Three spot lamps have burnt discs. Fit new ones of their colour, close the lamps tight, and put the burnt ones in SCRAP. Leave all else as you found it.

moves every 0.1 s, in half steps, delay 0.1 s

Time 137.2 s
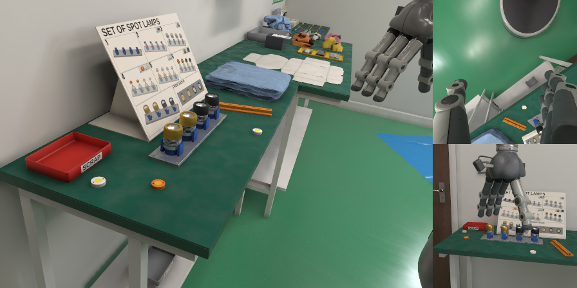C528 R601547425500600500409500458152t500408676i530590678m500590678r470590678e597427341

hold
B505500500
B516500500
B531500500
B544500500
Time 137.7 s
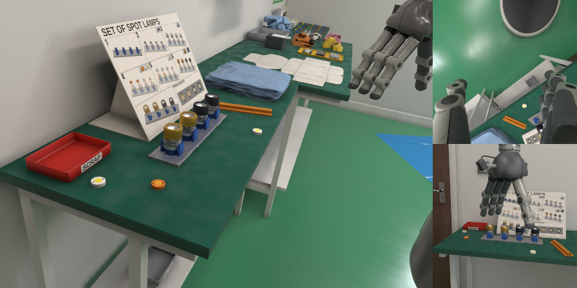C528 R599547429500600501409500458152t500408676i530590678m500590678r470590678e596426343

B553500500
B555500500
B553500500
B546500500
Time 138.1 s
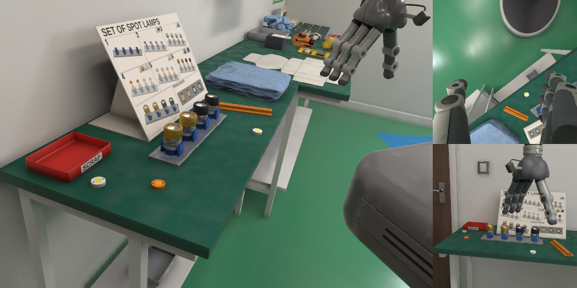C528 R588548453500600500409500458152t500408676i530590678m500590678r470590678e584427369

B534500500
B519500500
hold
hold
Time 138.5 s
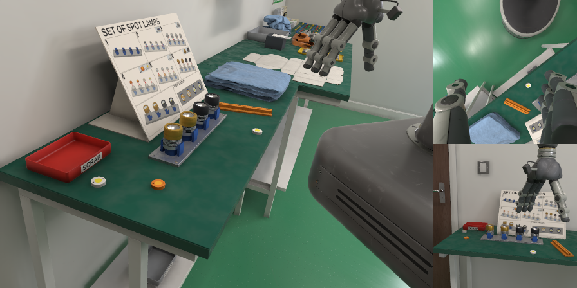C528 R584548462500600500409500458152t500408676i530590678m500590678r470590678e580427378

hold
hold
hold
hold
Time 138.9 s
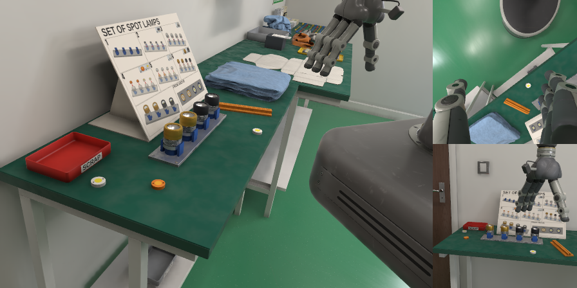C528 R584547462500600500409500458152t500408676i530590678m500590678r470590678e580427377

R495502502500512500500t500503500i500497500m500497500r500497500
R486504506500530500500t500511500i500489500m500489500r500489500
R472508510500552500500t500511500i500488500m500488500r500488500
R464510513500570500500t500510499i500489499m500489499r500489499
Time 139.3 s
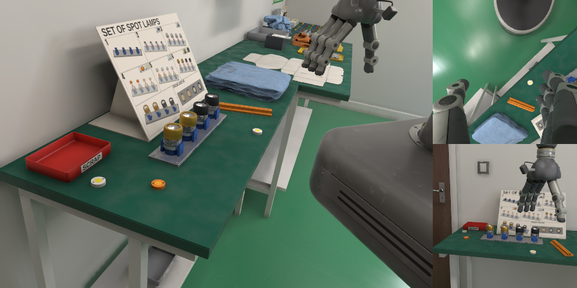C528 R582548462500600500404500473145t500414677i530583679m500583679r470583679e580427378

R456512515500582500500t500508499i500490499m500490499r500490499
R455512517500588500500t500507500i500489500m500489500r500489500
R453512516502592501500t500506500i500488500m500488500r500488500
R453512516502592501500t500507500i500488500m500488500r500488500
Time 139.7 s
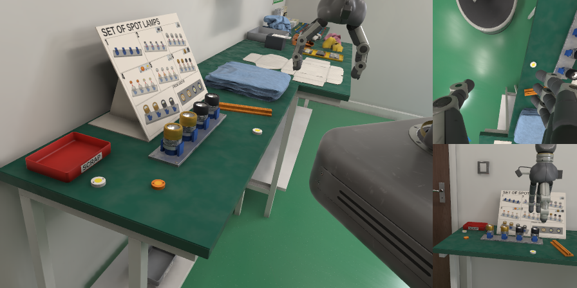C528 R572551466500600500407500536122t500424676i530569678m500569678r470569678e574429382

R453514516501592503500t500508500i500488500m500488500r500488500
R453514516501590503500t500508499i500488500m500488500r500488500
R455512517502590501500t500509499i500488500m500488500r500488500
R453512516502592501500t500510500i500488500m500488500r500488500
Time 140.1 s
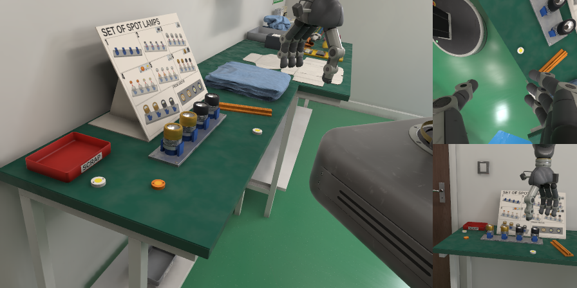C528 R562554470499600501453499588100t500432676i530555678m500555678r470555678e567431385

R453514516502592501500t500510500i500488500m500488500r500488500
R452514518503592499500t500511500i500488500m500488500r500488500
R452514518503594499500t500511500i500495500m500495500r500495500
R450512517503596499500t500511500i500495500m500495500r500495500
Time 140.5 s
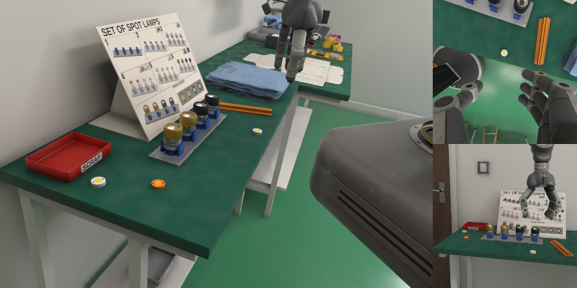C528 R551557474501600502523498597075t500443676i530541678m500541678r470541678e557435388

R450514517502596501500t500512500i500497500m500497500r500497500e437528508
R450514517502596501500t500512500
R450514519501598498500t500502500i500498500m500498500r500498500
R450514519501600498500t500501500
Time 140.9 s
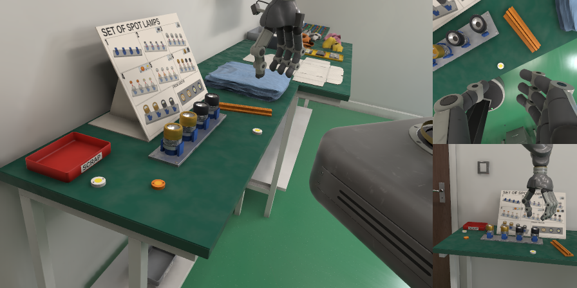C528 R540560477503600502583497556059t500456676i530538678m500538678r470538678e544441390

R447516520501602498500t500504500i500498500m500498500r500498500
R447516520501604498500t500517496i500492498m500492498r500492498
R447516520501606498500t500505500i500500499m500500499r500500499
R447514520502606501500i500502500m500502500r500502500
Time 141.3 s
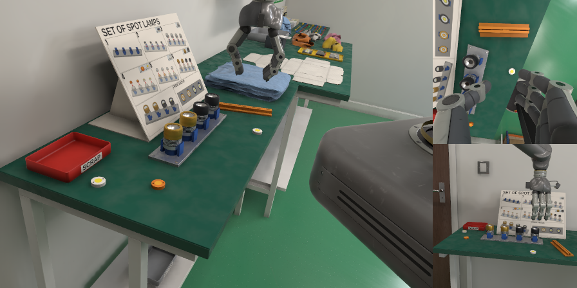C528 R527564482504600498595495469045t500465674i530533677m500533677r470533677e526455393

R447514520502604501500i500504501
R449516520500604500500m500502501
R447518520500606500500
R449516520502604501500
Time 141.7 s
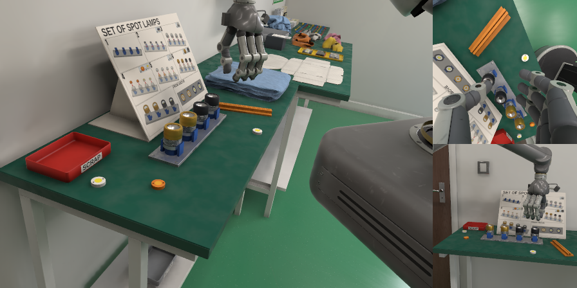C528 R515567487502600496543495410053t500461676i530537678m500537678r470537678e516469395

R450518519502598501500
R458524516500588500500
R467536512500568500500
R477540508502546501500
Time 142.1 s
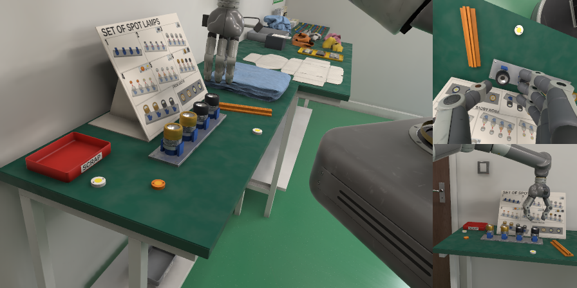C528 R506572490500600495483495402053t500461676i530537678m500537678r470537678e511479397

R489532503501522503500
R497520501501506503500
R502508501502502501500
hold
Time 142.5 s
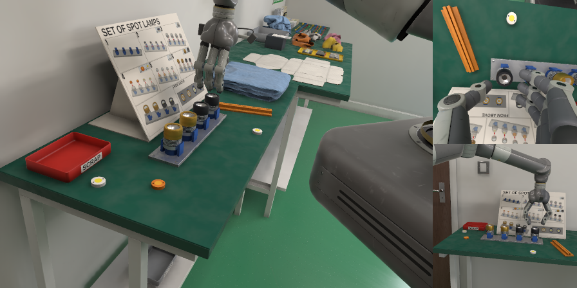C528 R503578491498600496468496405053t500461676i530537678m500537678r470537678e509485398

hold
R502506501
R502514501
R500524500
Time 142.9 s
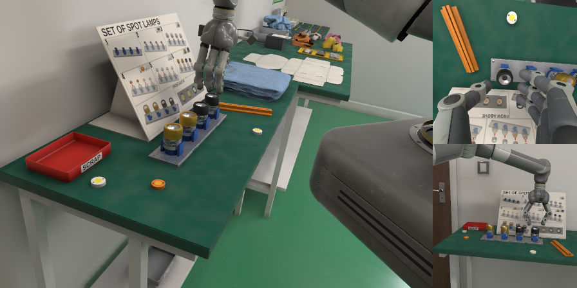C528 R504579491498600496468496405053t500461676i530537678m500537678r470537678e509485398

R500532500
R499534502
R499530502
R500522500
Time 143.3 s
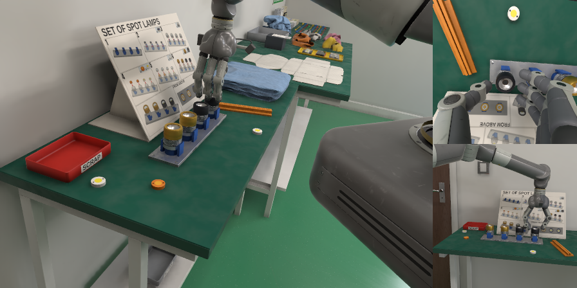C528 R503585491498600496468496405053t500461676i530537678m500537678r470537678e508489399

R501512498
R500504500
hold
hold
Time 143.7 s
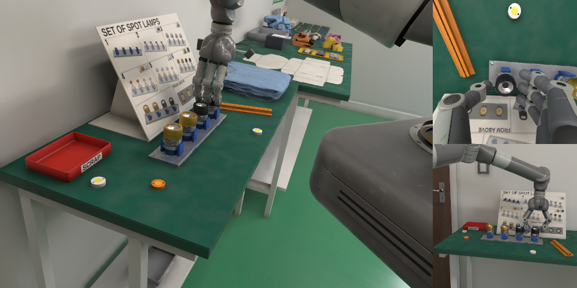C528 R503588491498600496468496405053t500461676i530537678m500537678r470537678e508491399

Rt500504500i500496500m500496500r500496500
Rt500512500i500488500m500488500r500489500
Rt500512500m500488500r500489500
Rt500512500i500488500m500501500r500489500
Rt500501499i500501500m500498499r500501500
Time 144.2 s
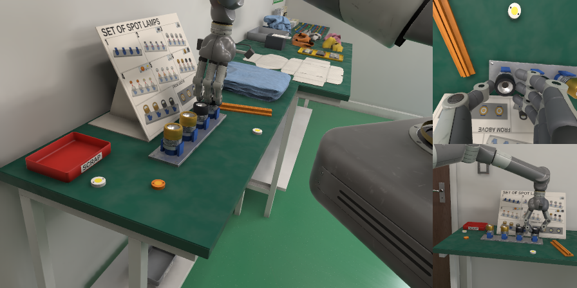C528 R503588491498600496468496405041t500468677i530527678m500533679r470528678e508491399

Rt500510496i500498499m500491497r500499499
Rt500517493i500495497m500482495r500495497
Rt500525490i500489496m500480495r500489496
hold
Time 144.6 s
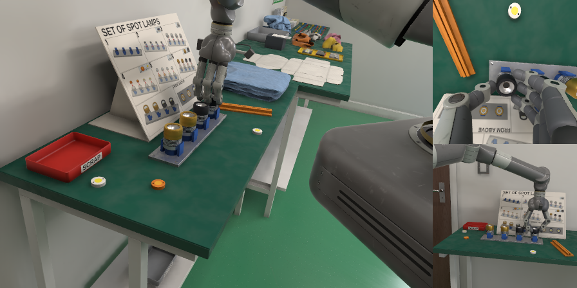C528 R503588491498600496468496405040t500472675i530523676m500535679r470524676e508491399

R502500501497500501500t500522492i500493499m500476494r500493499
R501500503i500495499m500470492
R502500505497500501500t500520493m500469491r500496500
R503500504497500501500t500521493i500496499
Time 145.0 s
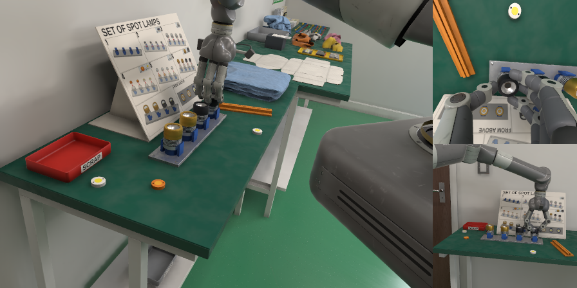C528 R503588491498600495468495405039t500475674i530516675m500537679r470517675e508491400

R503502504497500501500
R501502503497500501500
hold
hold
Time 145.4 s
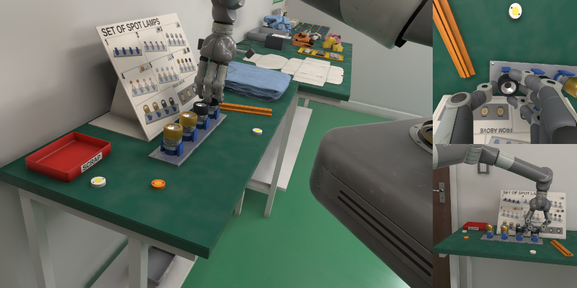C528 R504588492497600493468492406039t500475675i530516675m500537679r470516675e510492402

hold
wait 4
R499500502498476499500
R498500504497448501500
R495500504499420502500m500468491
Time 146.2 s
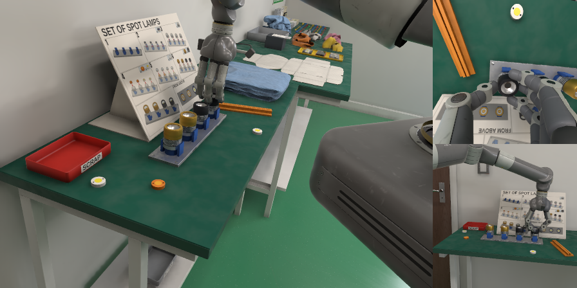C528 R504588492498600492475492404039t500475675i530516675m500537679r470516675e511492403

R493500501500400500500i500495499m500467490r500497499
R492500498501390498500
R493500496500388500500
R494500495500388500500
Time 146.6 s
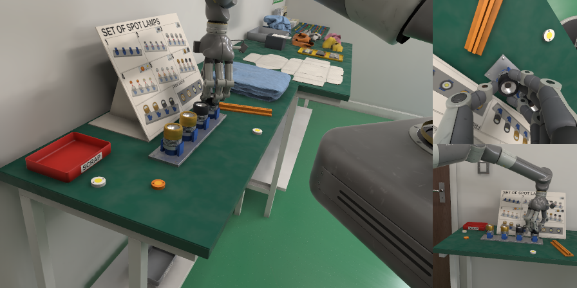C528 R502588492504600492544491411038t500476675i530515675m500537679r470515675e513489405

R496500495502390501500
R497500494500390500500e504468488
R499500493500388500500
R500500491500388500500
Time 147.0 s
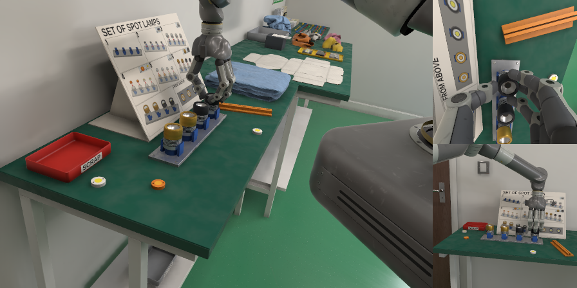C528 R501588491509600498596491475038t500475675i530515675m500537679r470515675e515483403

R502500492500390500500
R504502493499390502500
R505500494500390500500
R507500495500390500500
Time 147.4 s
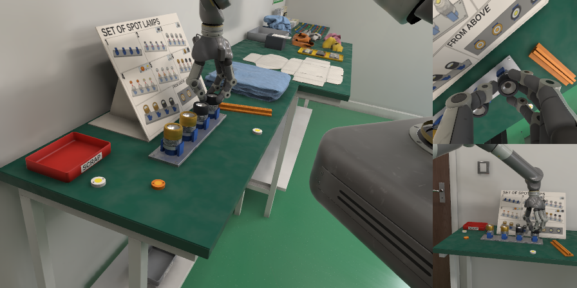C528 R502588489506600506576491565038t500475675i530515675m500537679r470515675e522470402

R509502496498390499500
R508502497498392499500
R509502500500394500500
R508502502500396500500
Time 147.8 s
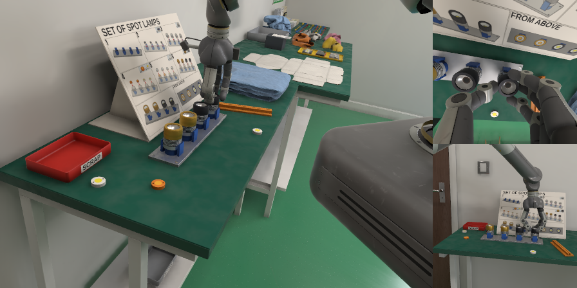C528 R503588489501600509512491599038t500475675i530515675m500537679r470515675e530465405

R508502502498398499500
R507502504497400501500
R506502505497400501500
R505502507500400500500
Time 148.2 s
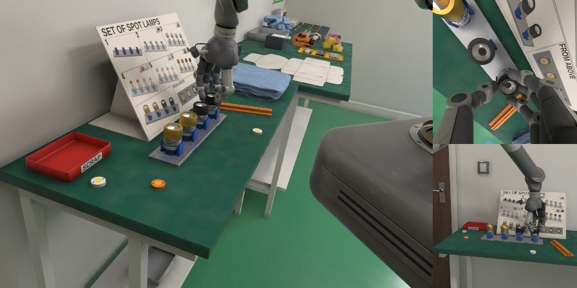C528 R504588489495600507438491578038t500475675i530515675m500537679r470515675e542462411

R503502506500400500500
R503502508500400500500
R501502507500402500500
R501502507500404500500
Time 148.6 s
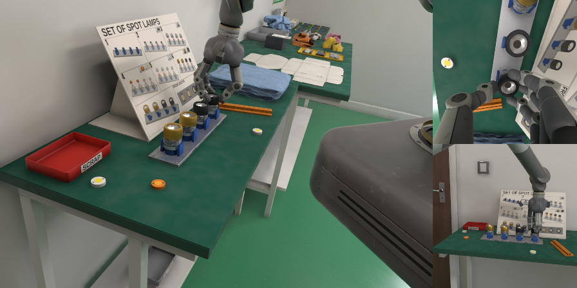C528 R505588490491600501401491512038t500475675i530515675m500537679r470515675e551465417

R498502508498404499500
R496502507500404500500
R496502507500404500500
R495502506500402500500
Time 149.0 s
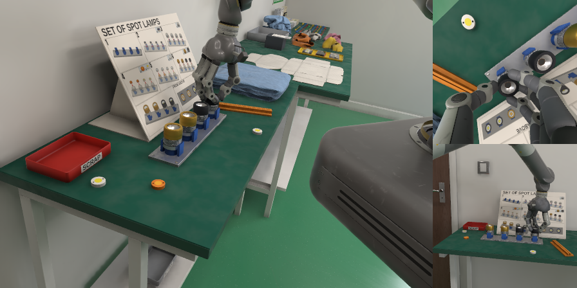C528 R505588492493600495419491442038t500475675i530515675m500537679r470515675e556471422

R494502503500400500500
R493502501500398500500e516534517
R493502501501410498500t500520493m500466490r500497499e527538521
R496502500500436500500
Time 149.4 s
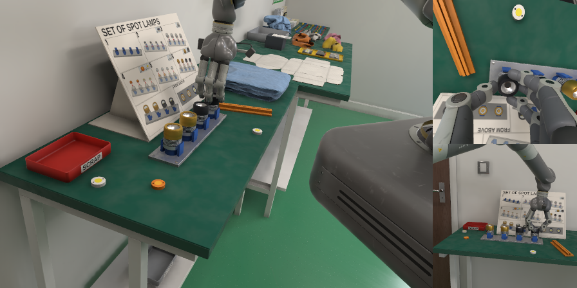C528 R504588492498600491482491402038t500475675i530514675m500537679r470515675e558479426

R496502500500456500500e506514505
R497502501502468501500e519518510
R499502502502484501500
R500502500500496500500
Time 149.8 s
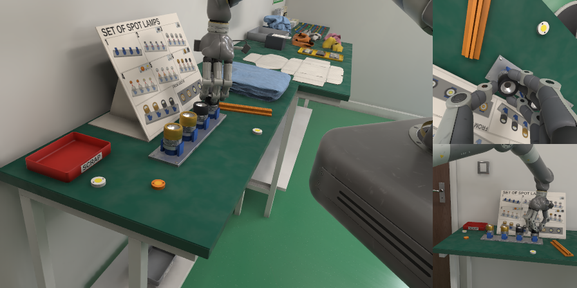C528 R503588492502600491521491403038t500475675i530514675m500537679r470515675e562483429

hold
hold
hold
Rt500514495i500498499m500478494r500499499
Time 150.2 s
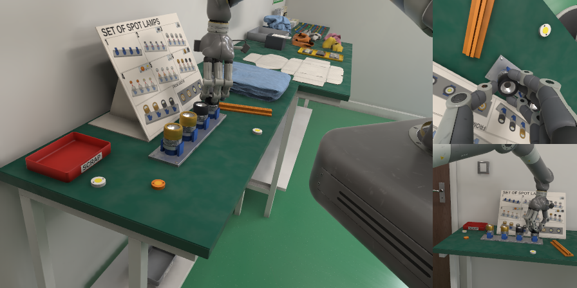C528 R503588492502600491523491403038t500475675i530514675m500537679r470514675e562484429

R501502498502500501500t500503499i500499500m500495499r500499500
R502500496504500502500t500499500i500501500m500501500r500501500
R502500492504500500500t500498500i500503500m500502500r500503500
R502500492504500500500t500497500i500504500m500503500r500504500
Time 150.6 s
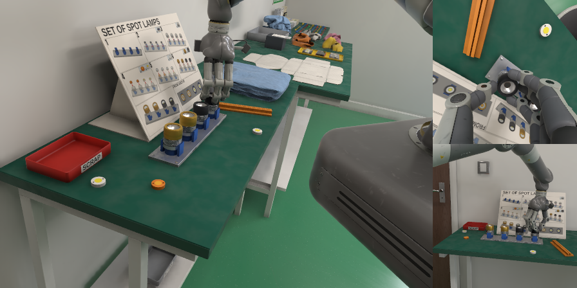C528 R503588492501600493523493403042t500473676i530514675m500538679r470515675e563483429

R502500492504500502500t500501500i500501500m500501500r500502500
R501500494t500495499i500511501m500505499r500511501
Rt500489500i500518502m500507499r500517502
Rt500487500i500518502m500503499r500517503
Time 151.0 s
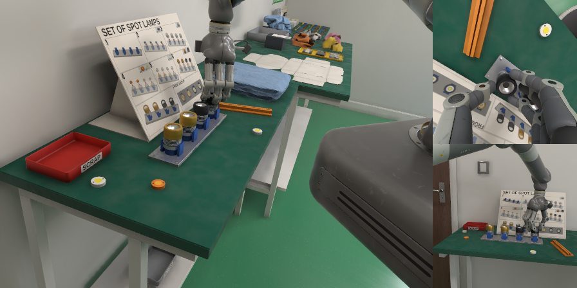C528 R503588491501600495524495403052t500467675i530524676m500542679r470525675e565480428

Rt500490500m500498499r500512502
Rt500497500i500506501m500494499
R500498500500504500500t500501500m500494500r500503501
R501494498500526500500
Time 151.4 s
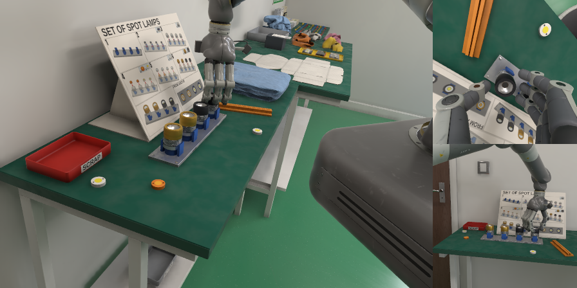C528 R503588491501600495523495403059t500459676i530536678m500540678r470536677e565480428

R501488498501550498500
R501486498501574498500i500501500e480470483
R500488500500592500500e461456471
R500490500502598501500e466462475
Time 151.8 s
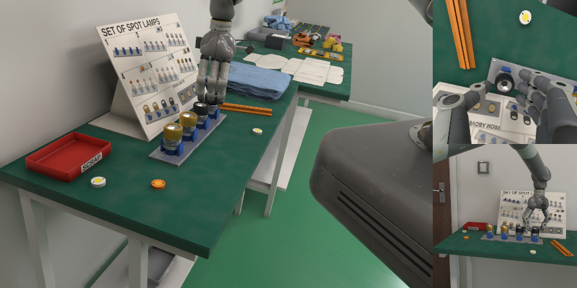C528 R503586491499600496478496402054t500460676i530537678m500538678r470537678e563476426

R502494501500600500500
R503498499500598500500
R502498501500598500500
R499498497500598500500
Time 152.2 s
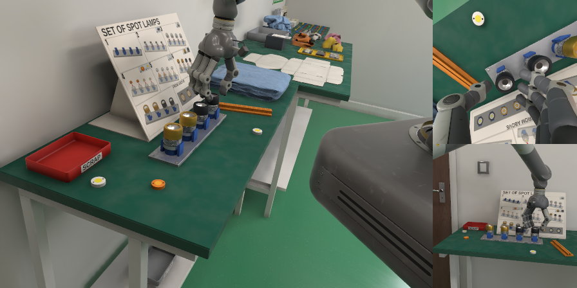C528 R503585491496600498417496444054t500460676i530537678m500538678r470537678e557470422

R501498498500598500500
R500498500500598500500
R501500498500598500500
R498500499500600500500
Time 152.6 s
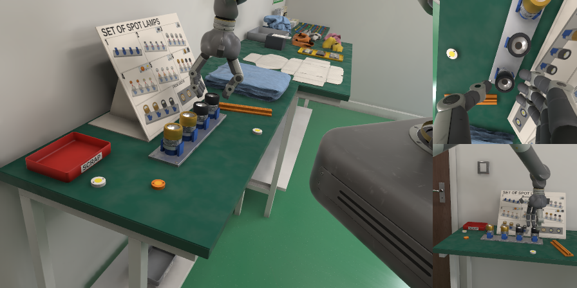C528 R503584491496600501402496517054t500460676i530537678m500538678r470537678e553467418

R498498499500602500500
R501500498500602500500
R501500498500602500500
R500498500500604500500
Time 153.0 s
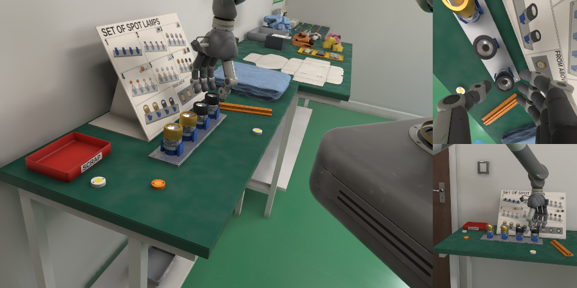C528 R504584490497600503443496582054t500460676i530537678m500538678r470537678e546464414

R497498501500606500500
R498500499500608500500
R500500500501608498500
R500500500501610498500
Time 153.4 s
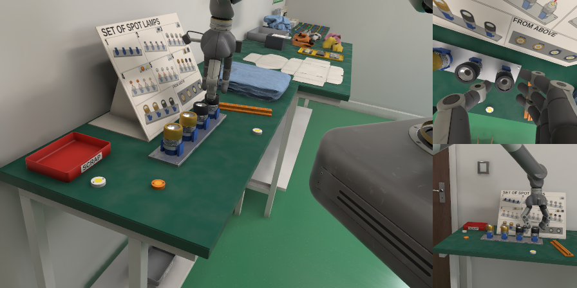C528 R503584490501600504522496597054t500460676i530537678m500538678r470537678e538465410

R498500499500612500500
R499500502500612500500
R499500502500612500500
R500500500500612500500
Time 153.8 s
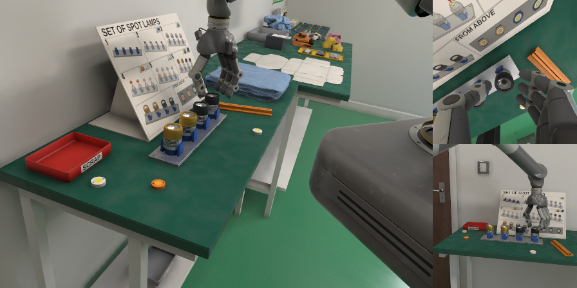C528 R503584491504600502588496547054t500460676i530537678m500538678r470537678e529468407

R500498500501612498500
R500500500501612498500
R500502500500612500500
R502504501500612500500
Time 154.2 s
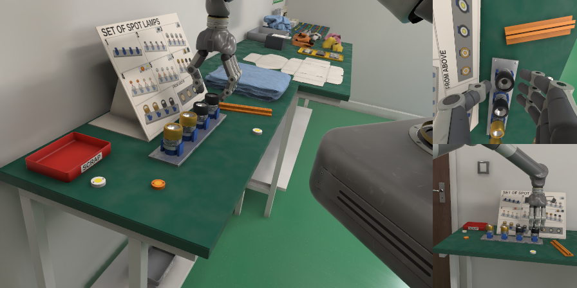C528 R503584491504600498593496462054t500460676i530537678m500538678r470537678e522473405

R502504501500612500500
R500506500500610500500
R502510501500608500500
R502514501500606500500
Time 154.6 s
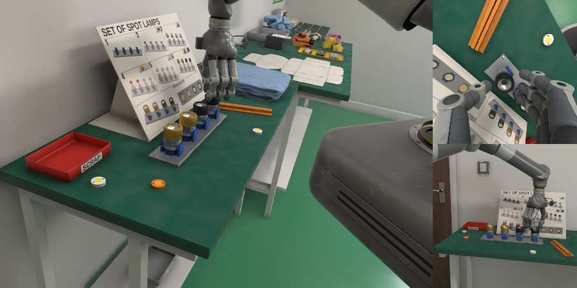C528 R503585491501600496532496405054t500460676i530537678m500538678r470537678e517479403

R502512501500592500500m500499500r500499500
R502510501500564500500t500504500i500498500m500498500r500498500e479524489
R502506501500538500500t500506500i500495500m500494500r500494500e472534485
R500502500500516500500t500504500i500498500m500498500r500498500
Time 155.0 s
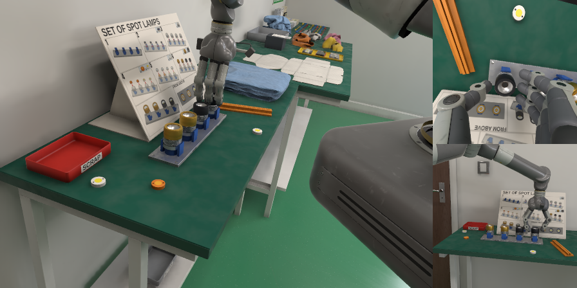C528 R504588491498600496472495404052t500462676i530537678m500536678r470536678e512484402

Rt500503499i500498500m500497499r500497499
Rt500505500i500496500m500495500r500495500
hold
Ri500496500m500500501
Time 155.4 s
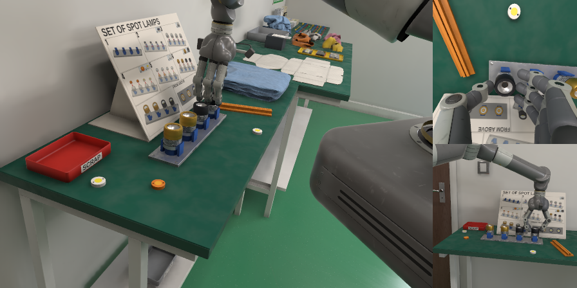C528 R503588491498600496468495405043t500466675i530532678m500532678r470531678e510487400

Rt500498500i500496500m500501500r500496500
Ri500496500
Rt500503499i500499500m500496499r500499500
Rt500508498i500499499m500494498r500498499
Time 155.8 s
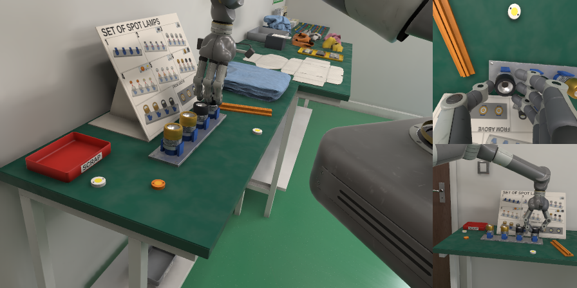C528 R503588491498600496468495405045t500466676i530528678m500533679r470527678e510487400

Rt500512497i500498499m500493498r500497498
Rt500510498m500493499r500497499
Rm500492499
Rm500491498
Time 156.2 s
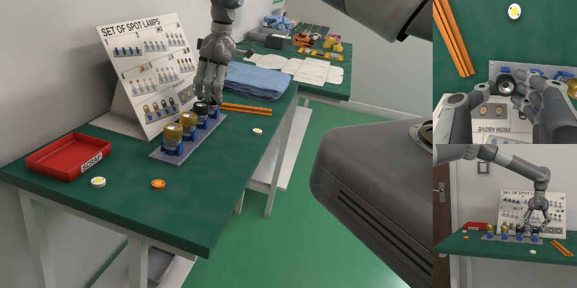C528 R503588491498600496468495405040t500470675i530526677m500534678r470524677e510487400

Ri500499500m500489498r500499500
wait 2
R499500502500476500500e492516498
R500500504500448500500
R498500504500422500500
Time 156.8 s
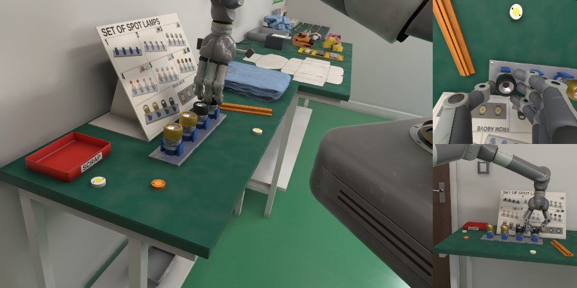C528 R503588491499600496475495403040t500470675i530525677m500534679r470523677e509488400

R498500504500400500500
R497500501500390500500
R496500498502390501500
R496500498502390501500
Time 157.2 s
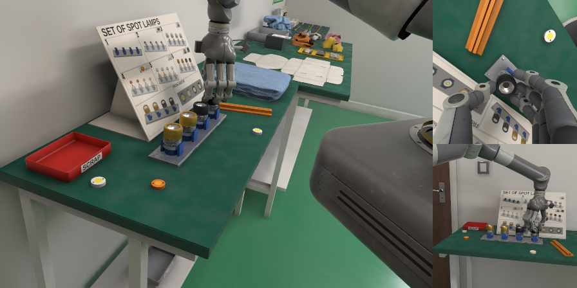C528 R503588491502600496545495411040t500470675i530525677m500534679r470523677e513485402

R496498498500388500500
R497500496500390500500
R499500497502390501500
R500500496500388500500
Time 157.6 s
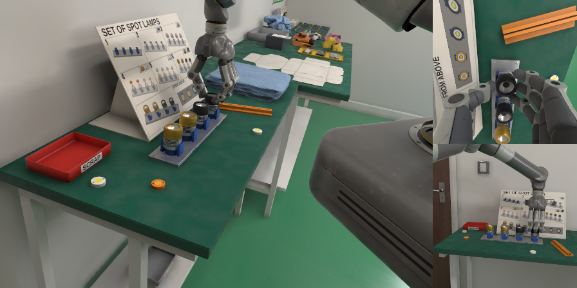C528 R502588491505600499597495475040t500470675i530525677m500534679r470523677e517479403

R500500496500390500500
R502500496499390502500
R502500496499390502500
R504500497500390500500
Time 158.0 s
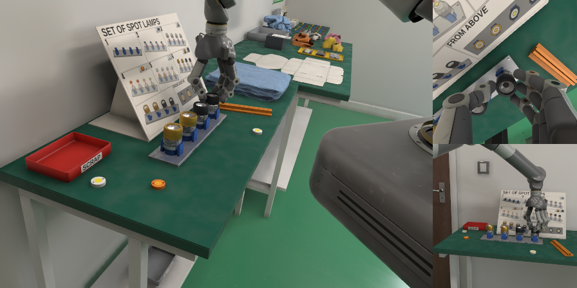C528 R503587490504600503582495557040t500470675i530525677m500534679r470523677e523472404

R504500497500390500500
R504500497500390500500
R504500500498390499500
R504500500498392499500
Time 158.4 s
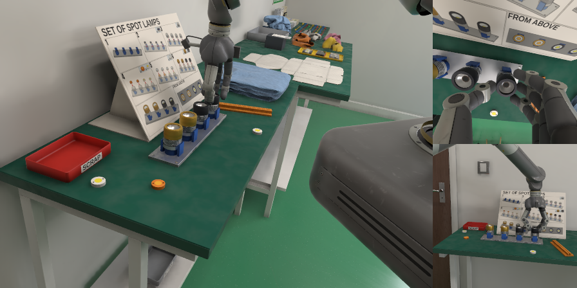C528 R503587490501600505511495599040t500470675i530525677m500534679r470523677e532466407

R504500502499394502500
R504500502499394502500e537498520
R504500502498394499500
R501500503498398499500
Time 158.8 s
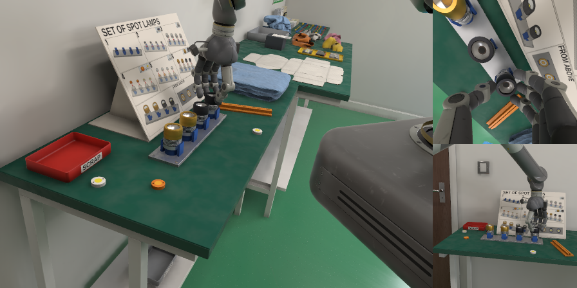C528 R504587490497600504434495575040t500470675i530525677m500534679r470523677e541465412

R503500504500400500500
R503500504500400500500
R501500503500400500500i500499500m500488497r500499500
R500500504500398500500
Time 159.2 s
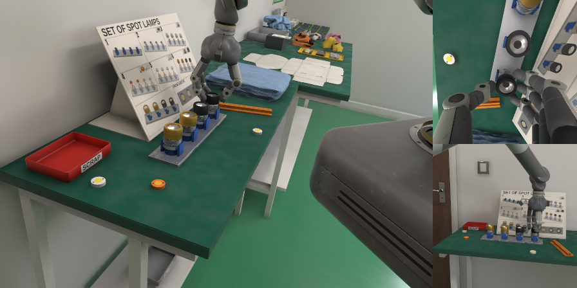C528 R504587490495600501400495507040t500470675i530525677m500534679r470523677e548467417

R500500504500398500500
R498500504500400500500
R498500504500400500500
R499500502500400500500
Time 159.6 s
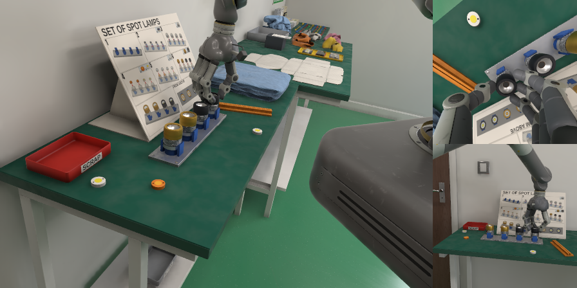C528 R504587491496600497425495435040t500470675i530524677m500534679r470522677e554470421

R497500501501400498500
R497500501501400498500
R497500501500416500500
R497500501500436500500e515512510
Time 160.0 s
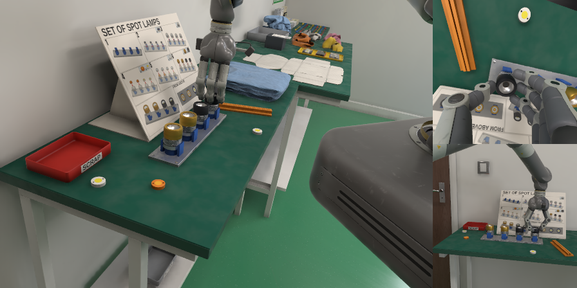C528 R503587491500600496492496400040t500470675i530524677m500534679r470522677e556474423

R499500502500462500500
R499500502
R500498500502498501500
hold
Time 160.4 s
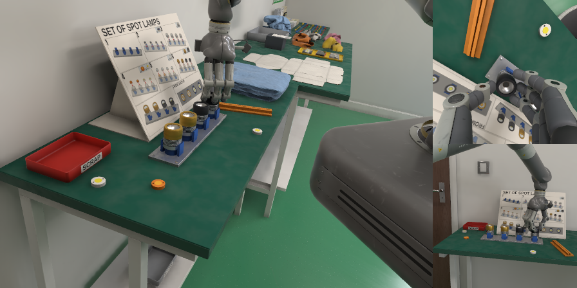C528 R503587492501600495523495403040t500470675i530524677m500534679r470522677e558476425

hold
Rt500506499m500490498
Rt500503499m500496499
R500500500500500500500t500499500m500501500
Rt500498500i500502500m500502500r500502500
Rt500497500i500504500m500503500r500504500
R500500500t500496500i500505500m500504500r500505500
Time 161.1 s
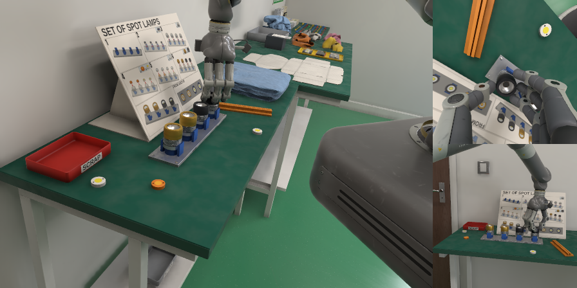C528 R503587492501600496523496403044t500469676i530525677m500536679r470523677e558475425

Rt500493500i500510501m500506500r500512501
Ri500509501m500503500r500511501
Rt500495500m500499499r500509501
hold
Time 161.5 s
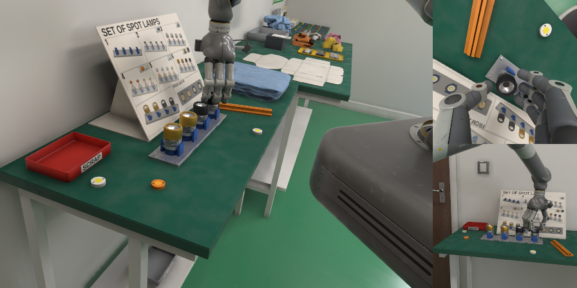C528 R503587492501600496523496403054t500463676i530534678m500540679r470534678e558475425

Ri500502500
hold
Rr500501500
hold
R500498500500502500500
R501494498500520500500
R501488494500544500500
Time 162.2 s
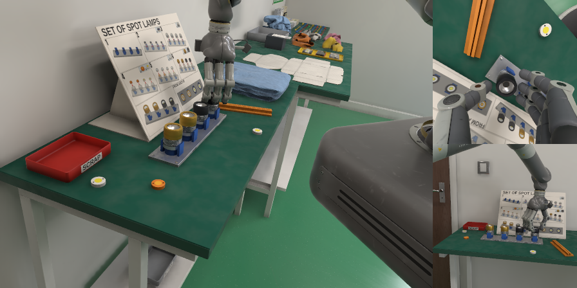C528 R503587492501600496523496403054t500461676i530537678m500538678r470537678e558475425

R501486494500570500500
R501486498500590500500
R502492501500598500500
R501496498500602500500
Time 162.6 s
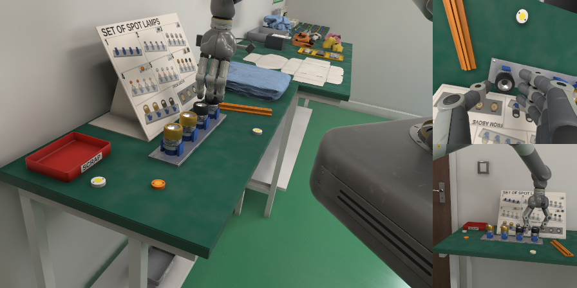C528 R503584491499600496473496404054t500461676i530537678m500538678r470537678e557472422

R501496498500602500500
R501496498500602500500
R500498500500602500500
R500500500500602500500
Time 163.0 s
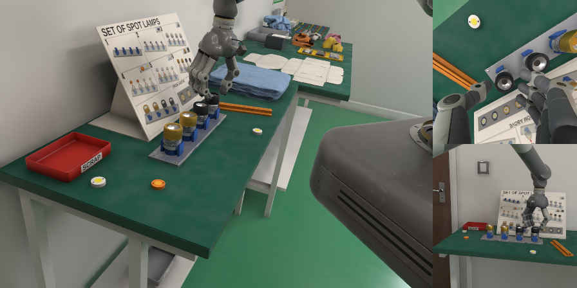C528 R503584491496600498413496451054t500461676i530537678m500538678r470537678e554468419

R501500498500602500500
R501498498500602500500
R500498500500602500500
R500500500500602500500
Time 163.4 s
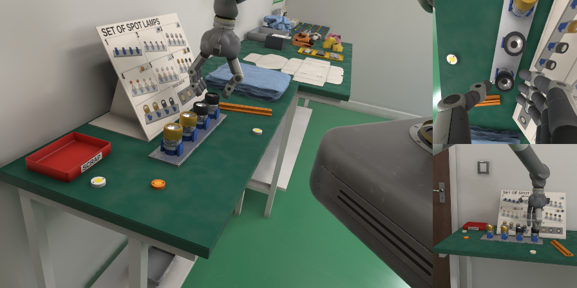C528 R503584491496600501404496528054t500461676i530537678m500538678r470537678e549465416

R498500499500600500500
R499500497500602500500
R500500500500606500500
R500500500500606500500
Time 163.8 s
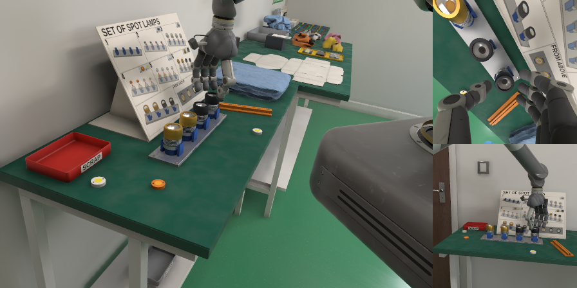C528 R503584490498600504452496588054t500461676i530537678m500538678r470537678e541464411

R498498499500606500500
R500498500500608500500
R500500500501610498500
R500502500501610498500
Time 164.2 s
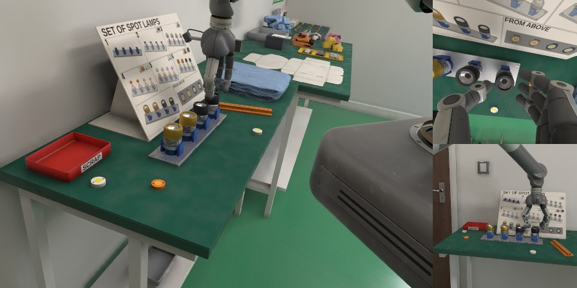C528 R503583490501600504533496594054t500461676i530537678m500538678r470537678e533465407

R497500501500612500500
R499500502500612500500
R500500500500610500500
R500500500500612500500
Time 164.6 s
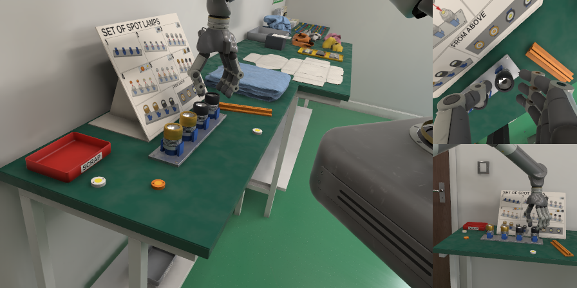C528 R503583491504600501593496536054t500461676i530537678m500538678r470537678e525470405

R502502501500612500500
R500506500500610500500
R500508500500612500500
R502512501500610500500
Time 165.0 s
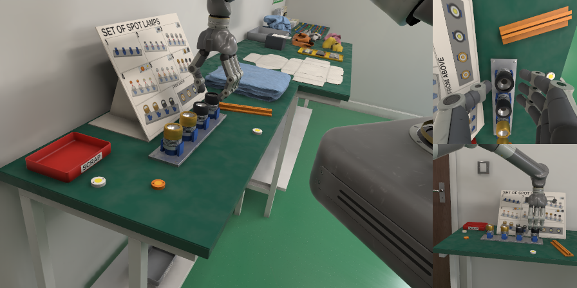C528 R503584491503600498588496453054t500461676i530537678m500538678r470537678e519476403

R502514501500604500500
R501512503500590500500t500501500
R499508502500562500500t500504500i500499500m500498500r500498500
R500506500500534500500t500506500i500494500m500494500r500494500
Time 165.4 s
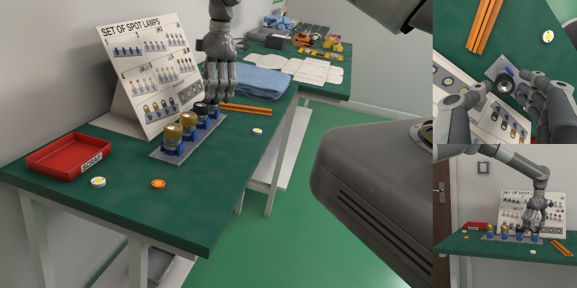C528 R503587491501600496528496404054t500461676i530537678m500538678r470537678e514482402

R502502501500514500500t500510500i500489500m500489500r500489500
Rt500502500i500499500m500499500r500499500
Rt500505499i500499500m500498500r500498500
R500500500t500507498i500499499m500497499r500499499
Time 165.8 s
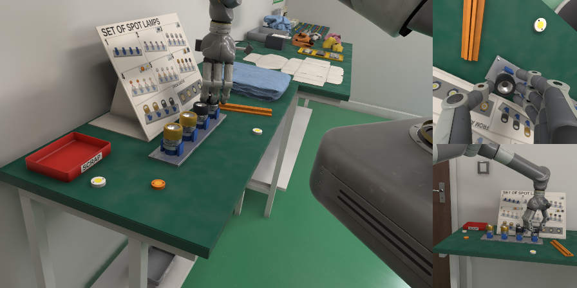C528 R503587491500600496512496401042t500467676i530530678m500532678r470530678e513483402

Rt500509497r500496499
Rt500509498i500495499m500494499r500496499
Rr500497500
Rm500493499
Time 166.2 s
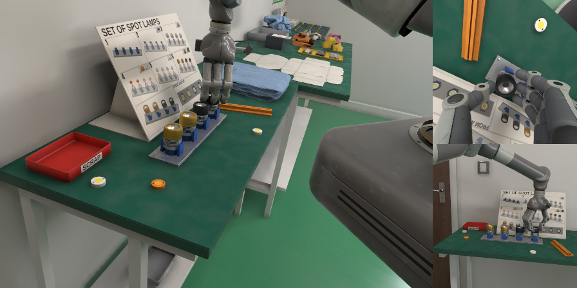C528 R503587491500600496513496401041t500470675i530529677m500534678r470528677e513484402

Rm500492498r500498500
Rt500508498i500499500m500491498
R500500500500490500500
R499500502500468500500i500499500
R498498504500440500500i500499500
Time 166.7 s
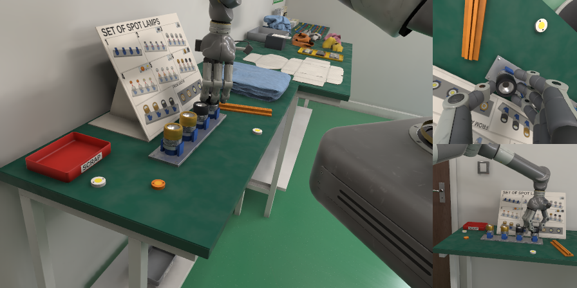C528 R503587491500600496516496401040t500470675i530527677m500534678r470526677e513483402

R497498501500412500500
R496500498500394500500m500490498r500499499
R497500496500390500500
R499498497500390500500
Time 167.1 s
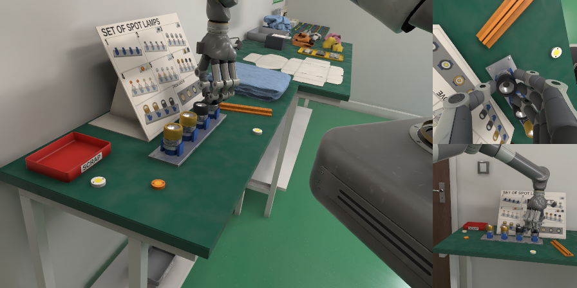C528 R503587491503600497571496429040t500471675i530526677m500534678r470526677e517480404

R499498497500390500500
R500500496502390501500
R500498496502390501500
R500498496500390500500
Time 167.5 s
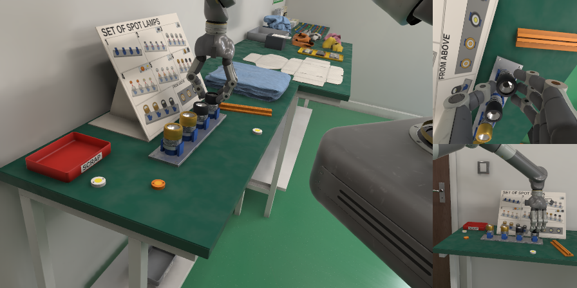C528 R502587491504600501600496507040t500471675i530526677m500534678r470525676e522474405

R502500496500390500500
R504498497500390500500
R504498497500390500500
R504500497500392500500
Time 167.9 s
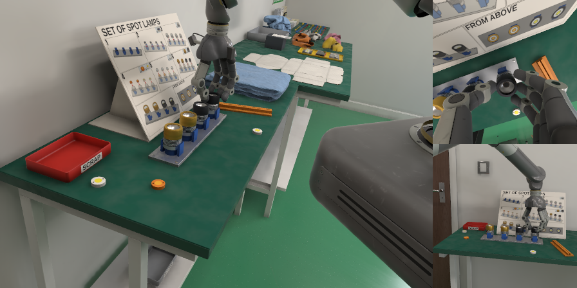C528 R503587490503600504560495580040t500471675i530526677m500534678r470525676e529468407

R505500498498392499500
R504498500498390499500
R504500502500392500500
R504500502499396502500
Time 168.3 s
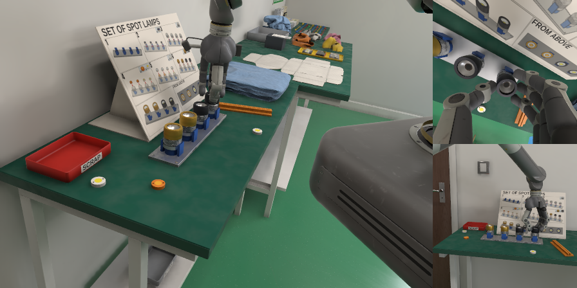C528 R503587490499600505480495598040t500471675i530526677m500534678r470525676e538465410

R504498502500396500500
R503500504500396500500
R501500503498398499500
R501500503498400499500
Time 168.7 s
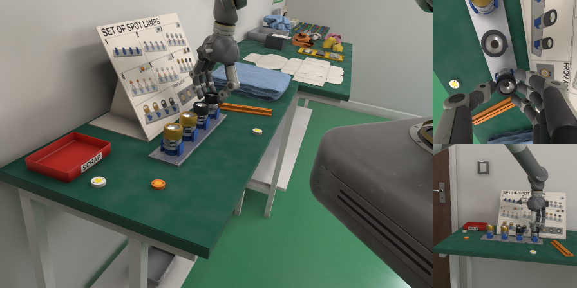C528 R504587490496600503416495553040t500471675i530526677m500534678r470525676e547465415

R501500503500400500500
R501498503500400500500
R500498504500400500500
R498500504500400500500
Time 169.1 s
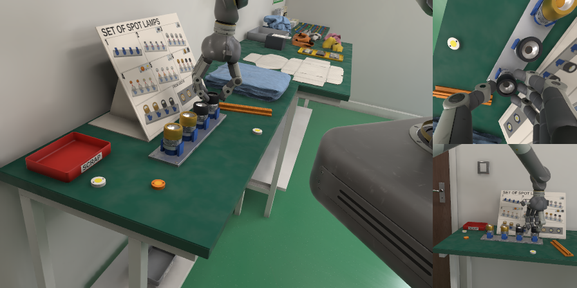C528 R504587491496600499405496470040t500471675i530526677m500534678r470525676e554469420

R498500504500400500500
R498500504500400500500
R497500501500400500500
R497500501500400500500
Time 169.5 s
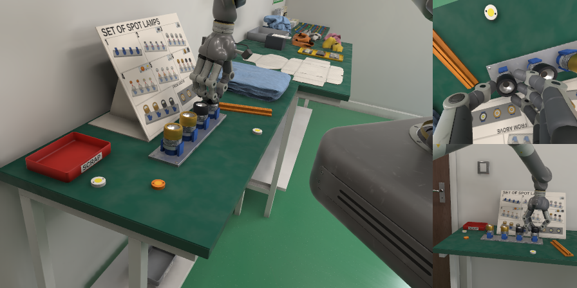C528 R504587491497600497445496417040t500471675i530526677m500534678r470525676e557472423

R496500500500404500500e521524516
R496498500500422500500
R500498500500446500500
R498496499500474500500
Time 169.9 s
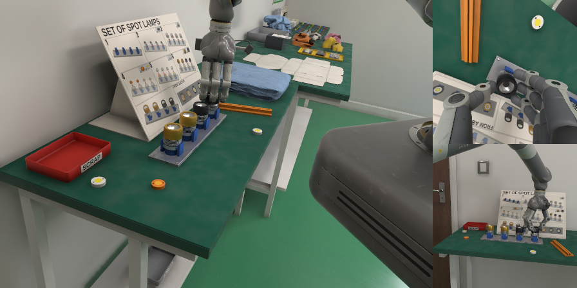C528 R503587492500600496512496401040t500471675i530526677m500534678r470525676e560476425

R500494500
R500490500
R500488500
Rt500506499m500489498r500500501
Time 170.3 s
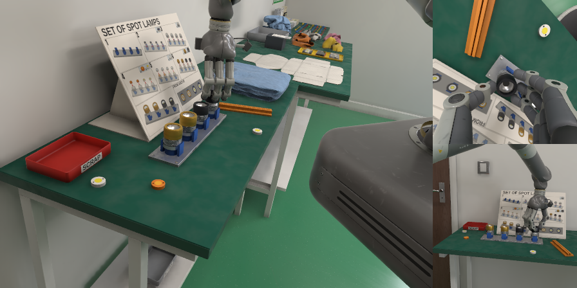C528 R503586492501600496523496403040t500471675i530526677m500534678r470525676e561476425

R500498500
hold
hold
R500488500
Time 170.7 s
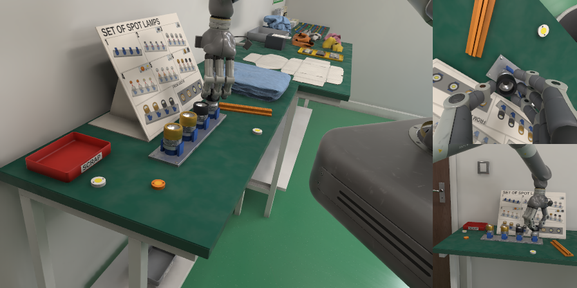C528 R503585492501600496523496403040t500471675i530526677m500534678r470525677e561476425

R503474499
R512458490500510500500
R526452480500522500500
R551464463500542500500
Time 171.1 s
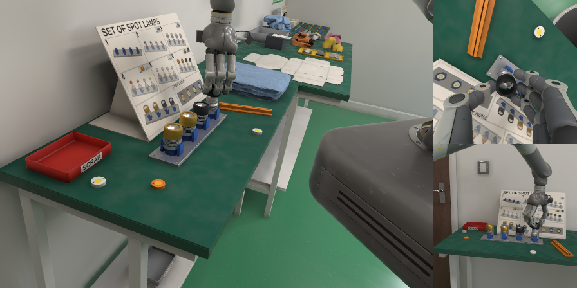C528 R504580491501600496520496402040t500471676i530526677m500534678r470525677e562472424

R572486450500560500500
R577514448498562499500
R570540453497556501500
R544566467497538501500
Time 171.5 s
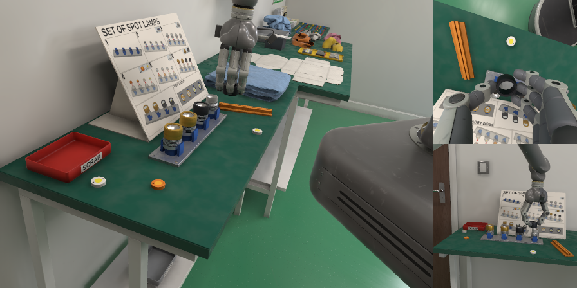C528 R518576481499600497481497402040t500471676i530526677m500534678r470525677e571458416

R523582483498520499500e508528523
R508582493
R503568499
R500548500
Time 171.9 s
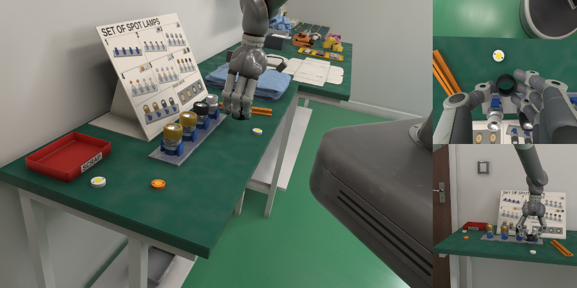C528 R525593476498600496462495408040t500471676i530526677m500534678r470525677e574462419

R499534502
R500520500
R500508500t500506499i500499500m500491498r500499500
Rt500502500m500497500
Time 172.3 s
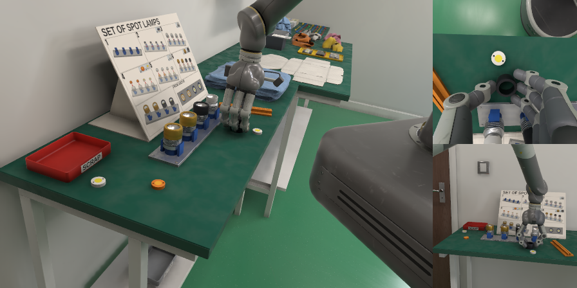C528 R525601476498600496462495408040t500471676i530526677m500534678r470525677e573467423

Rt500499500i500501500m500501500r500501500
Rt500498500i500503500m500502500r500503500
Rt500496500i500505500m500503500r500505500
Rt500495500i500505500m500504500r500505500
Rt500492500i500508501m500506500r500509501
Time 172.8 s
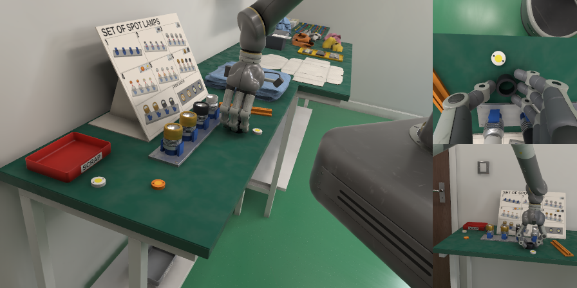C528 R525601476498600496462495407044t500469676i530527677m500536679r470527677e573467423

Ri500507501m500503500r500508501
Ri500506501m500499500r500507501
hold
hold
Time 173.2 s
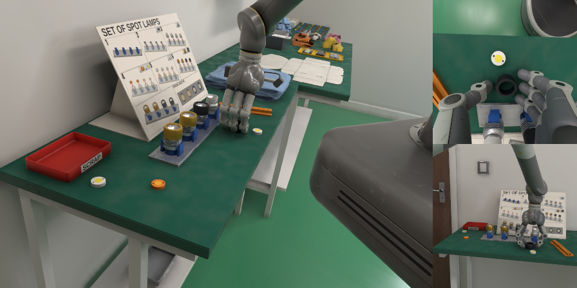C528 R525601476498600496462495407055t500462676i530535678m500540679r470535678e573467423

hold
R500488500
R500474500500502500500
R500450500503502499500
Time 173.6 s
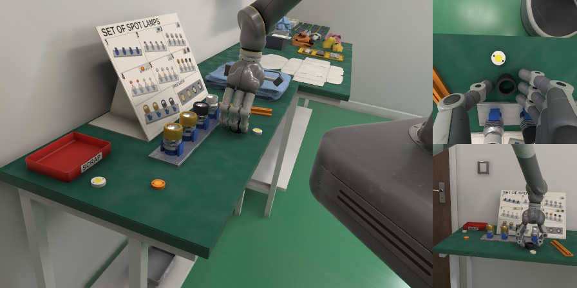C528 R524600476498600496462495408054t500461676i530536678m500538679r470537678e573466422

R494430503503506499500t500504500i500496501m500495500r500496500
R479422514503524499500t500503499i500499500m500498499r500499499
R461426527504544497500t500506499i500498500m500496499r500497500
R440454541502564496500t500501500m500499500r500499500
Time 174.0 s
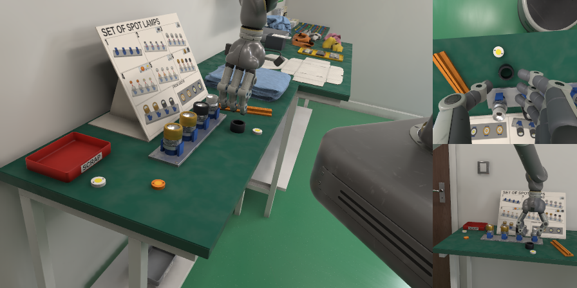C528 R521585479499600499450498413049t500463676i530535678m500535678r470535678e573458417

R427484548502576496500t500504500i500497500m500497500r500498500
R435504543501570498500t500500501i500498500m500498500
R448506534500556500500t500503500
R467504524502538501500t500499500r500499500
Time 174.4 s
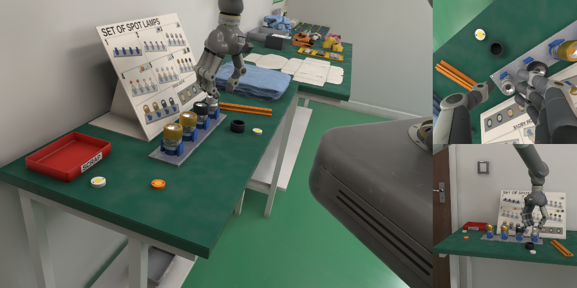C528 R507581488500600499413500450044t500466676i530533678m500533678r470533678e559463418

R481506515503522499500
R491504504t500499500
R499502502500502500500
R502500501
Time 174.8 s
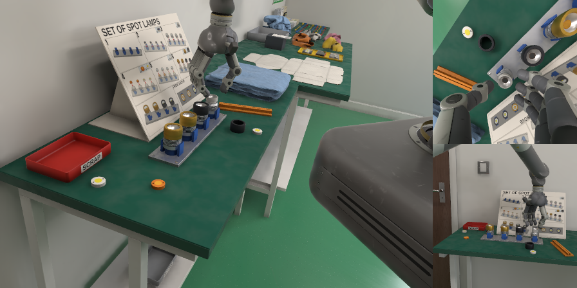C528 R503582490501600500407501463044t500465676i530533678m500533678r470533678e554467419

hold
hold
R500506500
R500512500
R500520500
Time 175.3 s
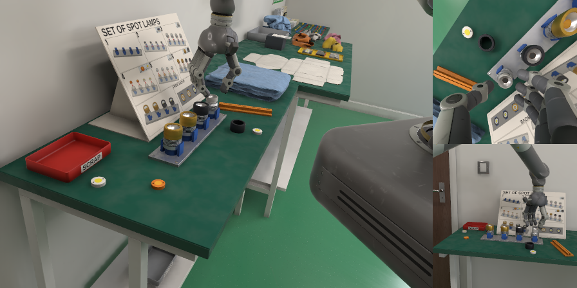C528 R503582491500600500407500464044t500465676i530533678m500533678r470533678e554468419

R500524500
R500520500
R500512500
hold
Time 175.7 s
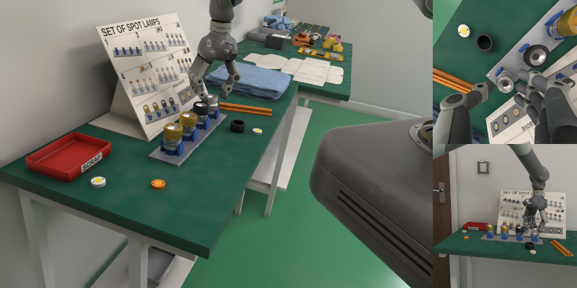C528 R503587491500600500407500464044t500465676i530533678m500533678r470533678e553470421

hold
R500500500t500504500i500496500m500496500r500496500
Rt500511500i500489500m500489500r500489500
Rt500503500i500499500m500499500r500499500
Rt500502500i500498500m500498500r500498500
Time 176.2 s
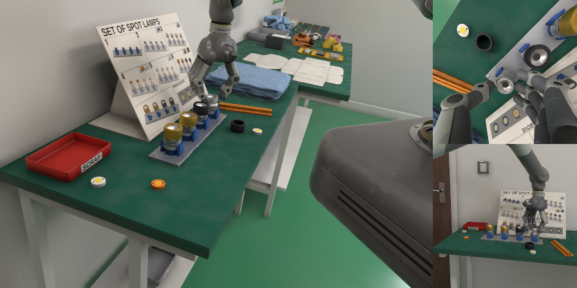C528 R503588491500600500407500464038t500468676i530529678m500529678r470529678e553470421

Rt500501500i500499500m500499500
Rt500504499i500496500m500496500r500497500
Rt500507498i500496499m500495499r500496499
Ri500497499
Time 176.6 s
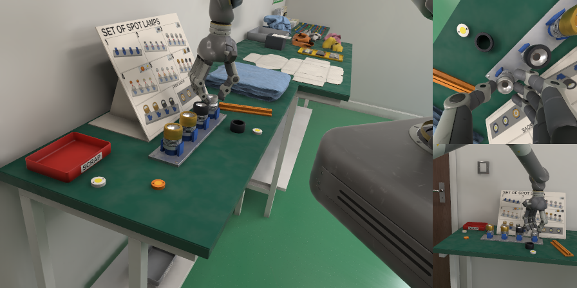C528 R503588491500600500407500464033t500471676i530525678m500528678r470526678e553470421

Rr500497500
Rt500504499m500495499
Rr500499500
Ri500499500
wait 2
R500494500
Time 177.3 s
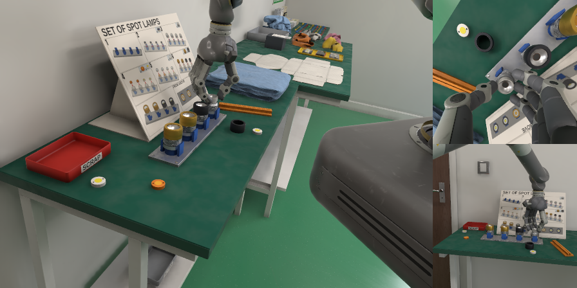C528 R503588491500600500407500464032t500473675i530523677m500528678r470523677e553470421

R501488498
R505478491500504500500
R512472481500510500500
R524474458500520500500
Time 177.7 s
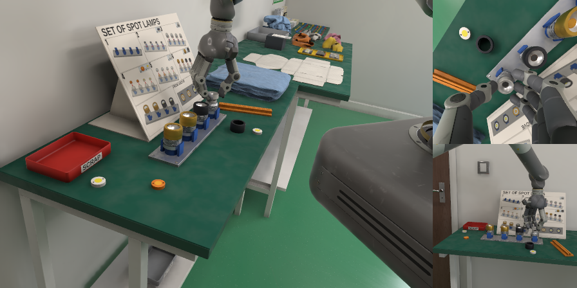C528 R504584489500600500406500466032t500473675i530523677m500528678r470523677e554468420

R537484434500530500500
R545492419500538500500
R548498412500542500500
R549506411498542499500
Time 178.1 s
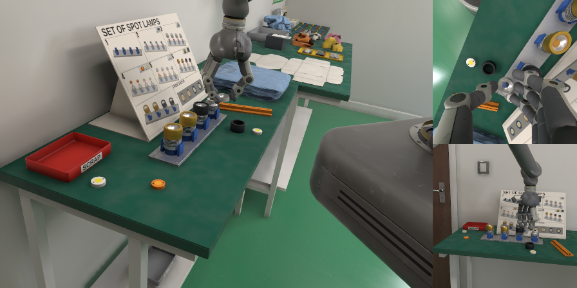C528 R512581474500600501401500490032t500473675i530523677m500528678r470523677e558455412

R545514415498540499500m500493498
R535540433498532499500
R525566452498522499500
R514576473498512499500
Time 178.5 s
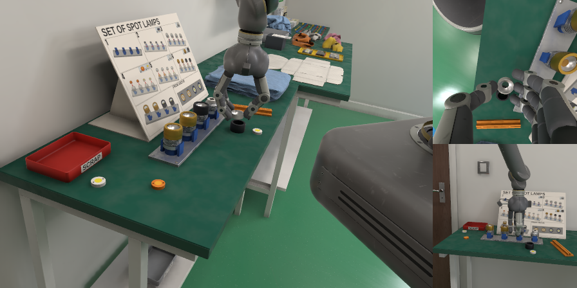C528 R521588458500600500401500517031t500473675i530523677m500528678r470523677e560445403

R507568490
R501550498
R500534500
R500520500
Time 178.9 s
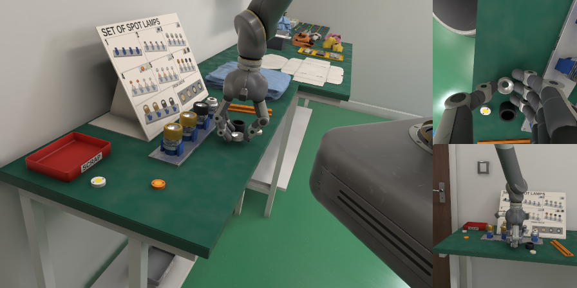C528 R523601455501600500402501521031t500473675i530523677m500528678r470523677e557452408

R500510500
hold
R500504500t500503499m500496499
Rt500501500m500499500
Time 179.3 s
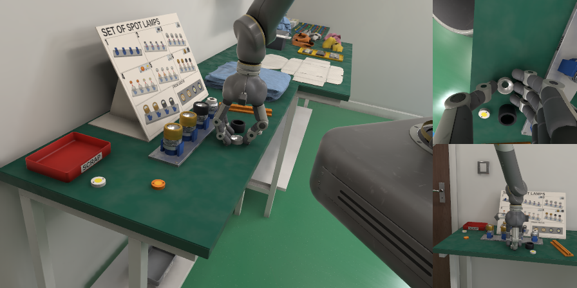C528 R523603455500600500402500520031t500473675i530523677m500527678r470523677e556453410

R502504501500500500500t500499500i500501500m500501500r500501500
Rt500498500i500503500m500503500r500503500
Rt500496500i500504500m500504500r500504500
Rt500495500i500505500m500505500r500505500
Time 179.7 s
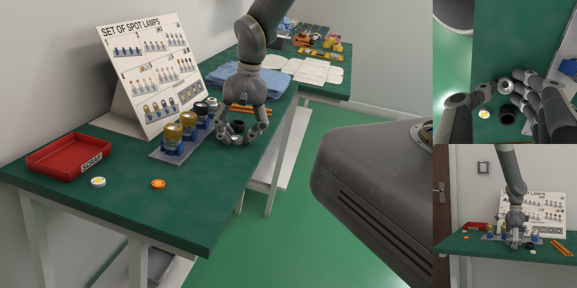C528 R523603455500600500402500520033t500472675i530524677m500528677r470524677e557453410

Rt500493501i500507501m500506501r500506501
Rt500492501i500506501m500506501r500507501
Rt500492501i500506501m500506501r500507501
Rt500493501i500506501m500506501r500507501
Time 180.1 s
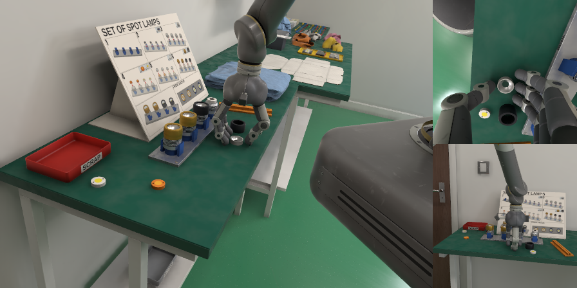C528 R523603456500600500402500520042t500467675i530529677m500532677r470529677e557453410

R498504499r500506501
Rt500496501i500505501m500504501r500505501
Rt500499500i500501500m500501500r500501500
Rt500504499i500498500m500498500r500498500
Rt500507499i500497500m500497500r500496500
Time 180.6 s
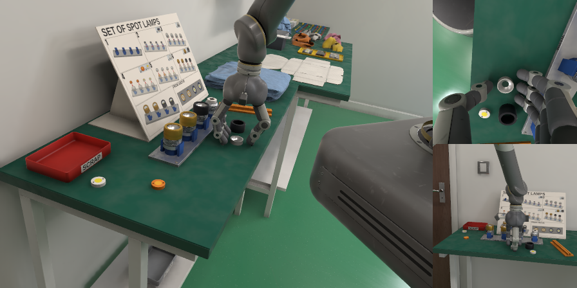C528 R523603456500600500402500520049t500463676i530533678m500535678r470533678e557453410

R500502500r500497500
R501494498t500503500i500499500m500499500r500499500
R501482498t500497500i500503500m500501500r500503500
R500458500t500494500i500505500m500503500r500505500
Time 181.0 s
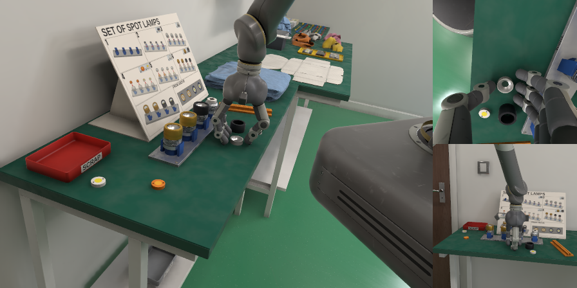C528 R523602455500600500402500520041t500468675i530530678m500533678r470531678e557453409

R500440500t500494500
R500428500t500496500
R500426500t500498500
R500434500t500499500
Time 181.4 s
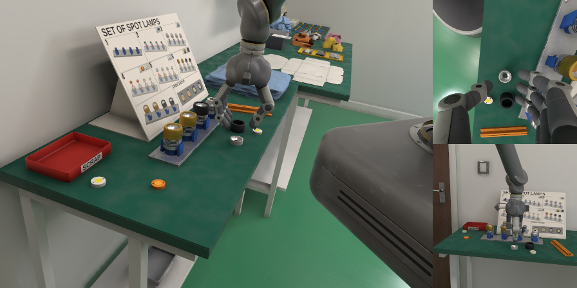C528 R523588456500600500402500520049t500463675i530535678m500535678r470536678e560446403

R500448500t500500501
R500466500
R500480500
R500490500
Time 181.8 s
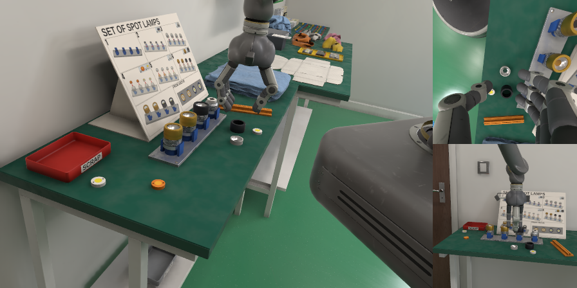C528 R523578455500600500402500520050t500462676i530535678m500535678r470536678e562440397

hold
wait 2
Rt500497501i500505502m500503501r500505502
Rt500484504i500523504m500516504r500523503
Rt500464505i500558498m500536505r500555499
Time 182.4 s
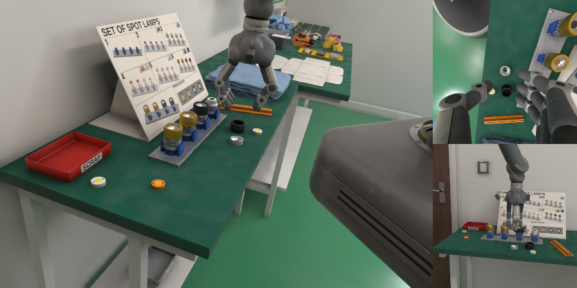C528 R523577455500600500402500520050t500462676i530536678m500536678r470536678e563440397

Rt500452500i500574484m500546500r500572485
Ri500564476m500540496r500560481
Rr500538479
Rt500487496i500517488r500518487
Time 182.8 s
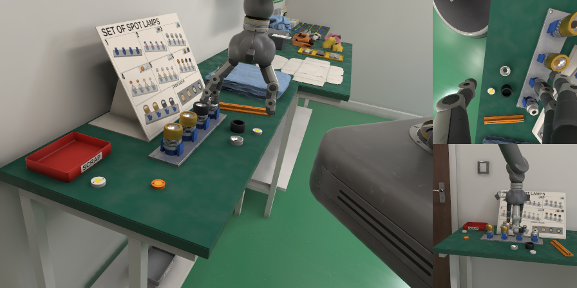C528 R523577455500600500402500520144t500417679i530613665m500585680r470612667e563440397

Ri500507494
Rr500503497
R497500505500504500500t500505499m500492500r500506495
R493500514500512500500t500511500m500488500
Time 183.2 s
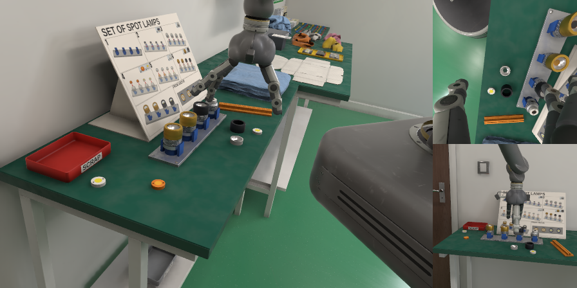C528 R523577455500600500402500520152t500409677i530624657m500590678r470619662e563440397

R484500530500526500500t500511499i500501500
R475500548500542500500t500509499m500490499
R465500563500556500500t500507499m500490499
R458502575500566500500t500507500m500489500
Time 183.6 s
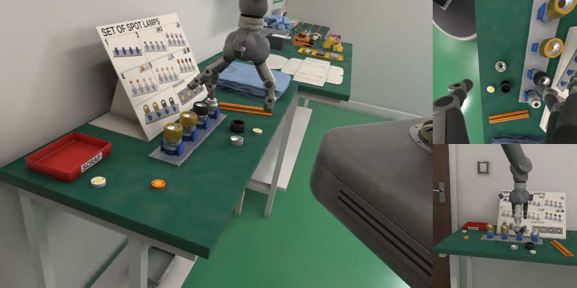C528 R519577462500600500408500539133t500421676i530626656m500577678r470624658e559443400

R455500581502572501500t500507500m500488500
R455500581502572501500t500507500m500488500
R459500573502564501500t500507500m500488500
R466500561502552501500t500507500m500488500
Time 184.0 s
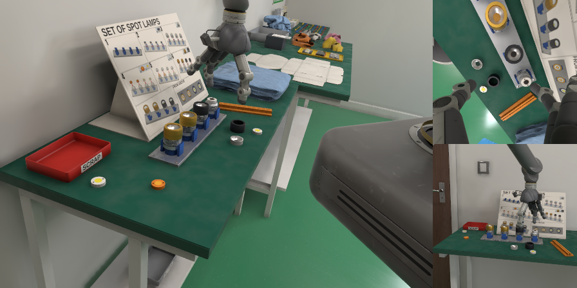C528 R510577479500600499442501581111t500428676i530625657m500563678r470624658e549454407

R476500546502540501500t500508499m500488500
R483500532502528501500t500509499m500488496
R491500518502516501500t500509500m500488491
R496500507t500510500m500487484
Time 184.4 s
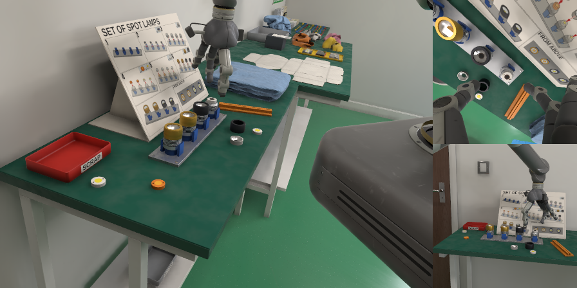C528 R504577490500600499471501596088t500437676i530625657m500548677r470624658e543463412

R500502500t500510500m500488486
R500504500t500510500m500489491
R500506500t500511494m500497497
R500508500t500512489m500497499
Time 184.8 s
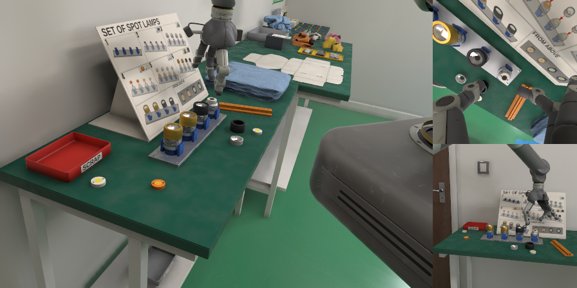C528 R503578491500600500474500596062t500447676i530625657m500532661r470624658e542464412

R500510500t500512485m500498499
R500510500t500513486
R500510500t500509492m500499500
R501510498t500500503i500499501m500496499r500499500
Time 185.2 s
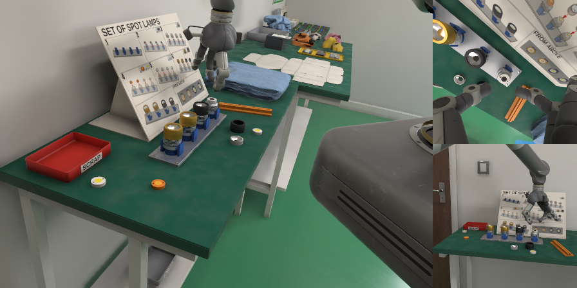C528 R503580491500600500473500596043t500463662i530625657m500529660r470624658e542465413

R501512498t500494505i500499500m500499500r500501499
R502512501t500499499r500501499
R502510501t500502496m500502500
R500508500t500504496i500503497
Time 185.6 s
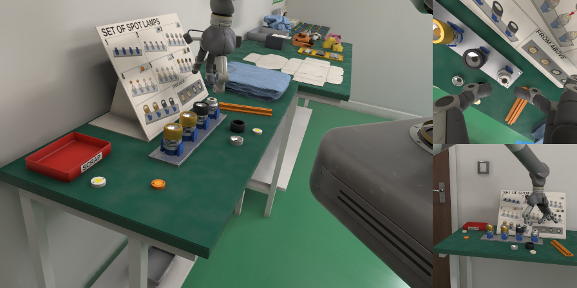C528 R503583491500600500473500596041t500463662i530621660m500528660r470622660e542466413

R500508500t500503498m500501500
R500506500m500499500
R500504500t500503500m500500501r500503497
R500504500t500502500
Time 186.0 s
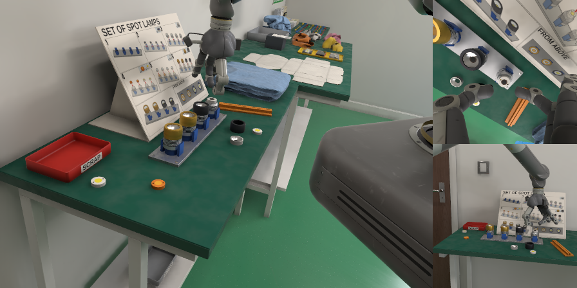C528 R503584491500600500473500596038t500467658i530620661m500529660r470622659e542467414

hold
R500500500
hold
hold
hold
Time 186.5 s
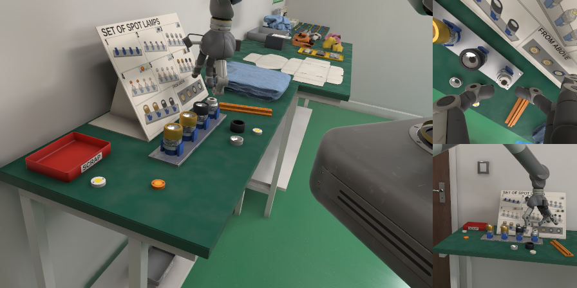C528 R503585491500600500473500596037t500468658i530620661m500529661r470622659e542467414

R500508500
R500516500
R498524499
R498530499
R500526500
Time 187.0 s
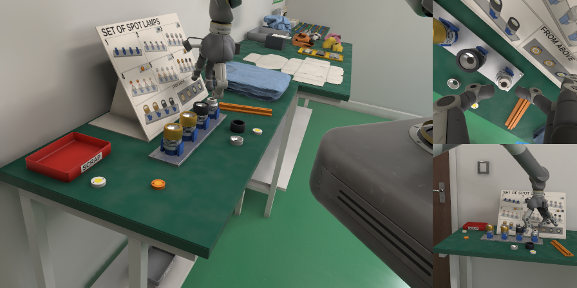C528 R503588491500600500473500596037t500468658i530620661m500529661r470622659e541469415

R500516500
hold
R501502498
hold
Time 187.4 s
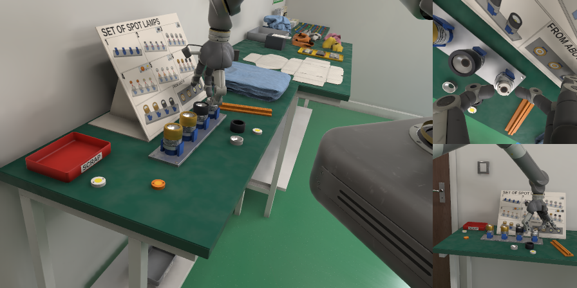C528 R503592491500600500473500596037t500468658i530620661m500529661r470622659e541471416

Rt500504500m500495500r500503497
Rt500512500m500489500
Rt500502499i500504497m500496498r500502498
Rt500501499i500505496m500497499r500503497
Rt500501500m500496500
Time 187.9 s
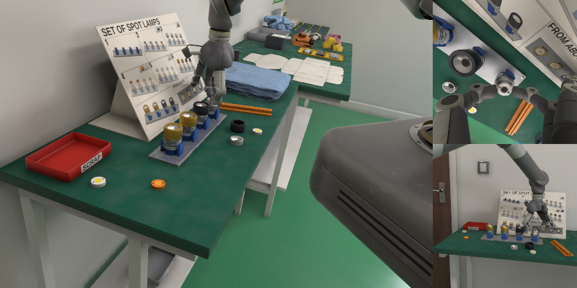C528 R503592491500600500473500596024t500474658i530621660m500522660r470621660e541471416

hold
Rt500504500
Rt500501500m500499500
Rt500502499i500500499m500497498r500503497
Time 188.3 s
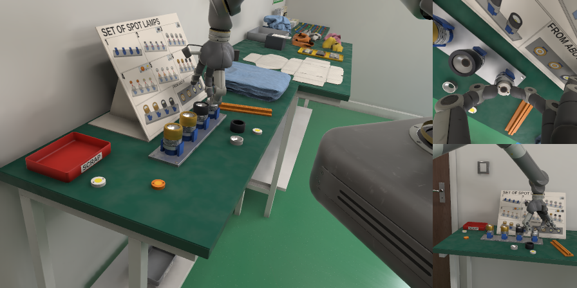C528 R503592491500600500473500596021t500475658i530623658m500520661r470621660e541471416

Rt500503498i500496503m500494497r500499501
Ri500493506m500495497r500495504
Ri500494505m500494498r500494505
Ri500496503r500494505
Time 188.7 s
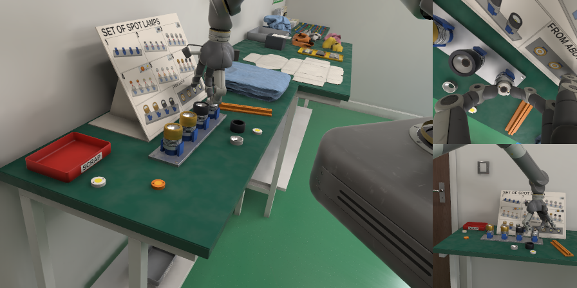C528 R503592491500600500473500596021t500475658i530616665m500519660r470618663e541471416

Ri500497502r500495504
Ri500497502
Ri500497502m500495498
R500498500i500496502r500498501
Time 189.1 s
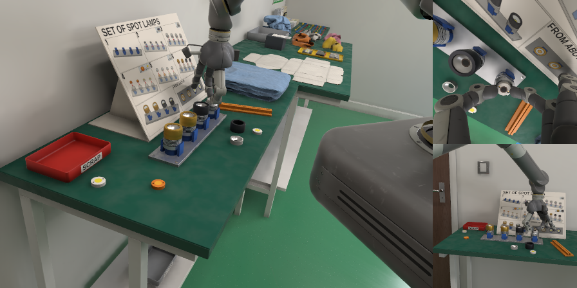C528 R503592491500600500473500596021t500475658i530611668m500519660r470612667e541471416

R500492500
R500488500i500497502
R500484500i500495503r500497502
R498472499i500494503r500495503
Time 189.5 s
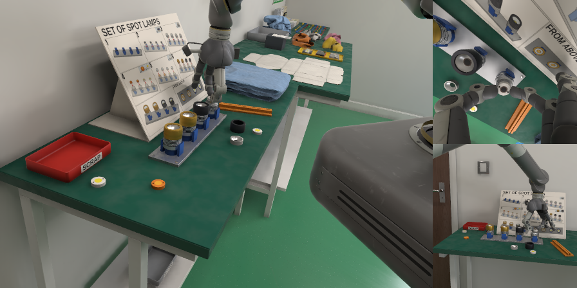C528 R503590491500600500473500596021t500475658i530608670m500519660r470610668e541470415

R497460494500502500500i500497502
R489450469500506500500i500497501
R480450444498512499500i500497501r500497501
R471466422499518497500i500498501r500497501
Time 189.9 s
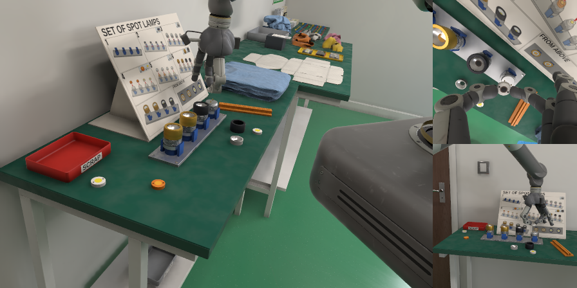C528 R501581486499600500477500597021t500475658i530602673m500519660r470605671e541464412

R463488406501520498500i500499501r500497501
R462500401500520500500r500497502
R462500401498522499500
R462500401498522499500
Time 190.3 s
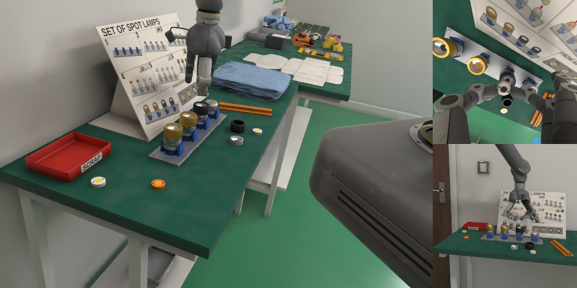C528 R492578463500600500495500600021t500475658i530601674m500519660r470601673e536451396

R460500400500522500500
R462500401500522500500
R461498403498522499500
R455500404498520499500
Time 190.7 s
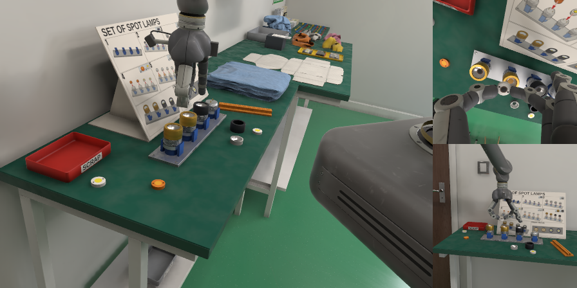C528 R485578443500600501510499600021t500475658i530600674m500519660r470600674e533445387

R450500406499520502500
R444500409500518500500
R435500416498516499500
R423500428498514499500
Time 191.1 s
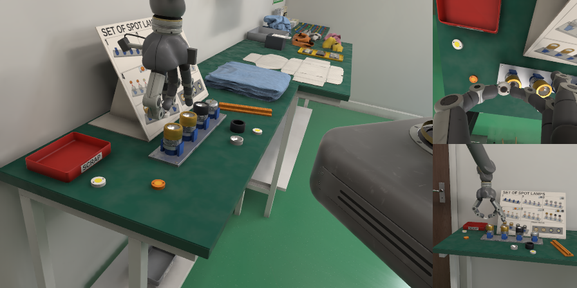C528 R473578423500600501525499597021t500475658i530600674m500519660r470600674e528442375

R414500444498512499500
R404500463499508502500
R398502480
R400510493
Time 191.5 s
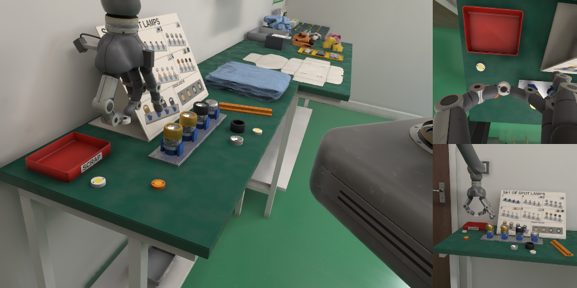C528 R450578412500600500532500595021t500475658i530600674m500519660r470600674e515449369

R409522497
R436538498
R464548499
R486542502e485528512
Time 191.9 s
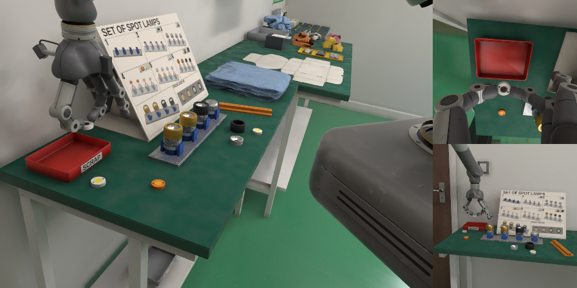C528 R435586411501600500532500595021t500475658i530600674m500519660r470600674e505462370

R497528501e494514511
R500512500e500504504
R500502500
hold
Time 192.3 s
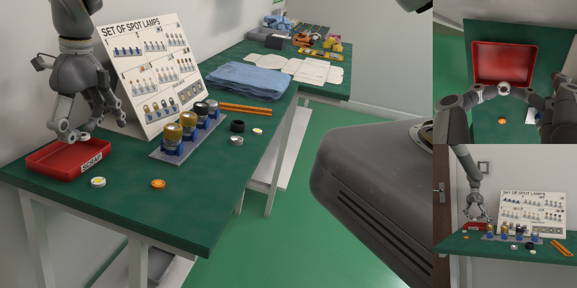C528 R434590411500600500532500595021t500475658i530600674m500519660r470600674e504464371

hold
hold
R501508498500502500500
R500520496
R498538495500502500500
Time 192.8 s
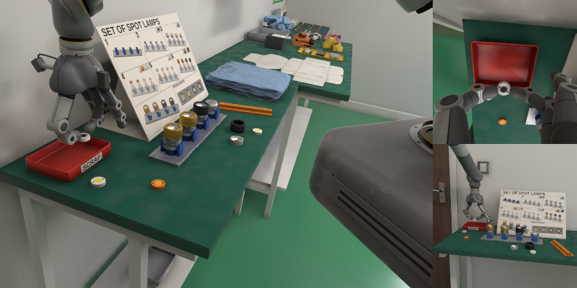C528 R434591411500600500533500594021t500475658i530600674m500519660r470600674e504464371

R497550496
R499552497500502500500
R500546500
R500532500
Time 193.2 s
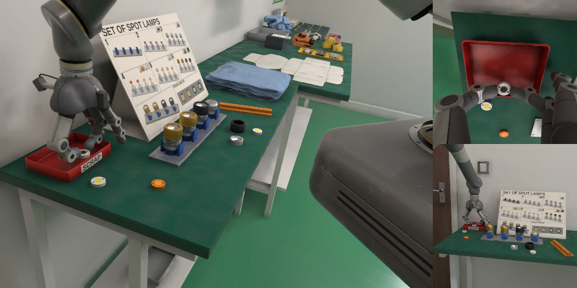C528 R434602410500600500534500594021t500475658i530600674m500519660r470600674e501470372

R500520500t500503499m500496499
R500508500t500501500m500499500
Rt500499500m500501500
Rt500497500m500502500
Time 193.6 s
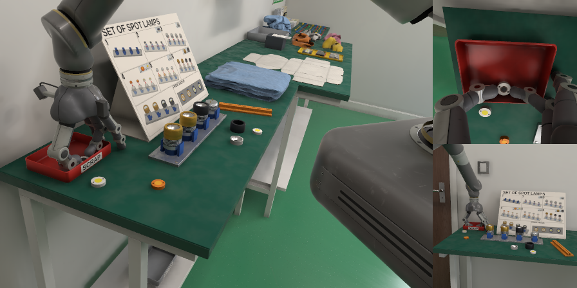C528 R434605410500600501534499594021t500475658i530601674m500519661r470601674e499472372

Rt500496500m500504500
Rt500495500m500505500
Rt500495500i500507496m500508500r500507496
Ri500517489r500520486
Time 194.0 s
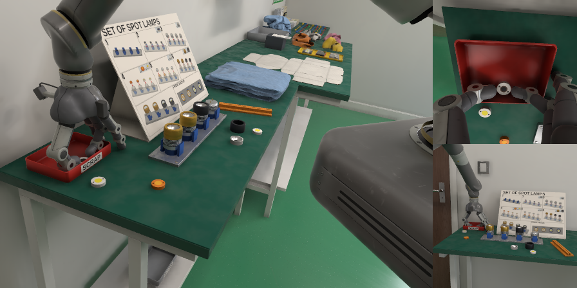C528 R434605410500600501535499594029t500471658i530601674m500523661r470601674e499472372

Rt500498500i500519486r500522485
Ri500518486r500518486
Rr500508493
R500498500500500500500i500506495
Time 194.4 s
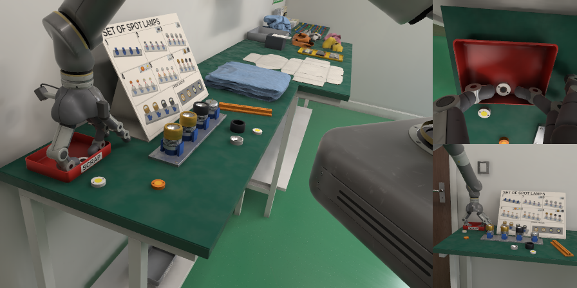C528 R434606410500600500534500594037t500469658i530621660m500529661r470623658e499473373

hold
hold
R500490500
R500480500
R504462497
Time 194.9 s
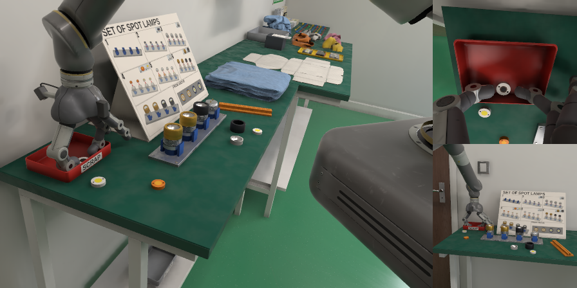C528 R434605410500600500534500594037t500468658i530625657m500529661r470624657e500472373

R506450492
R524452472
R542466450500502500500
R547484441
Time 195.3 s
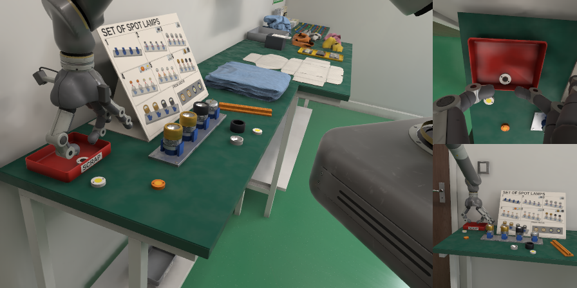C528 R436595407500600500534500594037t500468658i530625657m500529661r470624657e503464370

R544502446
R533520459499502497500
R523528474
R512526486
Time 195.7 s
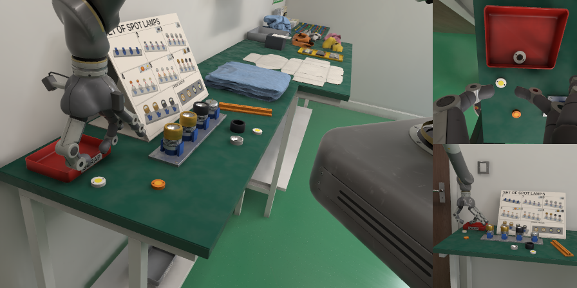C528 R445595396500600500536500593037t500468658i530625657m500529661r470624657e507456364

R505518496
R500508500
R500502500
hold
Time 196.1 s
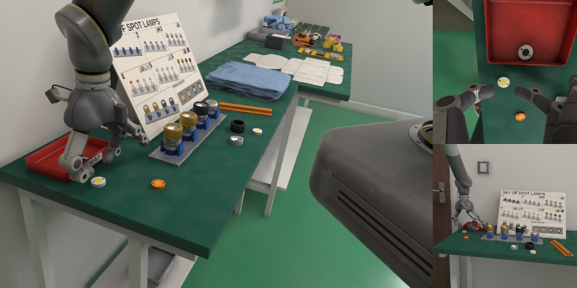C528 R447599394500600500536500593037t500468658i530625657m500529661r470624657e506457363

hold
R500508500
R498516499
R498526499
R498530499
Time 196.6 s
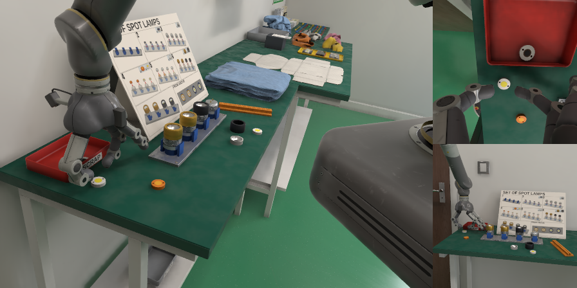C528 R447602394500600500536500593037t500468658i530625657m500529661r470624657e505459364

R500524500
R502516501
hold
R500502500
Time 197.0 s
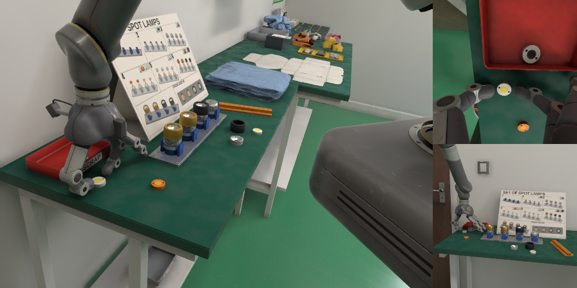C528 R447607394500600500536500593037t500468658i530625657m500529661r470624657e503462365

hold
Rt500509500m500491500
Rt500502500i500499501m500497499r500500501
Rt500503499i500495505m500495498r500496503
Rt500503500i500500501m500494500r500500501
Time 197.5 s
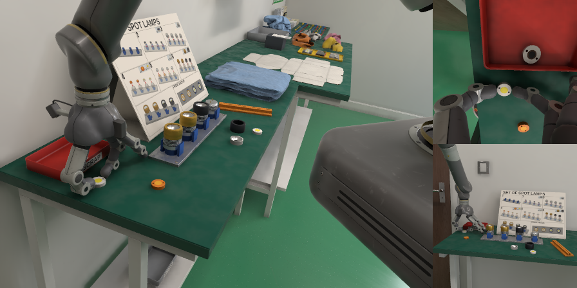C528 R446607394500600500536500593028t500472658i530624657m500524660r470625657e503462365

Rt500503500i500501499m500495500
Rt500503500m500496501
Rt500499500m500499500
Rt500501499i500501499m500497499r500498501
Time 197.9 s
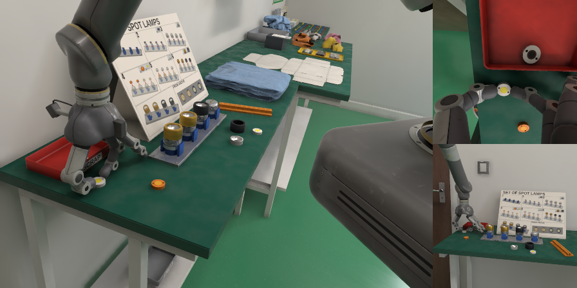C528 R446607394500600500536500593023t500474658i530622660m500520660r470624657e503462365

Rt500502498i500498502m500495497r500493506
Ri500495504r500493506
Rt500503499i500493505m500495498r500492506
Ri500494505r500492506
Ri500497502r500492506
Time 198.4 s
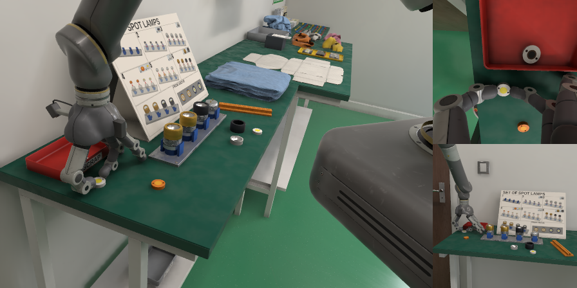C528 R446607394500600500536500593021t500474658i530615665m500519659r470617663e503462365

Ri500498502r500492505
Rr500492505
R501498498
R499492497i500498501r500492505
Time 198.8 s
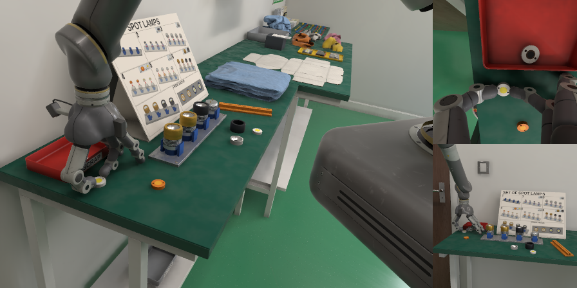C528 R447607394500600501536499593021t500474658i530613667m500519660r470611668e503462364

R501480498r500492505
R502464501i500498501r500493504
R503446504i500496503
R503426506i500495503r500497501
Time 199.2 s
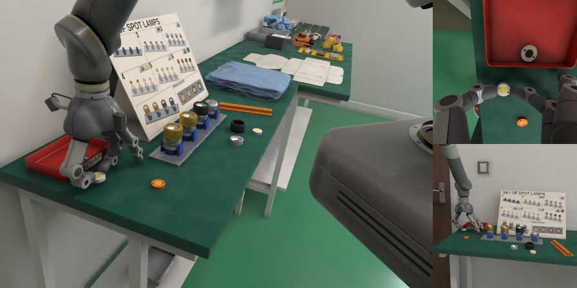C528 R447602394500600500536499593021t500474658i530610668m500519660r470603673e505459363

R509414514
R517412527500496500500i500500499
R529432549498492499500i500499500
R542466570498492499500i500497502
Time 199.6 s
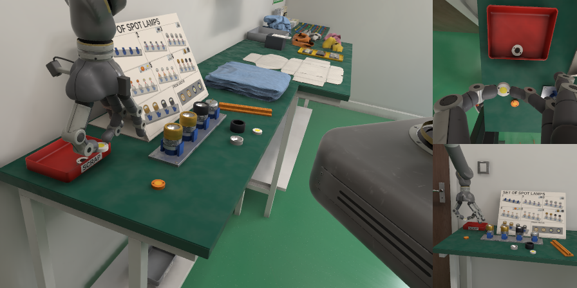C528 R449582398499600501534500594021t500474658i530606671m500519660r470600674e516447363

R551492583500490500500i500494503
R554500587500488500500
R552500586498488499500
R553500584499490497500
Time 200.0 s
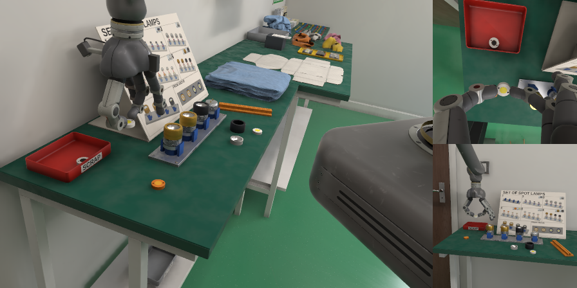C528 R459580414499600500527500596021t500474658i530601674m500519660r470600674e520446371

R553500584501490498500
R553500584502490501500
R555500585500490500500
R554500587500488500500
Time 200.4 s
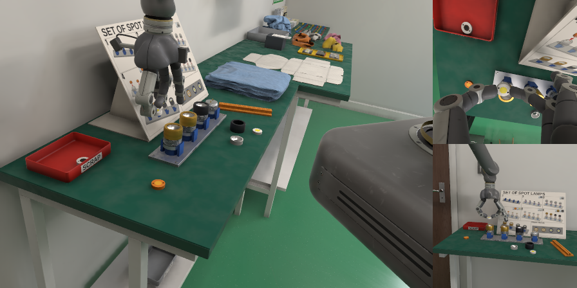C528 R471580433500600500519500598021t500474658i530600674m500519660r470600674e525447381

R552500586502488501500
R553500584502490501500
R553500584501490498500
R552500586501490498500
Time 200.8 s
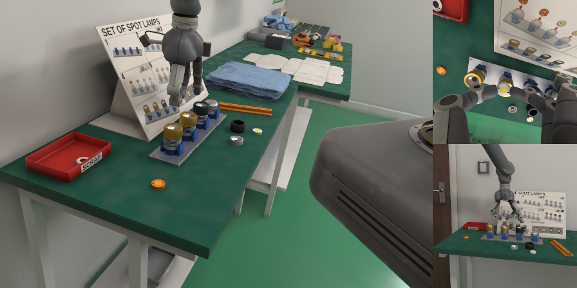C528 R485580455500600500509500600021t500474658i530600674m500519660r470600674e532451393

R550500585500490500500
R553498584502488501500
R553500584502488501500
R550500581500490500500
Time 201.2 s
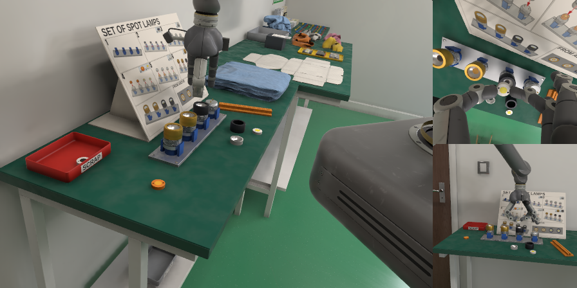C528 R496580474500600500500500600021t500474658i530600674m500519660r470600674e538457404

R542500570500492500500
R536500557502494501500
R528500542502494501500
R517500527
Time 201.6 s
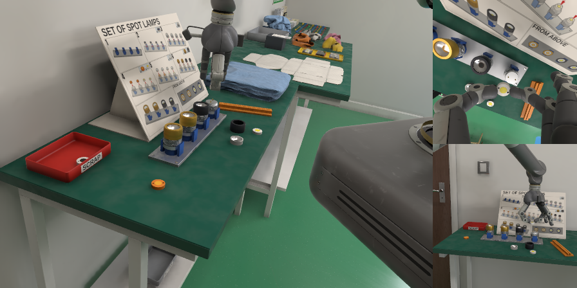C528 R504580487500600500495500600021t500474658i530600674m500519660r470600674e541461410

R508500515
R503500506501500498500
hold
hold
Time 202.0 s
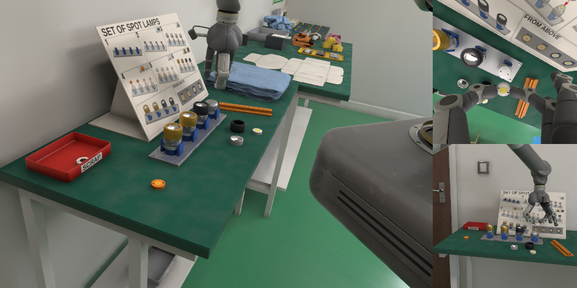C528 R507580491500600500493500600021t500474658i530600674m500519660r470600674e542464412

hold
hold
hold
hold
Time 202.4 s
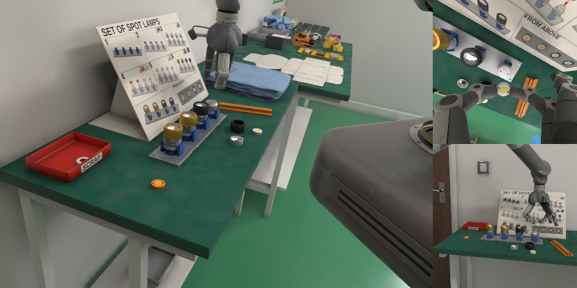C528 R507580491500600500493500600021t500474658i530600674m500519660r470600674e542464412

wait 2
R494508499500496500500
R487518500500494500500
R482530500500492500500
R479536500500490500500
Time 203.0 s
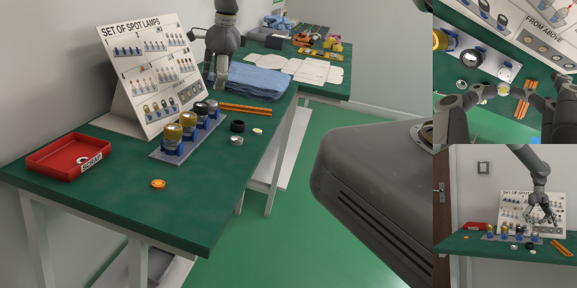C528 R506582491500600500491500600021t500474658i530600674m500519660r470600674e541465412

R485534499
R493526501
R498516499
R500508500
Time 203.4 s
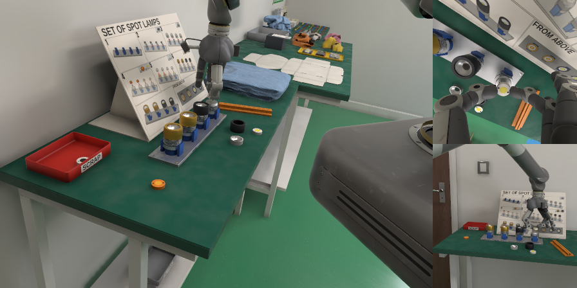C528 R502590491501600500486500599021t500474658i530600674m500519660r470600674e539470415

R500504500
R500504500
R500506500
R501508498
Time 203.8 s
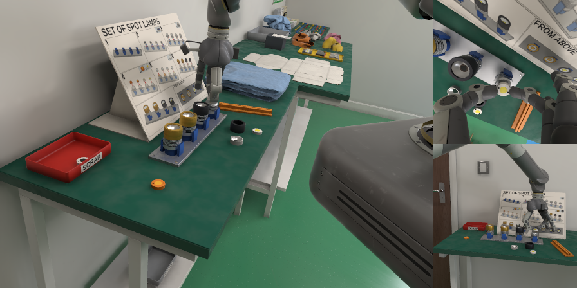C528 R502590491500600500486500599021t500474658i530600674m500519660r470600674e539471415

R500506500
R500504500
hold
hold
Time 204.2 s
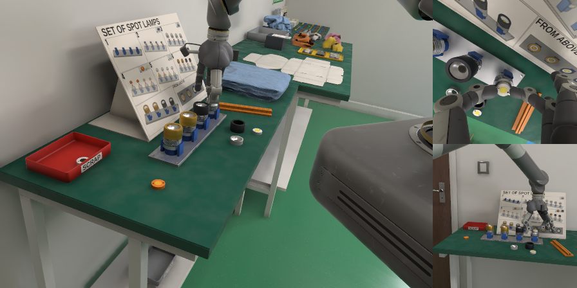C528 R502592491500600500486500599021t500474658i530600674m500519660r470600674e539471415

hold
Rt500502499m500498499
Rt500500499m500499500
Rt500498500m500502500
Rt500497500m500503500
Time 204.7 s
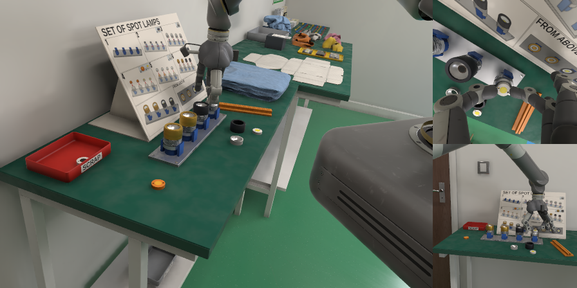C528 R502592491500600500486500599021t500474658i530600674m500519660r470600674e539471415

Rt500495500i500502499m500506500r500502499
Rt500494500i500513493m500509500r500513493
Rt500496500i500518489m500508500r500516490
Rt500498500i500516489r500516489
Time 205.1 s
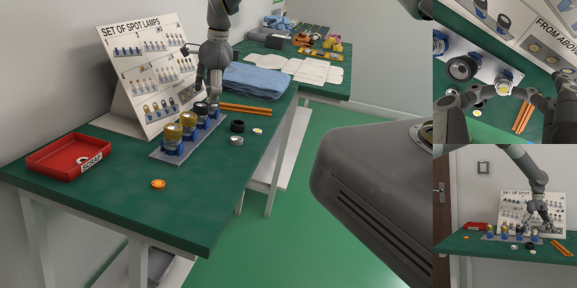C528 R502592491500600500486500599030t500470658i530603672m500524660r470603672e539471415

Ri500512491r500513490
Ri500508493r500510493
R500496500i500506495
R500488500r500503497
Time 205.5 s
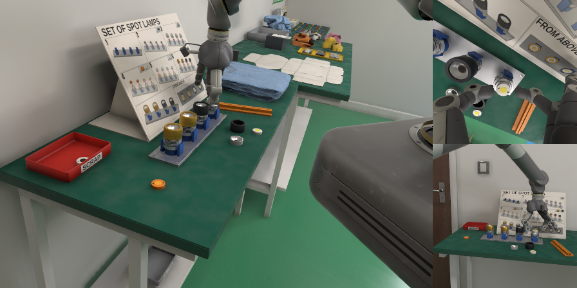C528 R502592491500600500486500599038t500468657i530622659m500529660r470623659e539471415

R500476500i500505496r500501499
R501462498i500504496
R501454498i500502498
R502456501
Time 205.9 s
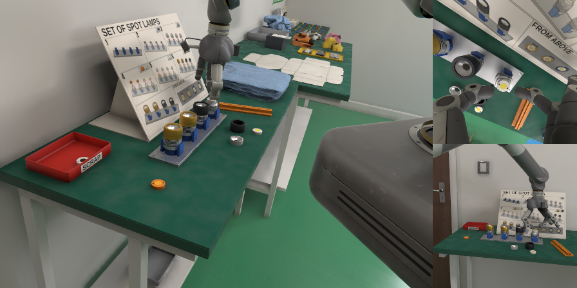C528 R502587491500600500486500599038t500468658i530624657m500529660r470624657e540468414

R500466500
R499478502
R500488500
hold
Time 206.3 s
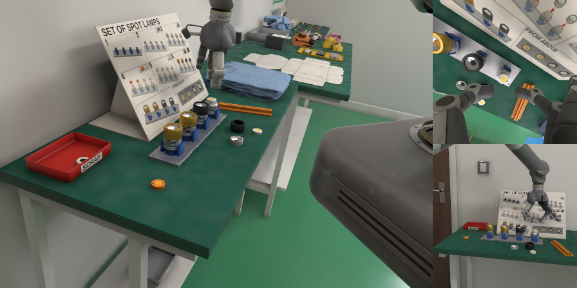C528 R502579491500600501486499599038t500468658i530625657m500529660r470625657e541465412

hold
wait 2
Rt500494508i500495504m500507507r500495504
Rt500477518i500485512m500526518r500485512
Rt500455520i500473518m500547519r500474518
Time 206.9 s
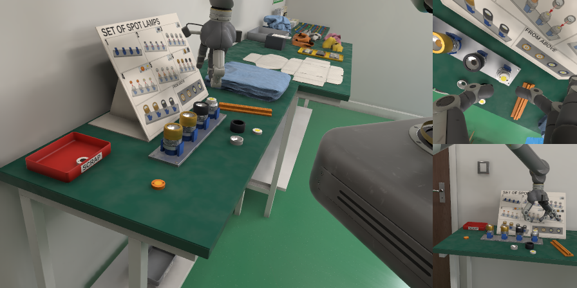C528 R502579491500600500486500599044t500465661i530622659m500533664r470622659e541465412

Rt500449512i500471517m500552510r500471517
Rt500463503
Rt500477497i500489505
Rm500506499
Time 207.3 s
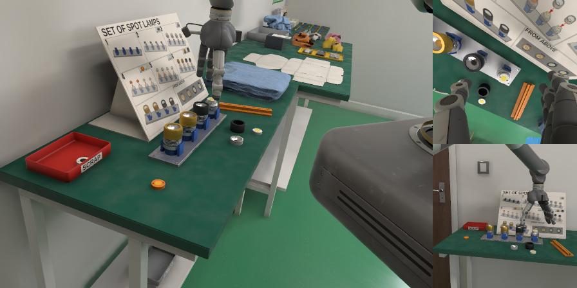C528 R502579491500600500486500599152t500413678i530592677m500588678r470592677e541465412

hold
R501500498500498500500t500502499i500495500m500495500r500495500
R506500489500492500500t500511499i500488500m500488500r500487500
R513500475500482500500t500511500i500488500m500488500r500488500e521478495
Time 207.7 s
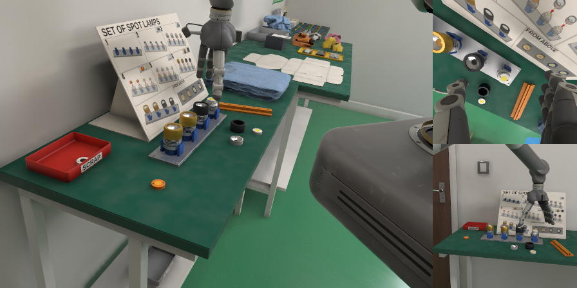C528 R503579491500600500485500599152t500410676i530588678m500587679r470588678e541465412

R525498457499468502500t500510500i500489500m500489500r500488500e532460485
R537498438500454500500t500508500i500489500m500489500r500488500
R544498421500442500500t500507500i500489500m500489500r500488500
R550500413498436499500t500506499i500489500m500489500r500488500
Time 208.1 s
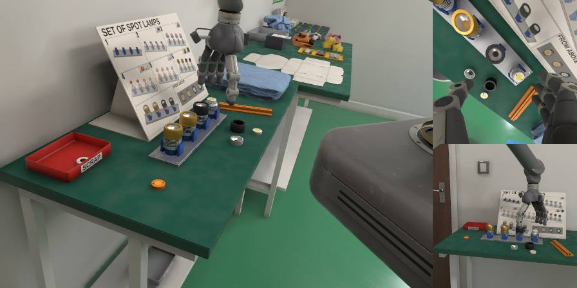C528 R509579480500600501457499590126t500423677i530572678m500572678r470572678e546456408

R551500412498434499500t500506499i500489500m500489500r500488500
R549504415498438499500t500507499i500489500m500489500r500488500
R539518430498450499500t500508500i500489500m500489500r500488500
R528530451498464499500t500510500i500489500m500489500r500488500
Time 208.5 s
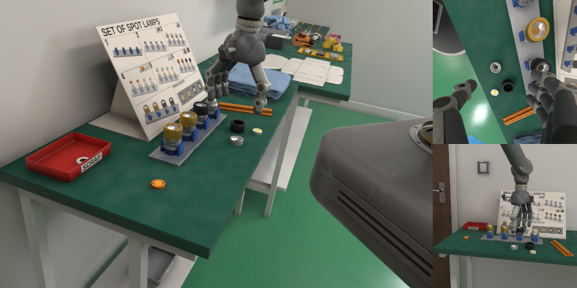C528 R520579461500600501420499560106t500430676i530559678m500559678r470557678e557443399

R517534473498480499500t500510500i500488500m500489500r500488500
R507528488498492499500t500511500i500488500m500488500r500488500
R502516496t500511500i500488500m500488500r500488500
R499508502t500511500i500488500m500488500r500488500
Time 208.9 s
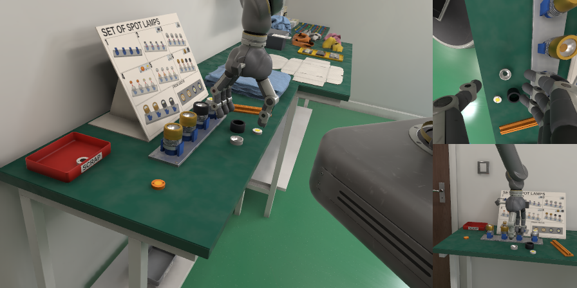C528 R523586455500600500412500548079t500442676i530544678m500544678r470542678e559443400

R499506502t500510500i500489500m500489500r500495500
R500508500t500511500i500494500m500494500r500495500
R500512500t500512500i500495500m500495500r500497500
R501514498t500512500
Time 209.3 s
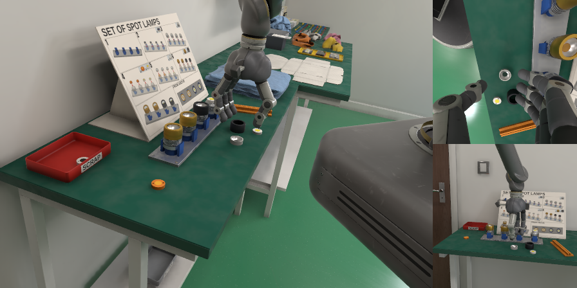C528 R522588455500600500412500548059t500452676i530535678m500535678r470535678e558444401

R501516498t500512500r500498500
R500516500t500502499i500498499m500498499r500497499
R499514502t500503500i500500499m500500499r500499500
R500514500t500502500i500499500m500499500r500499500
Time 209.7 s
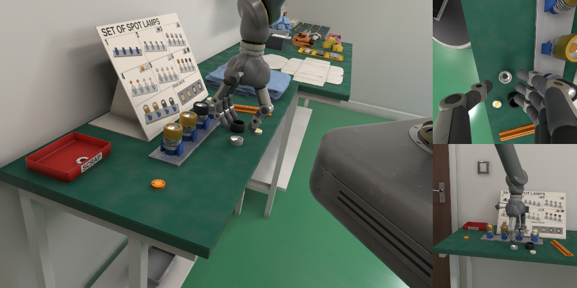C528 R522591455500600500412500548047t500462676i530532678m500532678r470532678e558446402

R501514498t500506499i500498500m500498500r500498500
R500510500t500501500i500500501m500500501r500501500
R500506500t500502500i500501500m500501500r500501500
R500504500
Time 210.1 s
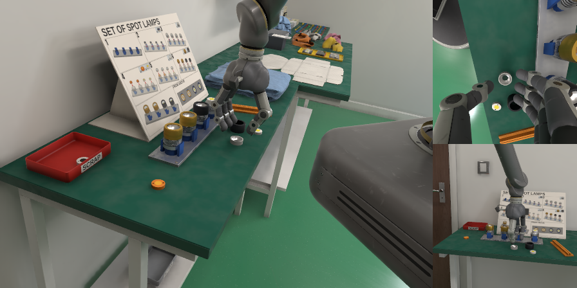C528 R522594455500600500412500548043t500465676i530531678m500531678r470532678e557447404

hold
hold
hold
R500508500
R500518500
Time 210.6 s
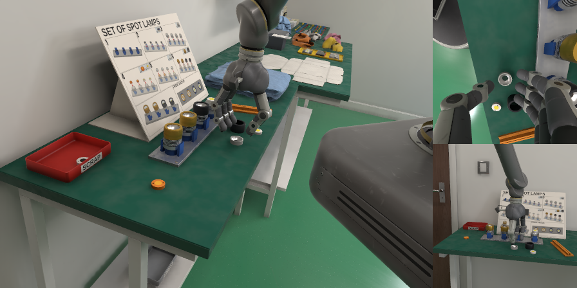C528 R522594455500600500412500548043t500466676i530532678m500532678r470532678e557448404

R500530500
R500536500
R502530501
R502520501
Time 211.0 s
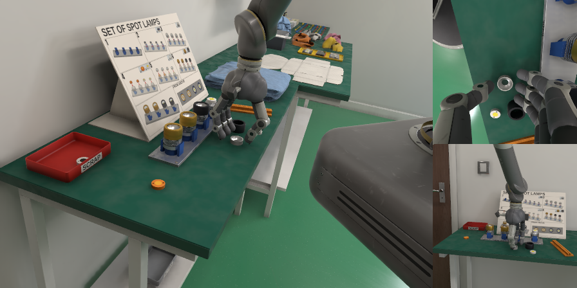C528 R522601455500600500412500548043t500466676i530532678m500532678r470532678e555451407

R500508500
hold
hold
Rt500504500i500496500m500496500r500496500
Rt500507500i500493500m500494500r500494500
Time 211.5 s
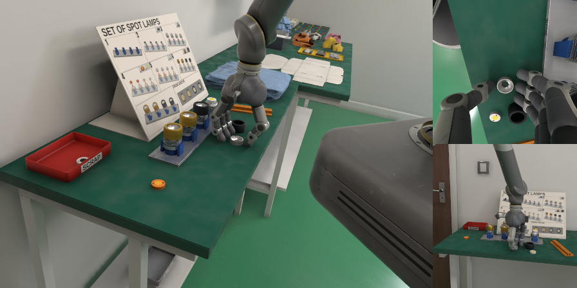C528 R523603455500600500412500548043t500466676i530532678m500532678r470532678e555453408

Rt500503499i500499500m500499500r500499500
Rt500506498i500497499m500497499r500497499
Rt500506498i500498499m500497499r500497499
hold
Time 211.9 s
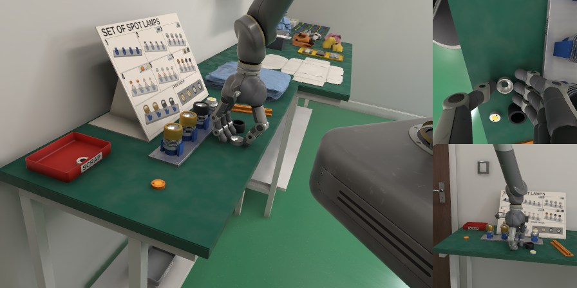C528 R523603455500600500412500548033t500472674i530527677m500528677r470528677e554453408

Ri500498500r500498500
Rt500502500
Rt500502500
hold
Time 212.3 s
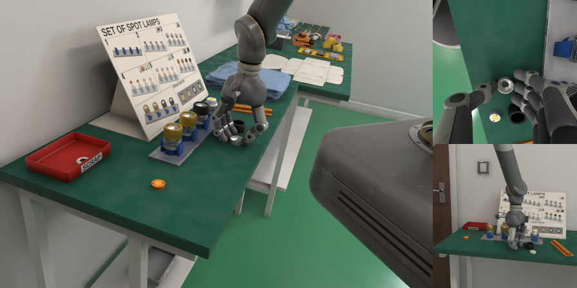C528 R523603455500600500412500548032t500473675i530526677m500528677r470526677e554453408

R500494500t500503500m500496500
R500484500i500499500r500499500
R500470500
R499456502500498500500t500503499m500495499
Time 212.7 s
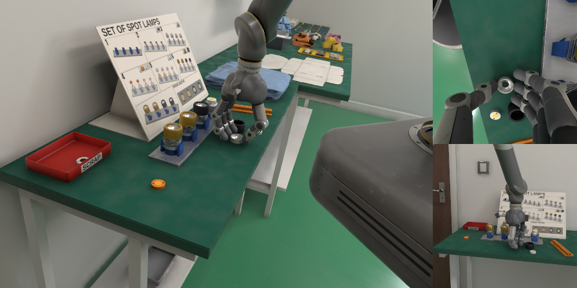C528 R523599455500600500412500548031t500473675i530525677m500528678r470525677e555451407

R496436507500494500500t500504499i500499500r500499500
R492420516500490500500
R480424537500478500500i500499500
R466444561498464499500r500499500
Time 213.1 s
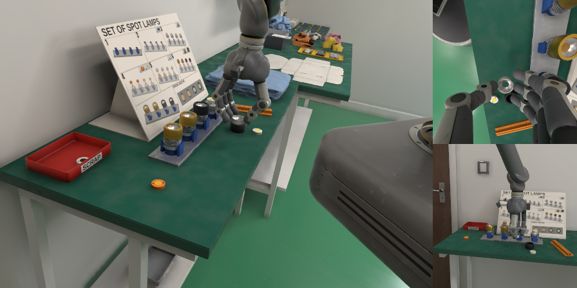C528 R521585458500600501409500542031t500474675i530524677m500528678r470524677e558445402

R456472579498452499500
R452492588500446500500
R453502586500446500500m500494499
R455504581500448500500
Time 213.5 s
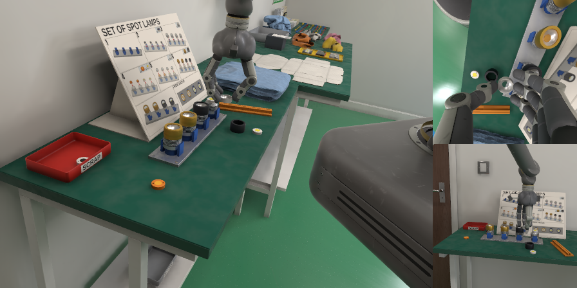C528 R511580475500600500400500506031t500474675i530524677m500528678r470524677e558451408

R462506568502458501500
R470510552502468501500
R481512531502478501500
R489514517502488501500
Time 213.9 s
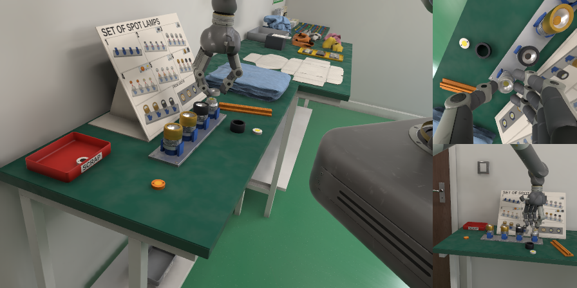C528 R504582489500600499403500477031t500474675i530524677m500528678r470524677e554465418

hold
R499502502
hold
hold
R500504500
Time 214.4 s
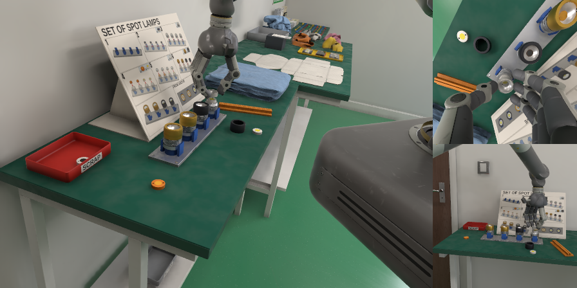C528 R503583491500600500404500473031t500474675i530524677m500528678r470524677e554468419

R500510500
R500512500
R500510500
R500508500
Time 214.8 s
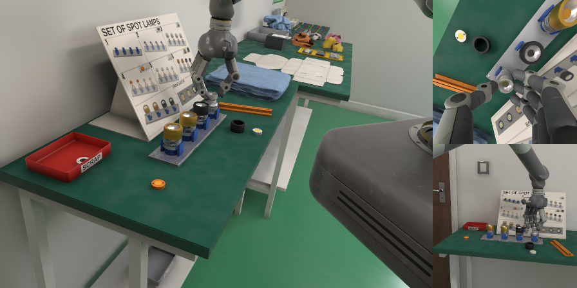C528 R503585491500600500404500474031t500474675i530524677m500528678r470524677e553469420

R500508500
R500506500
R500506500t500503500m500496499
Rt500501500m500499500
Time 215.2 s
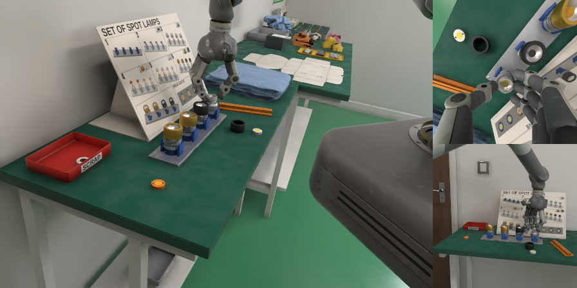C528 R503587491500600500404500474031t500474675i530524677m500528678r470524677e553470420

R500502500t500499500i500501500m500501500r500501500
Rt500498500i500503500m500503500r500503500
Rt500497500i500504500m500504500r500504500
Rt500495500i500505500m500505500r500505500
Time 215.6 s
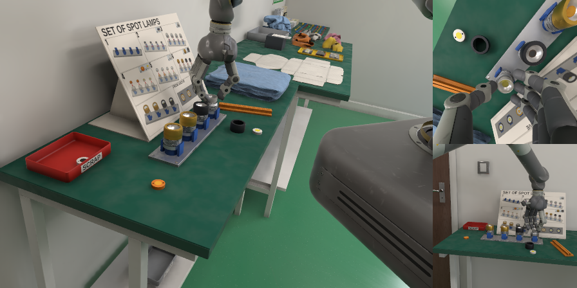C528 R503587491500600500404500474034t500472675i530525677m500530679r470525677e553470420

Rt500494500i500505501m500503500r500505501
Ri500504501r500505501
Ri500503501
Ri500502500
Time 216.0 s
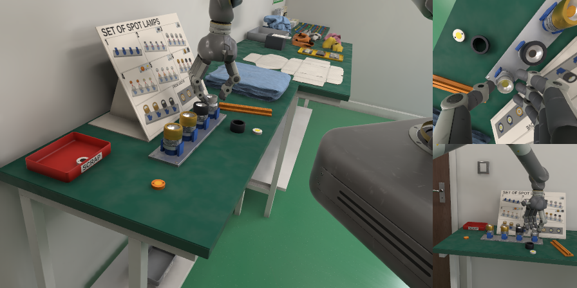C528 R503587491500600500404500474044t500466676i530532678m500533679r470532678e553470420

hold
Ri500501500r500501500
Rm500499499
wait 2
R500490500
R504480497500496500500t500495500i500505500m500505500r500504500
R518474487499480502500r500505500
R538476475499462502500
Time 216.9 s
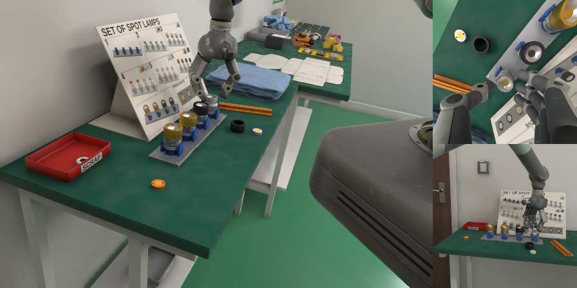C528 R503585490500600500404500472044t500465676i530533678m500533678r470533678e554469420

R560486459498442504500i500502500
R570496449495428504500
R568514452496430503500
R557530460496440503500
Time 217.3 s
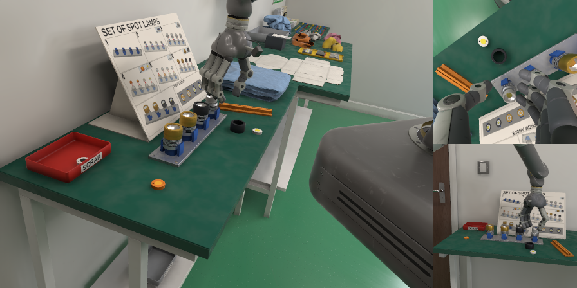C528 R515582482498600499423497436052t500461676i530537678m500537678r470537678e566459416

R537540472497460501500
R519542485498480499500
R507534495498492499500
R503522499500498500500
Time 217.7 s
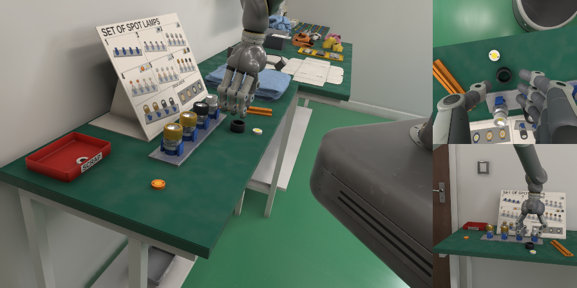C528 R524591476498600496449496414053t500461676i530537678m500537678r470537678e573460418

hold
R498502499500500500500
R498500499
hold
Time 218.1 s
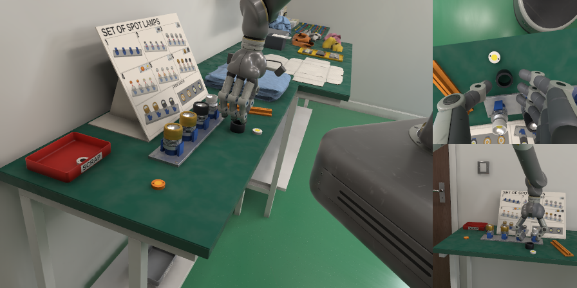C528 R524593476498600496449496414053t500461676i530537678m500537678r470537678e573461418

hold
R500508500
R500518500
R500530500
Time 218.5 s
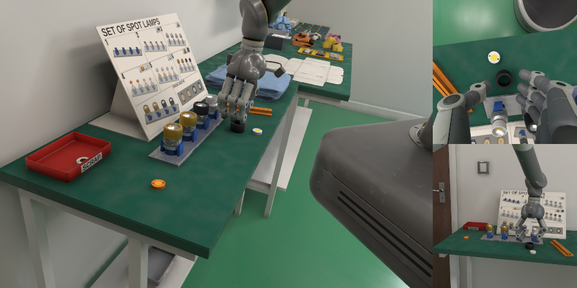C528 R524594475498600496449496414053t500461676i530537678m500537678r470537678e573461419

R502536501
R502530501
R500518500
hold
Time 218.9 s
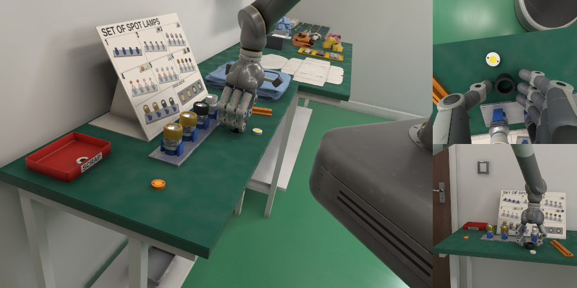C528 R524601476498600496449496414053t500461676i530537678m500537678r470537678e572465422

hold
hold
R502500501t500508500i500492500m500492500r500492500
Rt500501500i500499500m500500501r500499500
Rt500504500i500498500m500498500r500498500
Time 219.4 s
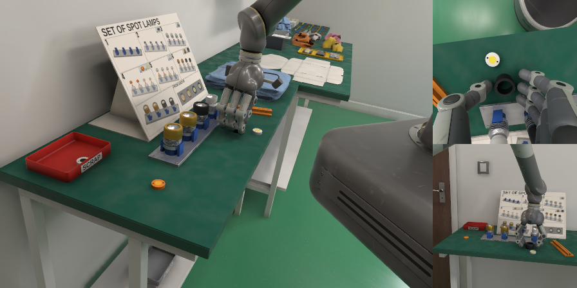C528 R524601476498600496449496414051t500462676i530536678m500536678r470536678e572465422

Rt500504500i500495500m500495500r500495500
Ri500495500m500495500r500495500
Rt500504500i500495500m500495500r500495500
Rt500501500i500499500m500499500r500499500
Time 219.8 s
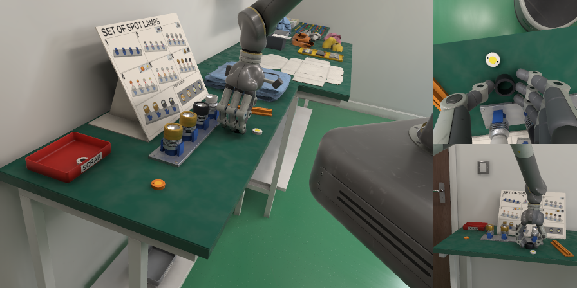C528 R524601476498600496449496414043t500466676i530530678m500532678r470531678e572465422

Rt500504499i500499500m500497499r500499500
Rt500508498i500498499m500495499r500498499
Rt500510497i500496499m500494498r500496499
hold
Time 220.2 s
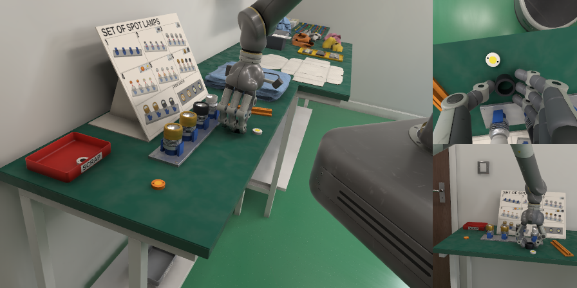C528 R524601476498600496449496414041t500468676i530528678m500532678r470528678e572465422

Ri500497499m500491498r500497499
Rt500507499
Rm500489498
Ri500499500r500499500
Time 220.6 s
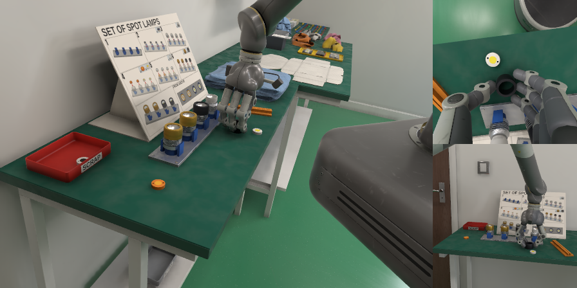C528 R524601476498600496449496414041t500470675i530525677m500534678r470525677e572465422

R500496500
R500490500
R500478500
R500466500
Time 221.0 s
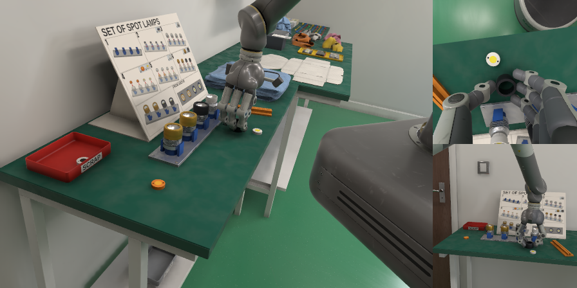C528 R524599476498600496449496414041t500470675i530524677m500534679r470524677e572465421

R496446503499496502500
R491426504497492501500
R479420514496478500500
R459428531496460500500
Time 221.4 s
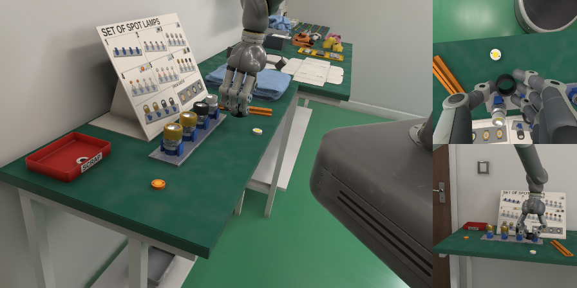C528 R523586477497600495454495411041t500470675i530524677m500534679r470524677e574459418

R443452544495444502500
R433482551497432501500
R435502547498432499500
R444510538500444500500
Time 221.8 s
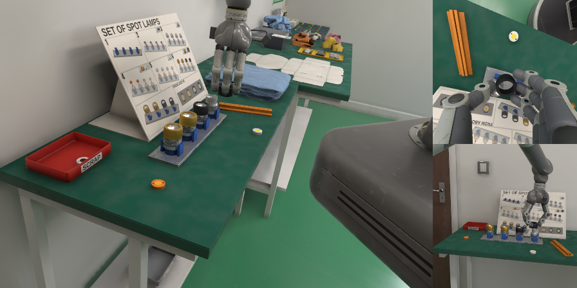C528 R510577486500600492497492400041t500470675i530524677m500534679r470524677e568465421

R459514526502460501500e479552523
R478514516502478501500e508548524
R493510510502492501500e519534519
R498504504
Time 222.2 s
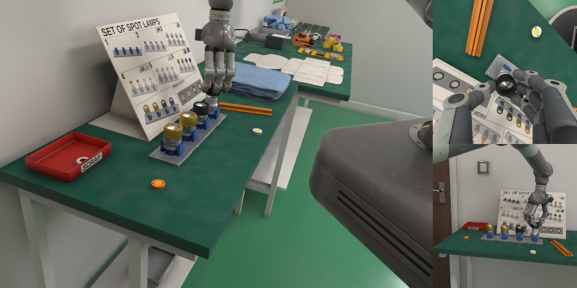C528 R503580491502600492523492403040t500470675i530524677m500534679r470524677e563478427

hold
R501500498500500500500
hold
R500500500
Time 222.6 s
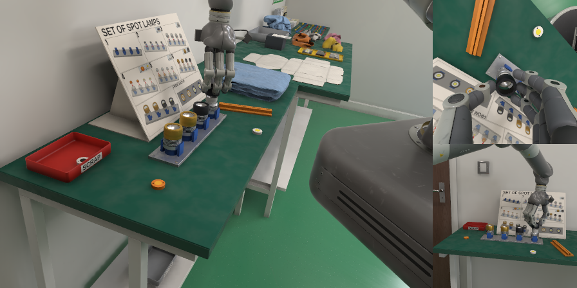C528 R503580491502600492523492403040t500470675i530524677m500534679r470524677e564479428

R498502499
R499508497
R501512498
R501514498
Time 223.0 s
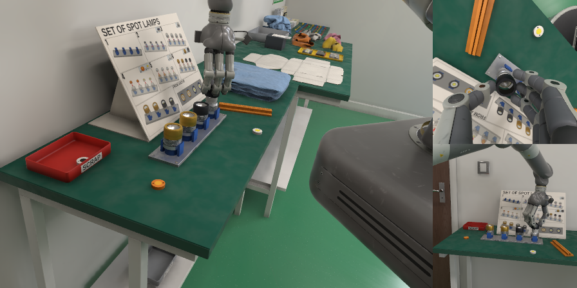C528 R503582491502600492523492403040t500470675i530524677m500534679r470524677e564480428

R500514500
R500514500
R500512500
R500512500
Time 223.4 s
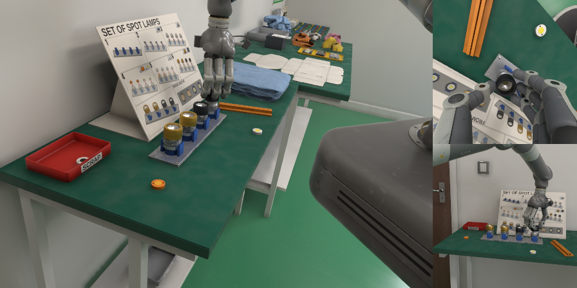C528 R503585491502600492523492403040t500470675i530524677m500534679r470524677e564481428

R500510500t500508498i500499500m500488497r500499500
R500508500
hold
hold
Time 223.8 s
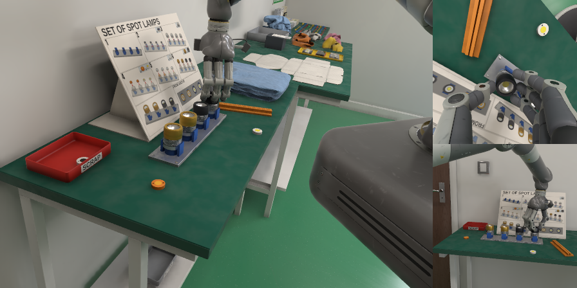C528 R503587491502600492523492403040t500470675i530523677m500533678r470523677e564482429

R500502500500524500500
R503502499500550500500
R504502497500576500500e484474487
R503502499500596500500e458456473
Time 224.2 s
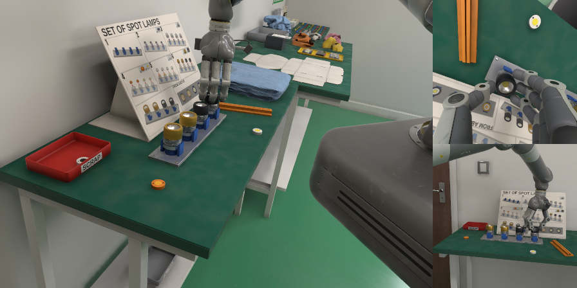C528 R503587491500600492497492400040t500470675i530523677m500533678r470523677e564482428

R501500498500600500500e459456471
R501500498499598502500
R501502498499598502500
R501500498500596500500
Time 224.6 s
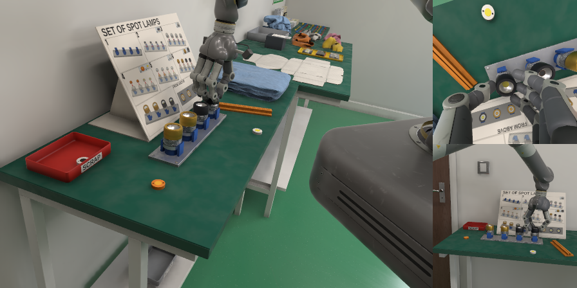C528 R504587491494600495429492430040t500470675i530523677m500533678r470523677e558473423

R499500497500596500500
R499502497500596500500
R499500497500596500500
R499502497500598500500
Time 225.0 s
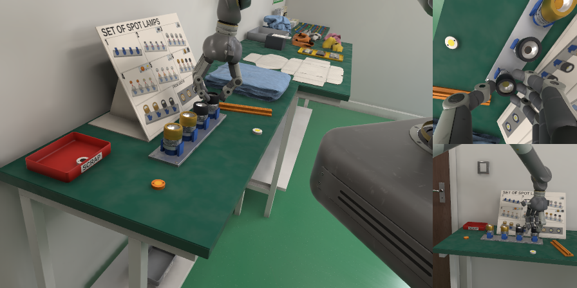C528 R504587491492600500400492497040t500470675i530523677m500533678r470523677e555468419

R497502496500600500500
R497502496500600500500
R496502498502600501500
R496500498502600501500
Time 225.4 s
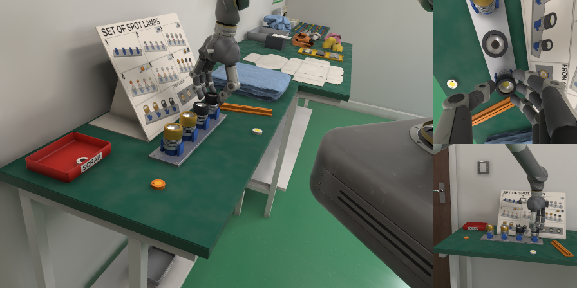C528 R504587490494600505426492567040t500470675i530523677m500533678r470523677e548464414

R498500499500600500500
R497502501500602500500
R497502501500604500500
R497500501500606500500
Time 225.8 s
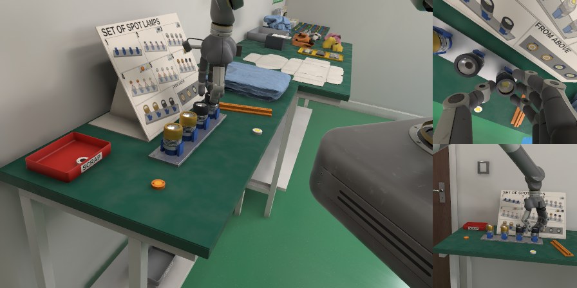C528 R503587490499600508495492600040t500470675i530523677m500533678r470523677e538464409

R497502501501608498500
R496502503501610498500
R496500503501610498500
R499502502500610500500
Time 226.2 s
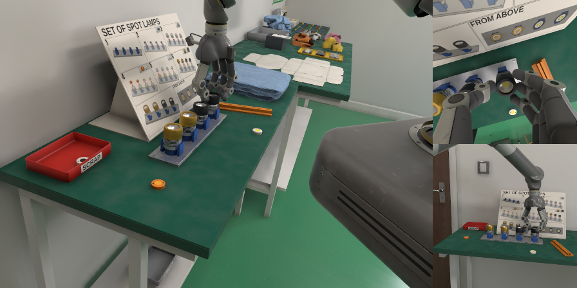C528 R503587490506600505571492570040t500470675i530523677m500533678r470523677e527468405

R499502502502610501500
R500500504501610498500
R501502503501610498500
R501502503500610500500
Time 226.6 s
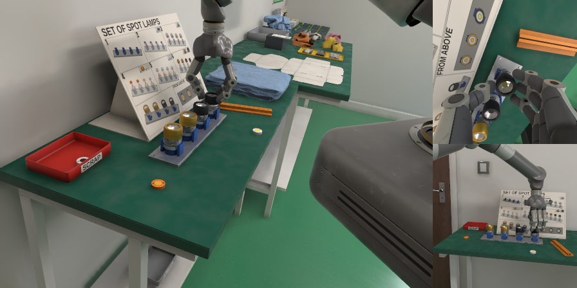C528 R502587490508600499599492493040t500470675i530523677m500533678r470523677e520476404

R501500503500612500500
R503502504500610500500
R504502502500610500500
R502500501500610500500
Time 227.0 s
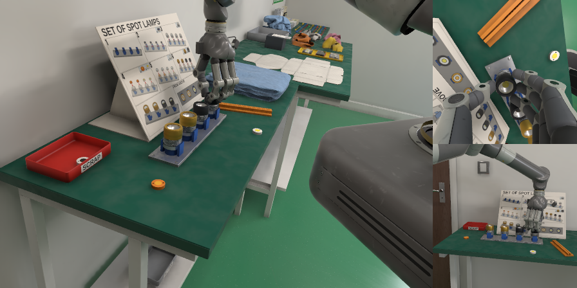C528 R503587491505600494560492420040t500470675i530523677m500533678r470523677e516483404

R502500501500610500500
R503502499500602500500
R503502499500580500500e484516492
R502500501500552500500e483522493
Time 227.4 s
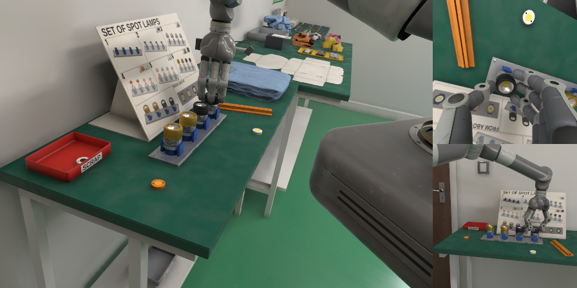C528 R503587491499600493485492401040t500470675i530523677m500533678r470523677e513487403

R500500500500524500500
R500500500500506500500
hold
hold
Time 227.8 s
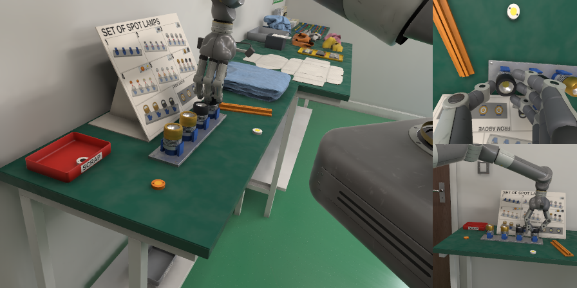C528 R503587491497600493468492406040t500470675i530523677m500533678r470523677e511489402

Rt500504499m500493499
Rt500501500m500499500e496508500
Rt500499500i500501500m500501500r500501500
Rt500497500i500503500m500502500r500503500
Rt500496500i500505500m500503500r500505500
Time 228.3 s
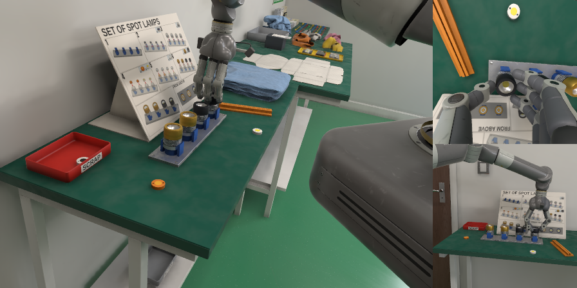C528 R503587491497600493468492405044t500468676i530524677m500535679r470524677e510490402

Rt500493500i500510501m500506500r500509501
Rt500493500i500510501m500505499r500510501
Rt500495500i500509501m500501499r500509501
Rm500498500
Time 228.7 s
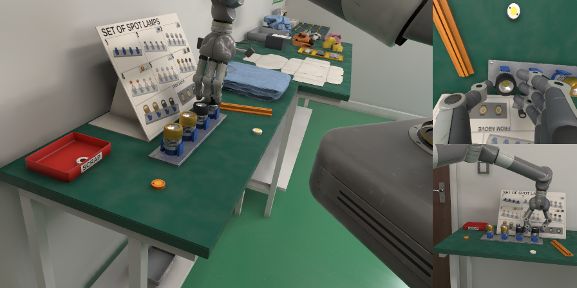C528 R503587491497600493468492405054t500462676i530533677m500540678r470533677e510490402

R500500500m500498500
hold
Rm500499500e493510496
hold
hold
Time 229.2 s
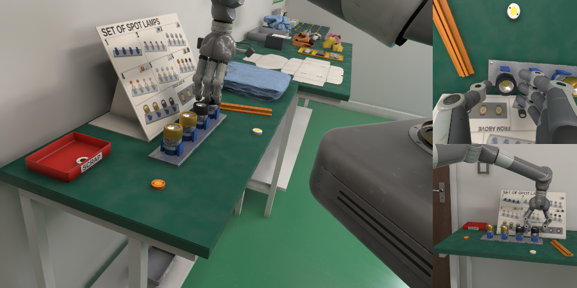C528 R503587491497600493468492405054t500461676i530536678m500538678r470536678e510491402

R499496497500492500500
R500490496504470500500
R498486495507442499500
R499486497505412498500
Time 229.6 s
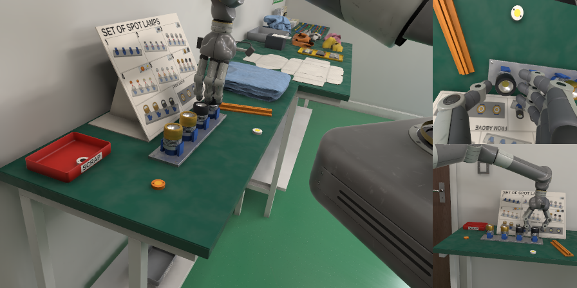C528 R503586491498600495485494401053t500461676i530536678m500537678r470536678e509488400

R500490500501394498500
R502492501500388500500
R500494500500388500500
R498496499500388500500
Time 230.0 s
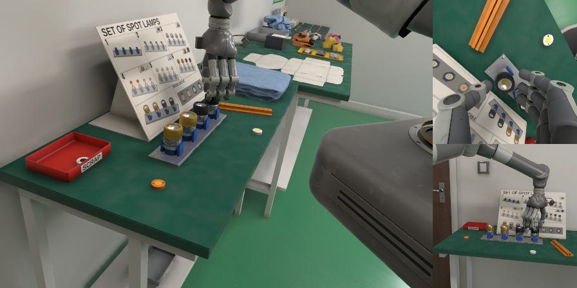C528 R503584491502600496552496415053t500461676i530537678m500537678r470537678e512482400

R498500499500388500500
R500500500500388500500e518476505
R501498498500388500500
R501500498500388500500
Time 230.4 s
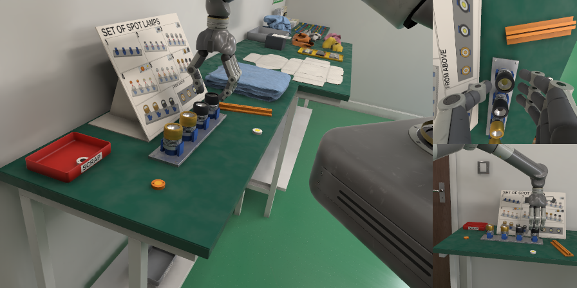C528 R503584491504600500600496495053t500461676i530537678m500537678r470537678e518475402

R500498500500388500500
R501500498500388500500
R501500498500388500500
R503498499498388499500
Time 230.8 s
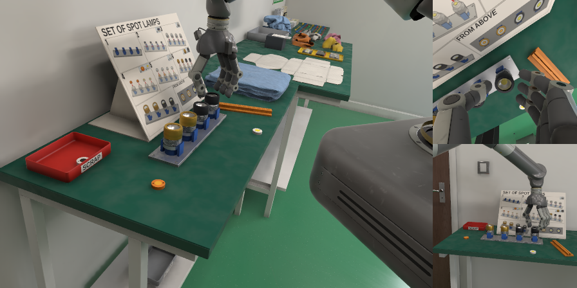C528 R503584490503600503575495566053t500461676i530537678m500537678r470537678e523470403

R502498501498390499500
R500500500500392500500
R500500500499392502500
R503500499499394502500
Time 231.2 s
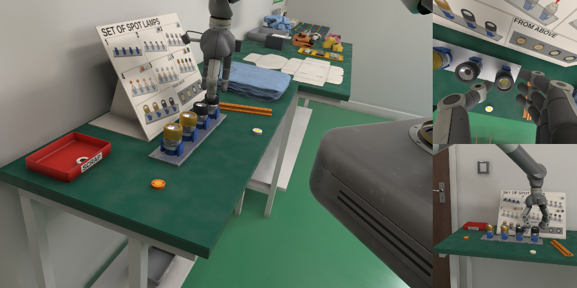C528 R503584490500600505500495600053t500461676i530537678m500537678r470537678e532465407

R502500501500394500500
R500498500500396500500
R500498500500398500500
R502500501500398500500
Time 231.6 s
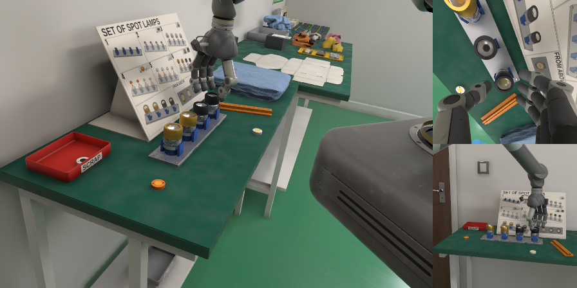C528 R503584490497600503427496568053t500461676i530537678m500537678r470537678e541464411

R502500501500398500500
R500500500498398499500
R500500500498398499500
R501502503500398500500
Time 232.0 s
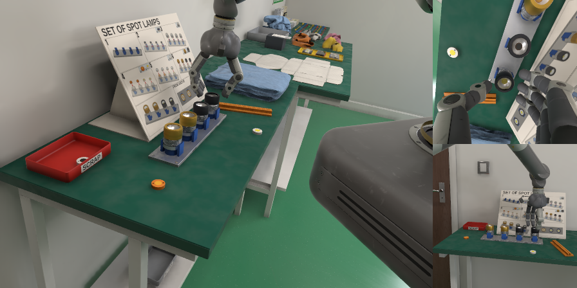C528 R503584490496600500400496495053t500461676i530537678m500537678r470537678e548465416

R501502503499398502500
R500504500499398502500
R498508499500398500500
R498510499500398500500
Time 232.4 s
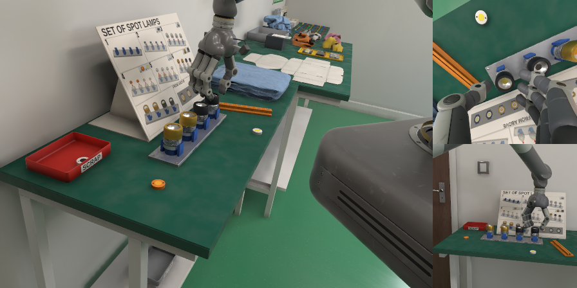C528 R503584491497600497433495426053t500461676i530537678m500537678r470537678e554469420

R497510501500400500500
R502512501500406500500
R500510500500430500500t500503499i500499500m500498499r500499500
R499508502500458500500t500504500i500496500m500495500r500496500e513514509
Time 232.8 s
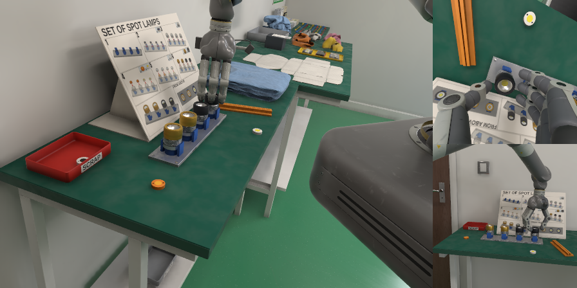C528 R503586491500600495503495400053t500461676i530537678m500537678r470537678e556473423

R499502502500480500500t500511500i500490500m500489500r500490500e514510507
Rt500502500i500499500m500499500r500499500
Rt500502500i500498500m500500499r500498500
Rm500499499
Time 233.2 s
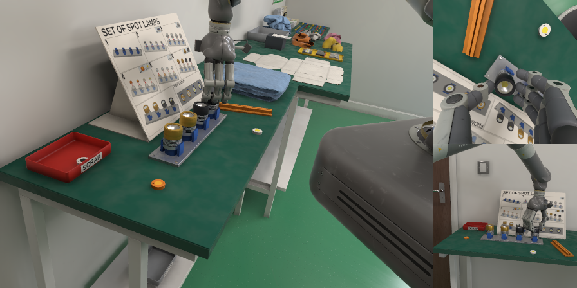C528 R503587491501600496524495403043t500466676i530531678m500533678r470531678e558475424

Rt500505500i500497500m500496500r500497500
Rt500508498i500495499m500494499r500495499
Rt500510497i500495499m500493499r500495499
hold
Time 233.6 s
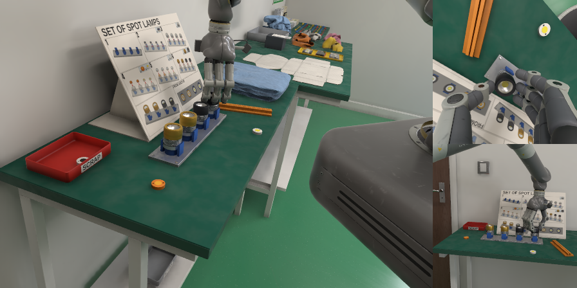C528 R503587491501600496523495403041t500468675i530529677m500532678r470529677e558475424

Rt500508498i500497500m500492499r500497500
Rm500491498
Rm500490498
Ri500499500m500489498
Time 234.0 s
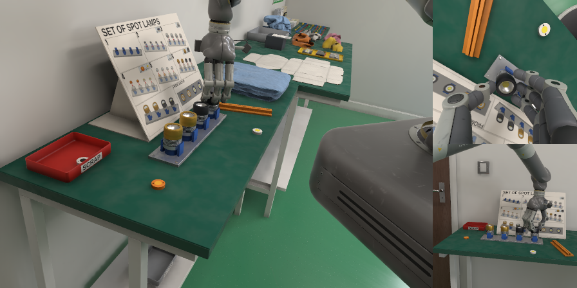C528 R503587491501600496523495403040t500470675i530525677m500533678r470525677e558475424

R500500500500506500500
R501502503500526500500
R500502504500550500500
R503500504500574500500
R504500500500592500500
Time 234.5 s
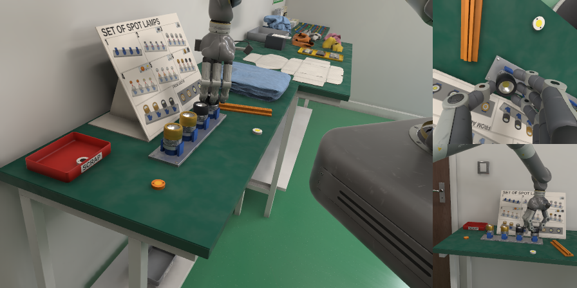C528 R503587491500600495496495400040t500470675i530525677m500533678r470525677e557475424

R503500499503600499500
R503500499501602498500
R504500497500602500500
R504500497500600500500
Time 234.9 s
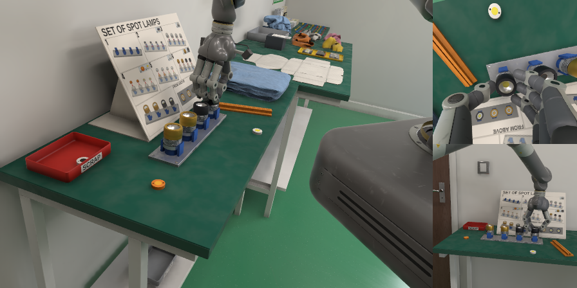C528 R504587491497600496435496425040t500470675i530525677m500533678r470525677e555472422

R504500497500600500500
R502500496501600498500
R500500496501600498500
R500502496500600500500
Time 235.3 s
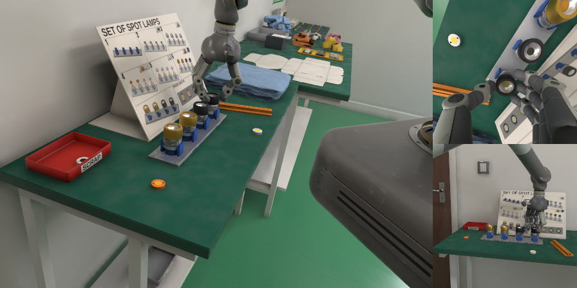C528 R504587491495600499400495492040t500470675i530525677m500533679r470525677e551468418

R500500496500602500500
R497500496501604498500
R497502496499604497500
R497500496498606499500t500507499i500499500m500488498r500499500
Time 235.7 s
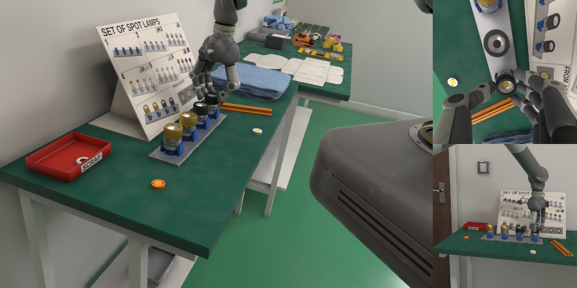C528 R504587490496600503424495565040t500470675i530525677m500533679r470525677e544465414

R497500496500606500500
R497502496500606500500
R496502498500608500500
R496502500500610500500
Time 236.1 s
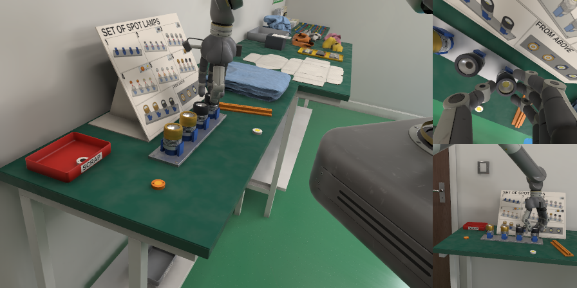C528 R503587490500600505506495600040t500470676i530524677m500533679r470524677e533466408

R495502502500612500500
R495502502498612499500
R496502503498610499500
R496502503500610500500
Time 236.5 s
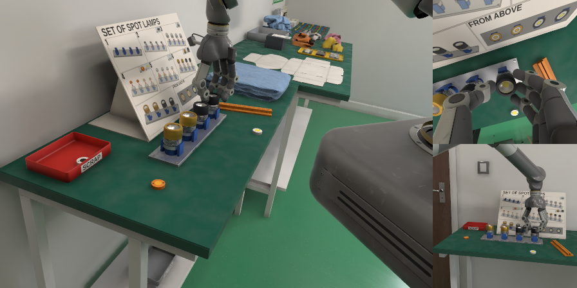C528 R503588490503600503573496569040t500470676i530524677m500533679r470524677e526470406

R498500504500610500500
R498502504500610500500
R500502504500610500500t500508498i500499500m500487497r500499500
R500500504500610500500
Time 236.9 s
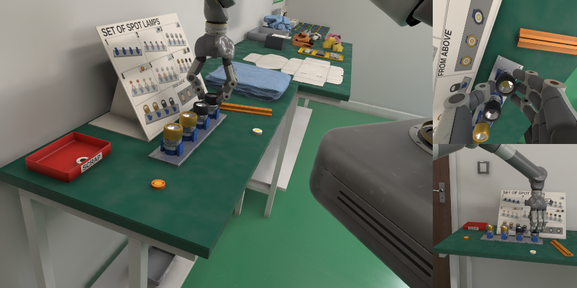C528 R502588490505600499599495490040t500470676i530524677m500533679r470524677e519476404

R502502505500610500500
R503502504502610501500
R504500502502610501500
R504502502500610500500
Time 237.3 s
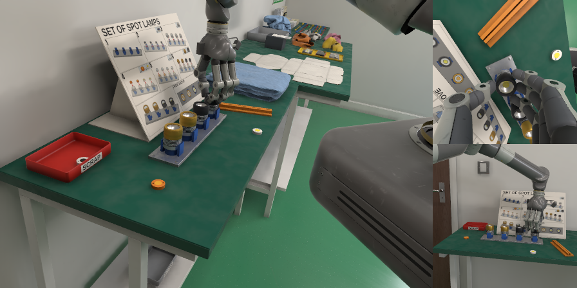C528 R503588491502600496549496413040t500470676i530523677m500533679r470523677e514483402

R504502502500608500500
R504502502500590500500
R503502499500566500500e475530487
R502500501500536500500
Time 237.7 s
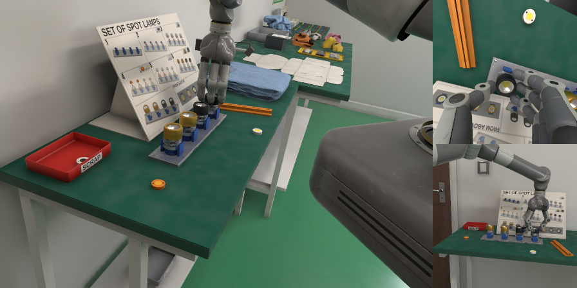C528 R503588491499600495484495401040t500470676i530523677m500533679r470523677e511487401

hold
hold
Rt500506499m500489498
Rt500502499m500496499
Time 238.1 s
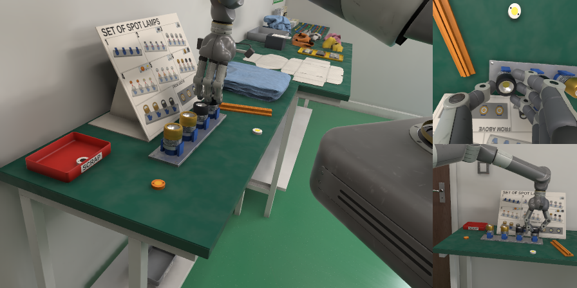C528 R503588491498600495468495405040t500470676i530523677m500533679r470523677e509490400

Rt500499500i500501500m500501500r500501500
Rt500498500i500502500m500502500r500502500
Rt500497500i500504500m500503500r500504500
Rt500496500i500505500m500504500r500505500
Rt500492500i500511501m500507500r500511501
Ri500510501m500503499r500510501
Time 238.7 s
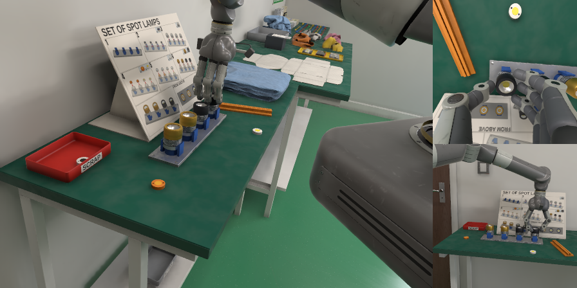C528 R503588491498600496468495405046t500467676i530526677m500537679r470527677e509490400

Ri500508501m500499499
Rr500504500
Ri500502500r500502500
hold
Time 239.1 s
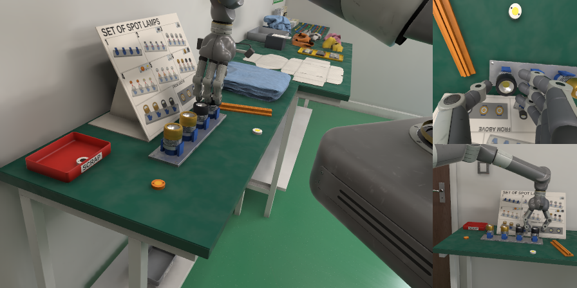C528 R503588491498600496468495405054t500461676i530536678m500538678r470536678e509490400

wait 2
R500498500500498500500
R499494497500480500500
R497488494500454500500
R497486494500426500500
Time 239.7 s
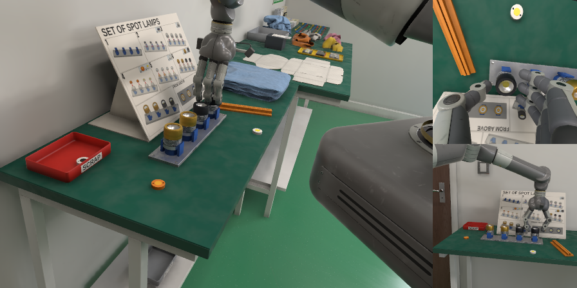C528 R503587491499600496475495403054t500460676i530537678m500538678r470537678e509489400

R499488497500404500500
R500492500500392500500
R499494502500390500500
R498496499500392500500
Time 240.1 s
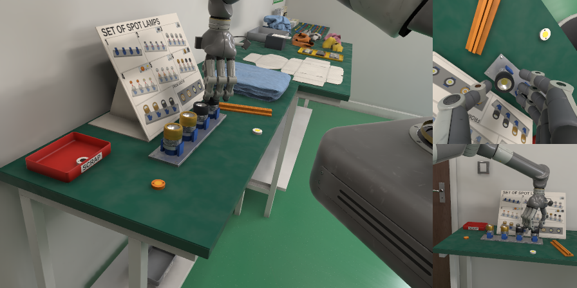C528 R503585490502600496542496409054t500460676i530537678m500538678r470537678e512483401

R499498497500392500500
R501498498500390500500
R500500500500390500500e519478503
R500500500500392500500
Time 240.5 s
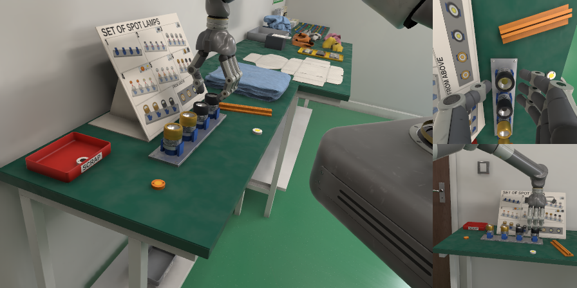C528 R503584490504600499596496471054t500460676i530537678m500538678r470537678e517476402

R499498497500392500500
R501498498499392502500
R503500499497392501500
R502500501500392500500
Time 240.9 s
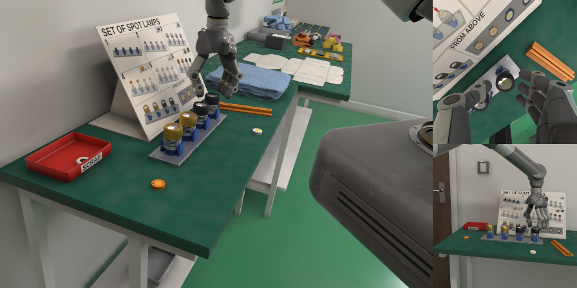C528 R503584490504600502585496553054t500460676i530537678m500538678r470537678e523471403

R501500498500390500500
R501498498500390500500
R502500501500392500500
R502500501499394502500
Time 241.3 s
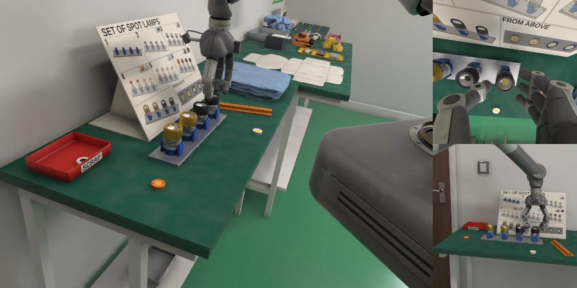C528 R503584490501600504517496599054t500460676i530537678m500538678r470537678e531466406

R501500498499396502500
R500498500500396500500
R500498500500396500500
R502500501500398500500
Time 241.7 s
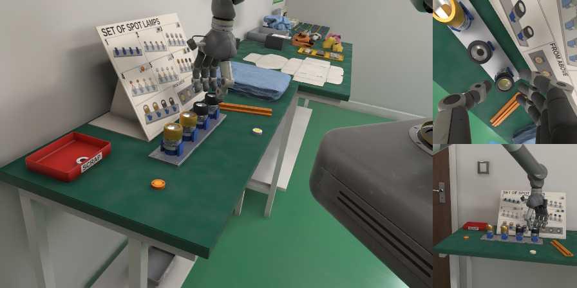C528 R503584490497600504439496579054t500460676i530537678m500538678r470537678e540464411

R502500501500398500500
R499500502500396500500
R499500502500396500500
R500500500498396499500
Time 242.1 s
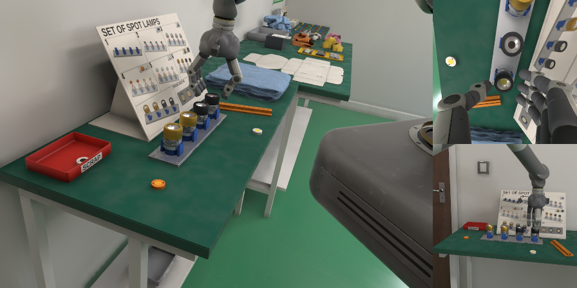C528 R503584490496600501401496512054t500460676i530537678m500538678r470537678e548465415

R500502500498396499500
R500506500499396502500
R502508501499396502500
R500510500500398500500
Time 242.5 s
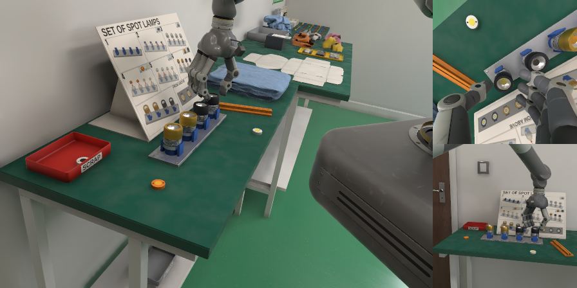C528 R503584490497600497423496436054t500460676i530537678m500538678r470537678e553469420

R497512501500400500500
R500512500500412500500t500502500i500499500
R501510503500436500500t500509498i500496499m500496499r500496499
R501506503500462500500t500506500i500494500m500494500r500494500
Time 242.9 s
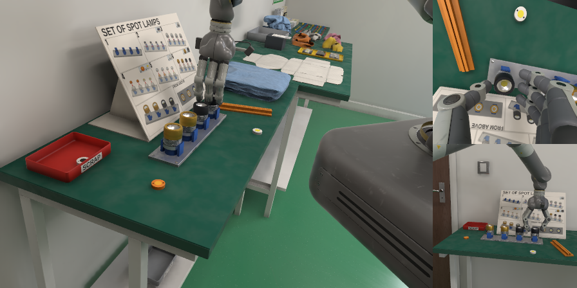C528 R503587490499600495487495401054t500460676i530537678m500538678r470537678e556473423

R498504504497484501500t500512500i500488500m500488500r500489500
R500500504t500511501i500489501m500489501r500489501
R499502506496502500500t500504500i500489500m500501500r500489500
R499502506t500504499i500500499m500496499r500500499
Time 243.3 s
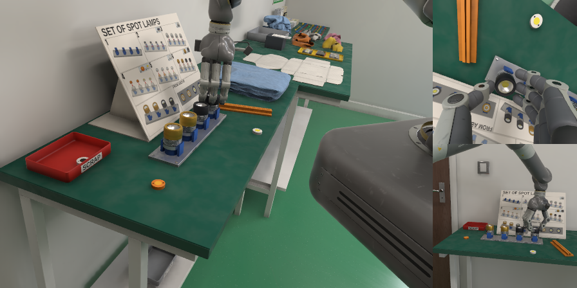C528 R503588491500600494505494400041t500469676i530527678m500533679r470528678e556476424

R500504504496500500500t500512495i500498498m500489496r500498498
R500502504t500521492i500494497m500482495r500494497
Rt500523490i500491497m500480495r500491497
Rt500523491i500491497m500477494r500491497
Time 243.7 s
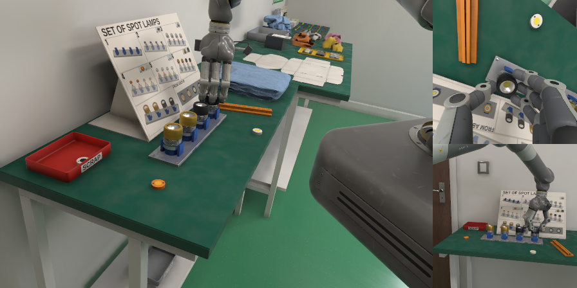C528 R503588492500600491504491401039t500474675i530521676m500536679r470521676e555479425

Ri500493498m500473493r500494499
Rm500472493
Rm500471492
hold
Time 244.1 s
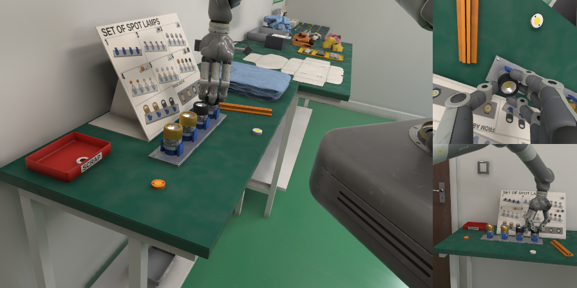C528 R503588492500600491504491401038t500476674i530518675m500537679r470515674e555479425

R502500501500508500500
R503500499500530500500
R504500500501556498500
R505500498501580498500e497478489
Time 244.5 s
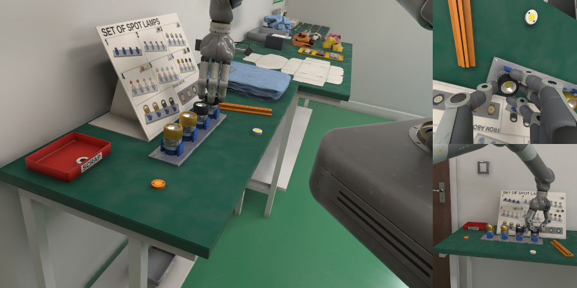C528 R503588492498600491481491402038t500476674i530518675m500537679r470514675e555478425

R506500497500594500500e480466478
R507500495500600500500
R505500494500602500500
R506500492500602500500e481470476
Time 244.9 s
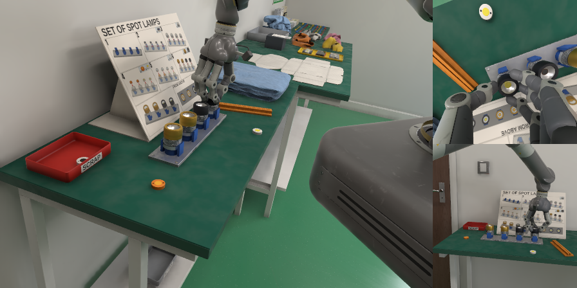C528 R504588492493600494426491434038t500476674i530518676m500537679r470514674e552472421

R505500491500602500500
R500500491501602498500
R500500491498602499500
R497500492498602499500
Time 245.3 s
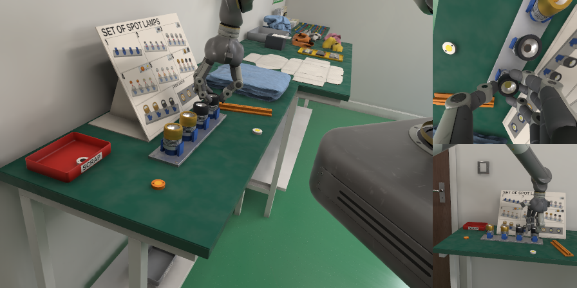C528 R505588490491600501402491516038t500476674i530518676m500537679r470514674e546465414

R496500491500602500500
R496500491500600500500
R495500493498600499500
R492500494499602497500
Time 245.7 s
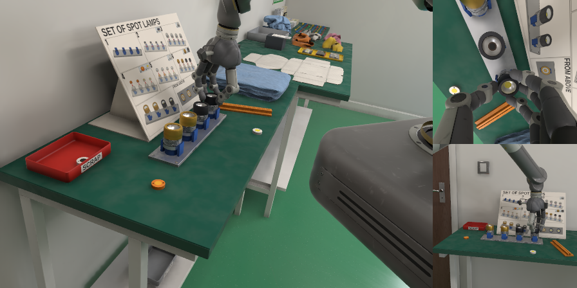C528 R505588489493600507434491575038t500476674i530518676m500537679r470514674e539463410

R491500495499602497500
R490500497500602500500
R489500499500604500500t500520493m500469491r500499499
R491502500500606500500
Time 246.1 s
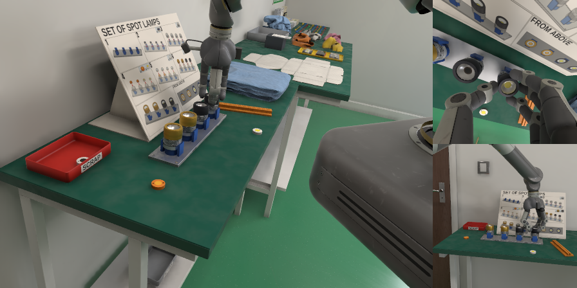C528 R503588489500600509507491599038t500476674i530518676m500537679r470514674e528465403

R490500502500608500500e446542483
R492500503500608500500
R491502504500606500500
R494502508500606500500
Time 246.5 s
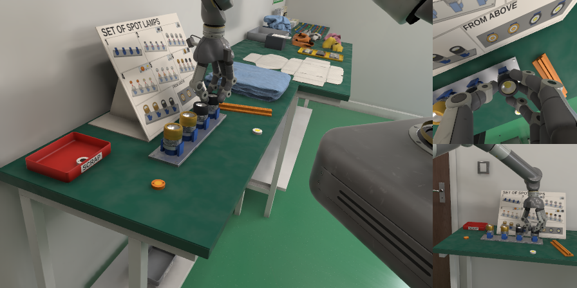C528 R502588489507600506578491562038t500476675i530518676m500537679r470513674e516473399

R495502509500606500500
R496502507500594500500
R499502506499576502500
R500500504499562502500
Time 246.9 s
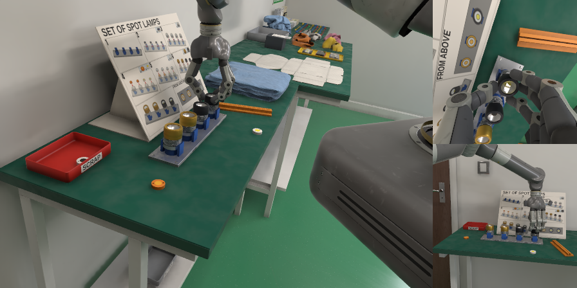C528 R501588490509600499599491492038t500476675i530518676m500537679r470514674e511483400

R500500504500552500500
R500500504500546500500
R501500503502544501500
R501500503502544501500
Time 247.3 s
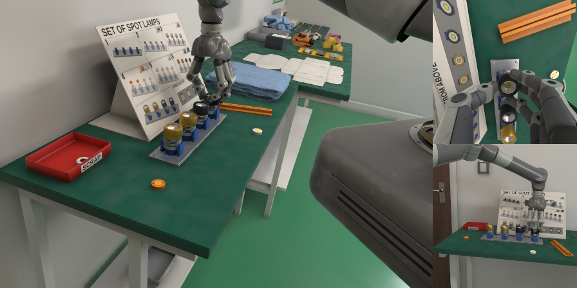C528 R501588491508600496588491454038t500476675i530518675m500537679r470514674e511488402

R501500503499546502500
R501500503499538502500
R500500500500494500500
Ri500499500m500467490r500498499
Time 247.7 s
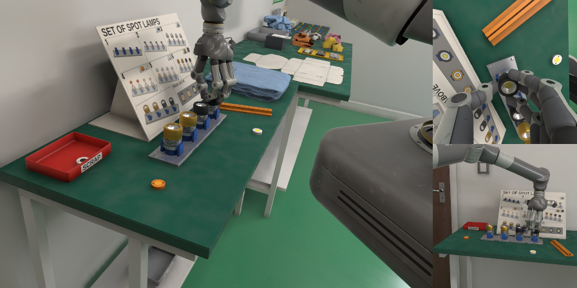C528 R501588492506600494574491433039t500476675i530515675m500538679r470514674e511490403

hold
hold
hold
R502500501500510500500
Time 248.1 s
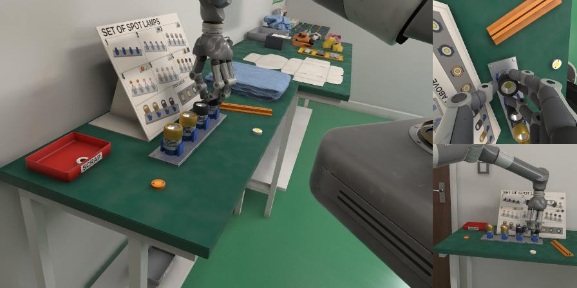C528 R501588492507600494579491439039t500476675i530516675m500538679r470513673e511490402

R502500501500518500500
R502500501500522500500
R502498501500524500500
R502498501500524500500
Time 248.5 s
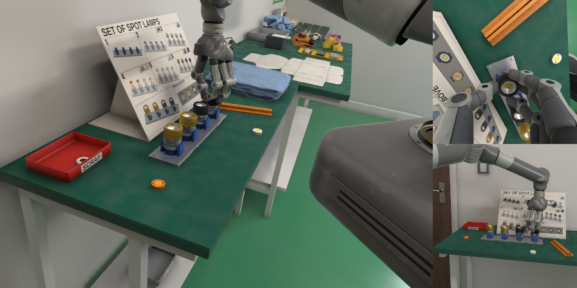C528 R502588492506600493570491429039t500476675i530514675m500537679r470514674e511491403

R502498501502520501500i500502501
R500498500502512501500
R500498500500506500500t500521493m500467490r500495499
hold
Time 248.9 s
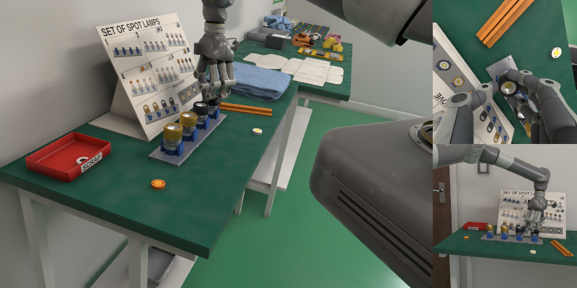C528 R502588492505600493563492423038t500476675i530513675m500537679r470516674e511491403

hold
R500500500
hold
R500500500500496500500
R498500499500490500500
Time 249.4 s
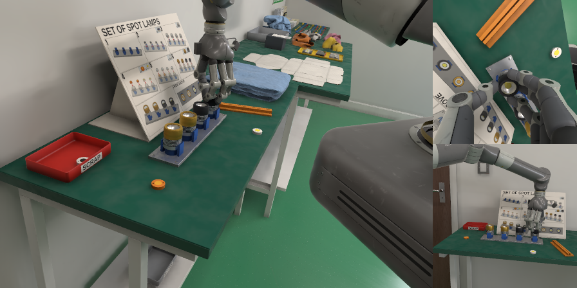C528 R502588492505600493564492423038t500476675i530513675m500538679r470516675e511491403

R498500499500486500500
R498500499500486500500t500516494m500474493r500496499
R501500498500492500500t500505498i500501500m500491498r500499499
R504500497t500499500m500501500r500501500
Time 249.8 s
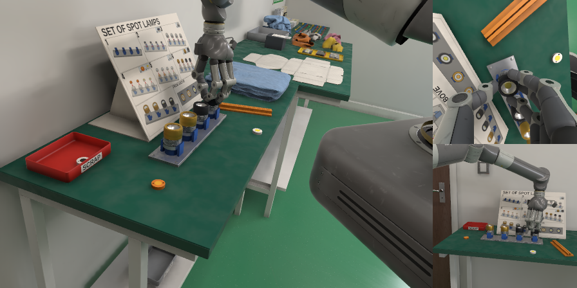C528 R502588492506600494571492430038t500476675i530514675m500538679r470515675e511490403

R505498496502500501500t500498500i500502500m500502500r500503500
R505498496504500502500t500497500i500504500m500503500r500504500
R505498494504500502500t500496500i500506501m500504500r500505501
R506498497503500504500t500494500i500513502r500510502
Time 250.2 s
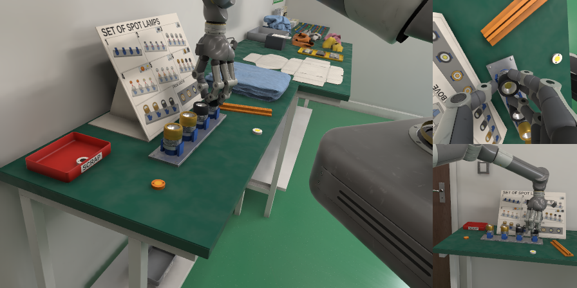C528 R502588491504600496572494431045t500473676i530514674m500541679r470517674e510488401

Rt500488500i500525503m500507499r500521503
Rt500490500i500522502m500504499
Ri500512501m500500499r500512501
Ri500503501m500495500r500503501
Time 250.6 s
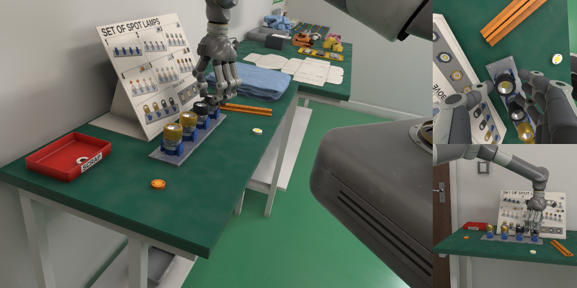C528 R503588491503600497572495431060t500462676i530538677m500546678r470537677e510487400

Rm500493500
Rm500493500
hold
hold
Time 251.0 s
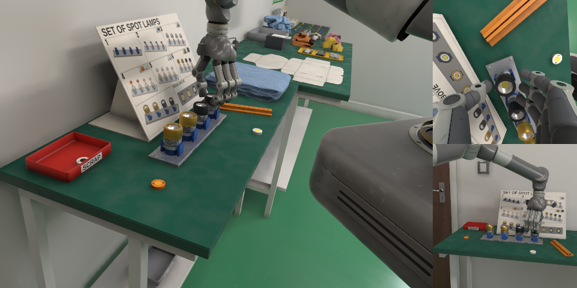C528 R503588491503600497572495431055t500461676i530537678m500539678r470537678e510487400

R500490500
R499478497500502500500
R497464489500514500500
R492458480500532500500
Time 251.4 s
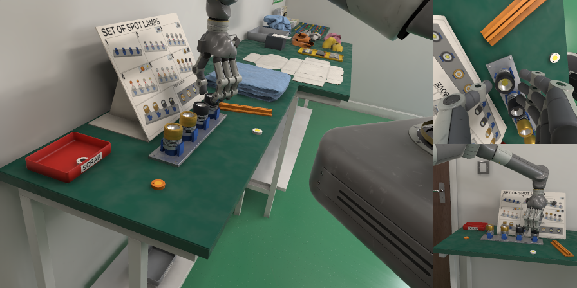C528 R503585490503600496570495429054t500461676i530537678m500538678r470537678e510485400

R486470461500558500500
R481488445500582500500
R479498441501588498500e455506440
R481500445498582499500e459514445
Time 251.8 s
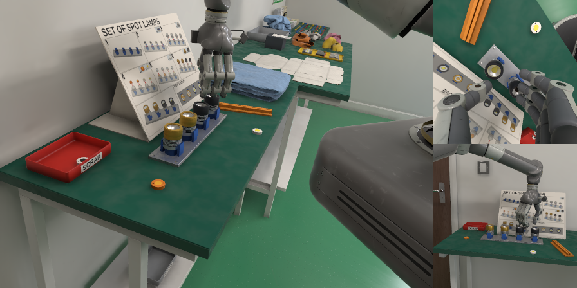C528 R499579481501600496528496404054t500461676i530537678m500538678r470537678e505481391

R485500456498568499500
R491500466500552500500
R492500476500536500500
R494500486498522499500
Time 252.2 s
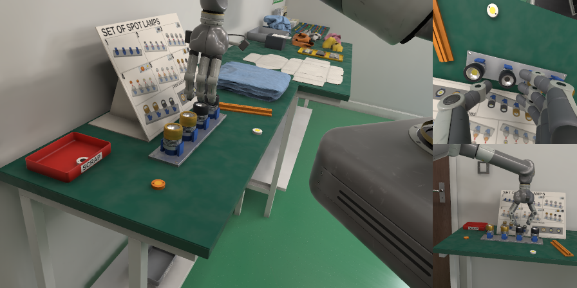C528 R496579471499600496478496403054t500461676i530537678m500538678r470537678e497484379

hold
R500500500500502500500
hold
hold
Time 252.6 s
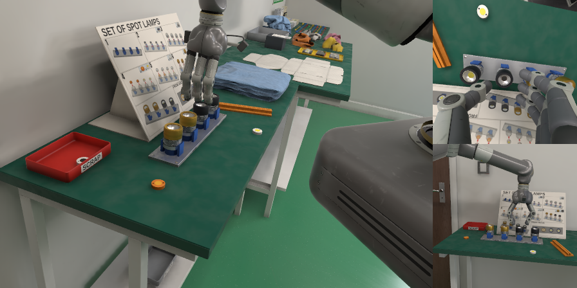C528 R496579470499600496473496404054t500461676i530537678m500538678r470537678e497484378

R500510500
R502520501
R502530501
R500534500
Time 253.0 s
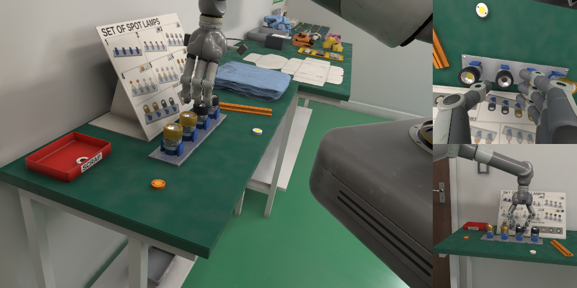C528 R496583471499600496473496404054t500461676i530537678m500538678r470537678e496486379

R500528500
R500518500
hold
R500502500
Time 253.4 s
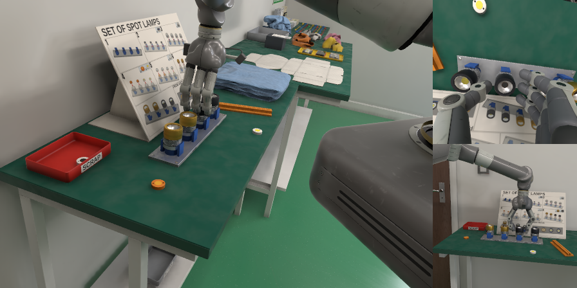C528 R496588471499600496473496404054t500461676i530537678m500538678r470537678e496489379

Rt500504500i500496500m500495500r500496500
Rt500512500i500488500m500488500r500488500
Ri500488500m500488500r500488500
Rt500512500i500488500m500487500r500488500
Rt500504498i500499499m500496498r500499499
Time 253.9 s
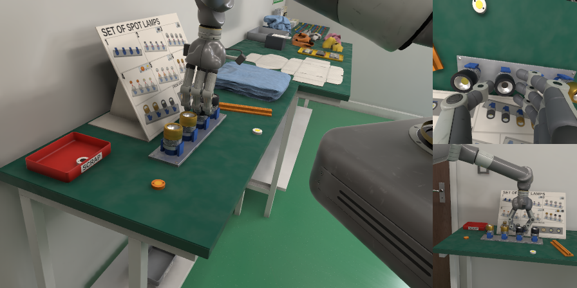C528 R496588471499600496473496404041t500467676i530527678m500532679r470527678e496489379

Rt500513495i500497498m500490496r500497498
Rt500523491i500493497m500485495r500493497
Rt500525491i500491497m500482495r500491497
Rt500524491i500491497m500478494r500491497
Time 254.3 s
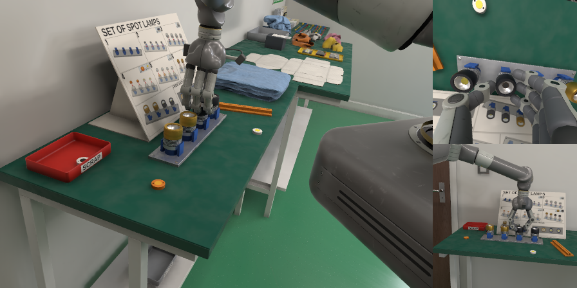C528 R496588471499600496473496404039t500471675i530523676m500534679r470523677e496489379

R502500501497500501500t500520492i500494498m500473492r500494498
R501502503t500520492m500469491r500494498
R502502505495500502500t500520493i500497500
R502502505495500502500r500495499
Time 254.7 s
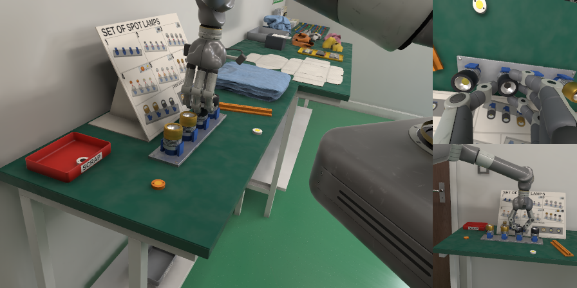C528 R496588471498600495473495404038t500475674i530516674m500537679r470516675e496489380

R503502506
R503500504497500501500
R501502503
hold
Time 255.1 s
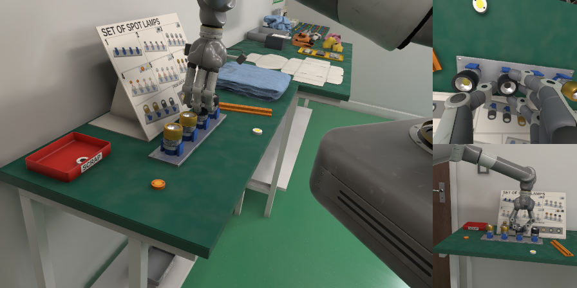C528 R496588472498600492474491404038t500475674i530515675m500536680r470515675e498489384

hold
hold
hold
hold
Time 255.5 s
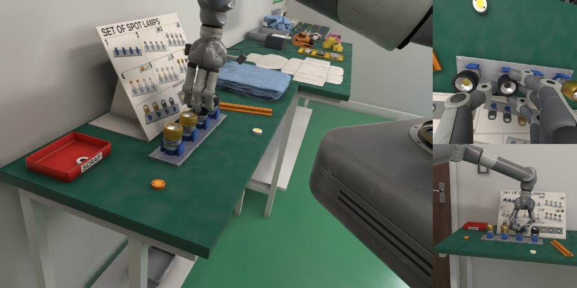C528 R496588472497600491474491404038t500475674i530515675m500536679r470515675e498489384

hold
R499500502500476500500
R497500501500448500500
R494502499503422499500t500521492i500497499m500468490
R492500498503400499500
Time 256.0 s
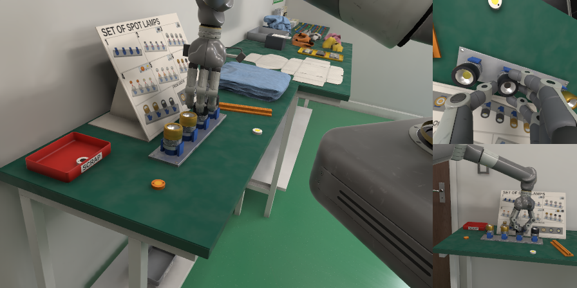C528 R496588472500600491500491400038t500475674i530515675m500536679r470515675e499488385

R493500496500388500500
R493500496500388500500
R494500495500388500500
R497500494499390502500
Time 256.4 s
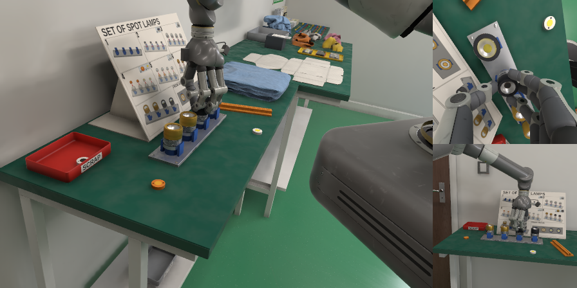C528 R494588471507600494574491433038t500475674i530515675m500536679r470515675e502481386

R497500492499390502500
R498500490502390501500
R500500491502390501500e521460495
R502500492499390502500
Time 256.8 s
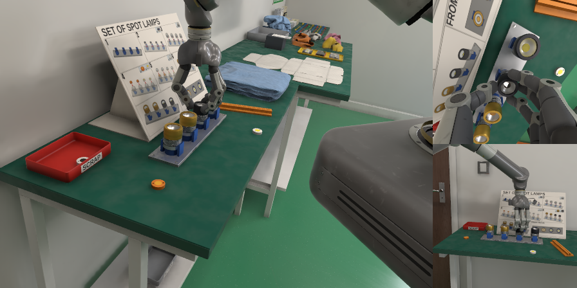C528 R494588470509600501599491512038t500475675i530515675m500536679r470515675e506472385

R504502493497390501500
R505502491500390500500
R506502492500388500500
R507502495497390501500
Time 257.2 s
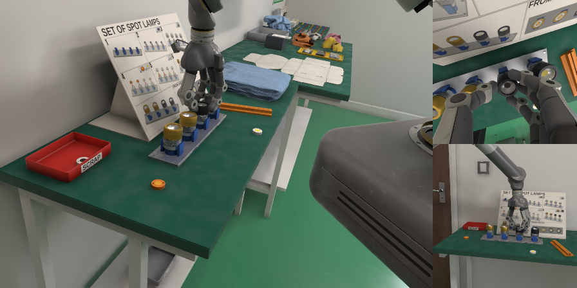C528 R495588469505600508556491583038t500475674i530515675m500536679r470515675e514463386

R508500497497390501500
R510500498497390501500
R509502500497392501500
R508502502497394501500
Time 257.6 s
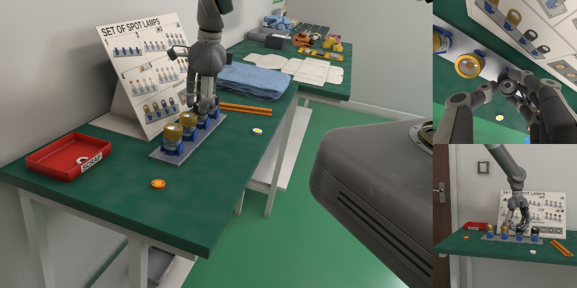C528 R496588469497600508464491593038t500475675i530514675m500536679r470515675e529455395

R508502502497396501500
R507502504498396499500
R506502505498396499500
R503502506498396499500
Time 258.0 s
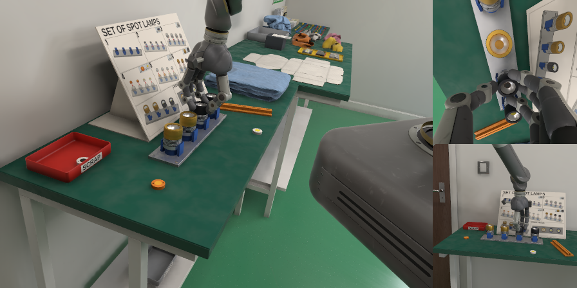C528 R497588469493600505412491547038t500475675i530514675m500536679r470515675e538454401

R503502506497394501500
R501502507498394499500t500521493i500499500m500467490e532520535
R501502507500396500500
R499502506500396500500
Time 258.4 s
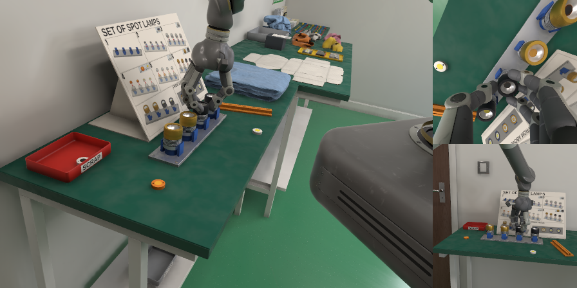C528 R497588471492600498405491469038t500474675i530515675m500536679r470515675e548457409

R496502507500394500500
R495502506500394500500
R494502503500394500500
R493502501500396500500
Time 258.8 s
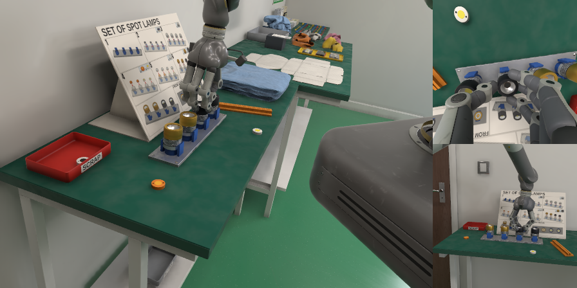C528 R496588472496600492458491410038t500474675i530515675m500536679r470515675e553462415

R493502501500404500500
R496502500501422498500
R496502500501446498500
R498502499500476500500
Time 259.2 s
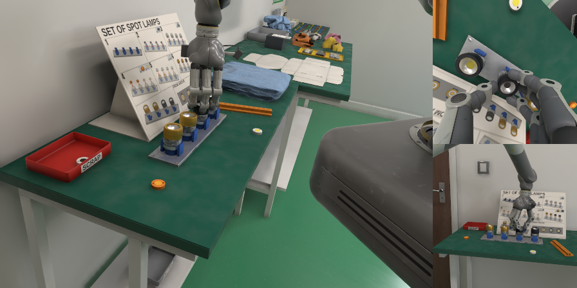C528 R495588472502600492523491403038t500474675i530515675m500536679r470515675e553467418

hold
R500502500500500500500
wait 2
R501502498502500501500t500513496m500479495r500499500
R501500498t500502500i500499500m500496500r500499500
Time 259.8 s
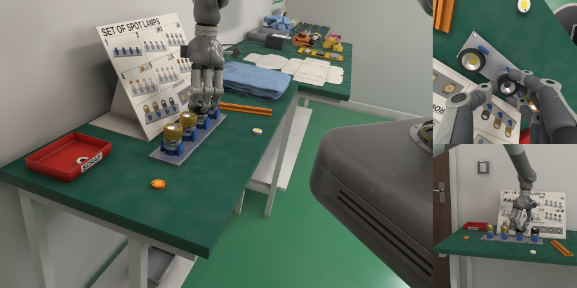C528 R495588472503600491529491405038t500474675i530515675m500536679r470515675e553467419

R502500496504500502500t500499500i500501500m500501500r500501500
R503500495t500498500i500503500m500503500r500503500
R504500493504502500500t500497499i500505500m500504500r500504500
R504498493504502500500t500502499i500501500m500499500r500501500
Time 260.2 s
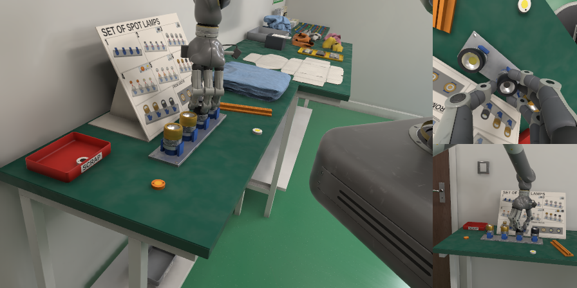C528 R495588472502600494529493405043t500471676i530515675m500537680r470515675e554466418

Rt500495499i500510501m500505499r500510501
R501500498t500491500i500517502m500506499r500517502
Rt500489500i500517502m500504499r500517502
Ri500512502m500499499r500512502
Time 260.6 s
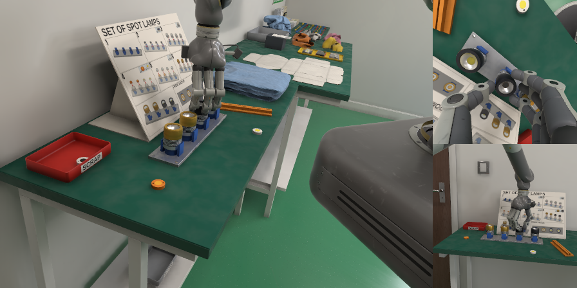C528 R496588471501600496528495404052t500466675i530524676m500541679r470524676e554464417

Rt500497500i500506501m500494499r500506501
R500498500500504500500i500503501r500503501
R500492500500524500500t500501500
R501488498500548500500i500501500r500501500e490484485
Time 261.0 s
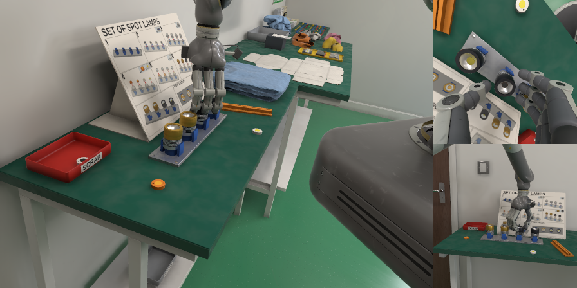C528 R496587471501600495525495403056t500459676i530536678m500538678r470536678e554463416

R501486498500576500500i500501500r500501500
R501488498500598500500
R502492501500606500500
R500494500500606500500
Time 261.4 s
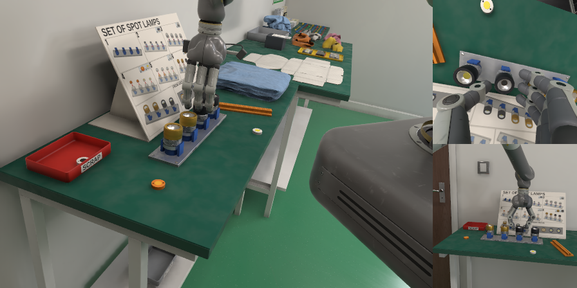C528 R496585470499600495473495404054t500460676i530537678m500538678r470537678e552460413

R500498500500606500500
R501498498500606500500
R501500498500608500500
R500498500501608498500
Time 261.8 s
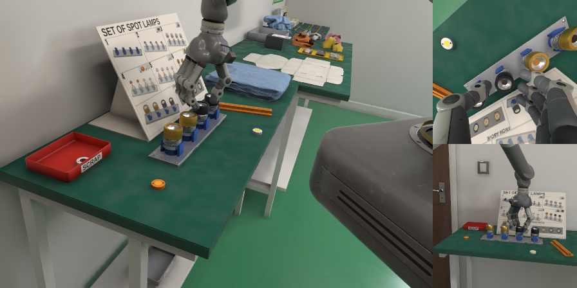C528 R496584470496600498411495455054t500460676i530537678m500538678r470537678e547457409

R500500500501606498500
R501500498500606500500
R501500498500606500500
R499498497500606500500
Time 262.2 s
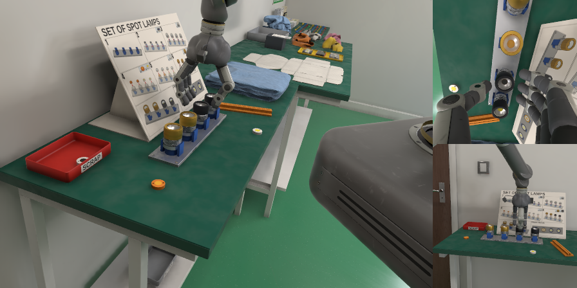C528 R496584470496600502411496545054t500460676i530537678m500538678r470537678e538454402

R498498499500606500500
R500500500500608500500e453506469
R500500500500608500500
R498500499501610498500
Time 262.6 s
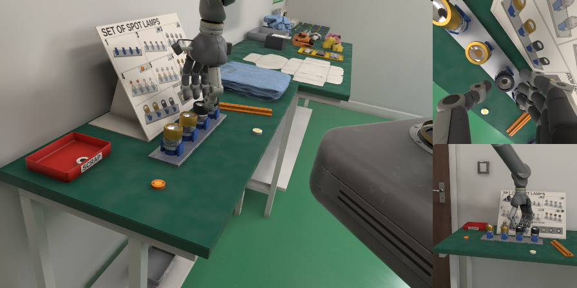C528 R496584470498600504463496593054t500460676i530537678m500538678r470537678e531455397

R500500500501610498500
R498500499500612500500
R499500502500612500500
R499500502500612500500
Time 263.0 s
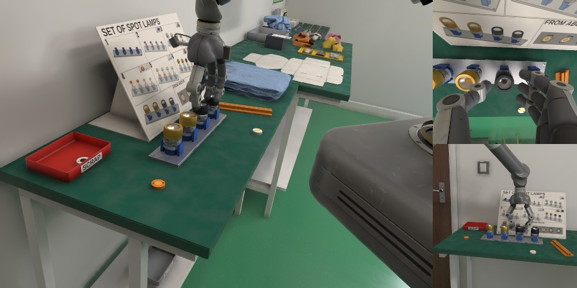C528 R496584470502600504546496588054t500460676i530537678m500538678r470537678e521458391

R500500500500612500500
R500498500501612498500
R500500500501612498500
R500502500500612500500
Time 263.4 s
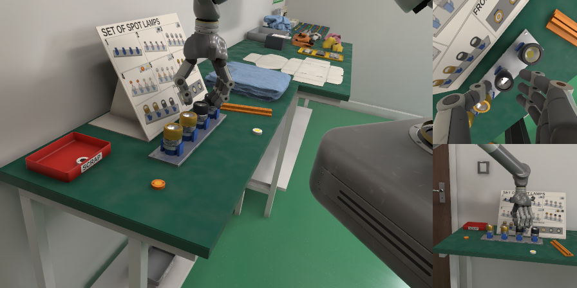C528 R496584470504600501598496522054t500460676i530537678m500538678r470537678e512465387

R501500503500612500500
R501500503500612500500
R500506500500610500500
R501510498500610500500
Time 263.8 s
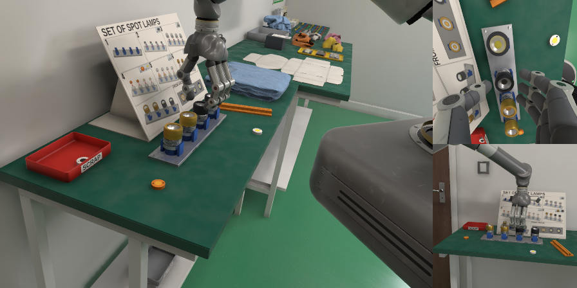C528 R496584471503600497579496439054t500460676i530537678m500538678r470537678e506472384

R502510501500610500500e469546486
R502512501500606500500
R500514500500592500500
R504510502500564500500t500503500i500498500m500499500r500498500
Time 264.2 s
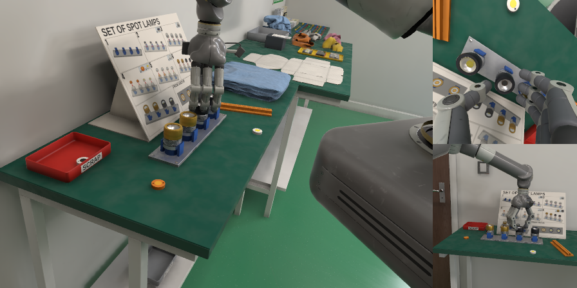C528 R495586470500600496507496400054t500460676i530537678m500538678r470537678e499482381

R502504501500536500500t500505500i500494500m500495500r500494500
R502502501500516500500t500508500i500493500m500493500r500493500
Rt500503500i500498500m500498500r500498500
Ri500499500m500499500r500499500
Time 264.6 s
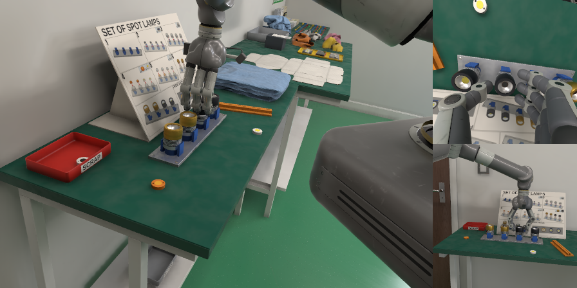C528 R496587471499600496473496404047t500464676i530533678m500534678r470533678e497485380

Rt500504500i500495500m500501500r500495500
Ri500495500r500495500
Ri500495500r500495500
Rt500501500i500501500m500498500r500501500
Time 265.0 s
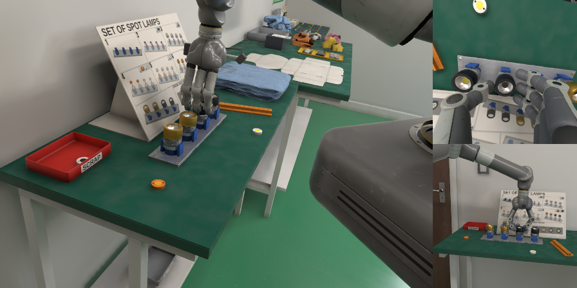C528 R496588471499600496474496404044t500467676i530529678m500534678r470529678e497486380

Rt500504498i500500499m500495499r500500499
Rt500508498i500498499m500493499r500498499
Rm500494499
Ri500497500m500492499r500497500
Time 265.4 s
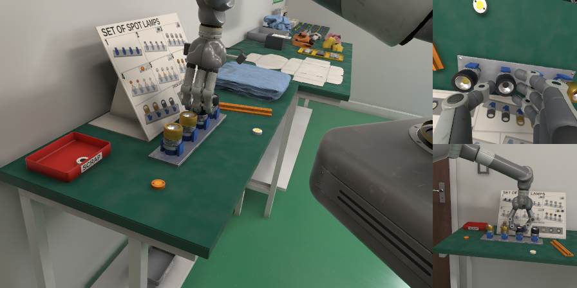C528 R496588471498600496474496404041t500470675i530526677m500534678r470526677e497485380

Rt500507499i500497500r500497500
Rm500490499
Rt500507498m500490498r500498499
R500500500500492500500t500508498i500498500m500489498r500498500
R499500502500470500500
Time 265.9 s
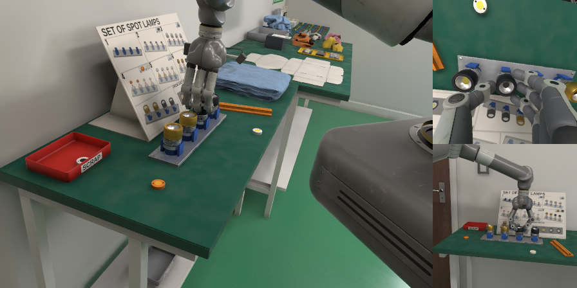C528 R496587471499600496475496403041t500470675i530524677m500534679r470523677e497485380

R498500504500442500500
R498500504500414500500
R497500501500396500500
R496500498500390500500
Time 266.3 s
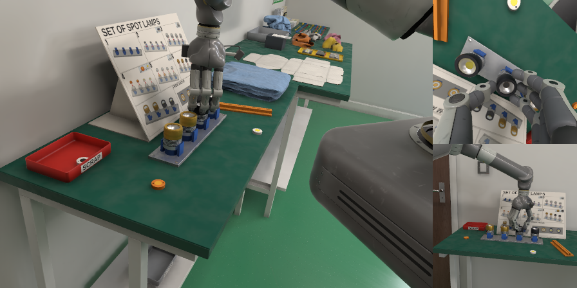C528 R496587471501600496526495403040t500471675i530522677m500535679r470522677e500482383

R496500498500390500500
R497500496500390500500
R499500497500388500500
R499500497502390501500
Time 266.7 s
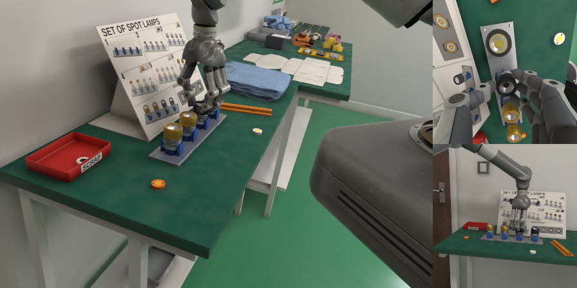C528 R495587471504600498590495456040t500471675i530522677m500535679r470522677e505474385

R500500496502390501500
R501500494500390500500
R502500496497390501500
R502500496497390501500
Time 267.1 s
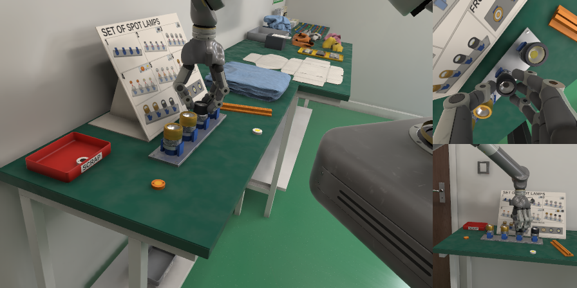C528 R495587470504600502592495539040t500471675i530522677m500535679r470522677e512466388

R504500497500390500500
R504500497500390500500
R504500497499390502500
R505500498499390502500
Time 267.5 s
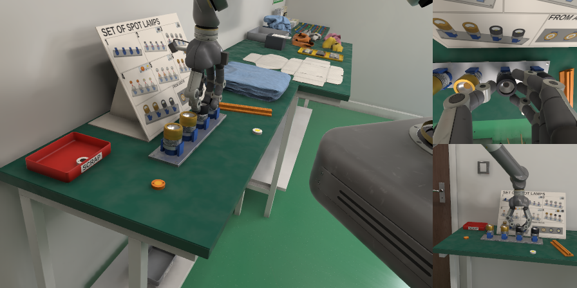C528 R495587469501600504520495598040t500471675i530522677m500535679r470522677e523458393

R504500500499390502500
R504500500498390499500m500488497r500499499
R505500503498390499500e541494526
R504500502499390502500
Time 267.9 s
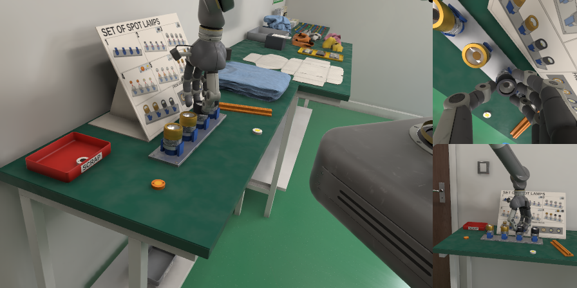C528 R496587469498600504448496586040t500471675i530522677m500535678r470522677e531456398

R504500502499390502500
R503500504498392499500
R502500505498394499500
R500500504500396500500
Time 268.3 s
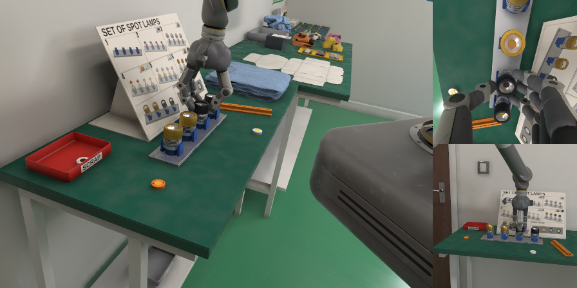C528 R497587470496600500400496508040t500471675i530522677m500534678r470521676e543456406

R500500504500396500500
R500500504500394500500
R498500504500394500500
R498500504500396500500
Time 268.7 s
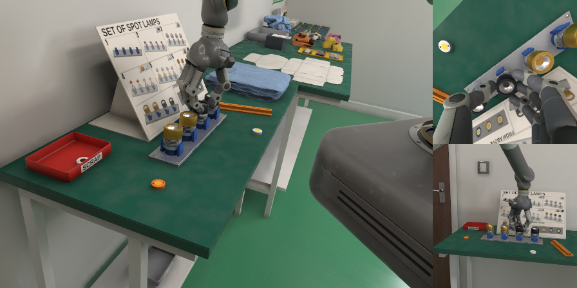C528 R496587471497600497419496441040t500471675i530522677m500534678r470521676e548458411

R496500503500396500500
R497500501500394500500
R497500501500396500500
R497500501500412500500
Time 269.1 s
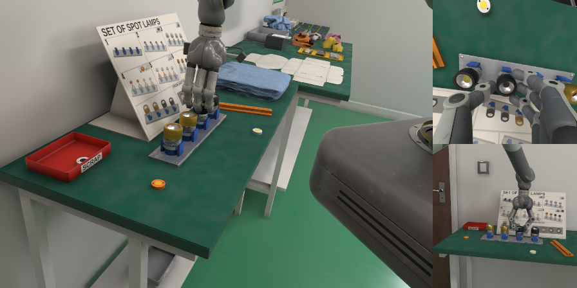C528 R496587471499600496487496401040t500471675i530522677m500534678r470521676e553462415

R498500499500434500500
R498500499500462500500
hold
hold
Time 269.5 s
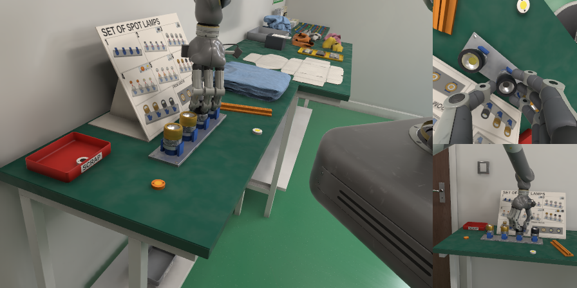C528 R496587471502600496529495404040t500471675i530522677m500534678r470521676e555464417

Rt500507499i500499500m500490498
Rt500503499m500496499
Rt500499500i500501500m500501500
R500500500t500498500i500503500m500502500r500502500
Rt500497500i500504500m500503500r500504500
Rt500496500i500505500m500504500r500505500
Rt500492500i500512501m500507500r500512501
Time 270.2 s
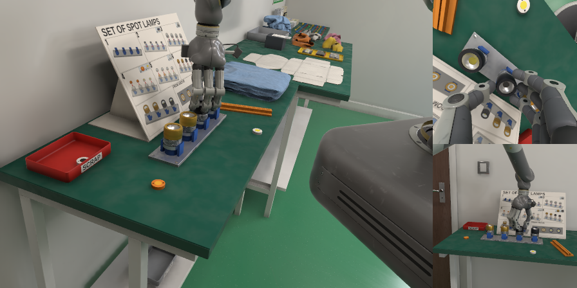C528 R495587471501600496528495404045t500469676i530524677m500537678r470523676e555464417

Ri500511501m500504500r500512502
Ri500509501m500499500
Rm500496500r500505501
Rr500503500
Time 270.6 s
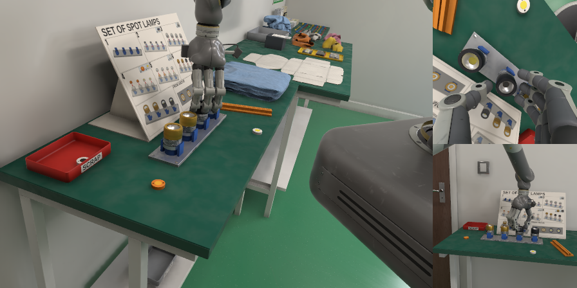C528 R495587471501600496528495404056t500462676i530535678m500541678r470534678e555464417

hold
Ri500501500
R500498500
hold
R501494498500518500500
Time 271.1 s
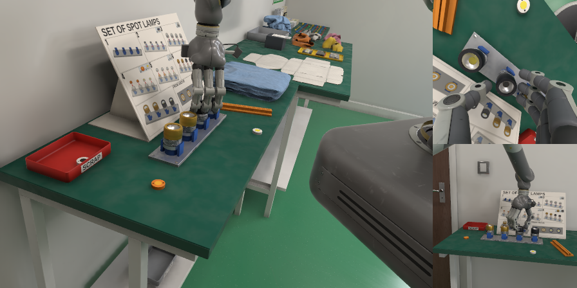C528 R495587471501600496528495404054t500461676i530537678m500538678r470537678e555464417

R503488495500544500500
R503486495500572500500e488478480
R502488496500594500500
R500492500500604500500
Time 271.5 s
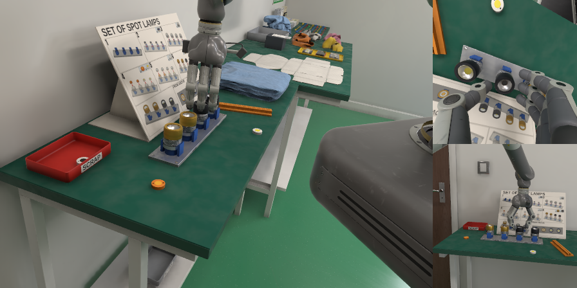C528 R496585470499600496487495401054t500461676i530537678m500538678r470537678e553461415

R502494501500606500500
R501496498500606500500
R501498498500606500500
R500500500500608500500
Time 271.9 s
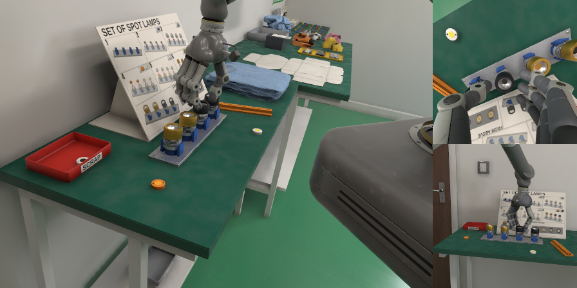C528 R496584470496600497419495442054t500461676i530537678m500538678r470537678e549457410

R500500500500608500500
R501500498500606500500
R501498498500606500500
R500498500500606500500
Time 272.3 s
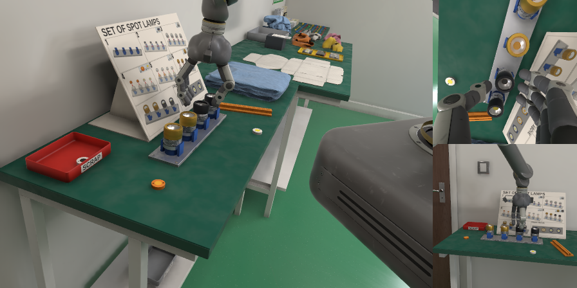C528 R496584470495600501402495521054t500461676i530537678m500538678r470537678e543455405

R500500500498606499500
R499500497498606499500
R499500497501606498500
R500500500501608498500
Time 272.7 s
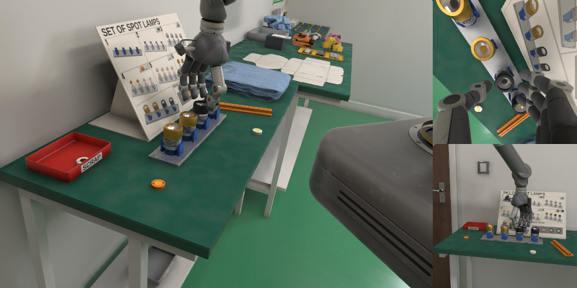C528 R496583470498600503449496586054t500461676i530537678m500538678r470537678e535454399

R500500500500610500500e451512469
R500500500500610500500
R498500499501610498500
R499500502501612498500
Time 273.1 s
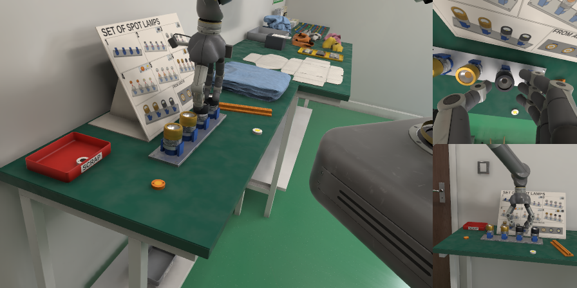C528 R496583470501600504531496595054t500461676i530537678m500538678r470537678e525457393

R499500502500612500500
R500500500500612500500
R500500500501612498500
R499500502501610498500
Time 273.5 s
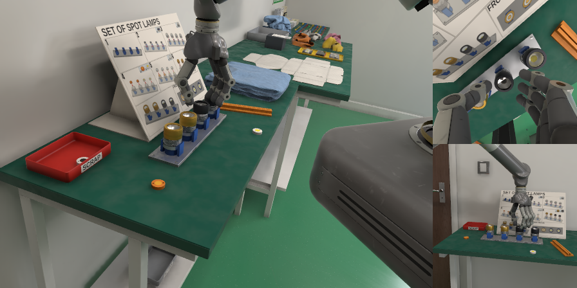C528 R496583470504600501593496537054t500461676i530537678m500538678r470537678e516462388

R499502502500610500500
R500504500500612500500
R500508500501612498500
R500510500501610498500
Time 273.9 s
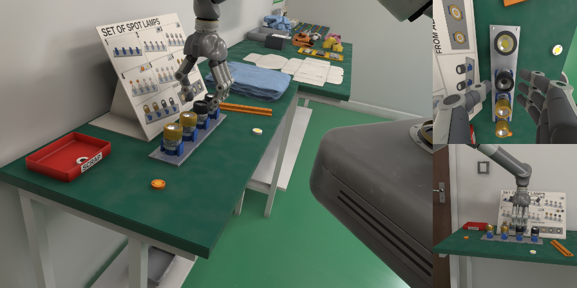C528 R496584470504600498589496454054t500461676i530537678m500538678r470537678e508469385

R502512501500606500500
R504514502500596500500
R502512501500570500500t500503500i500498500m500498500r500499500
R499506502502542501500t500504500i500496500m500495500r500496500
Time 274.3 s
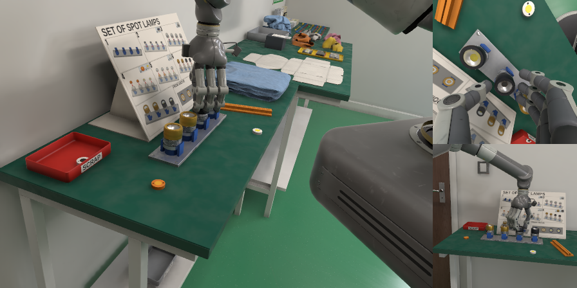C528 R496587471502600495532495405054t500461676i530537678m500538678r470537678e502478383

R502502501500520500500t500511500i500489500m500489500r500489500
Rt500503500i500498500m500498500r500498500
R500500500t500503500i500497500m500496500r500498500
Ri500499500m500498499r500499500
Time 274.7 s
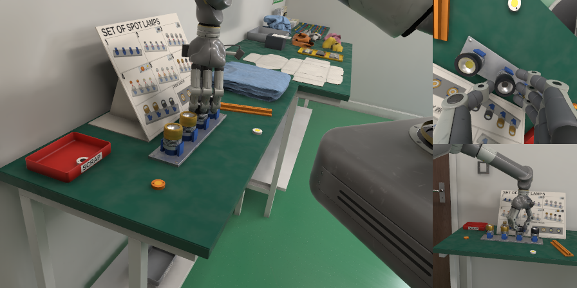C528 R496587471501600495518495402043t500467676i530531678m500533679r470531678e501480383

Rt500505499i500496500m500495499r500497500
Rt500509498i500495499m500494498r500495499
Rt500511497i500495498m500493498r500495499
Ri500496499
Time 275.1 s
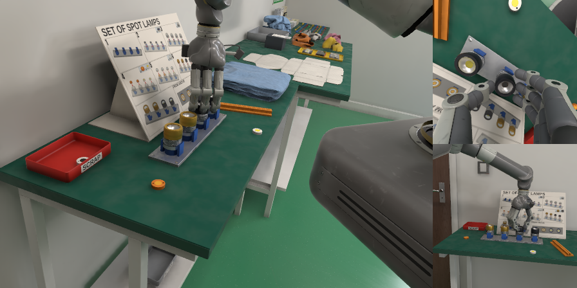C528 R496587471501600495518495402041t500468676i530527678m500532678r470529678e501480383

Rm500491498r500497499
Ri500498500r500498500
Rm500490498
hold
R500500500500494500500
R499500502500474500500
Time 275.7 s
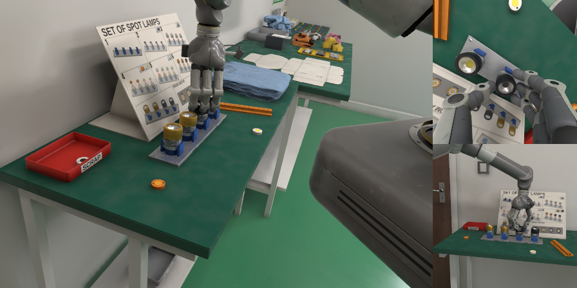C528 R496587471501600495519495402040t500470675i530524677m500533678r470525677e501480383

R498500504500450500500
R497498501502420501500
R498498499502398501500
R496498498500390500500
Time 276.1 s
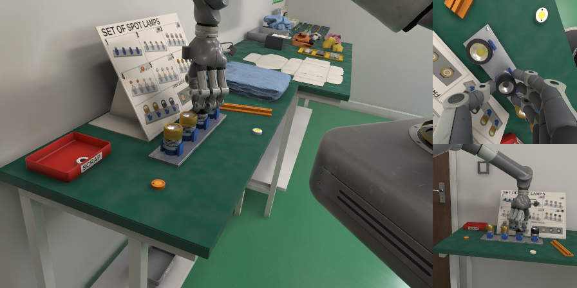C528 R495587471503600497562496422040t500470675i530524677m500533678r470525677e503477384

R498500499500390500500
R499500497500390500500
R500498496500390500500
R500498496499390502500
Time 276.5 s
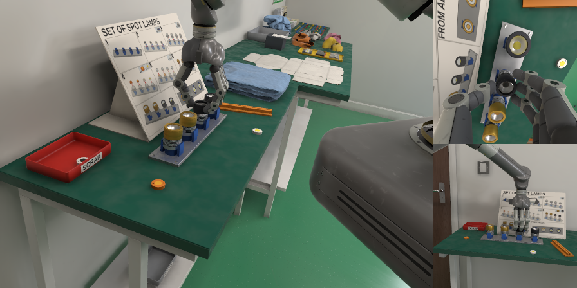C528 R495587470505600500600495506040t500470675i530524677m500534679r470525677e511467388

R500500496499390502500
R502500496500392500500
R503498495500392500500
R504498497499390502500e538474518
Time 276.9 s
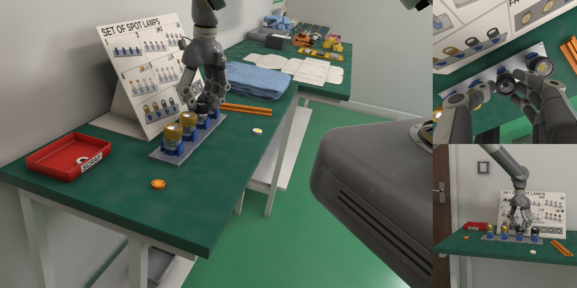C528 R495587470504600503569495572040t500470675i530524677m500534679r470525677e517462390

R505500498499390502500
R505500498500390500500
R505500498498390499500
R504500500498390499500i500499500m500488498r500499500
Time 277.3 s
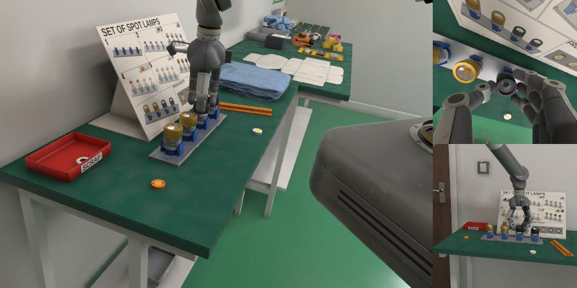C528 R496587469500600505491495600040t500470675i530524677m500534679r470525677e526457395

R504498502499390502500
R504500502499390502500
R505500503498390499500
R503500504498392499500
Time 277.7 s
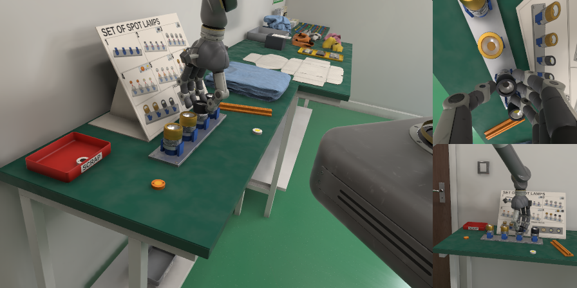C528 R496587470496600503419495559040t500470675i530523677m500534679r470524677e536455401

R503500504500394500500
R503500504500396500500
R500500504500396500500
R500500504498396499500
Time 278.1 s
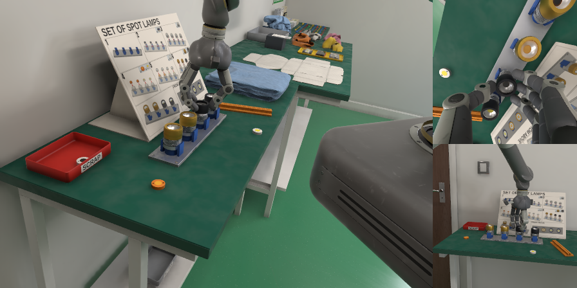C528 R496587470495600499402495481040t500470675i530523677m500534679r470524677e545456408

R500500504500396500500
R498500504500396500500
R498498504500394500500
R497500501500394500500
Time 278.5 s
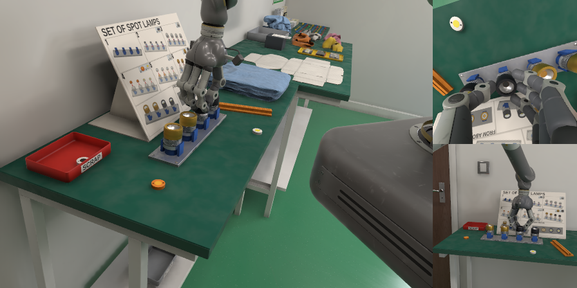C528 R496587471497600496446495416040t500470675i530523677m500534679r470524677e551460413

R496500500500396500500
R496500500500410500500
R496500500500430500500
R498498499500456500500
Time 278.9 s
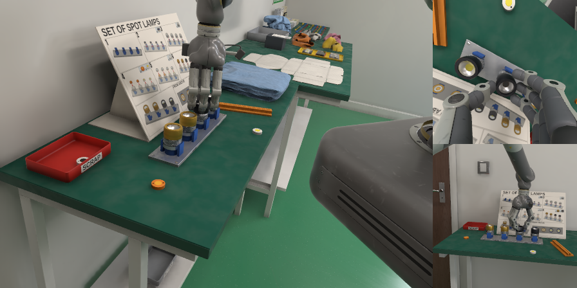C528 R496587471501600495521495402040t500470675i530523677m500534679r470524677e555464417

R500494500502482501500
R500490500
R500488500
R500492500
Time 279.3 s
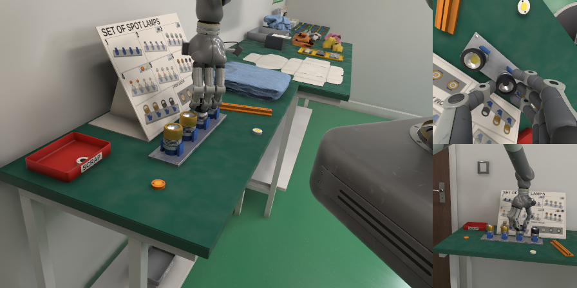C528 R496585471501600496529496404040t500470675i530523677m500534679r470524677e556463417

R500496500t500507499m500487497
hold
hold
R500498500
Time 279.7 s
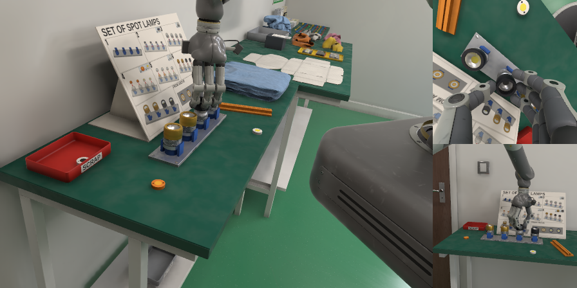C528 R495585471501600496529496404040t500470676i530523677m500533679r470524677e556463417

R500488500
R503474499500502500500
R515460492498516499500
R532452485498536499500
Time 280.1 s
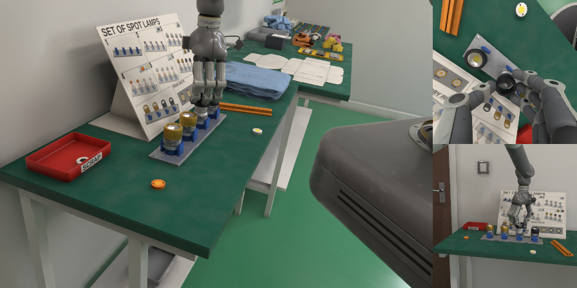C528 R496581471501600496527496404040t500470676i530523677m500533679r470524677e556461416

R560464475500566500500
R584488465500590500500e531438453
R588514462500596500500
R578536467498588499500
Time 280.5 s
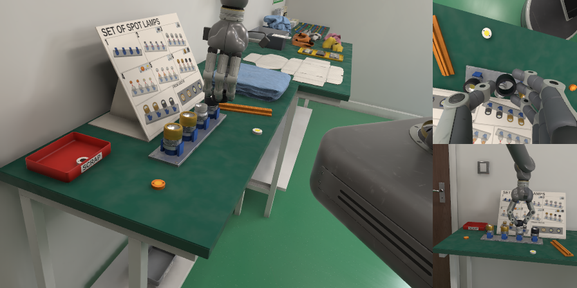C528 R513576464498600497464496407040t500470676i530523677m500533679r470524677e563447406

R553564476498560499500
R529584488500532500500
R510584494500514500500
R502568496
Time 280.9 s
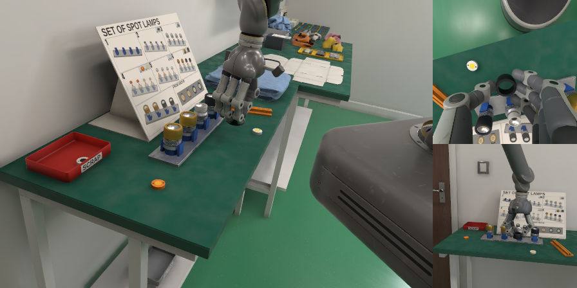C528 R521590461497600497437496423040t500470676i530523677m500533679r470524677e564449407

R500550500
R500534500
R500518500
R500508500t500506499i500499500m500490498r500499500
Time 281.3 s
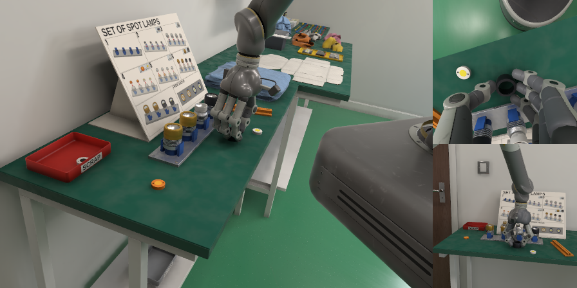C528 R521601460497600497436496423040t500470676i530523677m500533679r470524677e561456413

Rt500502499m500497499r500499500
Rt500499500i500501500m500501500r500501500
Rt500498500i500503500m500502500r500503500
Rt500497500i500505500m500503500r500505500
Rt500495500i500505500m500504500r500505500
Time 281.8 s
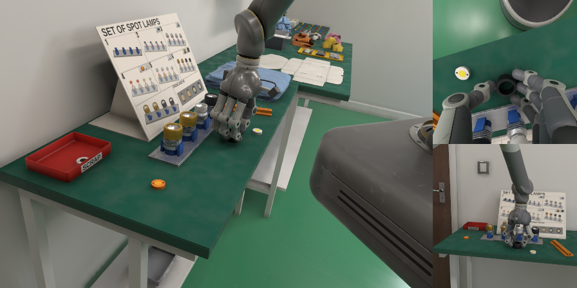C528 R521601460497600497437496423043t500468676i530524677m500535679r470525677e561456413

Rt500492500i500511501m500507500r500510501
Ri500510501m500503499r500509501
Ri500509501m500499499r500508501
hold
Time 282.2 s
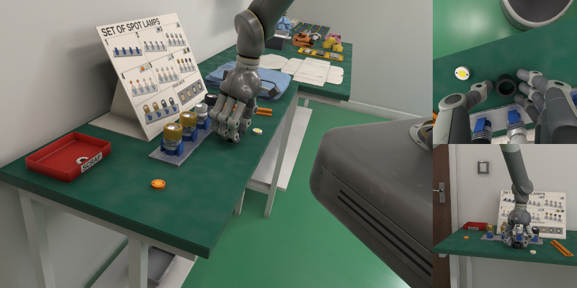C528 R521601460497600497437496423055t500462676i530534678m500540679r470534678e561456413

hold
hold
R500488500
R500472500
R498448499501502498500
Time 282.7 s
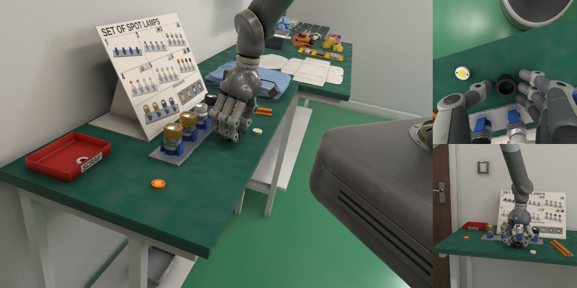C528 R521600460497600497437496423054t500460676i530537678m500538678r470537678e562455413

R493430501501508498500t500504500i500496500m500496500r500496500
R472422510502530496500t500505500m500495500
R451428520502556496500t500501500i500499500m500499500r500499500
R429456528502578496500t500504499i500498500m500498500r500498500
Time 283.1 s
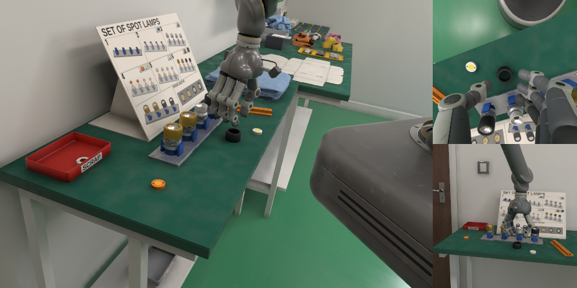C528 R518586461498600499429498430049t500462676i530535678m500535678r470534678e561448406

R420486532500590496500t500501500i500500501m500500501r500499500
R425502531499584497500t500505499i500498500m500498500r500498500
R440504525501566498500t500508498i500496499m500496499r500496499
R460504515502544501500t500501500i500499500m500498500r500499500
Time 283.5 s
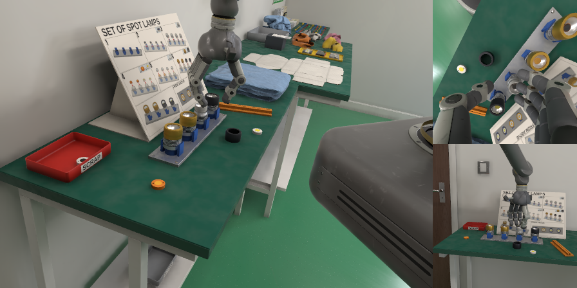C528 R500581469500600499400500491045t500466676i530533678m500534678r470533678e544453404

R477506508502526501500t500498501
R491506504502512501500
Rr500501500
R502500501500500500500t500499500
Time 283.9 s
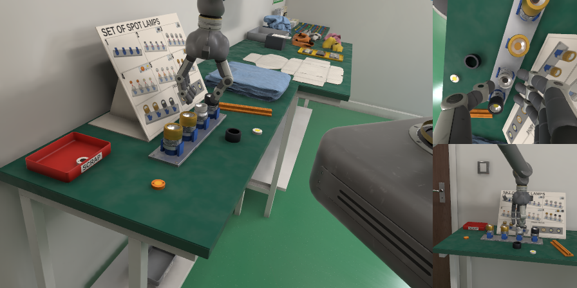C528 R496582470500600500400500509043t500466676i530533678m500532678r470532678e542455405

hold
R500500500
hold
R500504500
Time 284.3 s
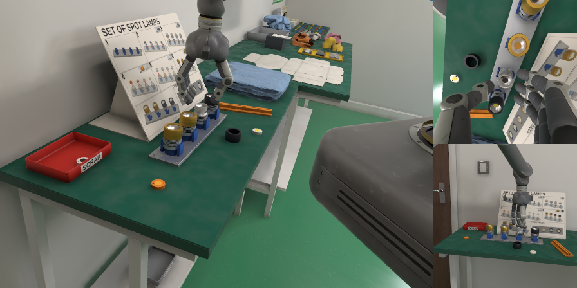C528 R496582470500600500400500509043t500465676i530533678m500532678r470532678e542455405

R500512500
R500520500
R500524500
R500520500
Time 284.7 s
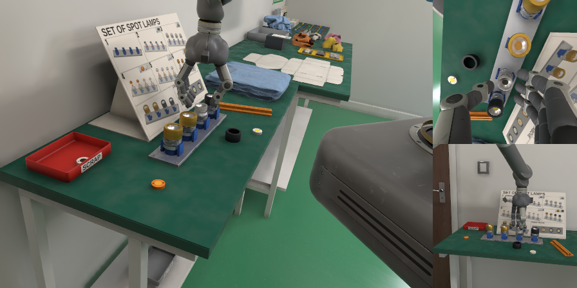C528 R496586470500600500400500509043t500465676i530533678m500532678r470532678e541457406

R500512500
R500506500
hold
hold
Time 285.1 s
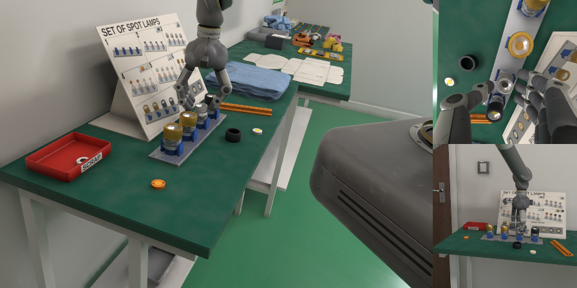C528 R496587470500600500400500509043t500465676i530533678m500532678r470532678e541458407

Rt500504500i500495500m500495500r500496500
Rt500511500i500489500m500494500r500489500
Ri500494500m500494500
Rt500505500i500494500m500494500r500495500
Rt500500499i500499499m500498499r500501500
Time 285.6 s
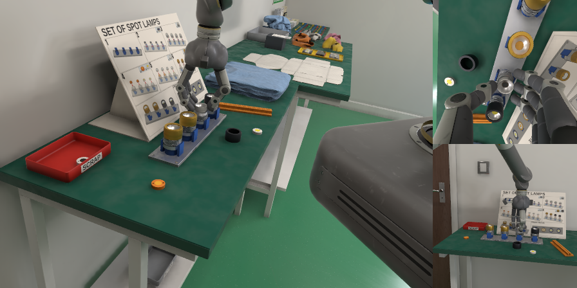C528 R496587470500600500400500509032t500473676i530525678m500528679r470523678e541458407

Rt500502498i500498499m500495498r500501499
Rt500505498i500497499r500499499
hold
hold
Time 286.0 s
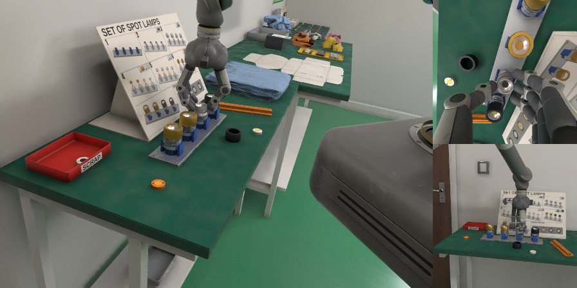C528 R496587470500600500400500509032t500473675i530523678m500528678r470524677e541458407

R500494500m500495499
R501486498
R504474493500506500500
R508466484500516500500
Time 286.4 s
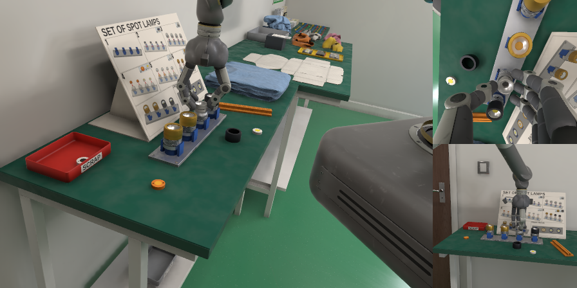C528 R496585470500600500400500510031t500473675i530521677m500528678r470523677e541457406

R520468458500540500500
R532478431500566500500
R539488412500584500500
R544496408498590499500
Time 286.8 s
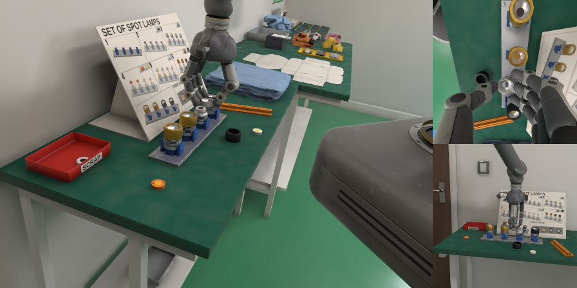C528 R502579456500600501416499554031t500473675i530521677m500528678r470523677e542445394

R545504406498592499500
R543516410498588499500e490468438
R534546427498570499500e478494468
R522572453500548500500
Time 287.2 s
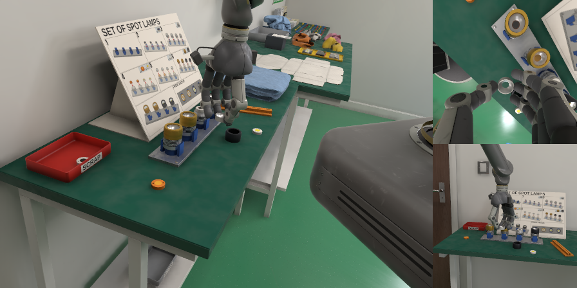C528 R511584437499600500465500594031t500473675i530521677m500528678r470523677e540438382

R512580477498526499500
R505572491498508499500
R501554498
R500536500
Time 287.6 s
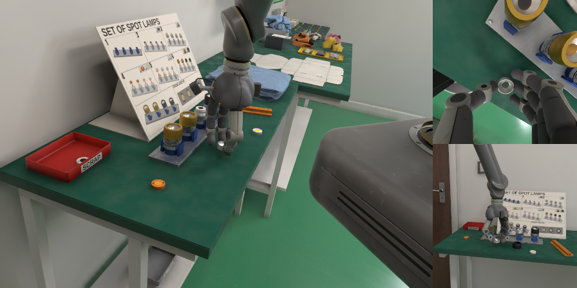C528 R513600434500600499476501597031t500473675i530521677m500528678r470523677e535446389

R500520500502500501500
R500510500t500503499m500495499
Rt500501500m500498500
Rt500499500i500501500m500501500r500501500
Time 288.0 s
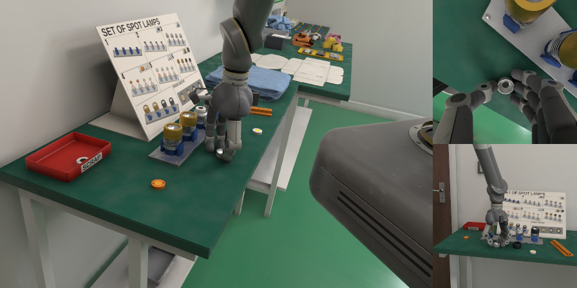C528 R513603434500600500476500597031t500473675i530521677m500528678r470523677e534447390

Rt500498500i500503500m500503500r500503500
Rt500496500i500504500m500504500r500504500
Rt500495500i500505500m500505500r500505500
Rt500495500i500508500m500506500r500506500
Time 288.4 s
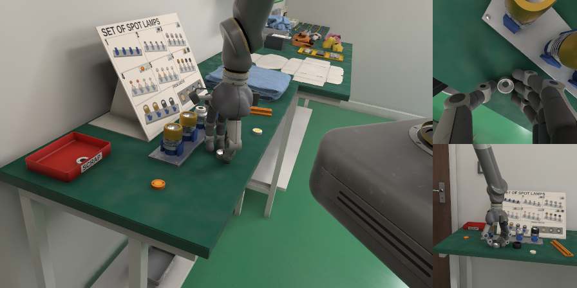C528 R513603434500600500476500597038t500470675i530525677m500531678r470526677e534447390

Ri500507501m500505500r500505501
Rt500497501m500504500r500504501
hold
Rt500499500i500502500
Rt500499500r500501500
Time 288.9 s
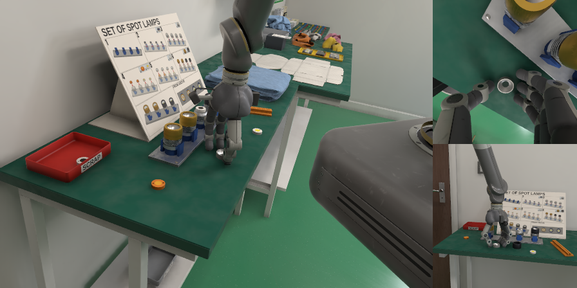C528 R513603434500600500476500597047t500466676i530532678m500536678r470532678e534447390

Rm500497500
Rm500496500
Rm500496500
R500498500t500497500i500503500m500501500r500504500
R500490500
R500478500t500497500r500503500
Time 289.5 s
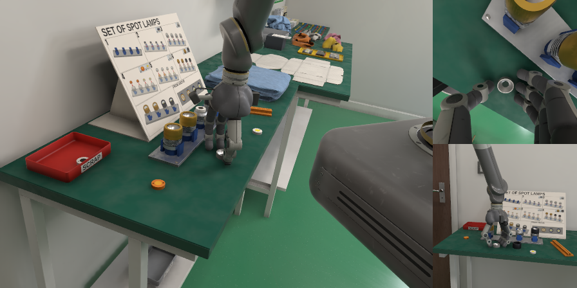C528 R513603434500600500476500597045t500465676i530533678m500533678r470533678e534447390

R500462500
R500448500
R500444500
R501452498
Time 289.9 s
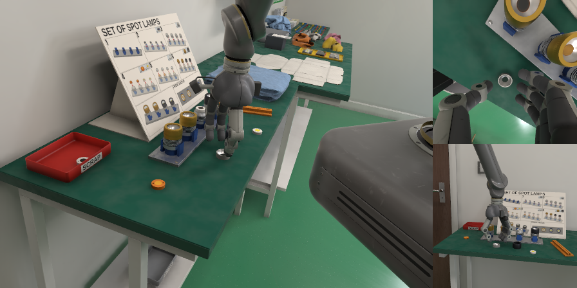C528 R513595434500600500476499597050t500462676i530535678m500535678r470536678e537442386

R500466500
R500480500
R500490500
hold
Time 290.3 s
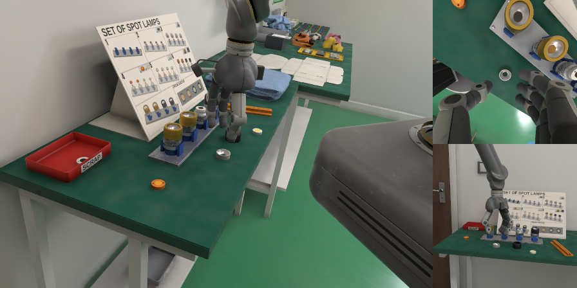C528 R513586434500600500476499597050t500462676i530536678m500535678r470536678e540438381

hold
hold
Rt500497501i500505501m500503501r500505501
Rt500484505i500521503m500516504r500521503
Rt500464505i500551500m500536504r500551500
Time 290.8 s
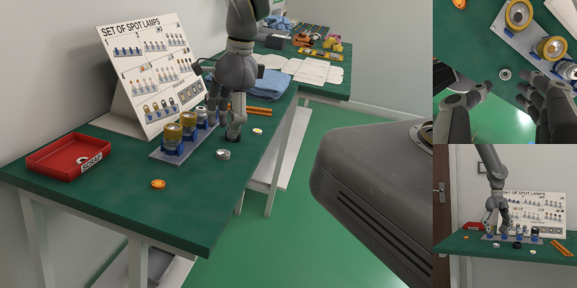C528 R513586434500600500476500597057t500459677i530541680m500540680r470541680e540438381

Rt500452500i500569489m500544500r500568489
Ri500560482m500540496r500560482
Ri500535483r500536483
Rt500487496i500517489r500516490
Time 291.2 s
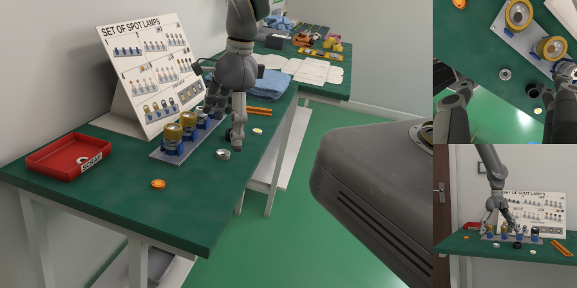C528 R513586434500600500476500597144t500417679i530608670m500584680r470608669e540438381

Ri500513490r500513490
hold
R499494502t500505499m500492500
R499482502500502500500t500511499i500502498m500488499
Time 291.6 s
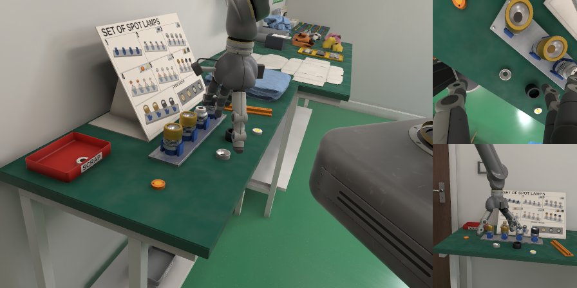C528 R513586434500600500476500597152t500408676i530623658m500590679r470624658e540438381

R494468515500516500500m500490499
R484458535500538500500t500509499m500490499
R472464558500562500500t500507500m500489500
R463484580498586499500t500507500m500488500
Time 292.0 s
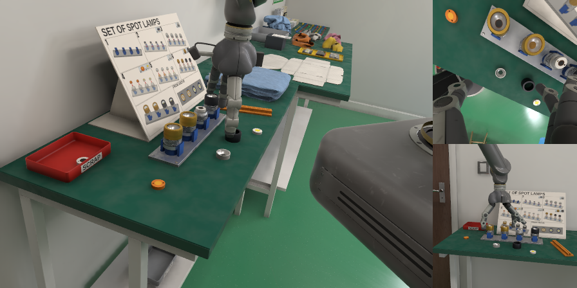C528 R510579439499600500497500600131t500421676i530622659m500575678r470625657e540437379

R458496593498598499500t500507500m500488500
R457502595500600500500t500507500m500488500
R461500583503592499500t500507499m500488500
R468500569503578499500t500508499m500488500
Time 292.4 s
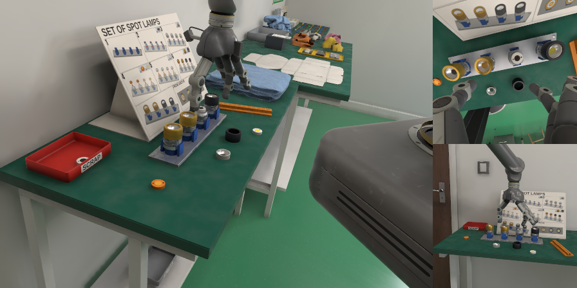C528 R501578459500600499565501576109t500429676i530622659m500561678r470625657e528447384

R476500555502558501500t500508499m500488500
R482500538502540501500t500509500m500488495
R491500522502524501500t500509500m500488490
Rt500510500m500487483
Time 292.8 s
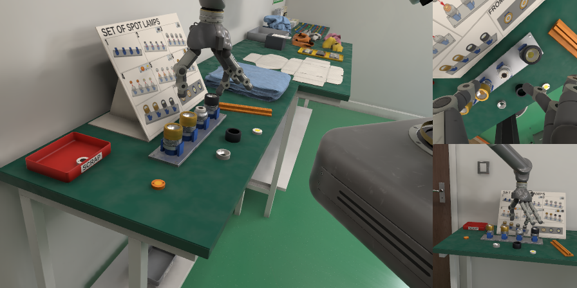C528 R496577470501600499590500543084t500438676i530622659m500545676r470625657e520457389

R499502502t500510500m500488486
R500504500t500510500m500490492
R500506500t500512493m500497497
R501508498t500512489m500497500
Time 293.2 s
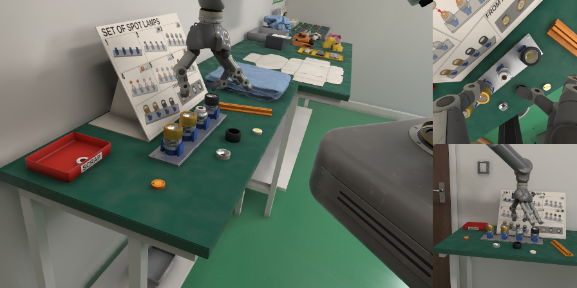C528 R496578471500600500591500542059t500448676i530622659m500531660r470625657e520458389

R501510498t500512485m500498500
R500510500t500512487
R500510500t500509493
R500512500t500498503i500501499m500496498r500499501
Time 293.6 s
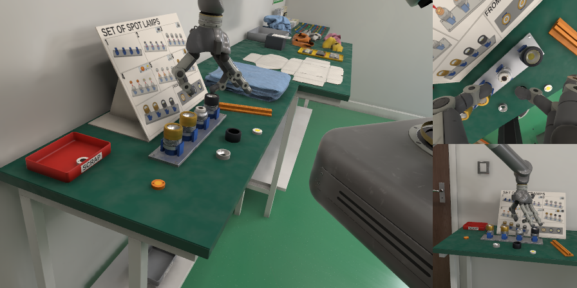C528 R496580470500600500591500542041t500465660i530622659m500529660r470625657e520459390

R502512501t500494504i500503498m500500499r500500499
R502510501t500499499m500501500
R500510500t500503496m500502501r500501499
R500510500t500505496
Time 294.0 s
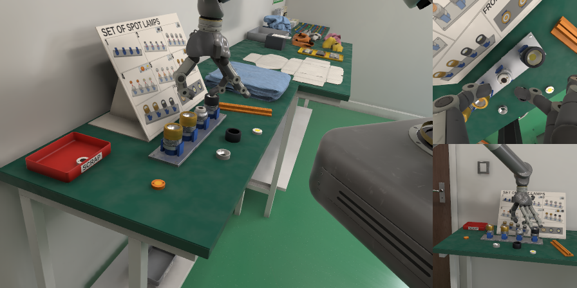C528 R496583470500600500591500542042t500463661i530623658m500528659r470621660e519460391

R500508500
R500506500t500503499
Rr500503497
R502502501t500502500
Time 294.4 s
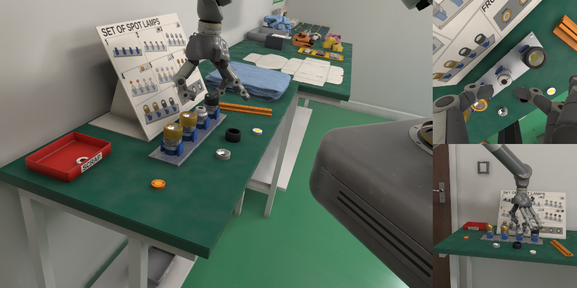C528 R496585470500600500591500542038t500467658i530625657m500529660r470623659e519461391

R502502501
Rr500503497
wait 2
R500508500
R498516499
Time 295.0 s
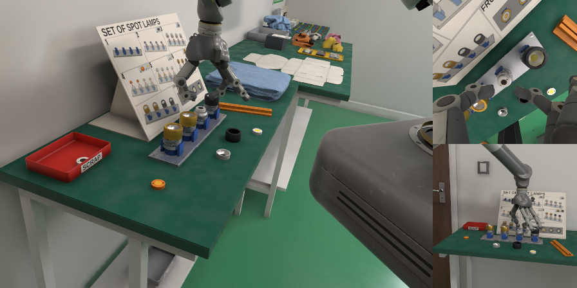C528 R496585471500600500591500542037t500468658i530625657m500529660r470622659e518462392

R497524501
R499530502
R500526500
R500516500
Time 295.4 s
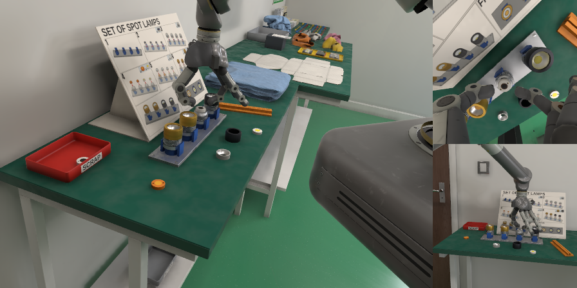C528 R496590471500600500591500542037t500468658i530625657m500529660r470622659e518464393

R500506500
hold
Rt500504500m500496500r500502498
Rt500512500m500489500
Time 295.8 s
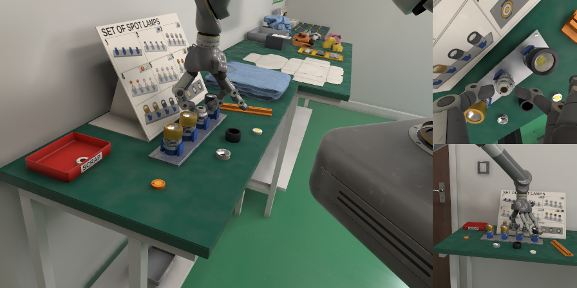C528 R496592471500600500591500542037t500469658i530625657m500529660r470622659e517466394

Rt500502499i500498502m500497499r500502498
Rt500501500i500501500m500498500r500503497
Rt500501500m500496500
Rm500496500
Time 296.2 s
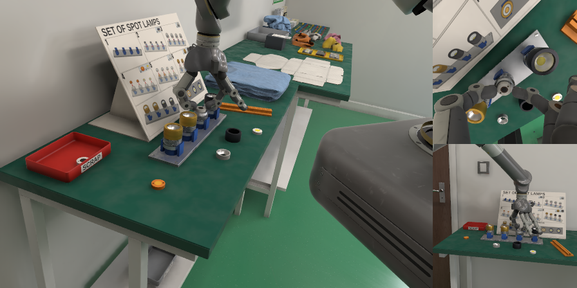C528 R496592471500600500591500542027t500473658i530625657m500523660r470621660e517466394

Rt500504500m500495500
Rt500505499m500499500
Rt500501499i500500499m500498499
Rt500502498i500497503m500495498r500500499
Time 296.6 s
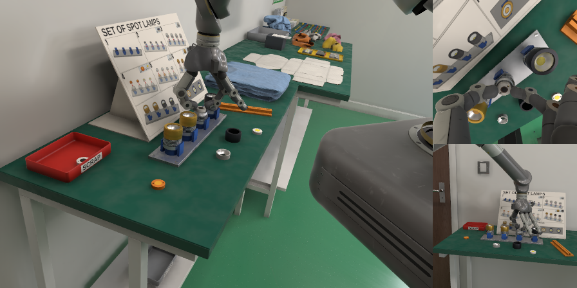C528 R496592471500600500591500542021t500476658i530624658m500520660r470621661e517465393

Ri500493506r500496503
Ri500493506m500494498r500494504
Rt500503499i500493505r500496503
Ri500494504m500495498r500499501
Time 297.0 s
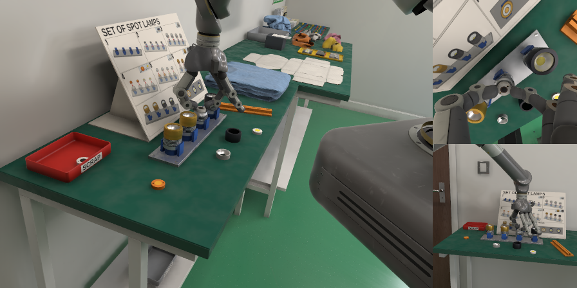C528 R496592471500600500591500542021t500475658i530615665m500520660r470610669e517465393

Rr500501499
hold
R500498500i500503498
R500494500r500497502
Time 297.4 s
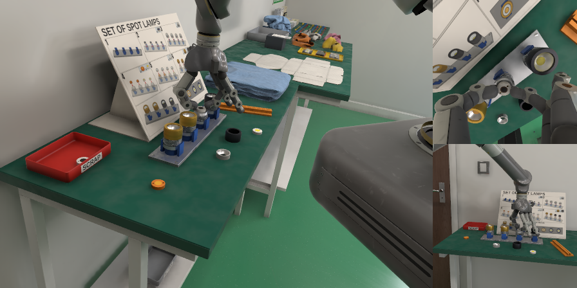C528 R496592471500600500591500542021t500475658i530606671m500520660r470611668e517465394

R500488500r500495503
R500484500
R498474499
R497460496r500497502
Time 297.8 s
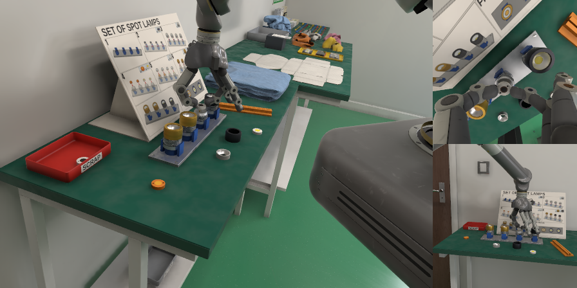C528 R496589471500600500591500542021t500475658i530608670m500520660r470606671e518464393

R488438489
R473428479
R449448460
R429478442
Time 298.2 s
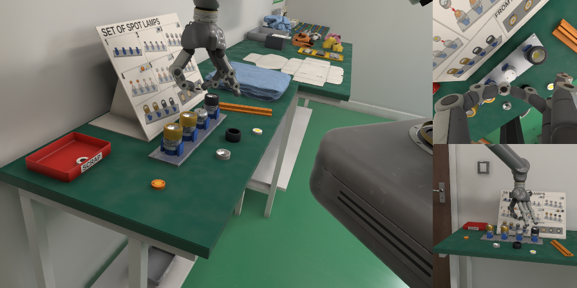C528 R491576467500600500591500542021t500475658i530608670m500520660r470604672e519458387

R417496434
R417498434
R419500435
R417500434
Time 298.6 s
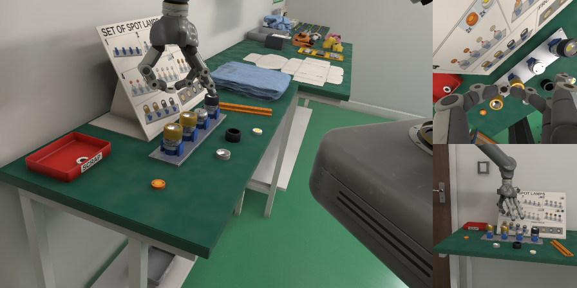C528 R473574453500600500591500542021t500475658i530608670m500520660r470604673e513456378

R417500434
R419500435
R419500435
R417500434
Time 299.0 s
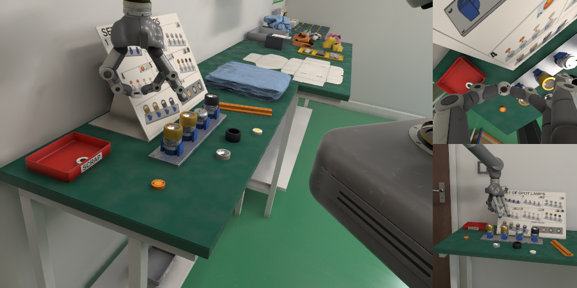C528 R455574438500600500591500542021t500475658i530608670m500520660r470604673e507459369

R417502434
R421506436
R430524443
R443544454
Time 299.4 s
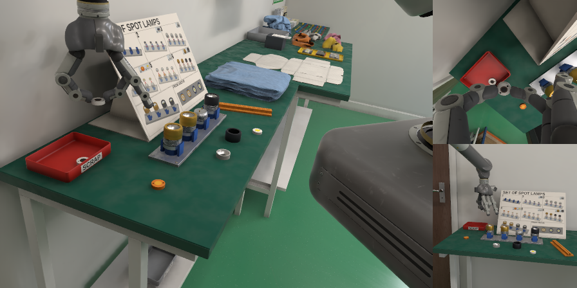C528 R437576424501600500591500542021t500475658i530608670m500520660r470604673e501464362

R463558472
R481556488501498503500
R495542497
R500526500
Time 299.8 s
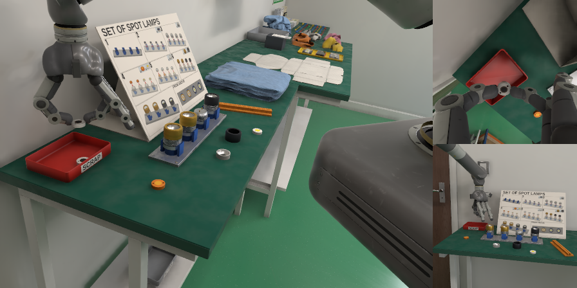C528 R430587418500600500591500542021t500475658i530608670m500520660r470604673e495472360

R503514499
hold
hold
R500498500
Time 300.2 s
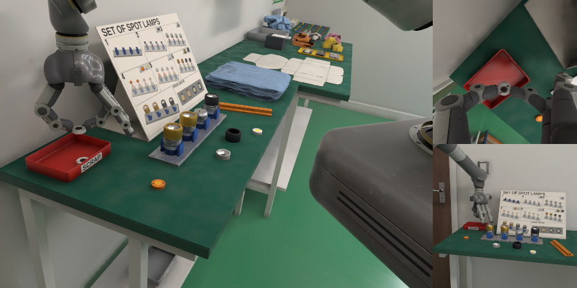C528 R430590418500600500591500542021t500475658i530608670m500520660r470604673e495474360

R500500500
R500506500
R500514500
R500528500
R502538501
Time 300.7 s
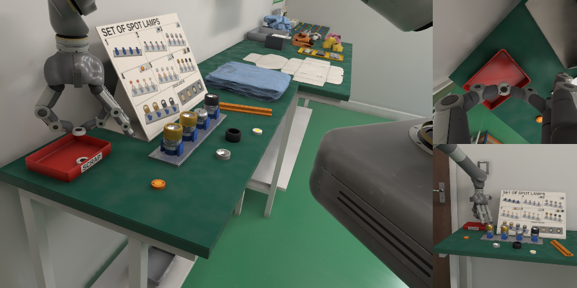C528 R430592418500600500591500542021t500475658i530608670m500520660r470604673e494475360

R502540501e487526500
R500534500
R500526500
R500514500t500502499m500496499
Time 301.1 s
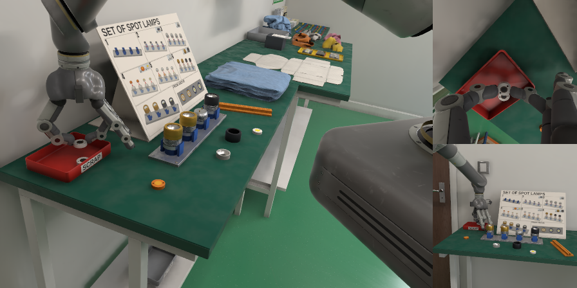C528 R430601418500600500590500543021t500475658i530608670m500520660r470604673e492480361

R500506500t500501500i500501499m500499500
Rt500499500i500501500m500501500
Rt500498500m500502500
Rt500496500i500502499m500504500
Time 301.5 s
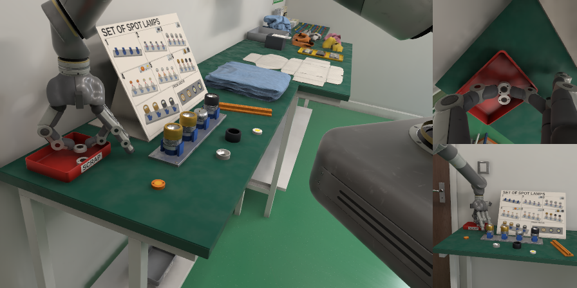C528 R430602418500600500591500542021t500475658i530607671m500520660r470604673e492481361

Rt500493500i500508495m500509500r500509494
Rt500495500i500512491r500513491
Ri500509493r500513491
Rr500513490
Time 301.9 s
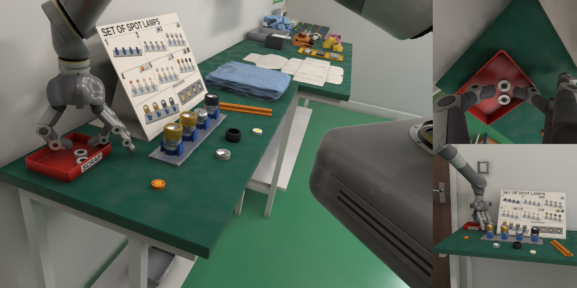C528 R430602418500600500591500542033t500470658i530614666m500527660r470610669e492481361

Ri500505496r500509492
Rr500507494
Ri500505496
Ri500505495
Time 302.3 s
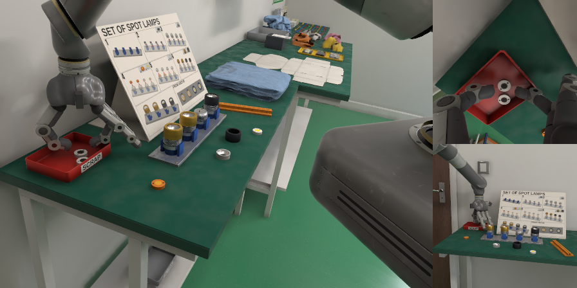C528 R430602418500600500591500542037t500469658i530618663m500529660r470622659e492481361

Ri500505495
hold
R502498501
R502486501
R500470500
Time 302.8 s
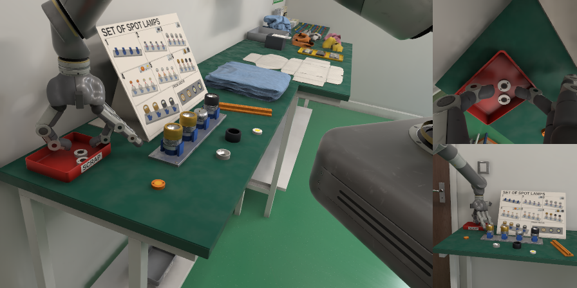C528 R430602418500600500591500542037t500469658i530620661m500529660r470625657e492481361

R502444501500502500500
R507424504500504500500
R528420515498510499500
R553430528499516497500
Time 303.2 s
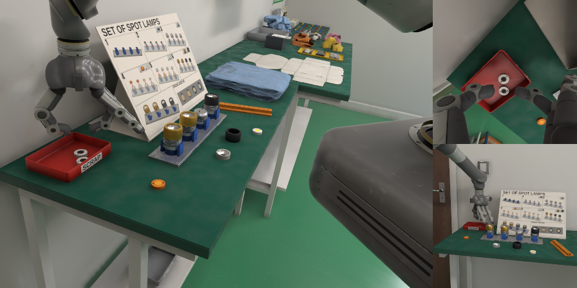C528 R430590419499600500591501541037t500469658i530620661m500529660r470625657e494474359

R576458540501524498500
R591486546500530500500
R597500548498532499500
R596500550498532499500
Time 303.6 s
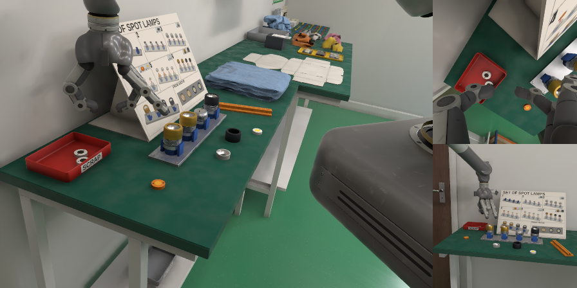C528 R446581426499600500597501524037t500469658i530620661m500529660r470625657e501463360

R594500549500534500500
R596498550501532498500
R596500550501532498500
R595500548500532500500
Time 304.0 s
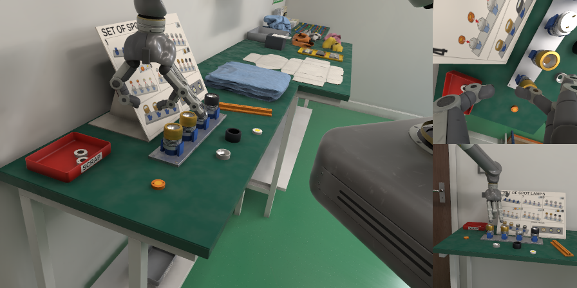C528 R467581437499600500600501499037t500469658i530620661m500529660r470625657e506457364

R597500548499532497500
R597500548499532497500
R596500550500532500500
R594498549500532500500
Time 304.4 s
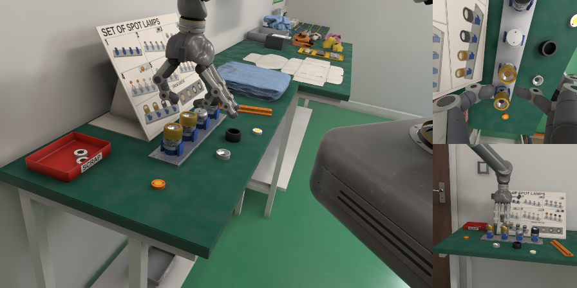C528 R489581448500600500597500474037t500469658i530620661m500529660r470625657e511455371

R597498548501532498500
R595500548501532498500
R594500549500532500500
R596500550500532500500
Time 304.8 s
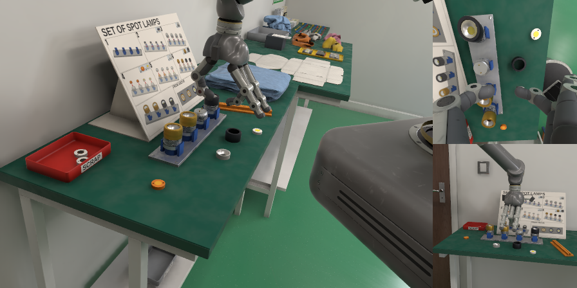C528 R510581459500600500587500451037t500469658i530620661m500529660r470625657e515455379

R596502550500532500500
R591510546500530500500
R577536538501526498500
R557560530501520498500
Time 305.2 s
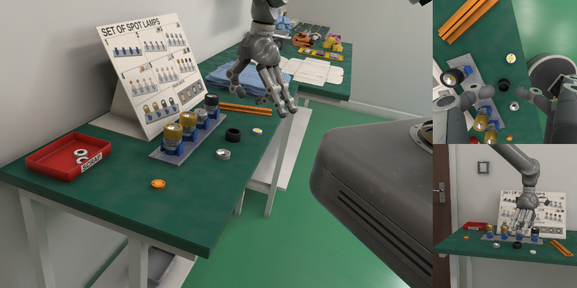C528 R531582470499600500573500431037t500469658i530620661m500529660r470625657e521457389

R532570517500510500500
R512564507500504500500
R503546499
R500528500503500499500
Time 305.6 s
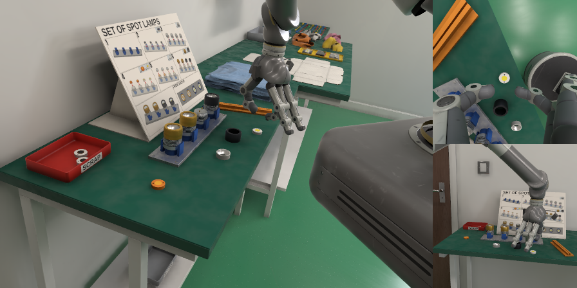C528 R539597474500600499565499424037t500469658i530620661m500529660r470625657e521468399

R500512500
hold
hold
R498500499
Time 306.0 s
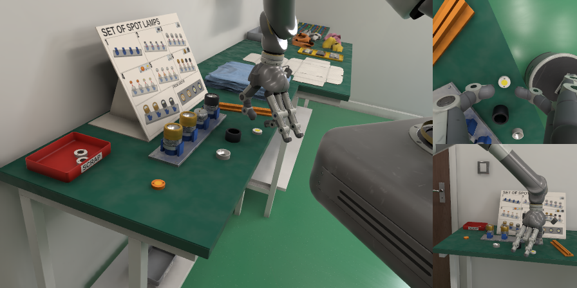C528 R539599474500600500565500424037t500469658i530620661m500529660r470625657e521468400

hold
hold
R502508501
R502516501
R502526501
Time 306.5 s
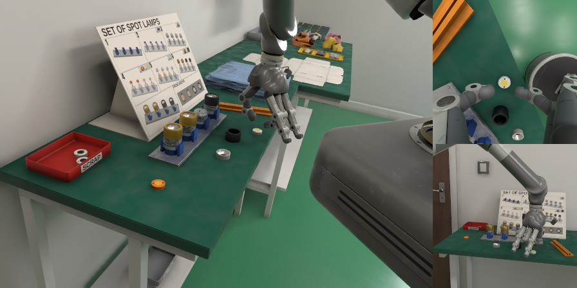C528 R539601474500600500565500424037t500469658i530620661m500529660r470625657e520469400

R499530502
R499524502
R500516500
hold
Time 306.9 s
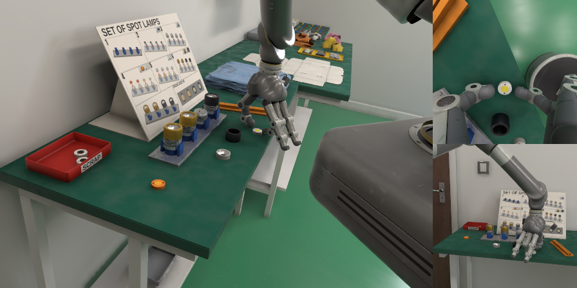C528 R539606475500600500565500424037t500469658i530620661m500529660r470625657e520472402

hold
hold
Rt500509500m500492500
Rt500501499i500505496m500498499
Rt500503499i500502498m500496499r500496503
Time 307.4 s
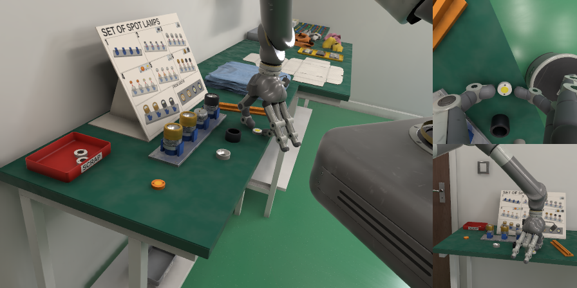C528 R539607474500600500565500424031t500472658i530620661m500526660r470625657e520473402

Rt500503500i500505496m500495500r500500499
Rt500507500m500496500r500501499
Rt500503500m500496501
Rt500504500m500496501
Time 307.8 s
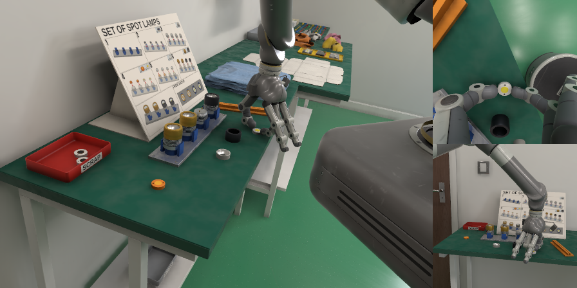C528 R539607475500600500565500424022t500476658i530622659m500522660r470625657e520473402

Rt500498500m500499500
Rt500500499i500499500m500497498r500496504
R500502500t500501498i500495504m500496497r500493506
Rt500503498i500493506m500495498r500493506
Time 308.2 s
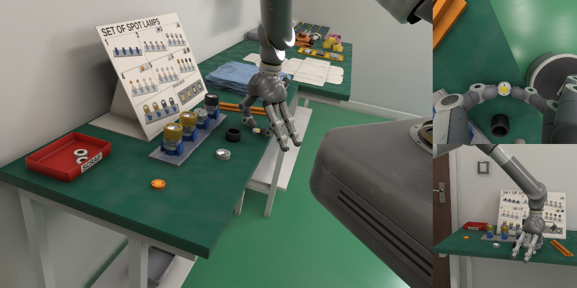C528 R539607474500600500565500424021t500475658i530621661m500520660r470624658e520473402

Ri500495504r500492506
Ri500497502r500492506
Ri500497502r500492506
Ri500497502r500492505
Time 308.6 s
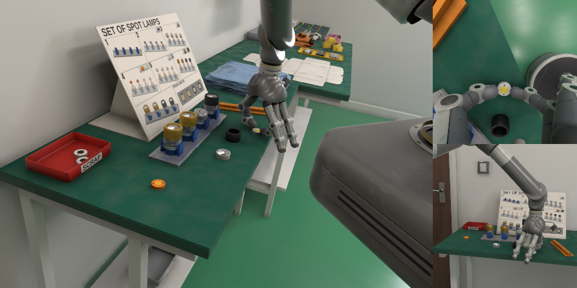C528 R539607474500600500565500424021t500475658i530613667m500520659r470614666e520473402

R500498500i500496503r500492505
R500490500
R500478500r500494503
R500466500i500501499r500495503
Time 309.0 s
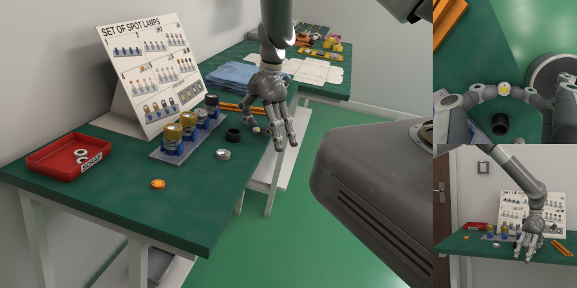C528 R539605475500600500565500424021t500475658i530609669m500520660r470606671e520472402

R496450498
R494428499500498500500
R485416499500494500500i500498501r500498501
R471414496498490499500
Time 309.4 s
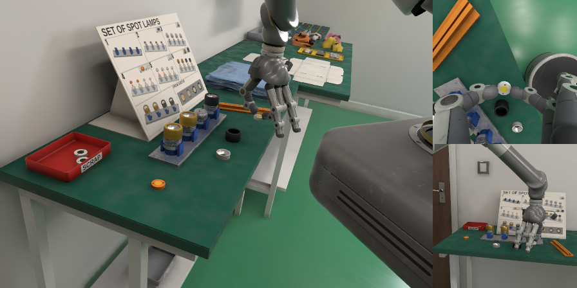C528 R538592474500600501566501425019t500476657i530610668m500519659r470601673e521465398

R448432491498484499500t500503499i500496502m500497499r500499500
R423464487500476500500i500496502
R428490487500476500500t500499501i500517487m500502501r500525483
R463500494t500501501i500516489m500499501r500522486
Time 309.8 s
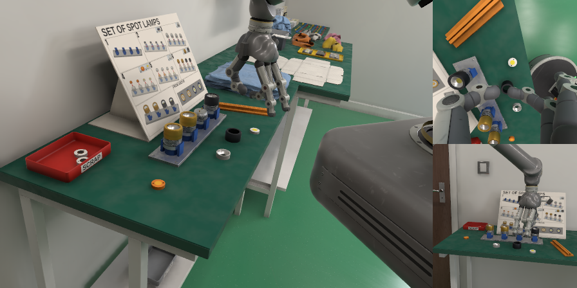C528 R525580472500600501576501435012t500479656i530606671m500515658r470600674e520458389

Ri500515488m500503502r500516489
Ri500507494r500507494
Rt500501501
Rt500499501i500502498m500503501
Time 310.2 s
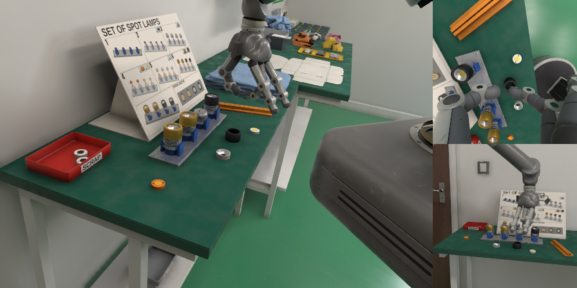C528 R523580472500600500578500437014t500480657i530624658m500517660r470622659e519458388

R508500502500504500500t500490500m500511500
R520500504500512500500t500489500m500511500r500501499
R541504508500524500500
R559508513500536500500
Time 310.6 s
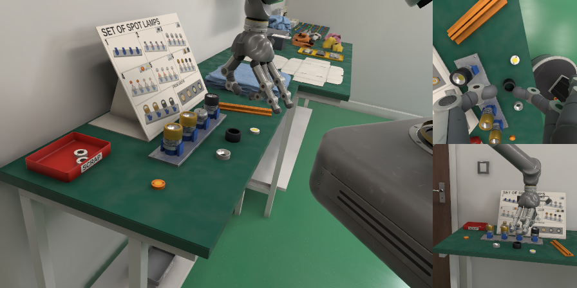C528 R526580472500600500574500432031t500472658i530624657m500526660r470624657e519458388

R557534512500534500500
R543564509500526500500
R525574504500514500500
R510564503500506500500
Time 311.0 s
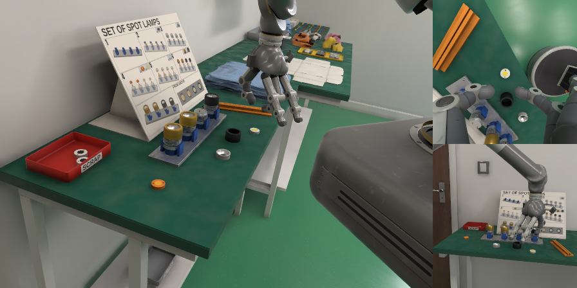C528 R537590475500600500556500417037t500469658i530624657m500529660r470625657e519463394

R503546499
R500528500
R498514499
R498504499
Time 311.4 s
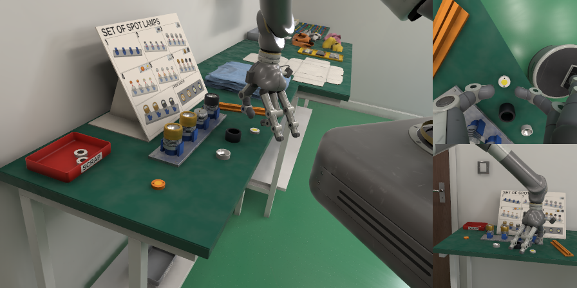C528 R537599475500600500555500417037t500468658i530624657m500529660r470625657e518470399

hold
hold
R500506500
R500516500
R502526501
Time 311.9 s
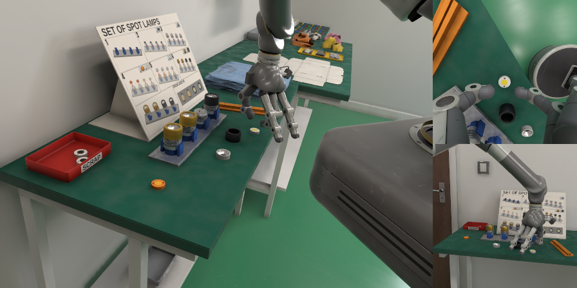C528 R537600475500600500555500417037t500468658i530624657m500529660r470625657e518470399

R503530499
R501526498
R498516499
hold
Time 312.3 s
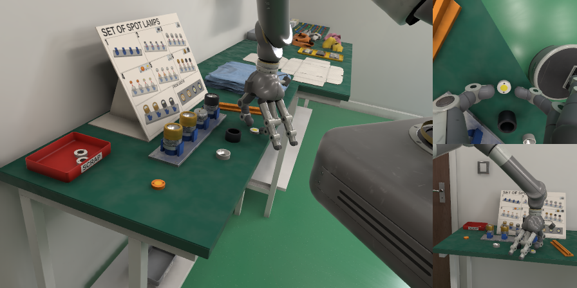C528 R537606474500600500555500417037t500468658i530624657m500529660r470625657e518474401

R502502501
Rt500506500m500496500
R500500500t500508500m500492500
Rt500503499i500498502m500497499r500498502
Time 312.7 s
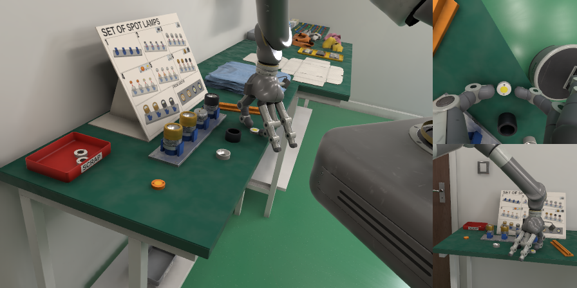C528 R537607475500600500555500417036t500469658i530624657m500528660r470625657e518474401

Rt500502500i500501500m500498500r500499500
Rt500502500m500495500
Rm500496501r500501499
Rt500504500m500495500
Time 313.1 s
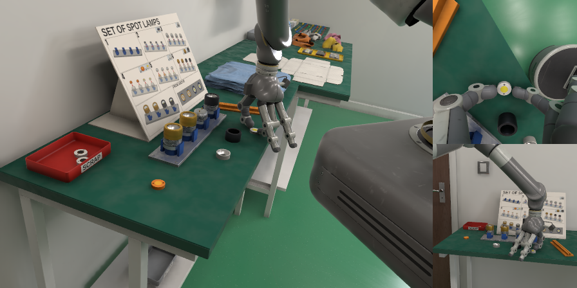C528 R537607474500600500555500417024t500474658i530625656m500522660r470620661e518474401

Rt500499500m500499500
Rt500501499i500498502m500497498r500502498
Rt500502498i500494506m500495497r500497503
Ri500493506r500493506
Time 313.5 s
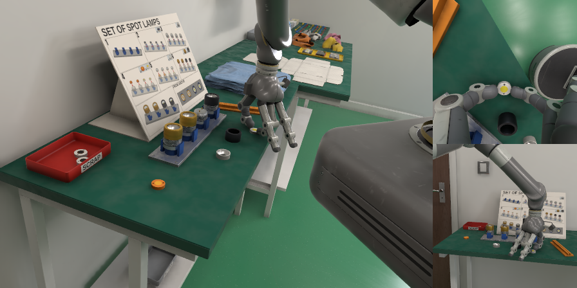C528 R537607474500600500555500417022t500475658i530625657m500520660r470622659e518474401

Rt500503499i500492507m500496499r500492506
Ri500492506r500493505
Ri500492506r500495504
Rr500493504
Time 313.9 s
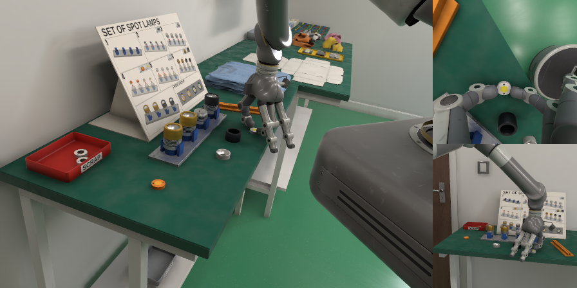C528 R537607474500600500555500417021t500475658i530616664m500520659r470614666e518474401

R500500500i500494504r500494504
R500494500i500495503r500497502
R500486500r500495503
R500472500t500504499i500496502m500495498r500496502
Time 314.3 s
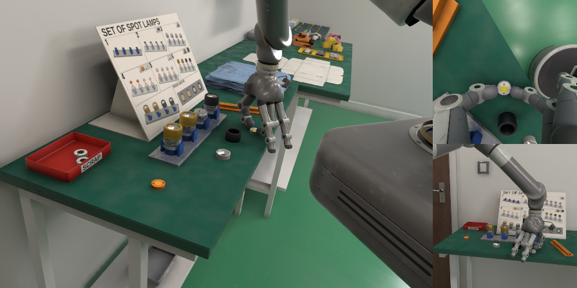C528 R537606475500600500555500417021t500475658i530609669m500520660r470608670e518474401

R500460500i500496502r500497502
R496440498i500496502r500497501
R492424498500496500500i500496502r500497501
R480414496500490500500
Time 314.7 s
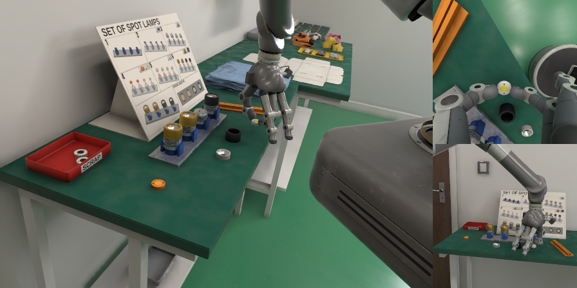C528 R537597474500600500555500417021t500476658i530604672m500520660r470604672e518468398

R464418495500486500500i500497501r500498501
R439444491498476499500
R417474486498466499500
R406494482498460499500
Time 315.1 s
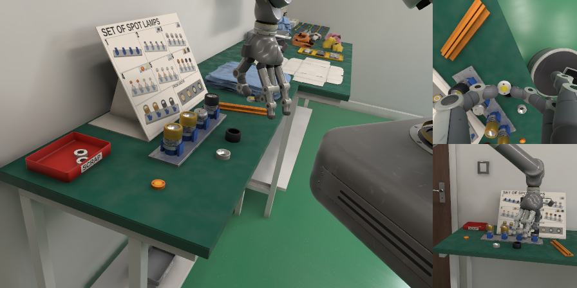C528 R529580473500600500565500424021t500476658i530600673m500520660r470601673e519459390

R406500482500460500500
R412502483500462500500
R418500484499466502500
R432500487499472502500
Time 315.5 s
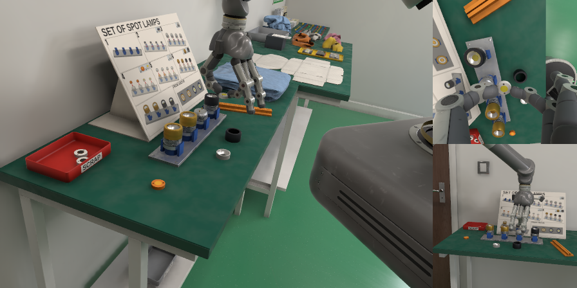C528 R508580469501600500585500447021t500476658i530600673m500520660r470600674e515460385

R447500490499478502500
R463500494502484501500
R477500497502490501500
R490500497
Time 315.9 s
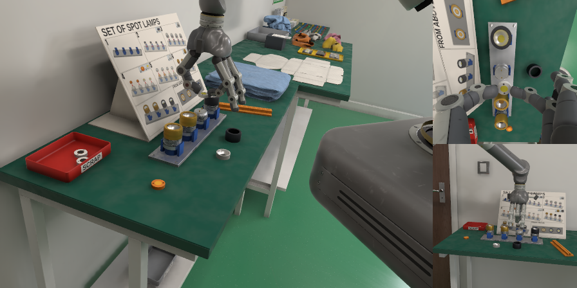C528 R496580467500600500593500463021t500476658i530600673m500520660r470600674e512461383

hold
hold
hold
hold
hold
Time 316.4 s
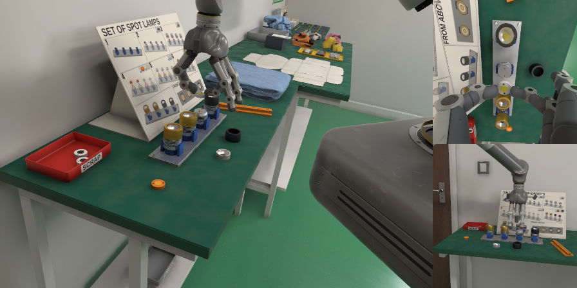C528 R495580467500600500593500464021t500476658i530600673m500520660r470600674e512461383

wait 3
R502508505500502500500
R504520509500504500500
R506532514500508500500
R505536516500510500500
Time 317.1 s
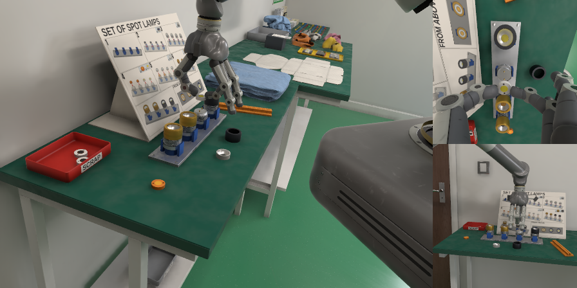C528 R495583468500600500593500462021t500476658i530600673m500520660r470600674e512463384

R503534511
R503526504500502500500
R500516500
R498508499
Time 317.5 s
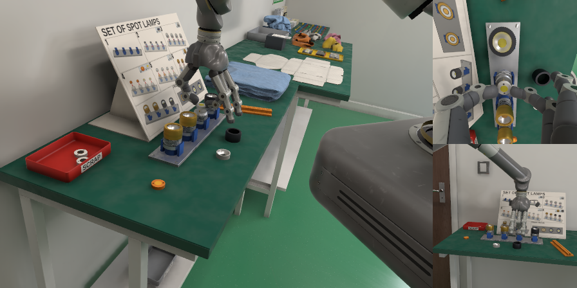C528 R496590470500600500591500458021t500476658i530600673m500520660r470600674e510468387

R500504500
R500504500
R500506500
R500508500
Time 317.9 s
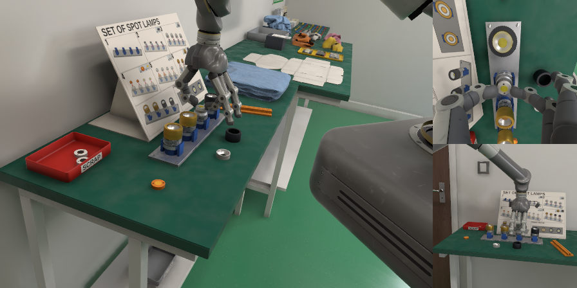C528 R496591470500600500591500459021t500476658i530600673m500520660r470600674e510469388

R500506500
R500504500
hold
hold
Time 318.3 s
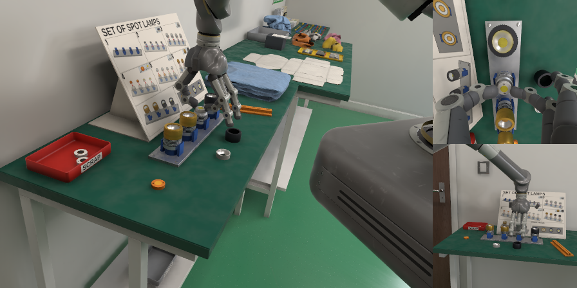C528 R496592470500600500591500459021t500476658i530600673m500520660r470600674e510469388

Rt500502499m500497499
Rt500501500m500500501
Rt500498500m500502500
Rt500497500m500503500
Rt500495500m500505500
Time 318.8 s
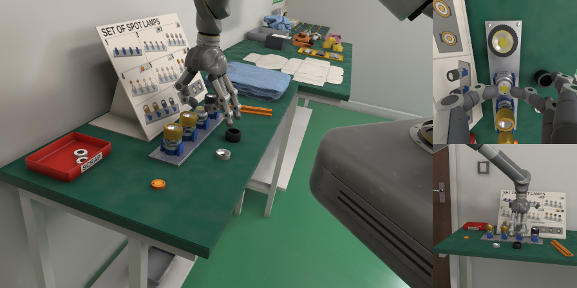C528 R496592470500600500591500459021t500476658i530600673m500520660r470600674e510469388

Rt500493500i500507496m500508500r500507496
Ri500516491r500515491
Rt500497500i500519488r500518488
Ri500516489r500515489
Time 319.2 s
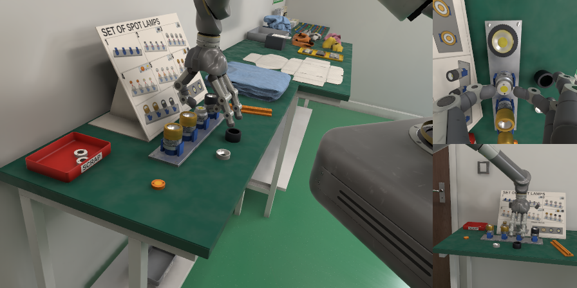C528 R496592470500600500591500459034t500470658i530606670m500527660r470606670e510470388

Ri500510492r500511492
Ri500506495
Rr500504497
R500496500i500502498
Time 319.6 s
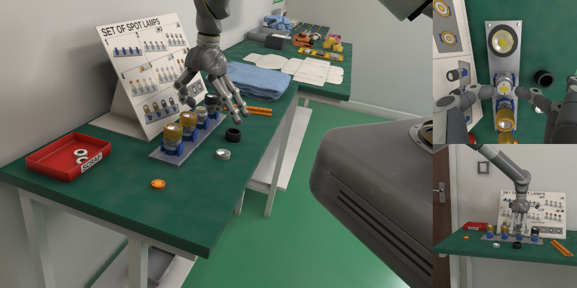C528 R496592470500600500591500459037t500468658i530622659m500529660r470623659e510470388

R500488500r500501499
R501476498i500501499
R501466498
R500466500r500502498
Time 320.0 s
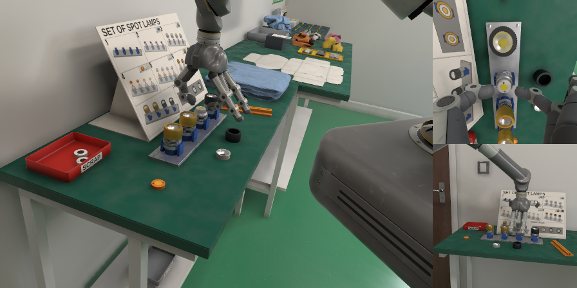C528 R496589470500600500591500459037t500468658i530624657m500529660r470623658e510468387

R502476501
R502488501
R500494500
hold
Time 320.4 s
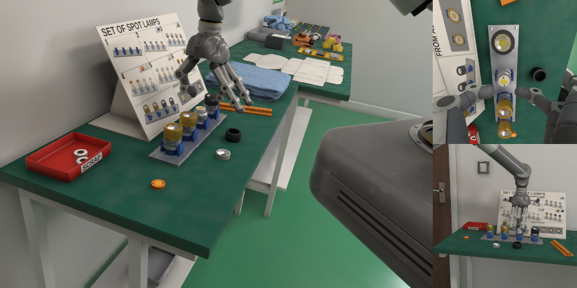C528 R496584470500600500591500459037t500468658i530624657m500529660r470623659e511465386

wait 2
Rt500498502i500499501m500503502r500501498
Rt500487511i500491507m500516512r500493505
Rt500466520i500479515m500538519r500486510
Rt500447516i500471518m500547516r500479513
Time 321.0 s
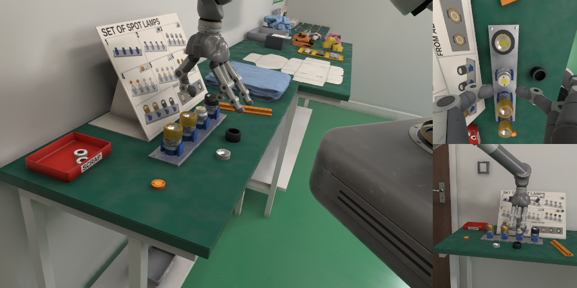C528 R496584470500600500591500459044t500466661i530623658m500533664r470619662e511465386

Rt500453508i500474515m500541507r500478511
hold
Rt500485497m500514498
hold
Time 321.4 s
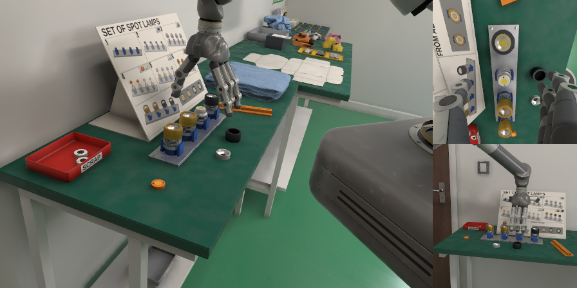C528 R496584470500600500591500459147t500413678i530593677m500584680r470591679e511465386

hold
R502490496500496500500t500507500i500491500m500491500r500492500
R506480489500488500500t500512500i500488500m500488500r500488500
R514476469500468500500i500489500m500489500r500489500
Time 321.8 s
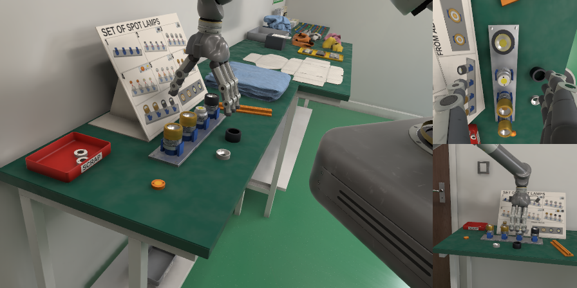C528 R496583470500600500592500460152t500409676i530589679m500588679r470589678e512464386

R526482446500442500500t500509499i500490499m500490499r500490499
R535488426500420500500t500507499i500489499m500490499r500489499
R540496415500408500500t500507500i500489500m500489500r500489500
R541500413498406499500t500507500i500488500m500488500r500488500
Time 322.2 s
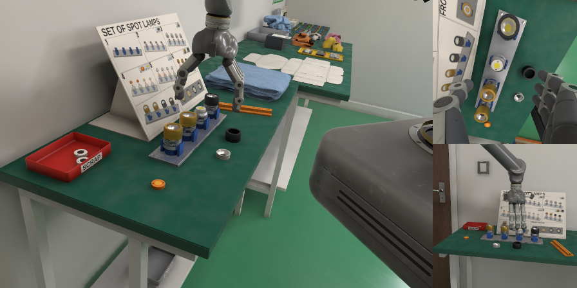C528 R501579459500600500600500500127t500422676i530573678m500572678r470573678e519452380

R539500417499410497500t500507500i500488500m500488500r500487500
R534498427499422497500t500508500i500488500m500488500r500488500
R526498441498438499500t500508499i500488500m500488500r500488500
R519500460498456499500t500509499i500488500m500488500r500488500
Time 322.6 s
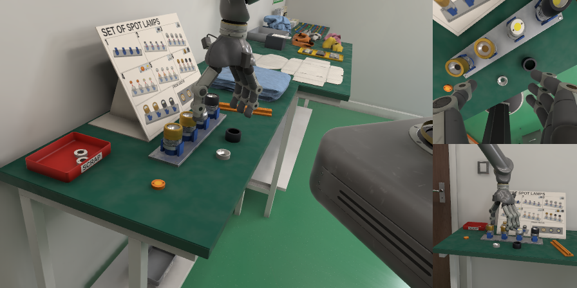C528 R510579441500600501578499563105t500430676i530559678m500559678r470558678e531439374

R513502475498472499500t500510500i500488500m500488500r500488500
R507504488498486499500t500511500i500488500m500488500r500488500
R502506496t500511500i500488500m500488500r500488500
R500512500t500511500i500488500m500488500r500488500
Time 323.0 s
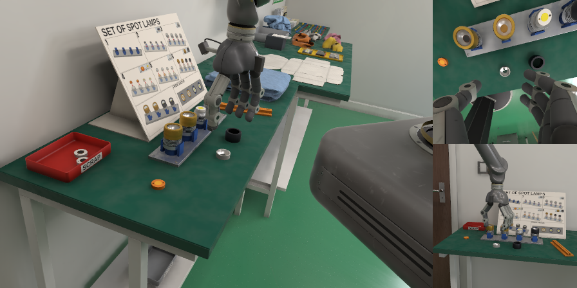C528 R513579434500600501560500580082t500440676i530545678m500545678r470545678e535436373

R500518500t500511500i500495500m500495500r500495500
R500522500t500512500i500495500m500495500r500495500
R500526500t500512500i500497500
R500528500t500512500
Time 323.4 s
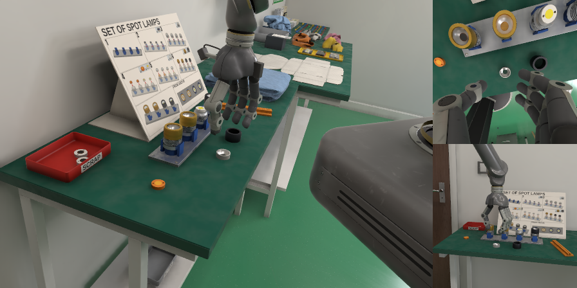C528 R513583434501600500560500580060t500452676i530535678m500535678r470535678e534438374

R500528500t500501500m500498500
R500528500t500503499i500497499m500497499r500497499
R500528500t500501500i500499500m500499500r500499500
R500524500t500505500i500499500m500499500r500499500
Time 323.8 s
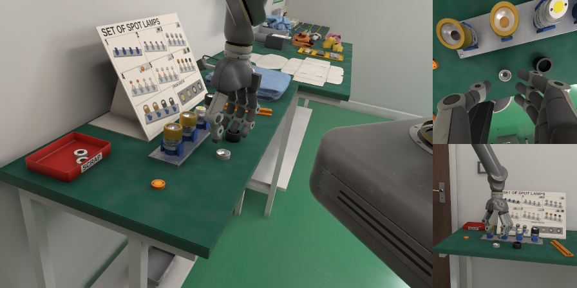C528 R513589434501600500560500580049t500460676i530533678m500532678r470533678e531441378

R502518501t500506499i500499500m500499500r500499500
R502512501t500501500i500501500m500501500r500501500
R500508500t500503500i500499500m500499500r500499500
Rt500501500i500501500m500501500r500501500
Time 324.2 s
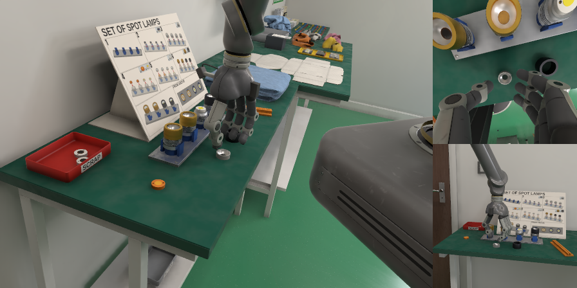C528 R513594434501600500560500580044t500464675i530531678m500531678r470531678e530444380

hold
hold
R500508500
R500520500
R499530502
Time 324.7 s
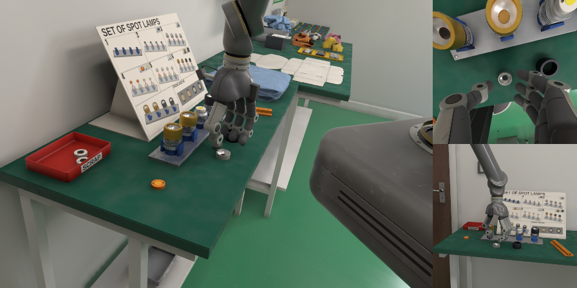C528 R513595434500600500560500580044t500465675i530532678m500532678r470532678e529444381

R499534502
R500530500
R500520500
hold
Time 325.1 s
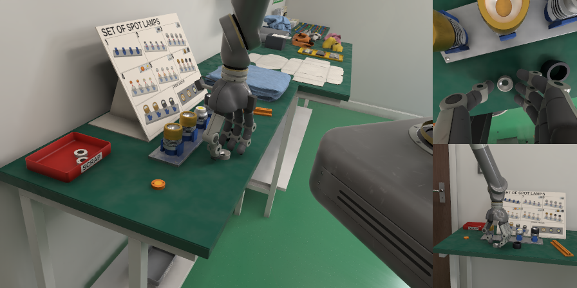C528 R512602434501600500560500580044t500465675i530532678m500532678r470532678e527448385

hold
hold
Rt500503500i500496500m500496500r500496500
R500500500t500511500i500490500m500490500r500489500
Rt500502500i500499500m500499500r500499500
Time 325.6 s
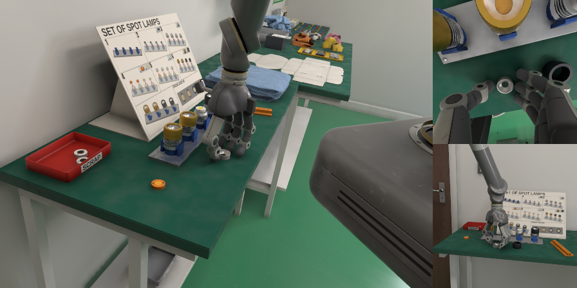C528 R512603434500600500560500580041t500466675i530531678m500531678r470531678e527449386

Rt500506499i500498500m500498500r500498500
Rt500505498i500499499m500498499r500499499
Ri500496499m500496499
Rt500504499
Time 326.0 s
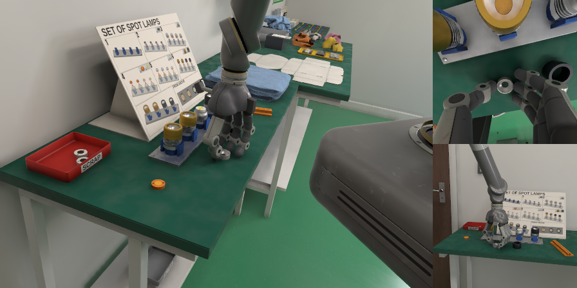C528 R512603434500600500560500580033t500472675i530527677m500528678r470527678e527449386

Ri500498500m500496499r500498500
Rt500503500
hold
R500494500m500495499
R500484500
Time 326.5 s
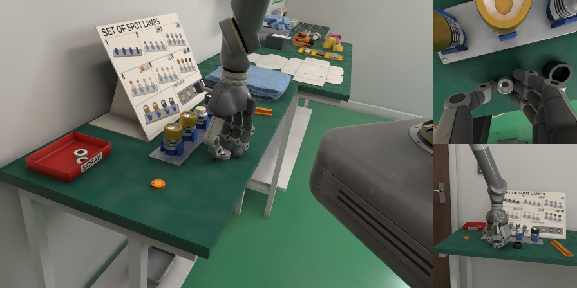C528 R512603434500600500560500580032t500473675i530524677m500528678r470524677e527449385

R500472500t500504499i500499500r500499500
R499458502500498500500
R496438507500490500500m500495499
R492426516500480500500
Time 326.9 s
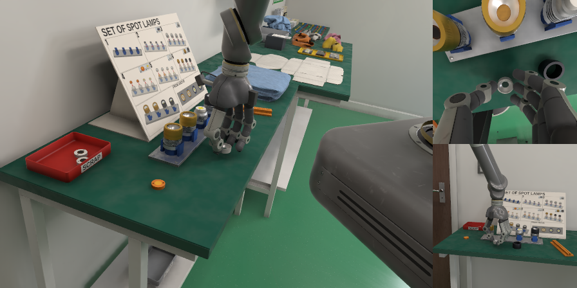C528 R512597435500600500559500581031t500473675i530524677m500528678r470524677e529445382

R480434542500456500500m500494499
R470452566498432499500
R463476582498416499500
R461494588498408499500
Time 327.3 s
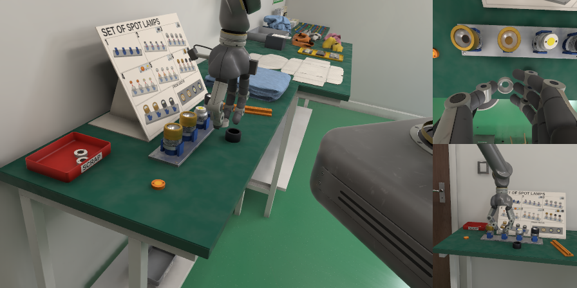C528 R508583443500600500530500595031t500473675i530523677m500528678r470523677e534441381

R460500585500408500500
R463502580499414502500
R470502566499428502500
R478504551502444501500
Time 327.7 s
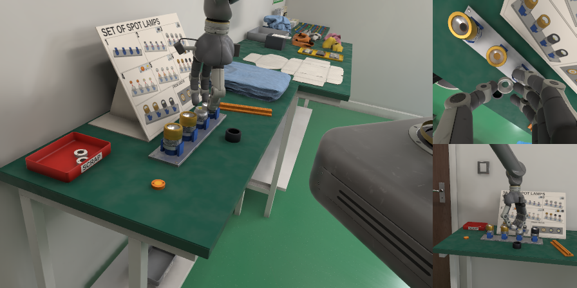C528 R499582464501600499456501590031t500473675i530523677m500528678r470523677e536452398

R484504535502462501500
R490506519502478501500
R495504509502490501500
hold
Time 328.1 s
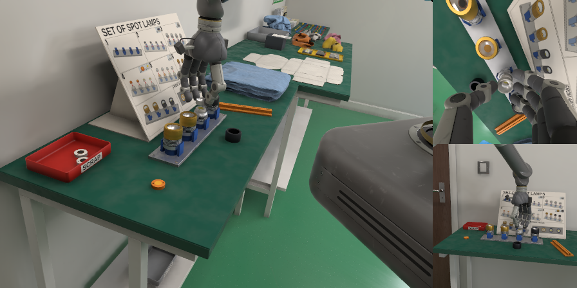C528 R496583470501600500435501576031t500473675i530523677m500528678r470523677e536456402

hold
R500504500
R500510500
R500512500
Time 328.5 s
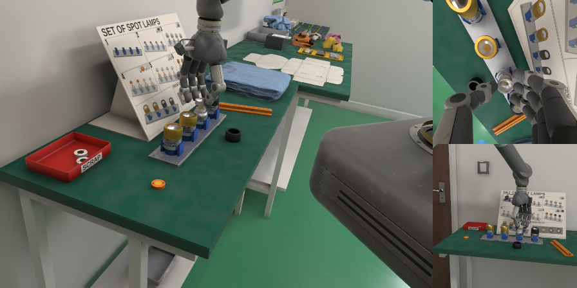C528 R496583470501600500434500575031t500473675i530523677m500528678r470523677e536456402

R500510500
R500508500
R500508500
R500508500
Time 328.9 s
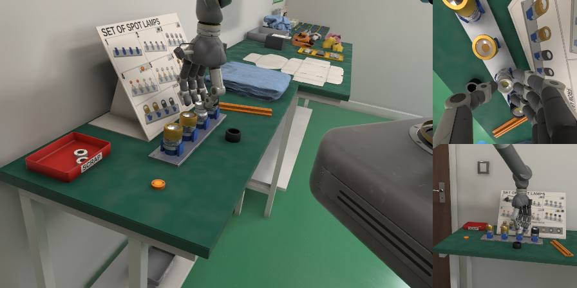C528 R496586471501600500434500575031t500473675i530523677m500528678r470523677e535457403

R500506500t500503499m500496499
Rt500501500m500499500
Rt500499500i500501500m500501500r500501500
Rt500497500i500503500m500502500r500503500
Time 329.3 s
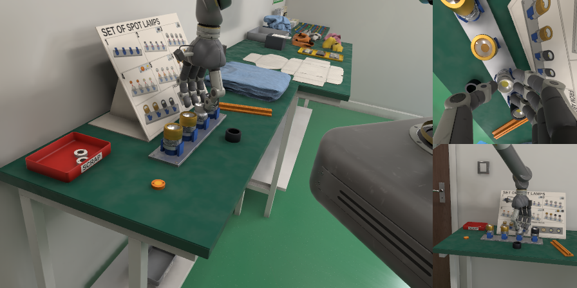C528 R496587470500600500434500576032t500473675i530523677m500528678r470523677e535458403

Rt500496500i500504500m500503500r500504500
Rt500495500i500505500m500504500r500505500
Rt500495501i500506501r500506501
hold
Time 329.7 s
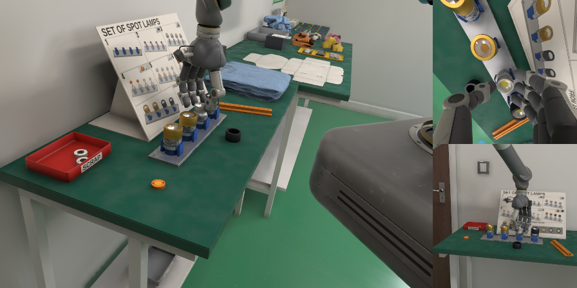C528 R496587471501600500434500575038t500469675i530527677m500531678r470527677e535458403

Ri500504501r500504501
hold
Rt500499500
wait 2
R500490500
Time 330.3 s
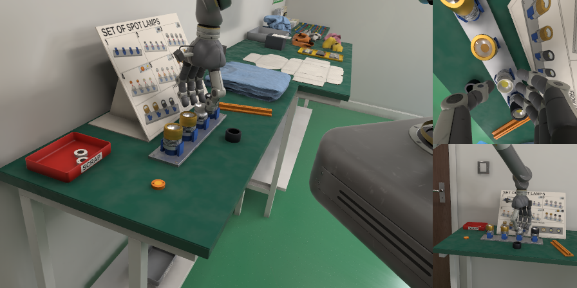C528 R496587471500600500434500575044t500466676i530532678m500533679r470532678e535458403

R504478497500496500500t500496500i500504500m500503500r500504500
R515470492499476502500t500495500i500505500m500504500r500505500
R532470487501452503500
R549482480501426503500
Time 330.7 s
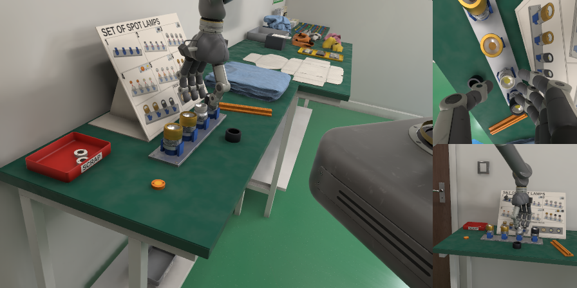C528 R498582469500600500425500566050t500463676i530536678m500536679r470536678e538455402

R559492474501408503500
R564498473500402504500
R563502474500402504500
R558518476499408502500e552490509
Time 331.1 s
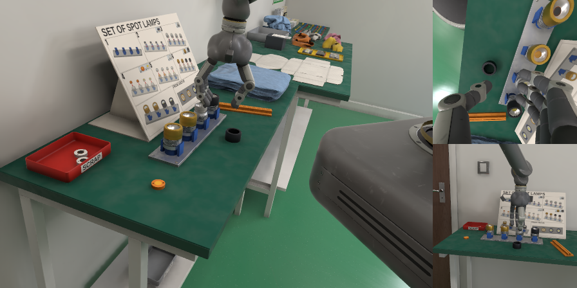C528 R511581464496600500400496502052t500461676i530537678m500537679r470537678e552447402

R548534478498422499500
R531544485498448499500
R515546492499474502500
R505536498500490500500
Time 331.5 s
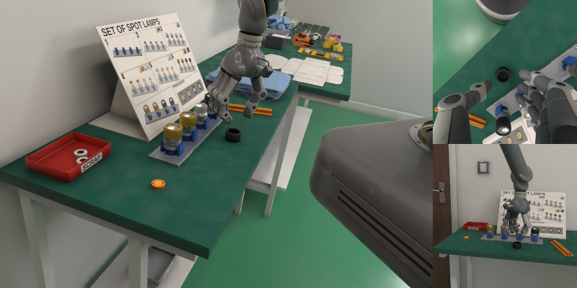C528 R520588460496600498411496454052t500461676i530537678m500537679r470537678e561447405

R503522499
R500510500
R500502500
hold
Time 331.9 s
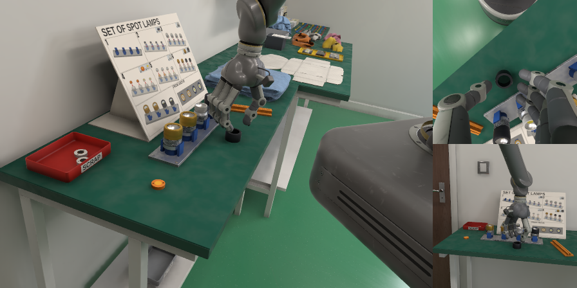C528 R520593460497600498413496452052t500461676i530537678m500537679r470537678e560450408

hold
R500508500
R502518501
R502530501
R500536500
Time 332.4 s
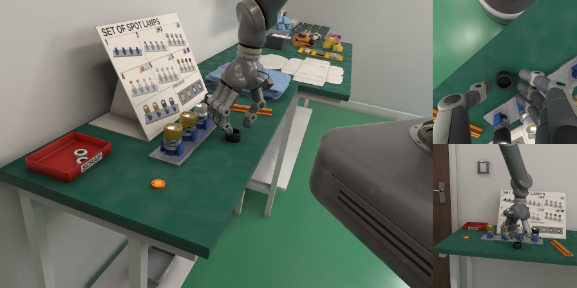C528 R520597460497600498413496452052t500461676i530537678m500537679r470537678e560452409

R499530502
R500518500
R500508500
hold
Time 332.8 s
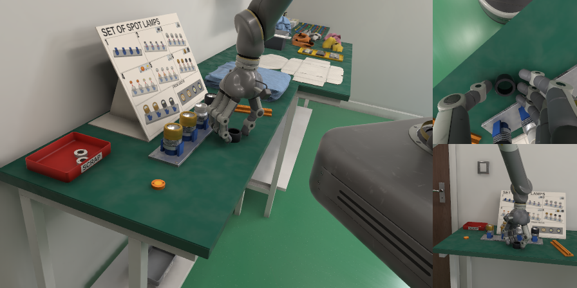C528 R520601460497600498413496452052t500461676i530537678m500537679r470537678e559455411

hold
Rt500505500i500495500m500495500r500495500
Rt500511500i500489500m500494500r500489500
Rt500507500i500495500r500494500
Rt500505500i500494500m500494500r500494500
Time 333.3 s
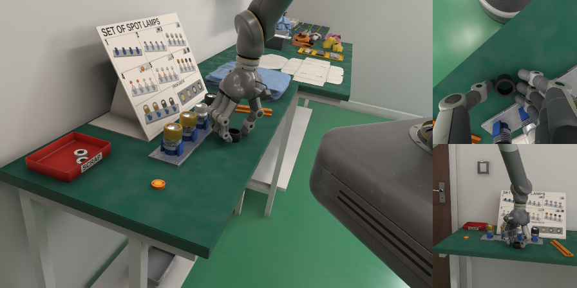C528 R520601460497600498413496452046t500464676i530533678m500534679r470533678e559455412

Ri500499499m500497499r500499499
Rt500505498i500497499m500495498r500498499
Rt500509497i500497499m500494498r500497499
Rt500510497i500497499r500497499
Ri500497499m500492498r500496499
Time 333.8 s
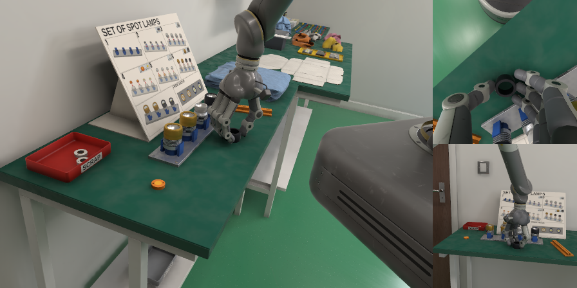C528 R520601460497600498413496452040t500469675i530527677m500533678r470527677e559455412

Rm500491498
Ri500498500m500489498
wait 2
R500492500
R500484500
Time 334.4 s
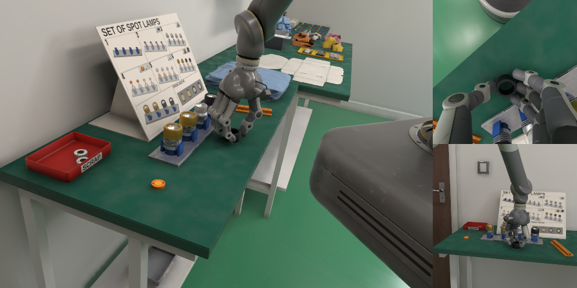C528 R520601460497600498413496452040t500470675i530524677m500534679r470524677e559455412

R500470500
R499456502500498500500
R496434503499494502500
R491418504499486502500
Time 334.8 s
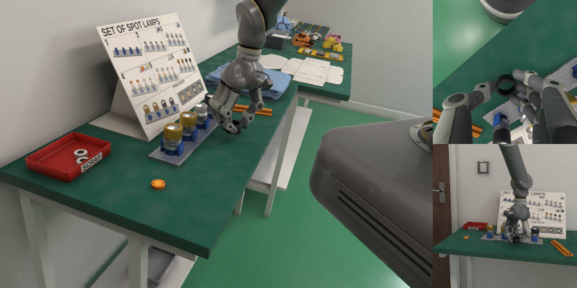C528 R520591460496600498414496450040t500470675i530524677m500534679r470524677e561449407

R477416510496462503500
R460430520496438503500
R447462528497416501500
R435488529497400501500
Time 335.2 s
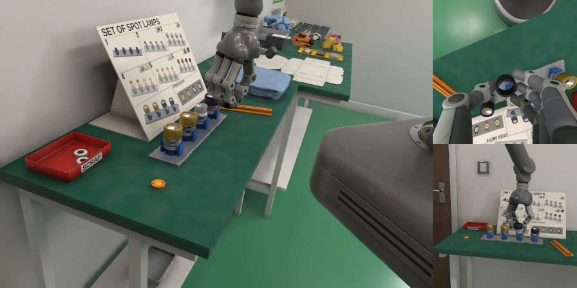C528 R513576463496600495436494423040t500470675i530524677m500534679r470524677e565446405

R432502530497398501500
R437506530497406501500
R449512525500422500500
R461518518502438501500
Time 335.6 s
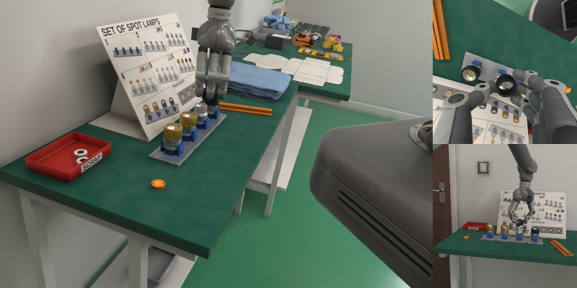C528 R499577470501600491505491400040t500470675i530524677m500534679r470524677e560457414

R477520510502462501500
R489518503500484500500
R497512501
R500504500502500501500
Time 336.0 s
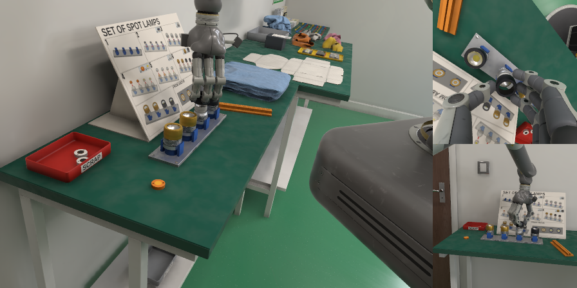C528 R495581471503600492529491405040t500470675i530524677m500534679r470524677e556464417

hold
hold
R500504500
R501510498
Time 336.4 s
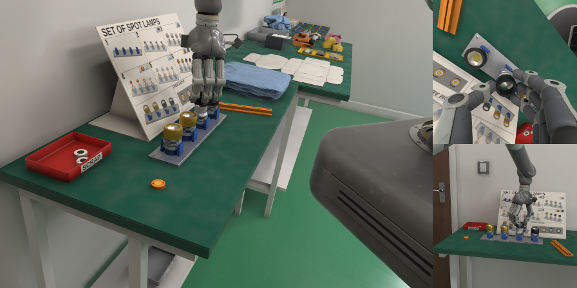C528 R495581472502600493529492405040t500470675i530524677m500534679r470524677e556464417

R501514498
R501514498
R500514500
R500514500
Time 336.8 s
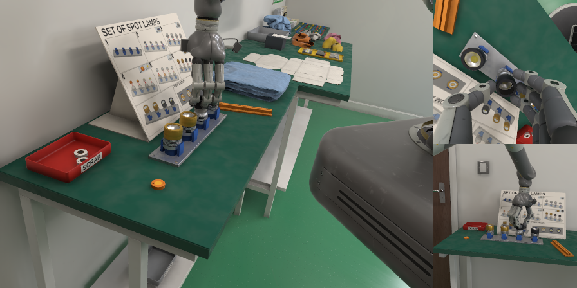C528 R495584471503600492529492405040t500470675i530524677m500534679r470524677e556465418

R500512500
R500510500
R500508500
R500506500
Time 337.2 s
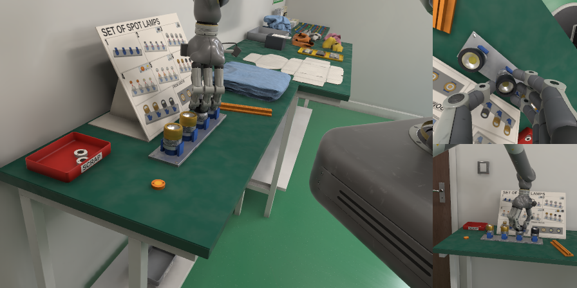C528 R495587471503600492529492405040t500470675i530524677m500534679r470524677e555467419

hold
hold
R500500500500524500500
R502500501500552500500
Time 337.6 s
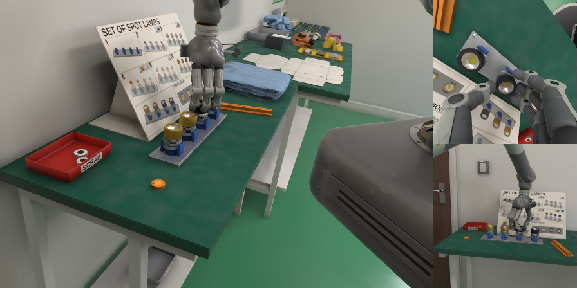C528 R495587471502600492526492404040t500470675i530524677m500534679r470524677e555467419

R503500499500576500500
R503500499500596500500
R503500499500604500500t500507499m500488497r500499500
R503502499500604500500
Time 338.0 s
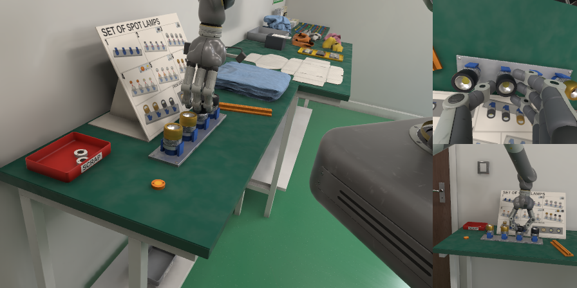C528 R496587471497600493464492407040t500470675i530524677m500534679r470524677e555464417

R503500499500604500500
R502500496500606500500
R501502498500604500500e472476472
R499502497500602500500
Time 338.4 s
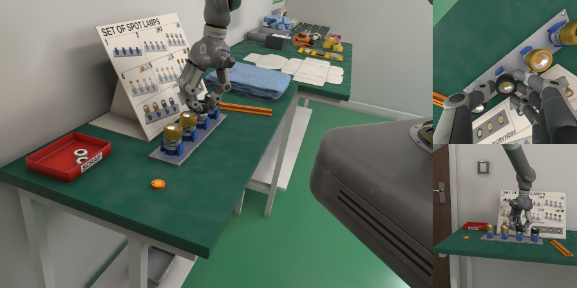C528 R496587471493600497408492462040t500470676i530524677m500533679r470523677e552459413

R499502497500602500500
R497502496502604501500
R497502496502606501500
R497502496500604500500
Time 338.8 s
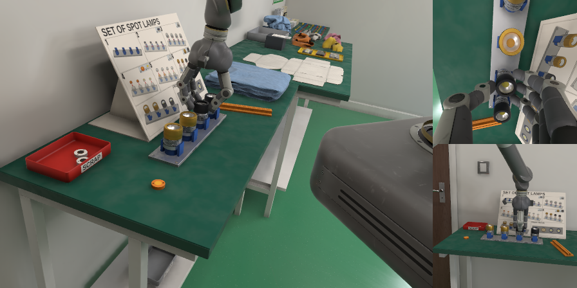C528 R496587470493600503408492539040t500470676i530524677m500533678r470523677e544455406

R496502498500604500500
R496502500500606500500
R496502500500606500500
R495502502503608499500
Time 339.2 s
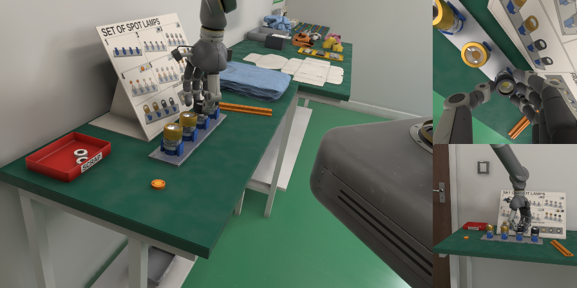C528 R496587470497600507466493594040t500470676i530524677m500533678r470523677e534454399

R495502502503610499500
R496502503500610500500
R496502503500610500500
R498500504501610498500
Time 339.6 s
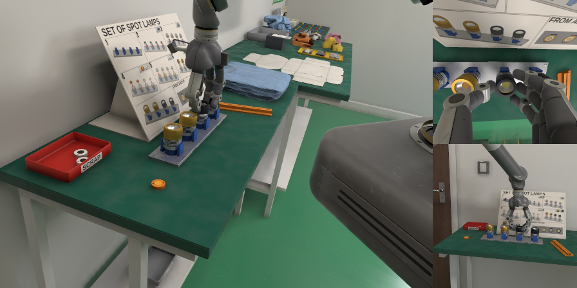C528 R495587470503600507547493588040t500470676i530524677m500533678r470523677e522458392

R498502504501610498500
R498502504501610498500
R500500504501610498500
R500502504501610498500
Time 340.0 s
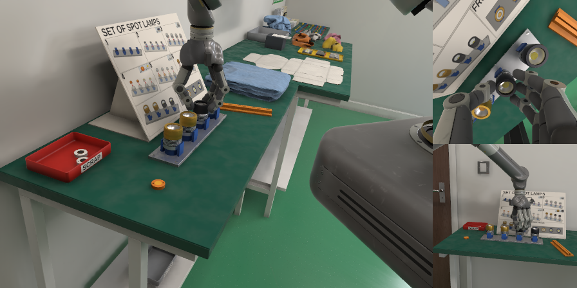C528 R495587471508600501599492512040t500470676i530524677m500533679r470523677e511468388

R501502503500612500500
R503500504500610500500
R503502504500610500500
R504502502501610498500e475538491
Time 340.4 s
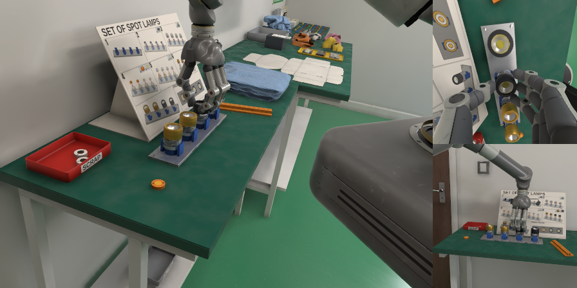C528 R495588471506600495580492441040t500470676i530524677m500533679r470523677e506474387

R504500502501610498500
R502500501500610500500
R503500499500604500500
R503502499500582500500
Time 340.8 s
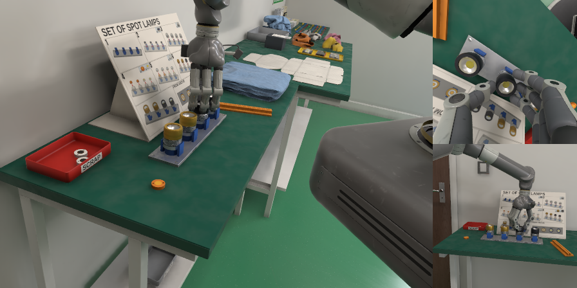C528 R496588471501600492508492401040t500470676i530524677m500533679r470523677e502481386

R500500500500554500500
R500500500500526500500
hold
R500500500500500500500
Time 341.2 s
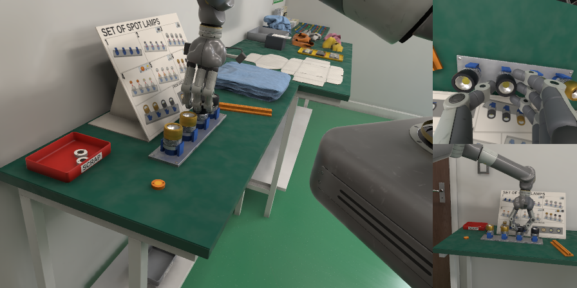C528 R496588471498600493474492404040t500470676i530524677m500533678r470523677e499485384

hold
Rt500505499i500499500m500492498
Rt500501500i500499500m500498500
Rt500499500i500501500m500501500r500501500
Rt500497500i500503500m500502500r500503500
Rt500496500i500505500m500503500r500504500
Rt500494500i500508501m500505500r500508501
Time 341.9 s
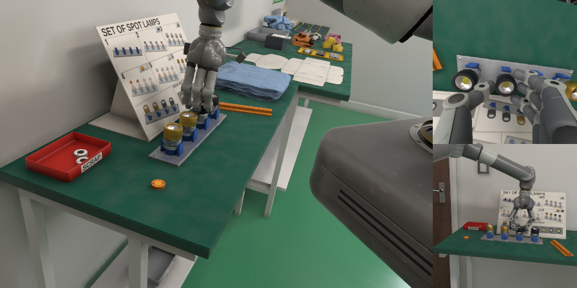C528 R496588471498600493474492404044t500468676i530525677m500535679r470524677e499485384

Rt500493500i500510501m500506500r500511501
Ri500509501m500503500r500510501
R500500500m500499500
Ri500504500m500497499
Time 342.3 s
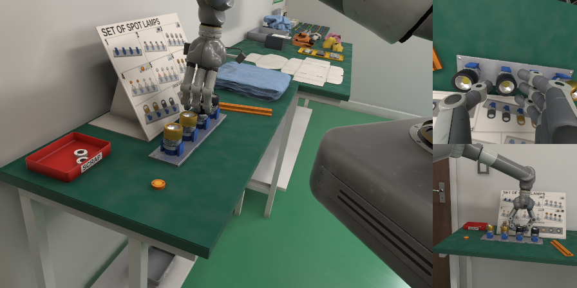C528 R496588471498600493474492404055t500462676i530535678m500540679r470535678e499485384

Ri500502500
hold
Rr500501500
hold
R501496498500494500500
R500490496504472500500
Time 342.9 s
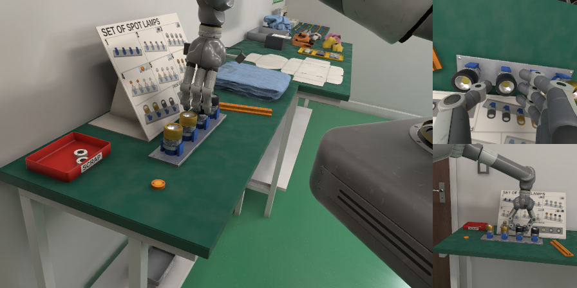C528 R496588471498600493475492404053t500461676i530537678m500537678r470537678e499485384

R498486495507444499500
R497486496504416500500
R500490500500396500500
R502492501500388500500
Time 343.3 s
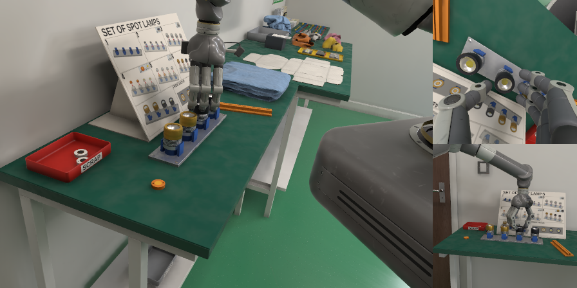C528 R495585471501600496525496403053t500461676i530537678m500537678r470537678e501479382

R500494500500388500500
R498496499500388500500
R500500500500388500500
R501500498500388500500
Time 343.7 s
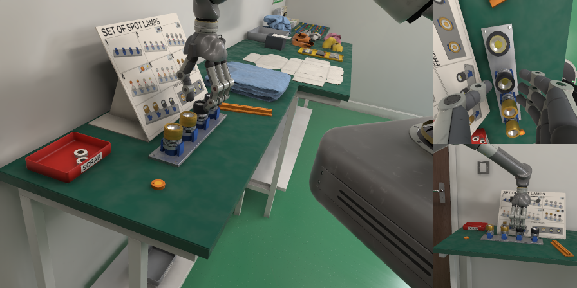C528 R495584471504600498590496457053t500461676i530537678m500537678r470537678e507471385

R501498498500388500500
R500498500500388500500
R500498500500388500500
R501500498500388500500
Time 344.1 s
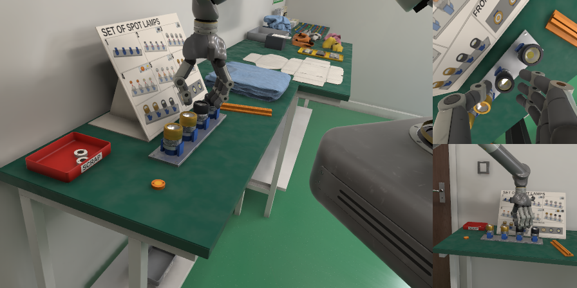C528 R495584471504600503586495551053t500461676i530537678m500537678r470537678e516462389

R501500498499388502500
R501498498498388499500
R503498499498388499500
R500498500499388502500
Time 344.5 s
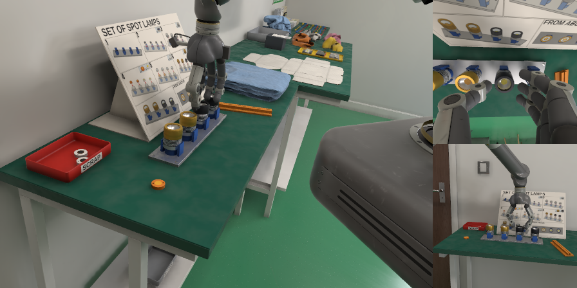C528 R495584470501600504516496599053t500461676i530537678m500537678r470537678e526456394

R502500501499390502500e540488523
R502500501500392500500
R501500498500392500500
R502498501500394500500
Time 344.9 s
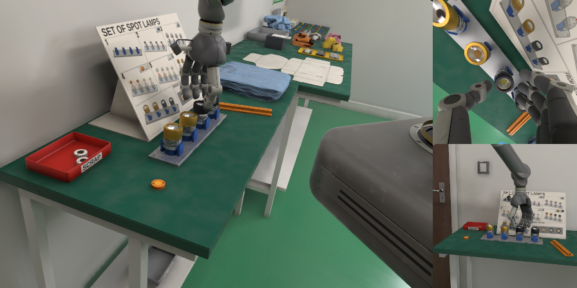C528 R495584470498600504445496584053t500461676i530537678m500537678r470537678e532455398

R502498501500394500500
R500500500498394499500
R500500500498394499500
R501500503499394502500
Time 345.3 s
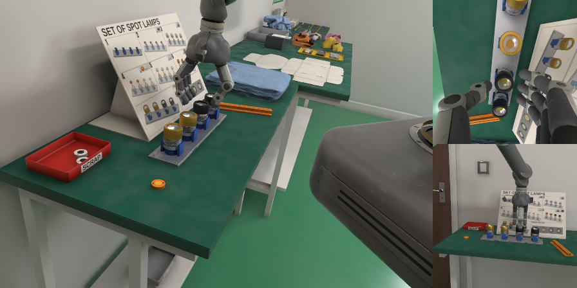C528 R496584470496600501401496517053t500461676i530537678m500537678r470537678e541454404

R501500503499392502500
R500502500500392500500
R500502500500394500500
R499504502500394500500
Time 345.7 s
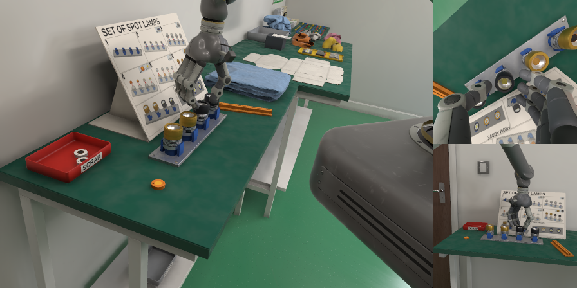C528 R496584471497600498422496438053t500461676i530537678m500537678r470537678e549457410

R500508500498394499500
R498512499498396499500
R497514501500398500500t500501499
R499512502500416500500t500502499i500499500
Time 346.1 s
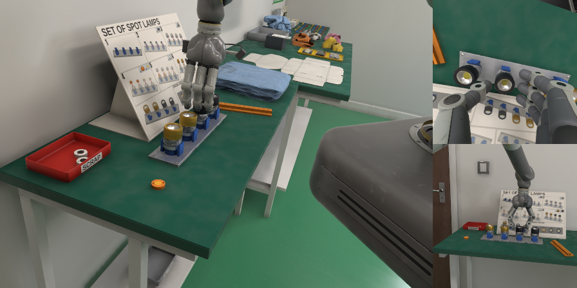C528 R495586471500600495491495401053t500461676i530537678m500537678r470537678e553461415

R500508500499444502500t500506499i500498500m500498500r500498500
R500504500499470502500t500508500i500492500m500492500r500492500
R502502501500488500500t500501500i500499500m500499500r500500501
Rt500504500i500498500m500498500r500498500
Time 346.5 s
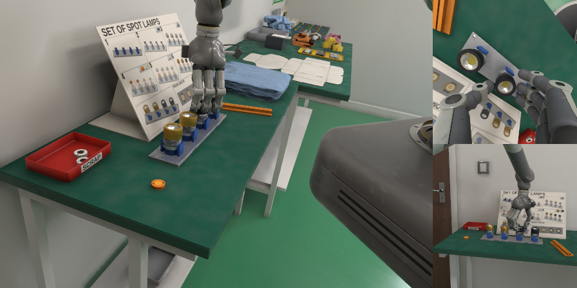C528 R496587471501600495529495404044t500466675i530533678m500534678r470533678e555464418

Rt500499500i500495500m500501500r500495500
Ri500495500r500495500
Rr500495500
Ri500501500r500501500
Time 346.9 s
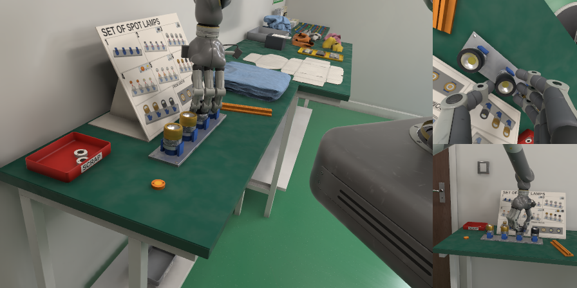C528 R496587471502600495529495404045t500466675i530529678m500534678r470530678e555464418

Rt500504500i500499500m500498500r500499500
Rt500508498i500497499m500496499r500497499
Rt500510498i500496499m500495499r500496499
Rm500495499
Ri500497500m500493499r500497500
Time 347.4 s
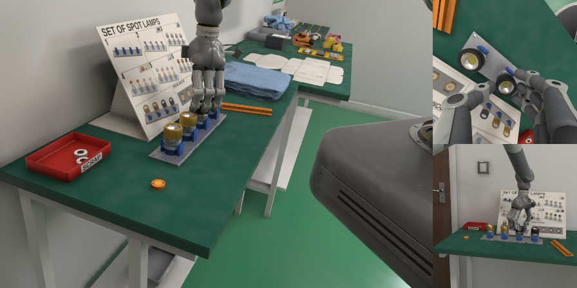C528 R496587471501600495529495404041t500470675i530526677m500535678r470527677e555464418

Rt500507499i500497500m500491499
Rr500497500
Rm500490498
Rt500508498i500498500r500498499
Rm500489498
R500500500500516500500
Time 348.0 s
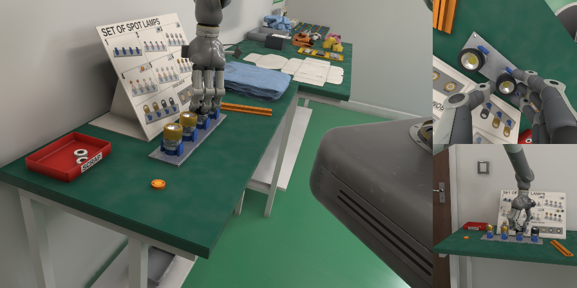C528 R496587471501600496529495404041t500471675i530523677m500535678r470523677e555464418

R501500503500538500500
R501500503500564500500
R504500502500590500500
R504500500500602500500
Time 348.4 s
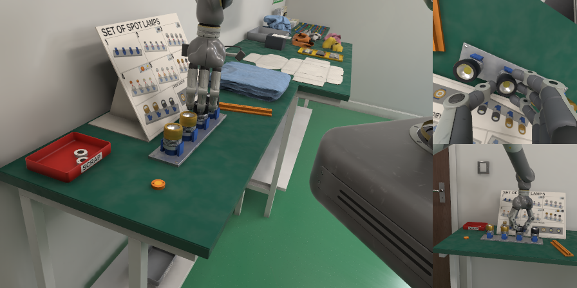C528 R496587471499600495482495402041t500471675i530522677m500535679r470522676e553463416

R503500499501604498500e476482476
R503500499501606498500
R501500498501606498500
R502500496500606500500
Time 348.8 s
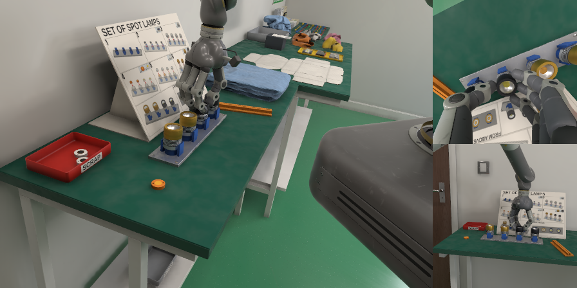C528 R496587471497600497422496438041t500471675i530522677m500535679r470522676e550460412

R502500496502604501500
R500500496503606499500
R500500496501606498500
R499500497500604500500
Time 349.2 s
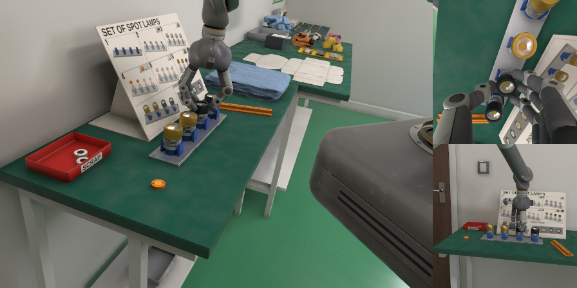C528 R497587470496600501401496514041t500471675i530522677m500535679r470522676e544457407

R497500496500606500500
R497500496500606500500
R496500498500606500500
R496500498500610500500
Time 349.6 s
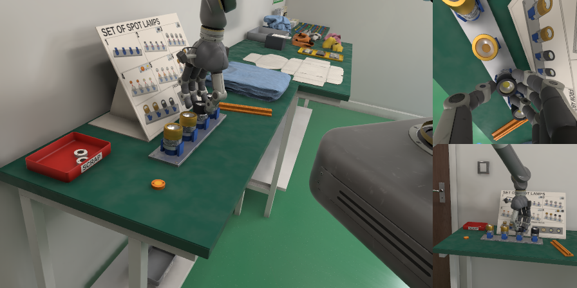C528 R496587470497600504443495582041t500471675i530522677m500535679r470522676e535456401

R496500500501610498500
R496500500501610498500e446518469
R497500501500610500500
R497500501500612500500
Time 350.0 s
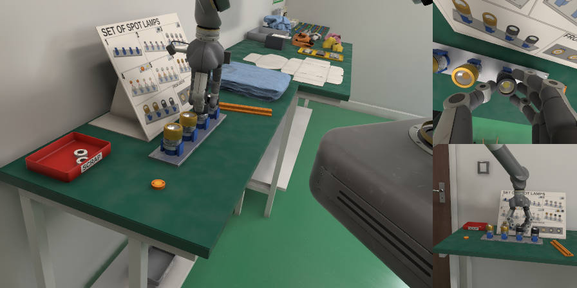C528 R495587470501600504524495597041t500471675i530522677m500535679r470522676e525458394

R496500503500610500500
R496500503500610500500
R498500504500610500500
R498500504500610500500
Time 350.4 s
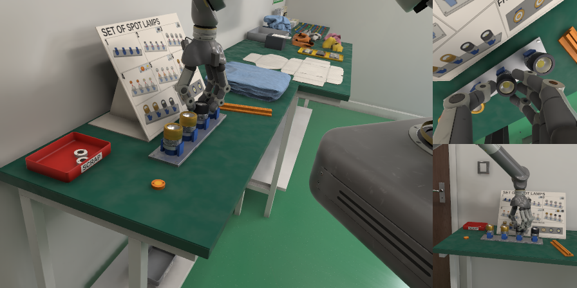C528 R495587470504600502589496546041t500471675i530522677m500535679r470522676e516464390

R501500503500610500500
R501500503501610498500
R501500503501610498500
R503500504500610500500
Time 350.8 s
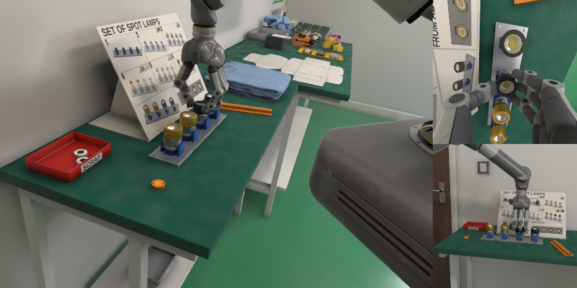C528 R495588471505600498593495463041t500471675i530522677m500535679r470522676e508471387

R503500504502610501500
R503500504502610501500e472538485
R504500502500612500500
R504500502500608500500
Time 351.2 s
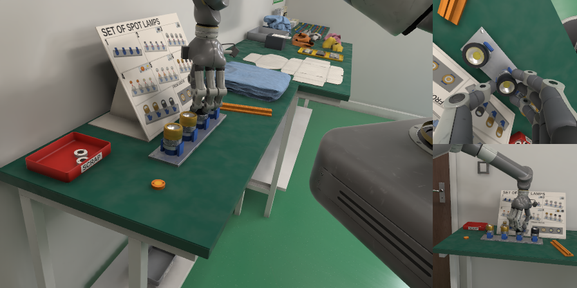C528 R495588471502600496533496406041t500471675i530522677m500535679r470522676e502479384

R504500502500586500500
R503500499500560500500
R502500501500532500500m500487497r500499500
R500500500500510500500
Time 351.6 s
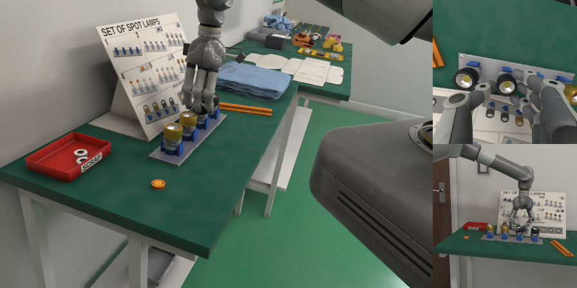C528 R496588471499600495475495403041t500471675i530522677m500535679r470522676e498485382

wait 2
Rt500504499m500494499
Rt500501500m500500501
Rt500498500i500502500m500502500r500502500
Rt500497500i500503500m500503500r500504500
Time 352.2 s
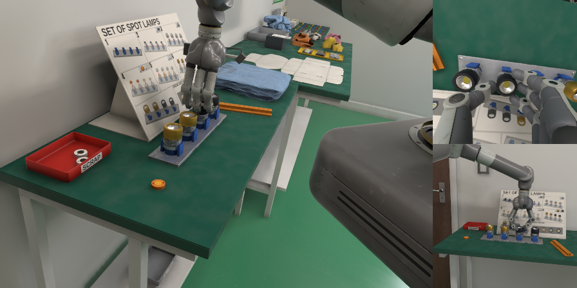C528 R496588471499600495474495404042t500471676i530522677m500536679r470521676e498485382

Rt500496500i500505500m500503499r500505500
Rt500492500i500512501m500507500r500511501
Ri500512501m500503499r500511501
R502500501t500494500m500499499r500510501
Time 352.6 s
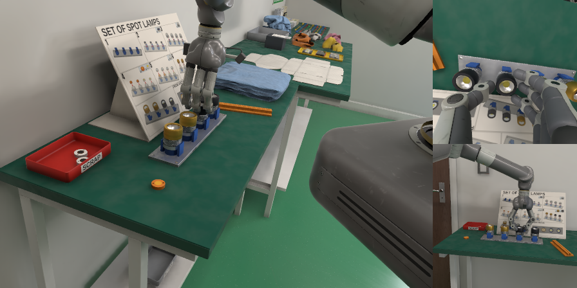C528 R496588471499600495474495404050t500467676i530527677m500540679r470527676e498485382

Ri500505500m500496499r500506501
Rm500496500
hold
hold
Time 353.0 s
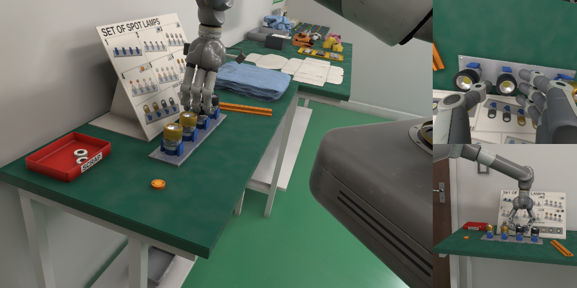C528 R496588472499600495474495404053t500461676i530537678m500538678r470537678e498485382

hold
hold
R499494497500488500500
R498488495502466501500
R497486496502438501500
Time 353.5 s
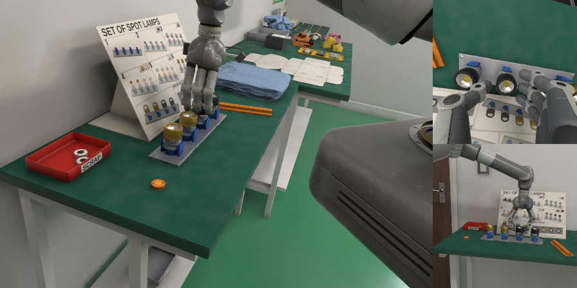C528 R496587471499600496481495402053t500461676i530537678m500537678r470537678e498485382

R499488497500410500500
R498490499498394499500
R500492500500392500500
R500496500500392500500
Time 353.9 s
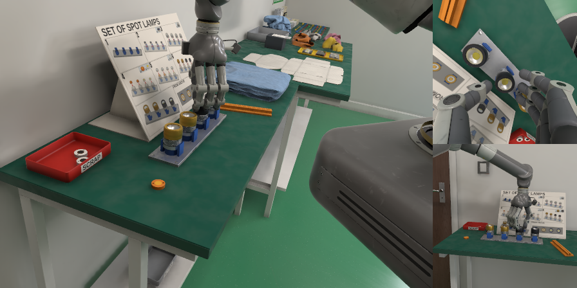C528 R495585471502600496549496413053t500461676i530537678m500537678r470537678e502477383

R500498500500390500500
R500500500500390500500
R500498500500392500500
R501498498500392500500
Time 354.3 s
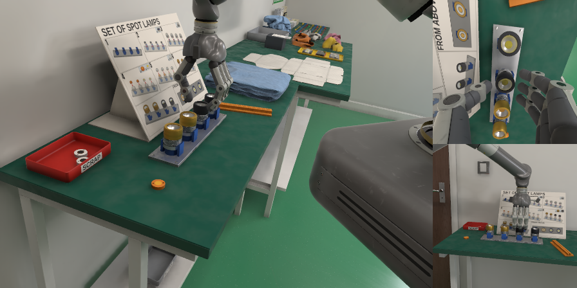C528 R495584471504600499598496479053t500461676i530537678m500537678r470537678e509469386

R499500497500392500500
R500500500500392500500
R500498500500392500500
R501498498499392502500
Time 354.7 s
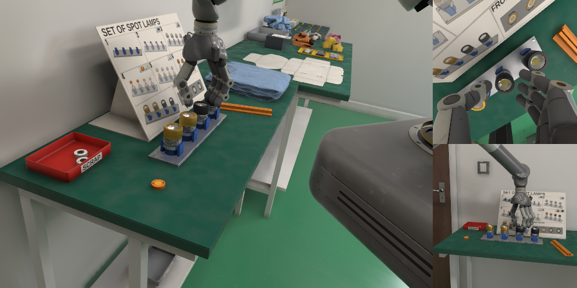C528 R495584471503600503574495567053t500461676i530537678m500537678r470537678e518461390

R501500498499390502500
R503500499500390500500
R502498501500392500500
R500500500500392500500
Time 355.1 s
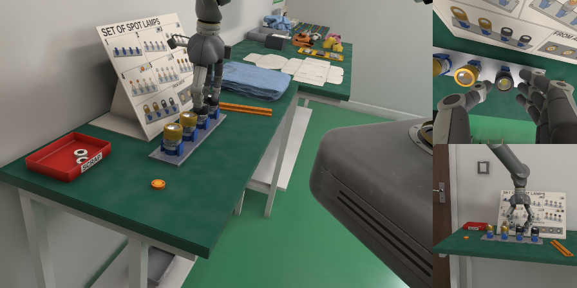C528 R495584471500600505498495600053t500461676i530537678m500537678r470537678e528456395

R502500501500392500500
R503500499500392500500e537494524
R502500501500392500500
R500500500500390500500
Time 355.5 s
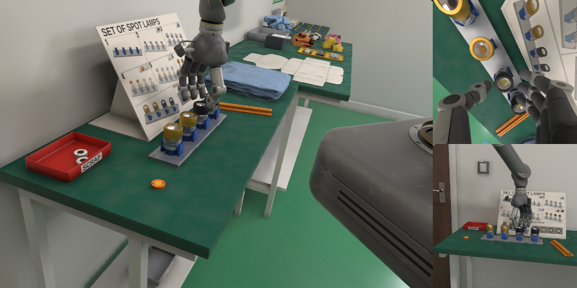C528 R495584470497600504432495573053t500461676i530537678m500537678r470537678e534455399

R502498501498390499500
R502498501498394499500
R500500500499396502500
R499502502499396502500
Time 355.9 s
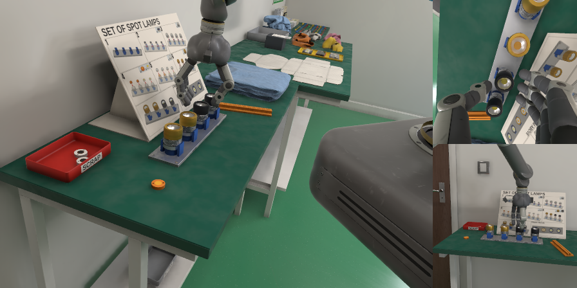C528 R495584471496600500400496498053t500461676i530537678m500537678r470537678e543455405

R502502501500396500500
R500504500500394500500
R497508501500394500500
R499512502500394500500
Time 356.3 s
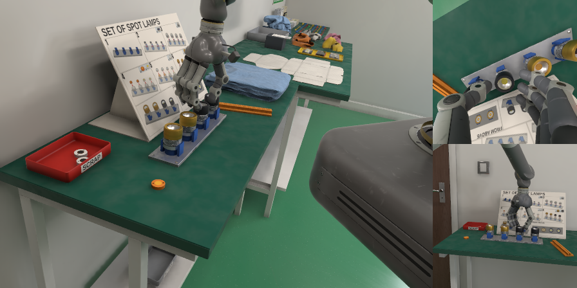C528 R495584471497600497433496426053t500461676i530537678m500537678r470537678e550458411

R500514500500398500500
R500512500500410500500t500501500m500499500r500499500
R499508502500436500500t500508498i500496499m500495499r500496499
R499506502500464500500t500505500i500495500m500494500r500494500
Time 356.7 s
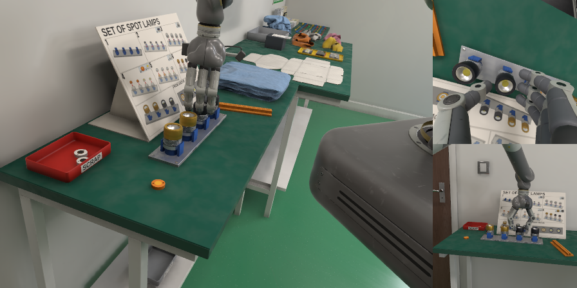C528 R495587471500600496499496400052t500461676i530537678m500537678r470537678e553463416

R498504504497484501500t500511500i500489500m500488500r500489500
R500500504t500510501i500489501m500501501r500489501
R501502507496500500500t500499501i500489501m500502500r500489501
Rt500502500i500501500m500495499r500500499
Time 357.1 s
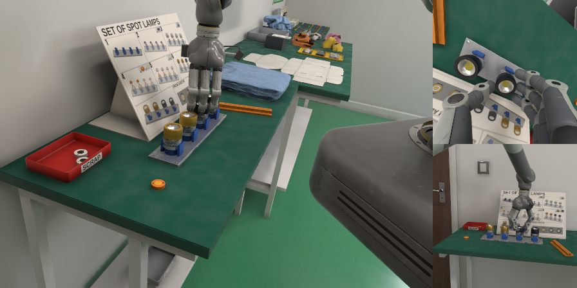C528 R495588472500600494511494401042t500470676i530526678m500535679r470526678e554465417

R500502504496502498500t500510496i500498498m500486497r500498498
Rt500522491i500494496m500483496r500494496
R499500502t500526489i500490496m500483495r500491496
Rt500525491i500491498m500479495r500491498
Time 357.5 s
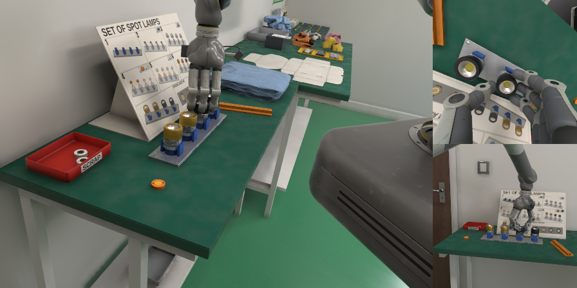C528 R495588472501600491510491401039t500473674i530521676m500535679r470521676e553467419

Rt500521493m500475494
Rt500518494m500473493
Rt500512497i500496499m500474494r500502501
Rt500511497i500497499m500475494
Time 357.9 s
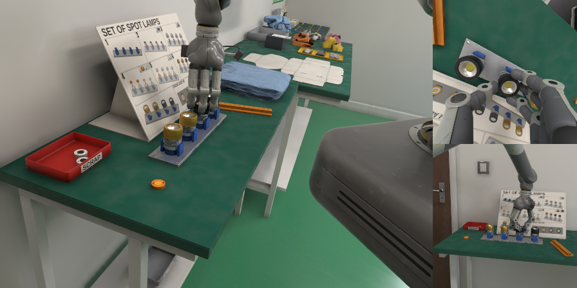C528 R495588472501600492510492401039t500475674i530520676m500538679r470514675e553467418

R500500500499508502500t500512496m500476494
R502500501499530502500m500477494
R504500500500556500500
R507500499500582500500t500515495
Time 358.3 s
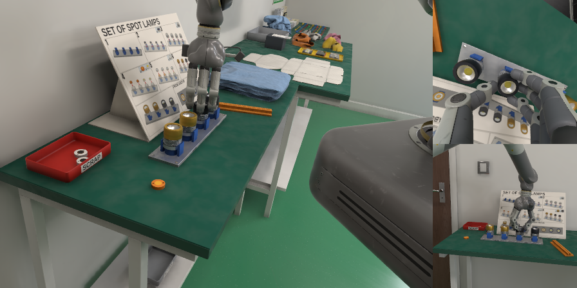C528 R495588473499600491494491401039t500474675i530520676m500537679r470516675e554467418

R508498497500598500500t500517493i500496498m500475493r500498499e490474481
R507500495500602500500t500520492i500495498m500474493r500497499
R505500494500604500500t500521491i500494498m500473492
R504498493500602500500t500522491i500493498m500471492r500496499
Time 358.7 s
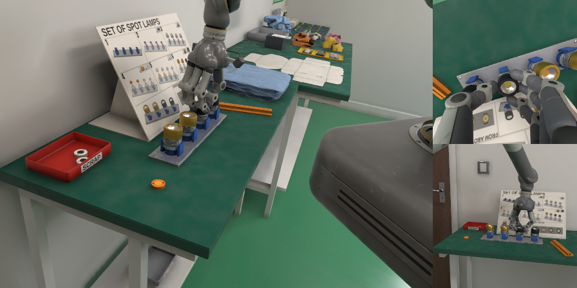C528 R497588472493600494428491431039t500475675i530519675m500537679r470515675e552462415

R504498493500602500500
R500498491498602499500
R499498493498600499500
R497498492500600500500
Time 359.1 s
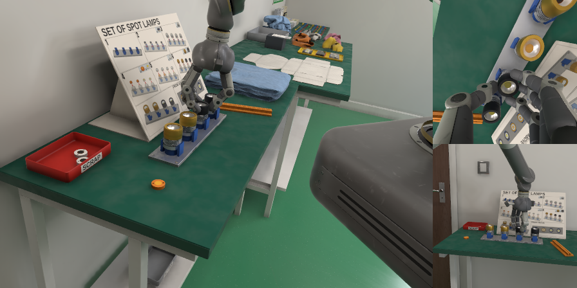C528 R498588471492600500400492502038t500475675i530519676m500537679r470512674e547457409

R495498493500602500500
R495498493500604500500
R492498494500606500500
R491498495500606500500
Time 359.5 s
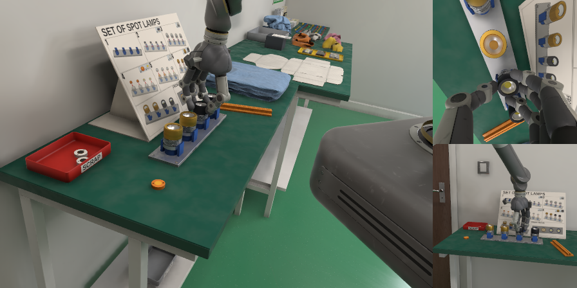C528 R497588469495600506440492580038t500475675i530519676m500537679r470512674e535454399

R490498497501606498500
R489498499501606498500e435518459
R488498501500606500500e438524463
R489498503502606501500
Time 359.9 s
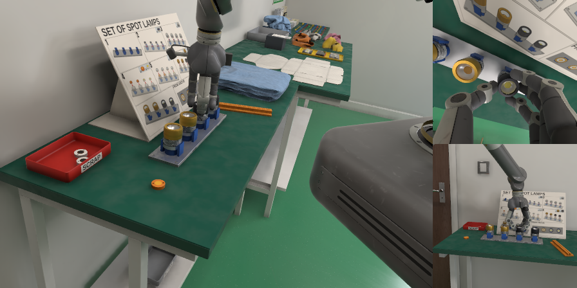C528 R496588469501600508507492599038t500475675i530519676m500537679r470512674e525456393

R491498504503608499500
R493500505501608498500
R494498508500606500500
R495498509500606500500t500521492m500470491
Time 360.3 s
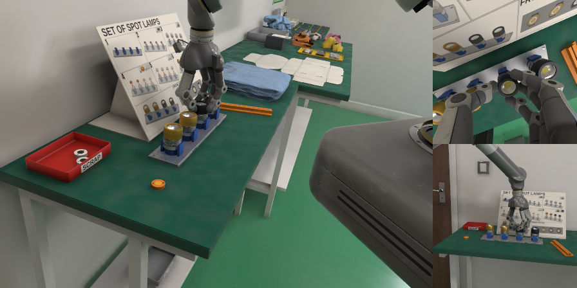C528 R494588469507600505578492562038t500475675i530519676m500537679r470512674e513464387

R496500507500604500500
R498500508500590500500
R499500506500572500500
R500500504500556500500
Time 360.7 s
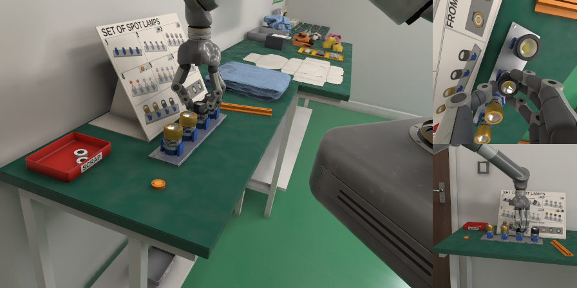C528 R494588471508600499599492493038t500475675i530519676m500537679r470512674e507472386

R500500504500548500500
R500500504500544500500
R501498503500544500500
R501498503500544500500
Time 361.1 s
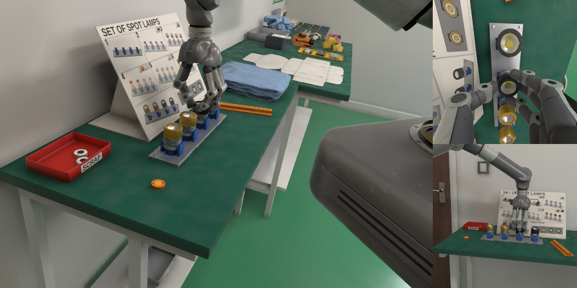C528 R494588471508600496590491458038t500475675i530518676m500537679r470512674e504477386

R501500503500544500500
R501500503502534501500
R502498501500522500500t500520493m500469491r500498500
R500500500500518500500
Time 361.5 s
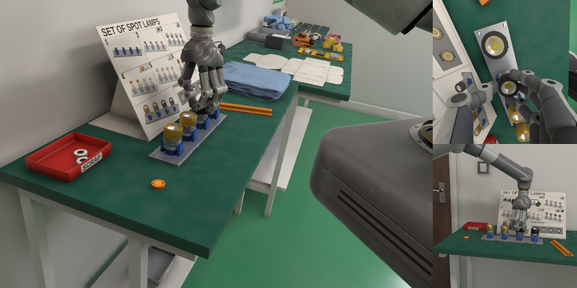C528 R494588472506600494575492434038t500476675i530516675m500537679r470513674e503479386

R500500500500494500500
hold
hold
hold
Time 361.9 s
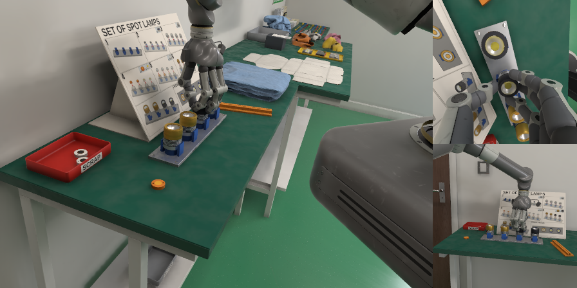C528 R494588472506600494576492436038t500476675i530516675m500537680r470512675e503479387

Ri500496499m500468490
R500500500500506500500t500515495i500499500m500471491r500501500
R502500501500514500500t500514496i500500501r500502500
R502500501500520500500t500516495i500499500m500470491r500500499
R502500501500524500500t500519493i500498499m500469490r500497499
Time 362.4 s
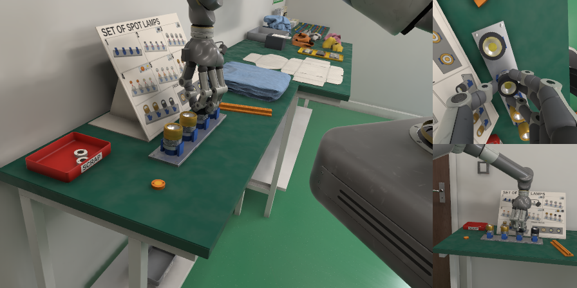C528 R494588472506600494572492431038t500475675i530516676m500537680r470513675e503480387

R502500501500526500500t500521492i500498499m500468490r500496498
R500500500500524500500
R500500500500518500500i500501500
hold
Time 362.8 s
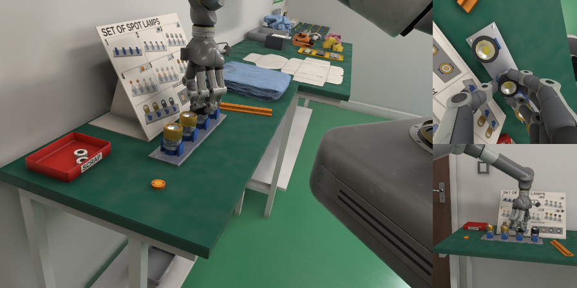C528 R494588472505600493560492420039t500475675i530513674m500537680r470513674e502481386

hold
R500500500499496497500
R500500500499490497500
R500500500500488500500
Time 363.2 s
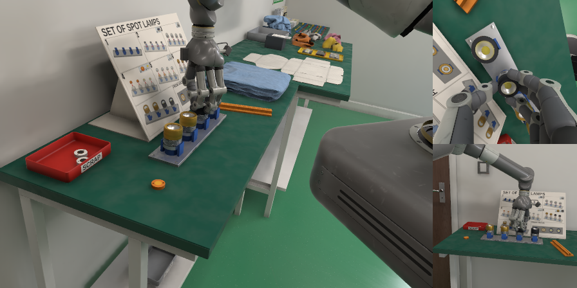C528 R494588472506600493562491422039t500475675i530514674m500537680r470513674e502481387

R501500498500486500500t500516494m500475493r500498499
Rt500505498i500499500m500491498r500499500
R502498496502498501500t500499500i500500499m500501500r500502500
R505498496503500504500t500498500i500502500m500502500r500503500
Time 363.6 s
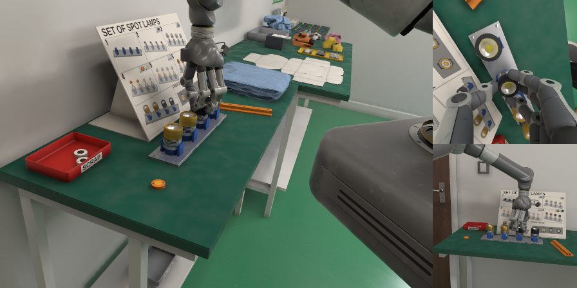C528 R494589472506600494567491427040t500474675i530514675m500538680r470512674e503480387

R505496496503500504500t500497500i500504500m500503500r500504500
R505496496504500502500t500496500i500505501m500503500r500505501
R505496496504500502500t500495500i500513502m500502499r500512502
Rt500489500i500524503m500506499r500524503
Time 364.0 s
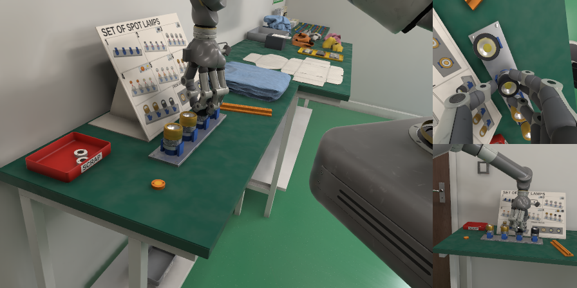C528 R495588471504600497568495427047t500471675i530517675m500542680r470516674e503478385

Ri500525503m500502499r500527503
Ri500513501m500499499r500515502
R500500500i500503501m500495499r500503501
Ri500498500m500493499
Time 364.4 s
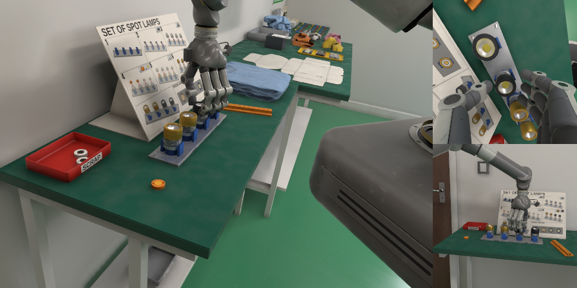C528 R495588471503600497568496427058t500461675i530539678m500543678r470540678e503477384

Rm500495500
hold
Ri500499500
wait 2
R500490500
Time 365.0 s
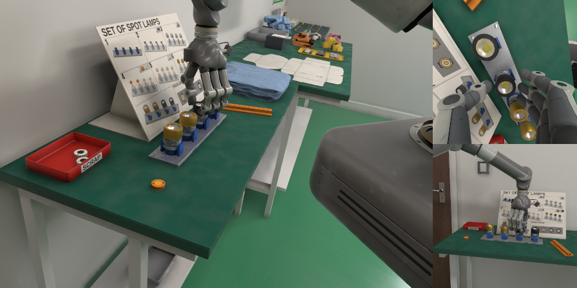C528 R495588471503600497568496427053t500461675i530538678m500538678r470537678e503477384

R499476497500502500500
R494464486500508500500
R489460469500518500500
R481472442500536500500
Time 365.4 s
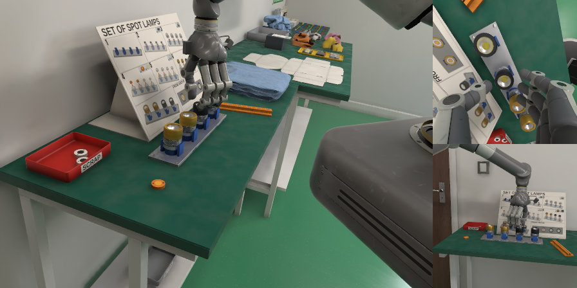C528 R494582469503600497564496423053t500461675i530537678m500538678r470537678e503474382

R470488419500550500500
R467498408498554499500
R467498408498554499500
R470500414498552499500
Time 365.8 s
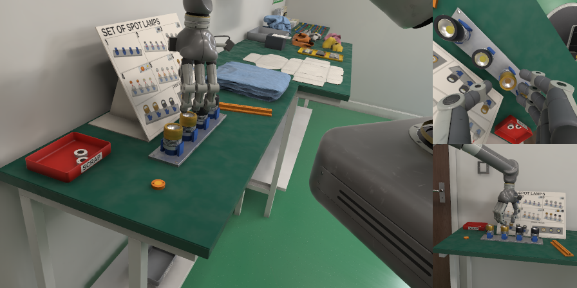C528 R488579451501600496532496405053t500461675i530537678m500538678r470537678e498470366

R472500420498548499500
R476500433498540499500
R480500447500532500500e487512443
R487500464500522500500e487518459
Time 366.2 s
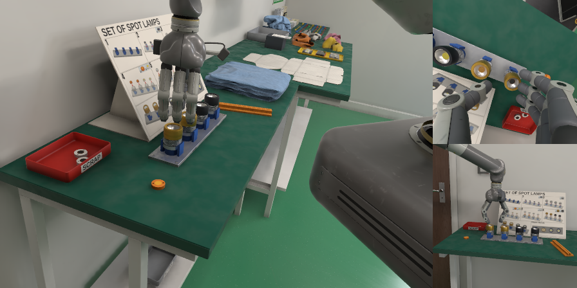C528 R482579433499600496495496400053t500461675i530537678m500538678r470537678e493471346

R493502478498512499500e489518474
R497502492498506499500
hold
hold
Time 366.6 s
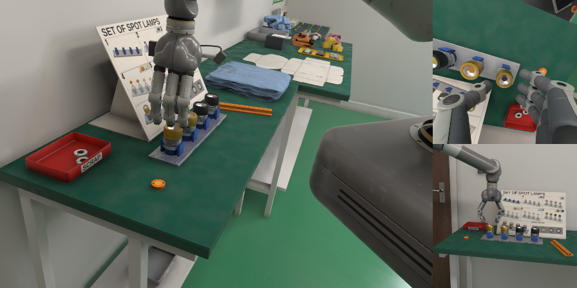C528 R481579430500600496488496401053t500461675i530537678m500538678r470537678e492474342

R500508500
R502518501
R502528501
R502534501
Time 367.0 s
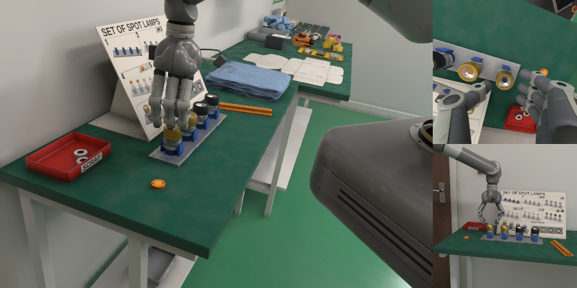C528 R481582430500600495489495401053t500461675i530537678m500538678r470537678e491475343

R500530500
R500520500
hold
hold
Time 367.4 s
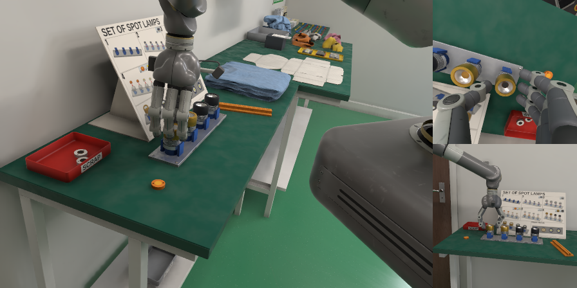C528 R481588430500600495489495401053t500461675i530537678m500538678r470537678e490478344

R500500500t500503500i500496500m500496500r500496500
Rt500511500i500489500m500488500r500488500
Ri500489500m500488500
Rt500511500i500489500m500488500r500488500
Rt500499500i500501500m500498499r500501500
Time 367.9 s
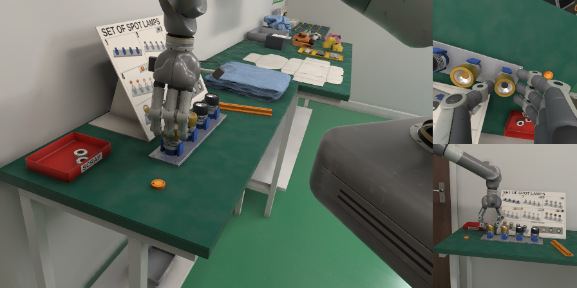C528 R481588430500600495489495401041t500467676i530529678m500531679r470529678e490479344

Rt500509497i500499499m500493497r500498499
Rt500519493i500495497m500487495r500495497
Rt500527490i500489496m500483495r500489496
Rt500524491
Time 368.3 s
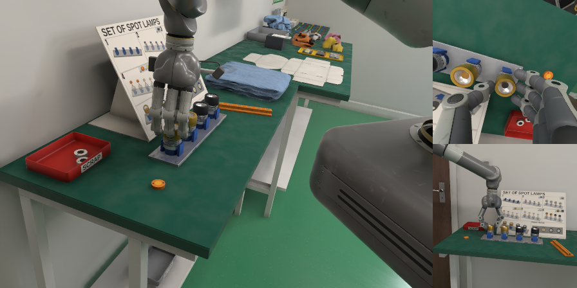C528 R481588430500600495489495401040t500469675i530526677m500532678r470525677e490479344

R501500503i500492499m500476494r500493499
R501500503497500501500t500519493m500470492r500495499
R502500505495500502500t500519493m500469491r500494499
R501502507496500500500t500520493i500497499m500469491
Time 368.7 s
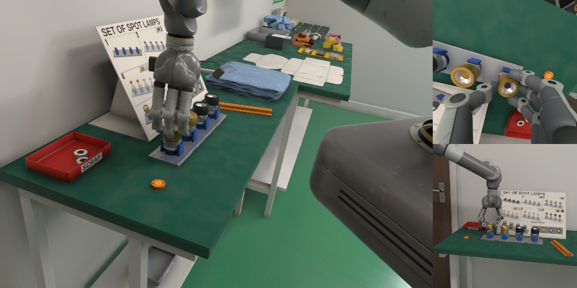C528 R481588431500600495489495401038t500475674i530516675m500537679r470517675e490479345

R500502504496500500500
R501500503
R501500503
hold
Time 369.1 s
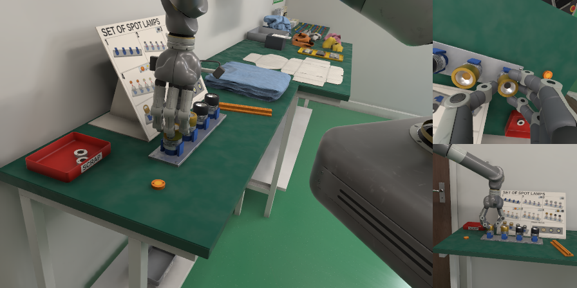C528 R481588432499600491489491401038t500475674i530515675m500536679r470516675e490478348

hold
hold
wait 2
R499500502500476500500
R497500501500448500500
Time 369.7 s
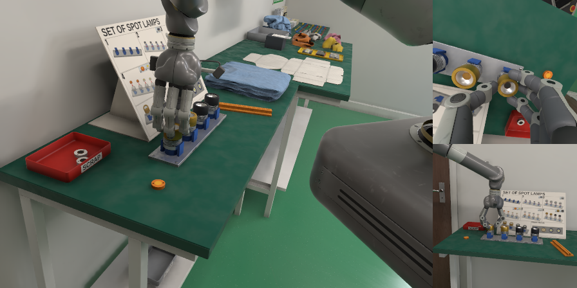C528 R481588432499600491489491401038t500475674i530515674m500536679r470516675e490479348

R496500500500420500500
R494500499500400500500m500468491
R495500497502390501500
R494500495502388501500
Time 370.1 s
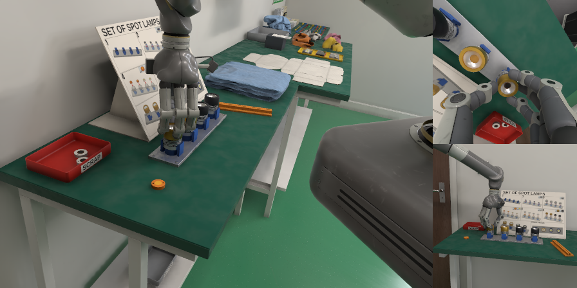C528 R480588432504600492544491411038t500475674i530515674m500536679r470515675e493473352

R495500493500390500500
R497502492500390500500
R499500493499390502500
R500500491499390502500
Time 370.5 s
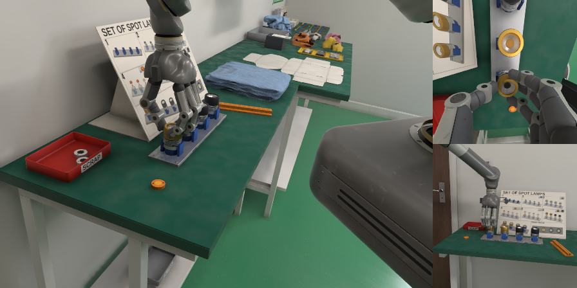C528 R479588431509600498596491475038t500475674i530515674m500536679r470515675e498464354

R503502490500390500500
R505502491500390500500
R506502492500390500500
R508502493499390502500
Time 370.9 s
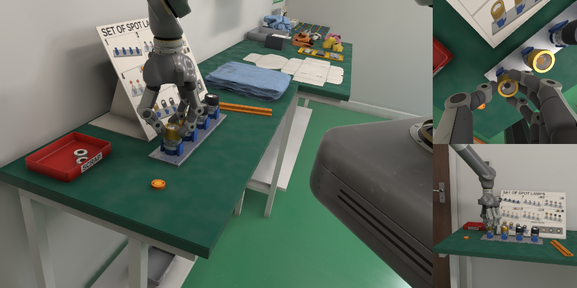C528 R479588429507600505582491556038t500475674i530515674m500536679r470515675e506455357

R509502496497390501500
R509502496498390499500
R510502498498390499500
R512502499498390499500
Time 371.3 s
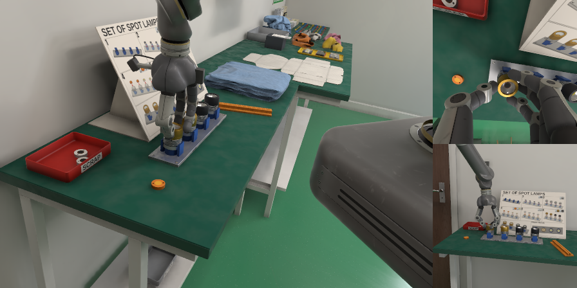C528 R480588428501600509511491599038t500475674i530514674m500536679r470515675e516447365

R511502501497390501500
R510502503497392501500e549490553
R509502505498394499500
R508502506498394499500
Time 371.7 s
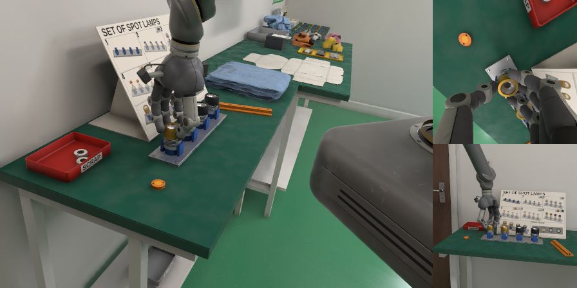C528 R482588429493600507426491566038t500475674i530515674m500536679r470515675e529443379

R505502507496396498500
R505502507498396499500
R503502508498396499500
R501502507498394499500
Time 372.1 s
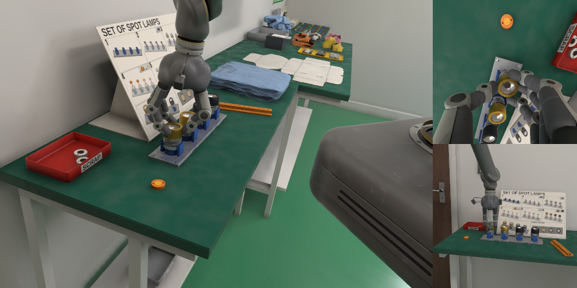C528 R482588430491600501400491501038t500475674i530514674m500536679r470515675e536444387

R500502509498394499500t500520493m500468490
R498502508500392500500
R495502504500390500500e512522533
R495502504501390498500
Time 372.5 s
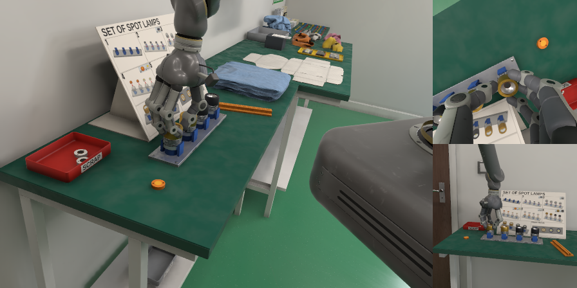C528 R482588431494600494432491427038t500474675i530514674m500536679r470515675e543448398

R494502503501390498500
R493502501500390500500
R494502499500406500500
R496502500500430500500
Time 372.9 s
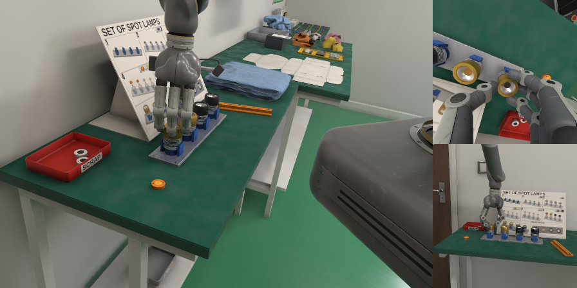C528 R481588432501600491510491401038t500474675i530514674m500536679r470515675e545452404

R498502499500460500500
R500502500500486500500
R500502500
hold
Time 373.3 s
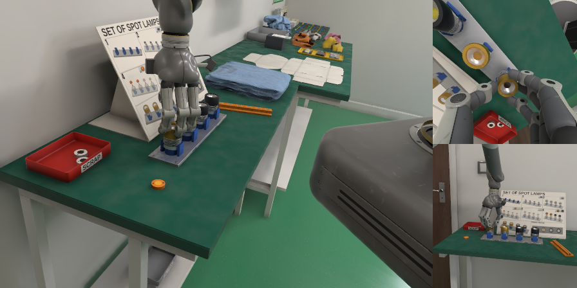C528 R480588432504600492543491410038t500474675i530514674m500536679r470515675e545454406

Rt500518494m500474493r500497499
R501502498502500501500t500508498i500499500m500486497r500499500
Rt500499500i500501500m500500501r500501500
R502502496502500501500t500498500i500502500m500502500r500502500
R503502495504500502500t500497500i500504500m500503500r500503500
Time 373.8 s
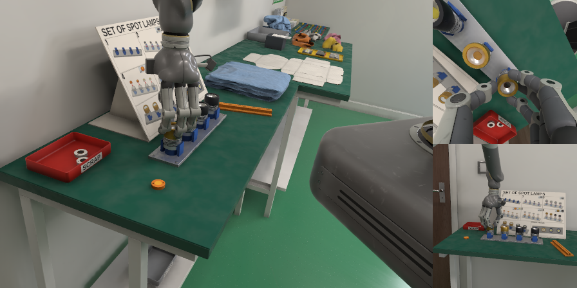C528 R480588432503600493543492410040t500473675i530514674m500536679r470515675e545454406

R504500493504500502500t500497499i500505500m500504499r500505500
R504498493504502502500t500499500i500508502m500500499r500509502
R503498495t500490500i500516503m500506499r500517502
R502500496502500501500t500489500i500516503m500503499r500516502
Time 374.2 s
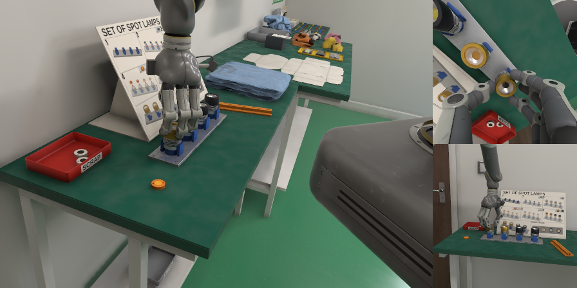C528 R480588431502600495543495410048t500469675i530519674m500540679r470520675e546452404

Rt500489500i500513502m500500499
Rt500496500m500496499r500506501
Rt500500501m500495500r500503501
Ri500502500
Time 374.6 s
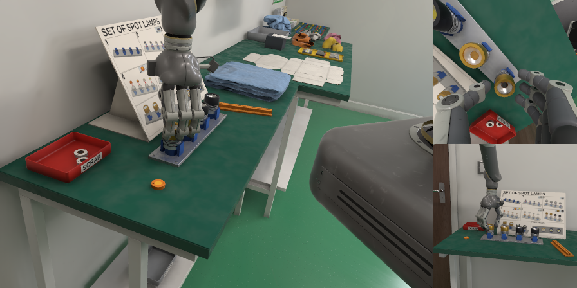C528 R481588430502600496543496410059t500458675i530535678m500541678r470535677e546452404

R500494500500518500500
R501488498500542500500t500501500
R501486498500570500500
R501488498500596500500
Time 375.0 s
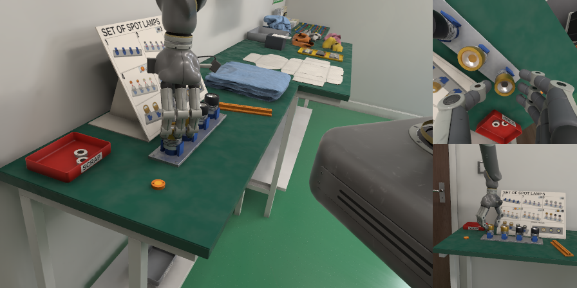C528 R481587430501600496529496404054t500460676i530537678m500537678r470537678e546450402

R501492498498610499500
R502494501500612500500
R502496501501612498500
R500496500500612500500
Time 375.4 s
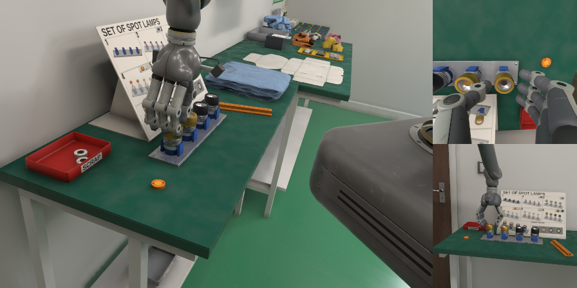C528 R481585430498600496451495413054t500460676i530537678m500537678r470537678e543446396

R501500498500612500500e470488462
R503500499500612500500
R500498500500612500500
R500498500500612500500
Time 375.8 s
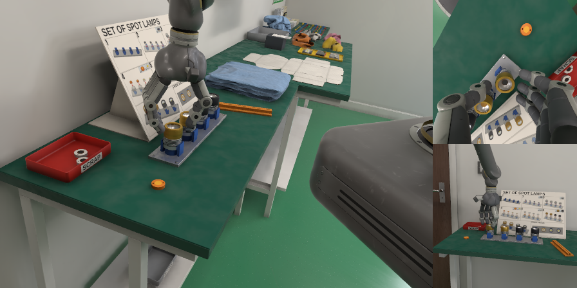C528 R481584430495600499402495481054t500460676i530537678m500537678r470537678e537444388

R501500498500612500500
R499500497500612500500
R498498499501612498500
R500500500501612498500
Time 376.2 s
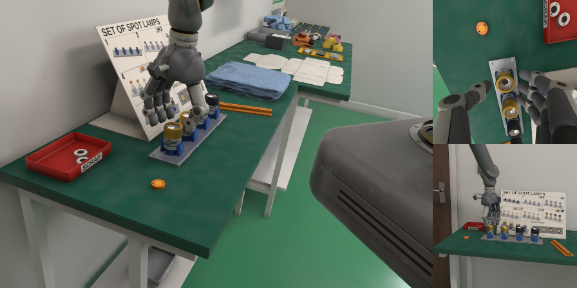C528 R481584430496600503423495563054t500460676i530537678m500537678r470537678e530443380

R500500500500612500500
R500500500500612500500
R500500500500612500500
R498500499500612500500e457520457
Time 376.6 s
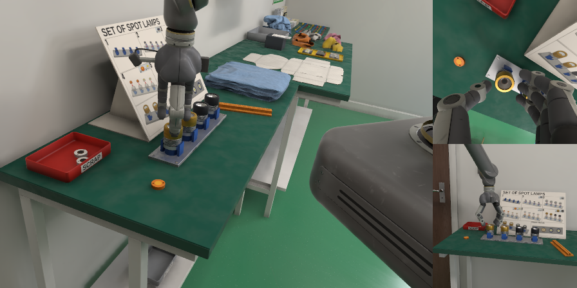C528 R481584430500600504498496600054t500460676i530537678m500537678r470537678e522445371

R498498499501612498500
R498500499501610498500
R499500502500610500500
R501500503500612500500
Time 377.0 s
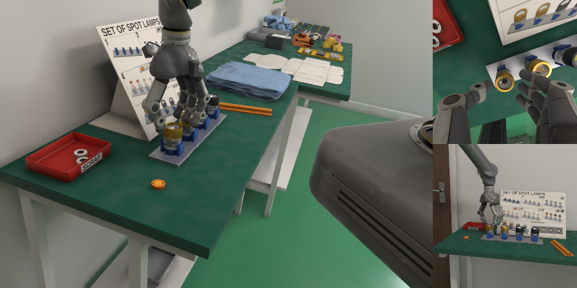C528 R481584430503600503575496566054t500460676i530537678m500537678r470537678e513449363

R502500501501612498500
R500500500501612498500
R500502500500612500500
R502504501500612500500
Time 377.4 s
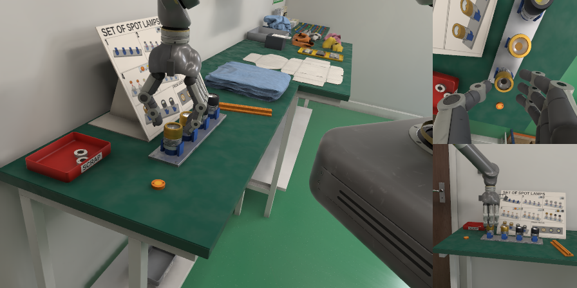C528 R481584430505600499599495485054t500460676i530537678m500537678r470537678e505456356

R502506501500612500500
R500508500500612500500
R502512501501608498500
R502514501501602498500t500502500i500499501m500498500r500498500
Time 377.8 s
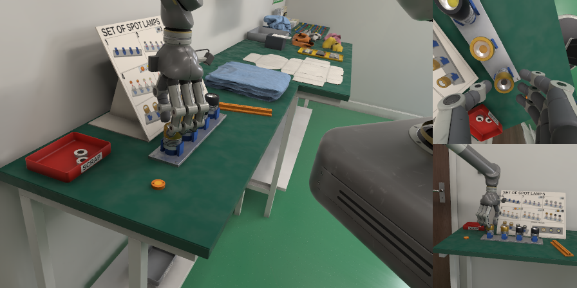C528 R481585430502600496552495415054t500460676i530537678m500537678r470537678e498464351

R500512500500580500500m500499500r500499500
R501508503500552500500t500501500e481534485
R503504504500528500500t500509500i500492500m500495500r500495500e486526488
Rt500505500i500494500
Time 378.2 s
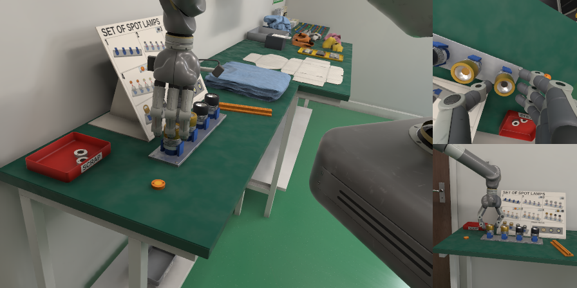C528 R481587430500600496493496400052t500461676i530537678m500536678r470536678e492473346

Rt500505500i500494500m500495500r500495500
Rt500505500i500494500m500499500r500495500
R500500500500500500500t500501500r500495500
Rt500502499i500499499m500498499r500499500
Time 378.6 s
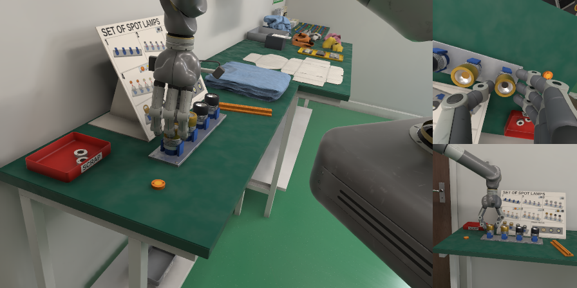C528 R481588430500600495489495401043t500467676i530529678m500533678r470530678e492475346

Rt500505498i500499499m500495499r500499499
Rt500509497i500498499m500493499r500498499
Rt500509498i500497499
Rt500509498i500497499m500492498
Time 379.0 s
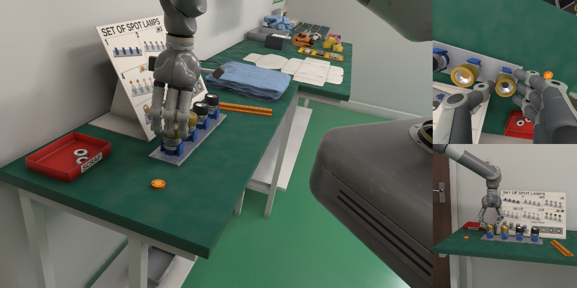C528 R481588430500600495489495401041t500468675i530527678m500533678r470528677e492475346

Rm500491498r500498500
Ri500498500m500490498
Rm500489498r500498500
R500500500500482500500
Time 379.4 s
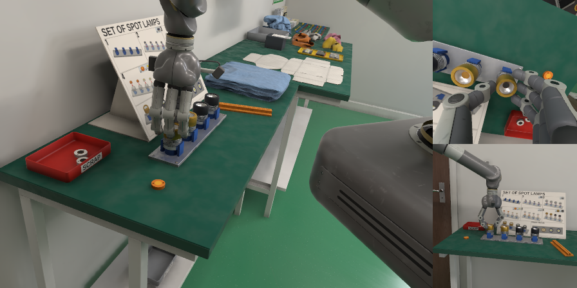C528 R481588431500600496489496401040t500470675i530524677m500534679r470525677e492475346

R501500503500458500500
R500500504500432500500
R496500503500406500500
R496498500500392500500
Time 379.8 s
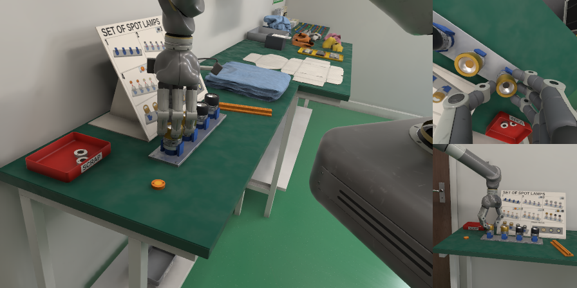C528 R481588431502600496528495404040t500471675i530523677m500534679r470524677e494471348

R496498498500390500500
R499498497500390500500
R499498497499390502500
R499500497499390502500
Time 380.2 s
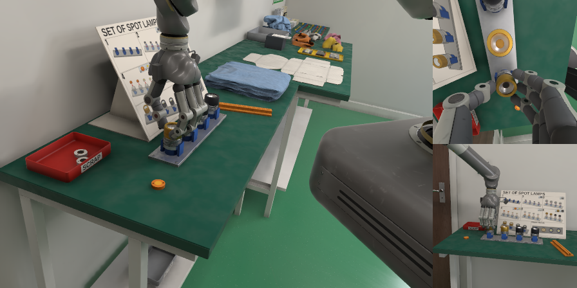C528 R480588430504600498591495458040t500470675i530523677m500534679r470524677e499463354

R500500496500388500500
R500498496500390500500
R502498496499390502500
R504500497499390502500
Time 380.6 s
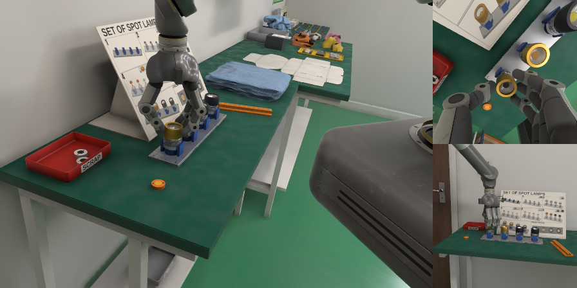C528 R480588430505600502591495542040t500470675i530523677m500534679r470524677e506455359

R504500497500390500500
R504500497500390500500
R504500497499390502500
R505498498499390502500i500499500m500488498r500499500
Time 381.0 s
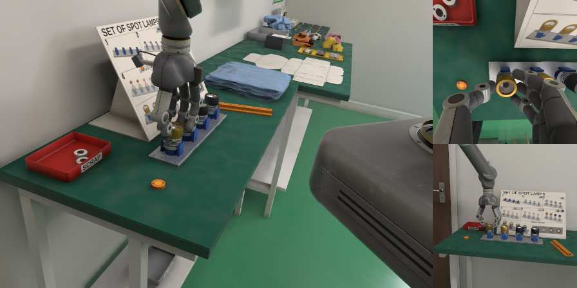C528 R480588429502600504528495596040t500470675i530523677m500534679r470524677e515449367

R505500498498390499500
R504500500498390499500
R504500502498390499500e534492538
R505500503500390500500
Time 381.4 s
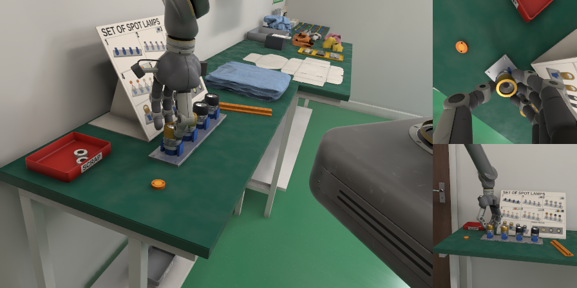C528 R481587429498600504446495584040t500471675i530522677m500534679r470523677e524445375

R504500502499390502500
R504500502498390499500
R503500504498390499500
R503500504498390499500
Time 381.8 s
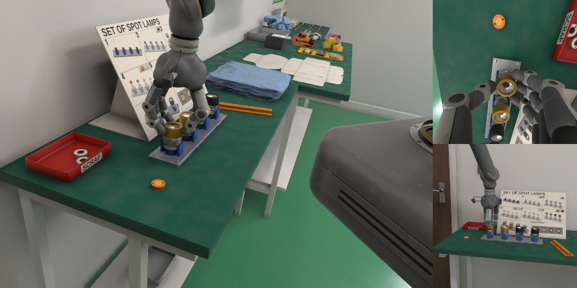C528 R481587430496600501401495514040t500471675i530522677m500534679r470523677e532444384

R502500505498390499500
R500500504500390500500
R500500504500390500500e520512531
R498500504500390500500
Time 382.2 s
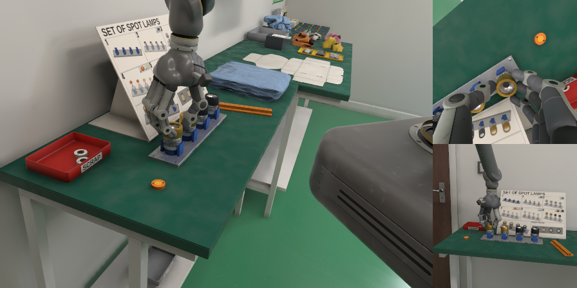C528 R481587431496600497424495435040t500471675i530522677m500534679r470523677e539446393

R496500503500390500500
R497500501500388500500t500507499i500499500m500487497
R497500501500390500500
R497500501500408500500
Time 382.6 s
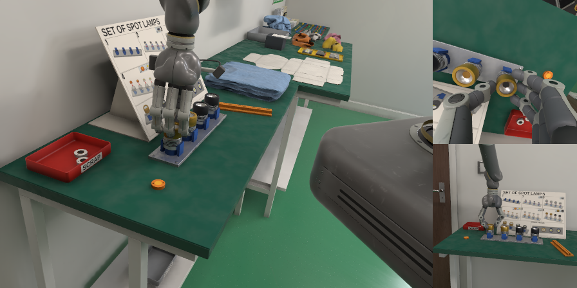C528 R481587431500600495499495400040t500470676i530522677m500534679r470523677e544449400

R498500499500430500500
R498500499500458500500
hold
R500500500500498500500
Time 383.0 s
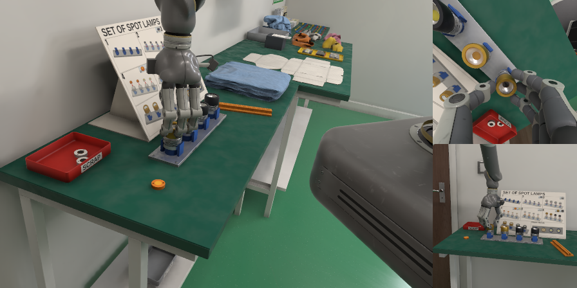C528 R480587431502600496543495410040t500470676i530521677m500534679r470523677e546452404

hold
Rm500488497r500499500
Rt500503499m500495499
Rt500499500m500501500r500501500
Rt500498500i500502500m500502500r500503500
Rt500497500i500504500m500503500r500504500
Rt500496500i500505500m500504500r500505500
Rt500491500i500513501m500507500r500511501
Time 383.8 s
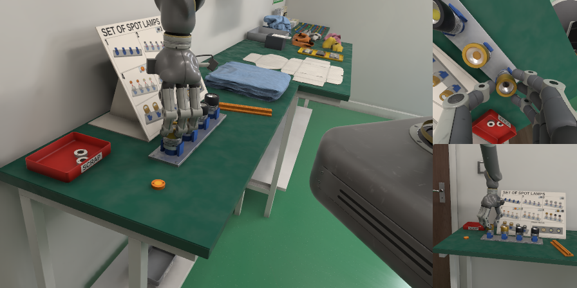C528 R480587431502600496543495410046t500467676i530524677m500537679r470526677e546452404

Rt500493500i500512501m500504499r500510501
Ri500510501m500499499r500508501
Rr500504500
hold
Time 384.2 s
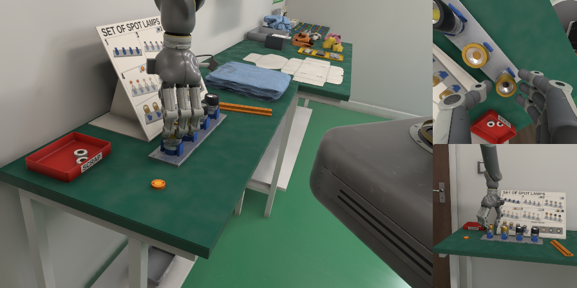C528 R480587431502600496543495410055t500461676i530536678m500539678r470536678e546452404

hold
Ri500501500r500501500
hold
R500498500
R501494498500518500500
R502488496500542500500
R502486496500570500500
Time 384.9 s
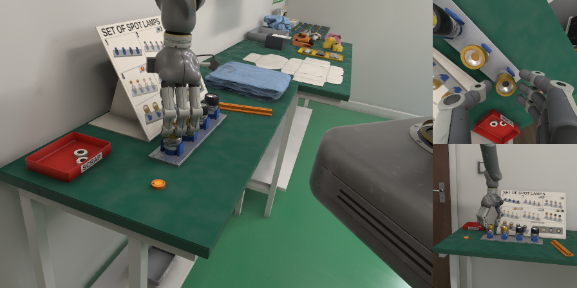C528 R481586431501600495529495404054t500460676i530537678m500538678r470537678e546450402

R501488498500596500500
R501492498500608500500
R501494498501612498500
R501496498501612498500e475484462
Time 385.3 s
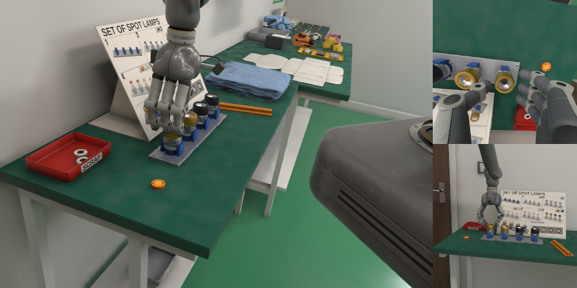C528 R481584430498600496462495408054t500460676i530537678m500538678r470537678e544447398

R500498500500612500500
R500498500500612500500
R502498501500612500500
R501500498500612500500
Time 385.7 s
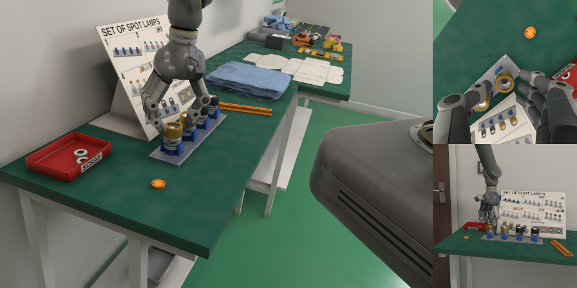C528 R481584430496600499405496470054t500460676i530537678m500538678r470537678e539444390

R501500498500612500500
R500500500500612500500
R501500498500610500500
R499500497501610498500e459502454
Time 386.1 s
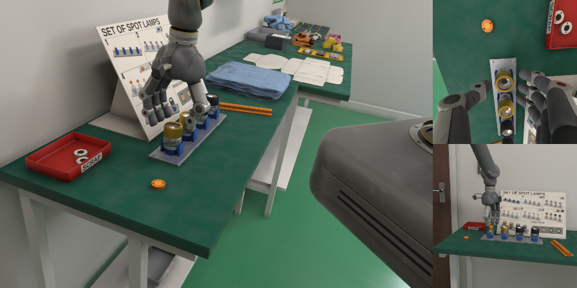C528 R481584430496600502416496554054t500460676i530537678m500538678r470537678e533443382

R498498499501612498500
R498498499500612500500
R500500500500612500500
R500500500501612498500
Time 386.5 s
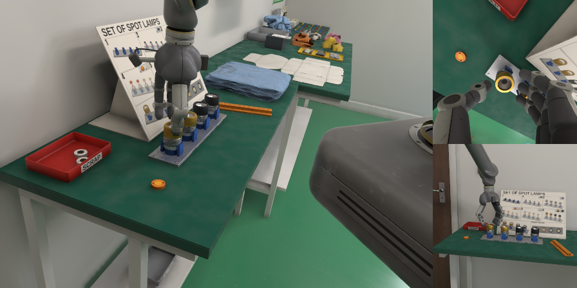C528 R481583430499600504486496599054t500460676i530537678m500538678r470537678e524444373

R498500499501612498500
R498500499500612500500
R501500503500612500500
R501500503501610498500
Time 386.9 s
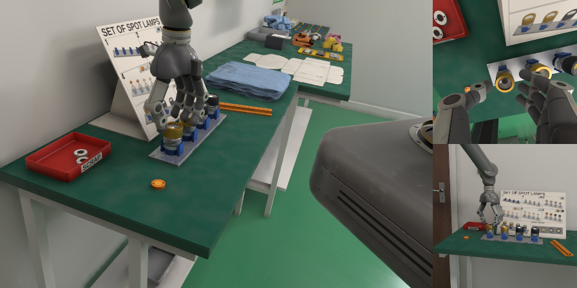C528 R480583430503600503567496574054t500460676i530537678m500538678r470537678e516447365

R500500500501610498500
R498502499502612501500e460532465
R500504500502612501500
R500506500500612500500
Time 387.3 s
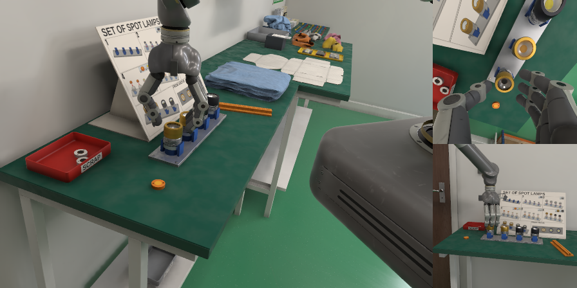C528 R480584430504600500600496497054t500460676i530537678m500538678r470537678e507454358

R502508501500612500500
R501512503500608500500
R500514500500602500500t500502500i500499500m500498500r500499500
R501512503500580500500m500499500
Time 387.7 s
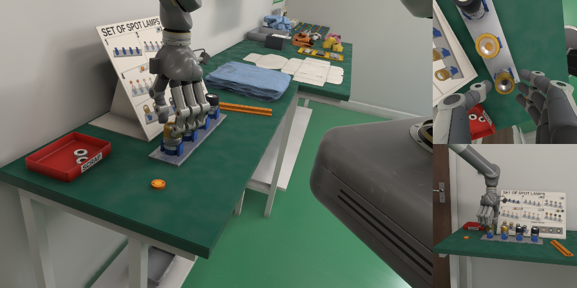C528 R480586430502600496556496417054t500461676i530537678m500538678r470537678e498464351

R501508503500552500500t500501500
R501504503500528500500t500505500i500491500m500492500r500492500
Rt500505500i500490500m500489500r500490500
Rt500505500i500495500m500494500r500496500
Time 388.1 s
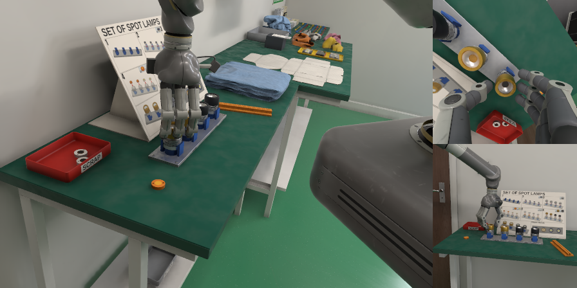C528 R480587431501600496533496406048t500463676i530533678m500534678r470533678e496468350

Rt500506500i500496500m500501500r500495500
Rt500501499i500499500m500498499r500501500
R500500500t500504499i500498500m500495499r500498500
Rt500506498i500497499m500492498r500497499
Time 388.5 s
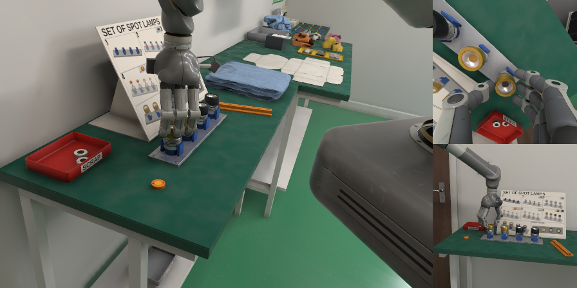C528 R480587431501600496533496406043t500467676i530528678m500533678r470528678e496468350

Rt500509498i500496499m500492499r500496499
hold
Rt500509498i500497500m500491499r500497500
Rm500489498
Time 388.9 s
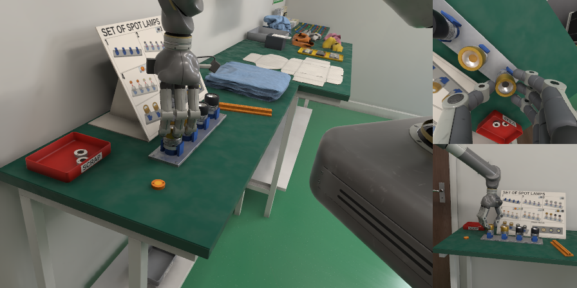C528 R480587431501600496533496406041t500469676i530523677m500533679r470524677e496468350

Ri500498500r500498500
Rr500498500
R499500502500484500500t500509498i500498500
R498500504500460500500
R497500501500430500500
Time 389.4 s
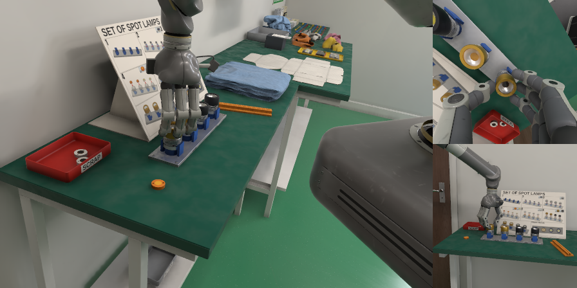C528 R480587431502600496542496409041t500469676i530522677m500533679r470522677e496467350

R498500499500404500500m500487497
R498498499500394500500
R499500497500390500500
R497500496500390500500
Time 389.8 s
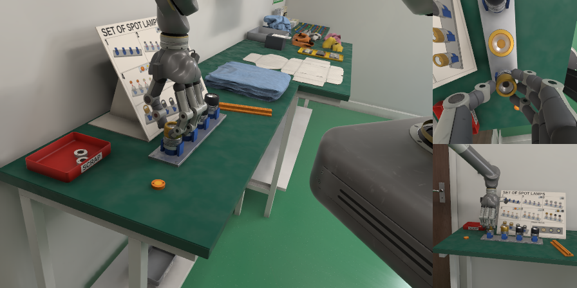C528 R480587430505600499595495471040t500470676i530521677m500534679r470522677e502459356

R499498497499390502500
R502500496499390502500
R502500496500390500500
R502500496500390500500
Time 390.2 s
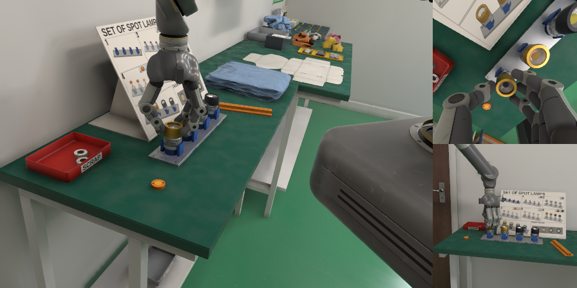C528 R480587430504600502590496543040t500470676i530521677m500534679r470522677e508454361

R502500496499390502500
R504500497499390502500
R504500497500392500500
R503500499500392500500
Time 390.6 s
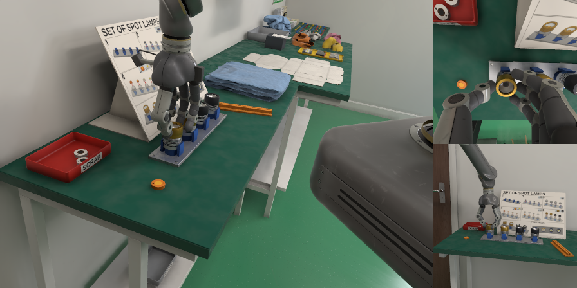C528 R480587429501600505527495596040t500470676i530521677m500534679r470522677e516448368

R504500500497390501500
R504500500497390501500
R504500502500390500500
R504500502500390500500
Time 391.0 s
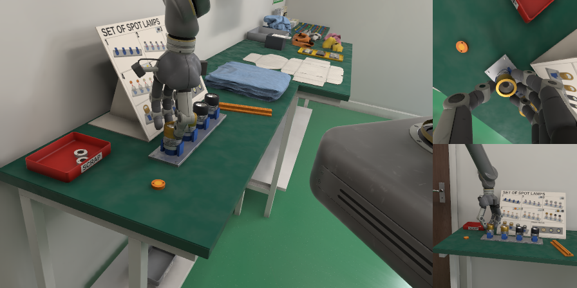C528 R481587430497600504445495584040t500470676i530521677m500534679r470522677e525444377

R504500502498390499500
R503500504498390499500e532504537
R503500504498390499500
R501500503500392500500
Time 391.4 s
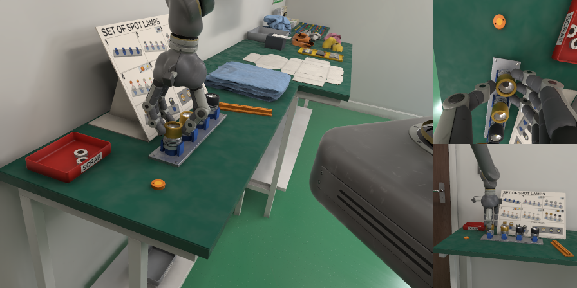C528 R481587430496600501401496514040t500470676i530521677m500534679r470522677e533444385

R500500504500390500500
R500500504498390499500
R498500504498390499500
R498500504500390500500
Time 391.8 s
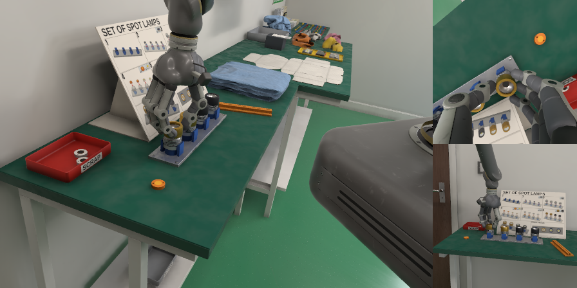C528 R481587431497600497424496435040t500470676i530521677m500534679r470522677e540446394

R499500502500390500500
R497500501500390500500
R496500500500392500500
R496500500500408500500
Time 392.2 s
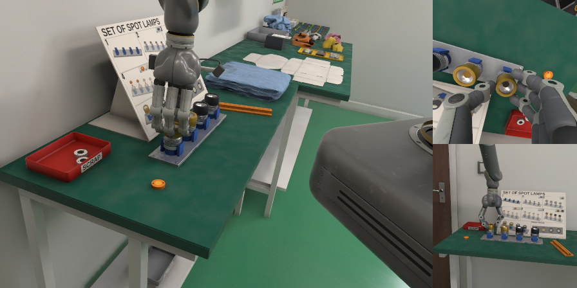C528 R481587431500600496499496400040t500470676i530521677m500534679r470522677e545450401

R497500501500430500500e503508511
R498496499500458500500
R498494499
R500492500
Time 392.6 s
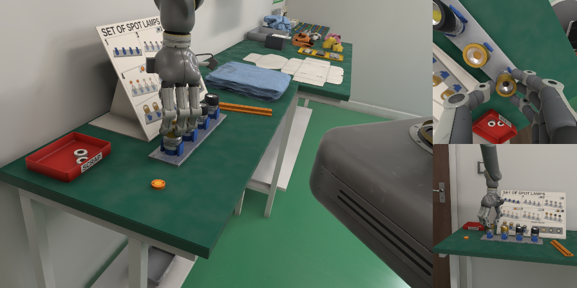C528 R480586431502600496543496410040t500470676i530521677m500534679r470522677e546452404

R500488500
hold
R500496500
hold
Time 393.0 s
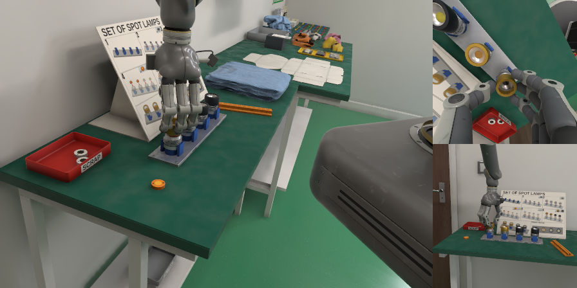C528 R480585431502600496543496410040t500470676i530521677m500534679r470522677e547451403

hold
R501486498
R502472496500502500500
R511458488500518500500
R523452474500540500500
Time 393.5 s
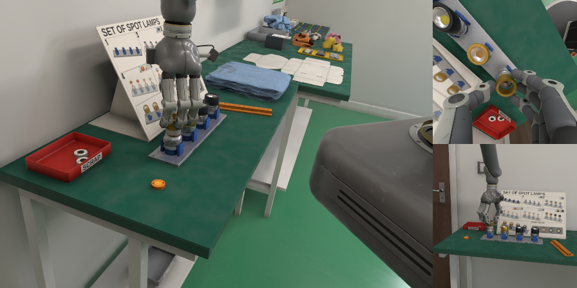C528 R481579430502600496537496407040t500470676i530521677m500534679r470522677e549447400

R538466454500568500500e502440427
R549488437500592500500e490440411
R549508433500600500500t500507498m500486496e497456428
R550526438498596499500e499474450
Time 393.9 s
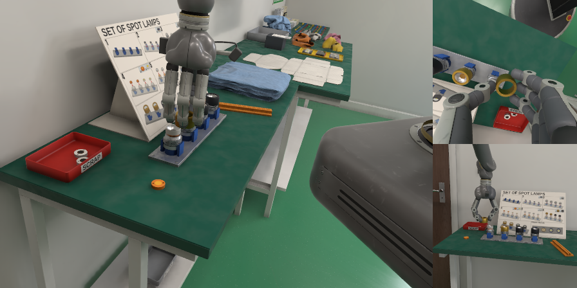C528 R489575419499600496484496401040t500470676i530521677m500534679r470522677e549437388

R539556455498572499500e483498484
R522582471500540500500e464522517
R509586487498518499500
R504574497
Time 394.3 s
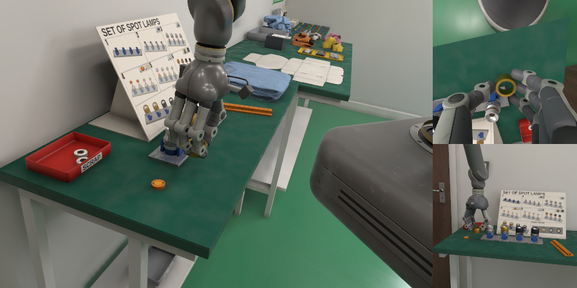C528 R496589410497600497442496419040t500469676i530521677m500533679r470522677e545436383

R502556501
R501538498502500501500
R500522500
R500510500t500507499m500489498
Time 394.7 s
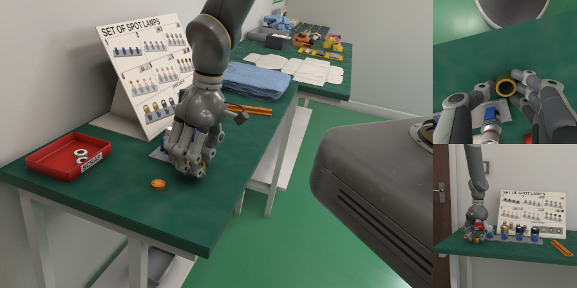C528 R496600410498600496440496420040t500469676i530521677m500533679r470522677e538444390

Rt500503499m500495499
R500500500t500499500m500501500
Rt500498500i500502500m500502500r500502500
Rt500497500i500504500m500503500r500504500
Rt500496500i500505500m500504500r500505500
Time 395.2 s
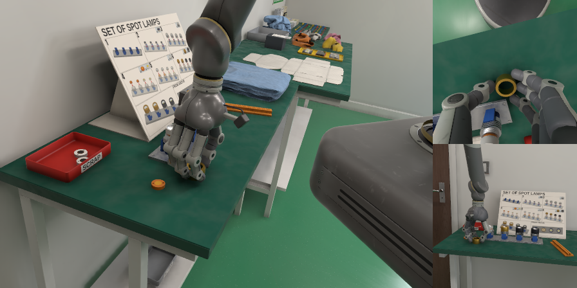C528 R496601410497600497441496420045t500467676i530522677m500535679r470524677e538444390

Rt500492500i500514501m500507500r500512501
Rt500495500m500504500r500511501
Rt500496500i500510501m500500499r500509501
Ri500505500m500497499r500505500
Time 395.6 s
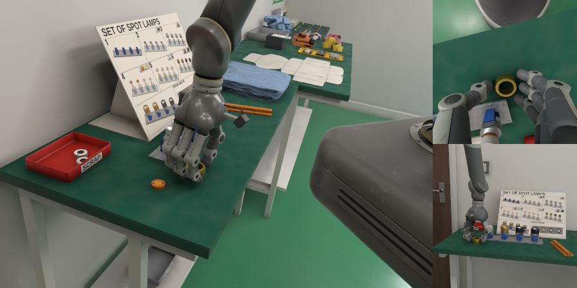C528 R496601410497600497441496420055t500461676i530534678m500540679r470534678e538444390

hold
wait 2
R500490500
R500478500
R500460500
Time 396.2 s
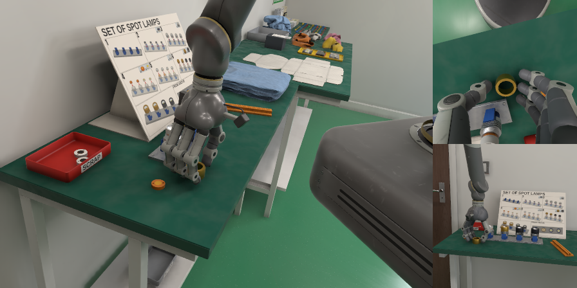C528 R496600410497600497441496420054t500461676i530537678m500537678r470537678e538444390

R499442502501504498500t500504500i500496500m500496500r500496500
R493428510502516496500t500505500m500495500r500495500
R483424520502534496500t500501500i500499500m500500501r500500501
R469446538502560496500t500504499i500498500m500498500r500498500
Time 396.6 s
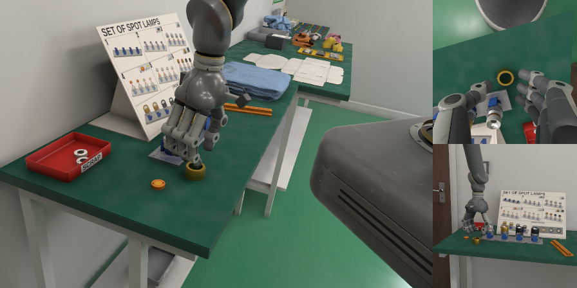C528 R496588411498600498436497423049t500463676i530535678m500535678r470535678e543437383

R456474554502582496500t500501500i500499500m500499500r500499500
R454494557502588496500t500505499i500498499m500497499r500497499
R459500553501582498500t500507498i500496499m500496499r500496499
R467502541500568500500t500500501i500499500m500499500r500499500
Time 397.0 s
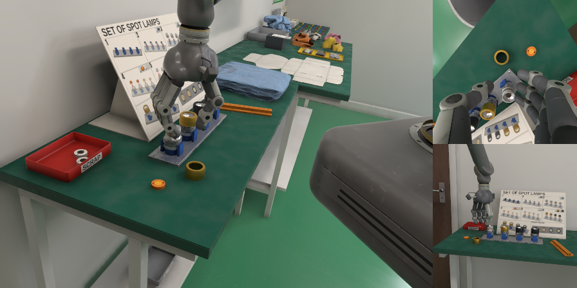C528 R487581422500600500405500469045t500465676i530533678m500533678r470533678e538438380

R473504533502552501500t500498501
R482506522502534501500
R491504513502520501500
R497502505500510500500t500499500
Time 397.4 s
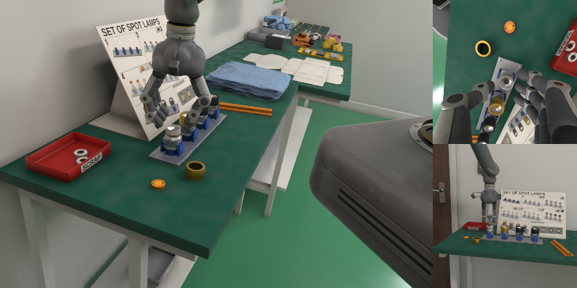C528 R481582429500600500401500512043t500466676i530532678m500532678r470532678e532443382

R499500502500502500500
hold
hold
R500506500
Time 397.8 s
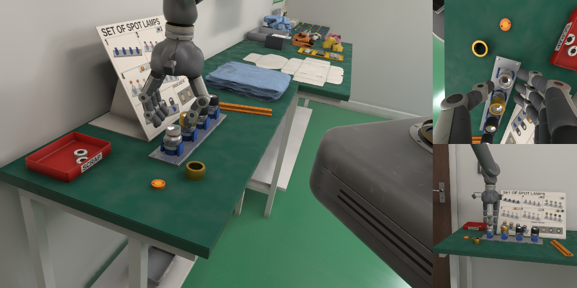C528 R481582430500600500401500514044t500465676i530532678m500532678r470532678e531443382

R500514500
R500520500e488510501
R500524500
R500520500
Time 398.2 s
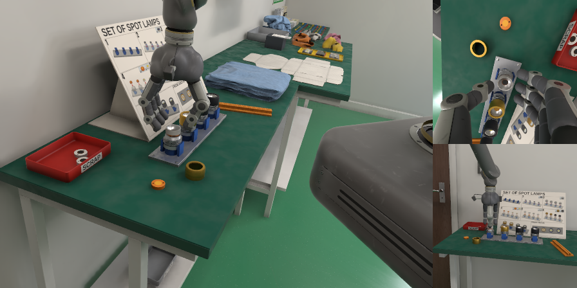C528 R481585430500600500401500514044t500465676i530532678m500532678r470532678e530444382

R500512500
hold
hold
Rt500505500i500496500m500496500r500496500
Rt500508500i500494500m500493500r500494500
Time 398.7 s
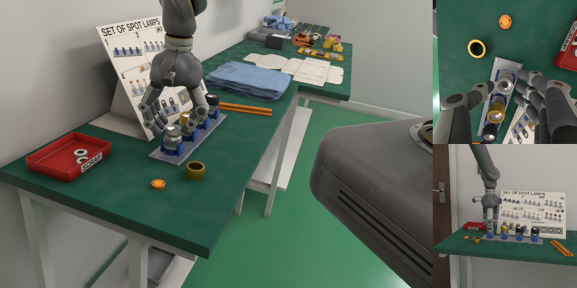C528 R481587430500600500401500514044t500465676i530532678m500532678r470532678e529446383

Rt500504499i500499500m500499500r500499500
Rt500503500i500498500m500498500r500498500
Rt500505500i500496500m500495500r500495500
Rm500495500r500495500
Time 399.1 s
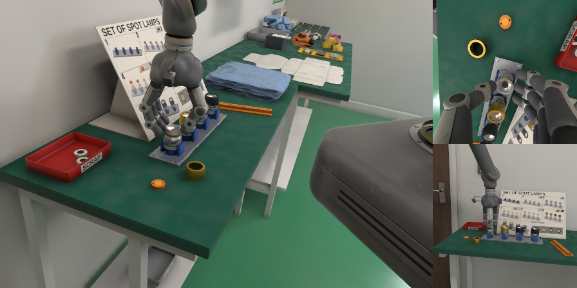C528 R481587430500600500401500514035t500471676i530529678m500529678r470528678e529446383

Rt500501500i500496500m500501500r500495500
Rt500501499i500501500m500499499r500501500
R500502500t500504499i500500499m500496499r500500499
Rt500507498i500499499m500494499r500499499
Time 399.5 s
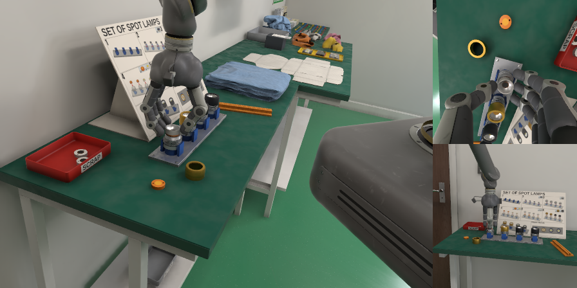C528 R481587430500600500401500514033t500472676i530525678m500528678r470524678e529446383

hold
hold
hold
R500494500
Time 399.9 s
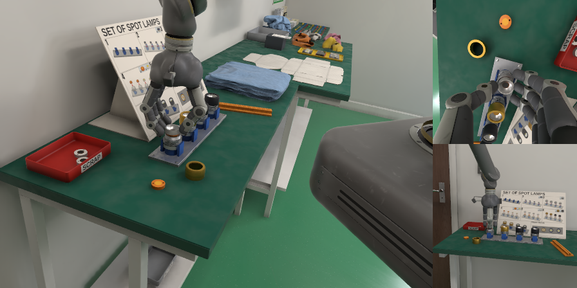C528 R481587430500600500401500514031t500474676i530524677m500528679r470523677e529446383

R502488501500502500500m500494498
R510478498500510500500
R522472498500522500500
R548476496500552500500
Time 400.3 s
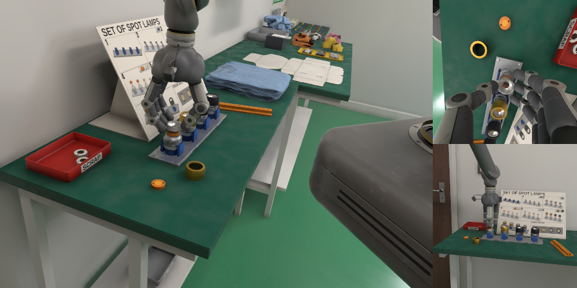C528 R483583430500600500403500523031t500474676i530524677m500529678r470523677e531443381

R576486493500580500500
R591498491500596500500
R593510490500598500500
R577538491498582499500
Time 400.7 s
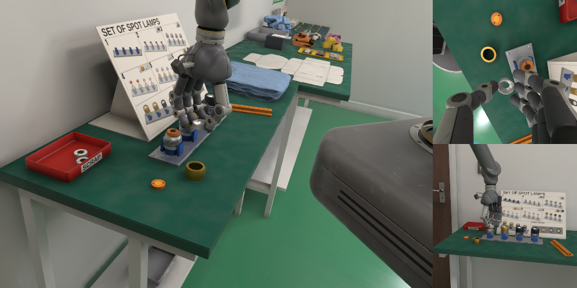C528 R499582428500600500432500573031t500474676i530524677m500529678r470523677e535438376

R557566494498562499500
R532576499501534498500
R512568499501512498500
R503550499
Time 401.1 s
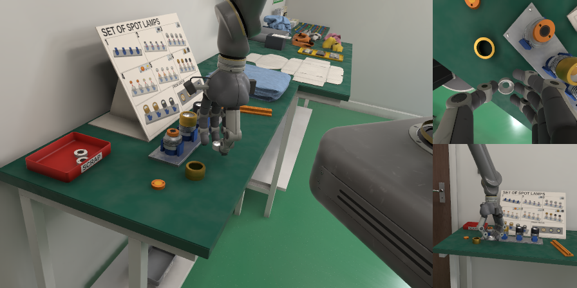C528 R509596427500600500466500594031t500474676i530524677m500529678r470523677e532441380

R500534500
R500520500
R500508500t500503499m500495499
R500502500t500501500m500498500
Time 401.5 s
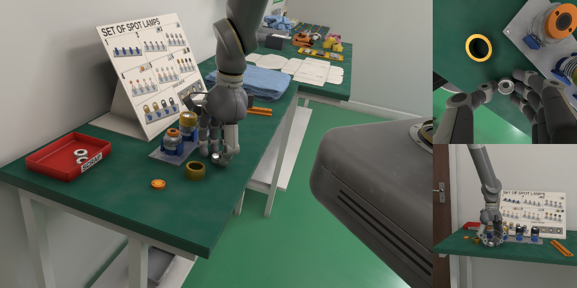C528 R510603427500600500466500594031t500474676i530524677m500529678r470523677e529446385

Rt500499500i500501500m500501500r500501500
Rt500498500i500503500m500502500r500503500
Rt500497500i500504500m500504500r500504500
Rt500496500i500505500m500505500r500505500
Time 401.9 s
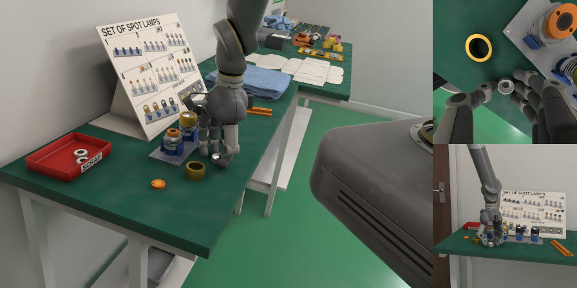C528 R510603427500600500466500594034t500473676i530525677m500530678r470524677e529446385

Rt500493500i500505501m500506500r500506501
Ri500504501m500506500r500505501
Ri500503501m500505500r500504501
hold
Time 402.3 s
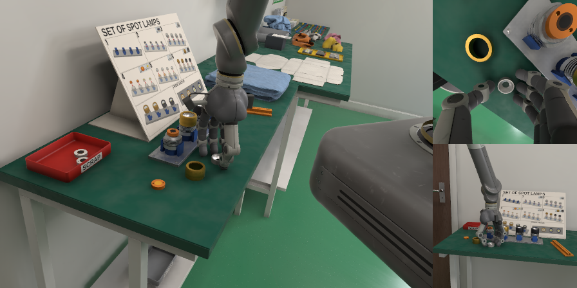C528 R510603427500600500466500594045t500467676i530530678m500535678r470530678e529446385

Ri500502500
Rr500501500
hold
Rm500499500
hold
Rt500497500i500503500m500503500r500504500
R500492500
R500478500r500503500
R501458498m500499500
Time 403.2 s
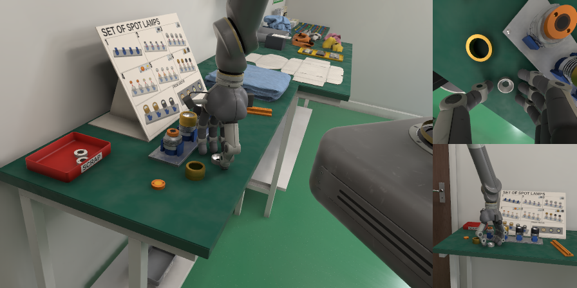C528 R510601427500600500466500594052t500463676i530535678m500539678r470535678e529446384

R500442500m500496500
R500432500
R500428500
R500436500
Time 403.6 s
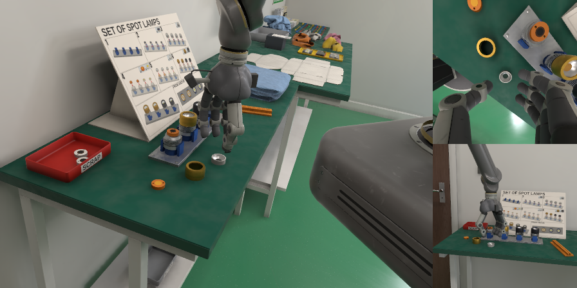C528 R509586427500600500466500594050t500463676i530535678m500536678r470536678e536437375

R500448500
R500466500e509486478
R500480500
R500490500500500500500
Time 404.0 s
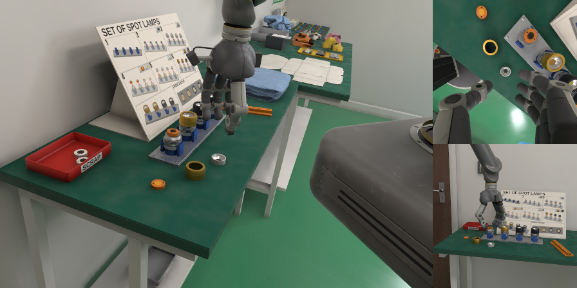C528 R510578427500600500466500594050t500463676i530535678m500536678r470536678e539433371

hold
hold
hold
Rt500499500i500501500r500501500
Rt500491503i500514503m500508502r500512502
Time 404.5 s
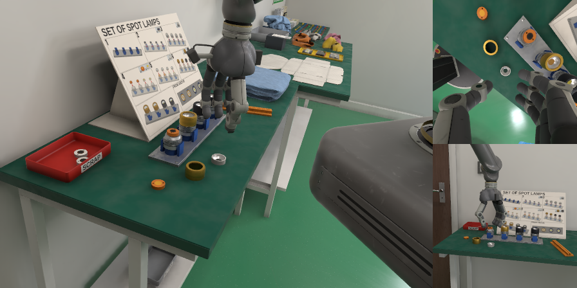C528 R510577427500600500466500594050t500463676i530535678m500536678r470536678e539433370

Rt500474506i500536504m500525505r500537503
Rt500457503i500567492m500541503r500561495
Rt500453497i500567483m500543498r500571481
R500500500t500467495i500547481m500532495r500554477
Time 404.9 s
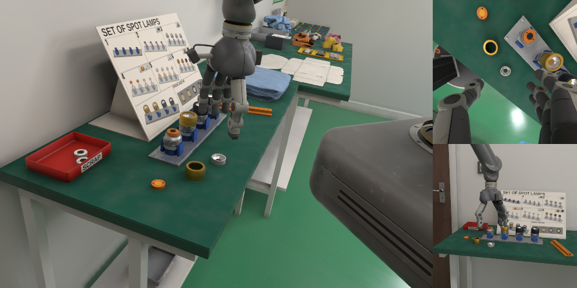C528 R510577427500600500466500594108t500434682i530584680m500566683r470581680e539433370

Rt500481496m500518496r500525486
Rt500490497i500515489r500512490
Rt500496498r500506495
R498500499500502500500t500503499m500496500
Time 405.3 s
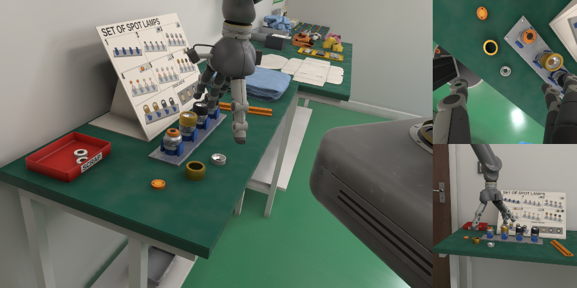C528 R510577427500600500466500594152t500408677i530620661m500591678r470621660e539433370

R493500501500512500500t500511499m500488500
R483500502500524500500t500511500
R469500504500544500500t500510499m500490499
R454500505500566500500t500508499m500490499
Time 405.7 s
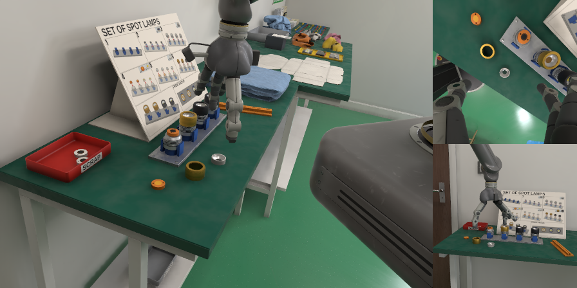C528 R506577427500600500485500599135t500419676i530624657m500578678r470625657e536434369

R444500507500584500500t500507500m500489500
R435500507500594500500t500506500m500488500
R433500508500596500500t500507500m500488500
R435500507500592500500t500507500m500488500
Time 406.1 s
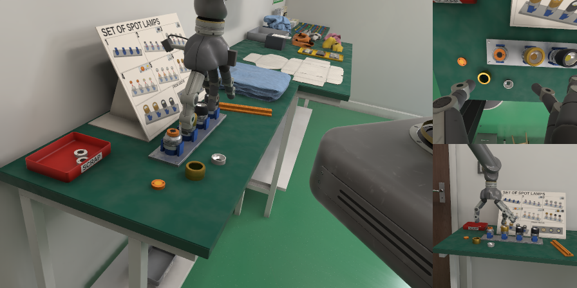C528 R494577429500600499544500590117t500426676i530624657m500566678r470625657e527439366

R447500506502580501500t500508500m500488500
R459500505502564501500t500508500m500488500
R470500502500546500500t500509499m500488498
R480502503500530500500t500509500m500488493
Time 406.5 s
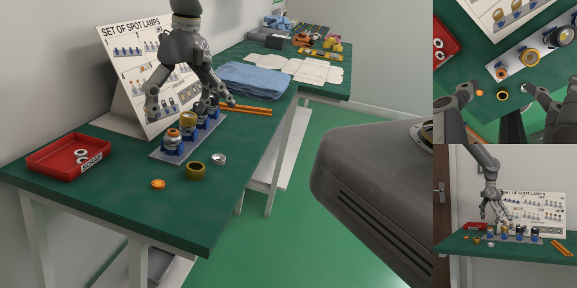C528 R483577430500600500586500552094t500434676i530624657m500552678r470625657e516445361

R490502502502514501500t500509500m500488488
Rt500510500m500487484
R501502498t500510500m500489489
R500506500t500510498m500496493e495506497
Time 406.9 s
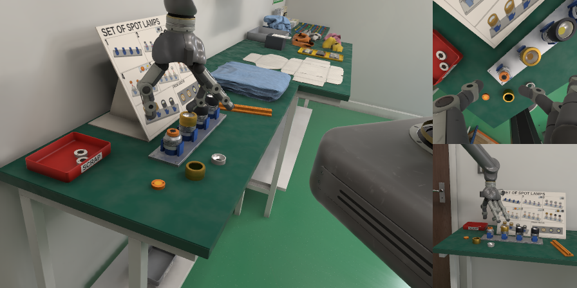C528 R481578430500600500590500543067t500444676i530624657m500535664r470625657e514447360

R502508501500500500500t500511491m500498498e492508498
R500508500t500512486m500497499
R502508501t500512484m500497500
R502510501t500511488
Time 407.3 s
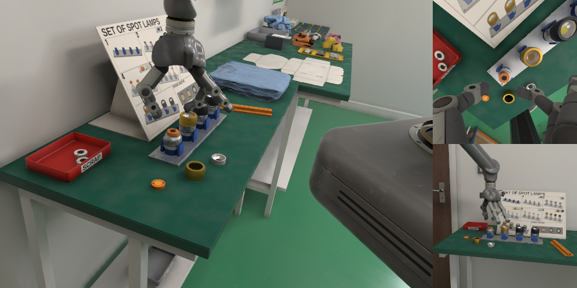C528 R481580430500600500590500543046t500461664i530624657m500530660r470625657e512449360

R500512500t500506498
R500512500t500498505i500496503m500495499r500498502
R500512500t500497502i500500499m500499500r500500499
R500510500t500500497i500501499m500501500
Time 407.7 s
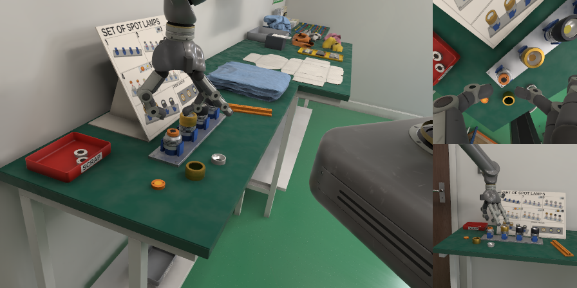C528 R481582430500600500590500543039t500465661i530622659m500527660r470624658e512450361

R500508500t500503496r500501499
R500508500
R500508500t500503499
R500506500t500503500r500504496
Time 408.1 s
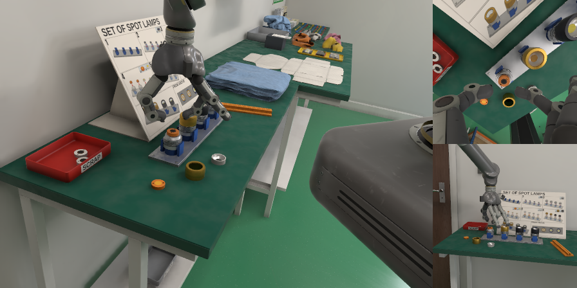C528 R481584430500600500590500543040t500466658i530625657m500529660r470622659e511451361

Rr500503497
R503502499
Rr500504497
R500500500
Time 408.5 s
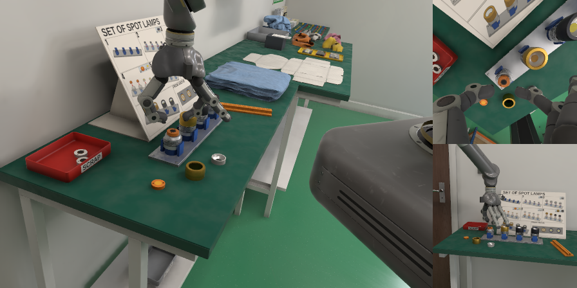C528 R481585430500600500590500543037t500469658i530625657m500529660r470622659e511451361

Rr500502498
hold
R500502500
R500508500
R499516502
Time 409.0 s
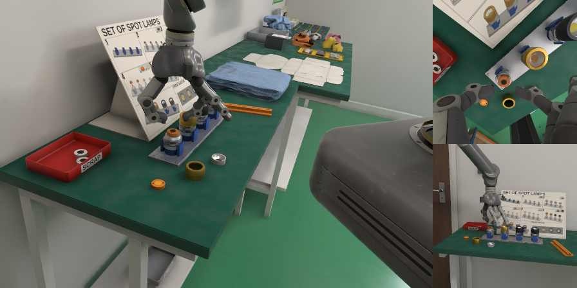C528 R481585430500600500590500543037t500469658i530625657m500529660r470625657e510451362

R499524502
R499530502
R500524500
R500516500
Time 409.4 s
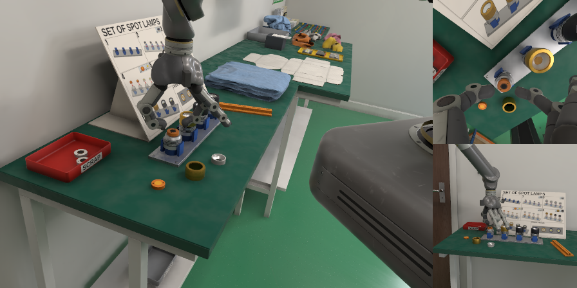C528 R481590431500600500590500543037t500469658i530625657m500529660r470625657e509454363

R500506500
hold
hold
Rt500508499m500492500
Rt500501499m500499500
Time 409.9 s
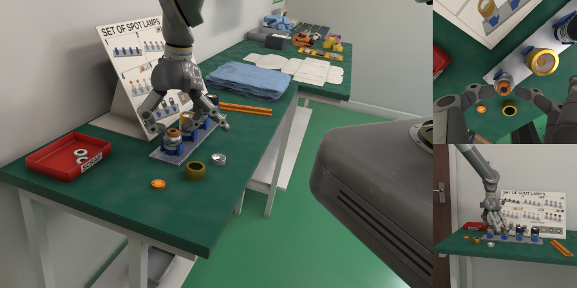C528 R481592431500600500590500543037t500469658i530625657m500529660r470625657e508455364

Rt500503499i500495504m500496499r500495504
Rt500505500i500500501m500495500r500499500
Rt500508500m500496500r500501499
Rt500503500m500496501
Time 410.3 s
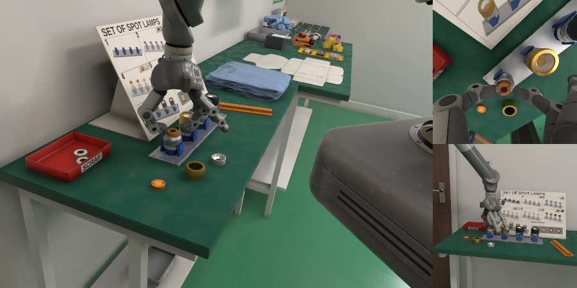C528 R481592431500600500590500543029t500473658i530622659m500525659r470622659e508455364

Rt500503500m500496501
Rt500498500m500499500
Rt500500499i500498502m500497499r500497503
Rt500501498i500493506m500496497r500493506
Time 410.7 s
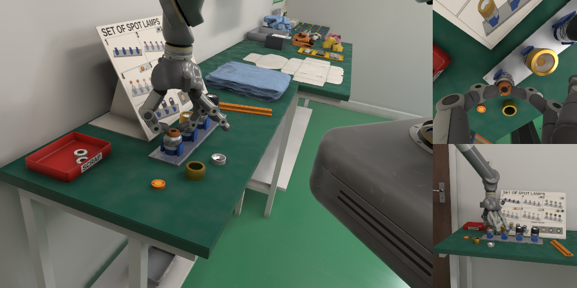C528 R481592431500600500590500543022t500476658i530624657m500521660r470625656e508455364

Rt500503499m500495498r500493506
Rt500503499i500492506r500492506
Ri500492506r500492506
Ri500492506r500492506
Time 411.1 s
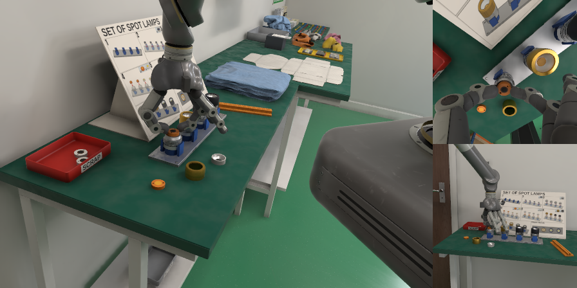C528 R481592431500600500590500543021t500476658i530616664m500520660r470617663e508455364

Ri500492505r500492505
R500498500i500492505r500492505
R500494500i500494504r500492505
R500490500t500504498i500493504r500492505
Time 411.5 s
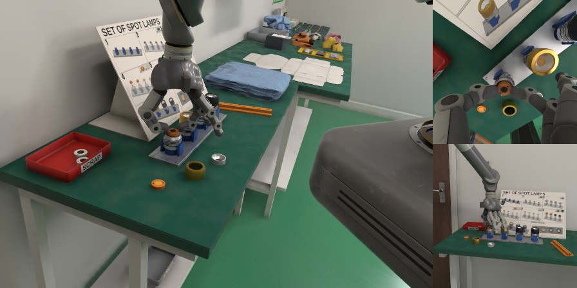C528 R481592431500600500590500543021t500476658i530606670m500520660r470607670e508455364

R500488500
R498482499i500498501m500495498
R496470498500502500500i500498501
R478462491500510500500
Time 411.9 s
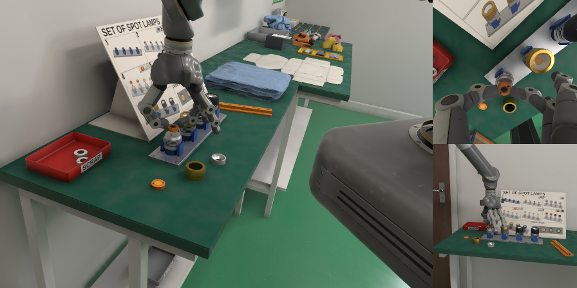C528 R480588430500600500590500543021t500476658i530602673m500520660r470601674e509454363

R451462481500520500500
R425474472500530500500
R409490466498536499500
R405498466500540500500
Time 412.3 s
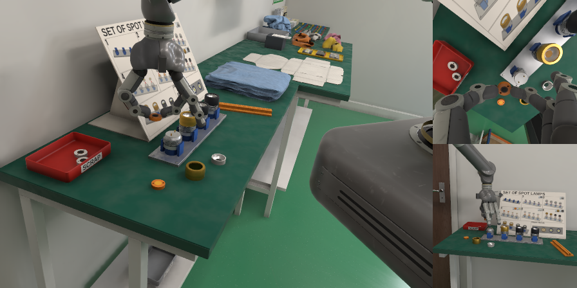C528 R468581426500600500597500526021t500476658i530600674m500520660r470601674e507453356

R403502465500540500500
R404500463500540500500
R403500465500540500500
R405504466501538503500
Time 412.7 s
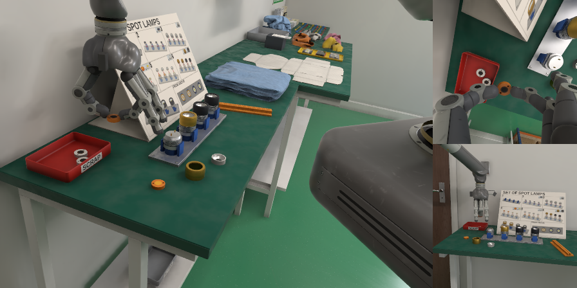C528 R446581418501600500600499494021t500476658i530600674m500520660r470601674e498464349

R411508467501536503500
R426518473499530502500
R448532482499520502500
R471536491501512503500
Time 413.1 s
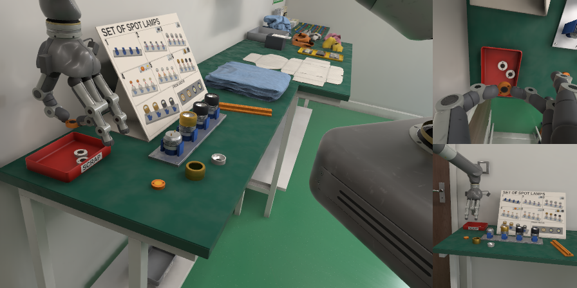C528 R427586411501600500595499468021t500476658i530600674m500520660r470601674e490479345

R488528496501506503500
R498516499
hold
hold
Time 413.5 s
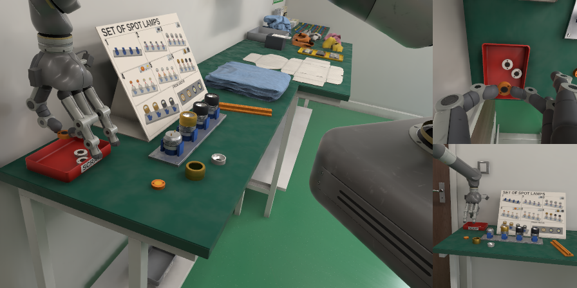C528 R425590410500600500594500465021t500476658i530600674m500520660r470600674e489482345

hold
R500506500
R500514500
R502526501
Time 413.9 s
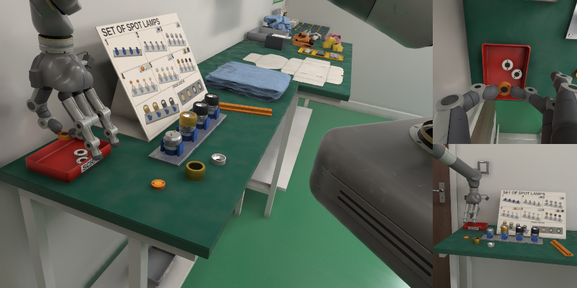C528 R425591410500600500594500466021t500476658i530600674m500520660r470600674e489482345

R502534501
R500536500
R498530499
R501522498
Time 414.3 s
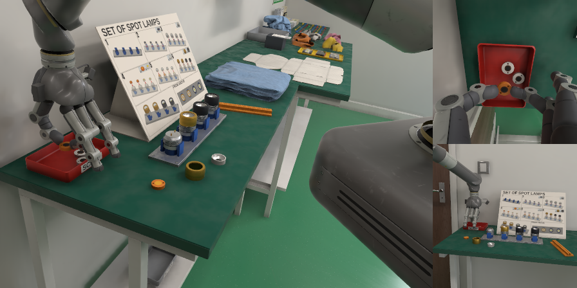C528 R425598410500600500594500466021t500476658i530600674m500520660r470600674e488486346

R500512500t500503499m500496498
Rt500501500m500499500
R502502501t500499500m500501500
Rt500498500m500502500
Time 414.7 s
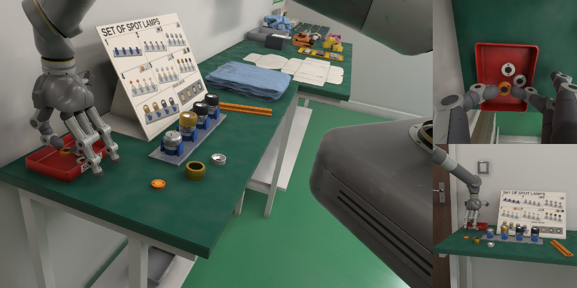C528 R425600410500600500594500466021t500476658i530600674m500520660r470600674e487487346

Rt500496500m500504500
Rt500493500i500510494m500508500r500510494
Ri500516490r500516490
Ri500516490r500516489
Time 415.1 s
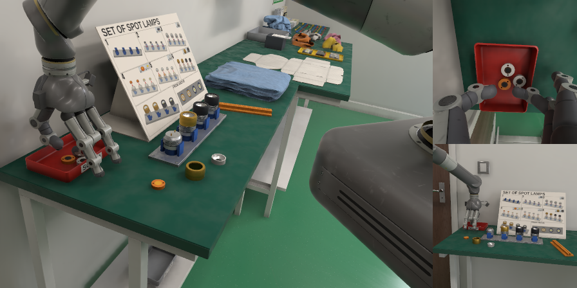C528 R425601410500600500594500466031t500472658i530604672m500525660r470605672e487487346

Ri500515489r500514490
Ri500510492r500510492
Ri500507494r500507494
hold
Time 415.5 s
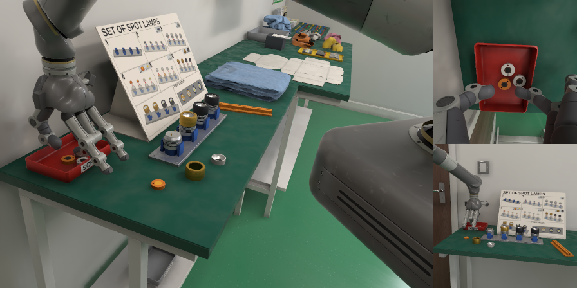C528 R425601410500600500594500466037t500469658i530622660m500529660r470622659e487487346

Ri500502498r500503497
Rr500505496
hold
R500496500r500503497
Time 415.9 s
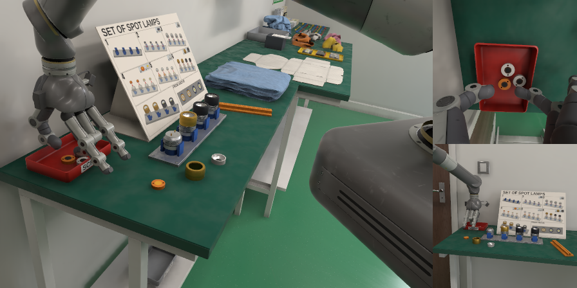C528 R425601410500600500594500466037t500468658i530624657m500529660r470623659e487487346

R500488500
R503476499500502500500
R518466496500510500500
R539460491500520500500
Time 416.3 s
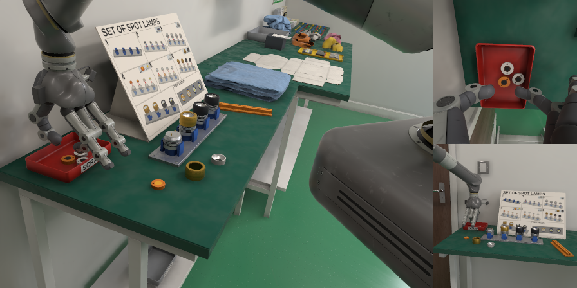C528 R426597410500600500593500464037t500468658i530624657m500529660r470625657e487486346

R567474481500534500500e514456451
R588490474501546498500
R598500472499552497500
R599500475499554497500
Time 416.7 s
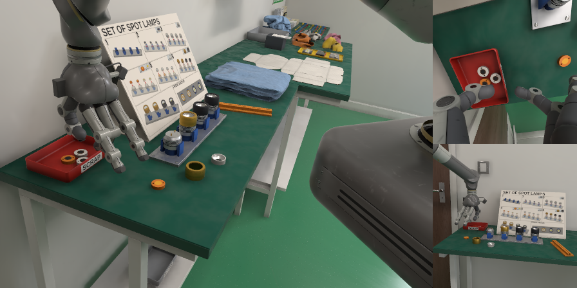C528 R442592405499600500579501439037t500468658i530624657m500529660r470625657e491476336

R599500475499552497500
R597500474501552498500
R593502474501550498500
R586508478499546497500
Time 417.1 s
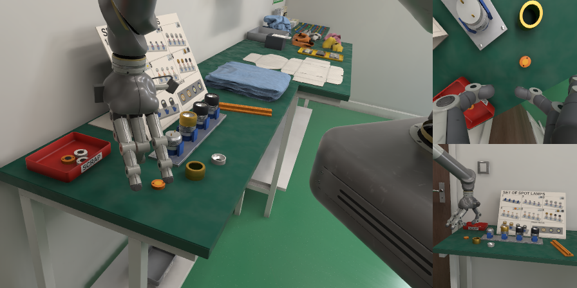C528 R466593399499600501544501410037t500468658i530624657m500529660r470625657e497467323

R567520483498536499500
R547530488498524499500
R524528492499512497500
R508520497
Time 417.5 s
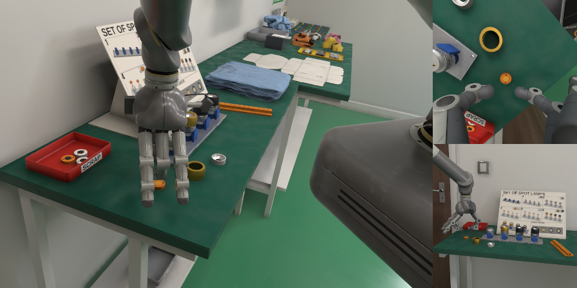C528 R477598396500600500525500403037t500468658i530624657m500529660r470625657e497468321

R502512501
R502504501500500500500
hold
hold
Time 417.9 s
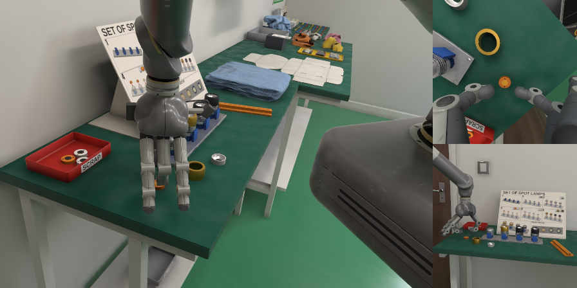C528 R477599396500600500525500403037t500468658i530624657m500529660r470625657e496469321

R500506500
R498516499
R501526498
R501530498500502500500
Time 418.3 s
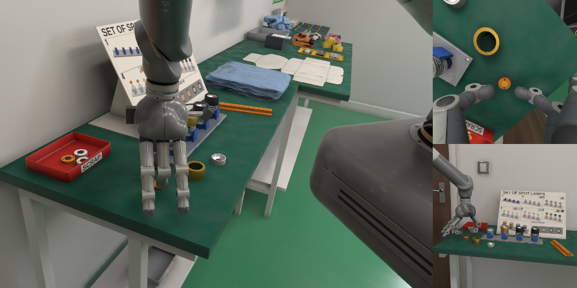C528 R477602396500600500525500403037t500468658i530624657m500529660r470625657e495470321

R500524500
R500516500
R500508500
hold
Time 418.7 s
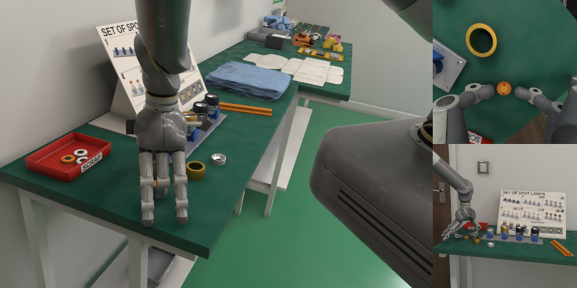C528 R477607396500600500524500403037t500468658i530624657m500529660r470625657e493474322

hold
Rt500505500m500496500
Rt500512500m500489500
Rt500502499i500499501m500497499r500498502
Rt500501500i500501500m500498500r500500501
Rt500501500m500496500
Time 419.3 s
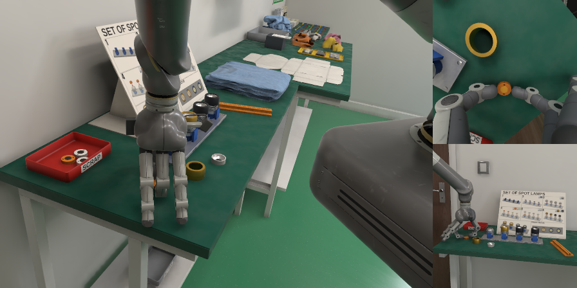C528 R477607396500600500524500403023t500475658i530624657m500522660r470625657e493474322

Rm500496500
Rt500504500m500495500
Rt500500499m500499500r500501499
Rt500502499i500499501m500497499r500499500
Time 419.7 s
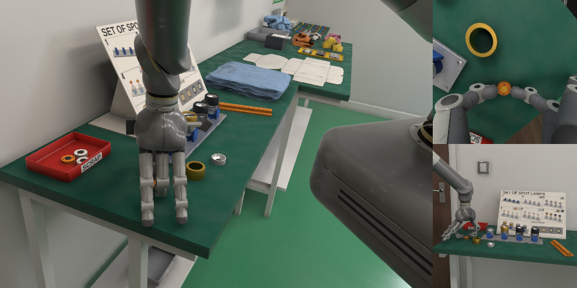C528 R477607396500600500524500403022t500475658i530624658m500520660r470623658e493474322

Rt500502498i500495504m500495497r500496504
Ri500492507r500493506
Rt500503499i500491507m500495498r500494505
Ri500492506r500494505
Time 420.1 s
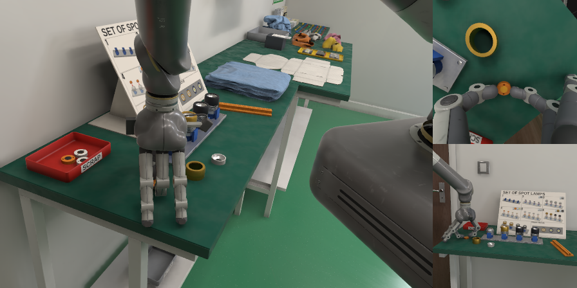C528 R477607396500600500524500403021t500475658i530619662m500520660r470618663e493474322

Ri500494504r500495504
Ri500493504
R500500500i500493505r500497502
R500494500i500492505r500497502
R499486502i500492505
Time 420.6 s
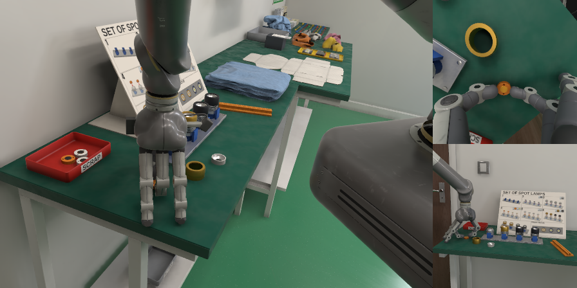C528 R477607396500600499524499403021t500475658i530612667m500519660r470613667e493474322

R501474503i500495503
R502462501i500496502
R501442503500496500500
R501426507500492500500
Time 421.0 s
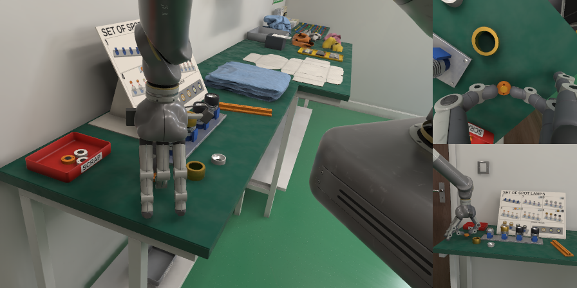C528 R477601396500600500524500403021t500475658i530604672m500519660r470608671e496470321

R501418519500484500500i500497501
R503420533500472500500
R504444556500448500500
R507472578499430497500
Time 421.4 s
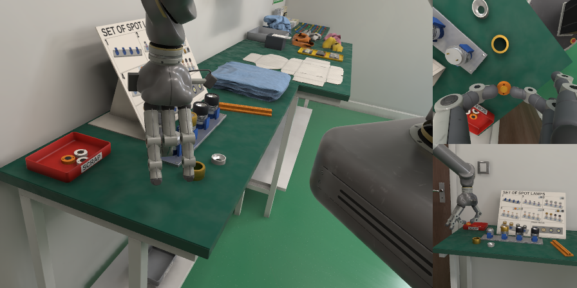C528 R478584400499600500537500407021t500475658i530600673m500519660r470608671e503458322

R505490586499426497500
R503496581500430500500
R504498565501440503500
R505500550501454503500
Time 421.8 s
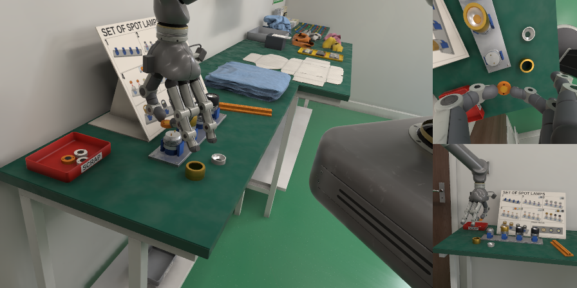C528 R479580418501600500580499440021t500475658i530600674m500519660r470608671e504454341

R504500536500468500500
R502500522500480500500
R502500510
hold
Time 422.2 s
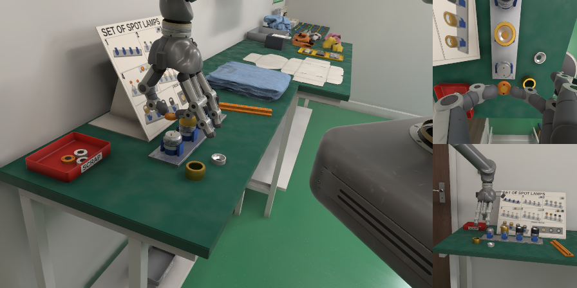C528 R480580426500600500593500464021t500475658i530600674m500519660r470608671e506454350

hold
hold
hold
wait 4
R502508505500498500500
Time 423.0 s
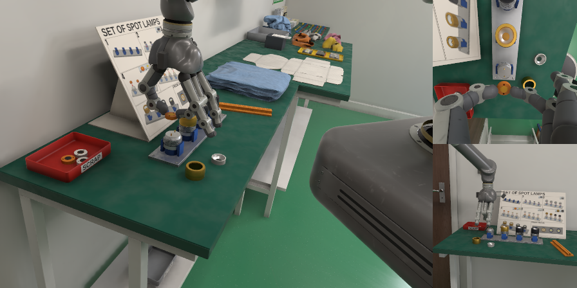C528 R480580426500600500593500464021t500475658i530600674m500519660r470608671e506453350

R504518509500494500500
R506530514500492500500
R507538517500492500500
R506534514
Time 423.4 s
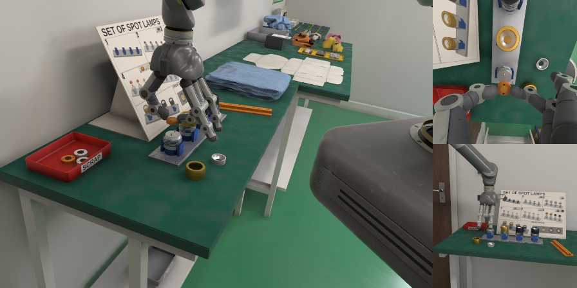C528 R481585429500600500595500468021t500475658i530600674m500519660r470608671e505455353

R502526505
R502516501
R501508498
R500504500
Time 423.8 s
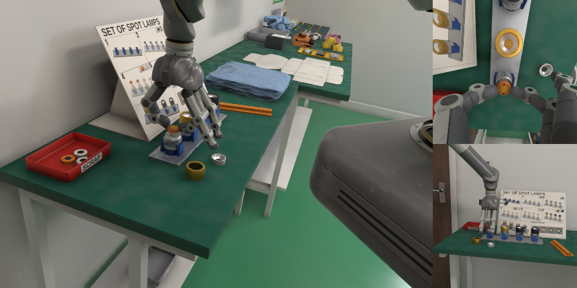C528 R481590430500600500595500469021t500475658i530600674m500519660r470608671e503459357

R500506500
R500506500
R500506500
R500506500
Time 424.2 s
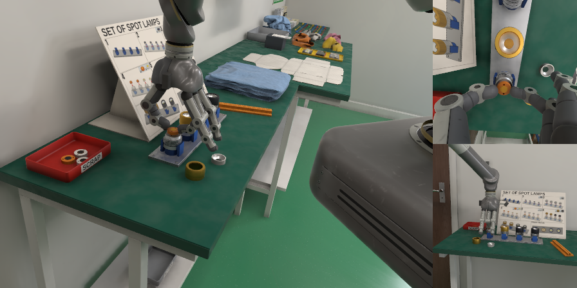C528 R481591430500600500595500469021t500475658i530600674m500519660r470608671e502460357

R502504501
R502502501
hold
hold
Rt500502499m500498499r500502499
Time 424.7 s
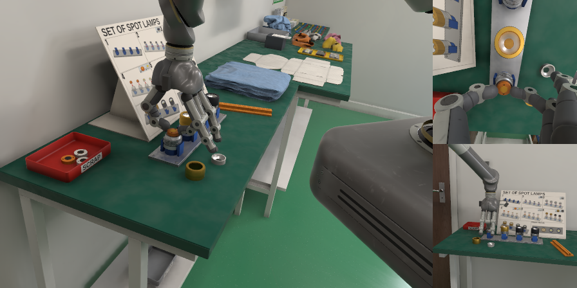C528 R481592430500600500595500469021t500475658i530600674m500519660r470608671e502460357

Rt500500501m500499500r500501500
Rt500498500m500502500
Rt500497500m500503500
Rt500495500m500505500
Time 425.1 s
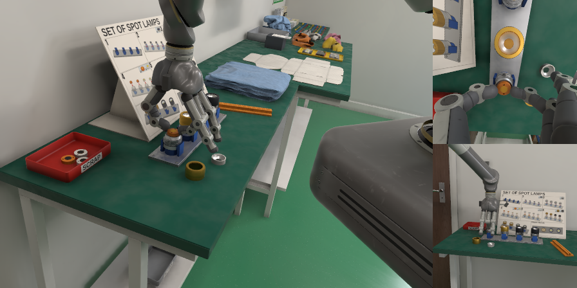C528 R481592430500600500595500469022t500474658i530600674m500520660r470608670e502460357

Rt500493500i500508496m500508500r500506496
Rt500495500i500516490m500507500r500508495
Ri500519488r500514489
Rt500499500i500515490r500510492
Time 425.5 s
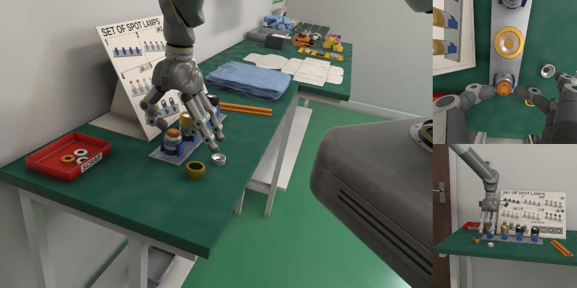C528 R481592430500600500595500469036t500469658i530610668m500528660r470612667e502460357

Ri500510492r500510492
Ri500505495r500506495
Ri500503497
R500496500i500503498
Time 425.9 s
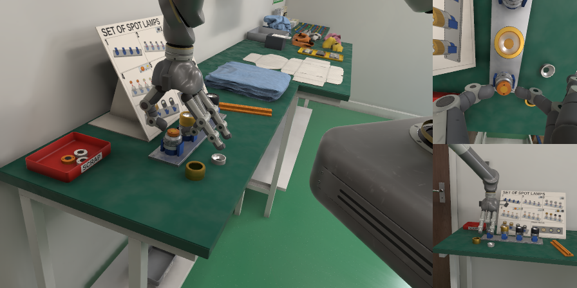C528 R481592430500600500595500469038t500468658i530622659m500529660r470624658e502460357

R500486500
R500476500
R501466498
R501466498
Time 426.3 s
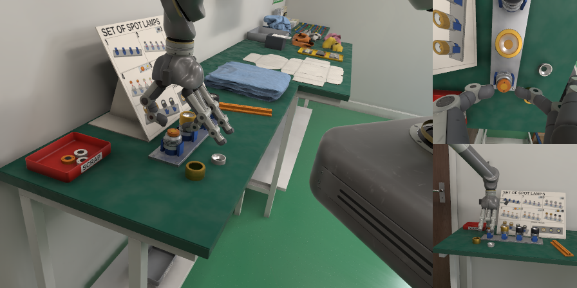C528 R481588430500600500595500469038t500468658i530625657m500529660r470624658e503459356

R500476500
R499486502
hold
hold
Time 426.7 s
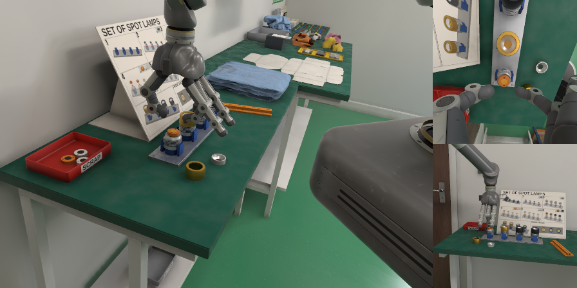C528 R481584430500600500595500469038t500468658i530625657m500529660r470624658e505455355

hold
Rt500498503i500498502m500503503r500499501
Rt500488511i500491507m500516512r500491507
Rt500466519i500480514m500538519r500479514
Rt500448516i500475516m500547516r500476516
Rt500452508i500475514m500541507r500475514
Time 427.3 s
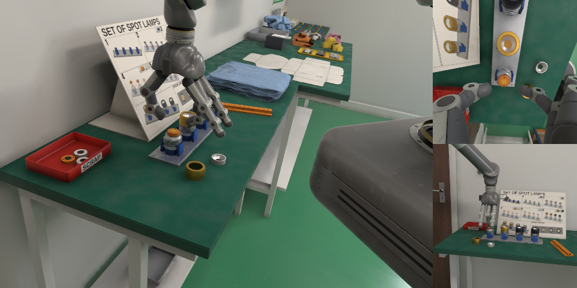C528 R481584430500600500595500469065t500457669i530616664m500545672r470616664e505456355

Rt500472501
Rt500485497m500514498
hold
Rm500504499
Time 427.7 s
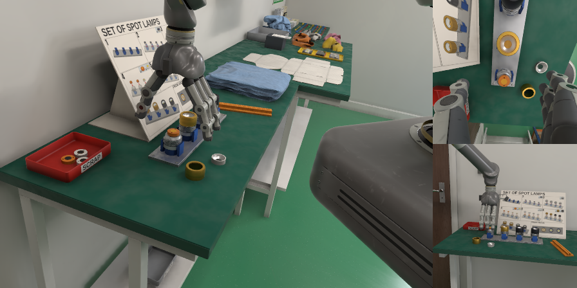C528 R481584430500600500595500469152t500410677i530592678m500588679r470591678e505456355

R504500500500494500500t500507499i500490500m500491500r500491500
R512500499500484500500t500512500i500487500m500488500r500487500
R524500497500468500500i500488500m500489500
R539498495500448500500t500509499i500489499m500490499r500490499
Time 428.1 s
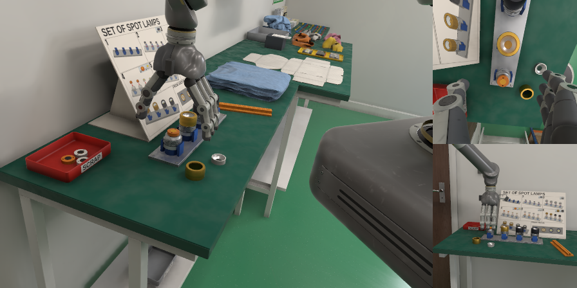C528 R482584430500600500597500475144t500414677i530583679m500582679r470583679e506455355

R551498493500428500500t500507500i500488500m500489500r500489500
R564500495500414500500t500507500i500488500m500489500r500489500
R569500493500408500500t500507500i500488500m500489500r500488500
R567500492500408500500t500507499i500488500m500489500r500489500
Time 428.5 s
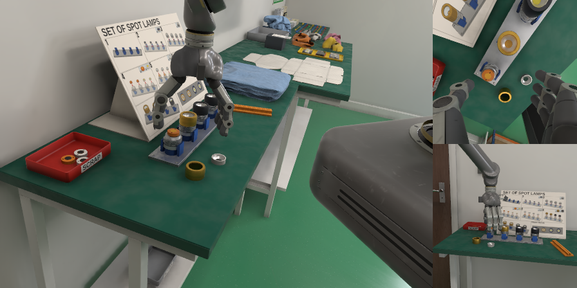C528 R493584429500600500596500527122t500424677i530568678m500569678r470570678e515446361

R560500493498418499500t500508499i500488500m500489500r500489500
R550504495498432499500t500508499i500488500m500488500r500488500
R536510496500450500500t500509500i500488500m500488500r500488500
R522516498500470500500t500510500i500488500m500488500r500488500
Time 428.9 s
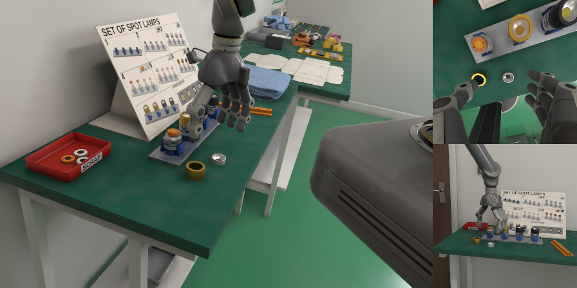C528 R506584427500600500562500579101t500432676i530554678m500556678r470556678e527439368

R512514499498484499500t500511500i500488500m500488500r500488500
R504508500t500511500i500488500m500488500r500488500
R500506500500500500500t500511500i500489500m500488500r500488500
R501508498t500511500i500495500m500495500r500495500
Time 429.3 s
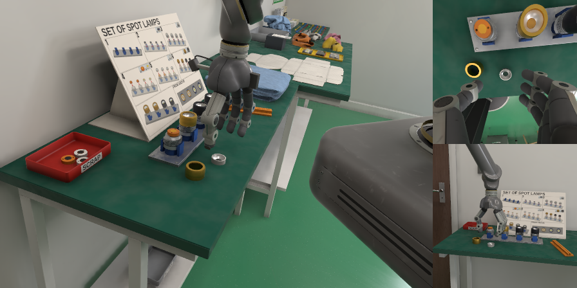C528 R510587427500600500548500588076t500443676i530541678m500542678r470542678e529439371

R501510498t500512500i500495500m500494500r500495500
R500512500t500512500r500496500
R499512502t500512500
R500514500t500501500i500498500
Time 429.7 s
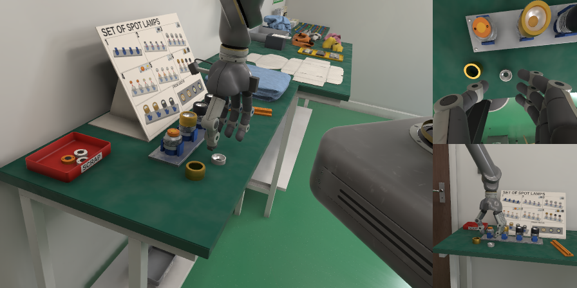C528 R510589427500600500549500587055t500456676i530533678m500534678r470535678e528440372

R500514500t500503499i500497499m500497499r500497499
R500514500t500501500i500501500m500499500r500499500
R500512500t500505500i500499500m500498500r500498500
R500510500t500506499i500499500m500498500r500498500
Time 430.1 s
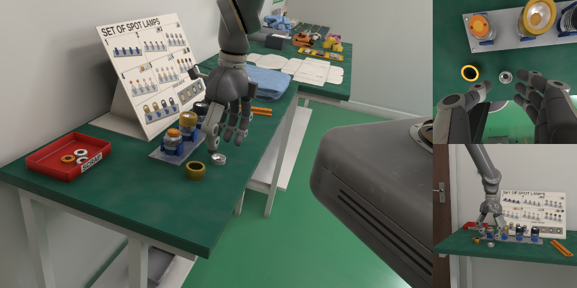C528 R509592427500600500549500587048t500460676i530531678m500532678r470532678e527442374

R500508500t500501500i500501500m500501500r500501500
Rt500502500
R500502500
hold
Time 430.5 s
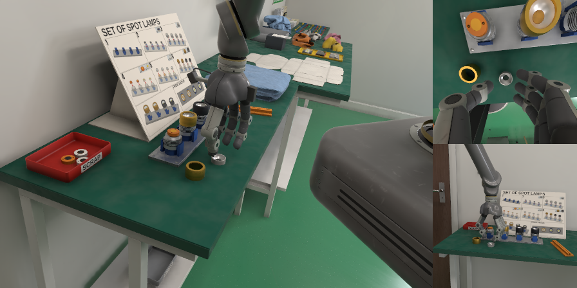C528 R509594427500600500549500587044t500464676i530532678m500532678r470532678e526443375

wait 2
R502508501
R502518501
R499530502
R499536502
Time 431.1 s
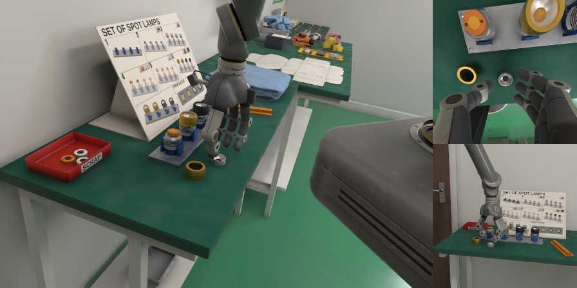C528 R510597427500600500549500587044t500465676i530533678m500533678r470532678e524445377

R499530502
R499518502
R500508500
hold
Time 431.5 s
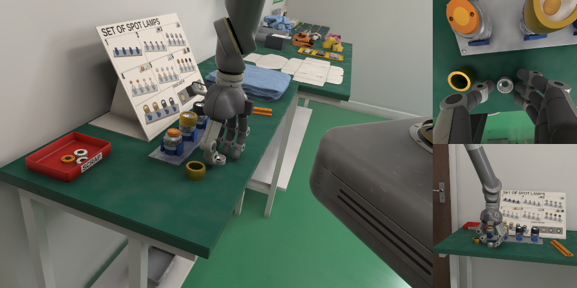C528 R509603428500600500549500587044t500465676i530533678m500532678r470532678e523448380

hold
Rt500504500i500496500m500496500r500496500
Rt500511500i500489500m500489500r500489500
Rt500503500i500499500m500498500r500499500
Rt500506498i500498499m500497499r500497499
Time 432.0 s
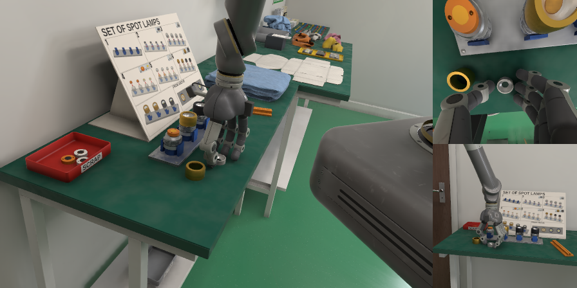C528 R509603428500600500549500587038t500468676i530529678m500529678r470529678e523448380

Rt500505498i500499499m500497499r500498499
hold
Ri500497500
Rt500503500
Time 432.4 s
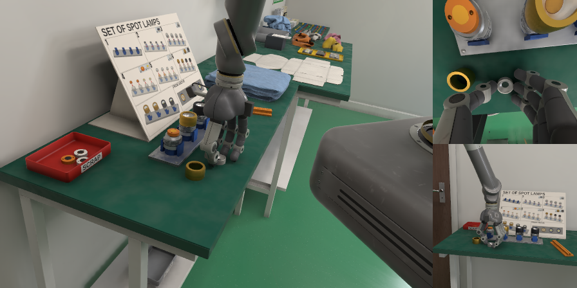C528 R509603428500600500549500587032t500473675i530526677m500528678r470525677e523448380

Rm500496499
hold
Rm500495499r500499500
Rt500504499i500499500
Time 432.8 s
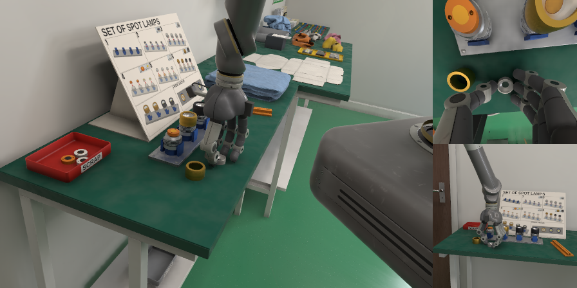C528 R509603428500600500549500587032t500473675i530525677m500528678r470524677e523448380

R500494500
R500484500
R500472500
R498460499500498500500m500494499r500499500
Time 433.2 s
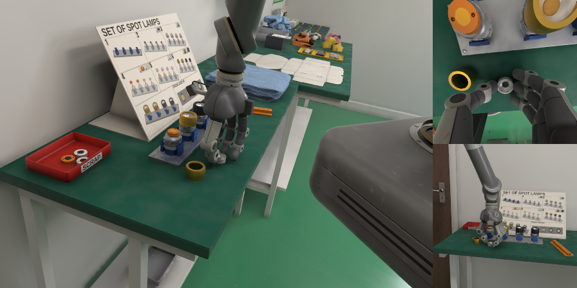C528 R509601428500600500549500587031t500473675i530524677m500528678r470524677e524447379

R495442502500492500500e515470463
R488428501500482500500
R468432501500456500500
R450448505498430499500
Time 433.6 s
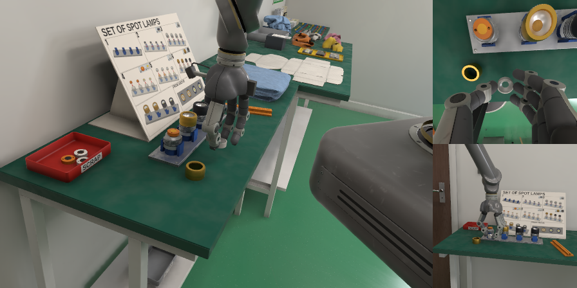C528 R508589428499600500542500591031t500473675i530524677m500528678r470523677e528440372

R435472509499414497500
R430492508500406500500
R432500505500408500500
R438500506500416500500
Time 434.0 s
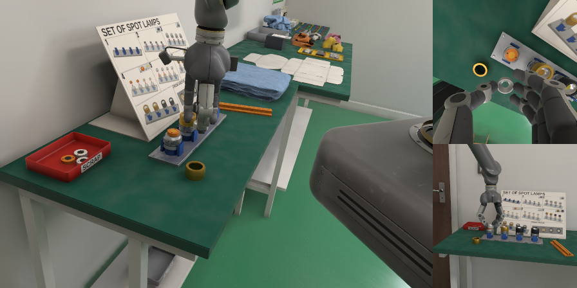C528 R495582429500600500481500598031t500473675i530524677m500528678r470523677e530439372

R448502504500428500500
R460504504499444502500
R473506504499464502500
R483506502500478500500
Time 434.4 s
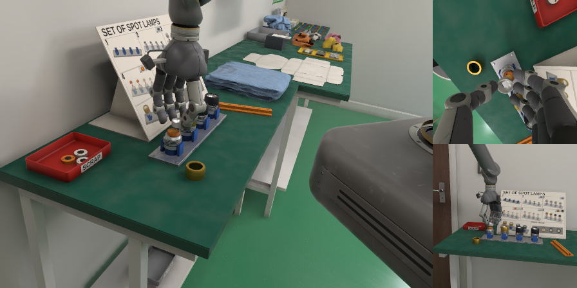C528 R483582430500600500432500573031t500473675i530524677m500528678r470523677e528443377

R493504501502490501500
hold
hold
hold
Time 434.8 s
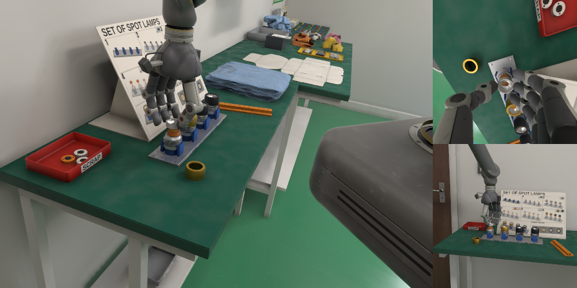C528 R481583430500600500425500566031t500473675i530524677m500528678r470523677e527444378

R501504498
R501508498
R500512500
R500512500
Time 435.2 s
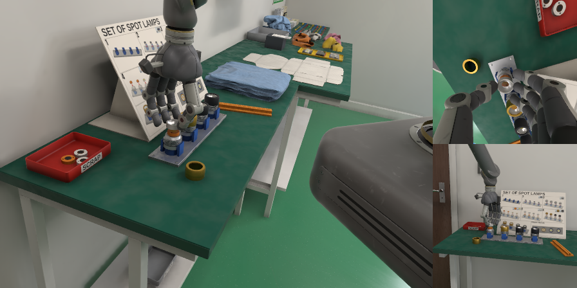C528 R481584430500600500425500566031t500473675i530524677m500528678r470523677e527444378

R500510500
R502506501
R500506500
R500506500t500503499m500495499
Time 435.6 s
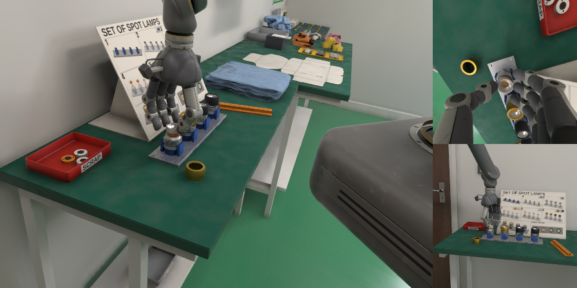C528 R481586430500600500425500566031t500473675i530524677m500528678r470523677e526445379

Rt500501500m500498500
Rt500499500i500501500m500501500r500501500
Rt500498500i500503500m500502500r500503500
Rt500496500i500504500m500504500r500504500
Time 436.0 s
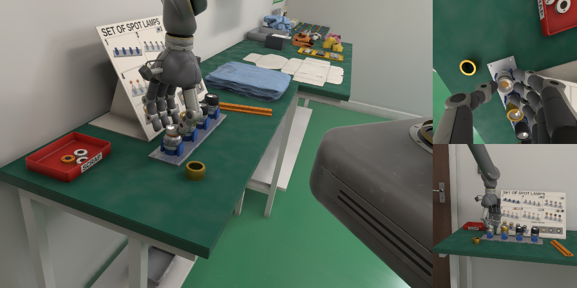C528 R481587430500600500425500566032t500473675i530524677m500528679r470523677e526446380

Rt500495500i500505500m500505500r500505500
Rt500495500i500506500m500503499r500506500
Ri500505501m500501500r500506501
Rt500497500
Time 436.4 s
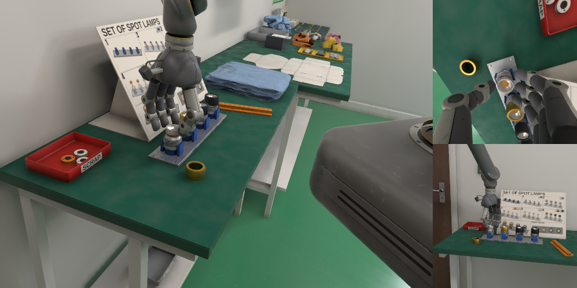C528 R481587430500600500425500566041t500468675i530529677m500533678r470528677e526446380

hold
hold
hold
R501490498
R502480496500496500500t500496500i500505500m500504499r500505500
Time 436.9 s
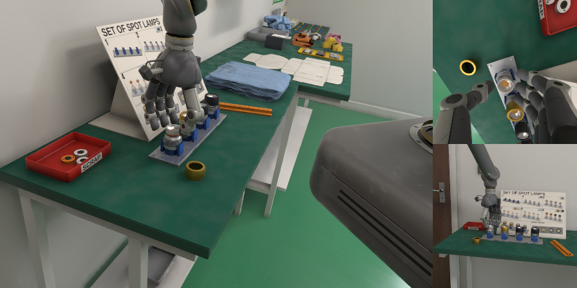C528 R481587430500600500425500566044t500465676i530532678m500532678r470532678e526446380

R509474487500474500500t500495500m500505499
R520476474499450502500i500505500m500504500r500505500
R531486462501426503500
R536494453501410503500
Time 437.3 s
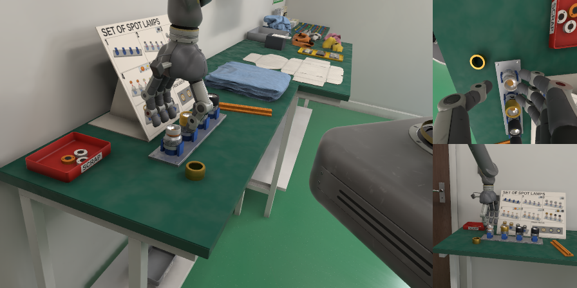C528 R484582426499600500410499543052t500461676i530537678m500537678r470537678e531441378

R539498448500404504500
R538502450500402504500e544478503
R536516453499408502500
R529530459498422499500
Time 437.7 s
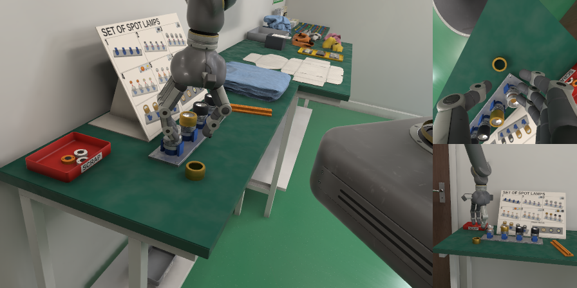C528 R492582415496600500404496471053t500461676i530537678m500537678r470537678e542435378

R518542474498448499500
R511544488499474502500
R505534494500490500500
R501520498
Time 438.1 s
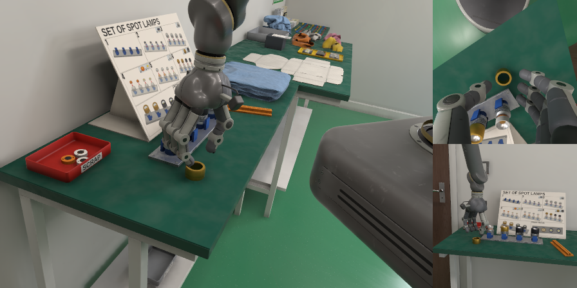C528 R496591410496600497420496440053t500461676i530537678m500537678r470537678e542437383

R500510500500500500500
hold
hold
hold
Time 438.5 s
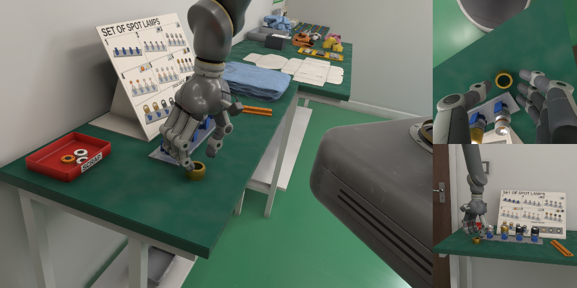C528 R496593410497600498420496440053t500461676i530537678m500537678r470537678e541439384

R500508500
R502518501
R501528503
R502534501
R500528500
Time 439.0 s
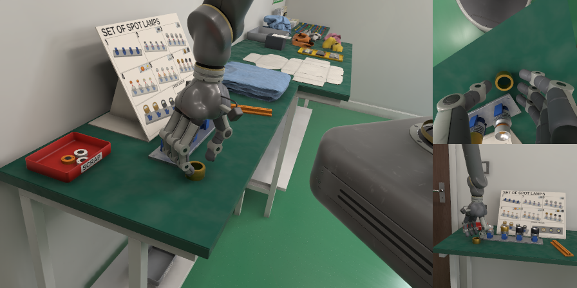C528 R496598410497600497420496440053t500461676i530537678m500537678r470537678e538442387

R500518500
R500508500
hold
hold
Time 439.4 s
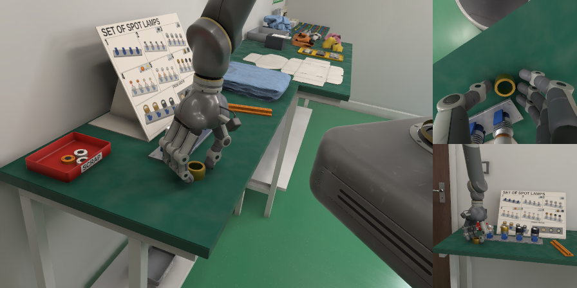C528 R496601410497600498420496440053t500461676i530537678m500537678r470537678e537444388

Rt500504500i500496500m500495500r500496500
Rt500511500i500489500m500489500r500489500
Rt500503500i500498500m500498500r500498500
Rt500502500i500498500m500497500r500498500
Ri500499500r500499500
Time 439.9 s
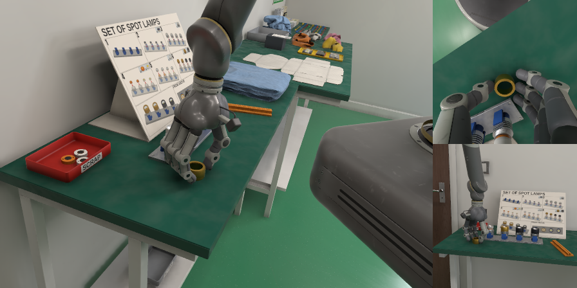C528 R496601410497600498420496440043t500465676i530532678m500532678r470532678e537444388

Rt500505499i500496499m500495499r500496499
Rt500509498i500494499m500494499r500494499
Rt500511498i500494499m500493499r500495499
Rt500509498m500493498
Rt500508498i500497499m500491498r500497499
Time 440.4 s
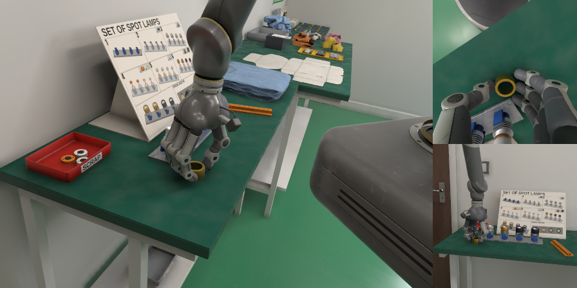C528 R496601410497600498420496440040t500469675i530527677m500532679r470527677e537444388

Rt500508498i500498499m500489497
Ri500498500r500498500
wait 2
R500494500
R500484500
R500470500
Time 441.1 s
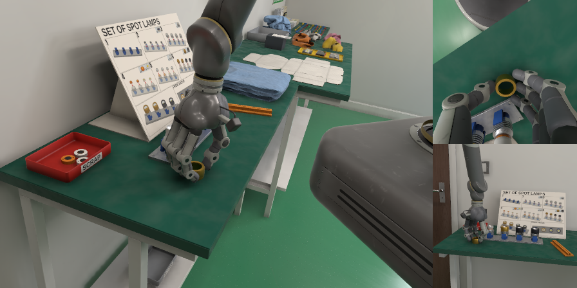C528 R496601410497600498420496440040t500469675i530523677m500532679r470524677e537443388

R499458502500498500500
R498438504499494502500
R494422511497484501500
R486422522497460501500
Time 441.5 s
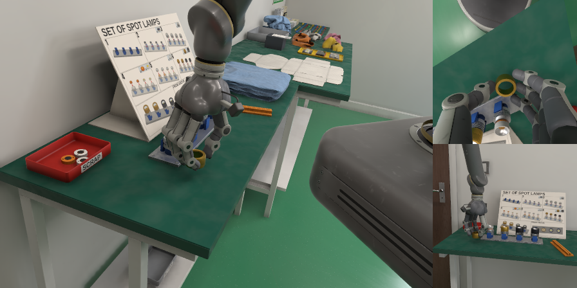C528 R496591410496600498422495438040t500469675i530523677m500532679r470524677e543438384

R472436535497436501500
R463464548497418501500e512516533
R460490554496406500500e497534553
R460502554496404500500e490542558
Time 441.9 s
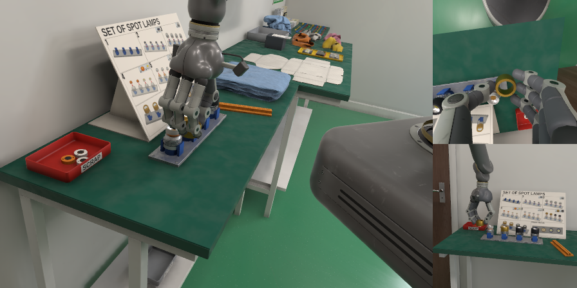C528 R491577417497600495456494410040t500469675i530523677m500532679r470524677e550436386

R462504550499408502500
R467504541499422502500
R476508533500440500500
R484512521502460501500
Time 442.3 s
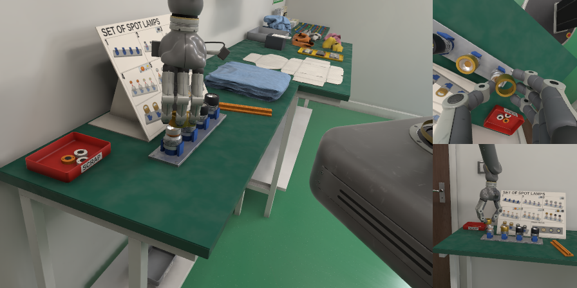C528 R483578428502600492523491403040t500469675i530523677m500532679r470524677e547445398

R490514511502478501500
R495510504502492501500
hold
hold
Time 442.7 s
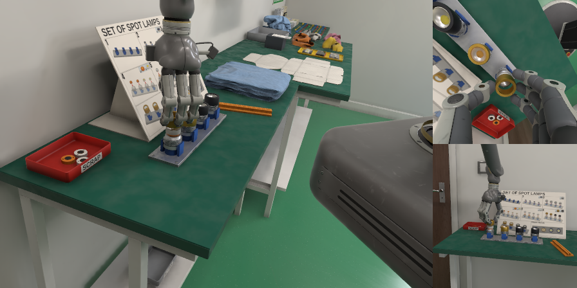C528 R480581431503600493543492410040t500469675i530523677m500532679r470524677e546449401

R501498498500500500500
hold
hold
R501504498
R501510498
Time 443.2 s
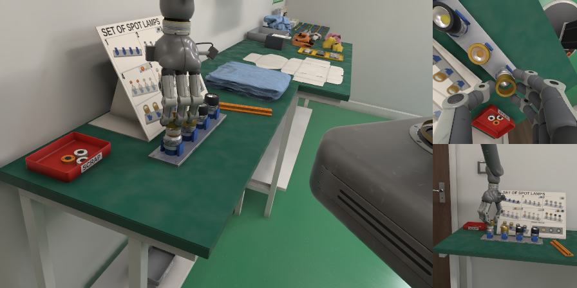C528 R480581431503600493543492410040t500469675i530523677m500532679r470524677e546449401

R501514498
R500514500
R500514500
R500514500
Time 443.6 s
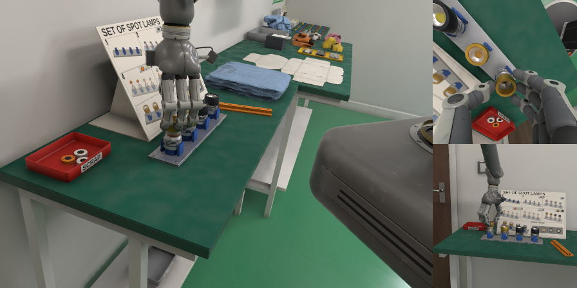C528 R480583431503600493543492410040t500469675i530523677m500532679r470524677e545450402

R500512500
R500510500
R500508500
R500506500
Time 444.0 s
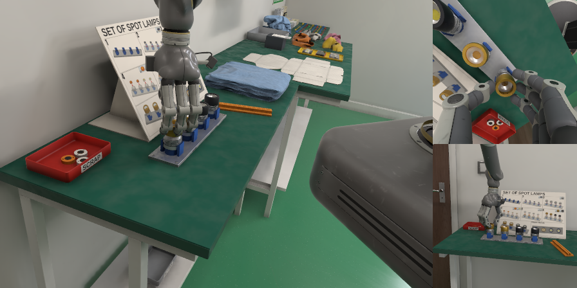C528 R480586431503600493543492410040t500469675i530523677m500532679r470524677e544452403

hold
hold
R502500501500524500500
R502500501500552500500
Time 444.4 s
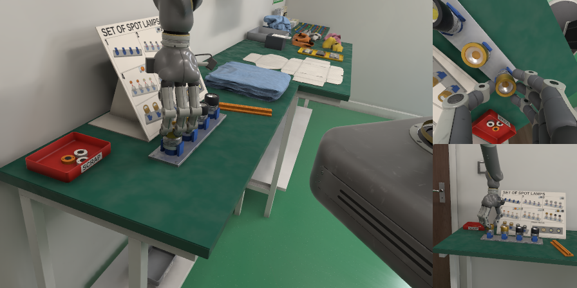C528 R480587431503600493543492410040t500469675i530523677m500532679r470524677e544452403

R503500499500578500500
R503500499500598500500
R504500500500608500500
R503502499500612500500
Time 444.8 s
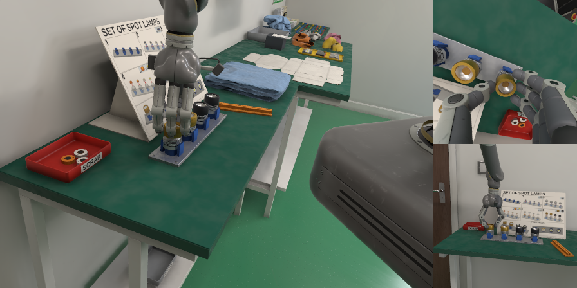C528 R480587431499600492488492401040t500469675i530523677m500532679r470524677e543450400

R503500499500612500500
R503500499500610500500e476482460
R501502498500610500500
R501500498500610500500
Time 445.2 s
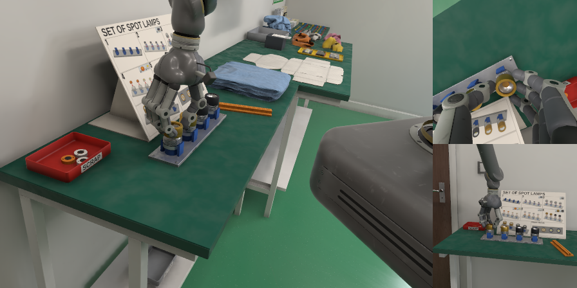C528 R481587431493600496417492445040t500469675i530523677m500533679r470524677e539446393

R501500498500610500500
R499502497500610500500
R499502497500610500500
R499502497500610500500
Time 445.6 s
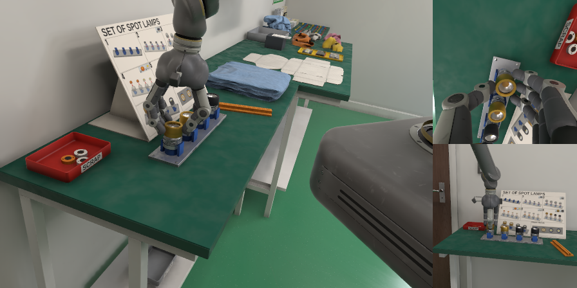C528 R481587430492600503407492536040t500469675i530523677m500532679r470524677e530443381

R498500499500610500500
R498502499501610498500e447512443
R498502499501612498500
R497500501503612499500
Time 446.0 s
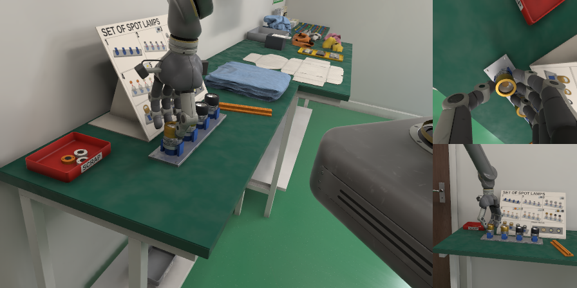C528 R481587430496600506456493590040t500469675i530523677m500533679r470524677e522445372

R497502501502610501500
R497502501500610500500
R498502504501610498500
R499502502501610498500
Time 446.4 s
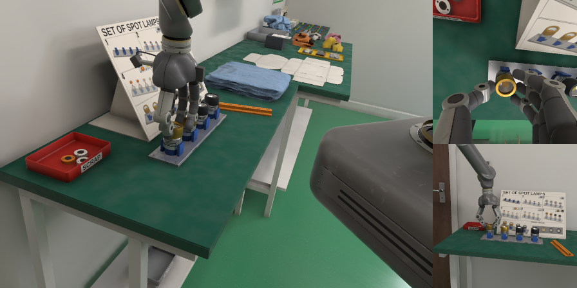C528 R480587430503600507540493591040t500469675i530523677m500532679r470524677e512450362

R499500502503610499500
R501500503501610498500t500507499m500488497r500499500
R501502503500610500500
R501502503500610500500
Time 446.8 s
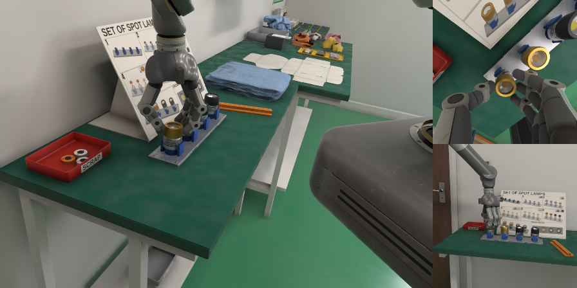C528 R480587430508600502595492530040t500469675i530523677m500532679r470524677e503458355

R501500503500610500500e467546481
R501502503500610500500
R501502503501610498500
R504500502500610500500
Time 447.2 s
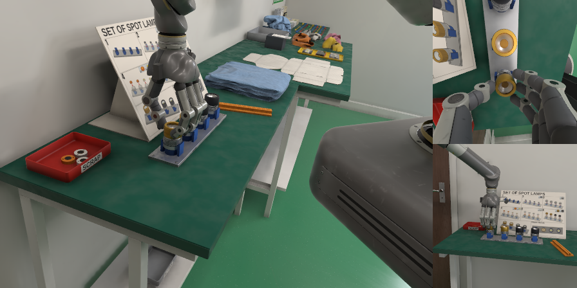C528 R480587431506600496585493448040t500469676i530523677m500532679r470523677e496468351

R504502502500610500500
R504502502498606499500
R502500501498586499500
R502500501500562500500
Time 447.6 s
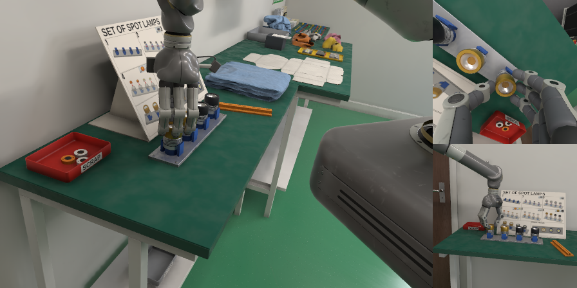C528 R480587431501600492518492402040t500469676i530523677m500532679r470523677e491476348

R500500500500532500500
hold
R500500500500500500500
hold
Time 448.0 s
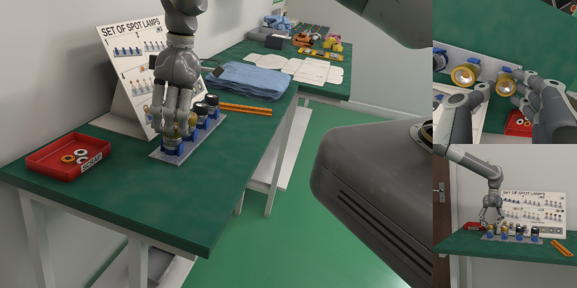C528 R481587431499600492489492401040t500469676i530523677m500532679r470523677e490480346

Rt500506499m500491498
Rt500502500m500497500
Rt500499500i500501500m500501500r500501500
Rt500498500i500503500m500502500r500503500
Rt500497500i500504500m500503500r500504500
Rt500496500i500505500m500504500r500505500
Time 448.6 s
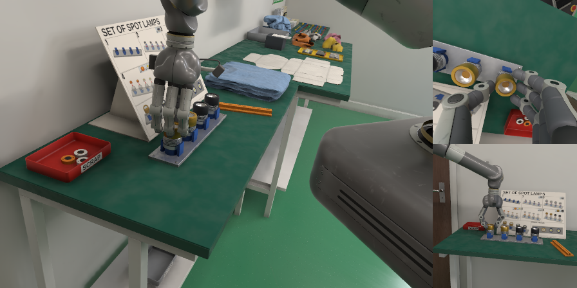C528 R480587431499600492489492401044t500467676i530525677m500534679r470525677e490479346

Rt500493500i500511501m500506500r500511501
Rm500503499
Rt500496500m500500499r500508501
Ri500504500
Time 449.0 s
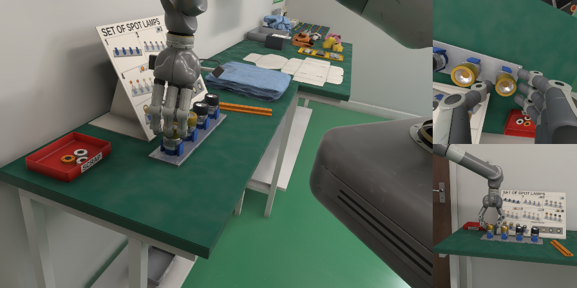C528 R480587431499600492489492401054t500461676i530535678m500539678r470534678e490479346

hold
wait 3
R500498500500496500500
R501492498504476500500
R502488496506452501500
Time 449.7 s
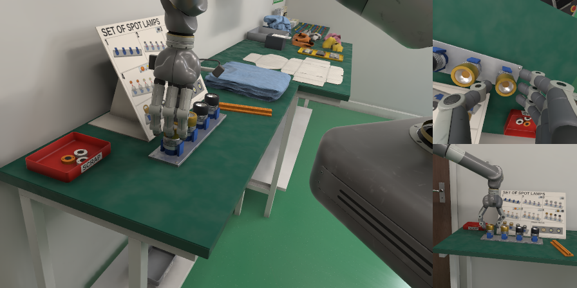C528 R480587431499600492490492401054t500461676i530537678m500538678r470537678e490479346

R500486496504422500500
R500488500502398501500
R499492502500390500500
R498494499500388500500
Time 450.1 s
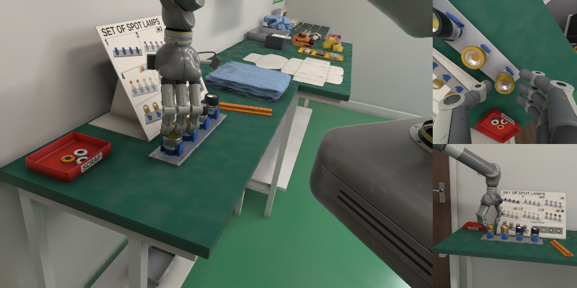C528 R481585430502600496545496411054t500461676i530537678m500538678r470537678e494471346

R499496497500388500500
R500498500500388500500
R500500500500388500500e527464521
R501500498500388500500
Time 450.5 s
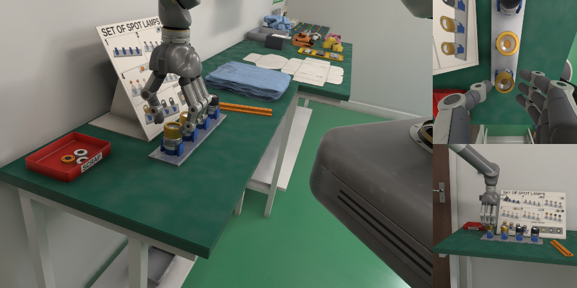C528 R480584430504600499597496477054t500461676i530537678m500538678r470537678e500461352

R501500498500388500500
R503498499500388500500
R502498501500388500500
R500498500500388500500
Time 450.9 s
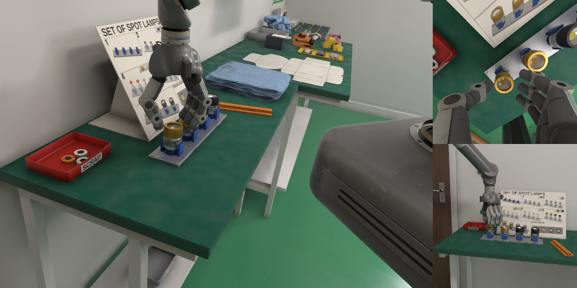C528 R481584430504600503580495560054t500461676i530537678m500538678r470537678e508453358

R501500498500388500500
R501500498499388502500
R500498500499390502500
R502498501500390500500
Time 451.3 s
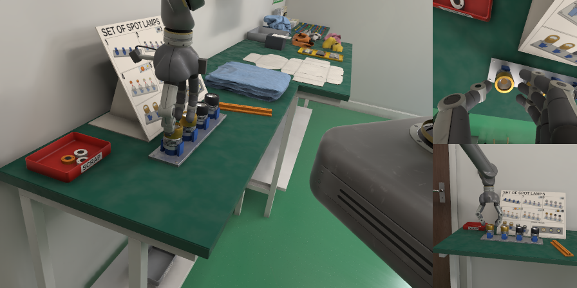C528 R480584430500600505506495600054t500461676i530537678m500538678r470537678e517446366

R502500501500388500500e533490536
R502500501500388500500
R502500501500388500500
R502500501498388499500
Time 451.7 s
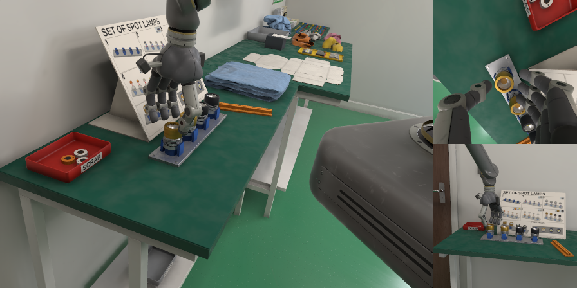C528 R481584430497600503428495569054t500461676i530537678m500538678r470537678e525443374

R500498500498388499500
R500500500500388500500
R501500503500388500500
R501500503500388500500
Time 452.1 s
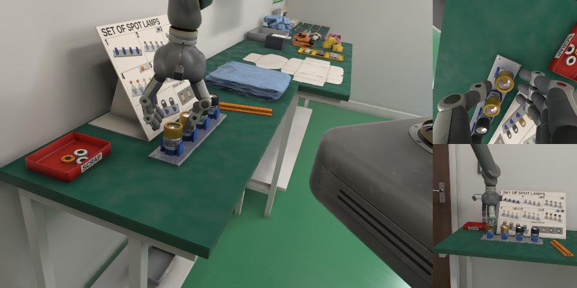C528 R481584430496600499402496478054t500461676i530537678m500538678r470537678e535443386

R500500500499388502500
R500504500500388500500e519512533
R500508500500388500500
R498510499498390499500
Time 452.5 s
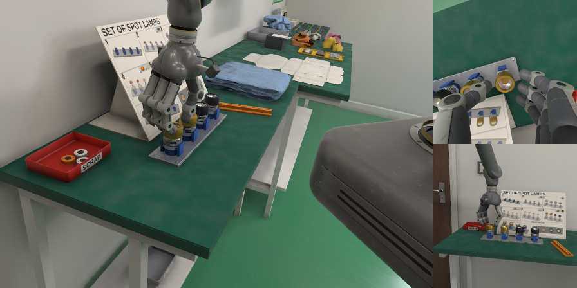C528 R481584431497600497445496417054t500461676i530537678m500538678r470537678e539445391

R499512502500394500500
R499512502500402500500t500503500i500497500m500497500r500498500
R500510500500426500500t500504499i500499500m500499500
R499508502500454500500t500504500i500497500m500497500r500497500
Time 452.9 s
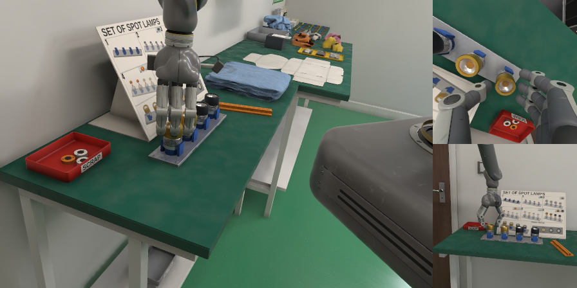C528 R481586431501600496523496403053t500461676i530537678m500537678r470537678e542449399

R500504500500480500500t500505500i500490500m500490500r500495500
Rt500505500r500495500
R500498500500500500500t500505500i500495500m500499500r500495500
Rt500501500i500497500m500502500r500495500
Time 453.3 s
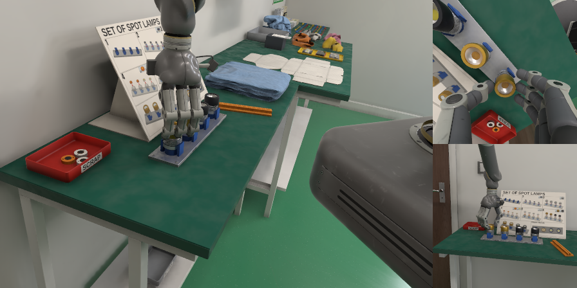C528 R480588431502600496543496410042t500466676i530529678m500531678r470532678e543450400

Rt500502499i500499500m500497499r500499500
Rt500504499i500498500m500493499r500499500
Rt500509498i500497499m500492499r500498499
R500500500t500510498i500496499r500497499
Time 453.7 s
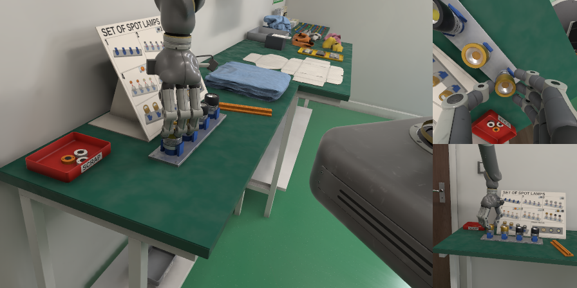C528 R480587431502600496543496410042t500467676i530527678m500532678r470529678e543450400

Rt500510497i500496499m500492498r500496499
Rm500490498
Ri500497500m500488498
Rm500488497
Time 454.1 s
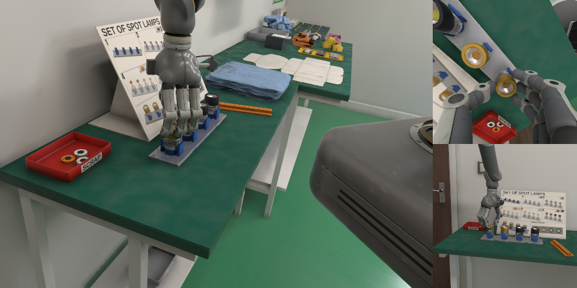C528 R480587431502600496543496410040t500470675i530523677m500534679r470525677e543450400

R500500500500504500500t500507498m500487497r500499500
R499500502500524500500e493496492
R501500503500548500500
R501500503500578500500
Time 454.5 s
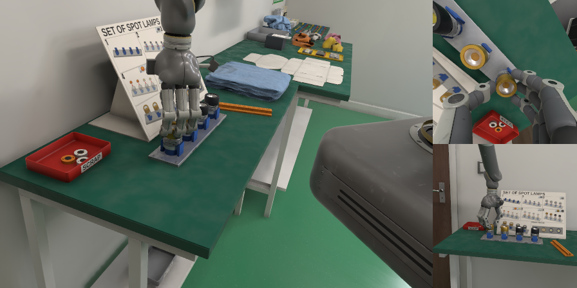C528 R480587431502600496535495407040t500471675i530521677m500534679r470524677e542450400

R504500502500600500500
R504500500502608501500
R503500499502610501500
R503500499500612500500e474488464
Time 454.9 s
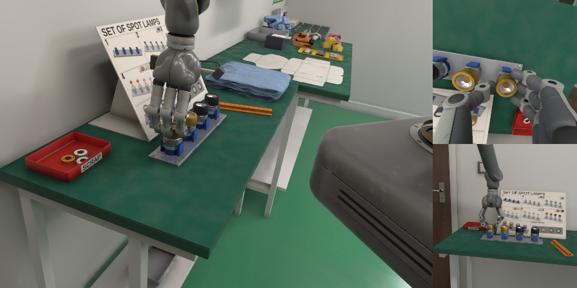C528 R481588431498600496467495406040t500471675i530521677m500534679r470524677e539448395

R503500499500612500500
R504500497501610498500
R502500496501610498500
R501500498500610500500
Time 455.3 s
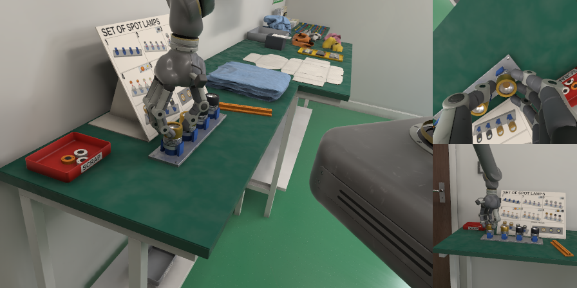C528 R481588431496600498407495464040t500470675i530521677m500534679r470524677e534445387

R502500496500610500500
R500500496500610500500
R497500496501610498500
R497500496499610497500e455510452
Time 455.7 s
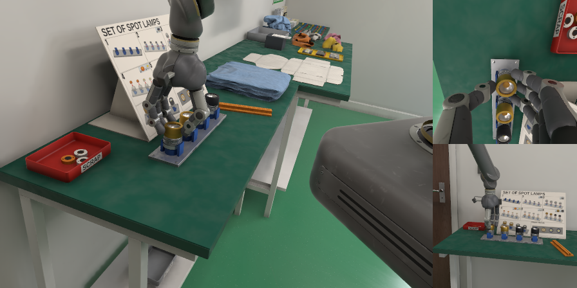C528 R481588430495600502412495546040t500470675i530521677m500533679r470524677e527444379

R497500496500610500500
R496500498500610500500
R498500499500610500500
R496500498500612500500
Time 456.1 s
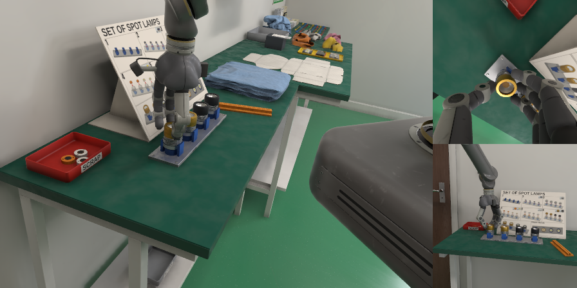C528 R481588430499600504477496597040t500470675i530521677m500533679r470524677e518447369

R498500499501612498500
R497500501501610498500e455534456
R496500503500610500500
R498500504500610500500
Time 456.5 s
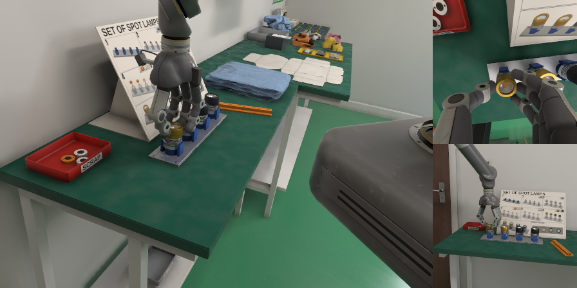C528 R480588430503600504559495581040t500470675i530521677m500533679r470524677e509453360

R498500504500610500500
R499500502500610500500
R501500503500610500500
R500500504500610500500e465546472
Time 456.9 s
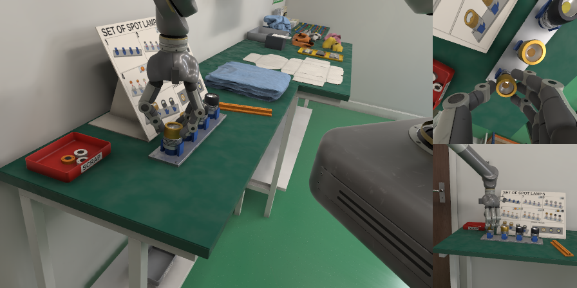C528 R480588430504600500600496509040t500470675i530521677m500533679r470524677e501461353

R500500504500610500500
R503500504500610500500
R503500504500610500500
R503500504500610500500
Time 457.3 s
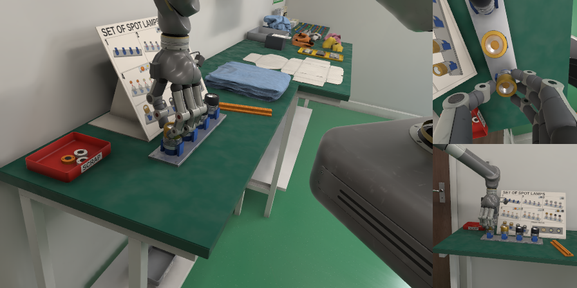C528 R480588431503600497572495431040t500470675i530521677m500533679r470524677e494471348

R504500502500606500500
R504500502500586500500
R502500501502562501500
R502500501502532501500
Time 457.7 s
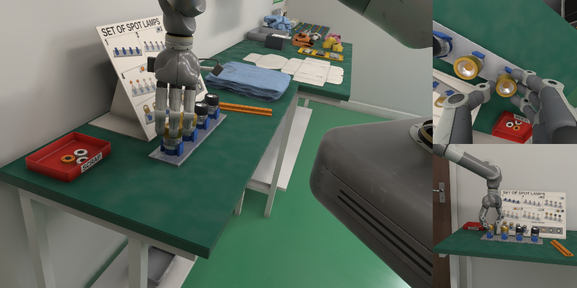C528 R481588431500600495497495400040t500470675i530521677m500534679r470524677e489481343

R502500501500510500500
hold
hold
Rt500505500m500490498
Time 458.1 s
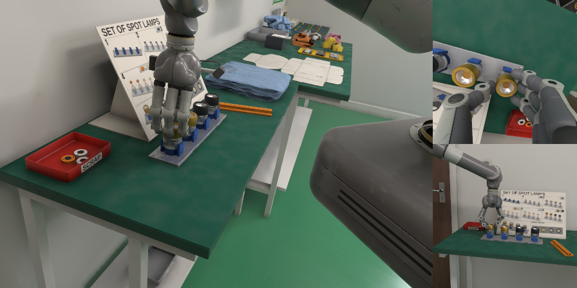C528 R481588431499600495487495401040t500470675i530521677m500533679r470524677e489482343

Rt500502500m500496499
Rt500499500i500501500m500501500r500501500
Rt500498499i500503500m500502500r500503500
Rt500497499i500504500m500503500r500504500
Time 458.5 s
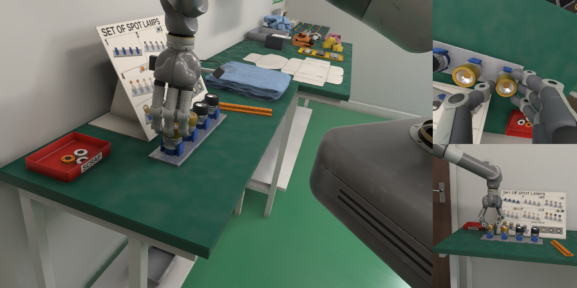C528 R481588431499600495488495401042t500469676i530521677m500535679r470524677e489481343

Rt500496500i500505500m500504500r500505500
Rt500493500i500513500m500506499r500510500
Ri500512501m500504499r500509501
R500500500i500510501m500499499r500507501
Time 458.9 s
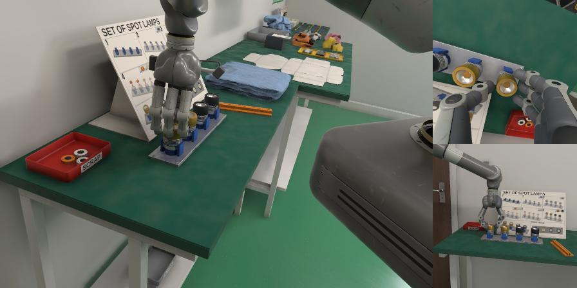C528 R481588431499600496488495401052t500464675i530530677m500540679r470532677e489481343

hold
Rt500498501
Rr500501500
Ri500501500
hold
R500498500500496500500
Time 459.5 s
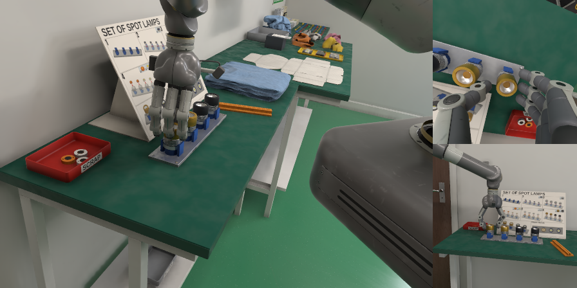C528 R481588431499600496488495401055t500460676i530537678m500538678r470537678e489482343

R499492497500476500500
R500488496500452500500
R500486496500424500500
R501488498500402500500
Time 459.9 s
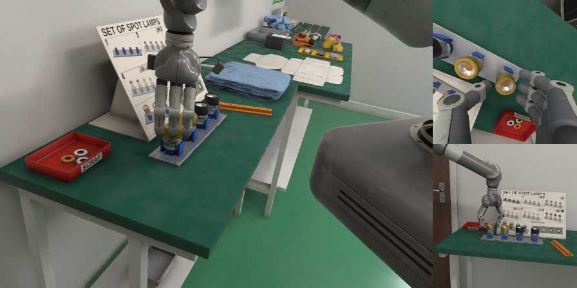C528 R481586430501600496524496403055t500460676i530537678m500538678r470537678e491476344

R500490500500392500500
R498494499500390500500
R498496499500392500500
R500498500500392500500
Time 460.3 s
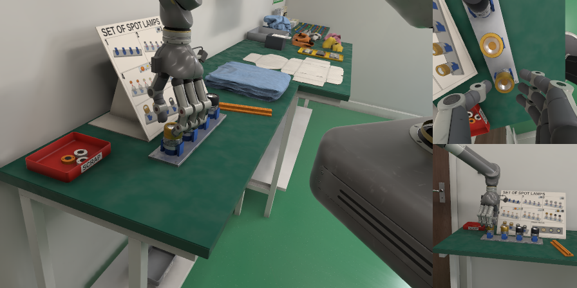C528 R480584430503600497583496444055t500460676i530537678m500538678r470537678e496467348

R500500500500390500500
R501500498500390500500e528464519
R501498498500392500500
R501498498500392500500
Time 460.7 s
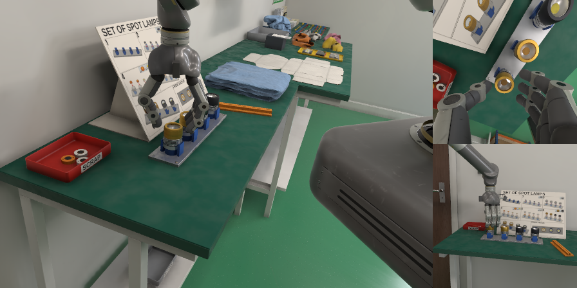C528 R481584430504600501597495525055t500460676i530537678m500538678r470537678e502458353

R500500500500392500500
R500500500500392500500
R501500498499392502500
R503498499499392502500
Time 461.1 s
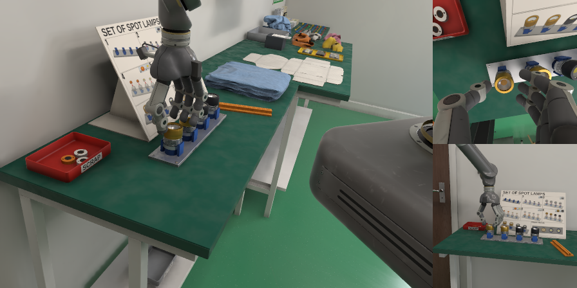C528 R480584430502600504545495589055t500460676i530537678m500538678r470537678e510451360

R502498501500392500500
R500500500500390500500
R503500499500390500500e535486536
R504498500500392500500
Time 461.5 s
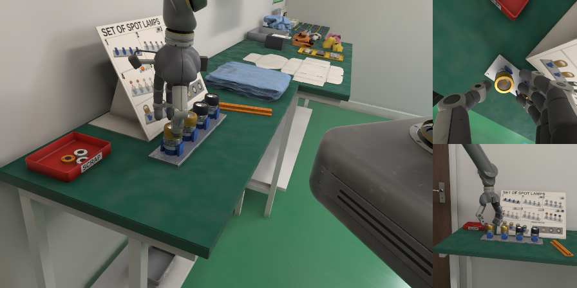C528 R480584430498600504463495593055t500460676i530537678m500538678r470537678e520445369

R500498500500392500500
R499500502498392499500
R501500503498392499500
R502500501500392500500
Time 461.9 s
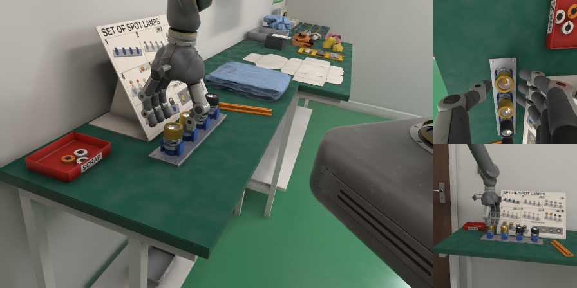C528 R481584430496600502406496534055t500460676i530537678m500538678r470537678e527443377

R500500500499392502500
R500500500498390499500
R501502503500392500500e522508532
R500504500500392500500
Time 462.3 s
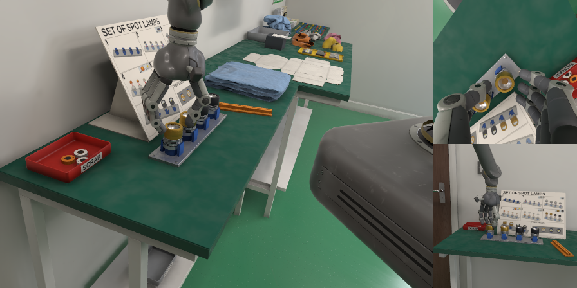C528 R481584430496600498412496452055t500460676i530537678m500538678r470537678e534444386

R500506500500392500500
R500510500500392500500
R499512502500396500500
R500512500498404499500t500503500i500497500m500497500r500497500
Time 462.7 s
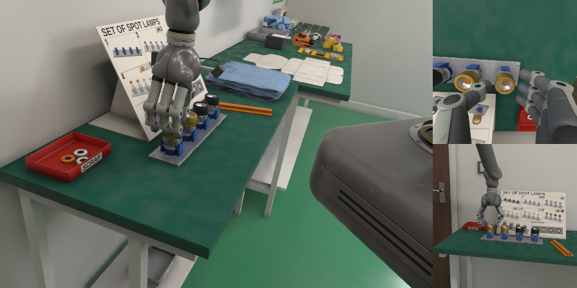C528 R481586430499600496477496403055t500460676i530537678m500538678r470537678e539446393

R500510500498428499500t500507499
R499508502500456500500t500504500m500497500
R498504504499480502500t500510500i500490500m500490500r500490500
R498500504497494501500t500512500i500488500m500488500r500488500
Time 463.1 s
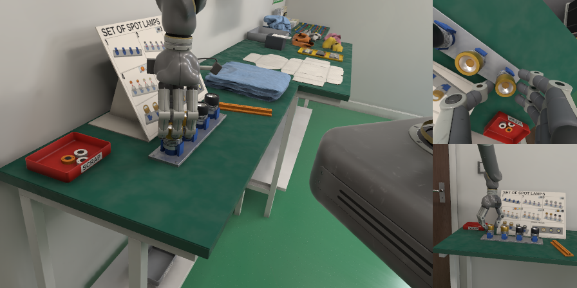C528 R480588431501600496524495403047t500465676i530534678m500535678r470534678e541450399

R499500506496500500500t500512500i500488500m500497500r500488500
R499502506496500498500t500505499i500500499m500496499r500500499
R500504504496500498500t500512495i500498498m500489496r500498498
R498502504t500520491i500494497m500480494r500494497
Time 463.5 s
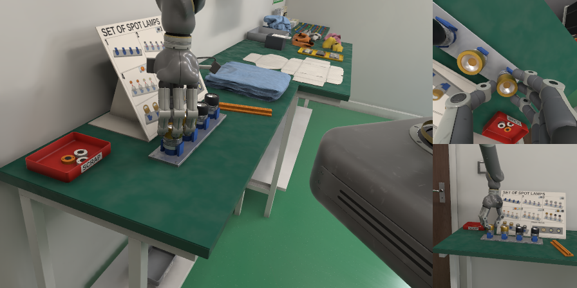C528 R480588432502600493525493404041t500471676i530524678m500535679r470524678e541451401

Rt500522490i500491497m500479494r500491497
Rt500522491i500490498m500475494r500490498
Rm500473493
Rt500521492m500470492
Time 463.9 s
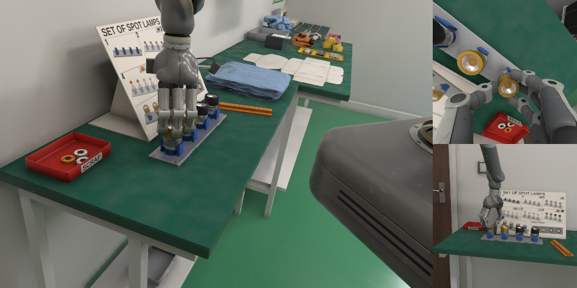C528 R480588432502600492525492404038t500476674i530517675m500537679r470517675e541452401

Ri500495498
Rm500469492
R502500501500504500500
R502500501500524500500
R504500502500548500500e493490487
R506500501500574500500
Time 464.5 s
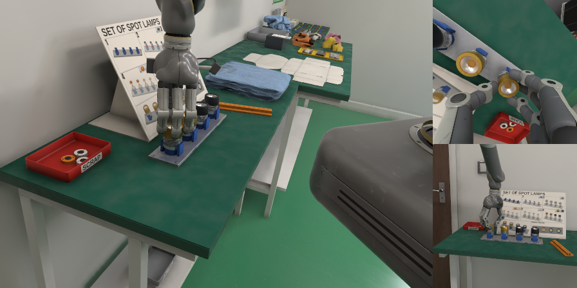C528 R480588432501600492517492402038t500476674i530516675m500537679r470516675e541452401

R507500499500596500500
R508498497500606500500
R506498497500606500500
R506500497500606500500
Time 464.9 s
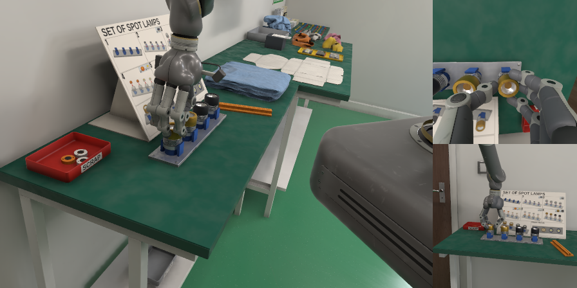C528 R482588432495600493443491418038t500475674i530516675m500537679r470516675e539447395

R505500494501606498500e474482455
R504500493501608498500e468484449
R502498492500608500500e468488449
R501498494500606500500
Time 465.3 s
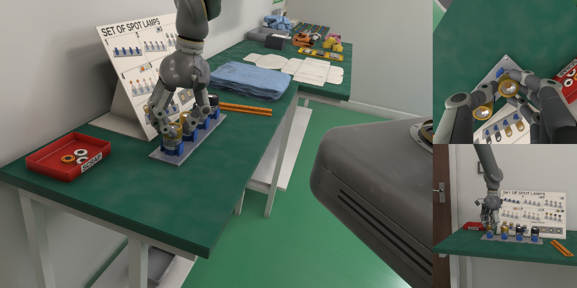C528 R482588431492600498403491477038t500475674i530516675m500537679r470516675e534444387

R499500493501606498500
R497500492501606498500
R495500493500606500500
R494500495500606500500
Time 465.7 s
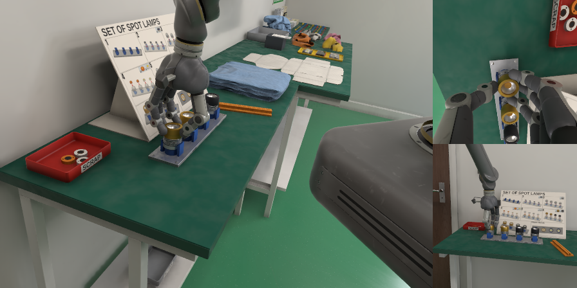C528 R482588429493600505417491555038t500475674i530516675m500537679r470515675e526444376

R493500496500606500500
R493500496500608500500t500520493i500497499m500469491
R494500499501606498500
R493500501501606498500e446536447
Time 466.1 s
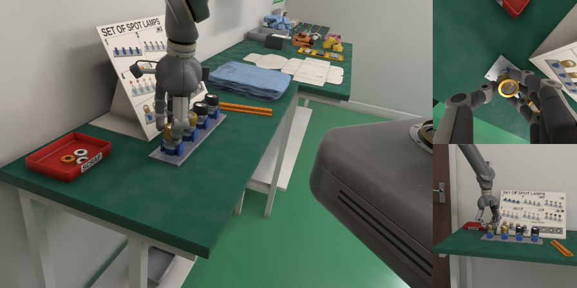C528 R481588428498600508485492598038t500475674i530516675m500537679r470515675e516447365

R492500503500606500500
R494500503500606500500
R495500506500606500500
R496500507500606500500
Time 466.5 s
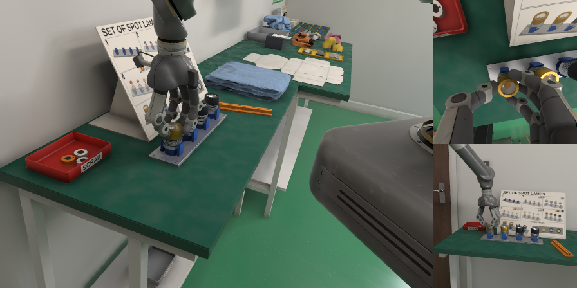C528 R479588429505600506562492578038t500475675i530516675m500537679r470515675e505456355

R496500507501604498500e461550475
R499500506501588498500e468544479
R500500504502570501500
R500500504502556501500
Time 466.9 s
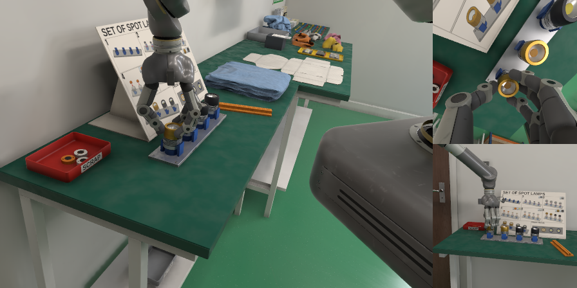C528 R479588430509600501599491514038t500475675i530516675m500537679r470515675e497466350

R500500504500548500500
R500500504500544500500
R503500504500544500500
R503498504500544500500
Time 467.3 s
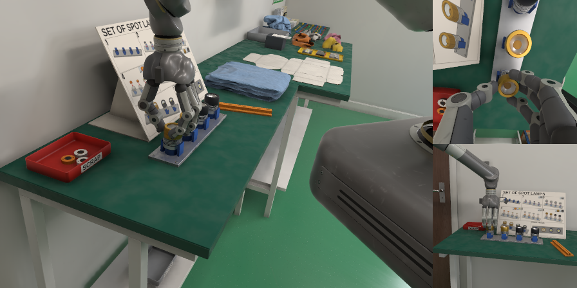C528 R479588431508600497595491470038t500475675i530516675m500537679r470515675e494471349

R503500504500542500500
R501500503500532500500
R500500500500500500500
Ri500500501m500468490r500496498
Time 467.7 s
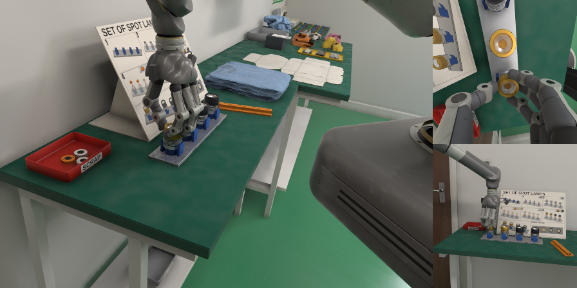C528 R479588431507600495585491448038t500475675i530514674m500537679r470516675e493474349

hold
hold
hold
R500500500500502500500
R502500501500510500500
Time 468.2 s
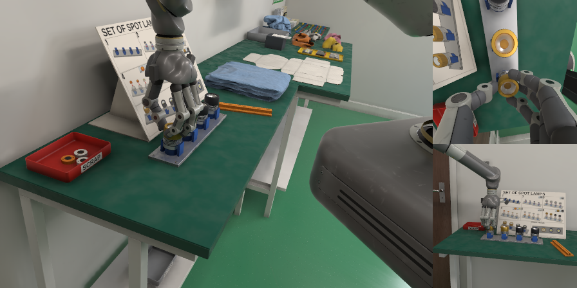C528 R479588431508600496587491452038t500475675i530515675m500537679r470515675e493473349

R501500503500520500500
R501498503500524500500
R502498501500526500500
R502498501500524500500
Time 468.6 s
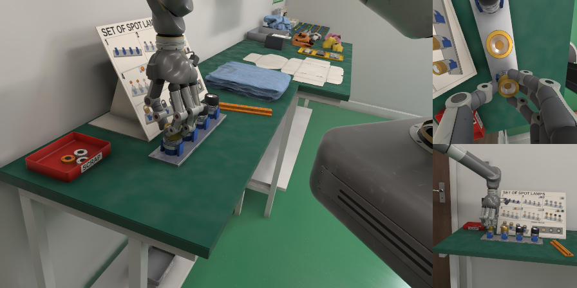C528 R479588432507600495581491442039t500475675i530513675m500537679r470515675e492474349

R500498500500520500500
R500500500500514500500
hold
Rt500521493m500467489r500496499
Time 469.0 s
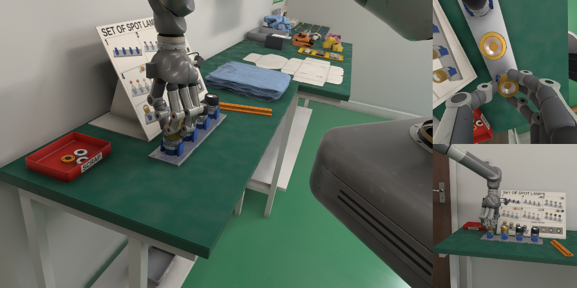C528 R479588432506600494574491433038t500475675i530513675m500537679r470515675e492476349

hold
R500498500500504500500
R500500500500510500500
R500500500500518500500
R502500501500518500500
R502500501500516500500
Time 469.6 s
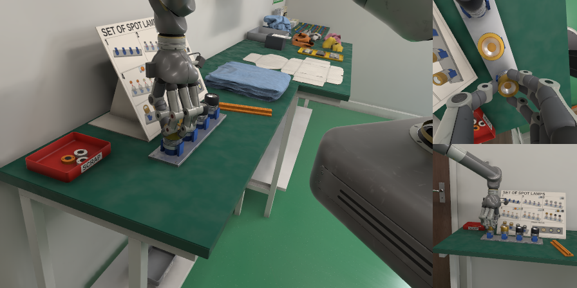C528 R479588432506600494569492428038t500475675i530512675m500537679r470515675e491476349

R500500500500512500500
hold
hold
R500500500500496500500
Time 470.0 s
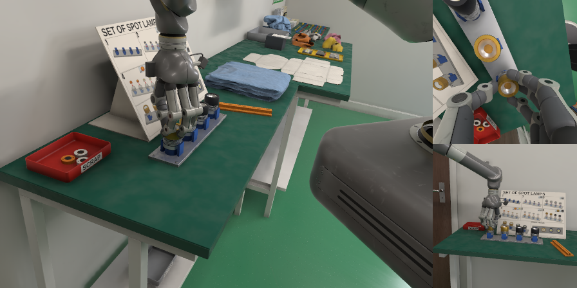C528 R479588432505600494565492425038t500475675i530512675m500537679r470516675e491477349

R498500499500490500500
R498500499500486500500
R498500499500486500500t500516495m500474493
R501498498500492500500t500505499i500499500m500491499r500499500
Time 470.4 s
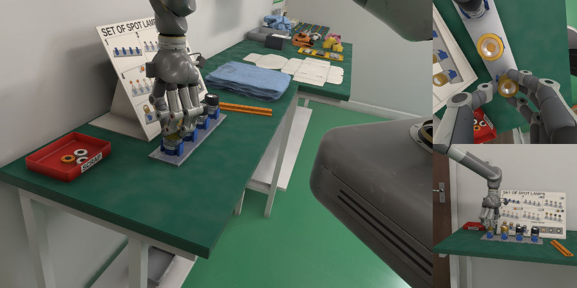C528 R479588432506600494571492430038t500475675i530513675m500537679r470515675e492476349

R503498499502498501500t500499500i500501500m500501500r500501500
R504498497t500498500i500502500m500502500r500503500
R505498496503500504500t500497500i500504500m500503500r500504500
R506498497503500504500t500496499i500505500m500503499r500505500
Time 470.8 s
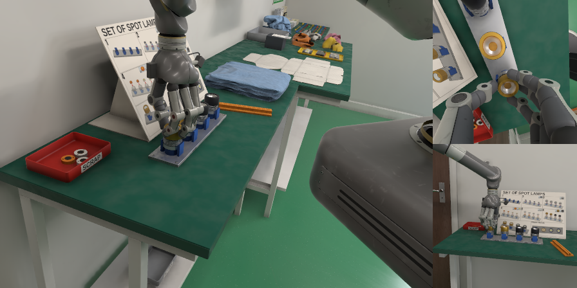C528 R479588431505600495574493433042t500473676i530513675m500539680r470516675e492475348

R506498497503500504500t500496499i500512501r500509501
Rt500489500i500524503m500507499r500520502
Ri500522503m500504499r500518502
Ri500514502m500500499r500512502
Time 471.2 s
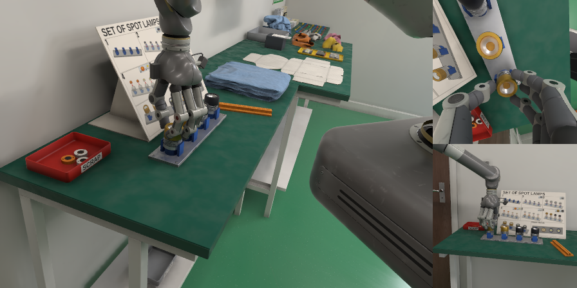C528 R480588431503600497574496433051t500468675i530524676m500542679r470526676e493473346

Ri500504501m500495499r500504501
Rm500493500
hold
Rt500499500
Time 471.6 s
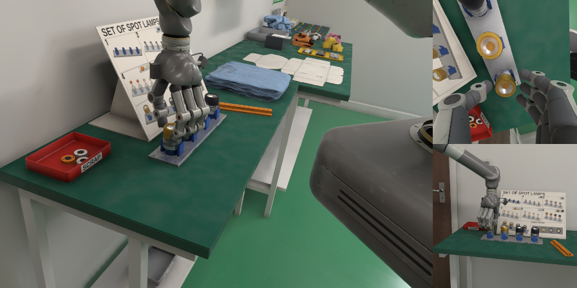C528 R480588431503600497574496433056t500461676i530537678m500541678r470537678e493473346

hold
Rm500499500
hold
R500498500
R500488500
R500474500
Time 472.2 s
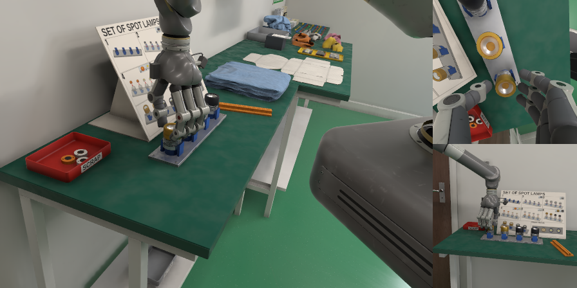C528 R480588431503600497574496433053t500461676i530537678m500538678r470537678e493473346

R504456497
R508440493502500501500t500496500i500505500m500504500r500504500
R524432476t500487500i500513500m500512500r500512500
R542434459502500501500t500483500i500517500m500517500r500517500
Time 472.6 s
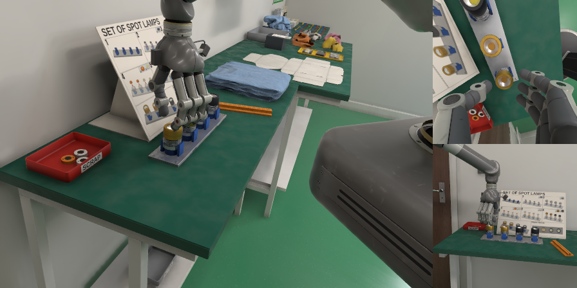C528 R481579430502600498574497433054t500460676i530537678m500538678r470538678e496467344

R556446446503500504500e541442438
R562460438
R563468436502500501500
R558472442
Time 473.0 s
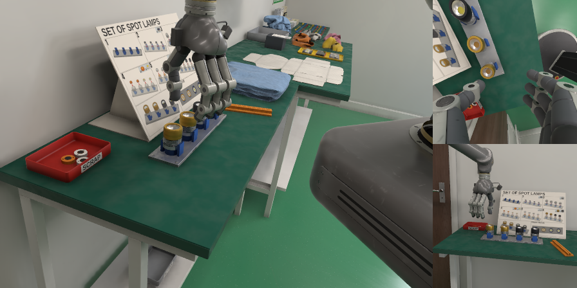C528 R492566419500600500574500433085t500445676i530553678m500554678r470554678e505454331

R548476451
R538482461
R526488475
R517492484
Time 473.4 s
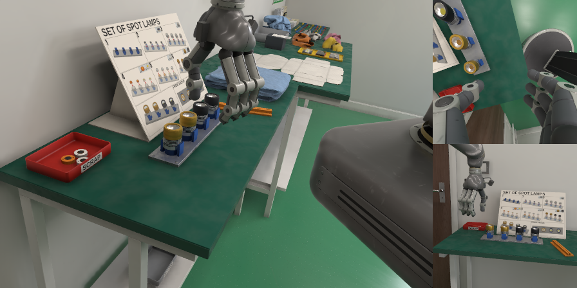C528 R503561408499600501574501433087t500444676i530554678m500555678r470554678e515446321

R508496493
hold
hold
hold
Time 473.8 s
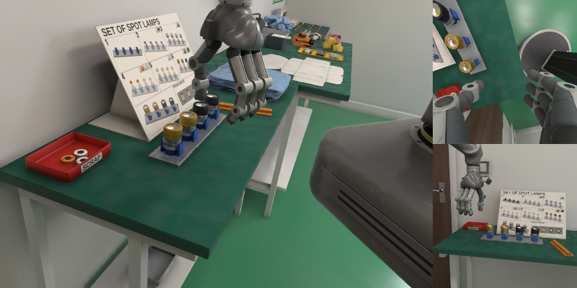C528 R505560406500600500574501433087t500444676i530554678m500555678r470554678e516444319

hold
hold
hold
hold
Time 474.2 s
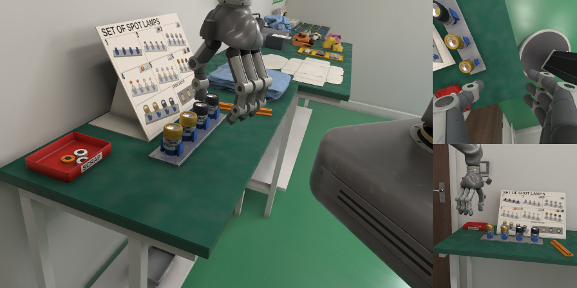C528 R505560406500600500574500433087t500444676i530554678m500555678r470554678e516445319

hold
hold
hold
hold
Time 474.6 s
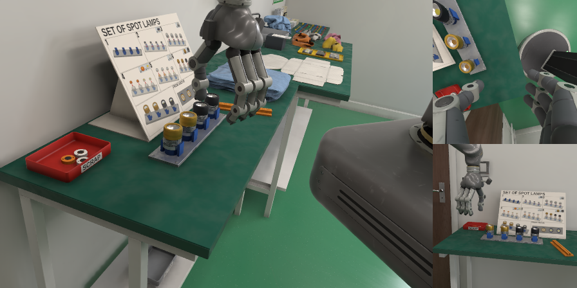C528 R505560406500600500574500433087t500444676i530554678m500555678r470554678e516445319

done
